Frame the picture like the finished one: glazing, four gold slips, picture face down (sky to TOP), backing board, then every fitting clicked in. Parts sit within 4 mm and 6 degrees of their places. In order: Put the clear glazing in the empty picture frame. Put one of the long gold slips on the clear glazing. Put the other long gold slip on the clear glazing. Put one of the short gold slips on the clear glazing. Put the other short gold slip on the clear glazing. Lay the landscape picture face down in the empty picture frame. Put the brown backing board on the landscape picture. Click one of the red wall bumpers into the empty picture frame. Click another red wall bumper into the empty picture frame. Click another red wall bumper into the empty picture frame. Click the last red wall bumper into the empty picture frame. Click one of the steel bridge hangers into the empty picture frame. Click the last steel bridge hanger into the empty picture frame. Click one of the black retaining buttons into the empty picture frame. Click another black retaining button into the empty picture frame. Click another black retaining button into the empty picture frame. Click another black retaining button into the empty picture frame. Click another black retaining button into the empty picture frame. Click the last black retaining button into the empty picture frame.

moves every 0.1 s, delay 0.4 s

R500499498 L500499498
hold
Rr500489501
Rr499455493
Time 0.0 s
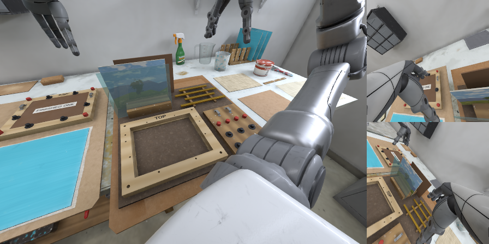C545 R531519358500600500428500570104t509490633i525612635m507613635r489613631e606531338 L413526358500600500572500430104t509510633i525388635m507387635r489387631e398507263 E454545

Ri501500500r499437468
Rr500448443
Rr500477450
hold
Rr501500492
Rr501500498
R500498498 L500498498
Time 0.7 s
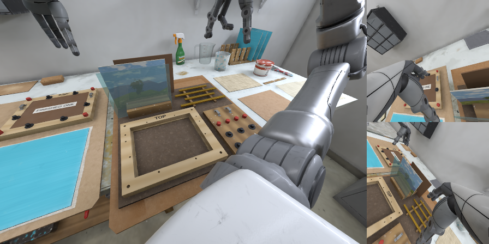C545 R531519358500600500428500570104t509490633i526612635m507613635r488544587e606531338 L413526358500600500572500430104t509510633i525388635m506387635r489387631e398507263 E454545

R500494498e500496500 L500494498e502496502
R500489498e500491500 L500489498e502491502
R500485498e501486500 L500485498e501487502
R500482498e501483500 L500482498e501483502
R500478498e500479500 L500478498e502479502
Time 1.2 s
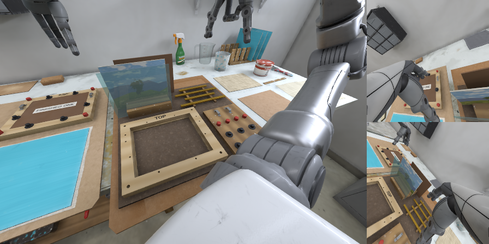C545 R531518358500600500428500570104t509490633i526612635m507613635r489544571e606531338 L413525358500600500572500430104t509510633i525388635m506387635r489387631e399507263 E454545

R500474498e499476500 L500474498e504477502
R500473498e498476500 L500473498e504478502
R500475498e499478500 L501475498e504479502
R500479499e500481500 L500479498e502481502
R500480499e500481500 L500480498e501482502
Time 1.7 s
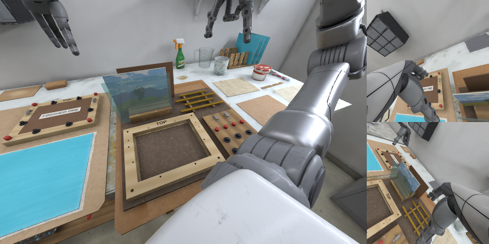C545 R531518358500600500428500570104t509490633i526612635m507613635r489544571e606530338 L413525358500600500572500430104t509510633i525388635m507387635r489387631e399507263 E454545

R500479498e500480500 L500479498e501481502
R500478498e500479500 L500478498e502480502
R500477498e500479500 L500478498e502479502
R500477498e500479500 L500477498e502479502
R500477498e500479500 L500477498e502479502
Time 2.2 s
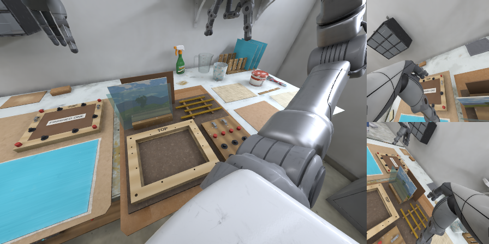C545 R531517358500600500428500570104t509490633i526612635m507613635r489544571e605530338 L413524358500600500572500430104t509510633i525388635m507387635r489387631e399506263 E454545

R500479498e501480499 L500479498e502480502
R500479498e501480499 L500479498e502480502
R500478498e500480500 L500478498e502480502
R500477498e500479500 L500478498e502480502
R500478498e500480500 L500479497e502480502
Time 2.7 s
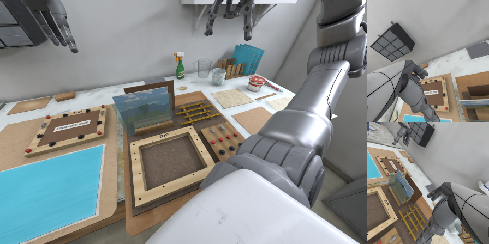C545 R531517358500600500428500570104t509490633i526612635m507613635r489544571e606530338 L413524358500600500572500430104t509510633i525388635m506387635r489387631e399506263 E454545

R500479498e500481500 L500479497e502481502
R500480497e501481500 L500479498e502482502
R500479498e501480500 L500480498e502481502
R500478498e500480500 L500479498e502480502
R500479498e500480500 L500478498e502480502
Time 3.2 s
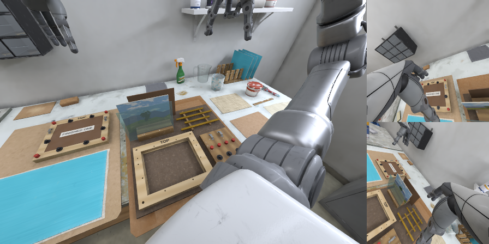C545 R531517358500600500428500570104t509490633i526612635m507613635r489544571e605530338 L413524358500600500572500430104t509510633i525388635m506387635r489387631e399506262 E454545

R500479498e501480500 L501478498e502480502
R501480498e502481499 L501481498e501481502
R501484497e503484499 L500485498e500483502
R500489497e502489499 L500489497e500489502
R499493498 L500493497e502495502
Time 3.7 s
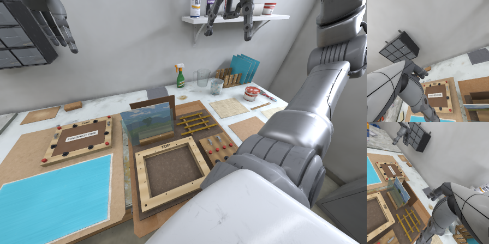C545 R531517358500600500428500570104t509490633i526612635m507613635r489544571e606530338 L413524358500600500572500430104t509510633i525388635m507387635r489387631e399506262 E454545

hold
hold
hold
hold
hold
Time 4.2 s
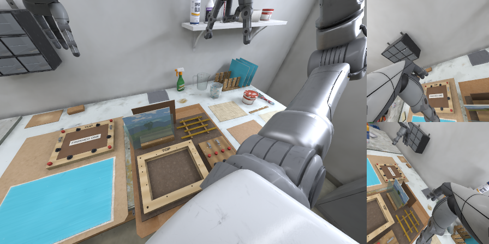C545 R531519358500600500428500570104t509490633i526612635m507613635r489544571e606531337 L413526358500600500572500430104t509510633i525388635m507387635r489387631e398507262 E454545

B496498493
B487496479
B477493464
B469491451
R509498495 B463489440
B459488433
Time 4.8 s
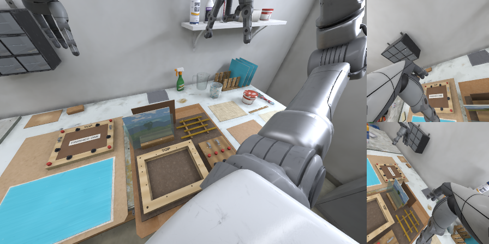C545 R531518358501600500428501570104t509490633i526612635m507613635r489544571e610531335 L413526358501600500572499430104t509510633i525388635m506387635r489387631e401507263 E454545

L498499497 B458488431
B459488433
B462489438
B467490447
B475492459
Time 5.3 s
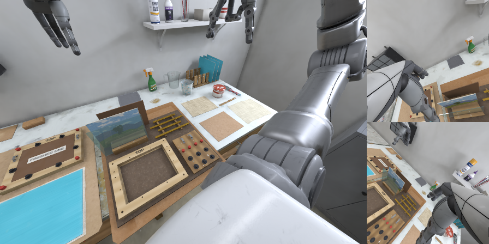C545 R531519358499600500428500570104t509490633i526612635m507613635r489544571e605531337 L414525358500600500572500430104t509510633i525388635m507387635r489387631e397507262 E454545

B484495474
B494498489
hold
hold
hold
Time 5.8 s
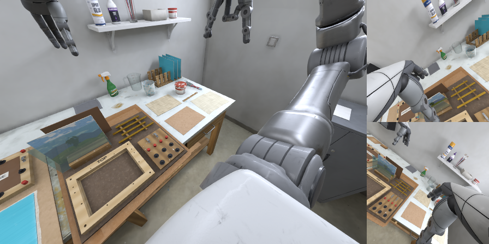C545 R530518358499600500428500570104t509490633i526612635m507613635r489544571e605531337 L412525358500600500572500430104t509510633i525388635m507387635r489387631e397507263 E454545

hold
hold
hold
hold
hold
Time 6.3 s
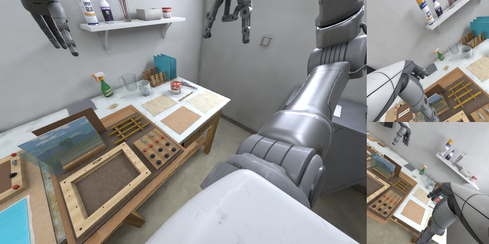C545 R531519358501600500428501570104t509490633i526612635m507613635r489544571e608531337 L413526358501600500572499430104t509510633i525388635m506387635r489387631e400507262 E454545

L498500498 E502500
R500499498 E519504
E548510
E580517
E603521
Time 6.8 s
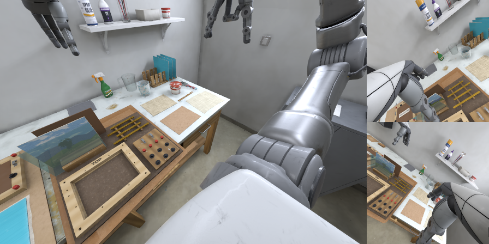C545 R531518358500600500428500570104t509490633i526612635m507613635r489544571e607531337 L413526358500600500572500430104t509510633i525388635m506387635r489387631e399507262 E454545

E608522
E594519
E562513
hold
hold
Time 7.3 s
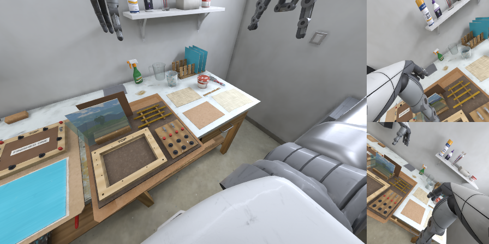C549 R573517340500600500456500590104t509490633i526612635m507613635r489544571e636529295 L463524380500600500544500410104t509510633i525388635m507387635r489387631e415506296 E474549

hold
hold
L498499499
hold
L497500498t500499500i500501500m500501500r500501500
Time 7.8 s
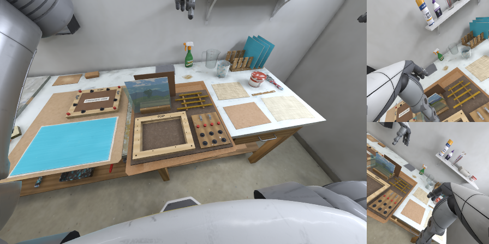C552 R600516317500600500482500598104t509490633i526612635m507613635r489544571e649528256 L505523385500600500518500402104t509510633i525388635m506387635r489387631e437504317 E490552

L485506494500504500500t501496501i500504501m500505500r500505500
L469513489500508500500t501493500i500507500m500508500r500508500
L456517486500510500500t502491500i500509500m500510500r500510500
L451519485500511499500t502490500i500510500m500510500r500510500
L452520485500512499500t502490500i500510500m500510500r500510500e445520491
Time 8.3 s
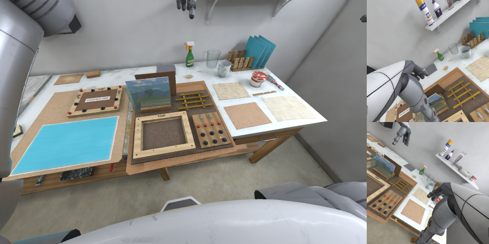C552 R600516317500600500483500598104t509490633i526612635m507613635r489544571e649528256 L503524385500600500515500401103t509508633i525390635m506389635r489389631e433506317 E490552

L454520485499512500500t502489500i500511500m500511500r500510500
L455520485499512500500t502489500i500511500m500511500r500511500
L455520485499512500500t502489500i500511500m500511500r500511500
L453521485499511500500t502489500i500510500m500511500r500511500
L452520485499511500500t502490500i500510500m500511500r500511500
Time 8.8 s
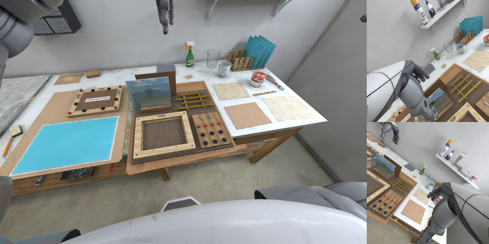C552 R601516317500600500483500598104t509490633i526612635m507613635r489544571e650528256 L479535378500600501494501400071t512493634i525406636m506405635r489405631e403516313 E490552

L452520485499512500500t501491501i500511500m500511500r500511500
L453520485500512500500t501492501i500505500m500505500r500505500e462515469
L454520486500511500500t500498500i500505500m500505500r500505500
L454520486499511500500t501497500i500503500
L454520485499511500500t501493498i500505499m500503499
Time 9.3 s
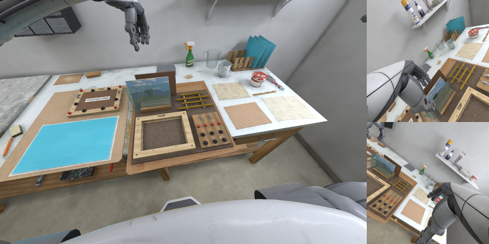C552 R601516317500600500483500598104t509490633i526612635m507613635r489544571e650529256 L454547370500600500472500404037t514476634i525423636m506423635r489423631e377529300 E490552

L454521485500511500500t500499500i500501500m500501500
L454521486500512500500t500499500
L454520486499512500500
L454520485499511500500
L454520485500511500500
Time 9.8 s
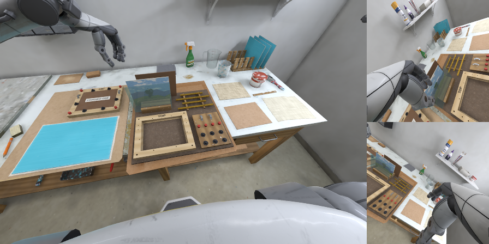C552 R601516317500600500483500598104t509490633i526612635m507613635r489544571e650529256 L432557364500600500454500411024t515469634i525429635m506429635r489428631e359537280 E490552

L454520486500511500500t500501500
L454520486500512500500
L457519486500511500500
L461517488499510501500e496501486
L475511492499506501500
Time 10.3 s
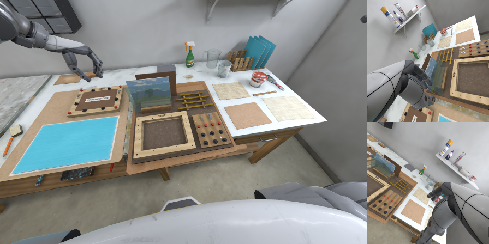C552 R601516317500600500483500598104t509490633i526612635m507613635r489544571e650529256 L407569357500600500435501424025t515470634i525428636m506428635r489428631e349541261 E490552

L491503496
hold
hold
L501500499500501500500
hold
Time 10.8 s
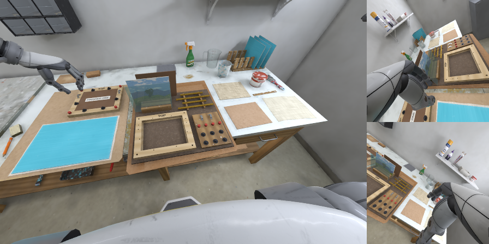C552 R601515317500600500483500598104t509490633i526612635m507613635r489544571e650528257 L388577352501600500424501435026t515471634i525428636m506428635r489428631e347541253 E490552

hold
R499500499500500501500
R499501501500501503500
R498502503501502506500
R497504505501503508500
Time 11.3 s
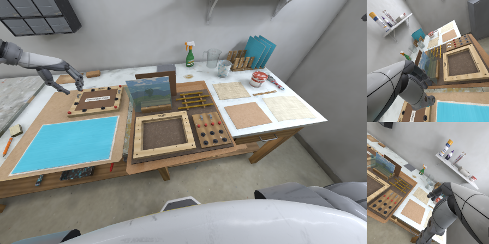C552 R601515317500600500483500598104t509490633i526612635m507613635r489544571e650528256 L388577351500600500423500436026t515471634i525428636m506428635r489428631e347541254 E490552

R496505507500504511500e502509501
R494506510500505514500e503513502
R492507513500505516500e503516502
R490508514500506519500e503520502
R488507516499506522500e503522502
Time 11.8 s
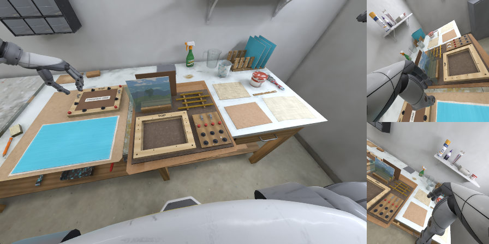C552 R599517319490599500486498599104t509490633i526612635m507613635r489544571e651532256 L388577352500600500423500436026t515471634i525428636m506428635r489428631e347541254 E490552

R487507518498507525500e502525506 L500498498
R485507520497507528500e501529508
R482506523495507530500e501530509
R480505525493507533500
R477503527491506536500e497534514
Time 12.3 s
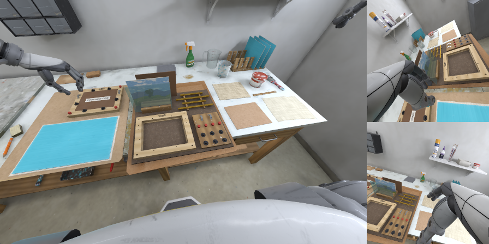C552 R592521328456590502498497600104t509490633i526612635m507613635r489544571e652543258 L388578351500600500423500436026t515471634i525428636m506428635r489428631e347541254 E490552

R475502528488506538500e494538521
R472500531485505540500e491537524
R469499532483503541500e488536527
R466499533480501542500e484537531
R463498535476499542500e481534535
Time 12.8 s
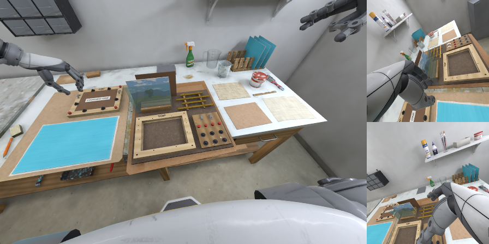C552 R580522342412548500508514599104t509490633i526612635m507613635r489544571e651559265 L388577351500600500423500436026t515471634i525428636m506428635r489428631e347541254 E490552

R459499535473497542500e477532537
R453501535470495541500
R447503535466493539500
R439505533464491537500
R431509529462489534500e462515545
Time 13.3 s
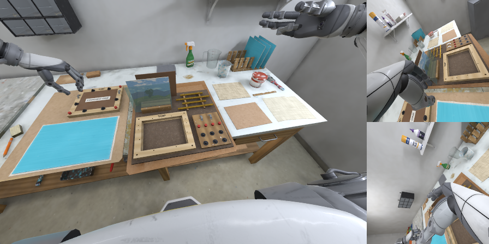C552 R561519361404472498484550585104t509490633i526612635m507613635r489544571e642578282 L388578351500600500423500436026t515471634i525428636m506428635r489428631e347541253 E490552

R423513524460487530500e460507545
R415518517459485526500e456503546
R408522508458485523500
R404527499457485518500
R403531491455485515500
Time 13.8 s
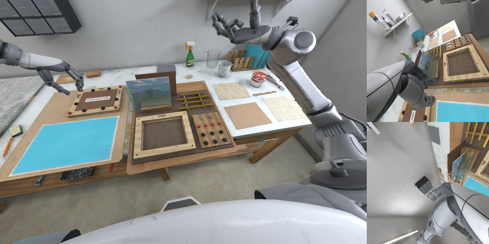C552 R529520381442422524430562535104t509490633i526612635m507613635r489544571e622589307 L388578351500600500423500436026t515471634i525428636m506428635r489428631e347541253 E490552

R406534487449487515500e446480539
R419534490444492515500e448474535
R439533498441497515500e454469529
R457532504441503516500e462471522
R471530507442508516500e466471518
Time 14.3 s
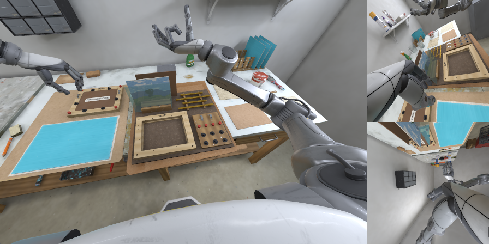C552 R479535385459442570409530471104t509490633i526612635m507613635r489544571e593586329 L388577351500600500423500436026t515471634i525428636m506428635r489428631e348541252 E490552

R479530506445512514500e470471515
R485530503449516513500e472473512
R490529499453519512500e475477509
R495527496457521510500e475476508
R499524493461523508500e479477506
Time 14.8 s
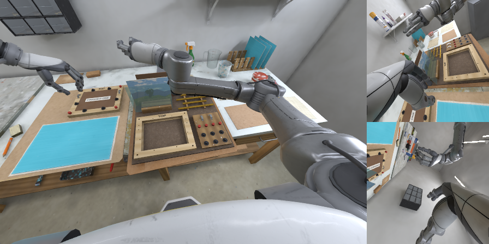C552 R451557388468525591409464478104t509490633i526612635m507613635r489544571e573573341 L389578351500600500423500436026t515471634i525428636m506428635r489428631e348541253 E490552

R502521491465524507500e479476505
R505518490470524505500e480477504
R508515490474524503500e481480503
R509511490478523502500e483481502
R510509490482521501500e487484501
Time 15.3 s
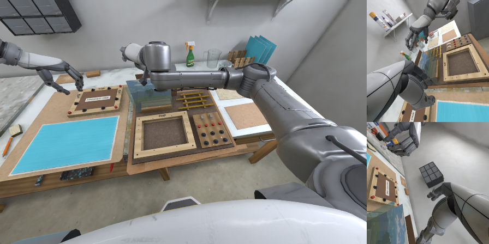C552 R447575385485583553424456548104t509490633i526612635m507613635r489544571e561560345 L389578351500600500423500436026t515471634i525428636m506428635r489428631e348541252 E490552

R510506490485520500500e486484501
R510504490487518499500e489487500
R510502491490515498500e489490500
R509500493492512498500e492489500
R507501494494509499500e494493500
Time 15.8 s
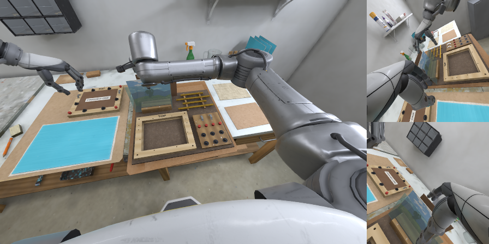C552 R452584378495598517457483589104t509490633i526612635m507613635r489544571e554551345 L389578351500600500423500436026t515471634i525428636m506428635r489428631e348541252 E490552

R505499496496507499500e494495500
R504498497498504499500
hold
hold
hold
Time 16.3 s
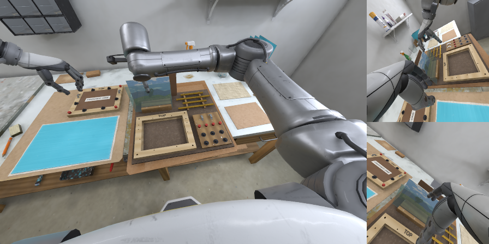C552 R456585374499600501480499598104t509490633i526612635m507613635r489544571e551546345 L389577351500600500423500436026t515471634i525428636m506428635r489428631e348541252 E490552

hold
hold
R502499498
R503498498
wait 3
R500503505t501504501i500497501m500498500
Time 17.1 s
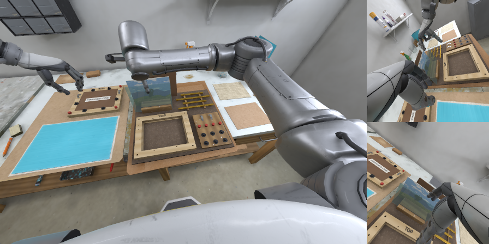C552 R456585374500600500482500598104t509490633i526612635m507613635r489544571e551545345 L389578351500600500423500436026t515471634i525428636m506428635r489428631e348541252 E490552

R498506512t501508501i500494501m500494500
R497507514t502510500i500491500m500491500
R498506514t502510500i500490500m500490500
R498506514t502510500i500491499m500489500
R498506514t502510500i500491500m500489500
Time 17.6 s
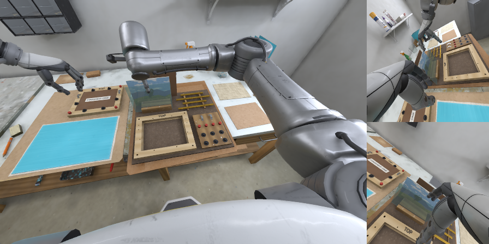C552 R456587376500600500482500598099t509494634i526609636m506610635r489544571e550546346 L389578351500600500423500436026t515471634i525428636m506428635r489428631e348541253 E490552

R498507514t502510500i500490500m500489500
R497507514t502510500i500490500m500489500
R498506514t502510500i500489500m500489500
R498506513t502510500i500489500m500489500
R498506513t501509500i500489500m500489500e491503499
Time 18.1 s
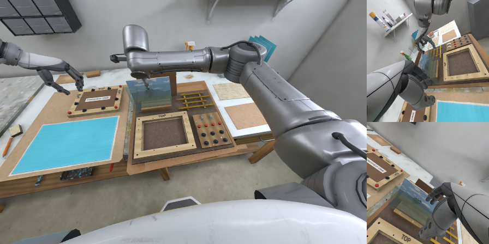C552 R454591385500600499482501598066t512510634i526593636m506593635r489544571e547549345 L389578351500600500423500436026t515471634i525428636m506428635r489428631e348541252 E490552

R497506514t501509500i500489500m500490500e492501498
R498506514t501508500i500494500m500495500
R498506513t500502500i500495500m500495500
R499503508t500503500
Rt500504499i499496499m500497499
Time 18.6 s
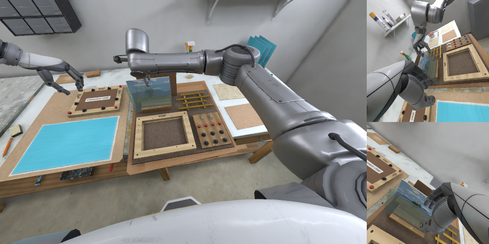C552 R451595394500600499482501598031t515526634i526574636m506574635r489544571e544550345 L389578351500600500423500436026t515471634i525428636m506428635r489428631e348541252 E490552

Rt501517496i499491498m500492497r500500497
Rt500501500i500501500m501500500r501500500
R502500498t499496501r500500501
R502508498m500504502
R502516499t500498501i500499500m500499500
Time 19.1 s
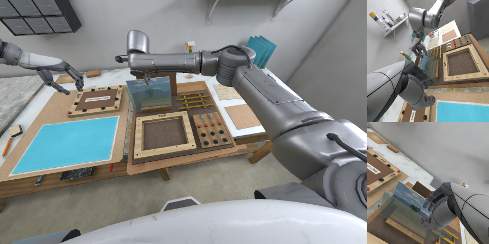C552 R451597397500600500482500598017t516534633i525567635m506569634r489544571e542551344 L389578351500600500423500436026t515471634i525428636m506428635r489428631e348541252 E490552

R501518499t501504500i500495500m500496500
R501517498t501512497i499494499m500494498r500500499
R502514498t500501500i500499500m500499500r500499500
R502513498t499500500i500499500m500499500r500499500
Rt501515495i499491497m499492497r500500498
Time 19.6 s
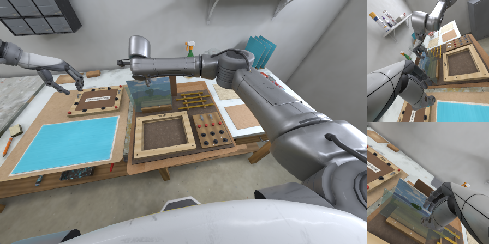C552 R451603397500600500482500598020t516532634i525568635m507568635r489544571e542555344 L389578351500600500423500436026t515471634i525428636m506428635r489428631e348541252 E490552

R501501499t500498501i500500501m500500501r500501500
Rt500502500i500499500m500499500
Rt500512496i499494498m500494498r500501498
Rt504534483i497481492m499482491r500500497
Rt499493502i501502501m500502501r500499501
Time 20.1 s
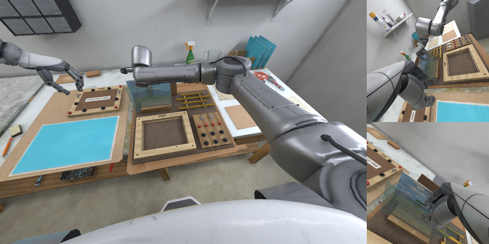C552 R451608397500600500482500598006t517541633i525563635m507563634r489544570e542558344 L389578351500600500423500436026t515471634i525428636m506428635r489428631e348541252 E490552

Rt500507498i500497499m499497499r500499501
Rt502525487i498488494m498488494r500501498
Rt506540475i496480490m499481489r500500497
R502490499t505538476r500500497
R502475499t505538476i494480491m500481489r500500497e498485501
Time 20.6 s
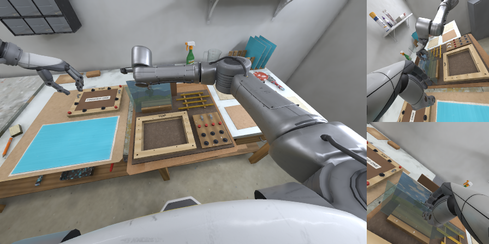C552 R451608397500600500482500598001t518543632i525561634m507561634r489543570e542558344 L389578351500600500423500436026t515471634i525428636m506428635r489428631e348541252 E490552

R505465494499500500500t505539475i491482491e501479502
R513464485496500500500t505539475r500501497e509479503
R521473475492499499500t505538475i494480489r500501497
R526490463488497497500t505537476i498477489m499483490r500501497
R526502456486495496500t505536477i499474487m499485491
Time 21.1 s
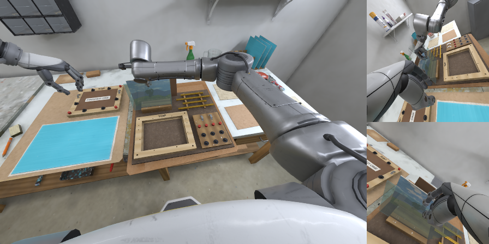C552 R452598395500600499482501598000t518546631i525560634m506559633r489544565e543553344 L389578351501600500423500436026t515471634i525428636m506428635r489428631e348541252 E490552

R524507453486493496500t504536477r500501498
R521508453486492496500t504536477e518502500
R519508455487492496500t504536477i496475488r500501499
R515507461489494496500t504536477
R511505472492496498500t504536477
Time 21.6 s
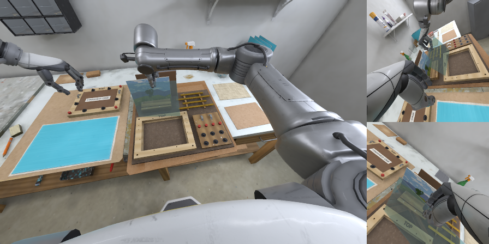C552 R463595376505598480476520595000t518547631i524561635m506557633r489545561e556550345 L389578351500600500423500436026t515471634i525428636m506428635r489428631e348541252 E490552

R507503481495497499500t504536477i495477488
R505502486t504536477m499483489
R503501489t504536477
R502500494t504536477
Rt504536477i495477488
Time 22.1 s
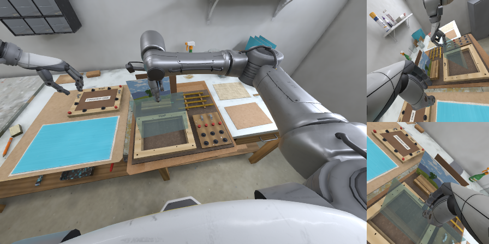C552 R470598358512593466468536588000t518547631i526560635m506558633r489546560e562552345 L388578351500600500423500436026t515471634i525428636m506428635r489428631e348541253 E490552

Rt504536477
R501499499499500500500t504536478
Rt504536478i496476488m498483490
Rt504536477
R500503496501496502500t504536477
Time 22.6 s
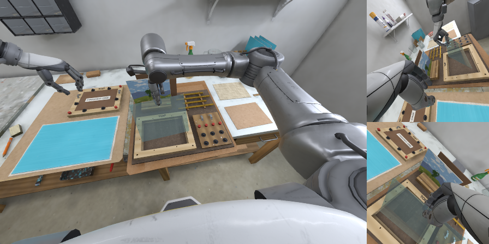C552 R471599355513593465468537587000t518547631i524561634m507558633r489546560e563552345 L388578351500600500423500436026t515471634i525428636m506428635r489428631e348541252 E490552

R496511489502490505500t504536477
R495517486502487506500t504536477
R496518487501488506500t504537477i495477488
R499515491500494504500t504537477
R502513494499500502500t504537477
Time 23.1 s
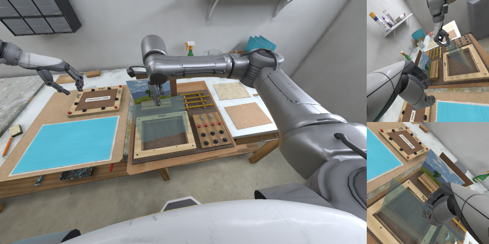C552 R470602353512594467461535585000t518547631i525560634m508558633r489546560e564555345 L389578351500600500423500436026t515471634i525428636m506428635r489428631e348541252 E490552

R505509495498505500500t504537477
R508504495497509499500t504537477
R510502494497511499500t504537477
R510501494497511499500t504537477
R508503496495509499500t504537477
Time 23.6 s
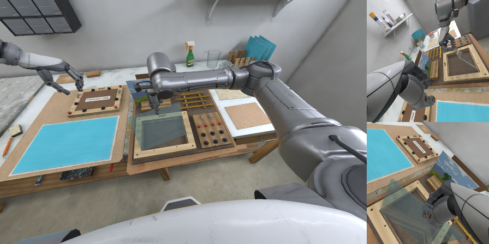C552 R469610349509594468452532582000t518547631i526560634m508558633r489546560e567562344 L388578351500600500423500436026t515471634i525428636m506428635r489428631e348541252 E490552

R505506500492505499500t505537477
R502507503492502498500t505537477
R501506503495501499500t505537477
R502504501t505537477
R502502499t505537477
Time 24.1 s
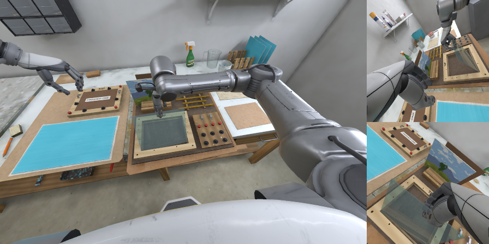C552 R472613347505591458468541585000t518547631i526560634m508558633r489546560e568565343 L388578351500600500423500436026t515471634i525428636m506428635r489428631e348541253 E490552

Rt505536477
Rt505536477
Rt505536477
R503500499499501500500t505536477
R504498500498504499500t505536477
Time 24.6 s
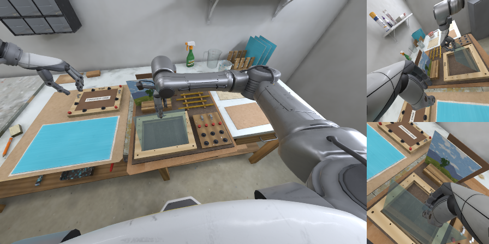C552 R472614348505589455469545584000t518547631i526560634m508558633r489546560e568565343 L389578351500600500423500436026t515471634i525428636m506428635r489428631e348541252 E490552

R504497499498505499500t505536477
R504498495t505537477
R503499495t505537477
R501501499499500500500t505537477
R500502501498500500500t505537477
Rt505537477i495476487
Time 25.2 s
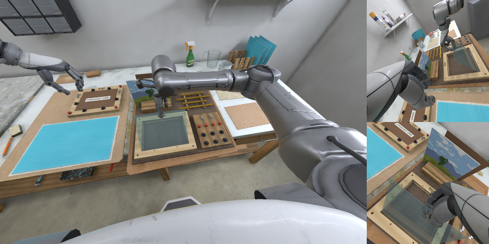C552 R473614348504588452474547584000t518547631i526560634m508558633r489546560e568565343 L389578351500600500423500436026t515471634i525428636m506428635r489428631e348541252 E490552

Rt506537477
Rt506536477i495476487
Rt506536477
R502499498t506536477
R502499497t506537477e501499500
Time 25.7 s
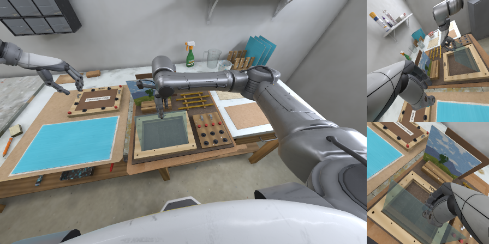C552 R473615348504587451474548584000t518547631i524560634m508558633r489546560e568566343 L388578351500600500423500436026t515471634i525428636m506428635r489428631e348541252 E490552

R501500498501502497500t502520491i497488495m498491496e493494502
R499502502502506492500t500500499i499500500m500499500
R499503504501507492500t500499500i500501500m501500500
R500504504m501500500
R500505505501501499500m500499499
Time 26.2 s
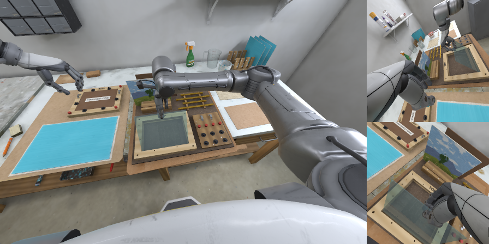C552 R473615347504587451475548584000t518547631i525560634m508558633r489546560e567564343 L388578351500600500423500436026t515471634i525428636m506428635r489428631e348541252 E490552

R500508507502500500500t500501500i500501500m499500499
R500511509t500497500i500505500m500503499
R499514511t498489501i500510500m499509500r500498505
R498516513t498491501i500505500m499506500
R499518514t498491502i500506501m498508501r500499506
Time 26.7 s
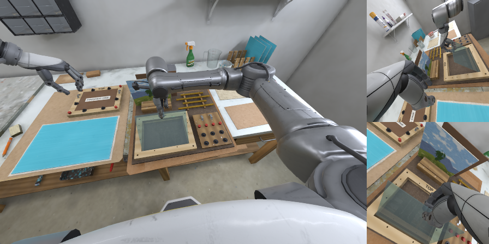C552 R472617351509588453485548586001t518544632i525561634m509561634r489546560e562564344 L389577351500600500423500436026t515471634i525428636m506428635r489428631e348541252 E490552

R499520513502500501500t499495501i500504501m498506501r500499505
R499522512t499493501i500508501m498509501r500499505
R499521510503500501500i500505500m499505500
R500521508503500501500t499493500i500507500m500503500r500500502
R500521506504500501500t499496500i500504500m501499500
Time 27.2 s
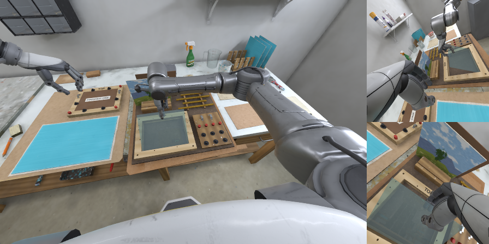C552 R471626358509588453485548587022t516533634i525571635m507571634r489544566e560568343 L389577351500600500423500436026t515471634i525428636m506428635r489428631e348541252 E490552

R500520505504500501500t499494500i500506500m501502501r500500501
R500515505505500501500t499494500i500507499m501505500
R501507504507500501500i500507499m500505500
R500502504507501502500i500503500
R501503503506500502500i500498501m500501500
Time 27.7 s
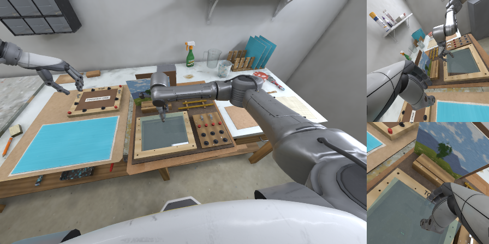C552 R470639363508590458484543589038t514525634i525581636m507577635r489543571e558575341 L389577351500600500423500436026t515471634i525428636m506428635r489428631e348541252 E490552

R501503502504500501500t500499500i500495501
R500502503503500501500i500495500e497499500
R500500504
R500499504501500500500
R500499503i500499500
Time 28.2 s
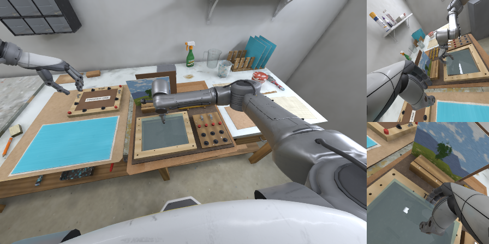C552 R470643367506594467483533593049t513519634i525586636m507583636r489543571e559578341 L389577351500600500423500436026t515471634i525428636m506428635r489428631e348541253 E490552

R501499501
hold
hold
R501499500
R501499501
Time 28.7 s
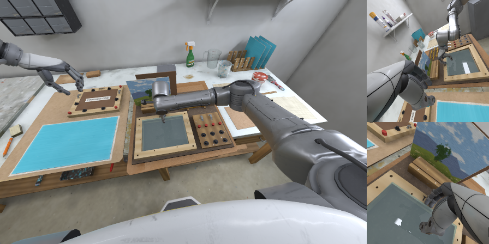C552 R469644369506595469483531594048t513519634i525582635m507583635r489543571e558577341 L389578351500600500423500436026t515471634i525428636m506428635r489428631e348541252 E490552

R501500499
R501500497
R502499496
R502499495i500501500
R502499496
R502499496
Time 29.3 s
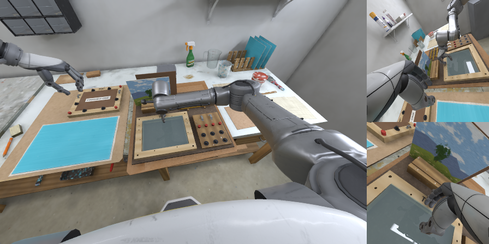C552 R469644369506595470483531594048t513519634i525582635m507583635r489543571e558578341 L389578351500600500423500436026t515471634i525428636m506428635r489428631e348541252 E490552

Rm500499500
hold
hold
R501492501501500500500
R503486503502500501500t500501500i500498500m500498500
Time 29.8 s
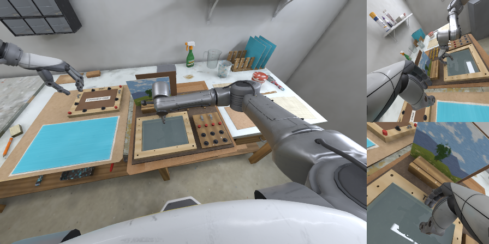C552 R469644368506595470483531594048t513519634i525583635m507583635r489543571e559578341 L389578351500600500423500436026t515471634i525428636m506428635r489428631e348541252 E490552

R513488509502500501500t501505500i500495500m500494500
R524493515502500500500t501508500i500492500m500491500
R534496520504500501500t502510500i500495500m500495500
R542498523507500502500t501503500i500495500m500495500e535496497
R544499524508500502500t500503500i500495500m500497500e537495495
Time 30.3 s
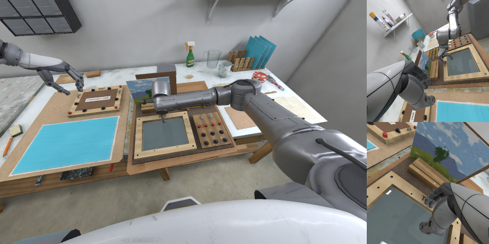C552 R470641369505596471483529594046t513519634i525582635m507581635r489543571e562576341 L389578351501600500423500436026t515471634i525428636m506428635r489428631e348541252 E490552

R544499524508500501500t500503499i500497499m500497499
R543499524508500501500t502520494i499491497m499490496r500500498
R543499525508500502500t500501500i500499500m500499500r501500500
R544500525508501502500t500505499i500497500m500497499r500500499e532498489
R543500524508501501500t501515495i499491498m500492497r500501498
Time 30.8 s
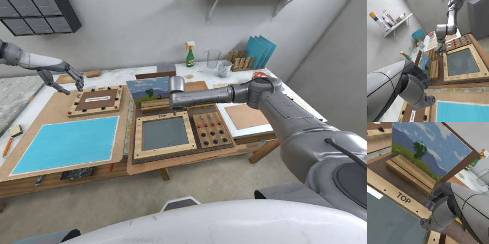C552 R490640382503598482483518597028t515528634i525572635m507572635r489543571e581574338 L388578351500600500423500436026t515471634i525428636m506428635r489428631e348541252 E490552

R539504521507500501500t499495502i500502501m500503501r500500501
R533508519505500501500
R526512514
R518513510
R510508504
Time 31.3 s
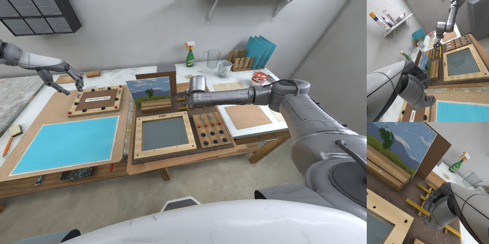C552 R513640396501600497483504598002t518545630i524563633m507563632r489544569e598573332 L388578351500600500423500436026t515471634i525428636m506428635r489428631e348541252 E490552

R503502500
hold
hold
hold
hold
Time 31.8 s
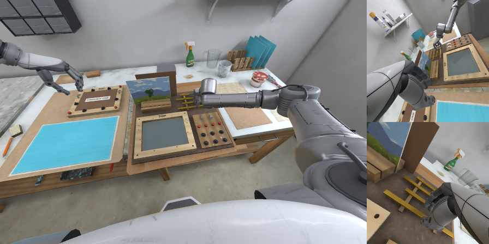C552 R523645402500600499483501598024t515531634i525571636m507571635r490543571e601575329 L388578351500600500423500436026t515471634i525428636m506428635r489428631e347541252 E490552

hold
R500499500
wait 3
R501506498
R501512498501500500500e496506500
R501512499
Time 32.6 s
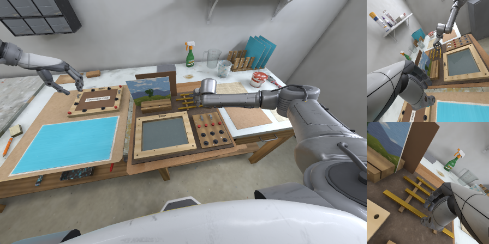C552 R522645403500600500483501599024t515531635i525571636m507571635r490543571e601575330 L388578351500600500423500436026t515471634i525428636m506428635r489428631e348541252 E490552

R501509499
R501506499
hold
hold
Rt501504500i500498500m500499500
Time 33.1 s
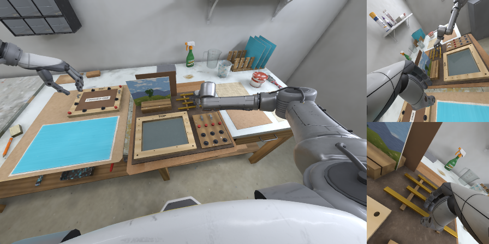C552 R523651402500600500483500599024t515531635i525571636m507571635r490543572e600578329 L388578351500600500423500436026t515471634i525428636m506428635r489428631e348541252 E490552

Rt501507500i500495500m500496500
Ri500494500
Rt501506500i500494500m500496500 L501499499
Rt501505500i500494500m500496500
Rt500503500i500496500m500496500
Rt500500499i500499499m500495500
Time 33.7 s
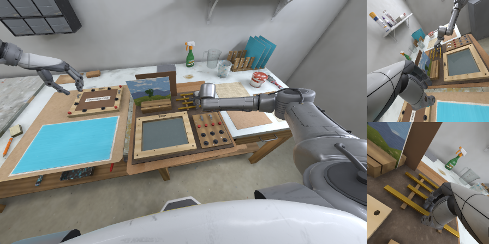C552 R523651403500600500483500599015t516536635i525567636m507568635r490543572e600578329 L388578351500600500423500436026t515471634i525428636m506428635r489428631e348541252 E490552

Rt501506498i500496498m500499499
Rt501512496i499494498m500498498r500500497
Rt502517495i499492498m500497498
R501498499t502515496m500495498r500500497
R501493499t501514496r500500497
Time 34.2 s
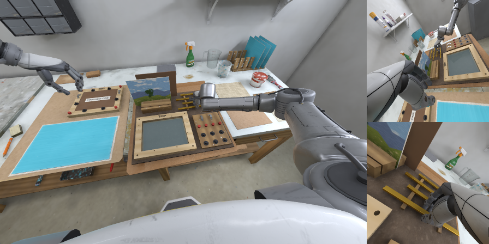C552 R523651403500600500483500599010t516537635i526563635m507564636r490543572e600578329 L388578351500600500423500436026t515471634i525428636m506428635r489428631e348541252 E490552

R501487497t501513496m499494497r500500497
R499481490t501513495r500500497
R496478482500499500500t501513495r500500497
R486481475500497500500t501514495r500501497
R474486470500496500500t501514496m500495498r500501497e493497505
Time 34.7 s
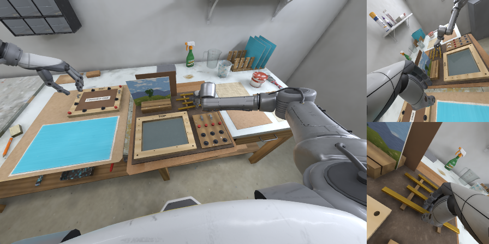C552 R523648402500600500483500599009t517539635i526563636m507565635r490543566e601577329 L388578351500600500423500436026t515471634i525428636m506428635r489428631e348541252 E490552

R466492469499495500500e485501508
R462497470499493500500t501514496r499501498e479506509
R461500471499493500500e478508508
R461500470500493500500e476509508
R461499470500493500500t502514495r500502499e474509508
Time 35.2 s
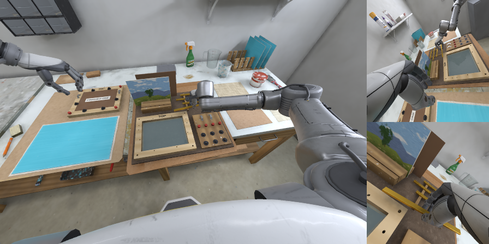C552 R510640387500600500476500597009t517539635i526563636m507565635r490544562e600574331 L388578351500600500423500436026t515471634i525428636m506428635r489428631e347541253 E490552

R461499470499493501500e473508508
R462499471500493501500e472508507
R463500472500494500500e470509506
R467502474500495500500e471510504
R472506477e474511502
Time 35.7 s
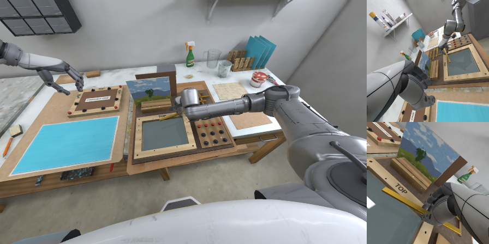C552 R490640373500600500465500593009t517539634i526563636m507565635r489547560e587579335 L388578351500600500423500436026t515471634i525428636m506428635r489428631e348541253 E490552

R479508481500498501500e478512500
R485507485e483510499
R492504491e490505500
hold
hold
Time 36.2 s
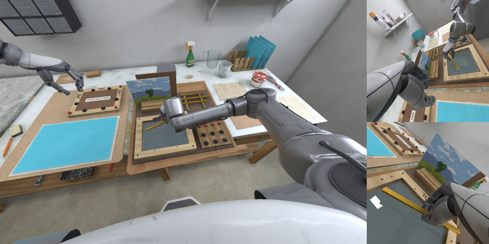C552 R472643360500600500457500590009t517539634i526563636m507565635r489547560e573585337 L388578351500600500423500436026t515471634i525428636m506428635r489428631e348541253 E490552

hold
Rt502513496i498491497
R501501499500501500500
R502509499500503500500
R503517499500506500500
R502514503500511500500
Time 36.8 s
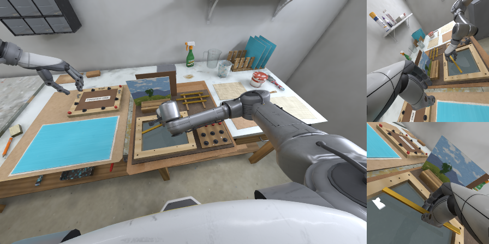C552 R470644358500600500457500590009t517539634i526563636m507565635r489547560e571586337 L388577351500600500423500436026t515471634i525428636m506428635r489428631e348541253 E490552

R500506508500515500500
R499502510500516500500
R498500509500515500500t501510497i498493498m500496499e482504499
R500499505501509500500t500504499i499498499m500499499
R501499501501503500500t500499500i500501500m500501500
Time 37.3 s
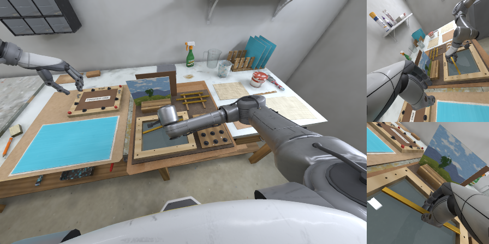C552 R470650360500600500472500596009t517539634i526563636m507565635r489547560e567592334 L388577351500600500423500436026t515471634i525428636m506428635r489428631e348541253 E490552

hold
Rt500499500i500501500m500501500
Ri500501500m500501500
Rt500497500i500503500m500503500
Rt499494499i500505499m500505500r500498503
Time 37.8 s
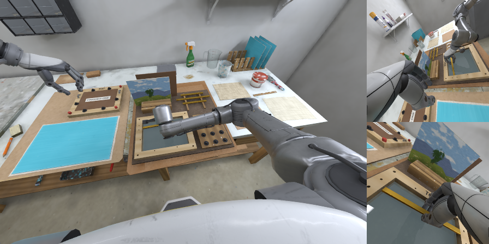C552 R470650363500600500486500599012t516537635i526564636m507566635r489547560e563593334 L388578351500600500423500436026t515471634i525428636m506428635r489428631e348541253 E490552

Rt499495499m500504500r500497507
Ri500502500m500501501r500497507
R501498499501500500500t500498500i500502500m500501500r500499506
R500497499507500501500t500498500i500502500m500501500r500500505
R499497499513500502500
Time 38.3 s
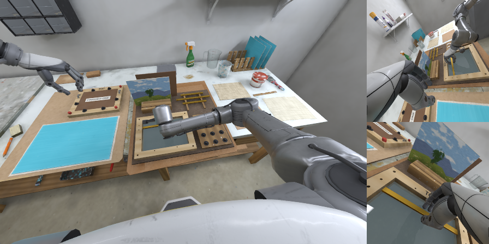C552 R470650363500600500486500599021t516533634i526569635m507571635r489545563e563593334 L388578351500600500423500436026t515471634i525428636m506428635r489428631e348541253 E490552

R500497499515500502500t499496500i500504500m500503500r500500502
R500497500515500502500t500498500i500502500m500502500
R500497503515500503500t499495500i500505500m500505500e498504498
R500497507513500502500t499496500m500504500
R499498514508500501500
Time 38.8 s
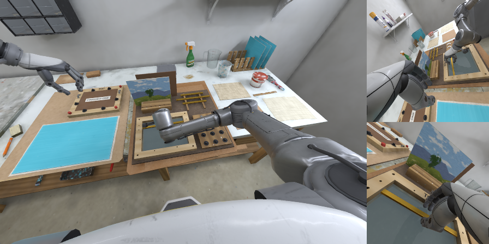C552 R469649364498599516486484598027t515529634i526572635m507572635r489544571e563596333 L388578351500600500423500436026t515471634i525428636m506428635r489428631e348541253 E490552

R497499517
R498499515
R499499511
R500499507
R500498504
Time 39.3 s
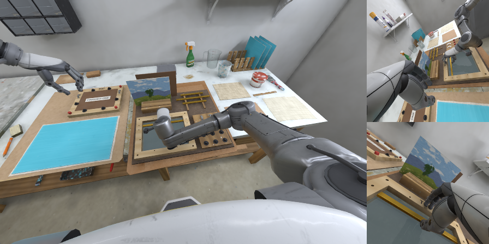C552 R468648370495594534487466593037t514524634i526577635m507577635r489544571e562596332 L388578351500600500423500436026t515471634i525428636m506428635r489428631e348541253 E490552

hold
R501499500
hold
hold
hold
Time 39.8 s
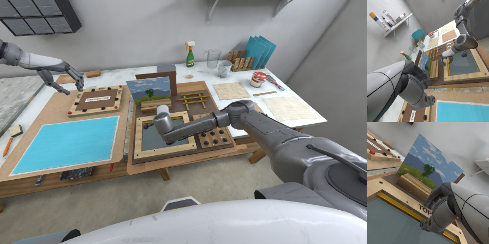C552 R467648374495594534487466593037t514524634i526577635m507577635r489544571e561596333 L388578351500600500423500436026t515471634i525428636m506428635r489428631e348541253 E490552

hold
R502498496e499497502
R502496493i500498500m500498500
R502489493496500499500t500504500
R504483496491500499500t501509499i499496499m500496499r500500497
R510482505493500499500t500502500i500498500m500498500r501500500
R518485516496500499500t500502500i500496500m500496500r500500501e516484506
R527490527497500500500t500501500i500499500m500499500r500500501e523482506
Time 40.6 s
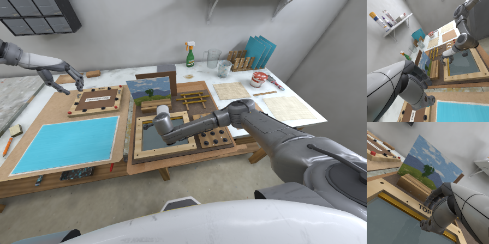C552 R467646372496595531487468594035t514525634i526576635m507576635r489544571e562594334 L388578351500600500423500436026t515471634i525428636m506428635r489428631e348541253 E490552

R533494534496499500500t500499500r500500501e528482504
R536498536494499499500t500499500e527484502
R536499536494499499500t500504500i500498500m500498500r500500499e524483502
R535498536494499499500t501509498i500495499m500495499r500500497e521484501
R535498536494499499500t500499501i500501501m500500501r500499500e517484501
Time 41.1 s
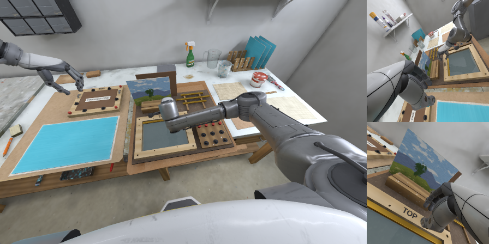C552 R478640383497598522486478597027t515530634i526572635m507573635r489544571e572585336 L389578351500600500423500436026t515471634i525428636m506428635r489428631e348541253 E490552

R535498536495500499500t500499501i500501501m500501501r500500501e514484501
R536499536495500500500t499496501r500500502e510485502
R536498537495499500500
R535499536495499499500
R532503531496500499500
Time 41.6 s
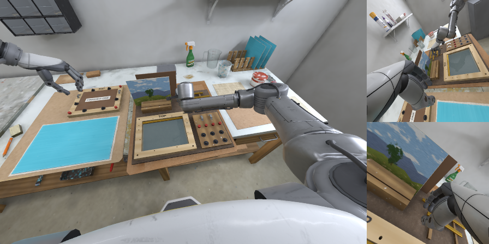C552 R497640403499600510484490598024t515531634i526572636m507571635r489543571e583576337 L388578351500600500423500436026t515471634i525428636m506428635r489428631e348541252 E490552

R527507526497500500500
R521511520
R515512514
R508508506
hold
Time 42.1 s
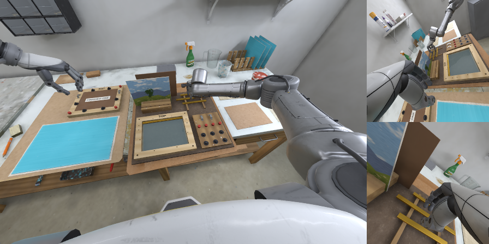C552 R515642421500600500483500599025t515530634i525571636m507571635r489543571e586571338 L388578351500600500423500436026t515471634i525428636m506428635r489428631e348541252 E490552

hold
hold
R501506499500500499500
R501513499
R500513499
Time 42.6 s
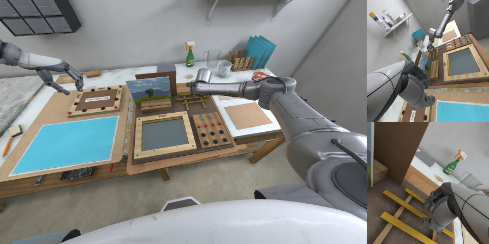C552 R518645425500600500483500599025t515530634i525571636m507571635r489543571e585573337 L388578351500600500423500436026t515471634i525428636m506428635r489428631e348541252 E490552

R501509499e494503500
R501504498
hold
R501500498
Rt500502500i500497500m500498500
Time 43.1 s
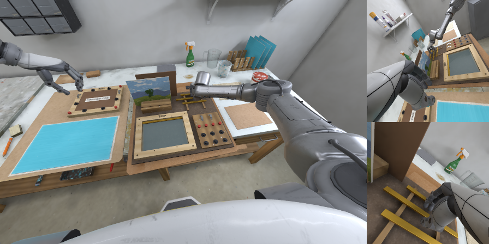C552 R518651425501600500483500599025t515530634i525571636m507571635r489543571e583575337 L388578351500600500423500436026t515471634i525428636m506428635r489428631e348541252 E490552

Rt501505500i500494500m500495500
Ri500494500m500495500
Rt501504500i500494500m500495500
Rt501504500i500494500m500494500
Ri500494500m500495500
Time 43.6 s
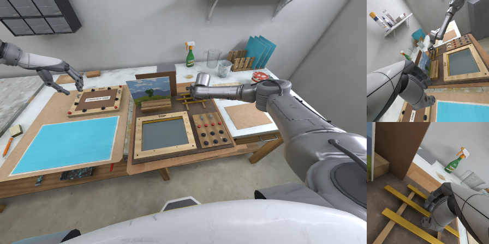C552 R518651425501600500483500599021t515532634i526569636m507569636r489543571e583575337 L388578351500600500423500436026t515471634i525428636m506428635r489428631e348541252 E490552

Rt500499500i500498499m500494499
Rt500503499i499497499m500498499
Rt501510497i499496498m499498498r500500498
Rt502515496i499494498m499497498r500500497
R501498499t501514496m499495498r500500497
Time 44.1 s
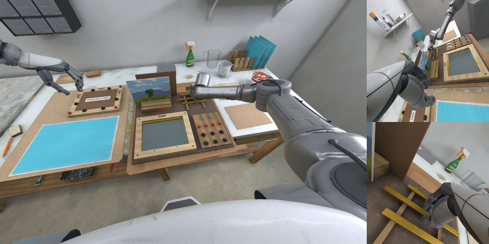C552 R518651425501600500483500599011t516535635i526561636m507562636r489543571e583575337 L388578351500600500423500436026t515471634i525428636m506428635r489428631e348541252 E490552

R501493499t501513496r500500497
R501487497t501512496i499493497m500494497r500500497
R499481489t501512496r500500497
R497477479500499500500t501512496r500500497
R491480467500498500500t501513496i498494498r500501497
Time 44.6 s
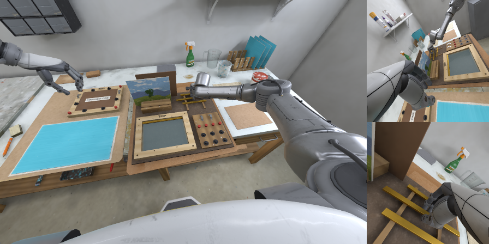C552 R518649425501600500483500599009t516537634i526561636m506562635r489544567e583575337 L388578351500600500423500436026t515471634i525428636m506428635r489428631e348541252 E490552

R484486458500497500500t501513496r500501497
R478493454500495500500t501513496r500501497e508499497
R476498453499495500500t501512496i499493498r500501498e502501499
R475500454499495500500t501512496e499505499
R475500454499495500500t501512496r500502499e497507499
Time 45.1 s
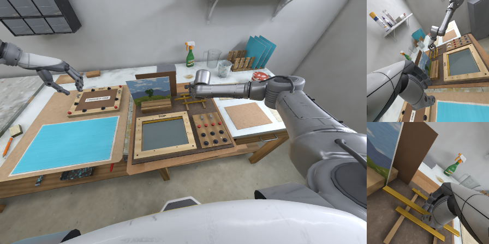C552 R512640409501600501479499598009t516537634i525561635m507562635r489545562e591571336 L388578351500600500423500436026t515471634i525428636m506428635r489428631e347541252 E490552

R476500453499495500500t501512497e495507500
R476500452499495500500t501513497e492508501
R475500453499495500500t501513496e491510501
R475500454499495500500t501513496e487510502
R476500453499494500500t501513496e485510502
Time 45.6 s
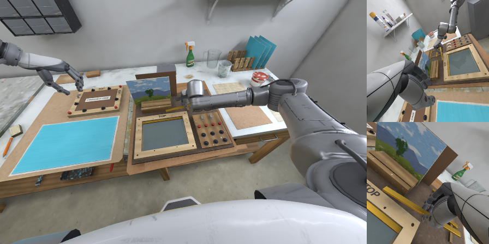C552 R500640387501600501471499596009t516537634i526561636m507562635r489547560e592573335 L388578351500600500423500436026t515471634i525428636m506428635r489428631e348541252 E490552

R476499454500494500500t501512496e483511502
R476500455500495500500t500512496e479511503
R478501457499496500500t500513496e478512502
R481503461499497500500t500513496m500495498e479512501
R484506466t500513496
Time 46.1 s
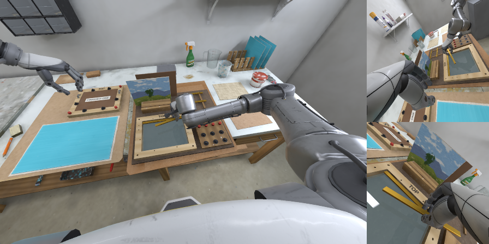C552 R486640361500600501461499592009t516537634i526561636m507562635r489547560e585579336 L388578351500600500423500436026t515471634i525428636m506428635r489428631e348541253 E490552

R487507472t500513496
R490507477t500513496
R494504487t500513496
R499501495t500513496
Rt500513496
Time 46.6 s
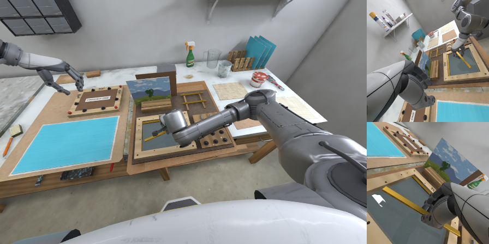C552 R476643342501600500458500591009t516537634i526561636m507562635r489547560e574587336 L388578351500600500423500436026t515471634i525428636m506428635r489428631e348541253 E490552

Rt500513496
Rt500513496
Rt500513496
R501504500t501513496
R502514501500502501500t501513496
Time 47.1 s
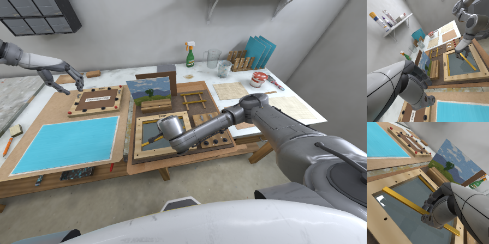C552 R474644338501600500458500591009t516537634i526561636m507562635r489547560e572589335 L388578351500600500423500436026t515471634i525428636m506428635r489428631e348541253 E490552

R503517498500507501500t501513496
R504510493500512500500t501513496e490514494
R503503489501515500500t501513496e486514495
R503501487501516500500t501513496e484516493
R502500489500513500500t500506498i499497499m499497499
R502500495t500499500i500501500m500499500
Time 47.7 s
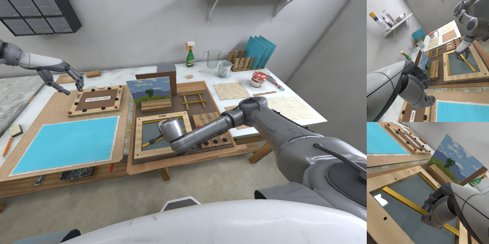C552 R474650338500600500464500593009t516537634i526561636m507562635r489547560e570594332 L388578351500600500423500436026t515471634i525428636m506428635r489428631e348541253 E490552

Rm500501500
Ri500501500
Rt500499500i500501500m500501500
Ri500501500m500501500
Rt499495500i500505500m500505500
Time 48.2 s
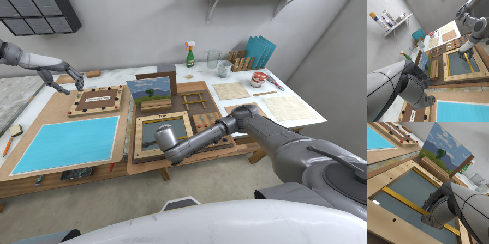C552 R475650334500600500484500599011t516535634i526562636m507563636r489547560e566600330 L388578351500600500423500436026t515471634i525428636m506428635r489428631e348541253 E490552

Ri500506500r500498505
Rt500498500
Rt500501500r500499506
R501498500497500499500t500499500i500503500m499503500r500499506
R501497500490500498500r500499505
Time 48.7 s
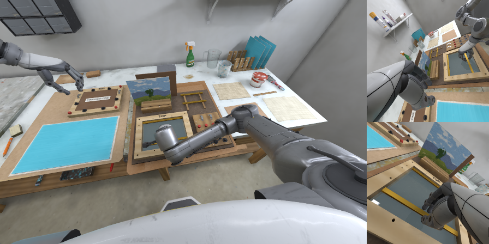C552 R475650334500600500484500599018t516532634i526566636m507567636r489547560e566599330 L388578351500600500423500436026t515471634i525428636m506428635r489428631e348541253 E490552

R501496500486500498500r500499504
R501496499485500498500t499496500i499504500m500504500
R502496496485500498500t500498500i499502500m500502500e500492505
R502496492485500498500t499495500i500505500m500505500
R503496488489500498500t499496500m500504500
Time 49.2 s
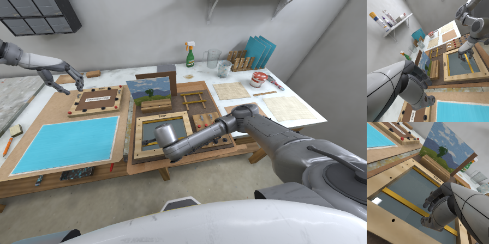C552 R475650334502600490484510598025t515530634i526571636m507571636r489544570e566598331 L388578351500600500423500436026t515471634i525428636m506428635r489428631e348541253 E490552

R504498483495499499500
R504499481499498500500
R503499485
R502499490
R502500493
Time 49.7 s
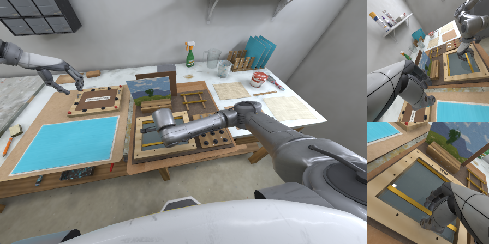C552 R476648329506594467485534593036t514525634i526577636m507577636r489544571e567596332 L388578351500600500423500436026t515471634i525428636m506428635r489428631e348541253 E490552

R501500495
hold
hold
hold
R501498503
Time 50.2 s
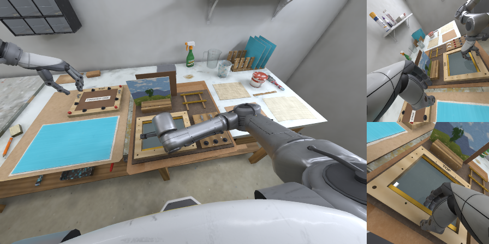C552 R477648323506594466483534592037t514524634i526577636m507577636r489544571e566598331 L388578351500600500423500436026t515471634i525428636m506428635r489428631e348541253 E490552

R500496506501500500500t500502500i500498500m500498500
R500489506505500501500
R501483506509500502500t500503500i500497500m500498500
R507482513507500501500t501505500i500495500m500495500
R513485522t500504499i500497499m500498499e515483507
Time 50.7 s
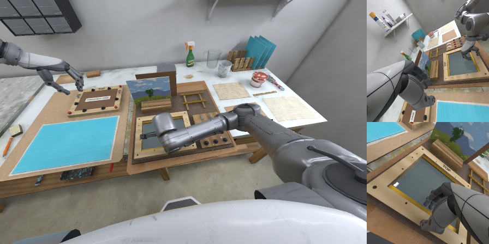C552 R476647325506594468483533593035t514525634i526576636m507576636r489544571e566598331 L388578351500600500423500436026t515471634i525428636m506428635r489428631e348541253 E490552

R519491533502500501500t501508499i499495499m500495499r500500498e523481506
R523496541504500501500t500499500i500499500m500499500r500499500
R524498544504500501500t500502500i500498500m500498500r500500499
R524498544504500501500t500498500i500501500m500500501r500500501
R524499544505500501500t500499500i500501500
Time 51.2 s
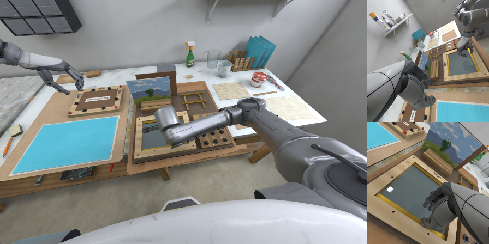C552 R482640338504597477482523596023t516532634i525570635m507571635r489544570e572591334 L388578351500600500423500436026t515471634i525428636m506428635r489428631e348541253 E490552

R525499544505500501500e522488498
R525499544505500501500e519487498
R525499544505500501500m500500499e516489498
R525500544505500501500e514491498
R524499544505501501500
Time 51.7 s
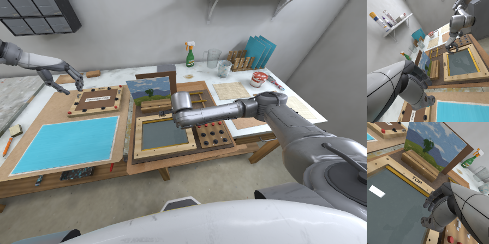C552 R493640360503599484482517597025t515530634i526571635m507571636r489543571e586584333 L388578351500600500423500436026t515471634i525428636m506428635r489428631e348541253 E490552

R524498544506501501500
R524499544506500502500
R524500544505500502500
R523500543505500501500
R521503539504500501500e498497502
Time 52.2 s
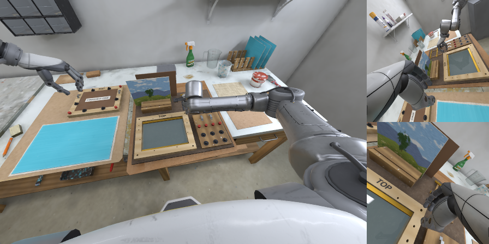C552 R506640386502600492482508598025t515530634i526571635m507571635r489544571e594579332 L388578351500600500423500436026t515471634i525428636m506428635r489428631e348541252 E490552

R519508533503500501500e495499503
R514512525
R510513517502501500500
R505509508
hold
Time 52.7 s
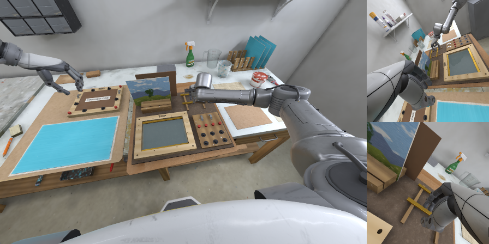C552 R518642409500600499482501598025t515530634i526571635m507571635r489544571e595577332 L388578351500600500423500436026t515471634i525428636m506428635r489428631e348541252 E490552

hold
hold
R501506499
R501512499
R501512499
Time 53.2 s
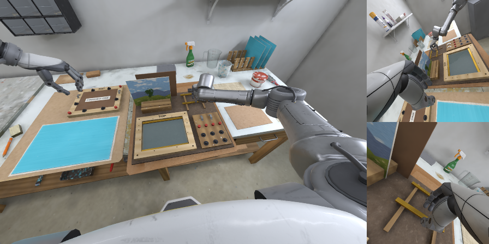C552 R521646414500600500482500598025t515530634i526571635m507571635r489544571e594579332 L388578351500600500423500436026t515471634i525428636m506428635r489428631e348541252 E490552

R501509499500499500500
R500505499
hold
hold
Ri500499500m500499500
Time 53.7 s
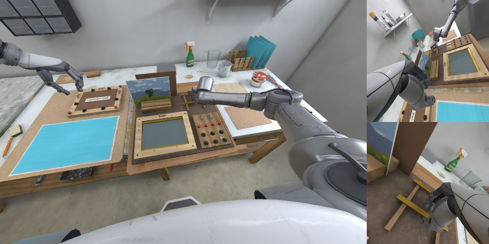C552 R521651414500600500482500598025t515530634i526571635m507571635r489544571e593582331 L388578351500600500423500436026t515471634i525428636m506428635r489428631e348541252 E490552

Rt501504500i500495500m500496500
hold
Ri500495500m500496500
Rt500503500i500495500m500496500
Ri500495500m500496500
Rt500503500i500495500m500496500
Rt500503500m500496500
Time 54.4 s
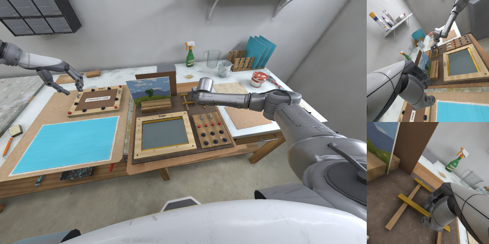C552 R520651414500600500481500598017t516534634i526567635m507567635r489544571e592582331 L388578351500600500423500436026t515471634i525428636m506428635r489428631e348541252 E490552

Rt500498500i500500499m500496500
Rt500502499i499497499m500499499
Rt501508498i499495499m500498499r500500498
Rt501514496i499493498m500497498r500500497
R501498499t501514496m500496498r500500497
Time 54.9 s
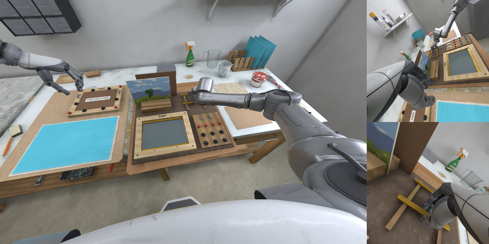C552 R520651414500600500481500598011t516535634i526561636m507562635r489544571e592582331 L388578351500600500423500436026t515471634i525428636m506428635r489428631e348541252 E490552

R501493499t501513497i498493498m500495498r500500497
R501487497t501512497i498493498r500500497
R499481489t501512497r500500497
R496477480500498500500t501512496i499492497r500500497
R488480473500493500500t501512496r500501497e508489500
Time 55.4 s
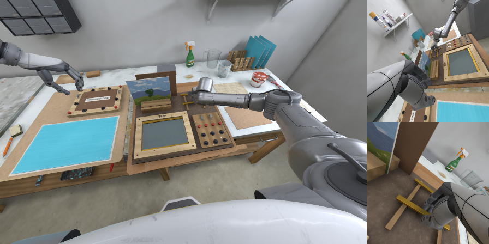C552 R520650414500600500481500598009t516536634i526561636m507562635r489544568e593582331 L388578351500600500423500436026t515471634i525428636m506428635r489428631e348541252 E490552

R478486469499487500500t501512496r500501497e504491501
R473493469499484500500t501512496e499495502
R472498471499482500500t501512496r500501498e497498502
R472500472499482501500t501512496e495498503
R472500472499482501500t501512496r500501499
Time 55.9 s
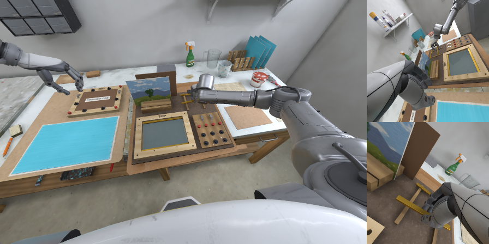C552 R514640403500600501471499596009t516536634i526560636m507562635r489544563e597577331 L388578351500600500423500436026t515471634i525428636m506428635r489428631e347541252 E490552

R472499472500482500500t501512496r500501499
R472499472500482500500t501512496
R473499473499482501500
R473499473499482501500
R472499473500482500500
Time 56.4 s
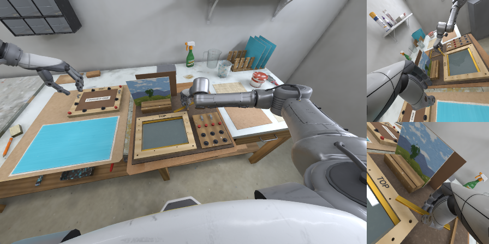C552 R498640388500600501441500581009t516536634i526560636m507562635r489546561e595576332 L388578351500600500423500436026t515471634i525428636m506428635r489428631e348541252 E490552

R473499473500482500500e483493509
R473499472499483501500e482492509
R473499472499483501500
R473499473500482500500
R472499472500482500500
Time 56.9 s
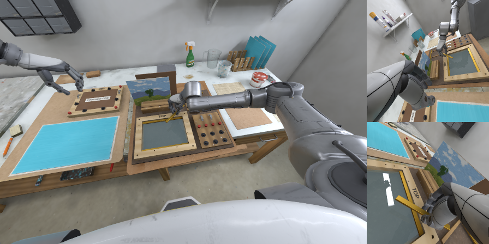C552 R484640375501600500419500559009t516536634i526560636m507562635r489546560e588574336 L388578351500600500423500436026t515471634i525428636m506428635r489428631e348541253 E490552

R472499472500483501500
R473501472500484501500
R474503473499489500500
R476505474499493500500
R480506477
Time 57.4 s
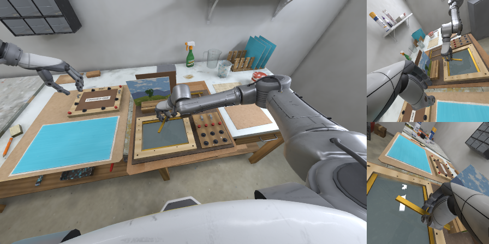C552 R468640360500600500404500528009t516536634i526560636m507562635r489546560e577571340 L388578351500600500423500436026t515471634i525428636m506428635r489428631e348541253 E490552

R484506481
R492503489
R499501496
hold
hold
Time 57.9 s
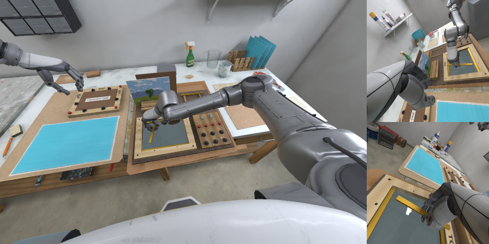C552 R455643347500600500401500513009t516536634i526560636m507562635r489546560e566575341 L388578351500600500423500436026t515471634i525428636m506428635r489428631e348541253 E490552

hold
hold
R501505499500502500500
R500512499501504500500e497510497
R500514500501504500500e496513496
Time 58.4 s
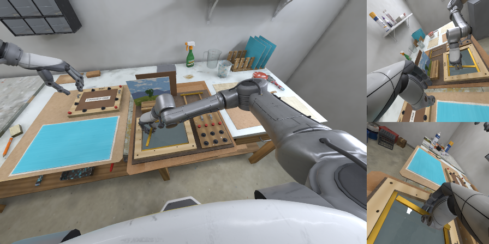C552 R453644345500600500401500513009t516536634i526560636m507562635r489546560e565576341 L388578351500600500423500436026t515471634i525428636m506428635r489428631e348541253 E490552

R500511500500503500500t501509498i498494498m499496498e497512496
R501506499500502500500t500503499i499498499m500499499e498507498
Rt500499500i500501500m500501500e499501500
hold
Ri500501500m500501500
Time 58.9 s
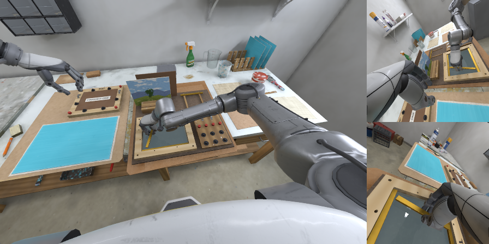C552 R453650345500600500402500519009t516536634i526560636m507562635r489546560e565581339 L388578351500600500423500436026t515471634i525428636m506428635r489428631e348541253 E490552

Rt500499500i500501500m500501500
Rt500497500i500503500m500503500
Rt499496500i500504500m500504500
Ri500505500m500505500r500499503
Rt500499500i500505500r500498506
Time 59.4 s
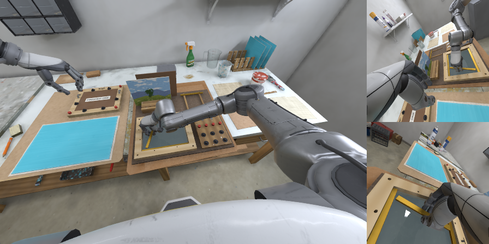C552 R453650345500600500402500519013t516534634i526562636m507563635r489546560e565581339 L388578351500600500423500436026t515471634i525428636m506428635r489428631e348541253 E490552

R501499499500500502500r500497507
R501498498502500507500t500499500i500504500m500503500r500498507
R502497497503500513500
R501497498503500515500t499496500i500505500m500505500r500500503
R499496499503500516500t500499500i500502500m500502500
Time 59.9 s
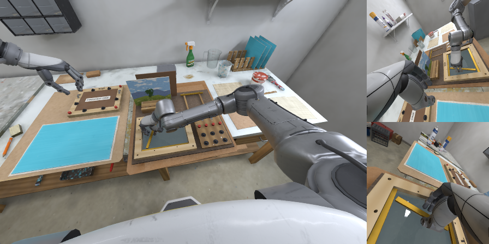C552 R453650345499600500402499519022t515531634i526569636m507569635r489544566e565582339 L388578351500600500423500436026t515471634i525428636m506428635r489428631e348541253 E490552

R496497500503500515500t499496500i500504500m500504500
R493498500502500513500t499496500i500504500m500505500
R490498499502500509500m500504500r500500501
R489499498
R487500497t500499500
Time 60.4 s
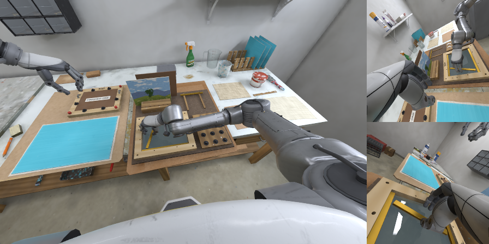C552 R450648345471596506406471518031t515527634i526574636m507575635r489543571e575596330 L388577351500600500423500436026t515471634i525428636m506428635r489428631e348541253 E490552

R486500497
R488499498
R490500498
R493500498t501503500
R494500498t501505500
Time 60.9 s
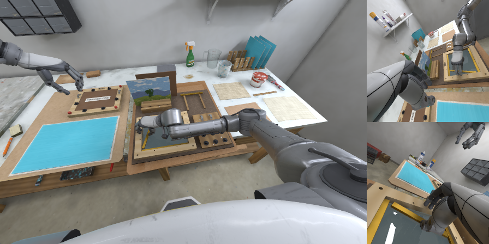C552 R443648345466594507408466518040t514521634i526577636m507578635r489543572e571602328 L388578351500600500423500436026t515471634i525428636m506428635r489428631e348541253 E490552

hold
R500499499
Rt501503500
hold
hold
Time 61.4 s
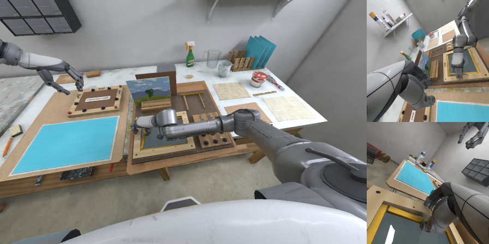C552 R440648344467594507408466518038t514523634i526577636m507578635r489543572e567603328 L388578351500600500423500436026t515471634i525428636m506428635r489428631e348541253 E490552

R504498500t500499500
R507496501500500499500t500501500i500498500m500498500
R508489501499500495500t500501500
R508482502498500492500i500497500
R513482510498502494500t501504500i500495500m500496500
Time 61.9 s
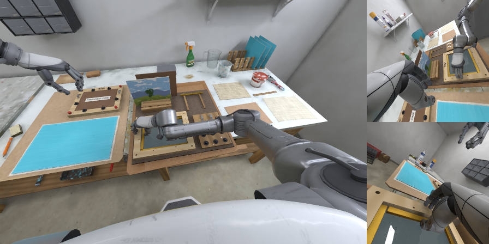C552 R440648344466594507408466518036t514526634i526577636m507578635r489543572e568603328 L388578351500600500423500436026t515471634i525428636m506428635r489428631e348541253 E490552

R520485521499504497500t500502500i500498500m500499500
R527490531498509498500t500507499i499496499m500497499r500501498e517482506
R532495538497514497500t500501500i500499500m500498500r500501500
R535498541497517497500t500502500i500497500
R535499542498518497500t500506498i500496499m500497499r500500498
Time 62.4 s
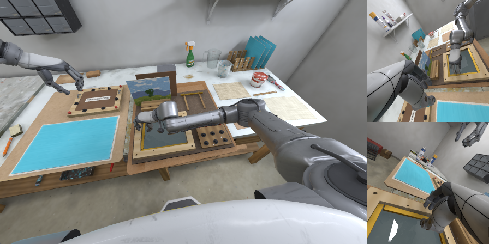C552 R447641350475597506406474521028t515528634i526572636m507574635r489543572e571591334 L388578351501600500423500436026t515471634i525428636m506428635r489428631e348541253 E490552

R534499541498518497500t500499500i500500499m499500500r500499500
R533499541498518497500i500502500m500500501
R534499542498518497500
R535499541497517497500e506491502
R535499541497517497500e503491503
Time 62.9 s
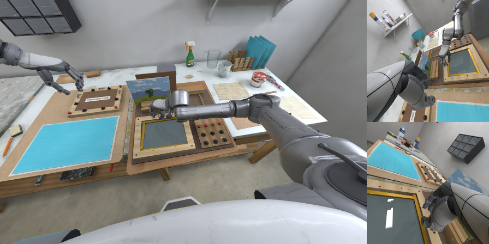C552 R465640372482598507416481551019t516534633i525568635m507571634r489544570e581588333 L388578351500600500423500436026t515471634i525428636m506428635r489428631e348541253 E490552

R534499542498518497500e500493503
R534499541498518497500
R534499541498517497500
R534499541498517496500
R534499542498518496500
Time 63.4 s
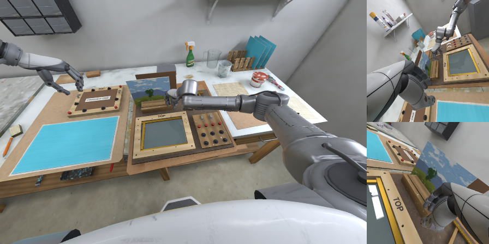C552 R485640398490599505439490579025t515530634i526571635m507571636r489543571e585584334 L388578351500600500423500436026t515471634i525428636m506428635r489428631e348541252 E490552

R534498542498518497500
R534500541498517497500
R531503537499515497500e479493508
R527506533499512497500
R522510525
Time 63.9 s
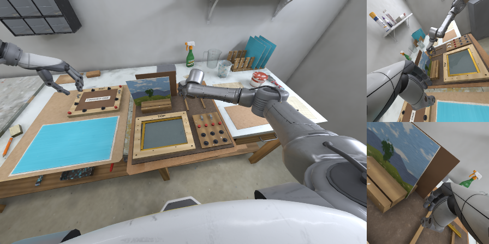C552 R503640419497600502465497594025t515530634i526571635m507571636r489543571e581581336 L388578351500600500423500436026t515471634i525428636m506428635r489428631e348541252 E490552

R515514516501502499500
R508509508
R502502501501500500500
hold
R501499498
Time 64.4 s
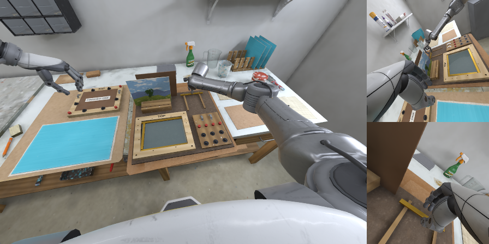C552 R516645436501600500482501598025t515530634i526571635m507571636r489543571e572579338 L388578351500600500423500436026t515471634i525428636m506428635r489428631e348541252 E490552

R501501499
R501506499
R501511498
R502512498
R502510498
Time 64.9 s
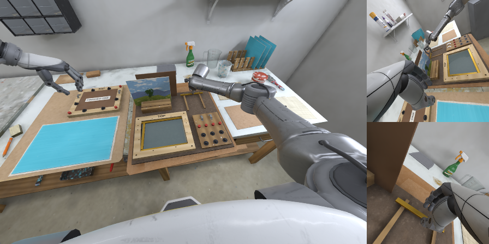C552 R516646437501600500482500598025t515530634i526571635m507571636r489543571e571580338 L388578351500600500423500436026t515471634i525428636m506428635r489428631e348541252 E490552

R501505498
hold
hold
Rt500501500i500499500m500497499
Rt501504500i500496500m500494499
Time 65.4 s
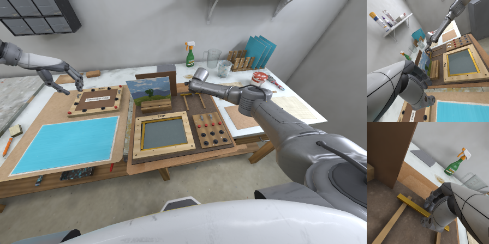C552 R516651436501600500482500598025t515530634i526571635m507571636r489543571e569583338 L388578351500600500423500436026t515471634i525428636m506428635r489428631e348541252 E490552

Ri500496500
Rt501504500i500496500m500495500
Rt500503500i500495500m500496500
Rt500503500m500496500
Rt500503500i500495500m500495500
Rt500499500i500495500m499500500
Rt500501500i500499500m500499500
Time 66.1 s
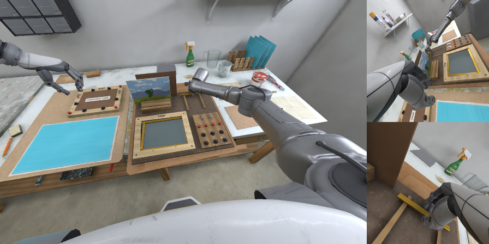C552 R516651436501600500482500598015t516534634i526566635m507564635r489543571e570583338 L388578351500600500423500436026t515471634i525428636m506428635r489428631e348541252 E490552

Rt501506499i499499499m500498499
Rt501512497i499497498m500495498r500500497
Rt501514496i499495498m499494497
R501498498t501512496i499494498r500500497
R501493498t501512496i499493498m500493497r500500497
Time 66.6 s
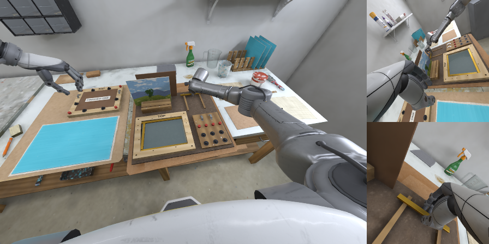C552 R516651436501600500482500598011t516535634i526562636m507562635r489543571e570583338 L388578351500600500423500436026t515471634i525428636m506428635r489428631e348541252 E490552

R501487497t501512496r500500497
R499480488500499501500t501512496r500500497
R498476477500497501500t501512496r500501497
R495480467500492500500t501512496r500501497e528491497
R491487460499486500500t501512496r500501497
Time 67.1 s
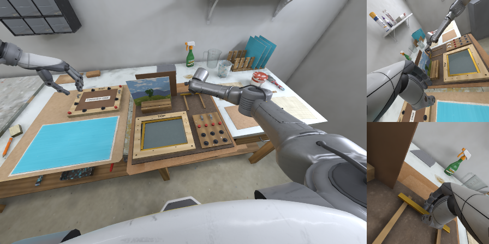C552 R517649436501600500482500598009t516537634i526562635m507561635r489543567e571582338 L388578351500600500423500436026t515471634i525428636m506428635r489428631e348541252 E490552

R489495459499482500500t501512496r500501498
R488499461499481500500t501513496i499494498
R488500463499481500500t501513496r500502499
R488500462499480501500t501513496
R489500462499480501500t501513496
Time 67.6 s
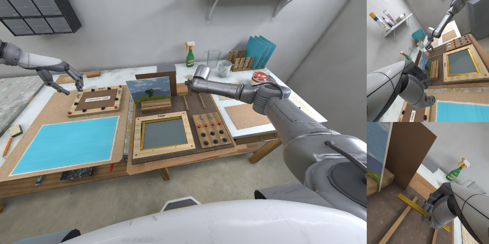C552 R513640421500600501467499595009t516537634i526561635m507561635r489544562e587579335 L388578351500600500423500436026t515471634i525428636m506428635r489428631e347541252 E490552

R489500462499481500500t501513496
R488500461499481500500t501512496e508491499
R489500462499481500500t501512496
R488499462499481500500t501513496
R488499462499481500500t501513496
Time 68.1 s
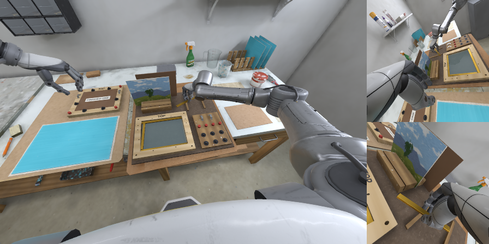C552 R506640401500600501436499577009t516537634i526561635m507561635r489546561e596577332 L388578351501600500423500436026t515471634i525428636m506428635r489428631e348541252 E490552

R488500462499480501500t501512497
R489500462499480501500
R489500462499481500500
R488501461499482500500t501513496
R488503461499485500500
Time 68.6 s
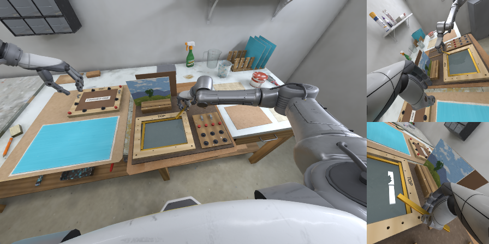C552 R499640381500600501413500550009t516537634i526561635m507561635r489546561e600573331 L388578351500600500423500436026t515471634i525428636m506428635r489428631e348541252 E490552

R489506463499490500500
R490507468500495500500
R493507474
R497505484
R499501494499500501500
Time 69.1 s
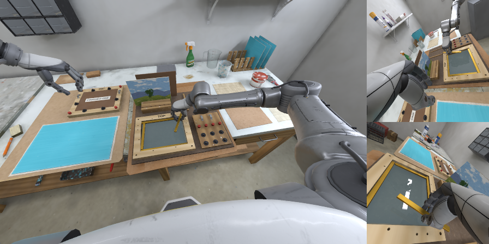C552 R492641361500600500402500520009t516537634i526561635m507561635r489546561e600573331 L388578351500600500423500436026t515471634i525428636m506428635r489428631e348541253 E490552

hold
hold
R501506500500499500500
R501512500
R501514500
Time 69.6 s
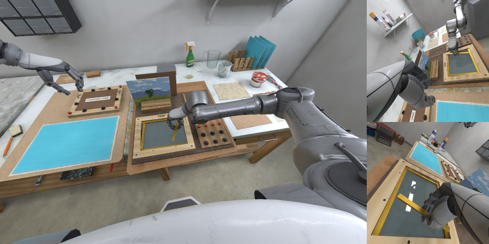C552 R489644352500600500402500517009t516537634i526561635m507561635r489546561e599578330 L388578351500600500423500436026t515471634i525428636m506428635r489428631e348541253 E490552

R501512500t501510497i499496498m499495498
R501507499t500503499i500499499m500498499
Rt500499500i500501500m500501500
hold
Ri500501500m500501500
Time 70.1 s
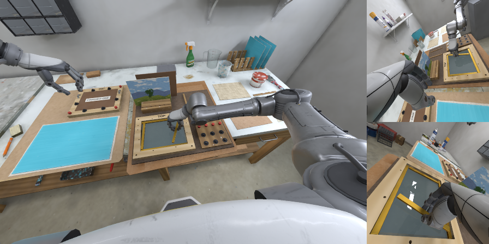C552 R489649352500600500401500517009t516537634i526561635m507561635r489546561e598581330 L388578351500600500423500436026t515471634i525428636m506428635r489428631e348541253 E490552

Rt500499500i500501500m500501500
Rt500497500i500503500m500503500
Rt499495500i500506500m500506500r500499503
Rt500497500r500498506
Rt500499500i499503500r500497507
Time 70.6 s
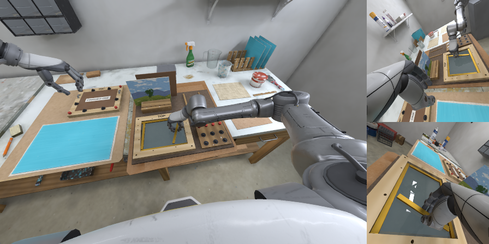C552 R489650352500600500401500517012t516535634i526563635m507563636r489546561e598581329 L388578351500600500423500436026t515471634i525428636m506428635r489428631e348541253 E490552

R501499499500500499500i499502500m499502500r500499506e496495504
R500498499499500493500t500499500i500503500m499503500r500499505
R500496500498500487500i500502500m500502500r500500503
R501496499497500484500t499496500i500505500m500504500
R502496498497500484500t500498500i500502500m500501500
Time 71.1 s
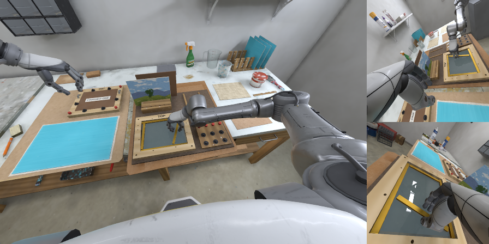C552 R489651352500600500401500517022t515531634i526569635m507569636r489544567e598580330 L388578351500600500423500436026t515471634i525428636m506428635r489428631e348541253 E490552

R506496498498500485500t499496500i500504500m500504500
R508495498498499487500t499495500i500504500m500505500
R510497499499495492500m500504500
R509498501500491498500
R509499502500490500500
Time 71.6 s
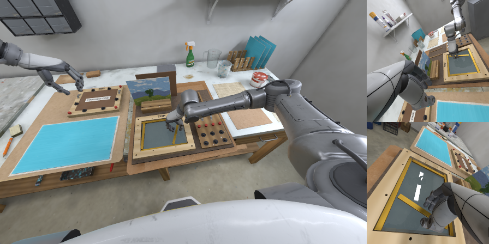C552 R490649352525597496405525516029t515528634i526573635m507573636r489543571e586571338 L388578351500600500423500436026t515471634i525428636m506428635r489428631e348541253 E490552

R510499501500490500500
R513499501500488500500
R515499502500486500500
R514499502500487500500
R512499502500491500500
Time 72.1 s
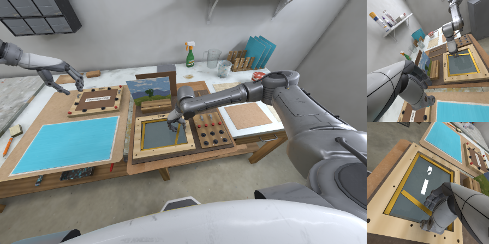C552 R495648352534594499406534504038t514524634i526577635m507577636r489543571e585567339 L388578351500600500423500436026t515471634i525428636m506428635r489428631e348541253 E490552

R509500501500495500500
R506500500
hold
R502499499
hold
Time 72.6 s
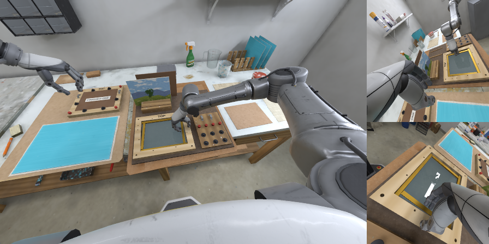C552 R502648354534594506407534484038t514523634i526578635m507577636r489543571e589564338 L388578351500600500423500436026t515471634i525428636m506428635r489428631e348541253 E490552

hold
R499499498
R495497498500500501500t500502500
R494489498499500505500t501507499i500498500m500497499
R494482498499500509500t501509499i500497500m500496499r500500498
R485481500499501508500t500505499i500498500m500498499r500500499e500494501
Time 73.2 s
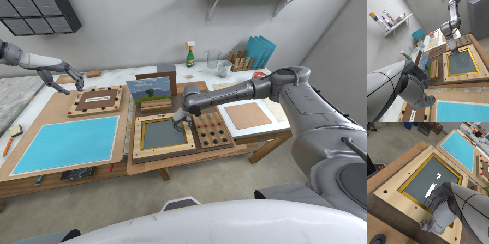C552 R502648354534594506408534483039t514523634i526578635m507578636r489543571e589564338 L388578351500600500423500436026t515471634i525428636m506428635r489428631e348541253 E490552

R474484501499503506500t499497500i500501500m500501500r500500501e485497506
R463490503500505510500t499493501m500503501e483507505
R458496504500507515500i500502500e487519501
R458498504500508517500
R459499503500508517500
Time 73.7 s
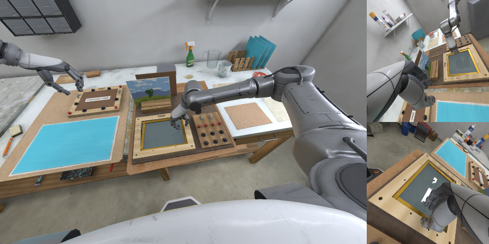C552 R495641354524597504404524484028t515531633i526575635m507575635r489543570e588562339 L388578351500600500423500436026t515471634i525428636m506428635r489428631e347541253 E490552

R459500503500508517500
R458500503500509518500
R458500503500509518500
R459502502501508517500
R462508502501507515500
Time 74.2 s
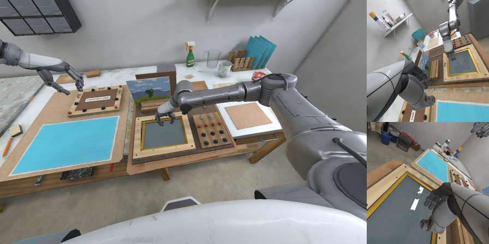C552 R471639357497600502400498497037t514524634i526578635m507577636r489544571e581575338 L388578351500600500423500436026t515471634i525428636m506428635r489428631e348541252 E490552

R466514502500505511500
R474518501501503506500
R482519500
R489513498501501501500
R492504496
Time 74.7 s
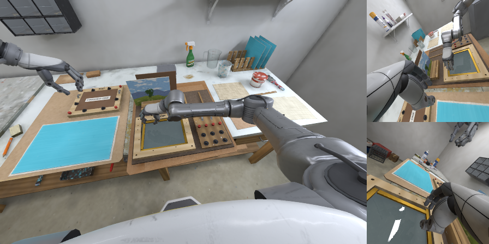C552 R447642359470595503405469511037t514524634i526578635m507577636r489544571e570595332 L388578351500600500423500436026t515471634i525428636m506428635r489428631e348541253 E490552

R494499496
R495499496
R496499497
R497499497
R498499497
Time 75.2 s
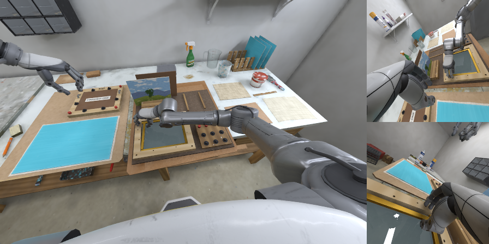C552 R438648358466594505407466513037t514524634i526578635m507577636r489544571e563601329 L388578351500600500423500436026t515471634i525428636m506428635r489428631e348541253 E490552

R499499497
R500499498
hold
hold
R504498500 L512501512500494500500
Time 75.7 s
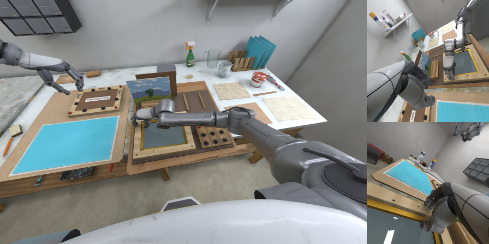C552 R436648357466594505407466513037t514524634i526578635m507577636r489544571e561602329 L388578351500600500423500436026t515471634i525428636m506428635r489428631e348541253 E490552

R508496500t500501500i500499500m500498500 L523504525500487500500
R509489501499500496500t500504499m500498499 L529505532500484501500
R507481501498500492500t501508499i500497500m500496499r500500498 L532505535501483501500
R503472500499500493500t500501500i500499500m500499500r499500500 L532505536501483500500
R503465498500499497500r500500501 L531506535501483500500
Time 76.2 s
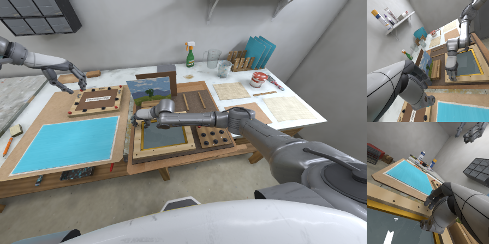C552 R437647358466594505407466513037t514524634i526577635m507577636r489544571e563602329 L393579357501600499430500429026t515471634i525428636m506428635r489428631e350543258 E490552

R514459497500497498500t500500501i500497500m500498500r500500501 L532506535501483501500
R527456497500495497500t500502500i500499500m500499500 L533505536502482501500
R537459498500493496500t501508498i499497499m500497499r500500497 L534505536502482501500
R543464497500491495500t500501500i500498500m500498500r500500499 L533505536501483500500
R544466496500491494500t500502500i500499500m500499500 L532505536501483500500
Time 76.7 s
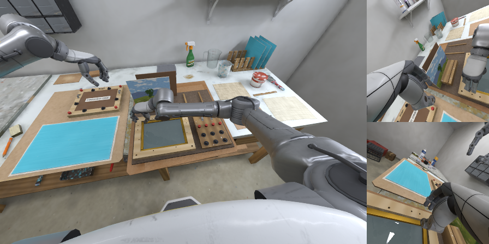C552 R442632357475597503404475512031t515527634i526575635m507574635r489544572e565589336 L409583376500600499456499410026t515471634i525428636m506428635r489428631e358548277 E490552

R544466497500491494500t500504499i500498500m500498499r500500499e531454503 L531506535501482501500
R544465497499491494500t500498500i500499500m500500501r500500501e529456500 L529507533501483501500
R544465496499491494500m500500501e529462496 L526508530502486501500
R544465496500491494500t499496501m500501501e525466494 L518512523502490501500
R543465497500491494500e525468492 L509515516501494500500
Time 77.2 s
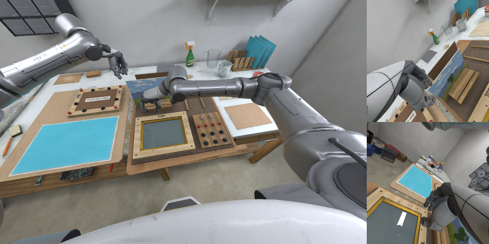C552 R463612356484599502401484497023t516533634i525572635m507571635r489544570e582565340 L425587396500600499487499401026t515471634i525428636m506428635r489428631e374553298 E490552

R542465496499491494500 L502517511
R542466496499492494500 L499517508
R538469497500492495500 L499510504
R531475498500493496500
R518485498499496497500 L500499499
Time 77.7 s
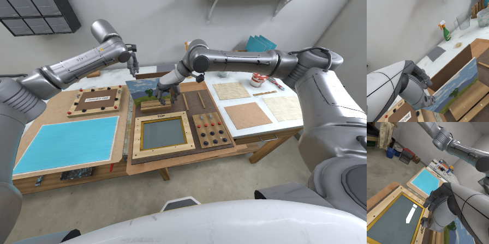C552 R487593355494600500402494481026t515530634i525571635m507572636r489543571e598546335 L433594408500600499503499400026t515471634i525428636m506428635r489428631e386557308 E490552

hold
R500499500
hold
hold
hold
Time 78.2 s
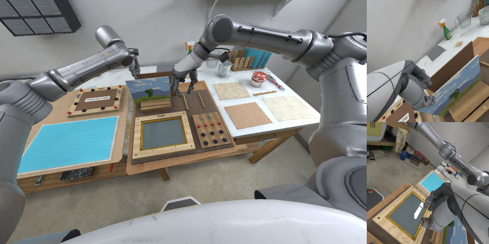C552 R501583354499600500404499472026t515530634i525571635m507572636r489543571e605539331 L433596410500600500503500400026t515471634i525428636m506428635r489428631e387559308 E490552

L501498497
L501497496
hold
hold
L499509499
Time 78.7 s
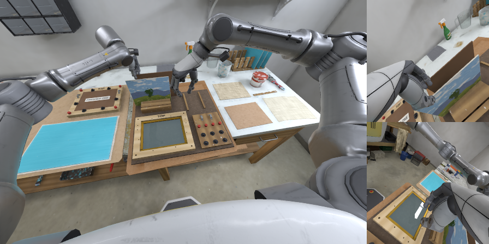C552 R501583354500600500404500472026t515530634i525571635m507572636r489543571e605539331 L433596410500600500503500400026t515471634i525428636m506428635r489428631e387558308 E490552

L499518500
L499521500e504509501
L499520500t500499500i500502500m500502500r500502500
L500517499t501495500i500506500m500505500r500505500
L500515498m500505500r500505500
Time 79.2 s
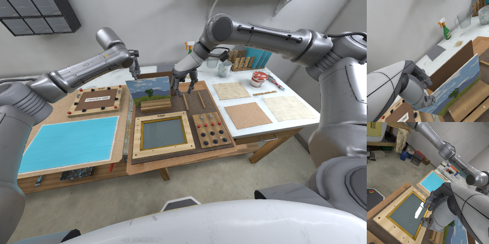C552 R501583354500600500404500472026t515530634i525571635m507572636r489543571e605539331 L433600410500600500503500400026t515471634i525428636m506428635r489428631e387561308 E490552

L499508498t501496500r500504500
Lt500496499i500503499m500502499
Lt501485495i499509497m500505498
Lt500499500i500502500m500502500r500502500
Lt500501502i500502501m500503501r500505500
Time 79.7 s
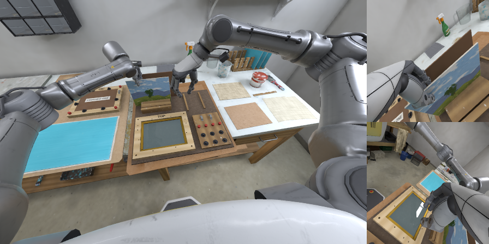C552 R501584354500600500404500472026t515530634i525571635m507572636r489543571e605540331 L433610410500600500503500400016t516466634i525434636m506434635r489433631e387565307 E490552

Lt498508502i501496501m500503501r500505500
Lt499505501i500497500m500504500r500505500
Lm500505500r500505500
Lm500505500r500505500
Lt500498500m500502500r500502500
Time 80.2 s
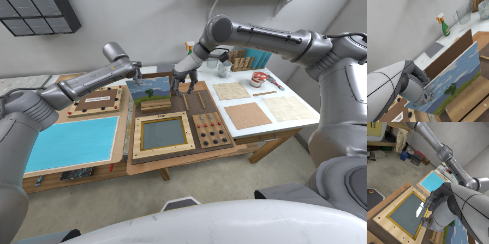C552 R501584354500600500404500472026t515530634i525571635m507572636r489543571e605540331 L432610410500600500503500400010t516464634i525437635m506439635r489439631e387565307 E490552

Lt502478493i499511496m500504497r500501500
Lt500498500i500501500m500501500r500501500
Li500502501m500499501
Lt500492497i500502499m500503498
Lt504469486i498515493m499509495
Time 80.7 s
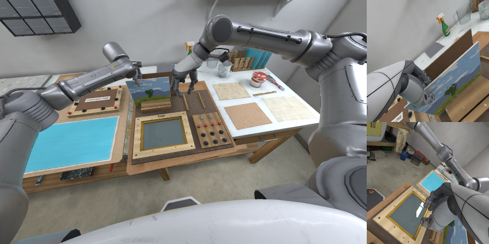C552 R501584354500600500404500472026t515530634i525571635m507572636r489543571e605540331 L432610410500600500503500400000t517458633i524440634m506443635r489443632e387565307 E490552

Lt506455474i496523488m499514492r500501500
Lt506459475m499516491
L500496499t505460476i496523489
L500482499t505461476i495523488m500517491r500509496
L501468497t505461476r500508496
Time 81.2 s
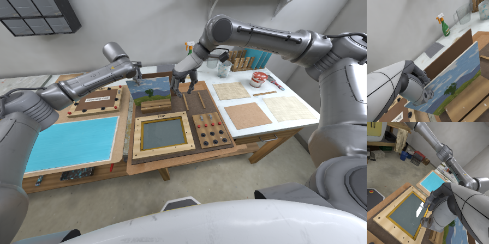C552 R501584354500600500404500472026t515530634i525571635m507572636r489543571e605540331 L432610410500600500503500400000t518456632i525441633m506443635r489444632e387565307 E490552

L504464486t505460476r500506497
L509468473500501500500t505460475m500516491
L513480464500505500500t505460475e485491491
L517493461500511500500t505460475
L516499467499515500500t505460475r500502499
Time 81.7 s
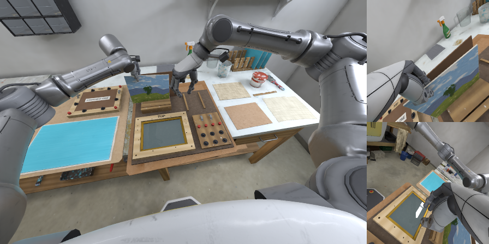C552 R501584354500600500404500472026t515530634i525571635m507572636r489544571e605540331 L433599407500600500503500400000t518456633i524441634m505444635r489446631e386560306 E490552

L514500476499518499500t504460475m499515492
L513500482499519499500t504460475
L512500485499519499500t504460475
L511499486499519499500t504460475m499515491r500503499
R498499498 L511499487499520500500t504460475i497524487
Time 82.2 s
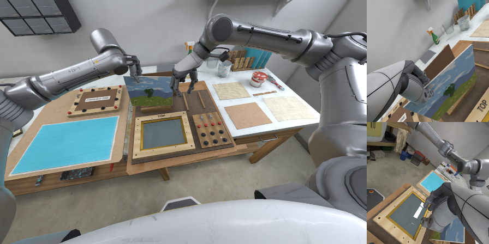C552 R501583354500600500404500472026t515530634i525571635m507572636r489543571e605540331 L441594391499600501481501402000t518456632i524441634m506445635r489448630e377558300 E490552

R490499496 L511499488500520500500t504460476r500502499
R481499495 L510499489500519499500t504460475r500501500
R476499495 L509500489500518499500t504460475i497523487
R475498495 L509499488499519499500t504460475
R476498494 L510499488499519499500t504460476r500500499
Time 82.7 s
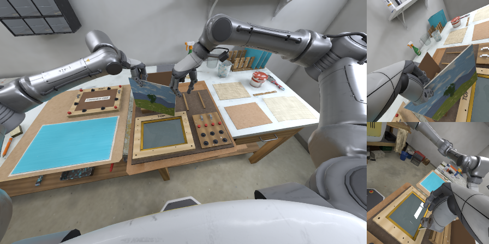C552 R499583354500600500404500472026t515530634i525571635m507572636r489543571e603540332 L447594384499600501447500415000t518456632i524441634m508445635r488447630e374557298 E490552

R477499493e480499509 L511499488500519500500t503460476r500499500
R477499493e478498509 L511499488500519500500t503460476m497516491r500501499
R477499494 L511498489499518500500t503461476r501505498
R477499494 L511499489499518499500t503461476
R476498495 L510499489500519499500t503461476
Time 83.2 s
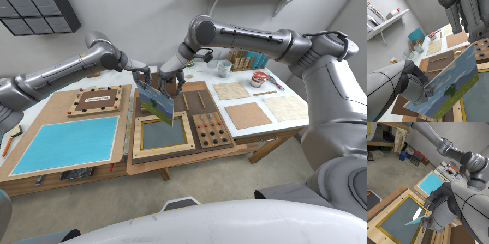C552 R486583351500600499404500472026t515530634i525571635m507572636r489544571e593540337 L453595378499600501420500440000t518456632i524441634m508444635r488446631e375557298 E490552

R477499495 L510500488500518500500t503461476r500502499
R479499494 L511499488499515500500t503461476i497524487r500501499e509498508
R488499496 L510499489499510500500t503461476
L509499490500506500500t503461476r500503499
L506499494t503461476
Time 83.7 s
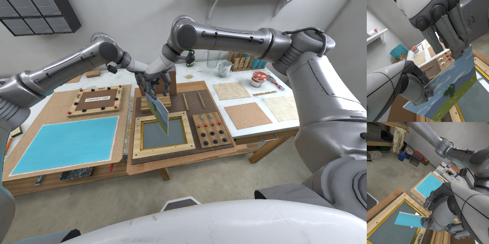C552 R471583349500600499404500472026t515530634i525571635m507572636r489544571e581539341 L459595372500600501403500474000t518456632i523441634m506445635r489448630e378557301 E490552

R502499498 L503498497t502461476
L501498499499500500500t502461476r500502499
Lt502461476r500501499
Lt502461476
Lt502461476m499516490r500503499
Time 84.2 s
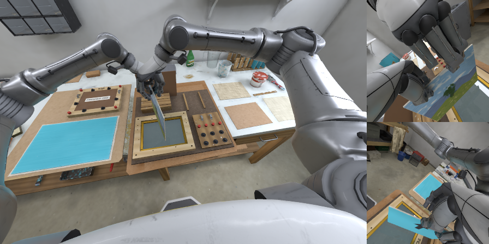C552 R469583348500600500404500472026t515530634i525571635m507572636r489544571e578539342 L462595369500600501402500482000t518456632i524441634m506445635r489447631e379557302 E490552

Lt502461476r500504498
L501499498t502461476
L501499499t502461476r500502499
L501499499t502461476r500503499
Lt502461476i496523487
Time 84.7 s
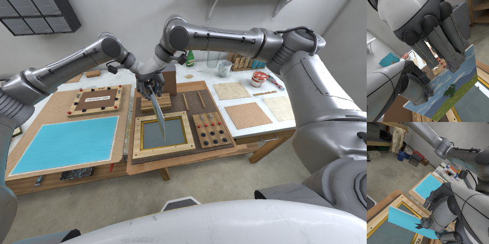C552 R469583348500600500404500472026t515530634i525571635m507572636r489544571e579539342 L462595369500600500402500482000t518456632i524441634m507445635r489447631e380557302 E490552

Lt502461476r500503499
Lt502461476r500501499
R503505498502497502500 Lt502461476
R508515498504493506500 Lt501461477i495522488r500503499
R510521499504492508500t501503500i500498500m500496500 Lt501461477r500505498
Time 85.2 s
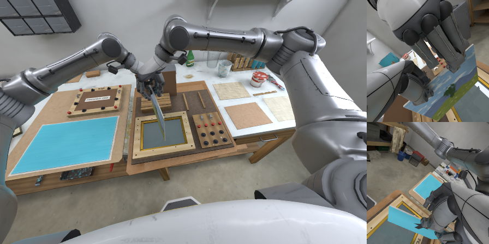C552 R469583348500600500404500472026t515530634i525571635m507572636r489544571e579539342 L462595369500600500402500482000t518456632i525441634m508444635r489447631e380557303 E490552

R507521500503494505500t501505500i500496500m500495500e510518498 Lt501461477i495522488
R502520499502497502500e503514499 Lt501461477m497517490r500504498
R499519499t500504499i500499500m500498499e500512500 Lt501461477
R498515499t501517495i499493498m500491496r500500498 Lt501461477
R499506499500500500500t500499500i500501500m500499500r500500501 Lt501461477
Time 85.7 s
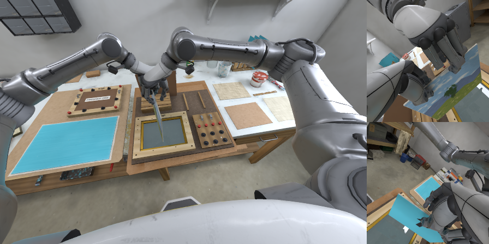C552 R472591348491600504408493462021t516532634i525569635m507569636r489544571e584547341 L462595369500600500402500482000t518456632i526441634m508444635r489446631e379557302 E490552

Rt500508498i499496499m500495499r500500499 Lt501461477
Rt501514494i499492498m499493497r500500497 Lt501461477
Rt503531485i498483494m499484492 Lt501461477
Rt504535478i497481491m499481488r500500497 Lt501461477i496523487
Rt504533479m499481489r500500497 Lt501461477
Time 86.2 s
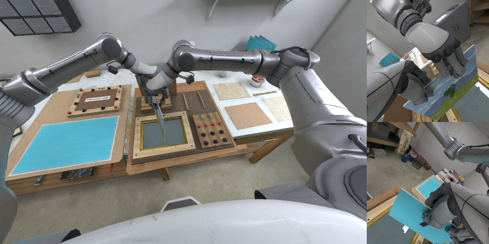C552 R471597349491599505408493461009t517540633i525566634m507564634r489543571e584551341 L462595369500600500402500482000t518456632i525441634m507444635r489447631e380557302 E490552

Rt504534479i497481491m499480489r500500497 Lt501462477i496523487
Rt504534479r500501497 Lt501462477
Rt504534479i500480491r500501497 Lt501462477
Rt503534479m499480489r500501497 Lt501461477m498517489
Rt503534479 Lt501461477
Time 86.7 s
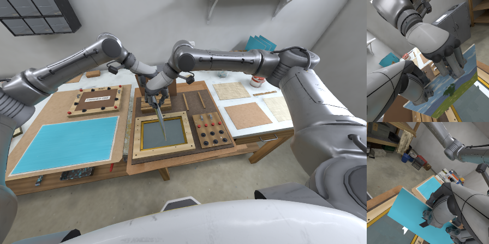C552 R471597349490599505408493461000t518547630i520561633m506561633r489544565e584551341 L462595369500600500402500482000t518456632i524441634m507444635r489447631e380557303 E490552

Rt503534479r500501498 Lt499470485i497518491m499513492r500502499
Rt503534479 L500500499t499489496i499506498m500505498r500501500
Rt502534479r500502499 Lt500501500i499500500m501500500r500499500
Rt502534479m499480488 L500499498i499499500m503499501
Rt502534479 Lm501499500r500499500
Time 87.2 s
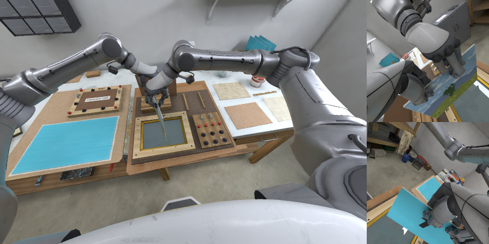C552 R471597349490599505408493461000t518547630i519561633m506560633r489545561e584551341 L462595369500600500402500482000t518456633i525441634m505444634r489447631e380557303 E490552

Rt502534479 Lt500500499i500500499m500499499r500499500
Rt501534479i503480491 Lt500502499i500498499m500498499r500497500
Rt501534479 Lt499507500i500492500m500491499r500491500
Rt501534479i503480490 Lt498510502i500487501m500486500r500491499
Rt500534479i503479490 Li500487501m499486500r500491500
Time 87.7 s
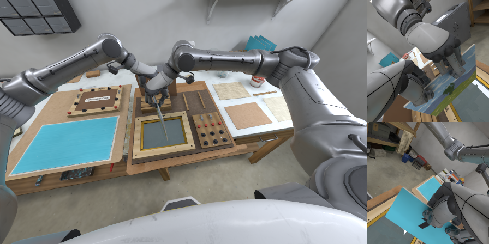C552 R471597349491599505408493461000t518547630i519561633m506560634r489547560e584551341 L462596369500600500402500482003t517459632i525438634m507441635r489445631e380557303 E490552

Rt500533479i501480490 Li500494501m499494500r500490500
Rt500534479i497483492 Li500501500m500501500r500493501
Rt500534479i494487494m499479487 L500497499t500501500i500504500
Rt500534479i493488495 L500486500i500504500r500500501
Rt500534479i494485493 L499474502i500503500r500501500
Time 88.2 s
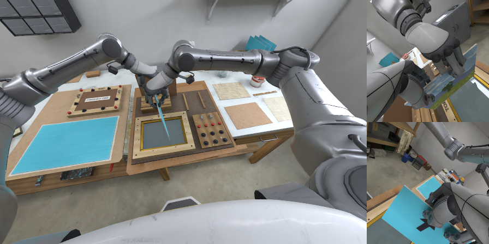C552 R471597349491599505408493461000t518547631i529559633m506560634r489547560e584551341 L462596369500600500402500482028t515468634i525424635m506426635r489432631e380557303 E490552

Rt500533480i495481491m499481488 L494467505
Rt500532481 L487466508
Rt500532481i496480490 L484473508
R500499499500501500500t500532481 L483482506
R498499500499507498500t500533481i495481491 L475490498500496500500
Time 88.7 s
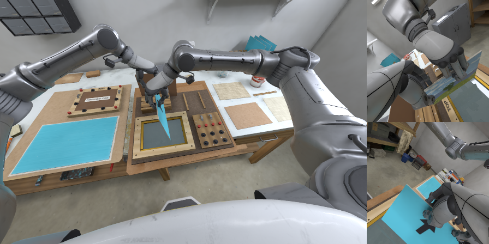C552 R471597349491599505408493461000t518548630i526562634m506559634r489547560e584551341 L461586371500600500402500482024t515469634i525429635m507429635r489429631e380552303 E490552

R496499501498514497500t500533480i493483492m497480487 L466495488500493500500
R494499501498517496500t500533480 L459496482501491500500e470496473
R495499500497517495500t500533480 L455495480500490500500e470494468
R496498500497517495500t500532480i497480490m498481488 L453496480500490500500e472496467
R497499502498517496500t500532481i498479490 L454496481500490501500e475496467
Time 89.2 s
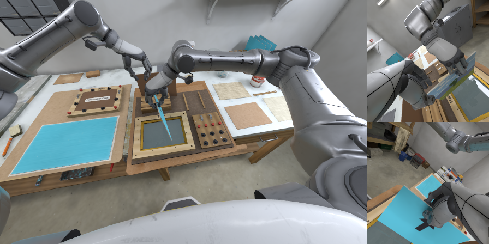C552 R471597349493600504404495472000t518547630i527561634m508560634r489547560e583549341 L448578372500600500403500477024t515469634i525429635m507429635r489429631e374548298 E490552

R497500503498517496500t500532481 L454496482499489501500e477494465
R497499503497517495500t500533481i495481491 L455495482499489500500
R496500502497517495500t500533480i491486493m498478486 L455496481500490500500
R496499502498517496500t501534480 L454496481500490500500
R497499502498517496500t501533480i494483492m498480487 L454495481499490500500
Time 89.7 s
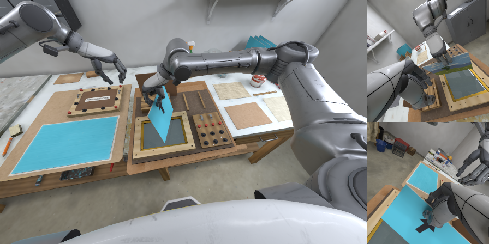C552 R469598351503600498400503504000t518547631i531559633m507561634r489547560e580547342 L422576362500600501409500458024t515469634i525429635m507429635r489429631e358544278 E490552

R498499502497517495500t501533480i496480490m498482488 L456495481499490501500
R498499502497517495500t501533480i497479490 L462496483500491501500
R497499502498517495500t500533480 L469497486500493500500
R497500502498516495500t500532481i500477489 L483497492500496500500
R497500503497516496500t500532481m499483489
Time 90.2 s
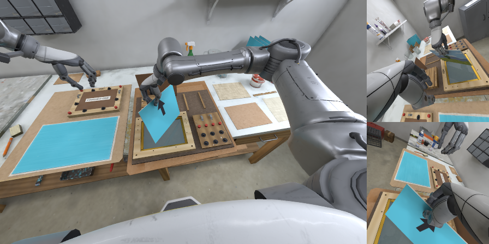C552 R467598352510599490408513536000t518547631i523562634m507559633r489547560e574545344 L397574352500600500419500441024t515469634i525429635m507429635r489429631e349540257 E490552

R498500503497517496500t500532481i499478489e485494502 L501499500
R498499503498517495500t500533480i497480490m499481488 L502499500
R497499502498517495500t500533480
R497500501497517495500t500532481i499479490m499482489
R497499502497517495500t500532480
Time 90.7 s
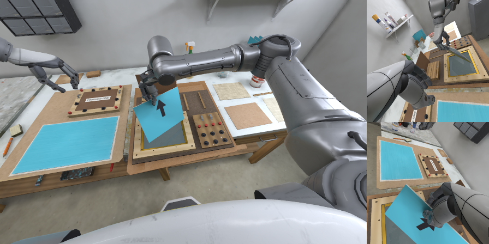C552 R465600354514597480425524562000t518547631i524561634m507559633r489547560e567544345 L388575349500600501424501435024t515469634i525429635m507429635r489429631e348538250 E490552

R498499502498516495500t499533481i496481491
R499499501498516495500t500534480i494484492m499480487
R499500498497516496500t500534480
R500501494498511497500t500534480i495483492m499481488e489495499
R502501490499505498500t500534480i495482491e494497499 Le501503503
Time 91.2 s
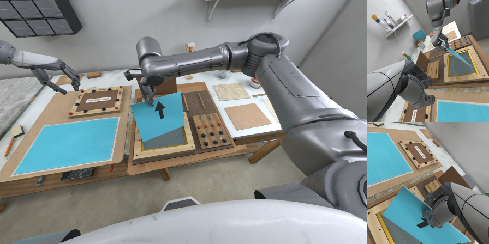C552 R463601355514594470452533581000t518546631i528560633m506560634r489547560e559542346 L388575349500600501424501435024t515469634i525429635m507429635r489429631e348538250 E490552

R503499493500502499500t500534480
R502498497t500534480i494483492
Rt500534480i492485493m498480487
Rt501535480
Rt501534480i493483492
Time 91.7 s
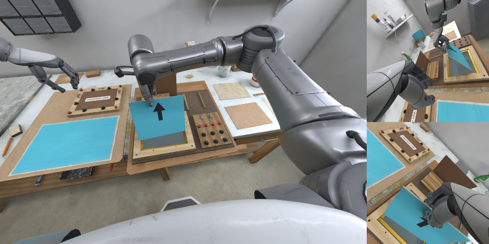C552 R462600353513593465468538587000t518546631i530559633m507560634r489547560e555539345 L388573349500600501424501435024t515469634i525429635m507429635r489429631e348537250 E490552

Rt501534480i494481491m498481488
Rt501534480i495481490
Rt500533480i499479489
R502498499t500533480i503478489
R502498499t500533480m500484490 L502498499
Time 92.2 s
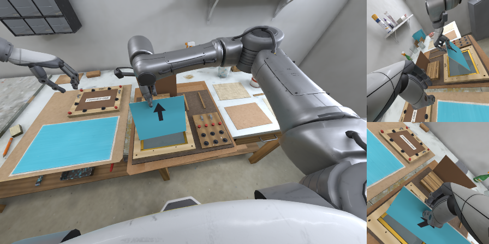C552 R462600353513593465468538587000t518547631i522561634m507559633r489547560e555539345 L388574349500600500424501435024t515469634i525429635m507429635r489429631e348537250 E490552

Rt500533480i500478489
Rt500533480i497480490
Rt499533480
Rt499533481i500479490
R499501495500496500500t499533480i501478489
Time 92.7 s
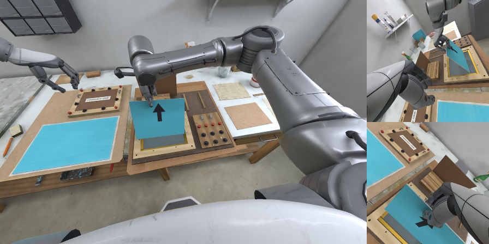C552 R462600353513593465468538587000t518547631i524561634m506559633r489547560e555539345 L388573349500600500424501435024t515469634i525429635m507429635r489429631e348537250 E490552

R496505488500489499500t499533480
R493509484500485497500t499533480
R492511483500485497500t498533480
R494512486500488498500t498533480
R498513492500493499500t498533480
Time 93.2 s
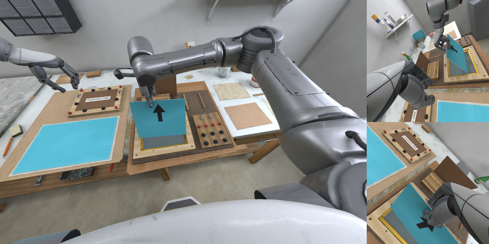C552 R461601351516593466462538584000t518547631i522561634m506558633r489547560e553540345 L388573349500600500424501435024t515469634i525429635m507429635r489429631e348537250 E490552

R502512496500499500500t498533480
R505508497499504500500t498533481
R507504497497508500500t498533481
R507501497497509499500t498533481
R507501497497510499500t497533480
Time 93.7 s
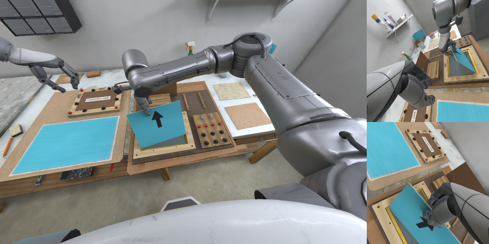C552 R459609345525592470449539577000t518547631i522561634m506558633r489547560e550544345 L388573349500600501424501435024t515469634i525429635m507429635r489429631e348537250 E490552

R507501498497510499500t497533480
R506503499496508498500t497533481
R504505502493504498500t497533481
R502506503493502499500t497533481
R501505502495501499500t497533480m499484490
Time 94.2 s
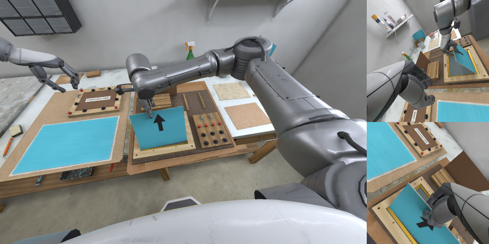C552 R462611344520590461463544582000t518546631i522561634m506558633r489547560e552545346 L388573349500600501424501435024t515469634i525429635m507429635r489429631e348537250 E490552

R501503500497500499500t497533480i499479490
R500502498t496533480 L501499498
Rt496533480i498480490
Rt497534480i494483492
Rt497534480i496481490
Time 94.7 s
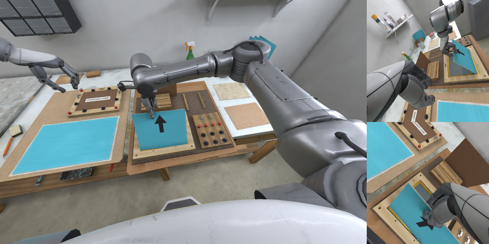C552 R462613345520585451468553579000t518546631i524561634m506558633r489547560e551548345 L388573349500600500424500435024t515469634i525429635m507429635r489429631e348537250 E490552

Rt496533480i501479489
Rt496533480
R501499500t496533480
Rt496533480i499480490
Rt496533480
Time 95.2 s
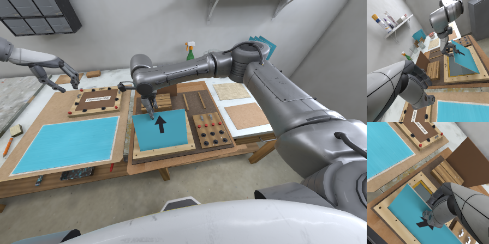C552 R462613345521585452468553579000t518546631i522560633m506558633r489547560e551548345 L388573349500600500424501435024t515469634i525429635m507429635r489429631e348537250 E490552

R502498499t495533480
Rt495533480i502478489
Rt495533480
R502499497t495533480
R502499496500501500500t494531482i499482491m499485491
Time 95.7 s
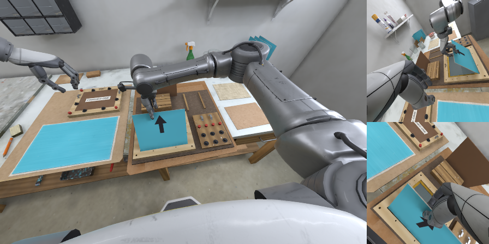C552 R462613346521585452468553579000t518546631i519560633m506558633r489547560e551548346 L388574349500600501424501435024t515469634i525429635m507429635r489429631e348537250 E490552

R502500499500506500500t492524488i499487494m499489494
R502501501500511500500t490517492i499491496m499493496r500500499e499499500
R502501503500513501500t491510496i498496499m500496498
R502501503500513501500t494506498i499497499m500497499
R501502503500508500500t498503499i500499499m500498499r500500501
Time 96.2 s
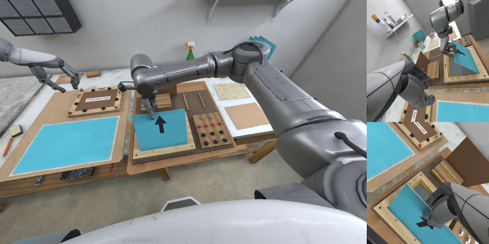C552 R463614345519585451471553580000t518545631i526560633m506558633r489547560e551548346 L388574349500600501424501435024t515469634i525429635m507429635r489429631e348537250 E490552

R501504504t500501500i501501500m500499500r500500501
R500506506501500500500t500501499m500500499
R500509507502500501500t500500499i500501500
R500512509504500501500i500501500m500500499
R499514511505500501500t500498500i500503500m500501500
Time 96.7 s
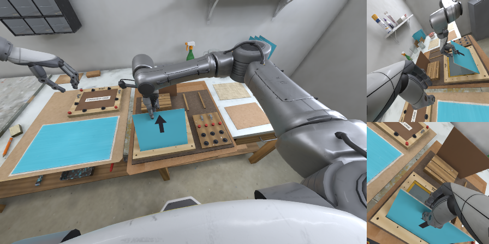C552 R462615348510585448485552584001t518543632i526561633m506560634r489547560e551548346 L388573349500600501424501435024t515469634i525429635m507429635r489429631e348537250 E490552

R499516512t499492501i500507501m500507501r500499503
R499519512t499492502i500505501r500498505
R499520512502500501500t498491502i500508501m500510501r500498506
R499521512503500501500r500498506
R499521511503500501500t499493501i500509501m500507501r500499505
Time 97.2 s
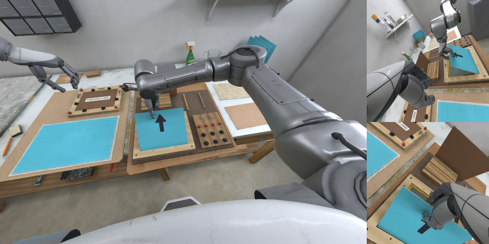C552 R461623355509588453485548586012t517539632i526567634m506566634r489546562e550552345 L388573349500600501424501435024t515469634i525429635m507429635r489429631e348537250 E490552

R499519510503500501500t499496501m500501501r500499504
R500519508504500501500t499494500i499508500m500503500e495511498
R500519506505500501500t499492500i499509500m501505500e496510498
R500516504506500501500t498491500i499511499m501507500e497510498
R501513503507500502500i500507500m500506500e497509499
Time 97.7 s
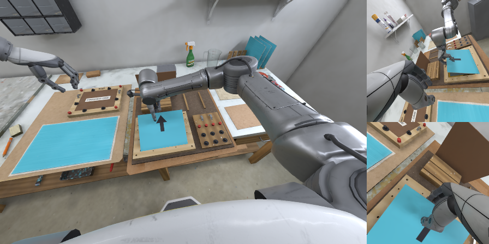C552 R460635361508590457484544588032t515529634i526579636m506575636r489544570e548560344 L388573349500600501424501435024t515469634i525429635m507429635r489429631e348537250 E490552

R501509503506500502500i500499500m500504500e498508499
R501505503505501501500i501495500
R500502503504500501500i500494500m500500499
R500500503503500501500i500496500
R500499504
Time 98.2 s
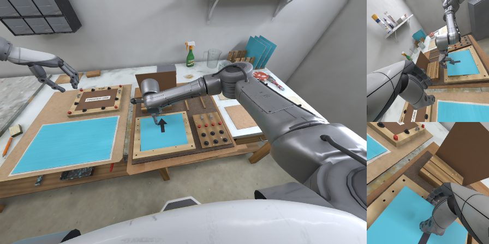C552 R459643364507594465483535592051t513520634i525589635m507584636r489543571e547564344 L388573349500600501424501435024t515469634i525429635m507429635r489429631e348537250 E490552

R500499504m500499500
R501499502
hold
hold
hold
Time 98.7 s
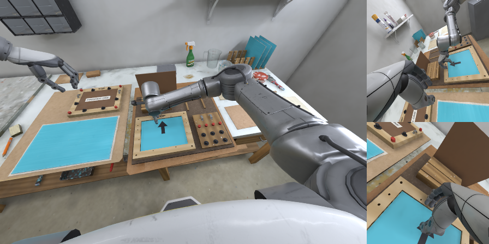C552 R458644367506595469483531594048t513519634i525583635m507584635r489543571e547565344 L388573349500600501424501435024t515469634i525429635m507429635r489429631e348537250 E490552

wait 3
R501499498
hold
R501499499
hold
R501498499
R501493500501500500500
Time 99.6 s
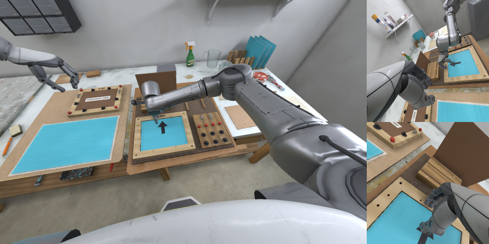C552 R459644367506595469483531594048t513519634i525582635m507583635r489543571e547565343 L388573349500600501424501435024t515469634i525429635m507429635r489429631e348537250 E490552

R501485502502500500500t500501500i500499500m500499500
R500474505t501505500i500495500m500495500
R500465508501500501500t501508500i500492500m500492500
R501458514502500501500t502510500i500490500m500490500e500475503
R502453521504500500500t501504500i500495500m500496500e500471502
R503454529506500501500t501503500i500496500m500496500e498473502
R504459534507500501500t500504499
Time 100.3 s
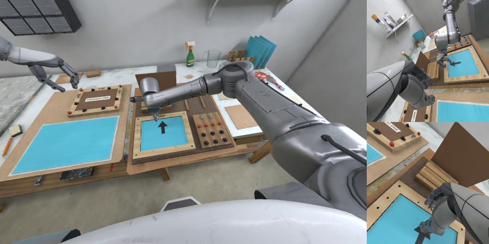C552 R458635369505596471483529594042t514522634i525579635m507580635r489543571e548559344 L388573349500600501424501435024t515469634i525429635m507429635r489429631e348537250 E490552

R505462538509500501500t502520494i499490497m500491497r500500498
R505464539510500502500t500501500i500499500m500499500r500500501
R505464540510500502500t500508498i500495499m500496499r500500499
R505467540510500502500t498491503i501505502m500503502r500500501
R502474542508500502500r500500501e489493498
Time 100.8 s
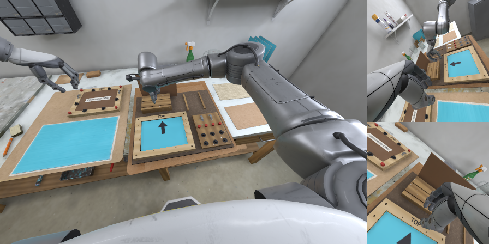C552 R459613385504598481483520597024t515531634i525571635m507571635r489543571e549546345 L388573349500600501424501435024t515469634i525429635m507429635r489429631e348537250 E490552

R500484543506500501500e480496497
R497493543504500501500i500501500
R495500541503500501500
R495505535
R496505527
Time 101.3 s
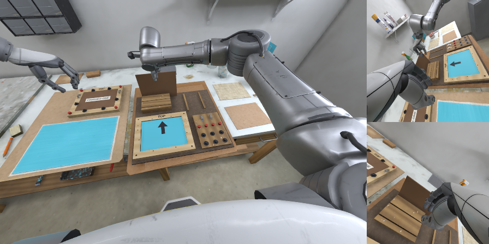C552 R460596409501600496482504598022t516532634i526570636m507570635r489543571e544540345 L388573349500600501424501435024t515469634i525429635m507429635r489429631e348537250 E490552

R498503514
hold
R503500498
hold
hold
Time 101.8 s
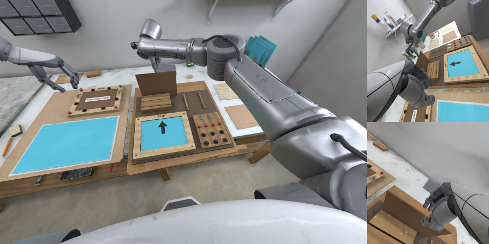C552 R457596428500600499482501598023t515531634i526570636m507570635r489543572e528544341 L388573349500600500424500435024t515469634i525429635m507429635r489429631e348537250 E490552

hold
R501500497
hold
hold
hold
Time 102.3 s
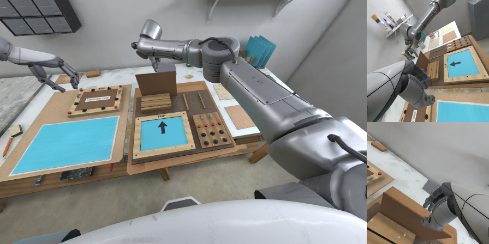C552 R457597429500600500482500598023t515531634i526570636m507570635r489543572e528545341 L388573349500600501424501435024t515469634i525429635m507429635r489429631e348537250 E490552

R502508497
R502517497t500502500i500498500m500498500
R502519497
R502516498t501513497i499494499m500494498r500500499
R502515497t500501500i500498500m500499500r500500499
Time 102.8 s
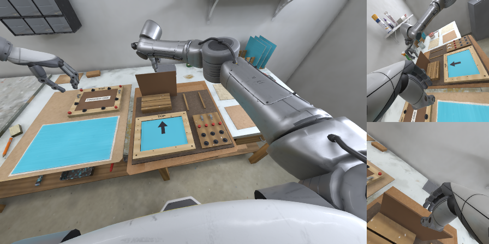C552 R457598429500600500482500598023t515531634i526570636m507570635r489543572e528546341 L388573349500600501424501435024t515469634i525429635m507429635r489429631e348537250 E490552

R502512497t500505498i500497499m500497499
R502506497t502519492i499490496m499490496r500500498
Rt499500500i500499500m500499500r500500501
Rt500509497i499495499m500496498r500500499
Rt501519492i498490496m500491496r500500497
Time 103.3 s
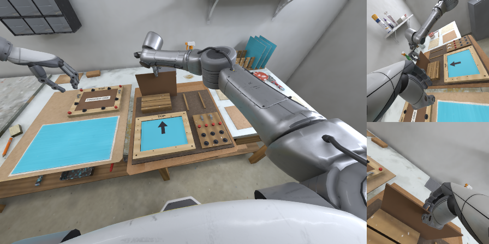C552 R457608428500600500482500598013t516537633i525566635m507566635r489543571e528551341 L388573349500600501424501435024t515469634i525429635m507429635r489429631e348537250 E490552

Rt504535480i497481492m499482491
R502496498t504535479i497480491m499482491r500500497
R502484498t504535478i496479490m497481490r500500497e494491498
R502470496t505537478m498481490r500500497e496482501
R504463489t505538476i492481491r500501497e508478503
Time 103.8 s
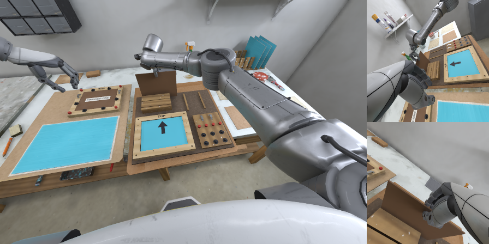C552 R457609428500600500482500598000t518546631i526560634m509561633r489543567e528552341 L388573349500600500424501435024t515469634i525429635m507429635r489429631e348537250 E490552

R506464479498500500500t505538476i492480491r500501497
R509476465497499500500t505537476i493479490
R511493454496499499500t505536477r500501498
R511499450495500499500t505536477i497476488m497483490e530492503
R510500449495500499500t505536477m497482489r500501499e523491502
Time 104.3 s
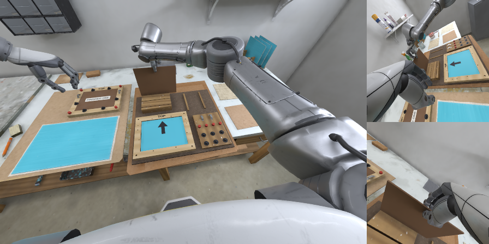C552 R458594422500600499482501598000t518547631i523561635m508559633r489544562e534543343 L388574349500600501424501435024t515469634i525429635m507429635r489429631e348537250 E490552

R510500449494499499500t505536477r500502499e521494501
R510501449493499499500t505536477e516496501
R510503449491497498500t505536477e514497500
R509505450489495497500t505536477
R508507451488494496500t505536477
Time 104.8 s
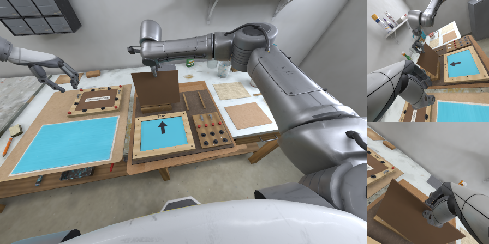C552 R463593398501600493481507598000t518547631i526561635m506560633r489546561e553536345 L388573349500600500424501435024t515469634i525429635m507429635r489429631e348537250 E490552

R507508452487493496500t505536477
R507508455487493497500t505536477
R506506460489493497500t505536478e502501500
R505504470492495498500t504536478e500500500
R504503479495497499500t504536478e500500500
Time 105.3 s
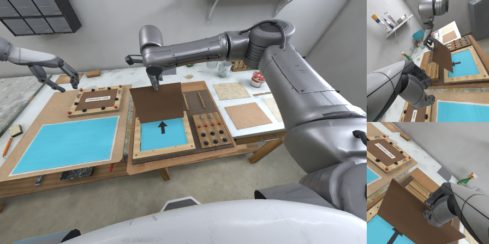C552 R467596371508597476474525593000t518547631i526561635m505559633r489547560e560536345 L388573349500600501424501435024t515469634i525429635m507429635r489429631e348537250 E490552

R503502485497499499500t504536478e500501500
R503501489t504536477
R502500493t504536477
R501499497499500500500t504536478
Rt504536478
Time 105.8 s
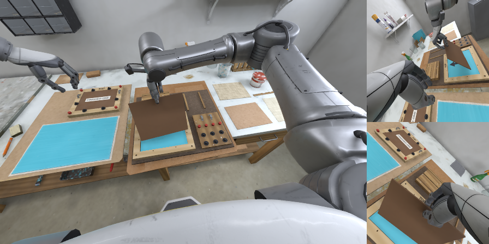C552 R469599356513593466468537587000t518547631i526561635m505559633r489547560e562536345 L388573349500600501424501435024t515469634i525429635m507429635r489429631e348537250 E490552

R502499499t504536478
Rt504536478
Rt504536478i495476488
Rt504536478
Rt504536478
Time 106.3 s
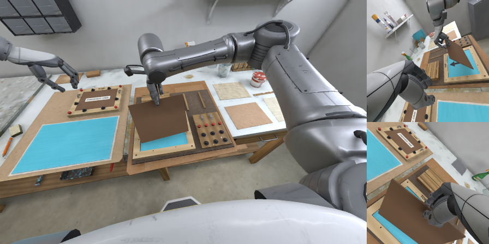C552 R470599354513593465468538587000t518547631i526561635m505559633r489547560e562536345 L388573349500600501424501435024t515469634i525429635m507429635r489429631e348537250 E490552

R501498499t504536478
R501498500t504536477
Rt504536477m500484490
Rt503536477
Rt503536478
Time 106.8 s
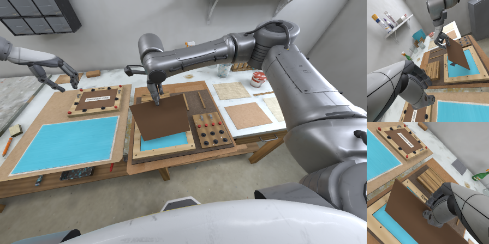C552 R470599354513593465468538587000t518547631i523561635m505558633r489547560e562536345 L388573349500600501424501435024t515469634i525429635m507429635r489429631e348537250 E490552

Rt503536478m499484491
R500500496500496502500t503536478
R496503490500490505500t503536478
R495507487500487507500t503536478i498475487m502484490
R495510487500487508500t503536478
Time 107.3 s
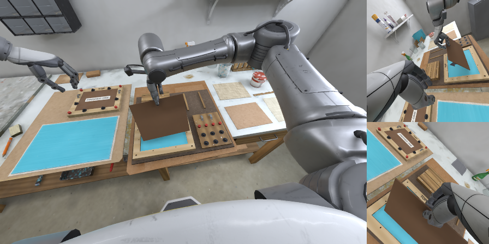C552 R470599355513593465468538587000t518547631i523561635m506558633r489547560e562536345 L388573349500600501424501435024t515469634i525429635m507429635r489429631e348537250 E490552

R497512491500491506500t502536478
R499514495500496503500t502536478m501484491
R502512496499501501500t502536478
R506506495498506500500t502536478m500485491
R509502495497509499500t502536478
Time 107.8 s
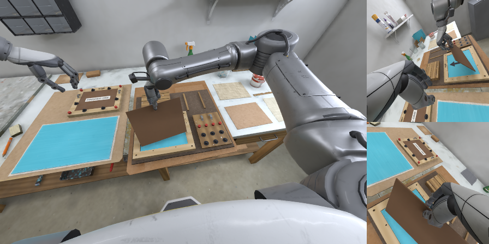C552 R466605349510594468447532578000t518546631i523561635m505558633r489547560e566542345 L388573349500600501424501435024t515469634i525429635m507429635r489429631e348537250 E490552

R510501494497510499500t502536478m498485491
R509502494496510499500t502536478m497485492
R508502495496509499500t502536478
R506503499495507499500t501536478m499484491
R503506503492504498500t501536478m500484490
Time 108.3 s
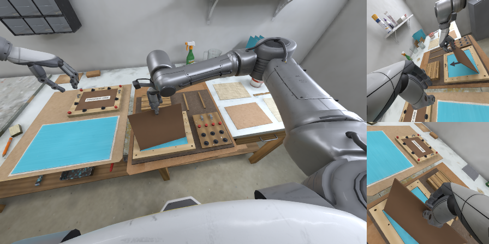C552 R469608347506593463456536583000t518546631i524561634m508558633r489547560e568545345 L388573349500600501424501435024t515469634i525429635m507429635r489429631e348537250 E490552

R501505504492501498500t501536478m502484490
R501502502t501536478
Rt501536478m499485491
Rt501536478
Rt501536478m501484490
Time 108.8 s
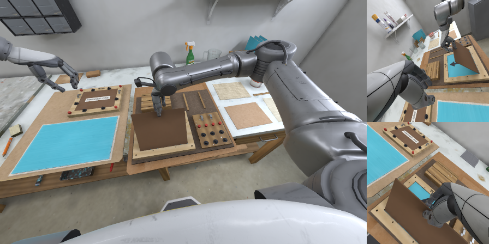C552 R471611347504588452466546582000t518546631i524561635m507558633r489547560e568547345 L388573349500600501424501435024t515469634i525429635m507429635r489429631e348537250 E490552

R501499499501502499500t499519491i499487495m503491495
R500500500501506495500t500499500i500499500m501500500
R499501501501509492500i500501500m499500500
R499501501502510492500
R500502501502507494500m499499499
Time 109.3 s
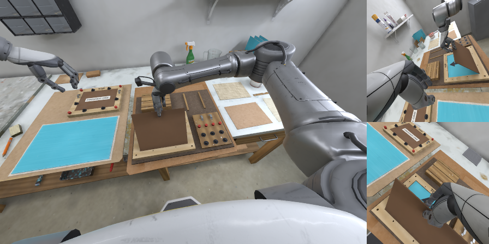C552 R471611347504588452467546582000t518546631i524561635m506558633r489547560e567547345 L388573349500600501424501435024t515469634i525429635m507429635r489429631e348537250 E490552

R501503502501503497500t500501499i500501500m499499499
R501505504t500497499i500505500m499503499
R500508507501500500500t498491501i501506500m500507500r500498505e495504501
R500511510t498490502m500507501e494504501
R499513512t498490503i501506501m503510502r500498507
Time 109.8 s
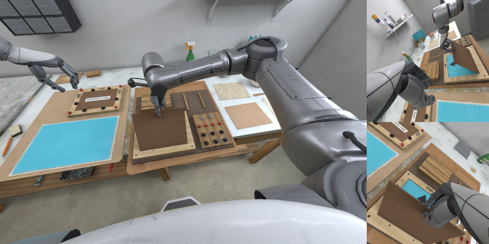C552 R470612349508588453484547587002t518544632i524562635m504561634r489547560e561545346 L388573349500600500424501435024t515469634i525429635m507429635r489429631e348537250 E490552

R498515513t499493501i501506500m503509501r500499505
R499518513t499494501i501507501m503508501r500499505
R499520513i501504500m501502500r500499503
R499521512502500501500t499494500i500506500m500502500
R500521510503500501500t499496500r500500501
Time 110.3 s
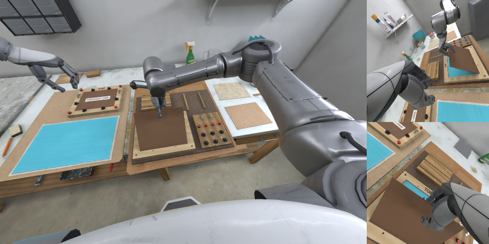C552 R469619355509588454484547587026t515531634i525572635m506574635r489544568e558548346 L388573349500600501424501435024t515469634i525429635m507429635r489429631e348537250 E490552

R500522508503500501500t499494500i500507500m500505500
R500521506503500501500t500497500i500504500m500502500
R500520505504500501500t499495500i500506500m500505500
R500518505506500501500m500503500
R500517504507500501500m500502500
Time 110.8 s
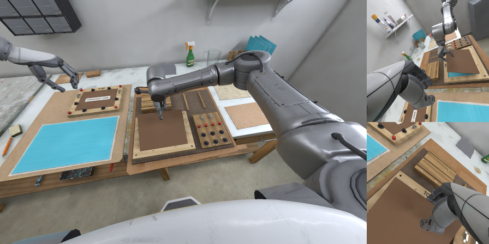C552 R468633362508590456484544588043t514523634i526583635m507580635r489544571e556556345 L388573349500600501424501435024t515469634i525429635m507429635r489429631e348537250 E490552

R500514503506500502500i500499500e499510498
R501509503506500502500i500497500e499505499
R501504503505501501500i500496500
R501501503503500501500i500496500
R501500504502500501500
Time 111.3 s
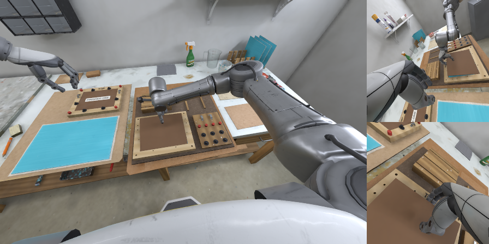C552 R467643366506594465483535592050t513519634i526587635m507584636r489544571e555563344 L388573349500600501424501435024t515469634i525429635m507429635r489429631e348537250 E490552

R501500504m501499500
R500499503m500499500
hold
hold
hold
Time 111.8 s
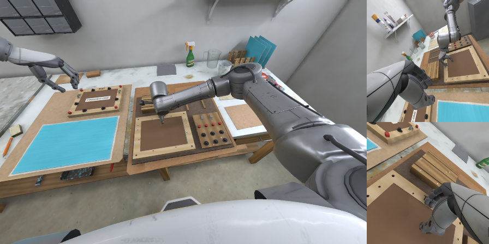C552 R467644368505595470483531594048t513519634i526583635m507583635r489544571e555564344 L388573349500600501424501435024t515469634i525429635m507429635r489429631e348537250 E490552

R502492500501500500500
R504487501502499500500t500501500i500498500m500498500
R515492498502496501500t501505500i500495500m500495500
R527499494502492502500i500495500m500495500
R531501493503487503500t501504500i500495500m500495500
R529500493503484504500t501504500i500495500m500495500
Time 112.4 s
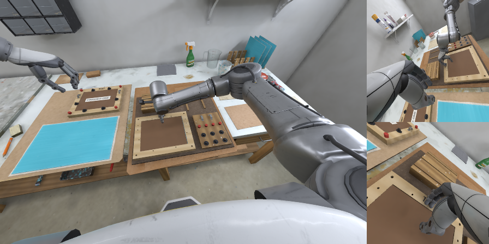C552 R467642369505595471483530594047t513519634i526582635m507582635r489544571e556563344 L388573349500600500424501435024t515469634i525429635m507429635r489429631e348537250 E490552

R527499493503483504500i500496500m500496500e535496495
R526500493504482504500t501504500i500497500e533495494
R525499494504482504500t500504499i500497499m500497499
R525499494503482504500t501516496i499491498m500491497r500500498
R526500494503482504500t500501500i500501500m501500500r500499500
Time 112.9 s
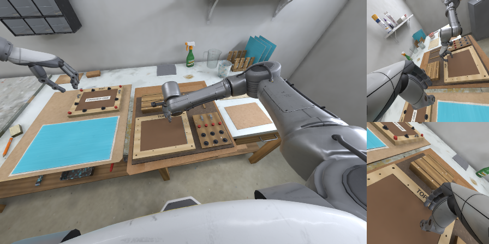C552 R481641366506597478458522588032t514526634i526574636m507574635r489544571e575562342 L388573349500600501424501435024t515469634i525429635m507429635r489429631e347537250 E490552

R526500494503482504500t500506499i500497500m500498500r500500499
R526499494503482504500t499493502i500505501m500505502r500500501
R526499494504482504500
R526499494504482504500
R526500494503483504500m500501500
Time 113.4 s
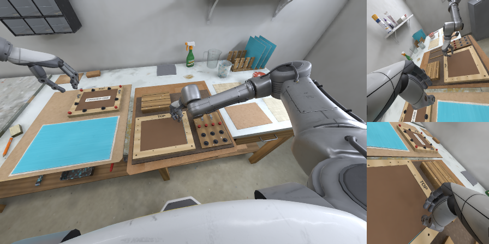C552 R493641364505599487431513572019t516534633i525570635m507569634r489543570e594559337 L388573349500600501424501435024t515469634i525429635m507429635r489429631e348537250 E490552

R526499494503483505500e516480492
R526499494503482504500e513474493
R528500494503482504500e509472494 Le501500505
R530502493503483504500e505468496
R530504494502489502500
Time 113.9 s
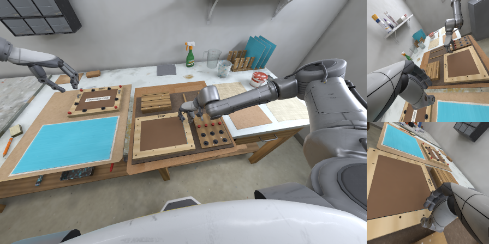C552 R507641361501600496411503545028t515529634i525573635m507573635r489543571e608552330 L388573349500600501424501435024t515469634i525429635m507429635r489429631e347537250 E490552

R527504495501495501500
R516505496500498500500
R505503498
R500502498
hold
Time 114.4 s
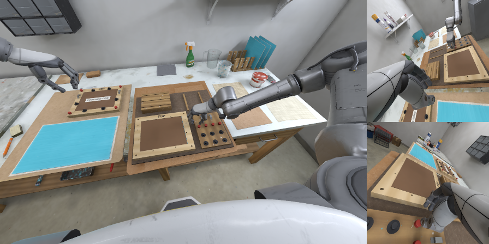C552 R522643359495600501402495518028t515529634i525573635m507573635r489543571e614540326 L388573349500600500424500435024t515469634i525429635m507429635r489429631e347537250 E490552

hold
hold
hold
hold
hold
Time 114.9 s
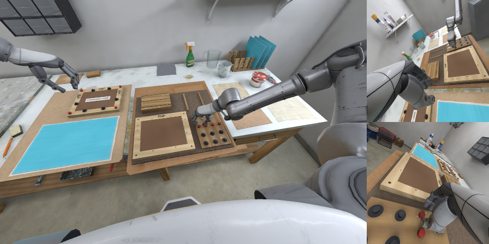C552 R525644358495600501402495517028t515529634i525573635m507573635r489543571e614540326 L388573349500600500424501435024t515469634i525429635m507429635r489429631e347536250 E490552

hold
hold
R499505498
R498510498
R499511499
R500509499
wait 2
R501500499t500501500i500499500m500498500
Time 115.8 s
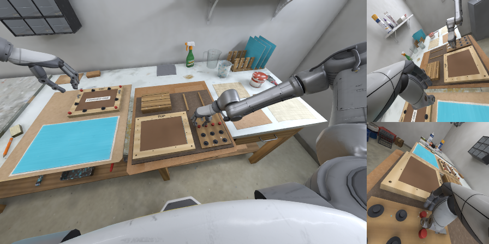C552 R524647358495600501402495517028t515529634i525573635m507573635r489543571e614544326 L388573349500600501424501435024t515469634i525429635m507429635r489429631e347537250 E490552

Rt501505500i500496500m500495500
R501500499500499500500m500495500
R500500499i500495500m500495500
Rt501504500i500495500m500495500
Ri500495500m500495500
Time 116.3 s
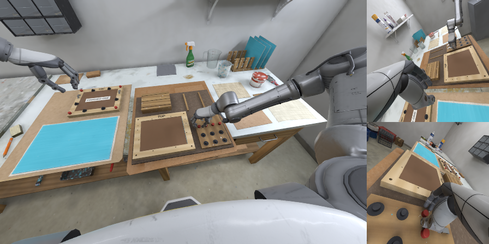C552 R524649358495600501402495517026t515530634i525572635m507572635r489543571e614545326 L388573349500600501424501435024t515469634i525429635m507429635r489429631e347536250 E490552

Rt501504500i500495500m500495500
Rt501504500i500495500m500495500
Rt500499500i501500500m500497500
Rt501506498i500498499m500498498
Rt501512496i499496498m500496497r500500497
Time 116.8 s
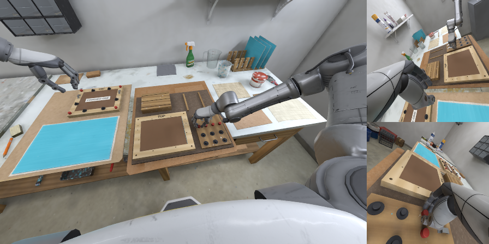C552 R524649358495600501401495516013t516535634i525565635m507564636r489543571e613544327 L388573349500600500424501435024t515469634i525429635m507429635r489429631e347537250 E490552

Rt501514496i499494498m500495497
R501498499t501510497i499495498m500496498r500500497
R501492499t501509497r500500497
R498485499t501509497r500500497
R487480500t501509498r500500497
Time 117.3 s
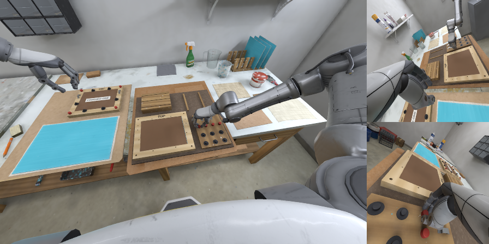C552 R524649358495600501401495516010t516536634i526563635m507562635r489544569e613544327 L388573349500600500424501435024t515469634i525429635m507429635r489429631e347536250 E490552

R475480501500499500500t501509498r500501497
R461486504500496500500
R450493506500494500500t501509498r500501497
R445497507500493500500t501509497
R446498506500493500500t501510497m499495498r500501498
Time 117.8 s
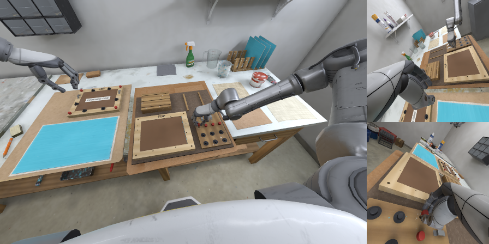C552 R520642359495600501401495516010t516536634i526563635m507562635r489544565e609539329 L387573349500600501424500435024t515469634i525429635m507429635r489429631e347536250 E490552

R446498505501493500500t501512496
R446499505501493501500t501513496i499494498m499494498r500502499
R447499506501493501500t501513496i499493498
R447498507501493500500t501513496
R446498507501493500500t501513496m500494497e416493492
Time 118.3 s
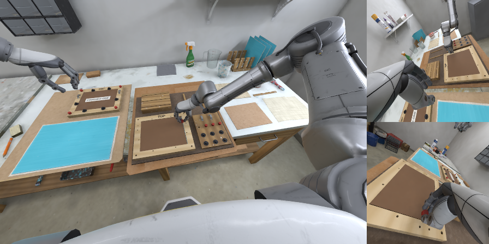C552 R492640362495600499400495504010t516537634i526563635m507561635r489545561e579532341 L388574349500600500424500435024t515469634i525429635m507429635r489429631e348536250 E490552

R446499506501493500500t501513496e437510492
R448499506500493501500t501513496e449520492
R449500506500493501500t500513496e455528492
R451502505500494501500t500513496e461533491
R454503505501495501500t500513496e468537491
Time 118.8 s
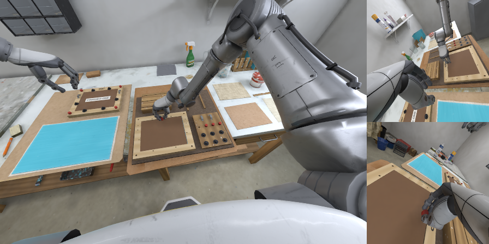C552 R459639367495600499401495489009t516537634i526563635m507561635r489547560e535524341 L388573349500600500424501435024t515469634i525429635m507429635r489429631e348536250 E490552

R463506504501497501500t500513496e475540493
R475509503t500513496e483537494 Le501502505
R488507501t500513496e492526497
R499504500t500513496e500517501
Rt500513496m500495498
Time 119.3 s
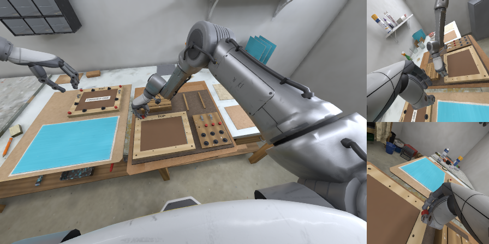C552 R434641370495600499403495478009t516537634i526563635m507561635r489547560e514540336 L388573349500600500424500435024t515469634i525429635m507429635r489429631e348536250 E490552

Rt500513496
Rt500513496
Rt500513496
Rt500513496
Rt500513496
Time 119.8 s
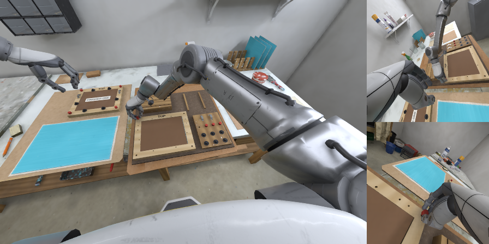C552 R429644371495600499403495478009t516537634i526563635m507561635r489547560e513546335 L388573349500600501424500435024t515469634i525429635m507429635r489429631e348536250 E490552

Rt500513496
Rt500513496
Rt500513496
R503498498t500513496
Rt500513496
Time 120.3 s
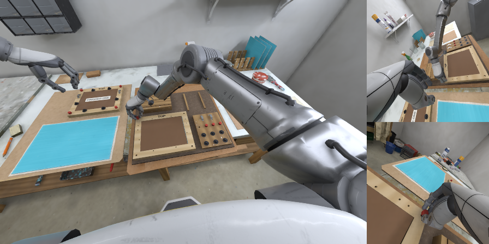C552 R429644371495600499403494478009t516537634i526563635m507561635r489547560e513546336 L388573349500600500424501435024t515469634i525429635m507429635r489429631e348536250 E490552

Rt500513496
R502499499t500513496
Rt500513496
Rt500513496
R501500498t500513496
R501502498t500513496e497511500
R501504499t500513496e500515500
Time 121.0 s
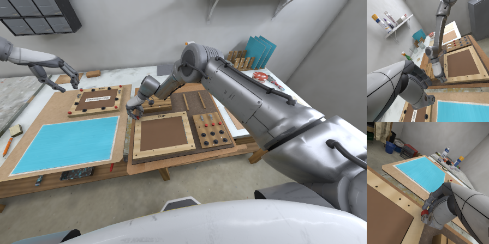C552 R430643371495600499403494478009t516537634i526563635m507561635r489547560e514545336 L388573349500600500424501435024t515469634i525429635m507429635r489429631e348536250 E490552

R502504499500500500500t500513496e499514500
Rt500513496
Rt500513496
Rt500513496
R501498499500500500500t500513496
Rt500513496
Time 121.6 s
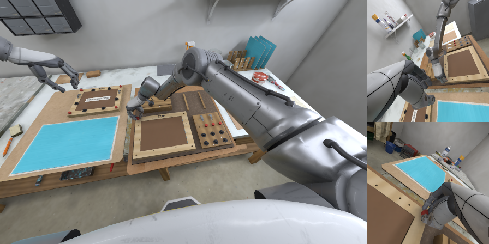C552 R429646371495600499403495478009t516537634i526563635m507561635r489547560e514549336 L388573349500600500424501435024t515469634i525429635m507429635r489429631e348536250 E490552

R502499498t500513496
Rt500513496
Rt500513496
Rt500507498i499496499m500497499
Rt500499500i500499500m500499500
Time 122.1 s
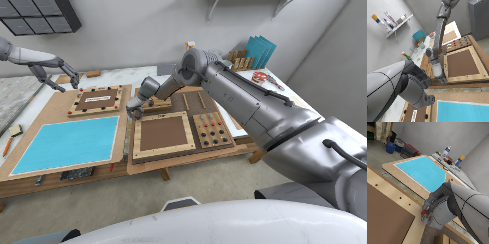C552 R429645371495600499403495478009t516537634i526563635m507561635r489547560e514549336 L388573349500600501424501435024t515469634i525429635m507429635r489429631e348536250 E490552

Ri500501500m500501500
hold
Rt500500499i500501500m500501500
Rt500499500i500501500m500501500
Rt499495500i500506500m500506500
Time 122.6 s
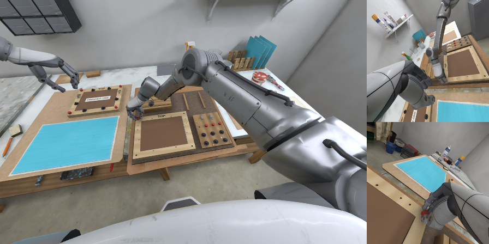C552 R429645371495600499403495478012t516535634i526564636m507562636r489547560e514548336 L388573349500600501424501435024t515469634i525429635m507429635r489429631e348536250 E490552

Rt499494500i499507499m500510499r500498505
Rt499496500i499505500m500508500
Rt500499500m500503500r500499506
R502495499t500499500i500502500m500501500r500499506
R502489499r500499505e503500501
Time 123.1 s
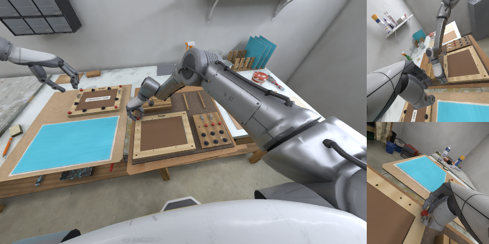C552 R429645371495600499403495478022t515531634i526569635m507568635r489546561e514548336 L388573349500600501424501435024t515469634i525429635m507429635r489429631e348536250 E490552

R498488498i500501500r500499504e502504501
R493493497e495511498
R489497497e491516495
R488498496
R492500497
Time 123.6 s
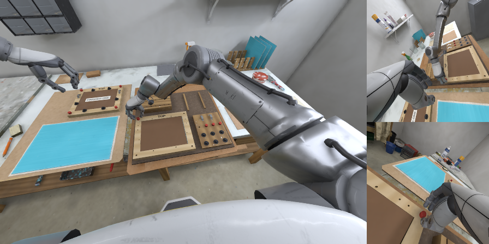C552 R428642371495600499403495478028t515529634i526573635m507572635r489544571e516547337 L388573349500600501424501435024t515469634i525429635m507429635r489429631e348536250 E490552

R497503497
R501506498e499516497
R503506499e501519499
R503508499e500519498
R502511499t500498501e499520497
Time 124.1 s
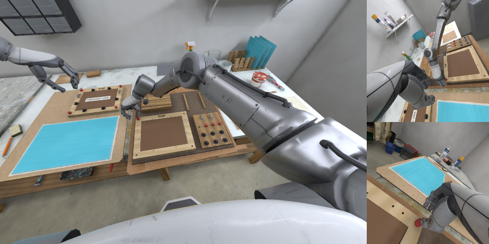C552 R423643370495600499403495478028t515529634i526573635m507572635r489544571e512552335 L388573349500600501424501435024t515469634i525429635m507429635r489429631e348536250 E490552

R501512498
Rt499496502
hold
Rt499495502
Rt499495502
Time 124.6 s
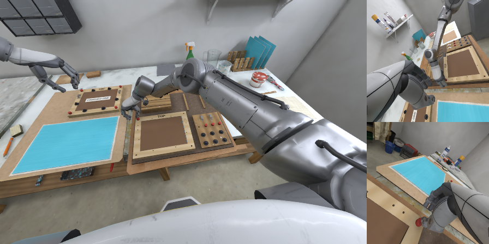C552 R423644372496600499402496479025t515531633i526573635m507572635r489544571e512556336 L388573349500600501424501435024t515469634i525429635m507429635r489429631e347536251 E490552

R502507498
R502498498t499494502e506503502
R509494498e516499507
R524494497500501502500t499494501e530492514
R538495495500503501500t500499500e540488517
R548495494500504501500t501503499e546484516
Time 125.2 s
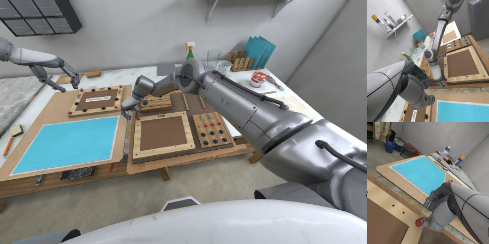C552 R423643371496600499402496478026t515531634i526573635m507572635r489544571e513555336 L388573350500600501424501435024t515469634i525429635m507429635r489429631e348536251 E490552

R552497493500505501500e548486513 Le501503505
R552499494499505500500
R551501495499505500500
R551500495499505500500
R552499494499506499500
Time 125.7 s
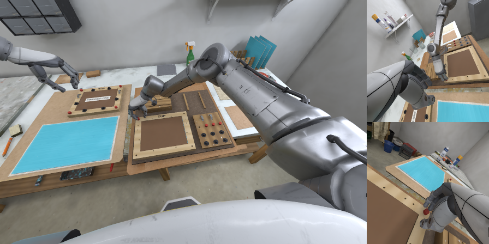C552 R440641369495600500402495483030t515527635i526573635m507572635r489544571e537546344 L388573349500600501424501435024t515469634i525429635m507429635r489429631e348536250 E490552

R553500494499506499500
R552500494499505500500
R552499495500505500500
R552499495500505499500
R551500495499505499500
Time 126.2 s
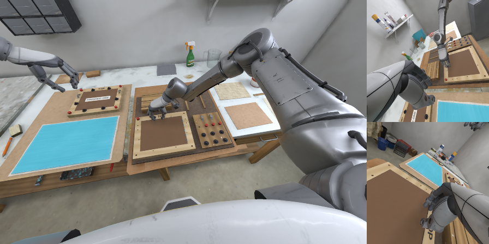C552 R468641366495600500400495494028t515528634i526573635m507572635r489544571e564541345 L388573349500600501424501435024t515469634i525429635m507429635r489429631e348536250 E490552

R551500495499505500500
R552500495500505500500
R552500494500506500500
R551499494499506500500
R550501495499505499500
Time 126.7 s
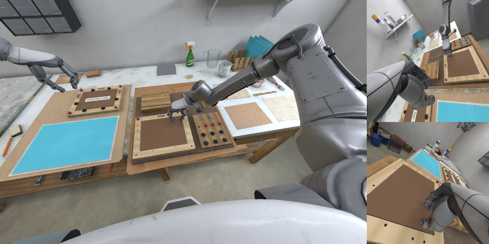C552 R499641363494600500400494505028t515528634i526573635m507572635r489544571e590538339 L388573349500600501424501435024t515469634i525429635m507429635r489429631e348536250 E490552

R546502496500504499500
R539504495500503500500
R531506496
R520506498
R508503499
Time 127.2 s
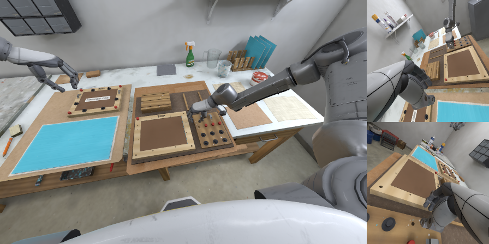C552 R526641361495600501401495515028t515528634i526573635m507572635r489544571e612537327 L387573349500600501424501435024t515469634i525429635m507429635r489429631e347536250 E490552

hold
R500499499
hold
hold
hold
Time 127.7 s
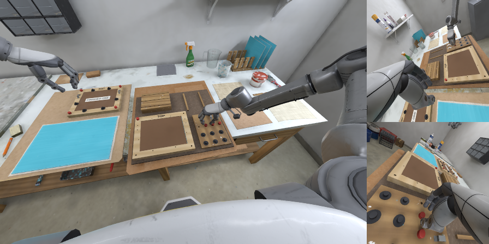C552 R535644360494600501402494516028t515528634i526573635m507572635r489544571e618539322 L387573349500600501424500435024t515469634i525429635m507429635r489429631e347536250 E490552

R499500499
hold
hold
hold
R500504499
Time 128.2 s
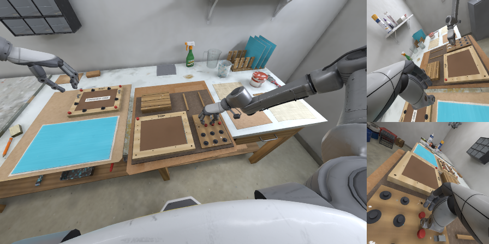C552 R535644360495600501401495516028t515528634i526573635m507572635r489544571e618539322 L387573349500600501424500435024t515469634i525429635m507429635r489429631e347536250 E490552

R500509499
R501510499
R501509499
hold
hold
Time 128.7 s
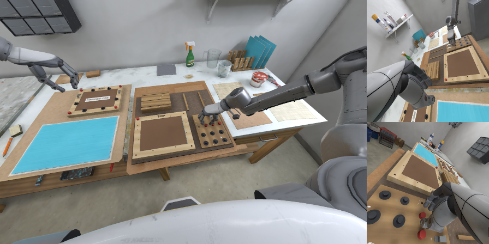C552 R535647360495600501402495516028t515528634i526573635m507572635r489544571e618541323 L388573349500600501424501435024t515469634i525429635m507429635r489429631e347536250 E490552

Rt500502500i500499500m500499500
Rt501505500i500495500m500495500
Rt501505500
Rt501505500i500495500m500495500
Rt501504500i500495500m500495500
Rt501504500i500495500m500495500
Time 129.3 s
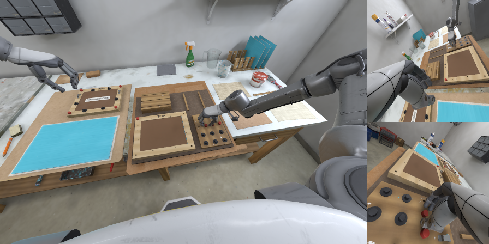C552 R535648360495600501401495516027t515529634i526572635m507572635r489544571e618543323 L388573349500600501424501435024t515469634i525429635m507429635r489429631e347536250 E490552

Rt501504500i500495500m500495500
Rt500499500i500499500m500495500
Rt500504499i499498499m500499499
Rt501510497i499496498m499497498r500500498
R500499500t501513496i499495498r500500497
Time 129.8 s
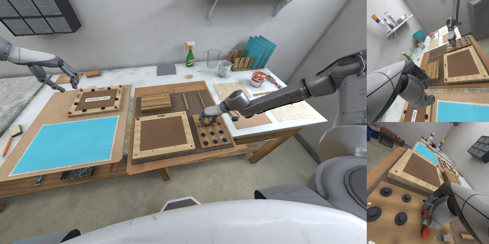C552 R535648360495600501402495516012t516536635i526564636m507564635r489544571e618543323 L388573349500600500424500435024t515469634i525429635m507429635r489429631e347536250 E490552

R500492499t501511497r500500497
R499485498t501510497i499494498m500496498r500500497
R490480493t501510497r500500497
R478480488500498500500t500510497r500500497
R465485482500495500500t501511497m500495498r500500497
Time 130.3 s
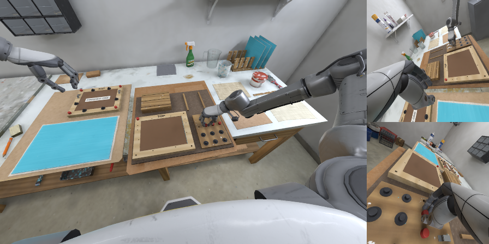C552 R534648360495600501402495516010t516537634i526563635m506563635r489544569e618542323 L387573349500600500424500435024t515469634i525429635m507429635r489429631e347536250 E490552

R455493477499492499500t501512496i499493498r500501497
R451497475499491500500t501512496r500501497
R452499475500490500500t500513496r500501497
R452499475500490500500t500512496
R452499474500490501500t500513496r500501498
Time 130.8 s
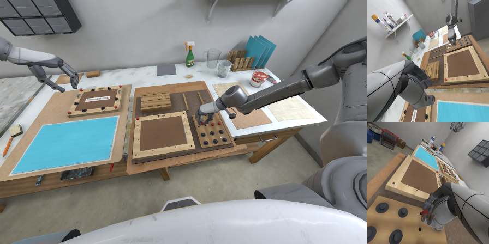C552 R523639354495600501401495511010t516537634i526563635m507562635r489544564e609535329 L387573349500600501424500435024t515469634i525429635m507429635r489429631e347536251 E490552

R453498474500490501500t500513496i498492498m500494498r500502499
R453499474500490500500t500513496
R452499475500490500500t500513496i498492497m500494497
R452499475500490501500t500513496
R453498475501490501500t500514496
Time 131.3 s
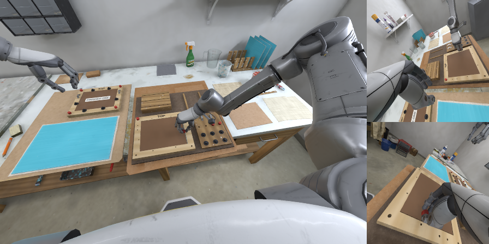C552 R496639341495600499400495492009t516538634i526563635m507562635r489546560e587535340 L388573349500600500424500435024t515469634i525429635m507429635r489429631e347536250 E490552

R454499475501490501500t500514496
R453499474500490501500t500514496
R453499475500490501500t500514496
R456500476500491501500t500514496
R460502478500493501500t500514496
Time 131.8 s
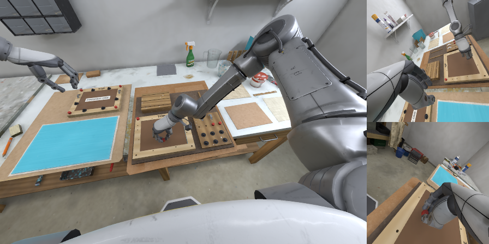C552 R466639326496600499404496471009t516537634i526563635m507562635r489547560e558535345 L388573349500600500424500435024t515469634i525429635m507429635r489429631e348536250 E490552

R468506482500496501500t500514496
R477508487t500514495
R489506493t500514495
R499503498t500514495
R502501500t500514496
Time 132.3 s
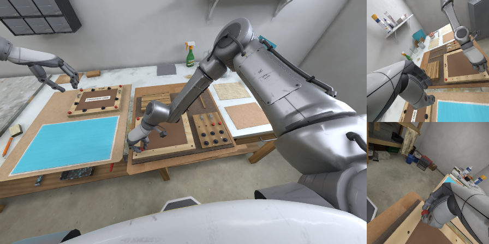C552 R444640315496600497409495458009t516537634i526563635m507562635r489547560e533538343 L388573349500600500424501435024t515469634i525429635m507429635r489429631e348536250 E490552

Rt500514496
Rt500514496
Rt500514496
Rt500514495
Rt500514495
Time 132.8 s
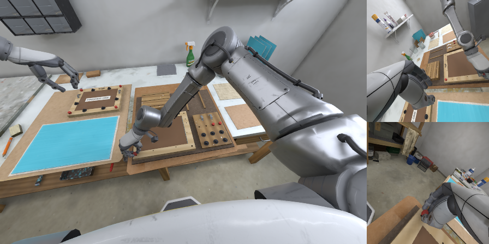C552 R440643312495600497410495458009t516537634i526563635m507562635r489547560e530540342 L388573349500600501424500435024t515469634i525429635m507429635r489429631e348536250 E490552

Rt500514495m499495498
Rt500514496
R502499499t500514496
R502499500t500513496
Rt500513496
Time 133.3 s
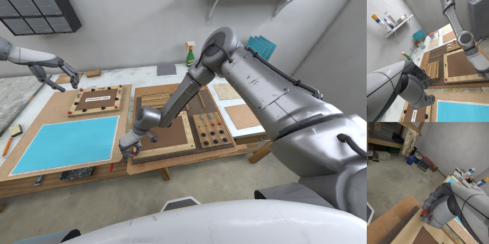C552 R440643312495600497410495458009t516537634i526563635m507562635r489547560e530540342 L388573349500600501424501435024t515469634i525429635m507429635r489429631e348536250 E490552

Rt499513496
Rt499513496
Rt499514496
R502500499t499514496
R502500498500500499500t499514495
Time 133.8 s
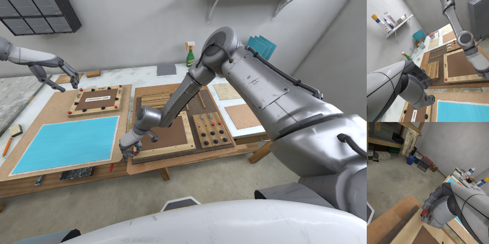C552 R440643313495600497410495458009t516538634i526563635m506562635r489547560e530540342 L388573349500600501424501435024t515469634i525429635m507429635r489429631e348536250 E490552

R502502498t499513495
R501504499t499513495
R501504499t499513496
Rt499513496
Rt499513496
Rt499513496
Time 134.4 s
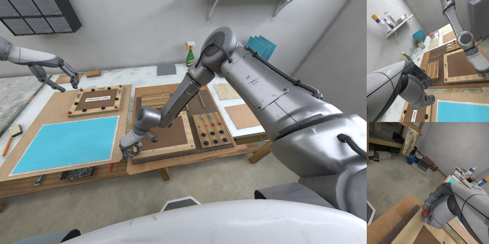C552 R440644312496600497409495458009t516538634i526563635m506562635r489547560e529541342 L388573349500600501424501435024t515469634i525429635m507429635r489429631e348536250 E490552

Rt499513496
Rt499507498i499496499m500497499
Rt500501500i500500501m500499500
Rt500499500i500501500m500501500
hold
Rt500499499i500501499m500501499
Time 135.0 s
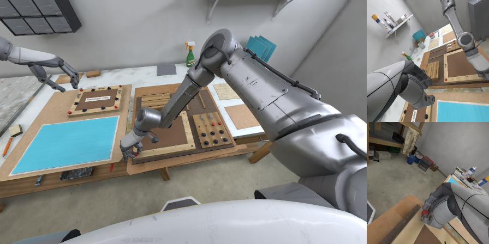C552 R440645312496600497410495458009t516537634i526563635m506562635r489547560e529541342 L388573349500600501424501435024t515469634i525429635m507429635r489429631e348536250 E490552

Rt500499500m500502500
Rt499495500i500505500m500506500
Rt499495500i500506500m500507500r500498505
hold
Rr500499506
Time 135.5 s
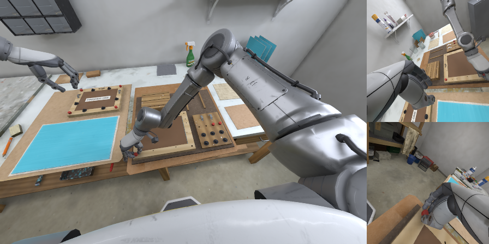C552 R440645312496600497410495458014t516535634i526565635m506564635r489547560e529541342 L388573349500600501424501435024t515469634i525429635m507429635r489429631e348536250 E490552

R501496499t500498500i500502500m500502500r500499506
R501490499r500499505
R498489498r500499504
R493493495r500499502
R489497494
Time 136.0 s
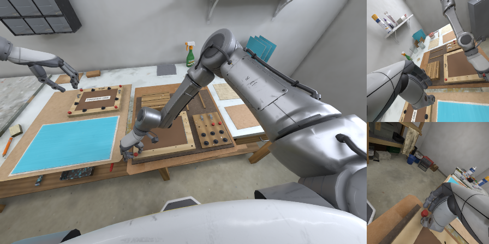C552 R440645312496600497410495458025t515530634i526571635m506571635r489545567e529541342 L388573349500600501424501435024t515469634i525429635m507429635r489429631e348536250 E490552

R488499494501499501500
R492501496
R497503497
R501505499
R502506500
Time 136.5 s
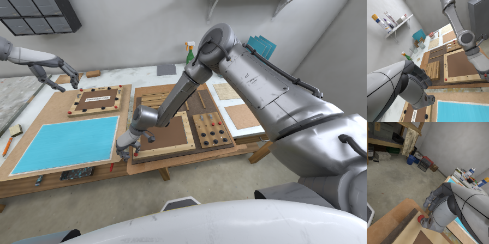C552 R436642311496600498410495457027t515529634i526572635m506572635r489543571e525538340 L388573349500600501424501435024t515469634i525429635m507429635r489429631e348536250 E490552

R501509499
R501511499
R501512499
hold
Rt499498502
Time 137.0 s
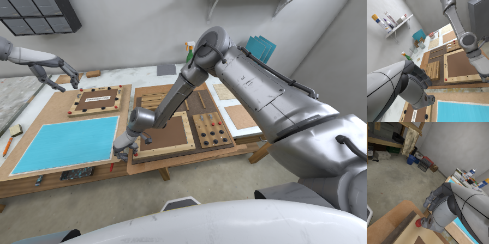C552 R434643310496600498410495457027t515530633i526572635m506572635r489543571e523540340 L388573349500600501424500435024t515469634i525429635m507429635r489429631e348536251 E490552

hold
Rt499497502
R501507499
R501498499
R508494502499501502500t499496502
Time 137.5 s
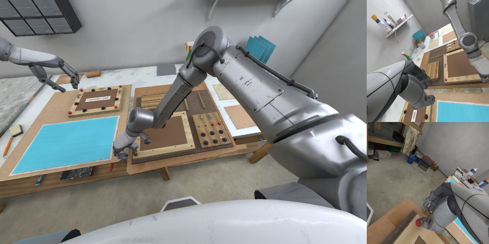C552 R434643311497600499410497457026t515530633i526572635m506572635r489543571e522539340 L388573349500600501424501435024t515469634i525429635m507429635r489429631e347536251 E490552

R521494508t500498501
R535496514499503501500t500501499
R544498518500506501500
R547499520500507501500t500502499
R547499520500508500500
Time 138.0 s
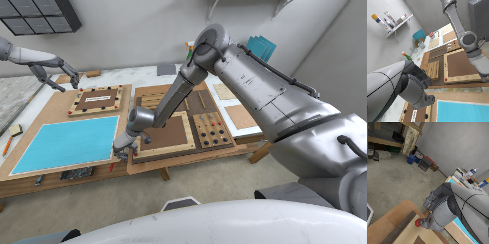C552 R437642311496600498409496458030t514526635i526572635m506572635r489543571e528537341 L388573349501600500424501435024t515469634i525429635m507429635r489429631e349536250 E490552

R546499521500508499500
R545500520500507499500
R546500520500507500500
R548500521500508500500
R548500521500508499500
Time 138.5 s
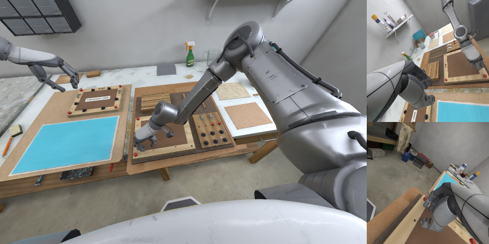C552 R460641322495600499405495469028t515529634i526572635m506572635r489543571e554537345 L388573349500600501424501435024t515469634i525429635m507429635r489429631e348536250 E490552

R547500520500508499500
R546499520500508500500
R546499521500508500500
R547500520499508500500
R547500521500508499500
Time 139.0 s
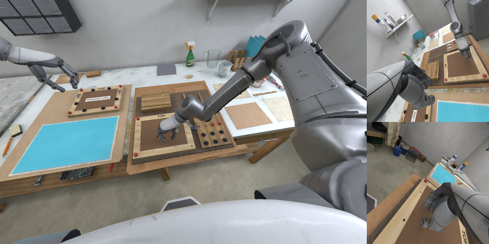C552 R485641334495600499401495484027t515529634i526572635m506572635r489543571e581537342 L388573349500600501424501435024t515469634i525429635m507429635r489429631e347536250 E490552

R547500521500508499500e534500482
R546500521500508500500
R547500521500508500500
R547500521500508500500
R545500520500507500500
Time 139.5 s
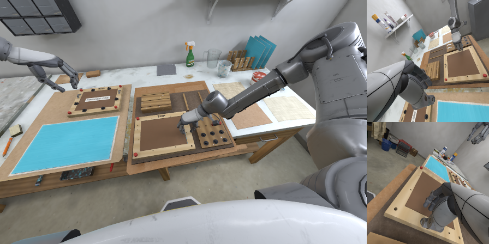C552 R510641346495600500400495499027t515529634i526572635m506572635r489543571e604536332 L388573349500600501424501435024t515469634i525429635m507429635r489429631e347536250 E490552

R542502518500506499500
R535504516500504499500
R527506512500502500500
R517505507
R508502502
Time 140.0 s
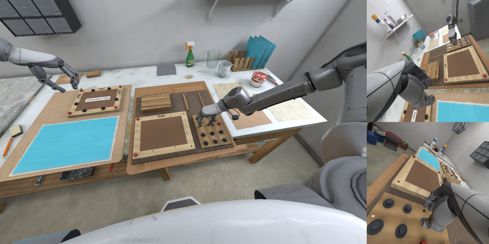C552 R535642358494600501401494514027t515529634i526572635m506572635r489543571e620537320 L387573349500600501424501435024t515469634i525429635m507429635r489429631e347536250 E490552

hold
hold
hold
hold
R500500499
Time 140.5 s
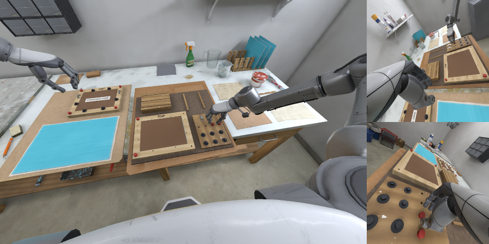C552 R546644362495600501401495516027t515529634i526572635m506572635r489543571e623539317 L387573349500600500424500435024t515469634i525429635m507429635r489429631e347536250 E490552

R499500499
hold
hold
hold
R500505498
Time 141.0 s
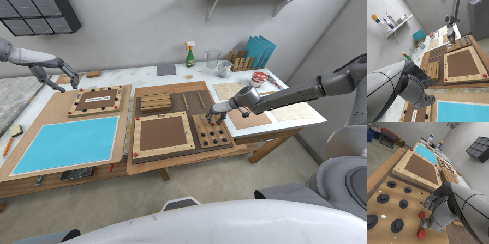C552 R546644362495600501401495516027t515529634i526572635m506572635r489543571e623539318 L387573349500600500424500435024t515469634i525429635m507429635r489429631e347536250 E490552

R500510498500501500500
R500510499
R500508499
hold
hold
R501500499
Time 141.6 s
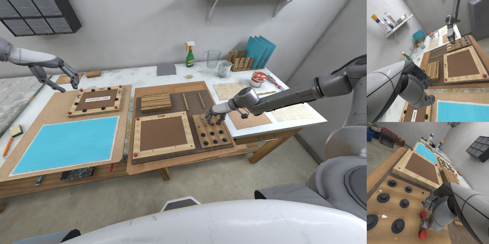C552 R545647362495600501402495517027t515529634i526572635m506572635r489543571e623542318 L387573349500600501424500435024t515469634i525429635m507429635r489429631e347536250 E490552

Rt501503500i500497500m501498500
Rt501505500i500495500m501496500
hold
Rt501505500i500495500m500496500
Rt501505500i500495500m500496500
Ri500495500m500496500
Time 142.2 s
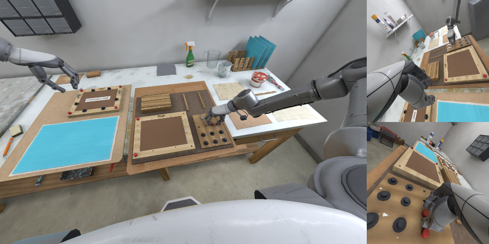C552 R545649362495600501402495517023t515531634i526570635m507570635r489543571e623543318 L387573349500600501424500435024t515469634i525429635m507429635r489429631e347536250 E490552

Rt501505500i500495500m500496500
Rt500501500i499499500m500496501
Rm500495500
R500500499t501505498i499496499m499499499
Rt501511497i499493498m499498498r500500498
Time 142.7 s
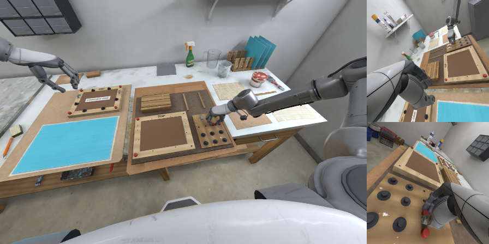C552 R545649362495600501402495517013t516536635i526564636m507565635r489543571e623543318 L387573349500600501424500435024t515469634i525429635m507429635r489429631e347536250 E490552

Rt502516495i499492497m499496497r500500497
R500496499t501512497i499494498m500497498r500500497
R500489499t501511497r500500497
R496483501t501511497m500497499r500500497
R487480505t500510497i498493498r500500497
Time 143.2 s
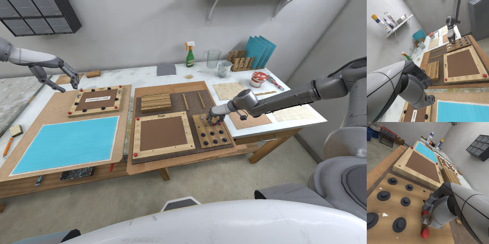C552 R545649362495600501402495517010t516537634i526562636m506563635r489543570e623543318 L387573349500600500424500435024t515469634i525429635m507429635r489429631e347536250 E490552

R476482511t500510497r500500497
R465489516t500510497r500501497
R459494520t500510497r500501497
R457497520t500511497m500496498r500501497
R457499520501500500500t500512496i499492497r500501498
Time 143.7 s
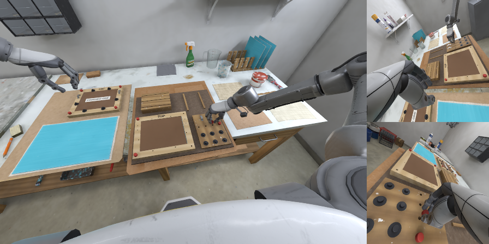C552 R541642364495600501402495517010t516537634i526563636m507563635r489543565e619537321 L387573349500600501424500435024t515469634i525429635m507429635r489429631e347536250 E490552

R458499519t500513496i499491497m500495498
R460499518t500515496m500494498r499502499
R463502517t500515495
R469505514t500515495
R476507511t500514495
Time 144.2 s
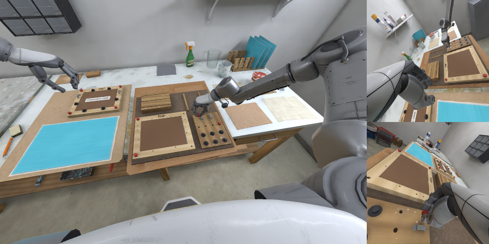C552 R516640376495600500402495517009t516537634i526562636m507563635r489545561e600538334 L388573349500600500424500435024t515469634i525429635m507429635r489429631e347536250 E490552

R486507507t500514495
R496505502t500514495
Rt500514496
R502500498t500514496
Rt500514496
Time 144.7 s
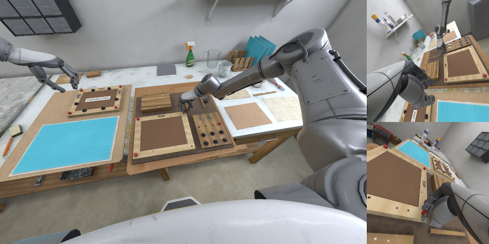C552 R501643384495600500402495517009t516538634i527562636m507563635r488547560e585542341 L388573349500600500424500435024t515469634i525429635m507429635r489429631e348536250 E490552

Rt500514495
Rt500514495
Rt500514495
Rt499514495
Rt499514496
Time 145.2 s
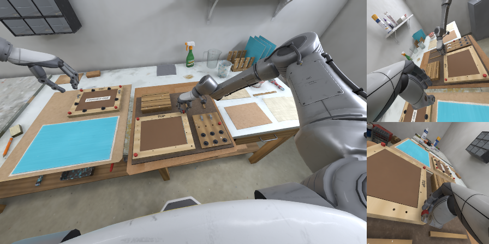C552 R500644384495600501402495517009t516538635i527562636m507563635r488547560e585543341 L388573349500600501424501435024t515469634i525429635m507429635r489429631e347536250 E490552

Rt499514496
R502499499t499514496
Rt499514495
R502499499t499514495
Rt499514495
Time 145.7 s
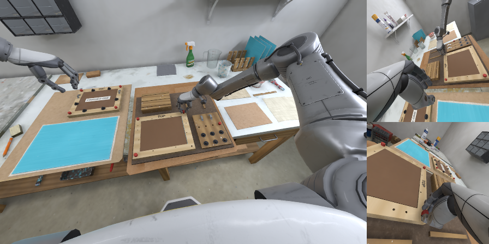C552 R501644384495600501402495517009t516537634i527562636m507563635r488547560e585543341 L388573349500600501424501435024t515469634i525429635m507429635r489429631e347536250 E490552

Rt499514496
Rt499514496
Rt499514496
R501500499t499514495
R501503499t499514495
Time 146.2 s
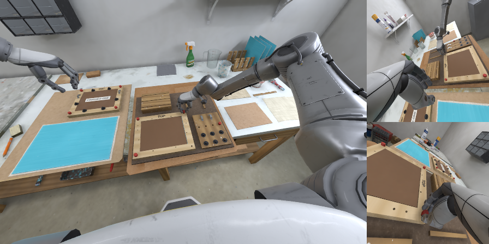C552 R501644384495600501402495517009t516537634i527562636m507563635r488547560e585543341 L388573349500600501424501435024t515469634i525429635m507429635r489429631e347536250 E490552

R501505499t499514495
R501503499t499514496
Rt499514496
Rt499514496
Rt499514495
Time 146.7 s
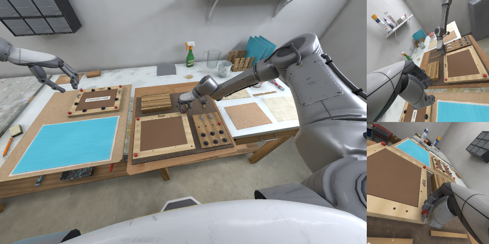C552 R501645384495600501402495517009t516538634i527562636m507563635r488547560e585544341 L388573349500600501424501435024t515469634i525429635m507429635r489429631e347536250 E490552

Rt499511497i498494498m500496498
Rt500504499i499498499m500499499
Rt500499500i500501500m500501500
hold
Rt500499500i500501500m500501500
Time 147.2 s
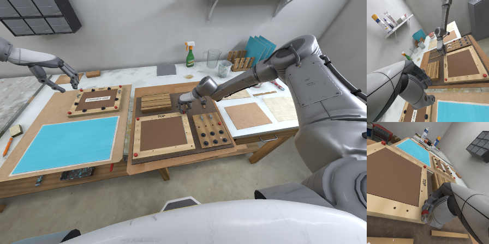C552 R501645384495600501402495517009t516537634i526562636m507563635r488547560e585545341 L388573349500600501424501435024t515469634i525429635m507429635r489429631e347536250 E490552

Rm500501500
Rt500497500i500503500m500503500
Rt499494500i500508500m500507500r500499503
Rr501497506
Ri499504499r501497507
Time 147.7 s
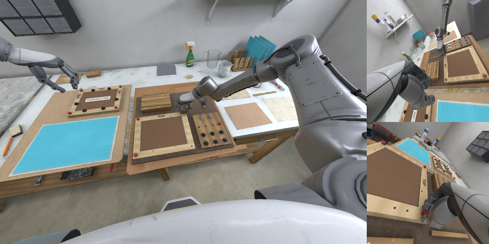C552 R501645384495600501402495517013t516535635i527564636m507564635r488547560e585545341 L388573349500600501424501435024t515469634i525429635m507429635r489429631e347536250 E490552

Rt500500499r500498507
hold
R501498499t500499500i500501500m500501500r500500503
R501493499
R500489499
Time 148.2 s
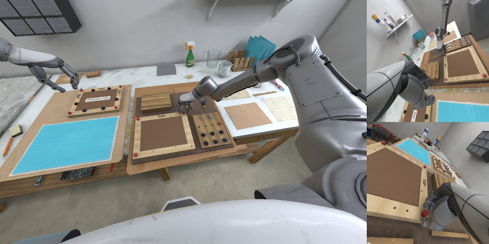C552 R501645384495600501402495517025t515530634i526571635m507571635r489543569e585545341 L388573349500600501424501435024t515469634i525429635m507429635r489429631e347536250 E490552

R495491500
R489495502
R487498503
R488499502
R493501500
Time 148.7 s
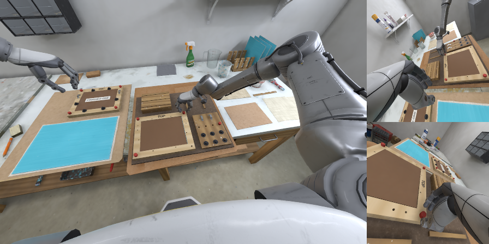C552 R499642384495600501402495517027t515529634i526572635m507572635r489543571e584542341 L388573349500600501424501435024t515469634i525429635m507429635r489429631e347536250 E490552

R499504500
R502506499
R502508498
R501511499t500499500
R501513499
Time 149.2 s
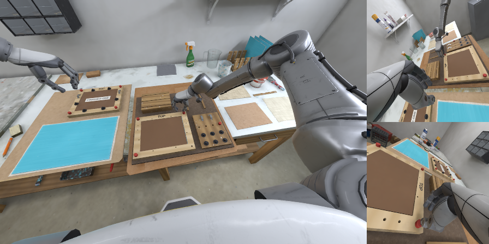C552 R495643385495600501402495517027t515529634i526572635m507572635r489543571e580543342 L388573349500600500424501435024t515469634i525429635m507429635r489429631e348536250 E490552

hold
Rt500498501
hold
hold
R502502499
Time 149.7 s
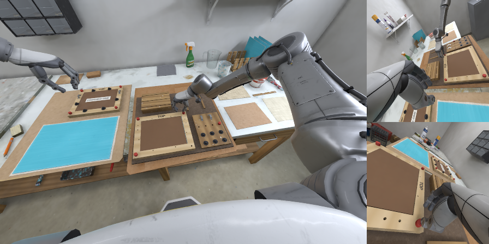C552 R495644387496600501402496517027t515529633i526572635m507572635r489543571e578543344 L387573350500600501424501435024t515469634i525429635m507429635r489429631e347536252 E490552

R504495498
R515493494
R528494488
R539496484t500501500
R546498483
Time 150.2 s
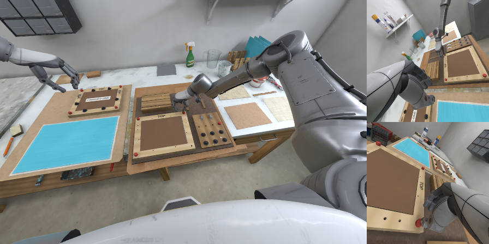C552 R495643386496600501402496517028t515528634i526572635m507572635r489543571e579542343 L388574349500600500424501435024t515469634i525429635m507429635r489429631e348536250 E490552

R548500483
R547501484
R547500484
R548500483
R548499483
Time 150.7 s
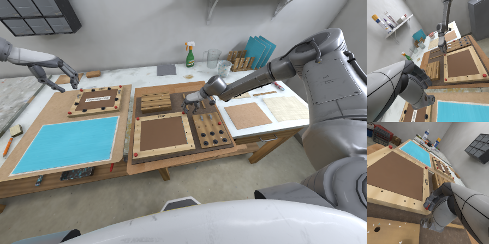C552 R515641378495600502402495517028t515529634i526572635m507572635r489543571e599540335 L388573349500600501424501435024t515469634i525429635m507429635r489429631e347536250 E490552

R547500483
R545501484
R540503486
R531505489
R523507491
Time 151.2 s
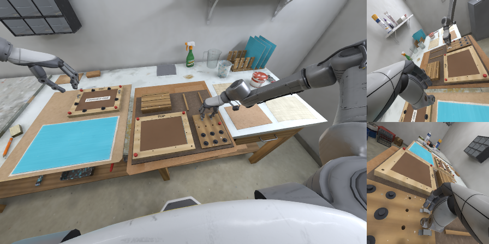C552 R541641369495600502402495517027t515529634i526572635m507572635r489543571e619538322 L388573349500600501424501435024t515469634i525429635m507429635r489429631e347536250 E490552

R512504495
hold
R500499499
R500499499
hold
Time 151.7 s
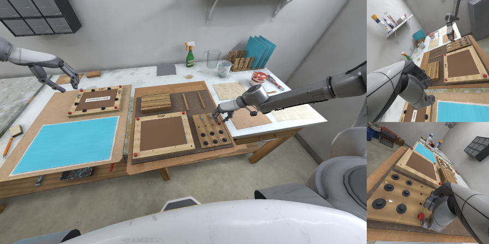C552 R556644364495600501402495517027t515529634i526572635m507572635r489543571e627539313 L387573349500600500424500435024t515469634i525429635m507429635r489429631e347536250 E490552

hold
hold
R499500500
hold
R500499499
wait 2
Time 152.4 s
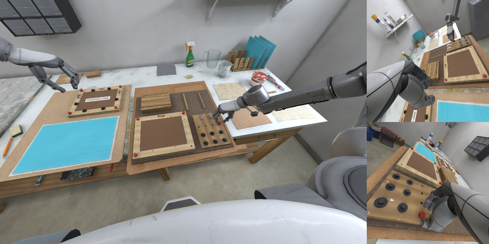C552 R556644364495600501402495517027t515529634i526572635m507572635r489543571e627539313 L387573349500600501424500435024t515469634i525429635m507429635r489429631e347536250 E490552

R500505498
R500510498
R500510499
R500508499
R500504499
hold
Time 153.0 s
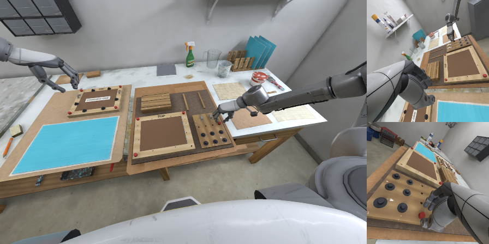C552 R556646364495600501402495517027t515529634i526572635m507572635r489543571e627541314 L387573349500600501424500435024t515469634i525429635m507429635r489429631e347536250 E490552

hold
Rt500502500i500499500m500498500
Rt501506500i500496500m500495500
hold
Rt501505500i500496500m500495500
Rt500500499i500496500m500495500
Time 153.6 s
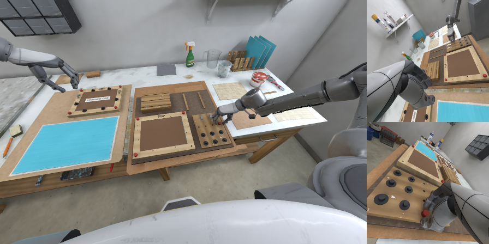C552 R556649364495600501402495517027t515529634i526572635m507572635r489543571e627543314 L387573349500600501424500435024t515469634i525429635m507429635r489429631e347536250 E490552

Ri500496500m500495500
Rt500499500i500496500m500495500
Rt500499500i500496500m500495500
Rt500499500i500496500m500495500
Rt500499500i500495500m500499500
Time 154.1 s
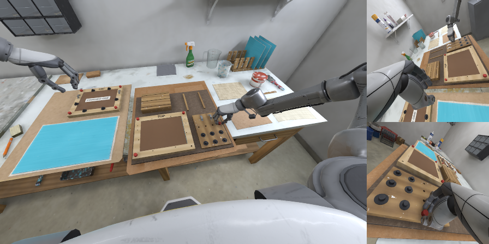C552 R556649364495600501402495517016t516534634i526566635m507565635r489543571e627543314 L387573349500600500424500435024t515469634i525429635m507429635r489429631e347536250 E490552

Rt500502500i500499500m500498499
Rt501508499i499498499m499496498r500500499
Rt501513497i498496498m499494497r500500497
Rt501509497i499496498
R501499499t500509498i499494498m500494498r500500497
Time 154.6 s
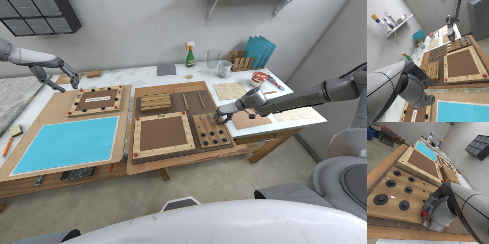C552 R556649364495600501402495517013t515532634i526561636m507560636r489543571e627543314 L388573349500600501424501435024t515469634i525429635m507429635r489429631e347536250 E490552

R500492499t500509498r500500497
R499485498t500509498r500500497
R493481492t500510497r500501497
R485481485t500511497r500501497
R476486478t500511497r500501497
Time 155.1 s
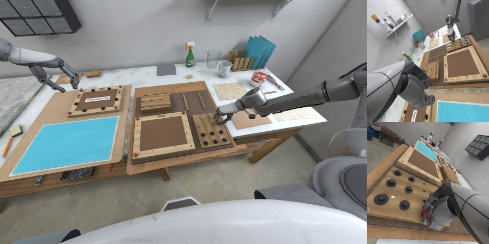C552 R556648364495600501402495517010t516535634i526562635m507559635r489543567e627542314 L387573349500600500424500435024t515469634i525429635m507429635r489429631e347536250 E490552

R469492472t500512497i499494498m499494497r500501497
R465496469t500513496i499493498m499493496
R464498468t500514496r500501499
R464499468t500514496r500502499
R465499468t500514496
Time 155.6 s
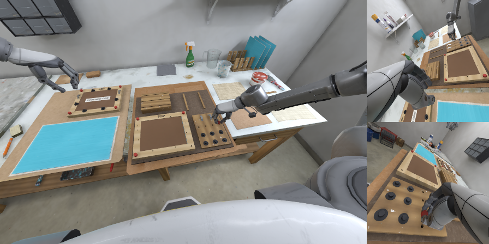C552 R548640357495600501402495517009t516534634i526561635m507558636r489545562e626535314 L387573349500600500424500435024t515469634i525429635m507429635r489429631e347536250 E490552

R465499468t500514496m500494497
R465499468t500513496i498493497
R468501470t500513496
R472504474t500514496
R478507479t500514496
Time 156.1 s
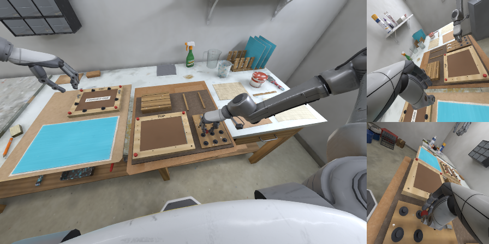C552 R526640338495600501402495517008t516535634i526561636m506558635r489547560e618535321 L387573349500600500424500435024t515469634i525429635m507429635r489429631e347536250 E490552

R484507484t499514496
R492505491t499514496
R498504497t499514496
Rt499514496
Rt499514496
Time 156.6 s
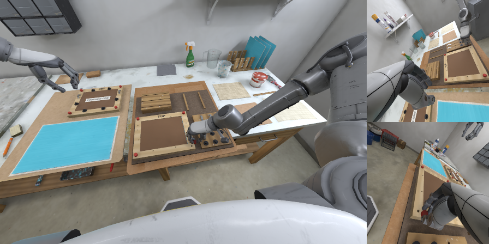C552 R513642326495600501402495517009t516535634i526561635m507558635r489547560e608541330 L388573349500600500424500435024t515469634i525429635m507429635r489429631e348536250 E490552

Rt499514496
Rt499514496
Rt499514496
Rt499514496
Rt499514496
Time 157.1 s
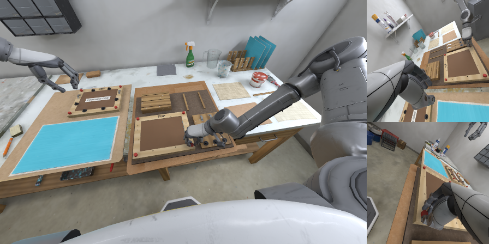C552 R511644325495600501402495517009t516535634i526561635m507558635r489547560e608543330 L388573349500600501424501435024t515469634i525429635m507429635r489429631e347536250 E490552

R501500499t499514496
R500501500t498514496
R500503500t498514496e496503502
R500505499t498514496e497502503
Rt498514496
R501501499t498514496
Rt498514496
R501499499t498514496
Rt498510497i499495498m500496498
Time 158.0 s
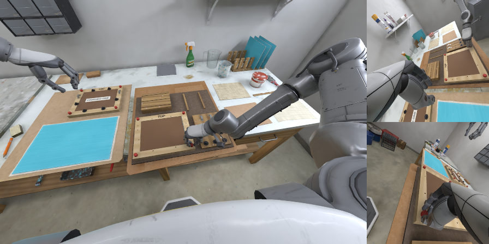C552 R511645325495600501402495517009t516535634i526561635m507558635r489547560e607543331 L388573349500600501424501435024t515469634i525429635m507429635r489429631e347536250 E490552

Rt499504499i500498499m500498499
Rt500499500i500501500m500501500
hold
Rt500499500m500501500
Ri500501500m500501500
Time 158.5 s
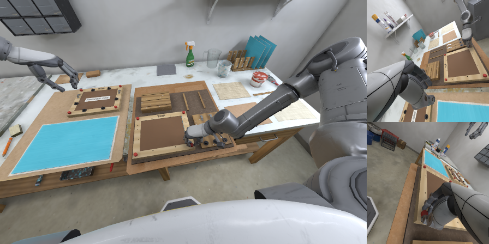C552 R511645325495600501402495517009t516535634i526561635m507558635r489547560e607543331 L388573349500600501424501435024t515469634i525429635m507429635r489429631e347536250 E490552

Rt500497500i500503500m500503500
Rt499494500i500508500m500510500r500498503
Rt499495500m500511500r500497507
Rt500498500m500508500r500497507
Rt500501500m500503500r500499506
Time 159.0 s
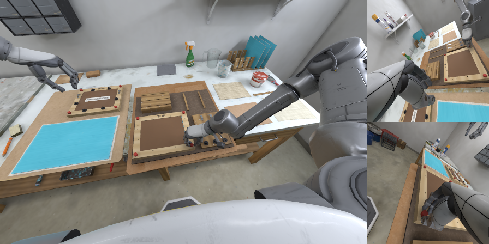C552 R511645325495600501402495517014t516532634i526564635m507561635r489547560e607543331 L388573349500600501424501435024t515469634i525429635m507429635r489429631e347536250 E490552

Rt500502500r500500504
R501499499t500501500i500502500m500501500r500500503
R501493499
R500488499m500501500r500500501
R495491500
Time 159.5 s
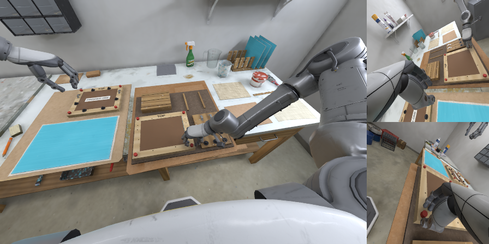C552 R511645325495600501402495517026t515529634i526571635m507571635r489544570e607543331 L388573349500600501424501435024t515469634i525429635m507429635r489429631e347536250 E490552

R490496501
R488498502
R489499502
R494502500
R499505499
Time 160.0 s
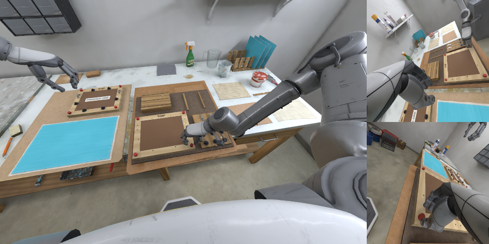C552 R508641326495600501402495517027t515529634i526573635m507572635r489544571e605540332 L387573349500600501424501435024t515469634i525429635m507429635r489429631e347536251 E490552

R501507499
R502508499
R502511499t500499500
R501512500
R501512499t500498501
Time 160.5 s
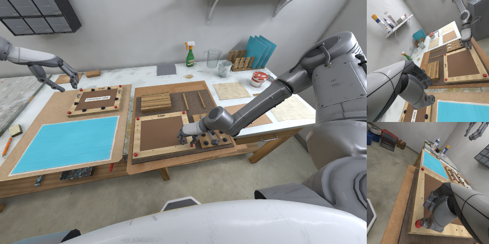C552 R505643327495600501402495517027t515530634i526573635m507572635r489544571e601541334 L388573349500600501424501435024t515469634i525429635m507429635r489429631e347536251 E490552

hold
hold
Rt499497502
R501510499
R501502499
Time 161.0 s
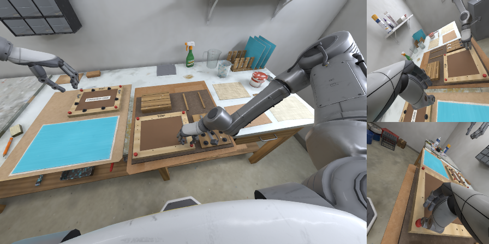C552 R505643327497600501401497517027t515530633i526573635m507572635r489544571e600541336 L387573350500600501424501435024t515469634i525429635m507429635r489429631e347536252 E490552

R502495501t500498501i500498500m500498500
R507493512500499502500t500501500i499499500m500499500
R514495523500497502500i500498500m500499500
R519498534500494501500i500499500
R522499541500491499500
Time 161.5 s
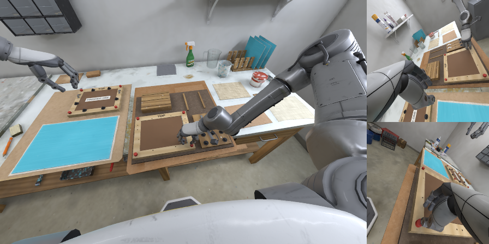C552 R505642327496600501401496517028t515528635i526572635m507572635r489544571e601540334 L388573349500600500424501435024t515469634i525429635m507429635r489429631e348536251 E490552

R523499545500489498500
R522500546500488498500
R522499545501488498500
R522499543501489498500e493504505
R521501540500491498500e490508507
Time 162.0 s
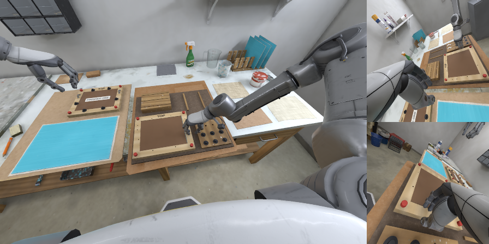C552 R515641346497600500400497503024t515531634i526571635m507571635r489544571e605535331 L387572349500600501424501435024t515469634i525429635m507429635r489429631e347536251 E490552

R519504536500493499500
R515506529500495499500
R511508521
R506505511
R502501502501500500500
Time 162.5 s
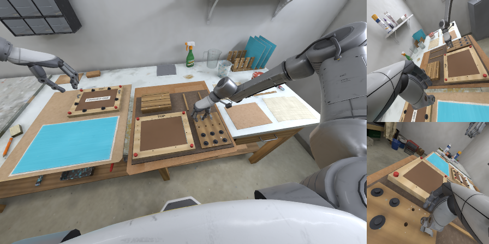C552 R526642370499600500401499484024t515531634i526571635m507571635r489544571e601537334 L388573349500600501424500435024t515469634i525429635m507429635r489429631e347536250 E490552

hold
hold
R500504499
R500510499
R501511499
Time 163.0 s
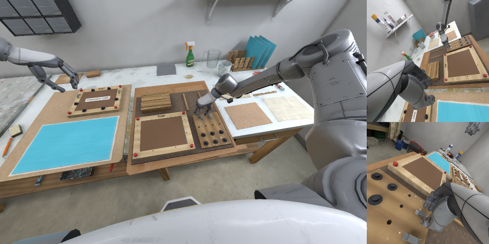C552 R529645376500600500402500482024t515531634i526571635m507571635r489544571e599540335 L388573349500600501424501435024t515469634i525429635m507429635r489429631e347536250 E490552

R501508499501501500500
R501503499
hold
hold
Rt501503500i500497500m500496500
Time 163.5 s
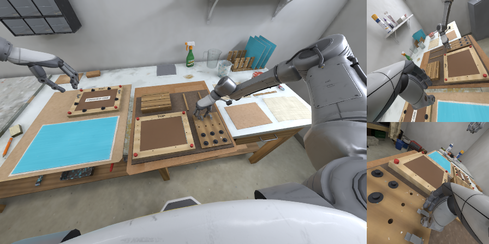C552 R529649376500600500402500482024t515531634i526571635m507571635r489544571e599543335 L388573349500600500424500435024t515469634i525429635m507429635r489429631e347536250 E490552

Rt501505500i500495500m500495500
Ri500495500m500495500
Rt501505500i500495500m500495500
Rt501505500i500495500m500495500
Rt501505500i500495500m500495500
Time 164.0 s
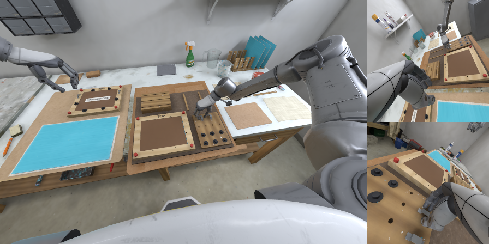C552 R529649376500600500401500483019t516533634i526568635m507568635r489544571e599543335 L388573349500600500424501435024t515469634i525429635m507429635r489429631e347536250 E490552

Rt501505500i500494500m500497500
Rt500504499i499498499m500498499
Rt501509497i499497498m500497498r500500498
Rt501513495i498495497m499495497r500500497
R501496499t501512496r500500497
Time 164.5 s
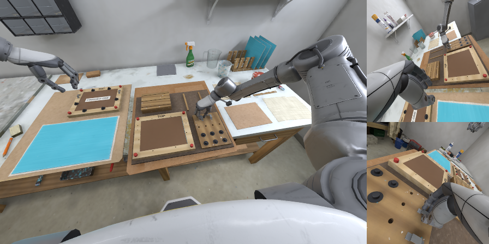C552 R529649376500600500402500483010t516537635i526562636m507562636r489544571e599543335 L388573349500600501424501435024t515469634i525429635m507429635r489429631e347536250 E490552

R501489499t501512496i499494498m499494497r500500497
R495482498t501512496r500500497
R484479495t501512496r500500497
R471482492t501512497m500494498r500501497
R459489491t501512497r500501497
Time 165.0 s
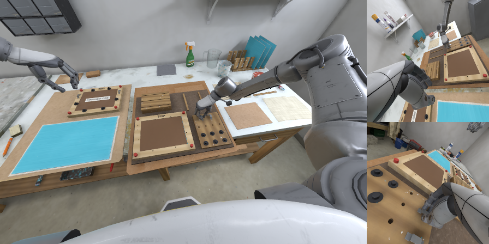C552 R529647376500600500401500483008t517538634i526562635m506562635r489544567e600542335 L388573349500600500424500435024t515469634i525429635m507429635r489429631e347536250 E490552

R452495490t501512497r500501497
R450498488t501512496
R450498488t500512496r500501498
R451499488t500512496
R451499488t500512496r500501499
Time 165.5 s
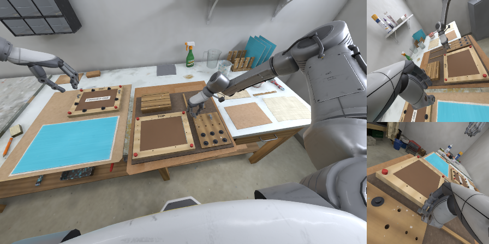C552 R509640372500600500401500483008t516538635i526562635m507562636r489545562e590536339 L388573349500600500424500435024t515469634i525429635m507429635r489429631e347536250 E490552

R451499488t500512496
R451499488t500512496
R451498489t500512496
R451498489t500512496
R451499488t500512496
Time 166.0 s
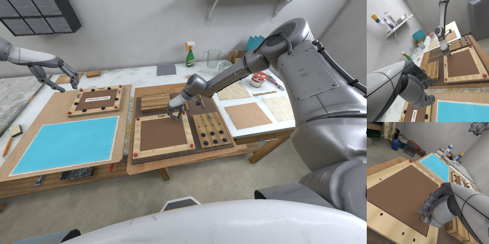C552 R484640366500600500401500483008t517538634i526562635m507562636r489546560e570536344 L388573349500600500424500435024t515469634i525429635m507429635r489429631e348536250 E490552

R451499488t500512496
R451499488t500512496
R453500489t500512496
R457501490t500512496
R464504491t500512496
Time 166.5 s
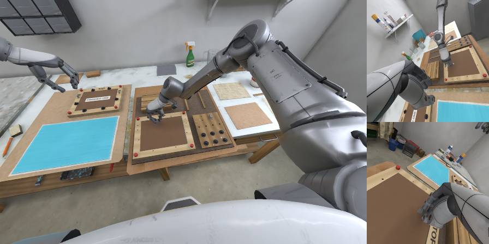C552 R456640360501600500402501483008t517538634i526562635m507562636r489546560e546538345 L388573349500600500424500435024t515469634i525429635m507429635r489429631e348536250 E490552

R473507492t500511496
R483507495t500511496
R494505497t500512496
R501502499t500512497
Rt500512497
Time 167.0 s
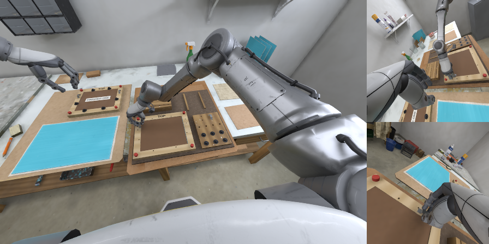C552 R434642356501600500402501483008t517538634i526562635m507562636r489546560e526542341 L388573349500600500424501435024t515469634i525429635m507429635r489429631e348536250 E490552

Rt500512496
Rt500512496
Rt499512496
Rt499512496
Rt499512496
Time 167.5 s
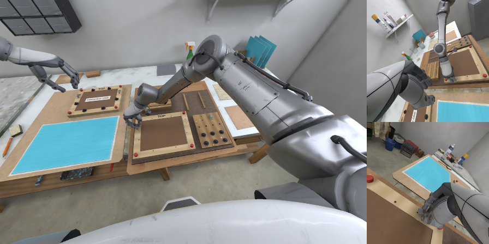C552 R432644355500600500401500483008t516538634i526562635m507562635r489546560e524544340 L388573349500600501424501435024t515469634i525429635m507429635r489429631e348536250 E490552

Rt499512496
Rt499512496
R502499499t499511496
Rt499511496
R502499499t499512496
Rt499512497
Rt499512497
Rt499512496
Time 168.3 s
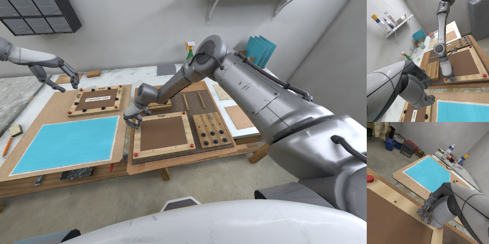C552 R432644355500600500402500483008t516538634i526562635m507562635r489546560e525544340 L388573349500600501424501435024t515469634i525429635m507429635r489429631e348536250 E490552

R501499498502501500500t499512496
R501501497505501499500t499512496
R501503497t499512496m500494497
R501504498t499512496
R501503499t499511496
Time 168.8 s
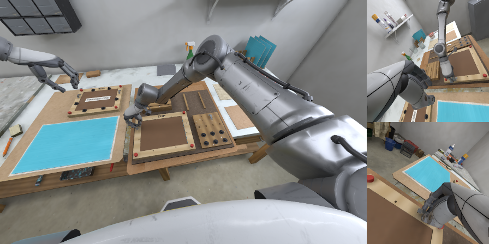C552 R432644355500600501401500483008t516538634i526562635m507562635r489546560e525544340 L388573349500600500424501435024t515469634i525429635m507429635r489429631e348536250 E490552

Rt499511496
Rt498511497
Rt498510497
Rt499507498i499496499m499495498
Rt499502499i500499499m500498499
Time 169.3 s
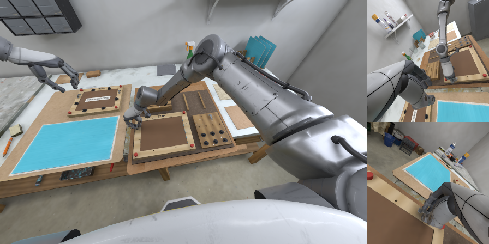C552 R432646355501600505401502484007t517539634i526561635m507562635r489546560e524544340 L388573349500600501424501435024t515469634i525429635m507429635r489429631e348536250 E490552

Rt500499500i500501500m500501500
hold
Rt500499500i500501500m500501500
Ri500501500m500501500
Rt500497500i500503500m500503500
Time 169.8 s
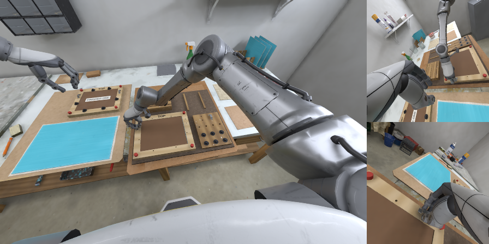C552 R432646355501600505401502484008t517538634i526562635m507563635r489546560e524544340 L388573349500600501424501435024t515469634i525429635m507429635r489429631e348536250 E490552

Rt499495500i500505500m500506500r500499503
Rm500505500r500498506
Ri500503500r500497507
R501498499i500502500r500498507
R501493499t500498500i500502500m500501500
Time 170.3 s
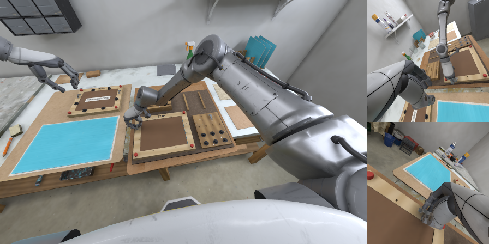C552 R432646355501600505401502484015t516535634i526566635m507567635r489546561e524544340 L388573349500600501424501435024t515469634i525429635m507429635r489429631e348536250 E490552

R501488499r500500503
R496491499499500500500
R491496498497499501500
R489498498497499501500
R491499499497499500500
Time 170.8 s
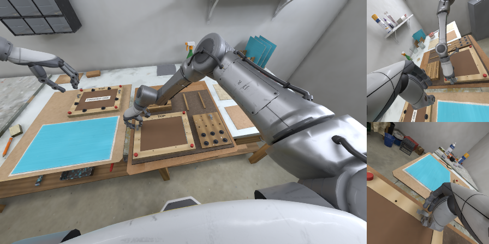C552 R431643355501600505401502484023t515531634i526570635m507570635r489543570e524541340 L388573349500600500424501435024t515469634i525429635m507429635r489429631e348536250 E490552

R495503499
R500505499
R502506499
R502507499
R502510499t500499501
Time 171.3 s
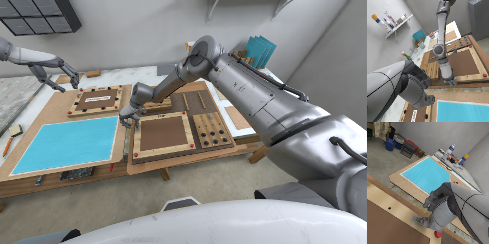C552 R427643355501600500402501482024t515531634i526570635m507570635r489543571e519544338 L388573349500600500424501435024t515469634i525429635m507429635r489429631e348536250 E490552

R501512499
R501513498500500501500
hold
R502512499t500498501
hold
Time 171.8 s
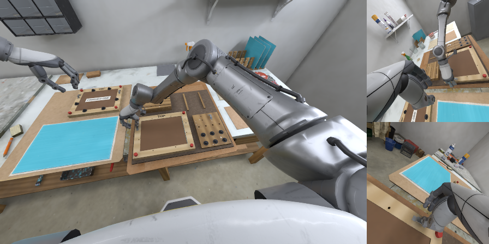C552 R426644356501600500402501482023t515532634i526570635m507570635r489543571e518546339 L388573349500600501424501435024t515469634i525429635m507429635r489429631e347536251 E490552

R502510499
R502503499
R504494499
R517491502t499498501
R533492505
R546495506t500501500
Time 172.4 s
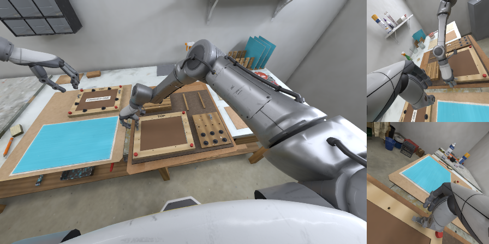C552 R426644356502600500402502483023t515531634i526570635m507570635r489543571e518545339 L388573350500600501424501435024t515469634i525429635m507429635r489429631e348536252 E490552

R553497508
R555499510
R554500511
R554500511
R554499510
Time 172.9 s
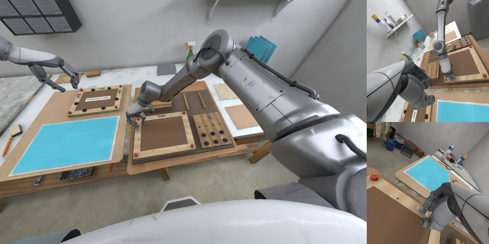C552 R441641357500600500402500482025t515530635i526570635m507570635r489543571e536540343 L388573349500600501424501435024t515469634i525429635m507429635r489429631e348536250 E490552

R555499510
R555500510
R555500510
R554500510
R554500510
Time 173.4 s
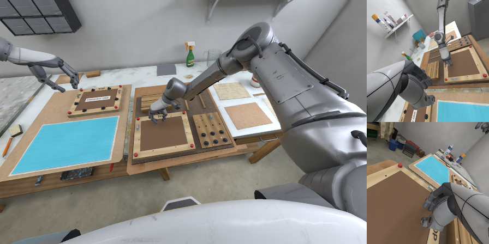C552 R471641363500600500402500482024t515530635i526570635m507570635r489543571e562538345 L388573349500600501424501435024t515469634i525429635m507429635r489429631e348536250 E490552

R554499510
R555499510
R555500510
R554500510
R553500510
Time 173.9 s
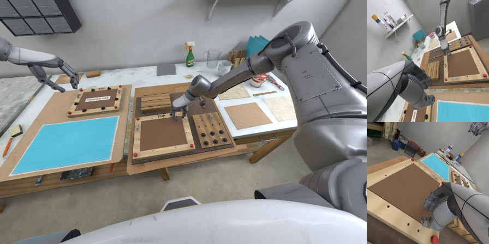C552 R500641370500600500402500482024t515530635i526570635m507570635r489543571e585537341 L388573349500600501424501435024t515469634i525429635m507429635r489429631e348536250 E490552

R551501510
R546503509
R537507506
R527508504
R514505502
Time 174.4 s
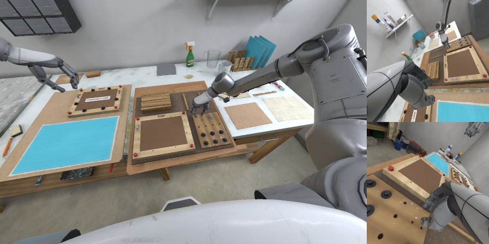C552 R532642376500600500402500482024t515530635i526570635m507570635r489543571e602538333 L388573349500600501424501435024t515469634i525429635m507429635r489429631e347536250 E490552

R504501501
hold
R500499498
R500500498
R500504499
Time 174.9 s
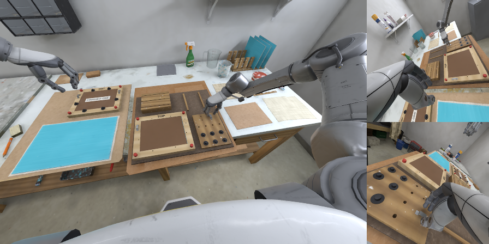C552 R544645379500600500402500482024t515530635i526570635m507570635r489543571e606541331 L387573349500600501424500435024t515469634i525429635m507429635r489429631e347536250 E490552

R500509499
R500509499
R500507499
R500504499
hold
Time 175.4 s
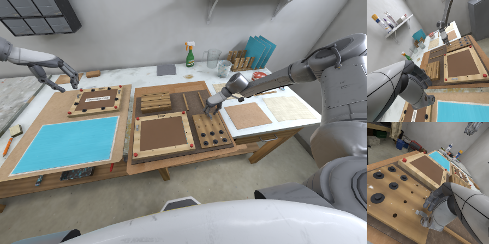C552 R544646379500600500402500482024t515530635i526570635m507570635r489543571e606542331 L388573349500600501424501435024t515469634i525429635m507429635r489429631e347536250 E490552

Rt501503500i500499500m500498500
Rt501507500i500496500m500495500
hold
Rt501507499i500495500m500495500
Rt501507499i500495500m500495500
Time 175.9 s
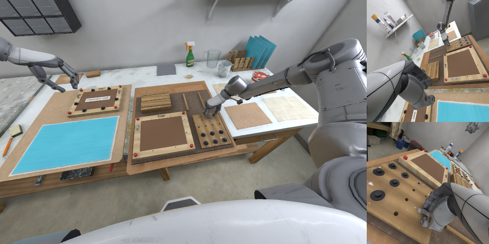C552 R544649379500600500402500482024t515530635i526570635m507570635r489543571e606544331 L388573349500600501424501435024t515469634i525429635m507429635r489429631e347536250 E490552

Ri500495500m500495500
Rt500499500i499495500m499499500
Rt500504499i499499500m499498499
Rt501509497i499498499m499496498r500501498
Rt501513496i499497498m500495497r500500497
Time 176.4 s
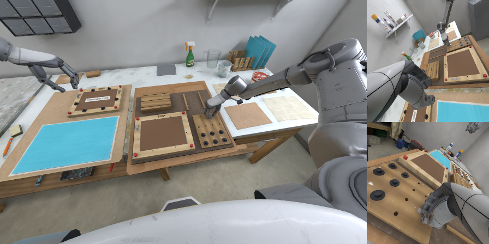C552 R544649379500600500402500482010t516538635i526564636m507563636r489543571e606544331 L388573349500600500424500435024t515469634i525429635m507429635r489429631e347536250 E490552

R501499499t501512496i499496498r500500497
R501492499t501512497i499494498m500494498r500500497
R499485498t501511497r500500497
R490480496t500511497r500500497
R479479494t500511496r500501497
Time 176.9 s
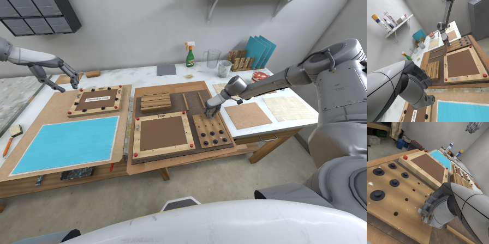C552 R544649378500600500402500482008t517539634i526563635m507562635r489544569e606544331 L388573349500600500424500435024t515469634i525429635m507429635r489429631e347536250 E490552

R466485490t500511496r500501497e482486509
R456492487t500511496r500501497e477492512
R451496487t500511496
R452499487t500511497r500501498
R455501487t500511497
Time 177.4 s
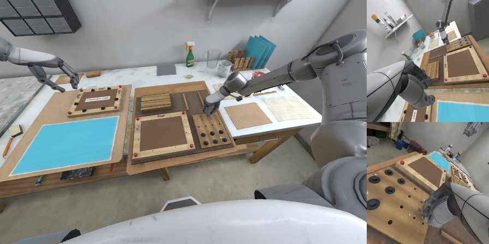C552 R537641377500600500402500483008t517539634i526563635m507562636r489544564e603536333 L387573349500600501424500435024t515469634i525429635m507429635r489429631e347536250 E490552

R460503488t500511497r500502499
R468505490t500511496
R478507493t500511496
R489507496t500511496
R498504498t500511497
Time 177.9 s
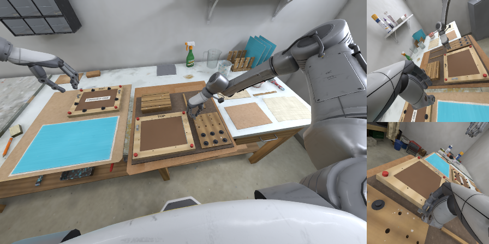C552 R512640370501600500402501482008t517539634i526563635m507562636r489546561e589536339 L388573349500600500424500435024t515469634i525429635m507429635r489429631e348536250 E490552

R502501499t500511497i499495498
Rt500511497
Rt500511496
Rt499511496
Rt499511497
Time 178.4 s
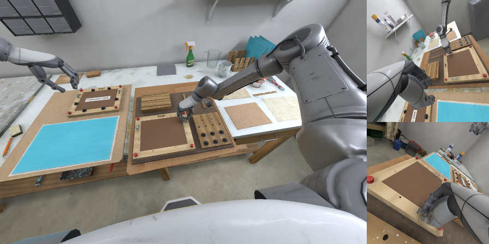C552 R503644368500600500402500482008t517539634i526563635m507562636r489547560e585539341 L388573349500600500424501435024t515469634i525429635m507429635r489429631e348536250 E490552

Rt499511497m499494497
R501499499501500500500t499511497
R501500498503499501500t499511496
R501501497505497501500t499512497
R502504498504498501500t499512497
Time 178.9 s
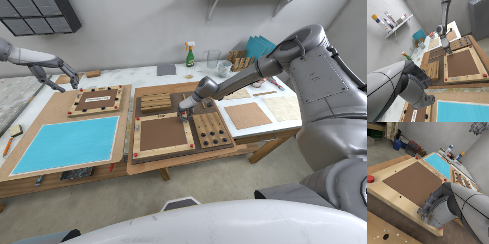C552 R503644368500600500402500482008t517539634i525563635m507562636r489547560e585539341 L388573349500600501424501435024t515469634i525429635m507429635r489429631e348536250 E490552

R502505499t499511497
R501503499t499512496
Rt499512496
Rt498512496
R501499499t498511496
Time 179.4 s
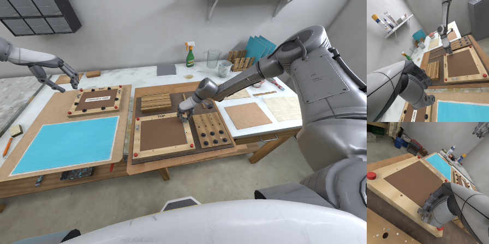C552 R503645368499600505402500480008t517538635i525563635m506562635r489547560e586541340 L388573349500600501424501435024t515469634i525429635m507429635r489429631e347536250 E490552

Rt499509497i500497499m500496498
Rt500503499i500499499m500499499
Rt500500501i500501500m500501500
Rt500499500
Ri500501500m500501500
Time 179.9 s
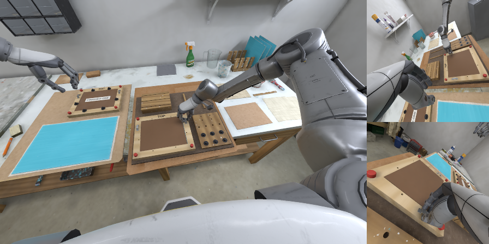C552 R503646368499600505402500480008t517538634i525563635m506562635r489547560e586541340 L388573349500600501424501435024t515469634i525429635m507429635r489429631e347536250 E490552

Rt500499499i500501500m500501500
Rt500497500i500503500m500503500
Rt499494500i500505500m500505500r500499503
Rt499496500r500497506
Rr500497507
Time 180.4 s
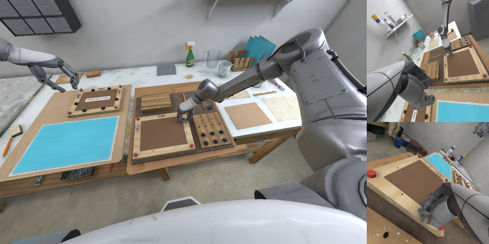C552 R503646368499600505402500480011t516537635i526564635m506564635r489547560e586541340 L388573349500600501424501435024t515469634i525429635m507429635r489429631e347536250 E490552

R501498499r500498507
R501493499t500499500i500501501m500502500
R500488499r500500503
R496491499499501500500i500501500
R491497498497501499500r500500501
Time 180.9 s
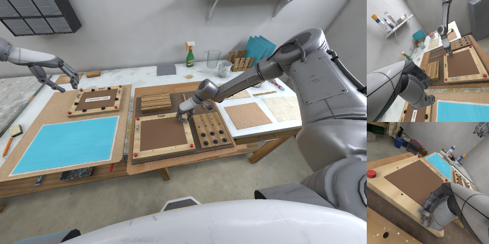C552 R503646368499600505402500480021t515532634i526569635m506569635r489544567e586541340 L388573349500600501424501435024t515469634i525429635m507429635r489429631e347536250 E490552

R488499498496501499500
R489500499497502499500
R494503499
R499505498
R502506498
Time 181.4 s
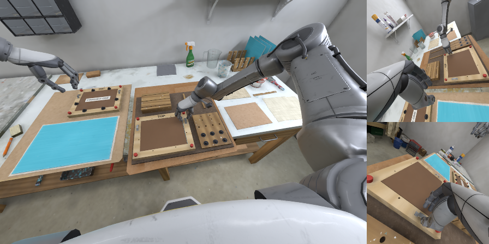C552 R500642368500600503402500481024t515531634i526571635m506571636r489543571e582538342 L388573349500600501424501435024t515469634i525429635m507429635r489429631e347536250 E490552

R502508499
R502511499
R502513499499500501500t500499500
hold
hold
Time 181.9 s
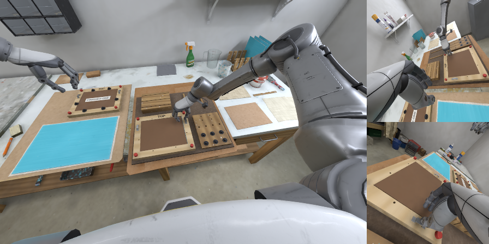C552 R497644368501600501402501483023t515531634i526571635m506571636r489543571e580539343 L388573349500600501424501435024t515469634i525429635m507429635r489429631e347536250 E490552

Rt500499501
R502512498
R502510498
R502503498
R504494497
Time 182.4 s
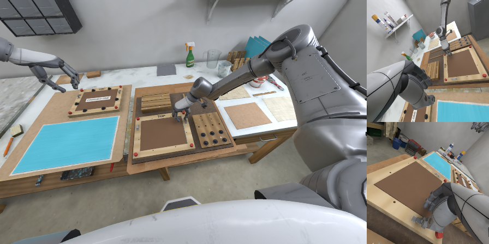C552 R497644369502600500401502483024t515531633i526571635m506571636r489543571e579539344 L387573350500600501424501435024t515469634i525429635m507429635r489429631e347536252 E490552

R512492491500501502500t500498501
R522492483500504502500t500500501
R531495476500509502500t500501500
R536497473500513503500
R537499472500514503500
R536500473500515503500
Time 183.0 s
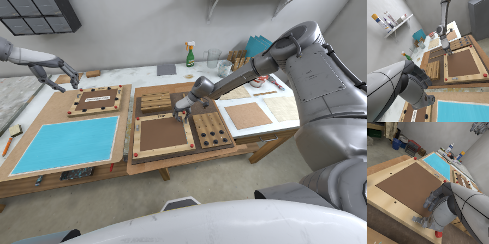C552 R501642365501600500401501484025t515530635i526571635m506571636r489543571e587536339 L388573349500600500424501435024t515469634i525429635m507429635r489429631e348536249 E490552

R534502475499513503500
R531504477499510502500
R525506480500506501500
R518506485
R510504492
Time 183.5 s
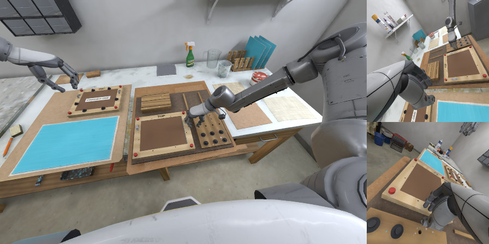C552 R519641351495600501401495509024t515531635i526571635m506571636r489543571e611537327 L388573349500600501424501435024t515469634i525429635m507429635r489429631e347536250 E490552

hold
hold
hold
hold
hold
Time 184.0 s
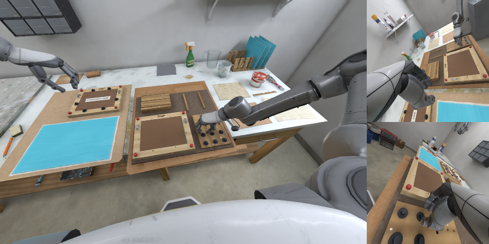C552 R529644344494600501402494517024t515531635i526571635m506571636r489543571e620540321 L387573349500600501424501435024t515469634i525429635m507429635r489429631e347536251 E490552

hold
R500500499
R499500499
hold
hold
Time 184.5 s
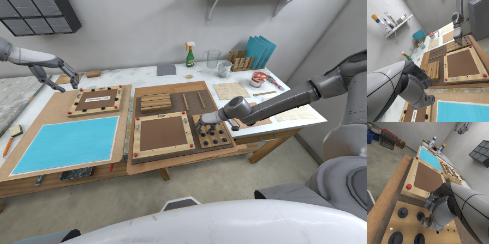C552 R529644344494600501402494517024t515531635i526571635m506571636r489543571e620540321 L388573349500600501424501435024t515469634i525429635m507429635r489429631e347536250 E490552

hold
R501504498
R502509499500501500500
R501510499
R501508499
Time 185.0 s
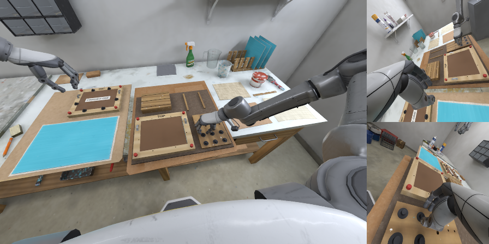C552 R529644344494600501402494517024t515531635i526571635m506571636r489543571e620540321 L388573349500600500424501435024t515469634i525429635m507429635r489429631e347536250 E490552

R501504499
hold
hold
Rt501504500i500497500m500496500
Rt501506500i500496500m500495500
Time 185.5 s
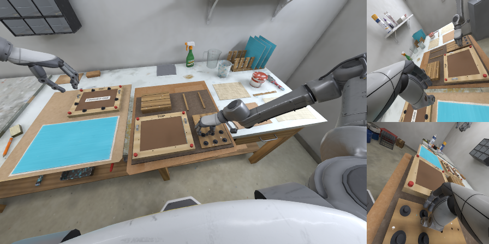C552 R529649344494600501402494517024t515531635i526571635m506571636r489543571e620544321 L387573349500600500424500435024t515469634i525429635m507429635r489429631e347536250 E490552

Ri500495500m500495500
Rt501505500i500495500m500495500
Rt501505500i500495500m500495500
Rt501505500i500495500m500494500
Rt500500499i500495500m500494500
Rt500500499i500495500m500499499
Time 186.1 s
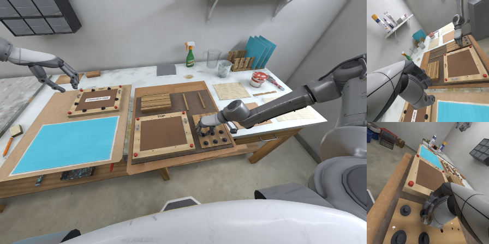C552 R529649344494600501402494517012t516537635i526565635m506565636r489543571e620544321 L387573349500600500424500435024t515469634i525429635m507429635r489429631e347536250 E490552

Rt501506498i499499499m500498498
Rt502513497i499499499m500497498r500500498
Rt502513497r500500497
Rt501509498i499497499r500500497
R500495499t501508498r500500497
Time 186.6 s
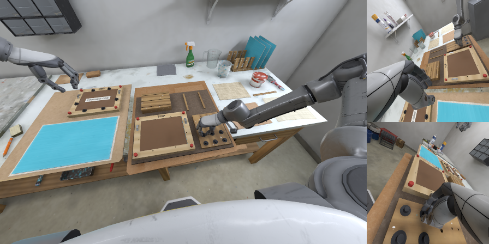C552 R529649344494600501402494517007t516537634i526560636m506561635r489543571e620544321 L387573349500600501424501435024t515469634i525429635m507429635r489429631e347536250 E490552

R500489499t501507498r500500497
R494483498t501508498r500500497
R483479497500499500500
R469482496500496500500t501508498r500501497
R456490495500494500500
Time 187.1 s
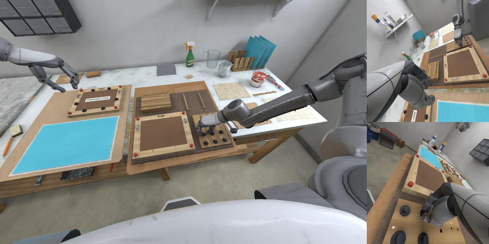C552 R529646344494600501402494517006t517540635i525562636m507561636r489544566e620542321 L387573349500600500424500435024t515469634i525429635m507429635r489429631e347536250 E490552

R449496494500492500500
R448498494500491500500t500507498r500501499
R448498494500491500500t500508497i499495498
R448498493501491501500t500510497m500494497r500501499
R449499493501491501500t501511496r500501499
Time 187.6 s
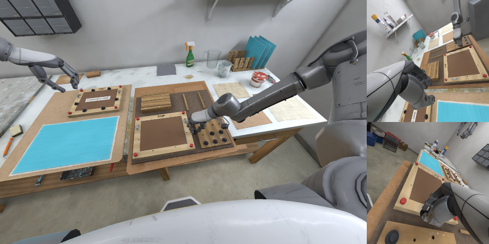C552 R510640342494600500401494509006t517540635i525562636m507561636r489544563e605536332 L387573349500600500424500435024t515469634i525429635m507429635r489429631e347536251 E490552

R449499494500491500500t500511497r500501499
R448499494500491500500t500511497r500501499
R448499493500491501500t500510497
R449498493501491501500t500510497
R450498494501491501500t500510497
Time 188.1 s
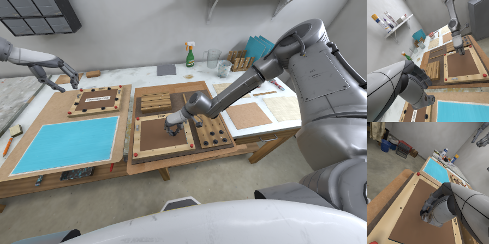C552 R478639339495600499401495489005t517540635i525562635m507561635r489546561e576536343 L388573349500600500424500435024t515469634i525429635m507429635r489429631e347536250 E490552

R451500494500492501500t500511497
R454502494500493501500t500511497
R461504495501495501500t500511497
R471506496501497501500t500510497
R482507497t500510496
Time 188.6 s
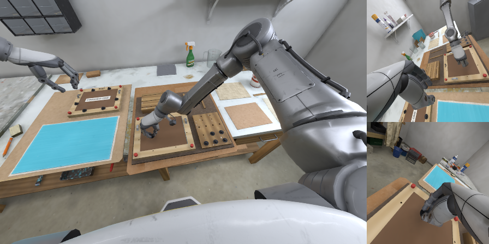C552 R452640336495600498404494474005t517540635i525562635m507561635r489547561e547537345 L388573349500600500424500435024t515469634i525429635m507429635r489429631e348536250 E490552

R494505499t500511496
R501502500t500511497
Rt500510497
Rt500510497
Rt500511496
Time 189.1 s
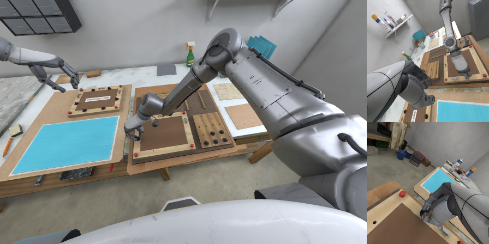C552 R438643335494600498405494469005t517540634i525562635m507561635r489547561e533542343 L388573349500600500424501435024t515469634i525429635m507429635r489429631e348536250 E490552

Rt500511497
Rt500510497
Rt500510497
Rt500511496
Rt500511496
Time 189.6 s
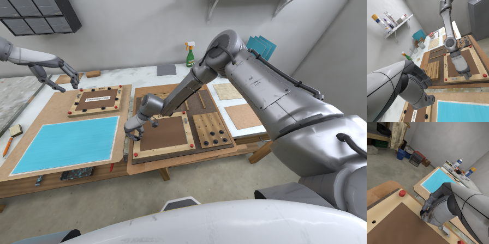C552 R438643335494600498405494469005t517540635i525562635m507561635r489547561e533542343 L388573349500600501424501435024t515469634i525429635m507429635r489429631e348536250 E490552

R502499499t500510497
Rt500510497
Rt500510497
Rt500511496m500495498
Rt500511496
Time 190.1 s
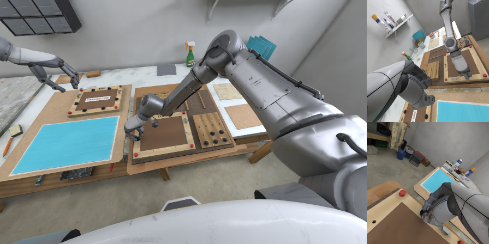C552 R438643335494600498405494469005t517540634i525562635m507561635r489547561e534542343 L388573349500600501424501435024t515469634i525429635m507429635r489429631e348536250 E490552

Rt500511497
R502500500t500510497
R503501500500500499500t500510497
R503503499t500510497
R501504499t500510497
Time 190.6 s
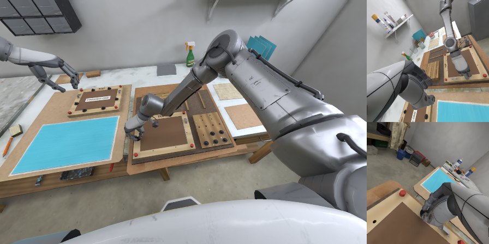C552 R438643335494600498405494469005t517540634i525562635m507561636r489547561e534542343 L388573349500600501424501435024t515469634i525429635m507429635r489429631e348536250 E490552

R501503499t499510497m499495498
Rt499510497
Rt499510497
Rt499510497
R501499499t499507498i500497499m500496499
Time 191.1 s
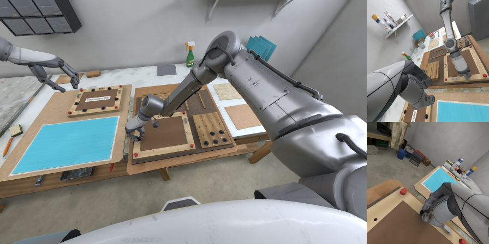C552 R439645335495600498405495469005t517540634i525562635m507561636r489547561e533543343 L388573349500600501424501435024t515469634i525429635m507429635r489429631e348536250 E490552

R501503499t499507498
R501507499t499507498m500496498r500499501
R502510499t499508497
R502513499t499509497i499496499
R502513499t501511497m500495498r500500499
Rt501511497i499495499
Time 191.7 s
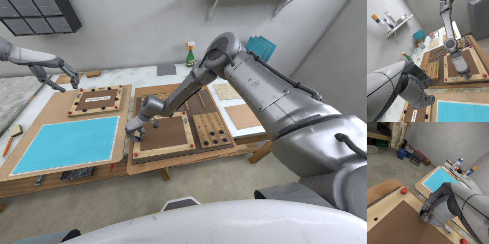C552 R438646335495600498405494469005t517540635i526561635m506560635r489547561e533544343 L388573349500600501424501435024t515469634i525429635m507429635r489429631e348536250 E490552

Rt501512497r500501499
Rt501512497
Rt501512497
R502507499
R502502499t501509498i499497499m500496499
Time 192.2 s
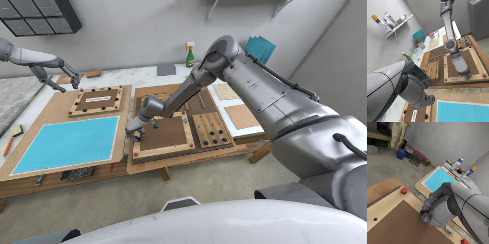C552 R438646336494600498405494469005t517539635i526561635m507560635r489547560e532545344 L388573350500600501424501435024t515469634i525429635m507429635r489429631e347536251 E490552

R502499499t500503499i500499499m500499499
R502498499t500499500i500500499m500500499
R502497499i500501500
R502496499t500498500m500501500
R501492499i500501500
R504488498
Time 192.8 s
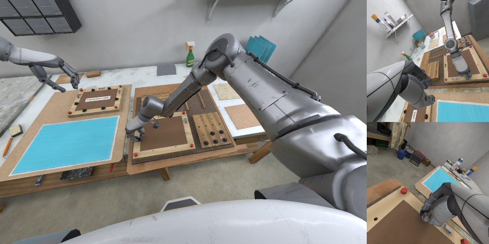C552 R439646335495600498405495469006t517540635i526562635m507561635r489547560e533544343 L388573349500600500424501435024t515469634i525429635m507429635r489429631e348536250 E490552

R516490498500501500500t499496500i500504500m500504500r500499503
R530493498500503500500t499493500i500507500m500508500r500498506
R543496498500505500500i499506500r500497507
R552498497500507500500r500498507
R555499496500508500500
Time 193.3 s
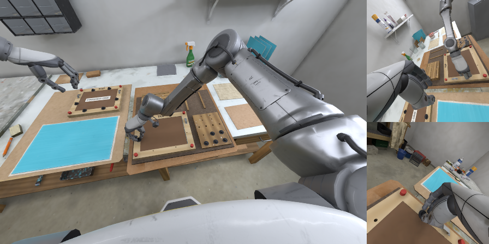C552 R440643334495600498405495469010t516537635i526564635m507563635r489547560e536540343 L388573349500600501424501435024t515469634i525429635m507429635r489429631e348536250 E490552

R554500496500509500500r500500503
R553500497500509500500
R553500497499509500500
R553500496499508500500
R554500497500508500500e549499486
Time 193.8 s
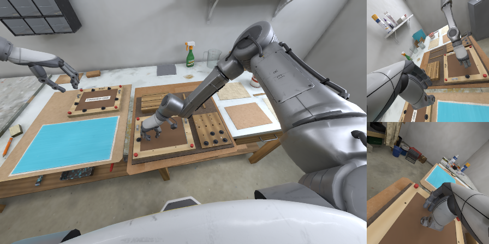C552 R465641333494600500402494481023t515531635i525570635m507570635r489543570e563538345 L388573349500600501424501435024t515469634i525429635m507429635r489429631e348536250 E490552

R554500497500509499500e548496483
R553500496499509499500e549499479
R553500496499509500500e551501474
R553500497500508500500e548499471
R551501497500507500500
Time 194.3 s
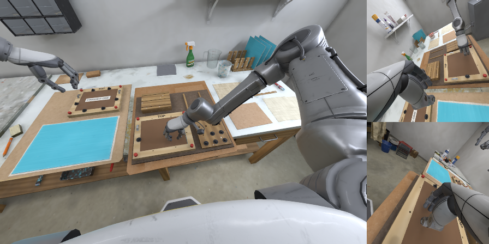C552 R494641332493600501400493498024t515531635i525570635m507570635r489544571e593539338 L388573349500600501424501435024t515469634i525429635m507429635r489429631e347536250 E490552

R546503498500506500500
R537506497499504499500
R527507498499502499500
R514505499
hold
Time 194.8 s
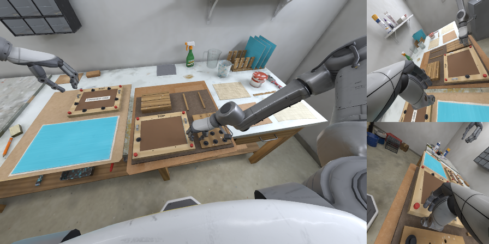C552 R524642331493600502401493515024t515531635i525570635m507570635r489544571e620539321 L387573349500600501424501435024t515469634i525429635m507429635r489429631e347536250 E490552

hold
R500499499
hold
hold
hold
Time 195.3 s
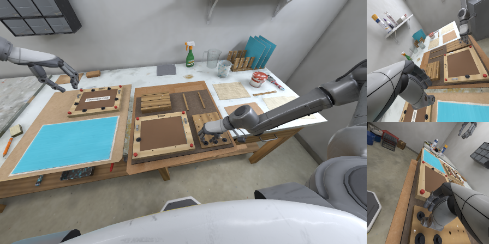C552 R531644331494600501402494517024t515531635i525570635m507570635r489544571e625540316 L387573349500600500424500435024t515469634i525429635m507429635r489429631e347536251 E490552

R499500499
hold
hold
hold
R501504499
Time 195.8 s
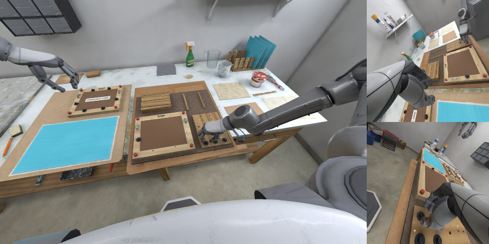C552 R531644331494600501402494517024t515531635i525570635m507570635r489544571e625540316 L387573349500600501424500435024t515469634i525429635m507429635r489429631e347536251 E490552

R501509499
R500510499
R500508499
R501504499
hold
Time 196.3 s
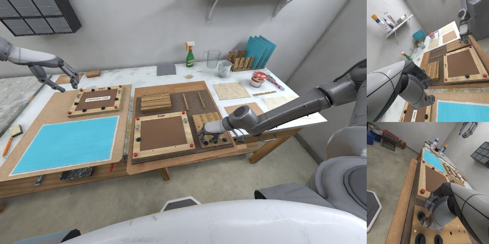C552 R531646331494600501402494517024t515531635i525570635m507570635r489544571e625542316 L387573349500600501424501435024t515469634i525429635m507429635r489429631e347536251 E490552

hold
Rt501503499i500499500m500498500
Rt501507500i500496500m500495500
Rt501506500
Rt501504500i500496500m500495500
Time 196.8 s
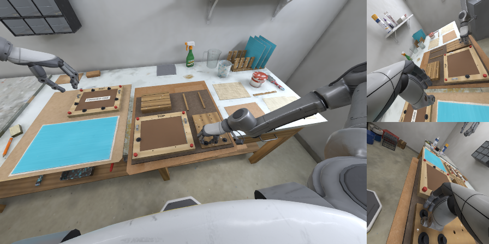C552 R531648330494600501402494517023t515531635i525570635m507570635r489544571e625544316 L387573349500600501424501435024t515469634i525429635m507429635r489429631e347536251 E490552

Rt501505500i500496500m500495500
Ri500496500m500495500
Rt500500499i500495500m500495500
Rt500499500i500495500m500497500
Rt500503499i500499500m500499499
Rt501510498i500500499m500498498r500500499
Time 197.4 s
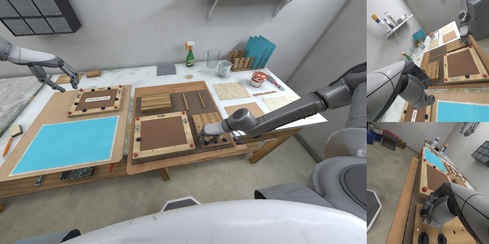C552 R531648330494600501402494517009t516538635i525564635m507563635r489544571e625544316 L387573349500600500424500435024t515469634i525429635m507429635r489429631e347536250 E490552

Rt502515496i499499499m500497498r500500497
Rt501512496i499496498m500495498
R500498499t501511497r500500497
R500492499t501510497i499495498r500500497
R498485500t501510497r500500497
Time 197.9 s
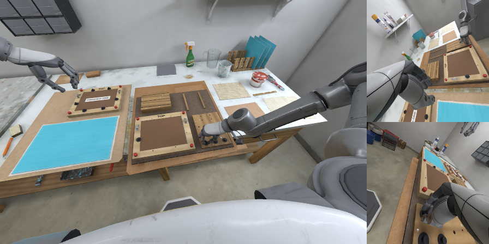C552 R531648330494600501402494517007t517539635i526562635m507561635r489544570e625544316 L387573349500600500424500435024t515469634i525429635m507429635r489429631e347536250 E490552

R490481504t501510497r500500497
R479480510501499500500
R467486516500497500500t501510497r500501497
R457493521500496500500
R454497524500496500500
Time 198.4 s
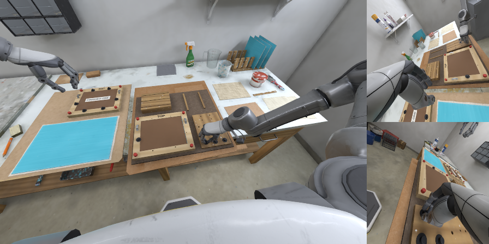C552 R530644331494600501402494517005t517540634i525562635m507561635r489544565e623539317 L387573349500600500424500435024t515469634i525429635m507429635r489429631e347536250 E490552

R453498524500496500500t501510497r500501498
R454499523501496501500
R454499522501496501500
R454499523501496500500t501510497r500501499
R454498523501495500500
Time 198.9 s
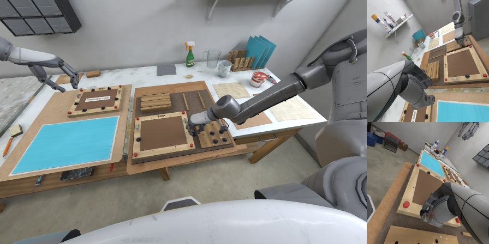C552 R510639342494600500401494511005t517540634i525562635m507561635r489545562e602536333 L388573349500600500424500435024t515469634i525429635m507429635r489429631e348536250 E490552

R454499523501495501500
R454499524501496501500
R455499524501496501500
R456499523501496501500
R459501521501496500500e456515503
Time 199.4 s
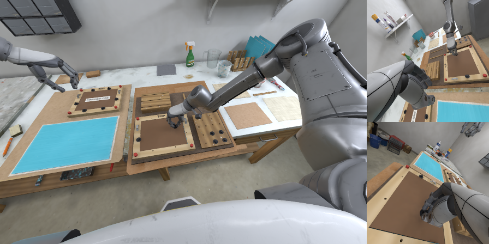C552 R481639356494600500400494501005t517540634i525562635m507561635r489546560e576537343 L388573349500600500424500435024t515469634i525429635m507429635r489429631e348536250 E490552

R462503520501497500500t501510497e456518501 Le501504506
R470506516t501510497
R479508510t501510497
R490505505501500501500t501510497
R499504500t501510497
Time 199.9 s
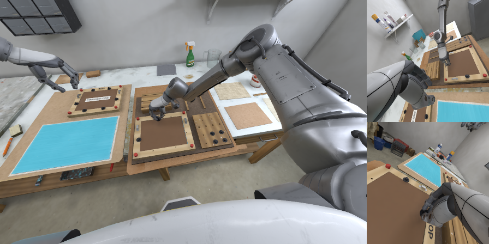C552 R459641368494600499400494494005t517540634i525562635m507561635r489546560e550543345 L388574349500600500424500435024t515469634i525429635m507429635r489429631e348537250 E490552

R502501499t500510497
Rt500510497
Rt500510497
Rt500510497
Rt500510497
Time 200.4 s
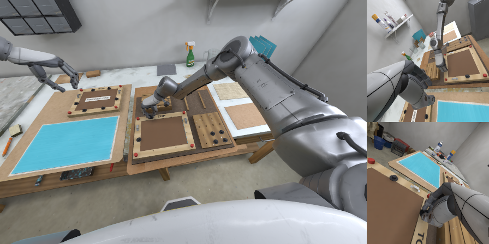C552 R450643372494600500400494493005t517540634i525562635m507561635r489546560e544547345 L388573349500600501424501435024t515469634i525429635m507429635r489429631e348536250 E490552

Rt500510497
Rt500510497
Rt500510497
R502499499t500510497
R503499499t500510497
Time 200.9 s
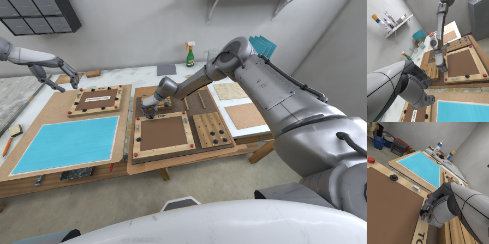C552 R450643372494600500400494493005t517540634i525562635m507561635r489546560e544547345 L388573349500600500424501435024t515469634i525429635m507429635r489429631e348536250 E490552

Rt500510497
Rt500510497
Rt500510497
Rt500510497
Rt500510497
R502500500499500499500t500510497
R502502500t500510497
R501504499500500499500t500510497
R501504499t500510497
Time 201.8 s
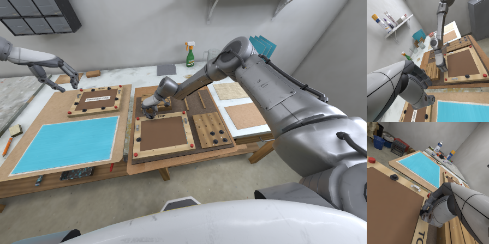C552 R451643372494600500400494493005t517540634i525562635m507561635r489546560e544547345 L388573349500600501424501435024t515469634i525429635m507429635r489429631e348536250 E490552

Rt500510497
Rt500510497
R502499498t500510497
Rt500510497
Rt500510497
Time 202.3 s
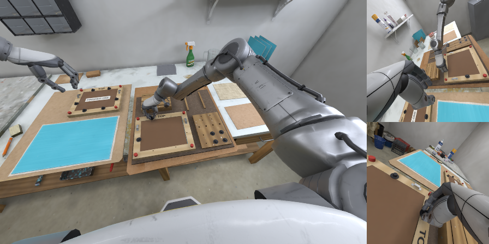C552 R451645373495600499400495493005t517540634i525562635m507561635r489546560e543548345 L388573349500600500424501435024t515469634i525429635m507429635r489429631e348536250 E490552

R501501499t500510497
R501505499t500510497
R501508499t500510497
R502511499t500510497
R502513499t500510497
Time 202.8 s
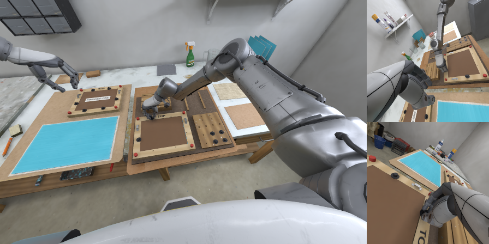C552 R451645373495600499400495493005t517540634i525562635m507561635r489546560e543548345 L388573349500600501424501435024t515469634i525429635m507429635r489429631e348536250 E490552

Rt501511497
hold
hold
hold
R502506499
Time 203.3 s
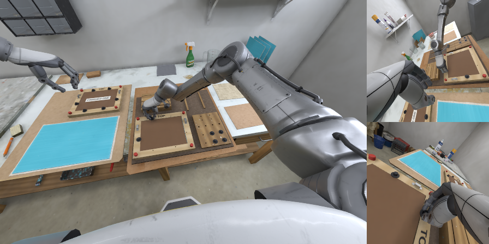C552 R450646374495600500400495493005t517540634i525562635m507560635r489546560e542550346 L388573349500600501424501435024t515469634i525429635m507429635r489429631e347537252 E490552

R502501499t501508498i499497499m499497499
R502499499t500503500i500499500m500499500
R502497499t500499500i500501500m501500500
R502496499m500501500
R501496499t500499499m500501499
R501492499i500501499m500501499
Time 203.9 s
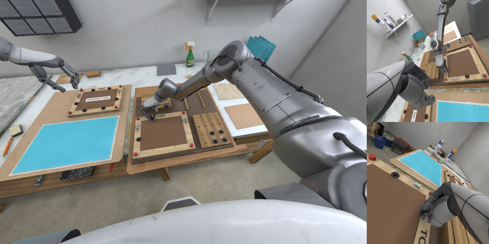C552 R451646373496600499400495493005t517540635i525562635m507560635r489546560e542548345 L388573349500600500424501435024t515469634i525429635m507429635r489429631e348537251 E490552

R504488498
R516489494t499496500i500505500m500505500r500499503
R530493490500501500500t499492500i500508501m500508501r500498506
R543496488500503501500t499493500i500506501r500498508
R551498486500504501500i500502500r500498507
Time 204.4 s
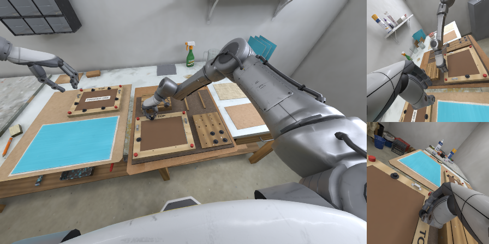C552 R451643373495600499400495493009t517538634i525564634m507562634r489546560e544545345 L388573349500600501424501435024t515469634i525429635m507429635r489429631e348536250 E490552

R554500484500504500500r500499505
R553500484499504500500i500499500r500500503
R552499484499504500500
R552500484499504500500r500500501
R553500484499504500500
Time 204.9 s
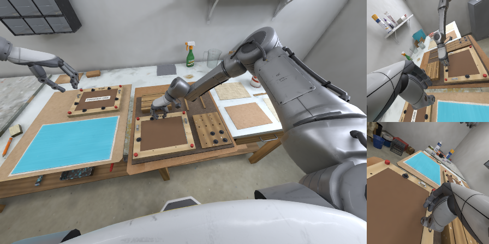C552 R474641366494600500400494499024t515531634i525571635m507570635r489543569e567540345 L388573349500600501424501435024t515469634i525429635m507429635r489429631e347536250 E490552

R553500485500504500500
R553500485500504499500
R553500484499504499500
R553500484499504500500
R552500485500504500500
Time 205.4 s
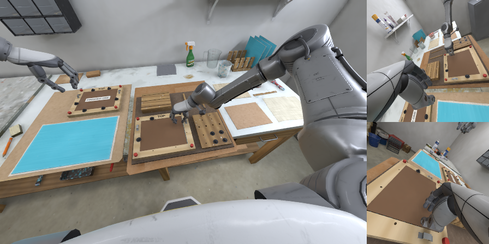C552 R502641358494600501400494507024t515530634i526570635m507570635r489543571e595538337 L388573349500600501424501435024t515469634i525429635m507429635r489429631e347536250 E490552

R550501485500504500500
R545503486499504500500
R537506489
R527507492
R514504496
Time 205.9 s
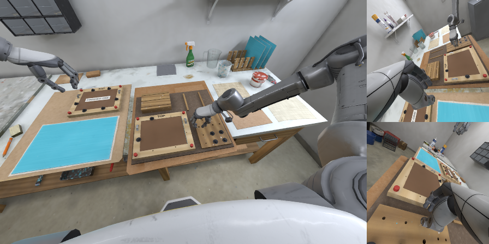C552 R530641350494600502401494515024t515530634i526570635m507570635r489543571e620537321 L387573349500600501424501435024t515469634i525429635m507429635r489429631e347536250 E490552

R504501498
hold
hold
hold
hold
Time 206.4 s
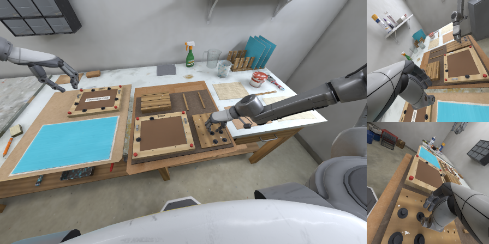C552 R543644346494600501402494517024t515530634i526570635m507570635r489543571e628538312 L387573349500600500424500435024t515469634i525429635m507429635r489429631e347537251 E490552

R499500499
hold
hold
hold
R500499499
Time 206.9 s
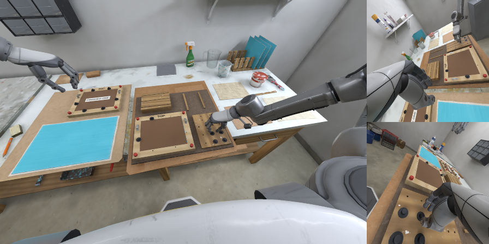C552 R542644346494600501402494517024t515530634i526570635m507570635r489543571e627538313 L387573349500600501424500435024t515469634i525429635m507429635r489429631e347537251 E490552

hold
R500502499
R501507499
R501510499
R501509499
R500506499
hold
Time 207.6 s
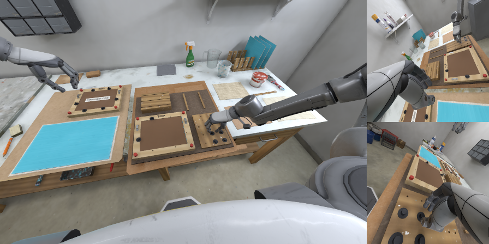C552 R542645347494600501402494517024t515530634i526570635m507570635r489543571e627540313 L387573349500600501424501435024t515469634i525429635m507429635r489429631e347537251 E490552

hold
Rt500501500i500499500m499498500
Rt501504500i500496500m499495500
Rm500495500
Rt501504500i500496500m500495500
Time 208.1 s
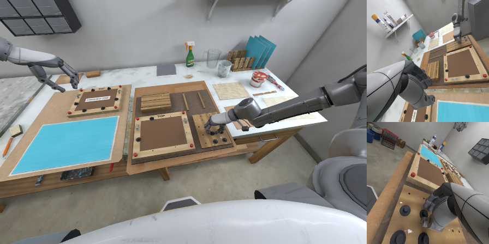C552 R542648346494600501402494517023t515531634i526570635m507570635r489543571e627543313 L387573349500600501424500435024t515469634i525429635m507429635r489429631e347537251 E490552

Rt501503500i500496500m500495500
Rt500503500i500496500m500495500
Rt500503500i500496500m500494499
Rt501503500i500496500m500494499
Rt500499500i500495500m500499500
Ri500495500
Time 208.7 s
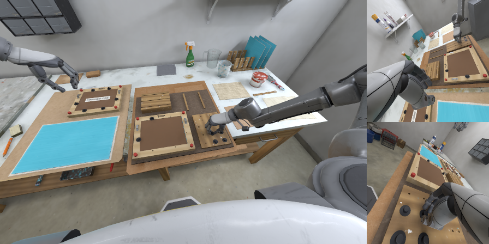C552 R542648346494600501402494517011t516536634i526564635m507562636r489543571e627543313 L387573349500600500424500435024t515469634i525429635m507429635r489429631e347537250 E490552

Rt500503499i500499499m500498499
Rt501509498i499499499m500496498r500500498
R501498499i499500499r500500497
R500492499t501508498i499498499r500500497
R498485499t501507498i499496498r500500497
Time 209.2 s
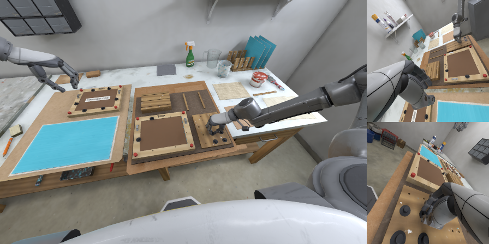C552 R542648346494600501402494517008t516535634i526559636m507559636r489543571e627543313 L387573349500600501424500435024t515469634i525429635m507429635r489429631e347537251 E490552

R490481496t500507498r500500497
R480481491500499500500t500507498i499497499r500500497
R467486487500496500500t501507498m499496498r500500497
R457492485500494500500t500507498r500501497
R453497484500494500500t500507498
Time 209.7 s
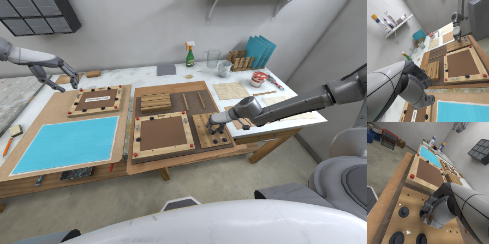C552 R541644346494600501402494517006t516538634i525560635m507558635r489543567e626538314 L387573349500600500424500435024t515469634i525429635m507429635r489429631e347537250 E490552

R452498483500493500500t500506499i500496499r500501499
R452499482500493500500t500506499r500502499
R453499482501493501500t500507498
R453499482501493501500
R453499482500493500500t500509498
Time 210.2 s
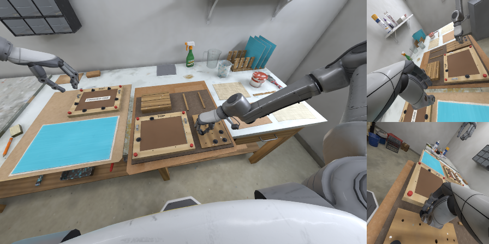C552 R520639339494600500401494508006t516538634i525561635m506558635r489544563e611535327 L387573349500600500424500435024t515469634i525429635m507429635r489429631e347537251 E490552

R453499483500493500500t500509497i499495498m500496498r500500499
R453498483500493501500t500509497
R453499483500493501500t500509497
R454499483501493501500t500509497r499501499
R458501484501494501500t500509497e451503507
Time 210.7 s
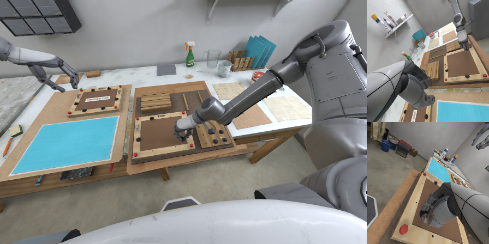C552 R494639330495600499400495494005t516538634i526560635m506558635r489546562e586536340 L388573349500600500424500435024t515469634i525429635m507429635r489429631e347537250 E490552

R462503485500495501500t500509497
R470505488t500509497
R479507491500499501500t500509497
R490506495t500507498m500496499
R498504498t499506499i498496499m500497500r500499500
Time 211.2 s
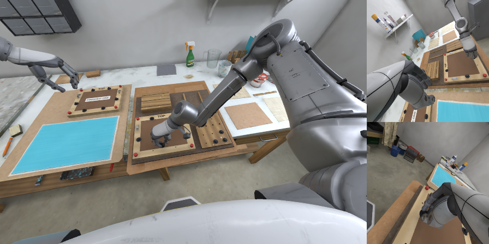C552 R466640320494600499402494481005t517538634i526560635m506558635r488547560e559537345 L388573349500600500424500435024t515469634i525429635m507429635r489429631e348536250 E490552

Rt499506499m500497499r500499501
Rt500507498
Rt500507498
Rt500507498m500498499
Rt499507498
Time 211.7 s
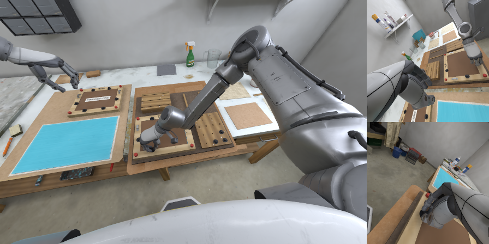C552 R460643318494600499402494480005t516538634i525560635m506558636r488546561e553541346 L388573349500600501424501435024t515469634i525429635m507429635r489429631e348536250 E490552

Rt499507498
Rt499507498
Rt499507498
R502499499t499507498
Rt499507498
Rt499507498
Rt499507498
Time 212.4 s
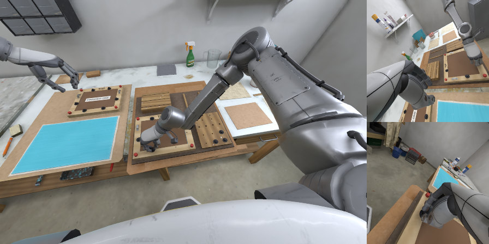C552 R460643318494600499402494480005t516538634i525560636m507558635r488546561e553541346 L388573349500600501424501435024t515469634i525429635m507429635r489429631e348536250 E490552

Rt499507498
Rt499507498
R502500500t499507498
R502501500t499507498
R501503499t499507498
R501505499t499507498
R501504499501500500500t498507498
Rt498507498
Rt498506498
Rt498506498
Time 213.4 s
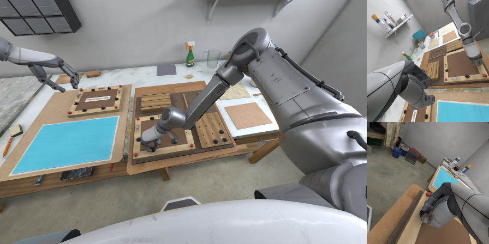C552 R460644319494600499402494480005t516538634i525560636m507558635r488546561e554543346 L388573349500600501424501435024t515469634i525429635m507429635r489429631e348536250 E490552

Rt498506498
R501502500t498507498
R501506499t498507498
R502509499t498506498
R502512500t498508498
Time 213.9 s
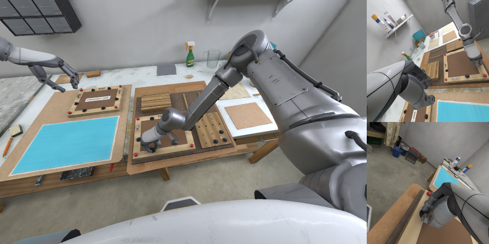C552 R460645319494600500402494480006t516538634i525560636m507558635r488546561e553543346 L388573349500600501424501435024t515469634i525429635m507429635r489429631e348536250 E490552

R502513500t501509497m500496498
R502513500t501510497r500500499
Rt501510497
Rt501510497
Rt501510498
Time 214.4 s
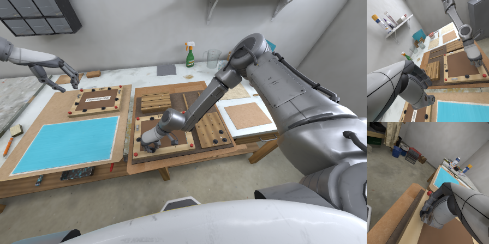C552 R460646319493600500402493480005t516538634i525560635m507557635r488546561e553545347 L388573349500600501424501435024t515469634i525429635m507429635r489429631e347537251 E490552

R502510500
R502505500
R502501500t500505498i500498499m500498499
R502499500t500499500i500499500m500499500
R502498500i499500500m500500499
R502497499t500499500i499500500m500501500
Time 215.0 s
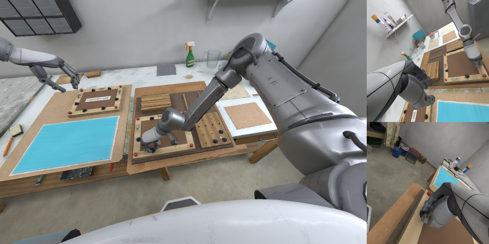C552 R460646319494600499402494480005t516538634i525560635m507557635r488546560e553544346 L388573350500600501424501435024t515469634i525429635m507429635r489429631e347537251 E490552

R502495499t500499499i500501499
R501490499t500498499m500501499
R508489500t500497500i500501499m500501499
R521492503500501500500t499494500i500507500m500508500r500499504
R534495505500502500500t499494501i500508501m500511501r500499506
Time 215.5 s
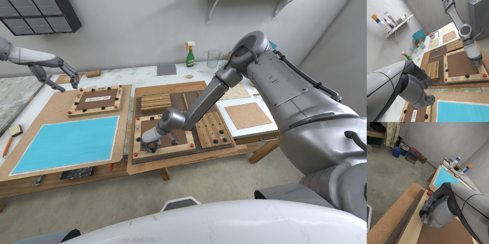C552 R460645319494600500402494480008t516536634i525562636m507559635r488546560e554543346 L388573349500600501424501435024t515469634i525429635m507429635r489429631e348536250 E490552

R544497506500505500500t499496501
R549499507499507500500t500500501r501499506
R550500507499507500500t500501500r501499505
R549500507500506500500
R548500507500506500500r500499502
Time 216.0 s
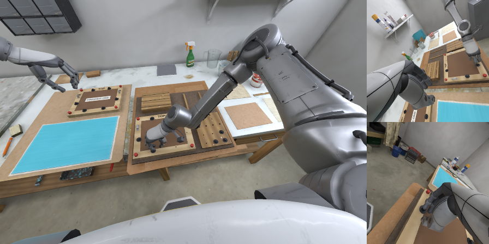C552 R471641321494600500402494482022t515530634i525569635m507568635r489545565e568539345 L388573349500600501424501435024t515469634i525429635m507429635r489429631e348536250 E490552

R549500507500507499500
R549500507500507499500
R549500508499507500500
R549500508499507500500
R550500508500507499500
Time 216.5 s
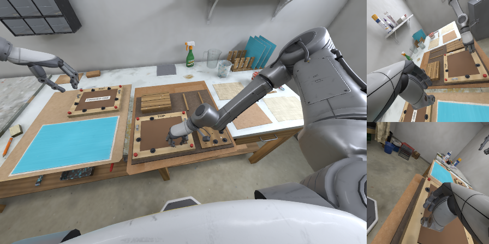C552 R497641325493600501400493496024t515531634i525570636m507570635r489543571e597540336 L388573349500600501424501435024t515469634i525429635m507429635r489429631e347537250 E490552

R549500507500507499500
R547501507500506499500
R544502506500505500500
R537504505499504500500
R528506504
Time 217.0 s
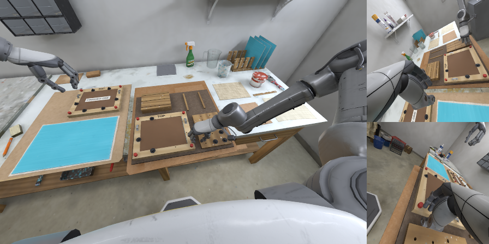C552 R524641330494600501401493509024t515531634i525570636m507570635r489543571e622538319 L387573349500600501424501435024t515469634i525429635m507429635r489429631e347537250 E490552

R518506503
hold
hold
R500499499
hold
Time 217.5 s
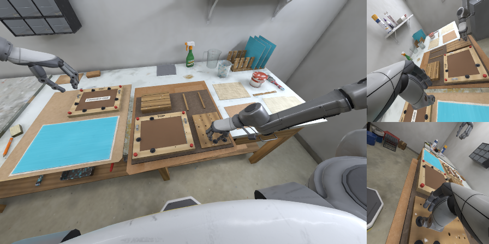C552 R544643333494600501402494516024t515531634i525570636m507570635r489543571e633538306 L387573349500600501424501435024t515469634i525429635m507429635r489429631e347537251 E490552

R500502499
R500507499501501500500
R500510499
R500509499
R499506499
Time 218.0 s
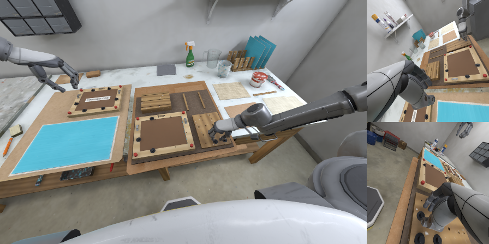C552 R545644333494600501402494516024t515531634i525570636m507570635r489543571e633539306 L387573349500600501424501435024t515469634i525429635m507429635r489429631e347537251 E490552

hold
hold
Rt500502500i500497500m500499500
Rt501505500i500494500m500495500
Ri500494500
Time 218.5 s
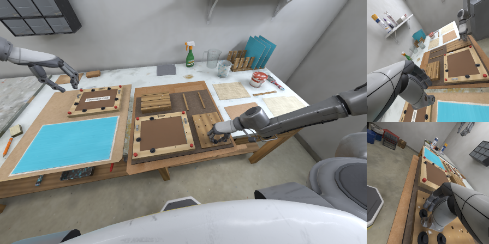C552 R545648333494600501402494517024t515531634i525570636m507570635r489543571e633543306 L387573349500600500424500435024t515469634i525429635m507429635r489429631e347537251 E490552

Rt501504500i500494500m500495500
Rt501504500i500494500m500495500
Rt501504500i500494499m500495500
Rt500502500i500495499m500495500
Rt500499500i500499499m500495500
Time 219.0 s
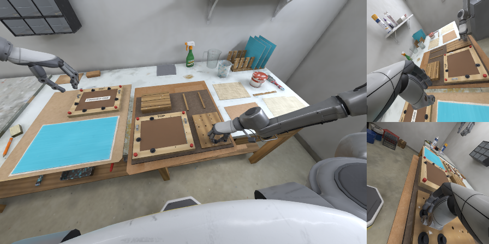C552 R545648333494600501402494517013t516535634i525564636m507565635r489543571e633543306 L387573349500600500424500435024t515469634i525429635m507429635r489429631e347537251 E490552

Rm500495500
Rt500504499i499498499m500500499
Rt501509498i499495499m500499499r500500499
Rt501510498r500500497
R501498499t501508498m500497499
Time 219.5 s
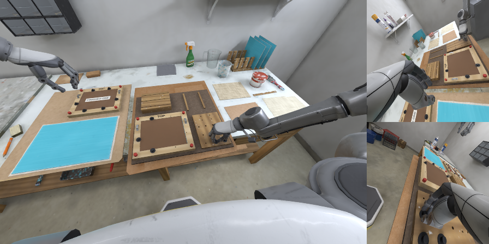C552 R545648333494600501402494517008t516535635i526560635m507558636r489543571e633543306 L387573349500600501424500435024t515469634i525429635m507429635r489429631e347537251 E490552

R501492499t500507498i499495498r500500497
R499485500t500507498r500500497
R490481506t500507498r500500497
R480480513
R469486520t500507498r500501497
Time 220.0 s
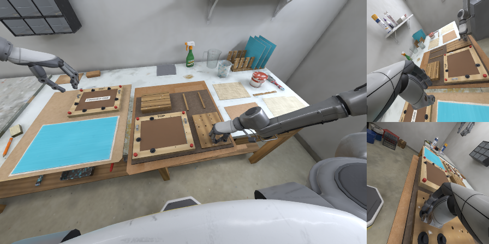C552 R545647333494600501402494517006t516538634i526560636m507559635r489543568e633542306 L387573349500600500424500435024t515469634i525429635m507429635r489429631e347537251 E490552

R461493526
R457497529
R457498529t501508497i498495498m499497498r500501498
R457499528501499500500t501509497i498494498
R457499528t501510497m500496498r500501498
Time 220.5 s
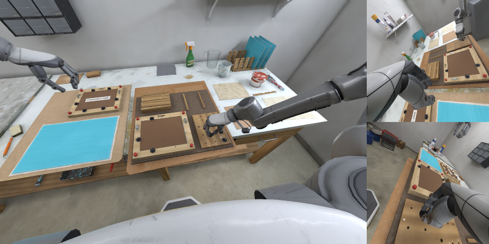C552 R532639342494600501402494517006t516538634i526560636m507559635r489544563e623535317 L387573349500600501424500435024t515469634i525429635m507429635r489429631e347537251 E490552

R457499529t501510497r500501499
R457499529t501510497i499493498m500497499r500501499
R457498529t500510498
R458499528t500510497
R461501527t500510497e460511514
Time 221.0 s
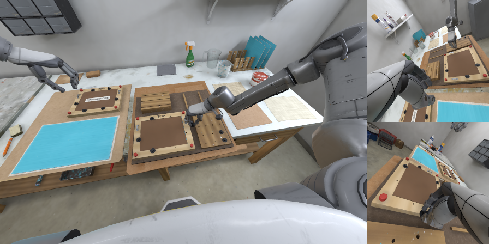C552 R508639358495600501401495516005t516538634i526560636m507558635r489546561e600536334 L388573349500600501424500435024t515469634i525429635m507429635r489429631e347536250 E490552

R465503524t500510497e463514511
R472506519t500510497e469514508
R480507513t500510497e476515506
R491507506t500510497 Le500500503
R499504501t500510497
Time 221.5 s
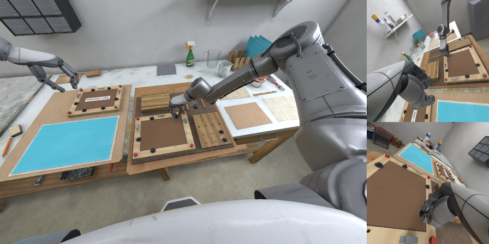C552 R486639374495600501401495516005t517538634i526560636m507558635r489546561e577538343 L388572349500600501424501435024t515469634i525429635m507429635r489429631e348536250 E490552

R502503499t500510497
Rt500510497
R501499499500499500500t500509497
R501499499t500509497
Rt500510497
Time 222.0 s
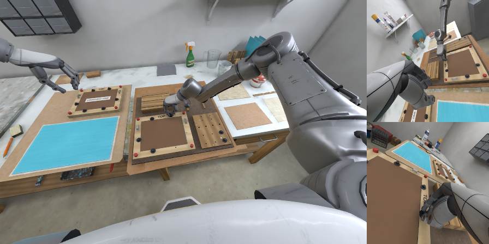C552 R480644378494600501401494516005t517538634i526560636m507558635r489546560e571544344 L388574349500600501424501435024t515469634i525429635m507429635r489429631e347537250 E490552

Rt500510497
Rt500510497
R502499499499500500500t500510497
R502501500497500500500t500510497
R501503500t500510497
R501505499t500510497
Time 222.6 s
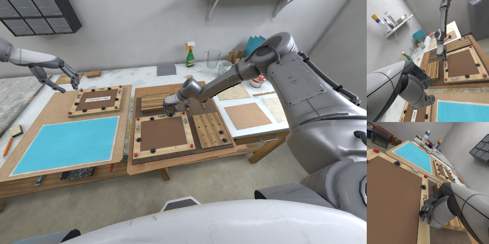C552 R480644378494600501401494515005t516538634i526560636m507558635r489546561e571544344 L388574349500600501424501435024t515469634i525429635m507429635r489429631e348537250 E490552

Rt500510497
R501500499t500510497
Rt500510497
Rt500509497
R502500499t500509497
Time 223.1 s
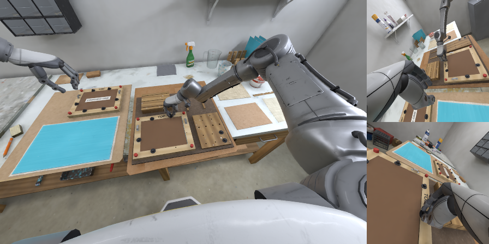C552 R480646378494600498401495515005t516538634i526560636m507558635r489546560e570545344 L388574349500600500424501435024t515469634i525429635m507429635r489429631e348537250 E490552

R502503499t500509497
R501507499t500510497
R501510499t500510497
R502513499t500510497m500498499
R502513499t501511497i498495498m500497498
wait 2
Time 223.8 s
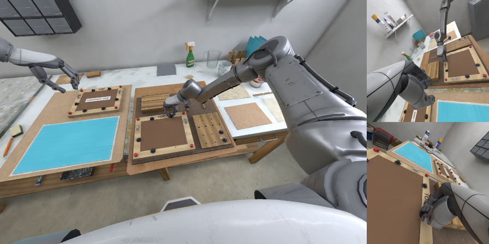C552 R480647378494600499401494515005t516538634i526559636m507557635r489546560e570547345 L388574349500600501424501435024t515469634i525429635m507429635r489429631e347537251 E490552

hold
R503507499
R503502499t501508498i499496499m500498499
R502499499500501500500t500503500i500498500m500499500
R502498499t500499500i500500499m500500499
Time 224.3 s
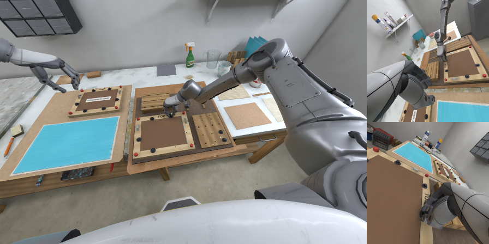C552 R479647379494600499401494515005t516537634i526559635m507557634r489546560e569548346 L387574350500600501424501435024t515469634i525429635m507429635r489429631e347538252 E490552

R502497498m500501500
R502496498t500499499i499501499
R501492499t500499500m500501500
R503489498t500498500i500501500
R515490493t499495500i500506500m500507500r500499503
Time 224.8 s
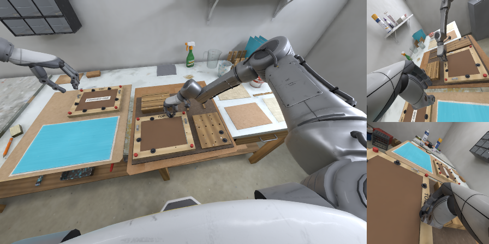C552 R480646378494600498401494516007t516536635i527560636m507558634r489546560e571546344 L388574349500600500424501435024t515469634i525429635m507429635r489429631e348537250 E490552

R529493488t499493500i500509501m500510501r500499506
R541496485t499496500m500509501r500497507
R548498482500500500500t500499500i500504500r500499506
R551499480m500502500r500499505
R550500480500500500500m500501500
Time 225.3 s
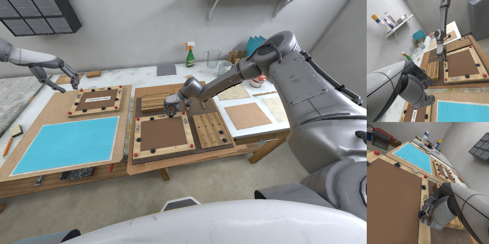C552 R484643376494600499401494516015t516533634i526564635m507563634r489545562e577542343 L388574349500600500424501435024t515469634i525429635m507429635r489429631e348537250 E490552

R550500480500500500500
R550500480
R550500480500500500500
R551500481
R551500481
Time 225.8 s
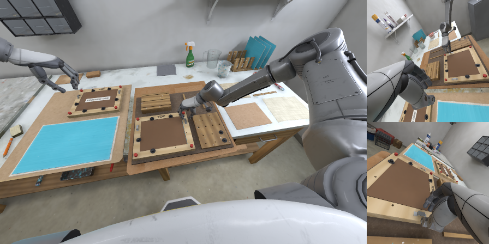C552 R510642367494600500402494516024t515530634i526570635m507570635r489543571e602540333 L388574349500600501424501435024t515469634i525429635m507429635r489429631e347537250 E490552

R549500481500500499500
R546501481
R543503483500500500500
R535505487
R525507490
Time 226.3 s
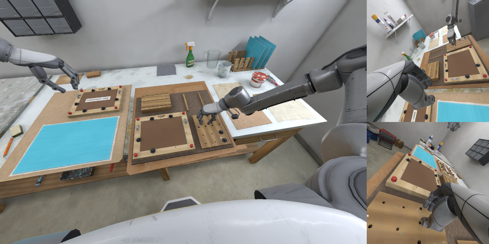C552 R539642355494600501402494517024t515530634i526570635m507570635r489543571e623538317 L387574349500600501424501435024t515469634i525429635m507429635r489429631e347537250 E490552

R513505494
R504501498
hold
hold
hold
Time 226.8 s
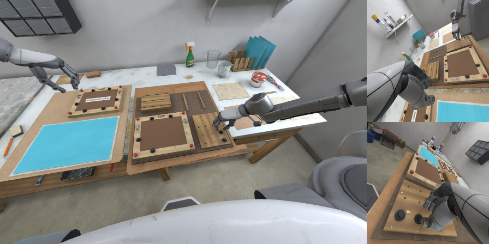C552 R556645349493600501402493517024t515530634i526570635m507570635r489543571e633539305 L387574349500600501424500435024t515469634i525429635m507429635r489429631e347537251 E490552

hold
R499499499
hold
hold
hold
R500505499
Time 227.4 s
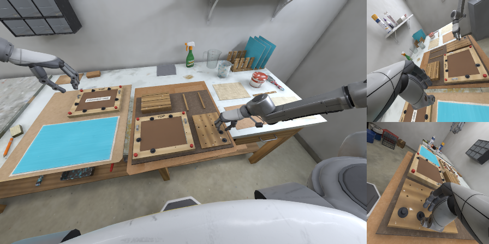C552 R556645349494600501402494517024t515530634i526570635m507570635r489543571e633539305 L387574349500600501424500435024t515469634i525429635m507429635r489429631e347537251 E490552

R500510499
R500510499
R500508499
hold
hold
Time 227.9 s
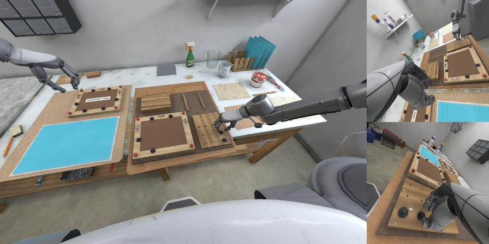C552 R556647349494600501402494517024t515530634i526570635m507570635r489543571e633541306 L387574349500600501424500435024t515469634i525429635m507429635r489429631e347537251 E490552

hold
Rt501503500i500497500m500497500
R500500499t501505500i500496500m500495500
Ri500496500m500495500
Rt501504500i500496500m500495500
Rt501504500i500496500m500495500
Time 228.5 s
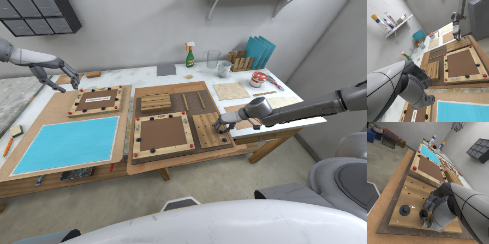C552 R556649349494600501402494517023t515531634i526570635m507570635r489543571e633543306 L387574349500600501424500435024t515469634i525429635m507429635r489429631e347537251 E490552

Ri500496500m500495500
Rt501504500i500495500m500495500
Rt500499500i500495500m500495500
Rt500501500i500499500m500499500
Rt501506498i499499499m500499499
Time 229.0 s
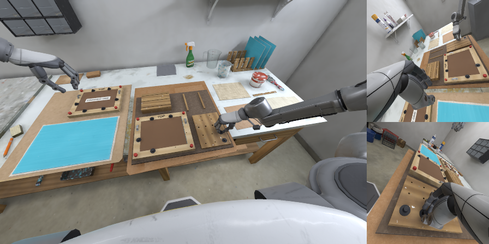C552 R556649349494600501402494517009t516537634i526563635m507561635r489543571e633543306 L387574349500600500424500435024t515469634i525429635m507429635r489429631e347537251 E490552

Rt501512497i499498499m499498498r500500497
Rt501512496i499496498m499496497
R500495499t501510497i499495498m500495498r500500497
R500488499t501509497i499494498m500496499r500500497
R494482496t500509498m500497499r500500497
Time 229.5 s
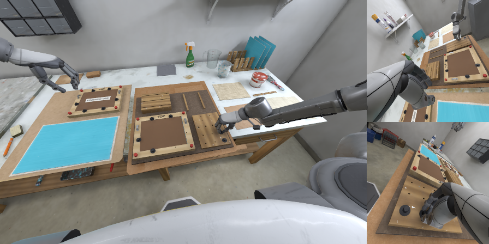C552 R556649349494600501402494517006t517538634i526562635m507559635r489543570e633543306 L387574349500600501424500435024t515469634i525429635m507429635r489429631e347537251 E490552

R482479492t500509498r500500497
R469482488t500509497i498494498r500501497
R458490483t500509497r500501497
R451496480t500509497r500501497
R449498479t500509497r500501498
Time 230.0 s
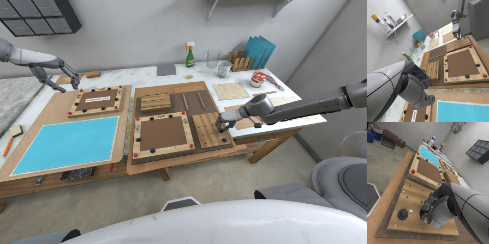C552 R552643348494600501402494517005t517539634i526562635m507558635r489543565e632537306 L387574349500600500424500435024t515469634i525429635m507429635r489429631e347537251 E490552

R449498479t500509497
R449499479t500509497r500501499
R449499479t500509497r500502499
R449499479t500509497
R451500480t500509497e454506529
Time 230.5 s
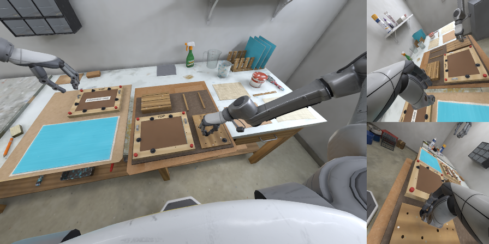C552 R523640337494600501402494517005t517539634i526562635m507558635r489545561e619536321 L388574349500600500424500435024t515469634i525429635m507429635r489429631e347537251 E490552

R454502481t500509497e452507526
R461504483t500509497e458512519
R470507487t500509497e469516513
R482507491t499509497m500498499
R494504496t499509497
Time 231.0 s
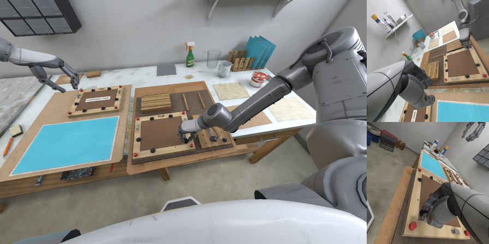C552 R499640327494600501402494517005t517539634i526562635m507558635r489547560e595539337 L388573349500600500424500435024t515469634i525429635m507429635r489429631e347537250 E490552

R501503498t499509497
Rt499509498
Rt499509498
Rt499509497
Rt499509497
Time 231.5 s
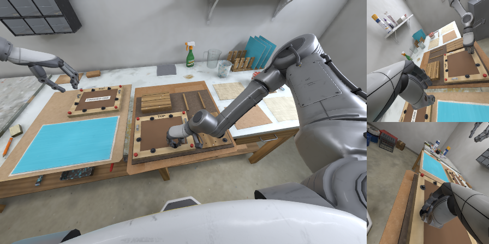C552 R489643324494600501402494517005t517539634i526562635m507558635r489547560e586544341 L388573349500600501424501435024t515469634i525429635m507429635r489429631e347537250 E490552

R501499500t499509497
Rt499509497
Rt499509497
R502500499t499509497
R503502499t499509497
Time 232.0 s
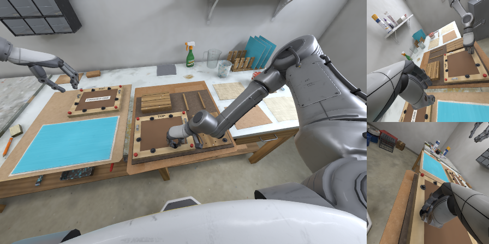C552 R489643324494600501402494517005t517539634i526562635m507558635r489547560e586545341 L388573349500600500424501435024t515469634i525429635m507429635r489429631e348537250 E490552

R502505499t499509497
R501505499t498509497
Rt498509497
Rt498509497
Rt498509497
Rt498509497
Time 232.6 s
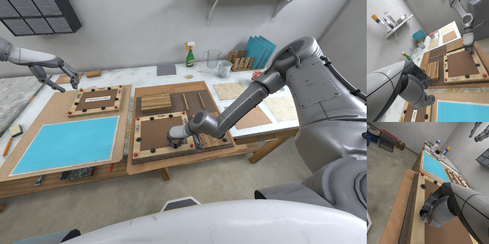C552 R490645324494600501402494517005t517539634i526562635m507558635r489547560e586546341 L388573349500600501424501435024t515469634i525429635m507429635r489429631e347537251 E490552

Rt498509497
Rt498509498i499493498
R502499500t498509498
Rt498509497m500498500
Rt498509497
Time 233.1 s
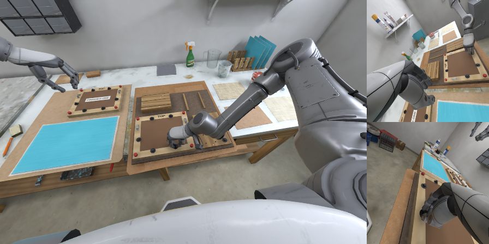C552 R490645324494600501402494517005t517539634i526562635m507558635r489547560e586547341 L388573349500600501424501435024t515469634i525429635m507429635r489429631e347537250 E490552

Rt498509497
Rt498509497m500498499
R501500499t498509497
R501504499t498509497
R501508499t498509497
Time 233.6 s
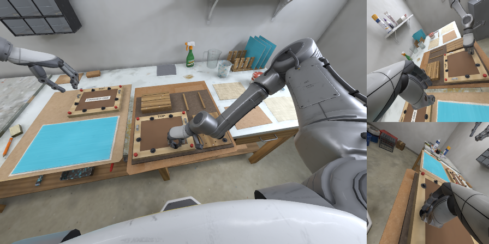C552 R490645324494600501402494517005t517539634i526561636m507558636r489547560e587546341 L388573349500600501424501435024t515469634i525429635m507429635r489429631e347537250 E490552

R502510499t498509497i498494498
R502513499499500499500t498509497
Rt501510497i499496498m500497498
hold
R503513499
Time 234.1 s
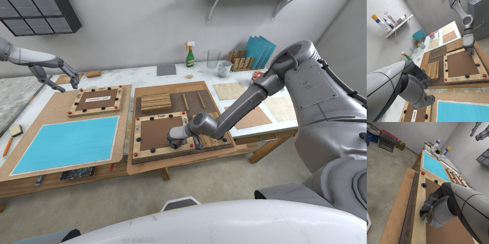C552 R490646324493600502402493517005t517538634i526561635m507558635r489547560e587548341 L388573349500600501424501435024t515469634i525429635m507429635r489429631e347537251 E490552

hold
R502511499
R502507499
R502502499t501507498i499496499m500498499
R502499499t500502500i500499500m500499500
R502497499t500499500i500501500m500501500
hold
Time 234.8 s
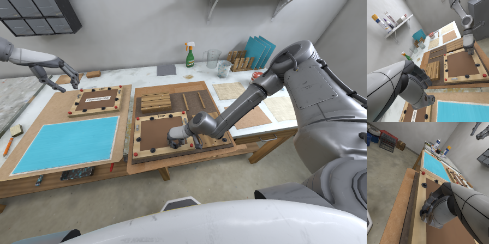C552 R489647325494600500402494517005t517539634i526561635m507558634r489547560e586548342 L387573350500600501424501435024t515469634i525429635m507429635r489429631e347537252 E490552

R502496499t500499499
R501492499t500499500i500501500m500501500
R503489499
R516491501t499495500i500505500m500507500r500498503
R530494504t499494500i499507500m500510500r500497507e529489489
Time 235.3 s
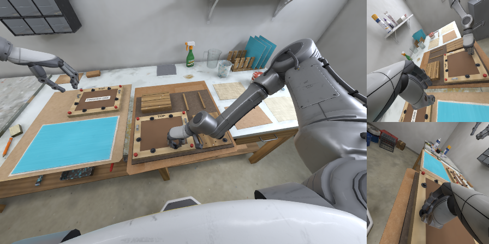C552 R490646324495600500402495517008t516538634i527563635m507559635r489547560e587546341 L388573349500600501424501435024t515469634i525429635m507429635r489429631e348537250 E490552

R543496506i499505500m500509500r500497507e540490482
R550498508r500499506e547492476
R553500508500500500500i500501500r500500504e548495471
R553501508r500500503e546495468
R552500508e542495466
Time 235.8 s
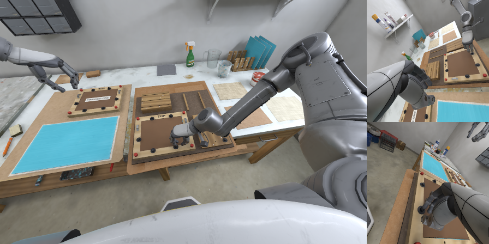C552 R502641326494600501402494517022t515532634i526570635m507569635r489544566e599541335 L388573349500600500424501435024t515469634i525429635m507429635r489429631e348537250 E490552

R552500508e538494465
R552500508
R552500509
R549501508
R545503507
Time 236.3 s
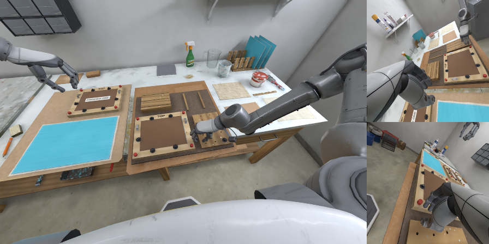C552 R527641330494600501402494517024t515531634i526571635m507570635r489544571e624538317 L387573349500600501424501435024t515469634i525429635m507429635r489429631e347537251 E490552

R536505506
R526507504
R513505501
R504501500
hold
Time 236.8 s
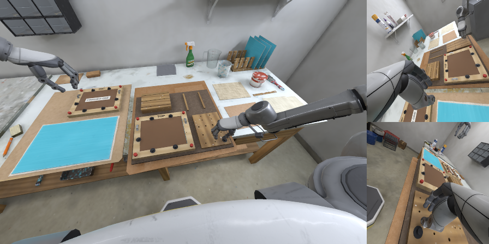C552 R553642335494600501402494517024t515531634i526571635m507570635r489544571e637536299 L387573349500600501424501435024t515469634i525429635m507429635r489429631e347537251 E490552

hold
hold
hold
R499500499
hold
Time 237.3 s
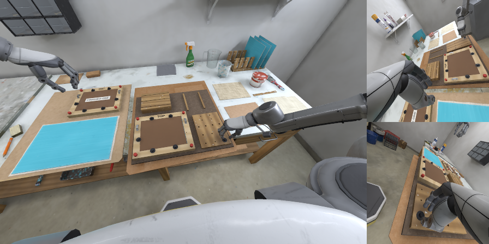C552 R559644336494600501402494517024t515531634i526571635m507570635r489544571e638537297 L387573349500600500424500435024t515469634i525429635m507429635r489429631e347537251 E490552

R499500499
hold
hold
hold
R500504498
R500509498501500501500
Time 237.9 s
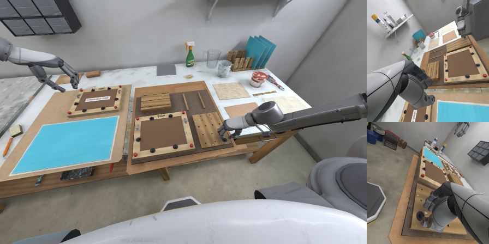C552 R558644336494600501402494517024t515531634i526571635m507570635r489544571e638537298 L387573349500600500424500435024t515469634i525429635m507429635r489429631e347537251 E490552

R500510499
R501508499
R501504499
hold
hold
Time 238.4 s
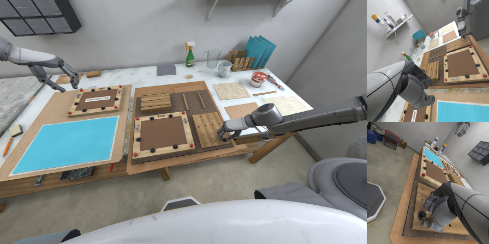C552 R558647336494600501402493517024t515531634i526571635m507570635r489544571e639540298 L387573349500600501424500435024t515469634i525429635m507429635r489429631e347537251 E490552

Rt500501500i500499500
Rt501504500i500496500m500496500
Ri500496500
Ri500496500m500496500
Rt500503500i500496500m500496500
Ri500496500m500496500
Rt500503500i500495500m500496500
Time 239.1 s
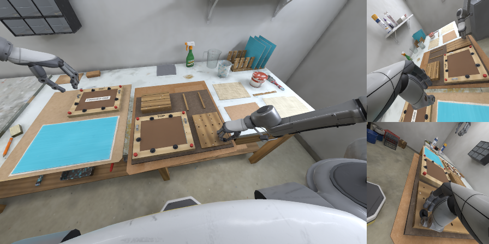C552 R558648336494600501402493517019t516533634i526568635m507568635r489544571e639541298 L387573349500600500424500435024t515469634i525429635m507429635r489429631e347537251 E490552

Rt500503500i500495500m500496500
Rt500503500i500495500m500496500
Rt500499500i500500499m500496500
Ri499501499m500495500
Rt500504499i499497499m499500500
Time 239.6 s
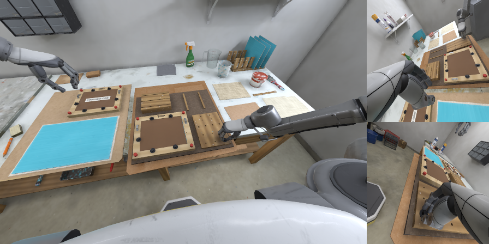C552 R558648336494600501402493517009t516537634i526562636m507562635r489544571e639541298 L387573349500600501424500435024t515469634i525429635m507429635r489429631e347537251 E490552

Rt501510498i499494499m499499499r500500498
Rt501510498r500500497
R500498499t501506498i499496499m500499499r500500497
R500492499t500504499i499495499r500500497
R498486499t500505498i499494498r500500497
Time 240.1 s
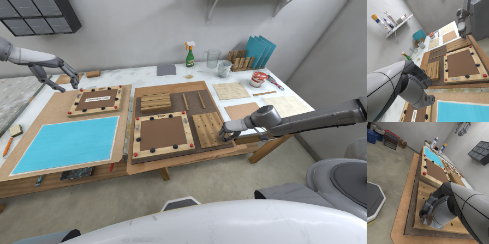C552 R558648336494600501402493517007t516537634i526561635m507559635r489544571e639541298 L387573349500600500424500435024t515469634i525429635m507429635r489429631e347537251 E490552

R489481501t500507498r500500497
R477480504t501507498r500501497
R464486507t501507498
R454493509t501507498r500501498
R450497510
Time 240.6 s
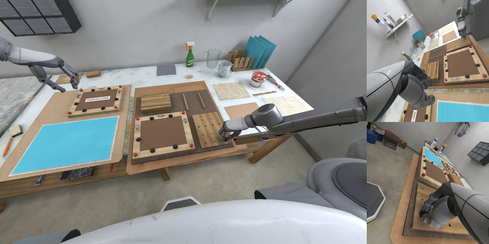C552 R557644336494600502402493517006t516538634i526560636m506558634r489544566e638537298 L387573349500600500424500435024t515469634i525429635m507429635r489429631e347537251 E490552

R449498510t501507498i498494498r500501499
R449498509t501508498i498493498r500501499
R450499508t501509497m500498499r500501499
R453501508t501510497i498492497r500501499
R458503508t501509497
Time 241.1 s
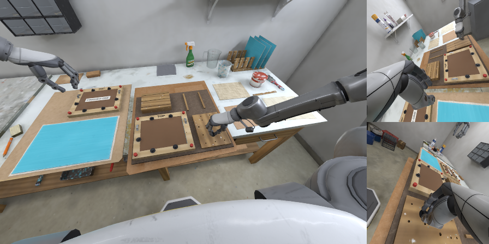C552 R535639341494600501402494517005t516538634i526561636m506558634r489545562e623535317 L387573349500600500424500435024t515469634i525429635m507429635r489429631e347537251 E490552

R467506506t501509497r500500499
R476508504
R488506501
R498503500t501508498m500499500
R502501499t501507499i499493498m500500501
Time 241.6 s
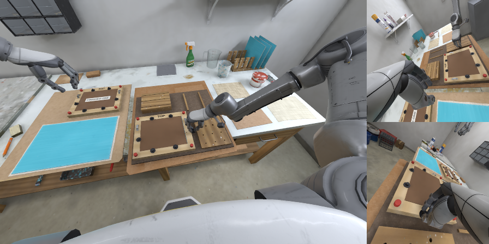C552 R509641346494600501402494516005t517538634i526560636m506558634r489547561e603538333 L388573349500600500424500435024t515469634i525429635m507429635r489429631e347537250 E490552

Rt501506499
Rr500500501
Rm500500499
hold
hold
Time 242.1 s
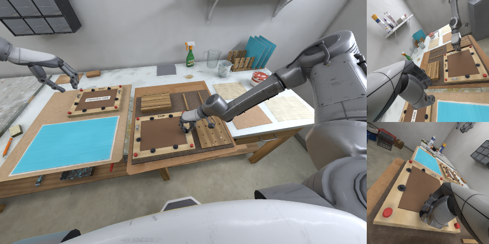C552 R504643347494600501402494517005t516538634i527560636m506558635r489546560e600541335 L388573349500600501424501435024t515469634i525429635m507429635r489429631e347537250 E490552

hold
Rm500498499
R502499499t501504499i498496498m500499500r500499501
Ri498495498r500499502
R502499499t501506498
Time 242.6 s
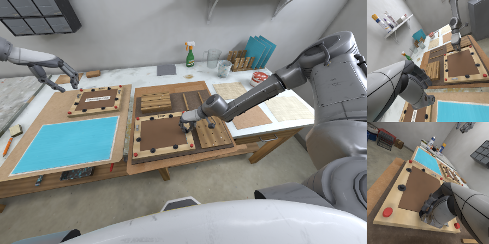C552 R504643347494600501402493517006t516538634i527560636m506559635r489546561e600541334 L388573349500600501424501435024t515469634i525429635m507429635r489429631e347537250 E490552

Rt501507498i499494498
hold
Rr500500499
R501500500
R500501500498500499500
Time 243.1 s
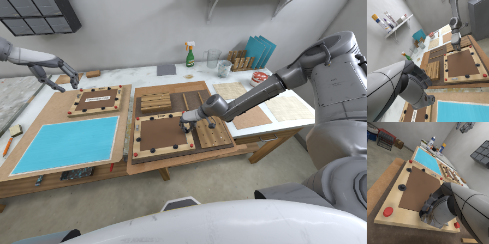C552 R505643347494600501402493517006t516538634i526560636m507558635r489545563e601541334 L388573349500600501424501435024t515469634i525429635m507429635r489429631e347537250 E490552

R500502500
R501504499
R501505499
hold
hold
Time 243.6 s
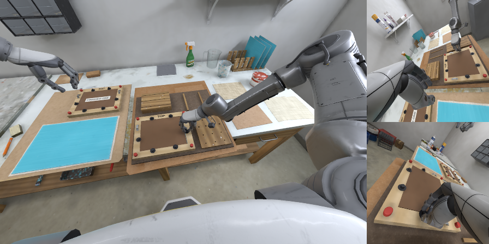C552 R505644347495600500402495517005t516538634i526560636m507558635r489545562e599540335 L388573349500600501424501435024t515469634i525429635m507429635r489429631e347537250 E490552

hold
R501503499
R501508499
R501510499
R502513499t502508498i498494498
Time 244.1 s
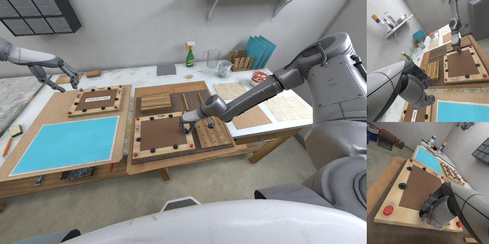C552 R505645347495600500402495517005t516538634i526560636m507558635r489545562e599542335 L388573349500600501424501435024t515469634i525429635m507429635r489429631e347537250 E490552

R502513499t501509497i498495498m500498498r500501499
Rt501511497
Rt501511497i498494498m500498499r499501498
Rt501511497
Rt501511497
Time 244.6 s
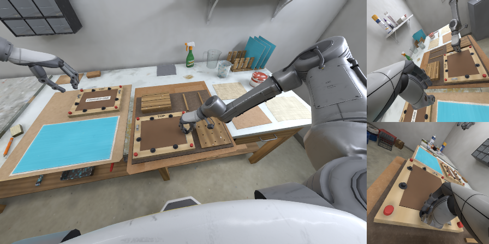C552 R504646348494600500402494517005t516537634i526559635m506557634r489546562e599544336 L387573350500600501424501435024t515469634i525429635m507429635r489429631e347537252 E490552

R502507499
R502502499t501508498i499496499
R502499500t500502500i500498500m500499500
R502498499t500499500i500500499m500501500
R501497499t500499500i500500499
R501496499t500499500i500501500m500501500
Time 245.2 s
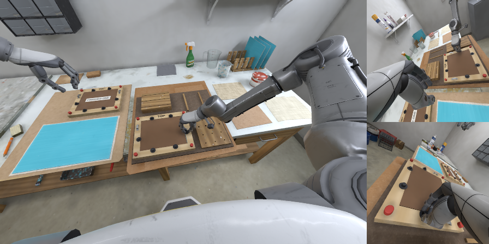C552 R504646348494600499402494516005t516537634i526560635m507557634r488547560e599543336 L387573350500600500424501435024t515469634i525429635m507429635r489429631e347537251 E490552

R501491499t500499500m500501500
R502484499i499501500
R502476499t499496500i499506500m500508501r500498504
R504469499t499493500i500509500m500512501r500499506
R512463500t498490500i500511500m500514501r501499506
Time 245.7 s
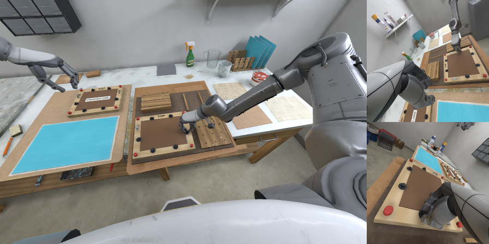C552 R505644347494600500402495517008t516536634i526562636m507558634r488547560e599541335 L388573349500600501424501435024t515469634i525429635m507429635r489429631e347537250 E490552

R519459501t498489500i500511500m500513500r501499506
R526460501t498489500i500511500m500512500r500499505
R530465502t498489500i500511500m500511500r500499504
R527472503t498489499i500511500m500511500
R519480502t499494499m500507500e511485486
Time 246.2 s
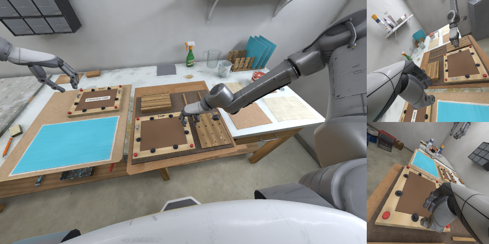C552 R509626348494600500402494517033t514525634i526574635m507574635r489545567e604523330 L388573349500600500424501435024t515469634i525429635m507429635r489429631e348537250 E490552

R510489501
R504497500
hold
hold
hold
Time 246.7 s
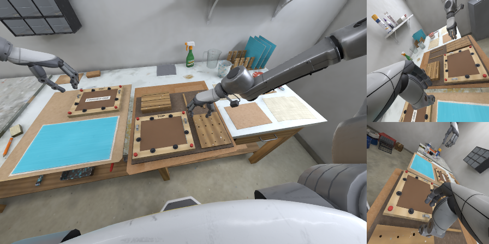C552 R520613349494600500402494517060t512513634i526588636m507588635r489544571e611512320 L387573349500600501424501435024t515469634i525429635m507429635r489429631e347537251 E490552

hold
hold
R501499499
hold
hold
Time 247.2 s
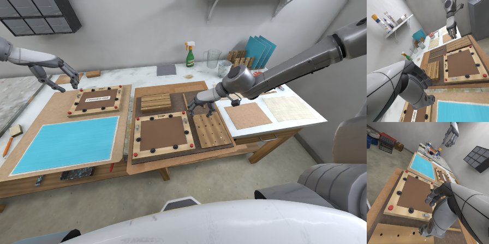C552 R521613349495600500402495517060t512513634i526588636m507589635r489544571e611512320 L388573349500600501424501435024t515469634i525429635m507429635r489429631e347537251 E490552

hold
hold
hold
hold
hold
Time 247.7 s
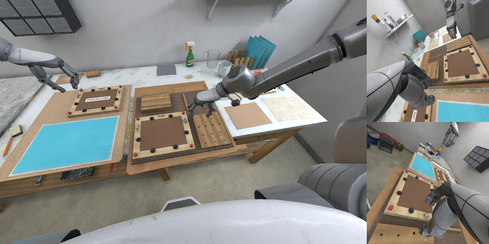C552 R521613349495600500402495517060t512513634i526588636m507589635r489544571e611511320 L388573349500600500424501435024t515469634i525429635m507429635r489429631e347537250 E490552

hold
hold
hold
hold
hold
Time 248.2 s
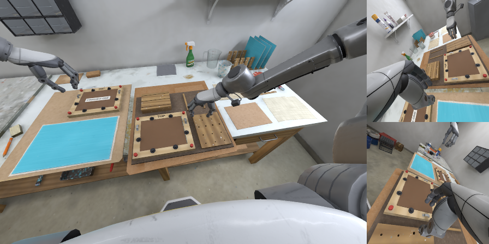C552 R521613349495600500402495517060t512513634i526588636m507589635r489544571e611511320 L388573349500600501424501435024t515469634i525429635m507429635r489429631e347537251 E490552

done
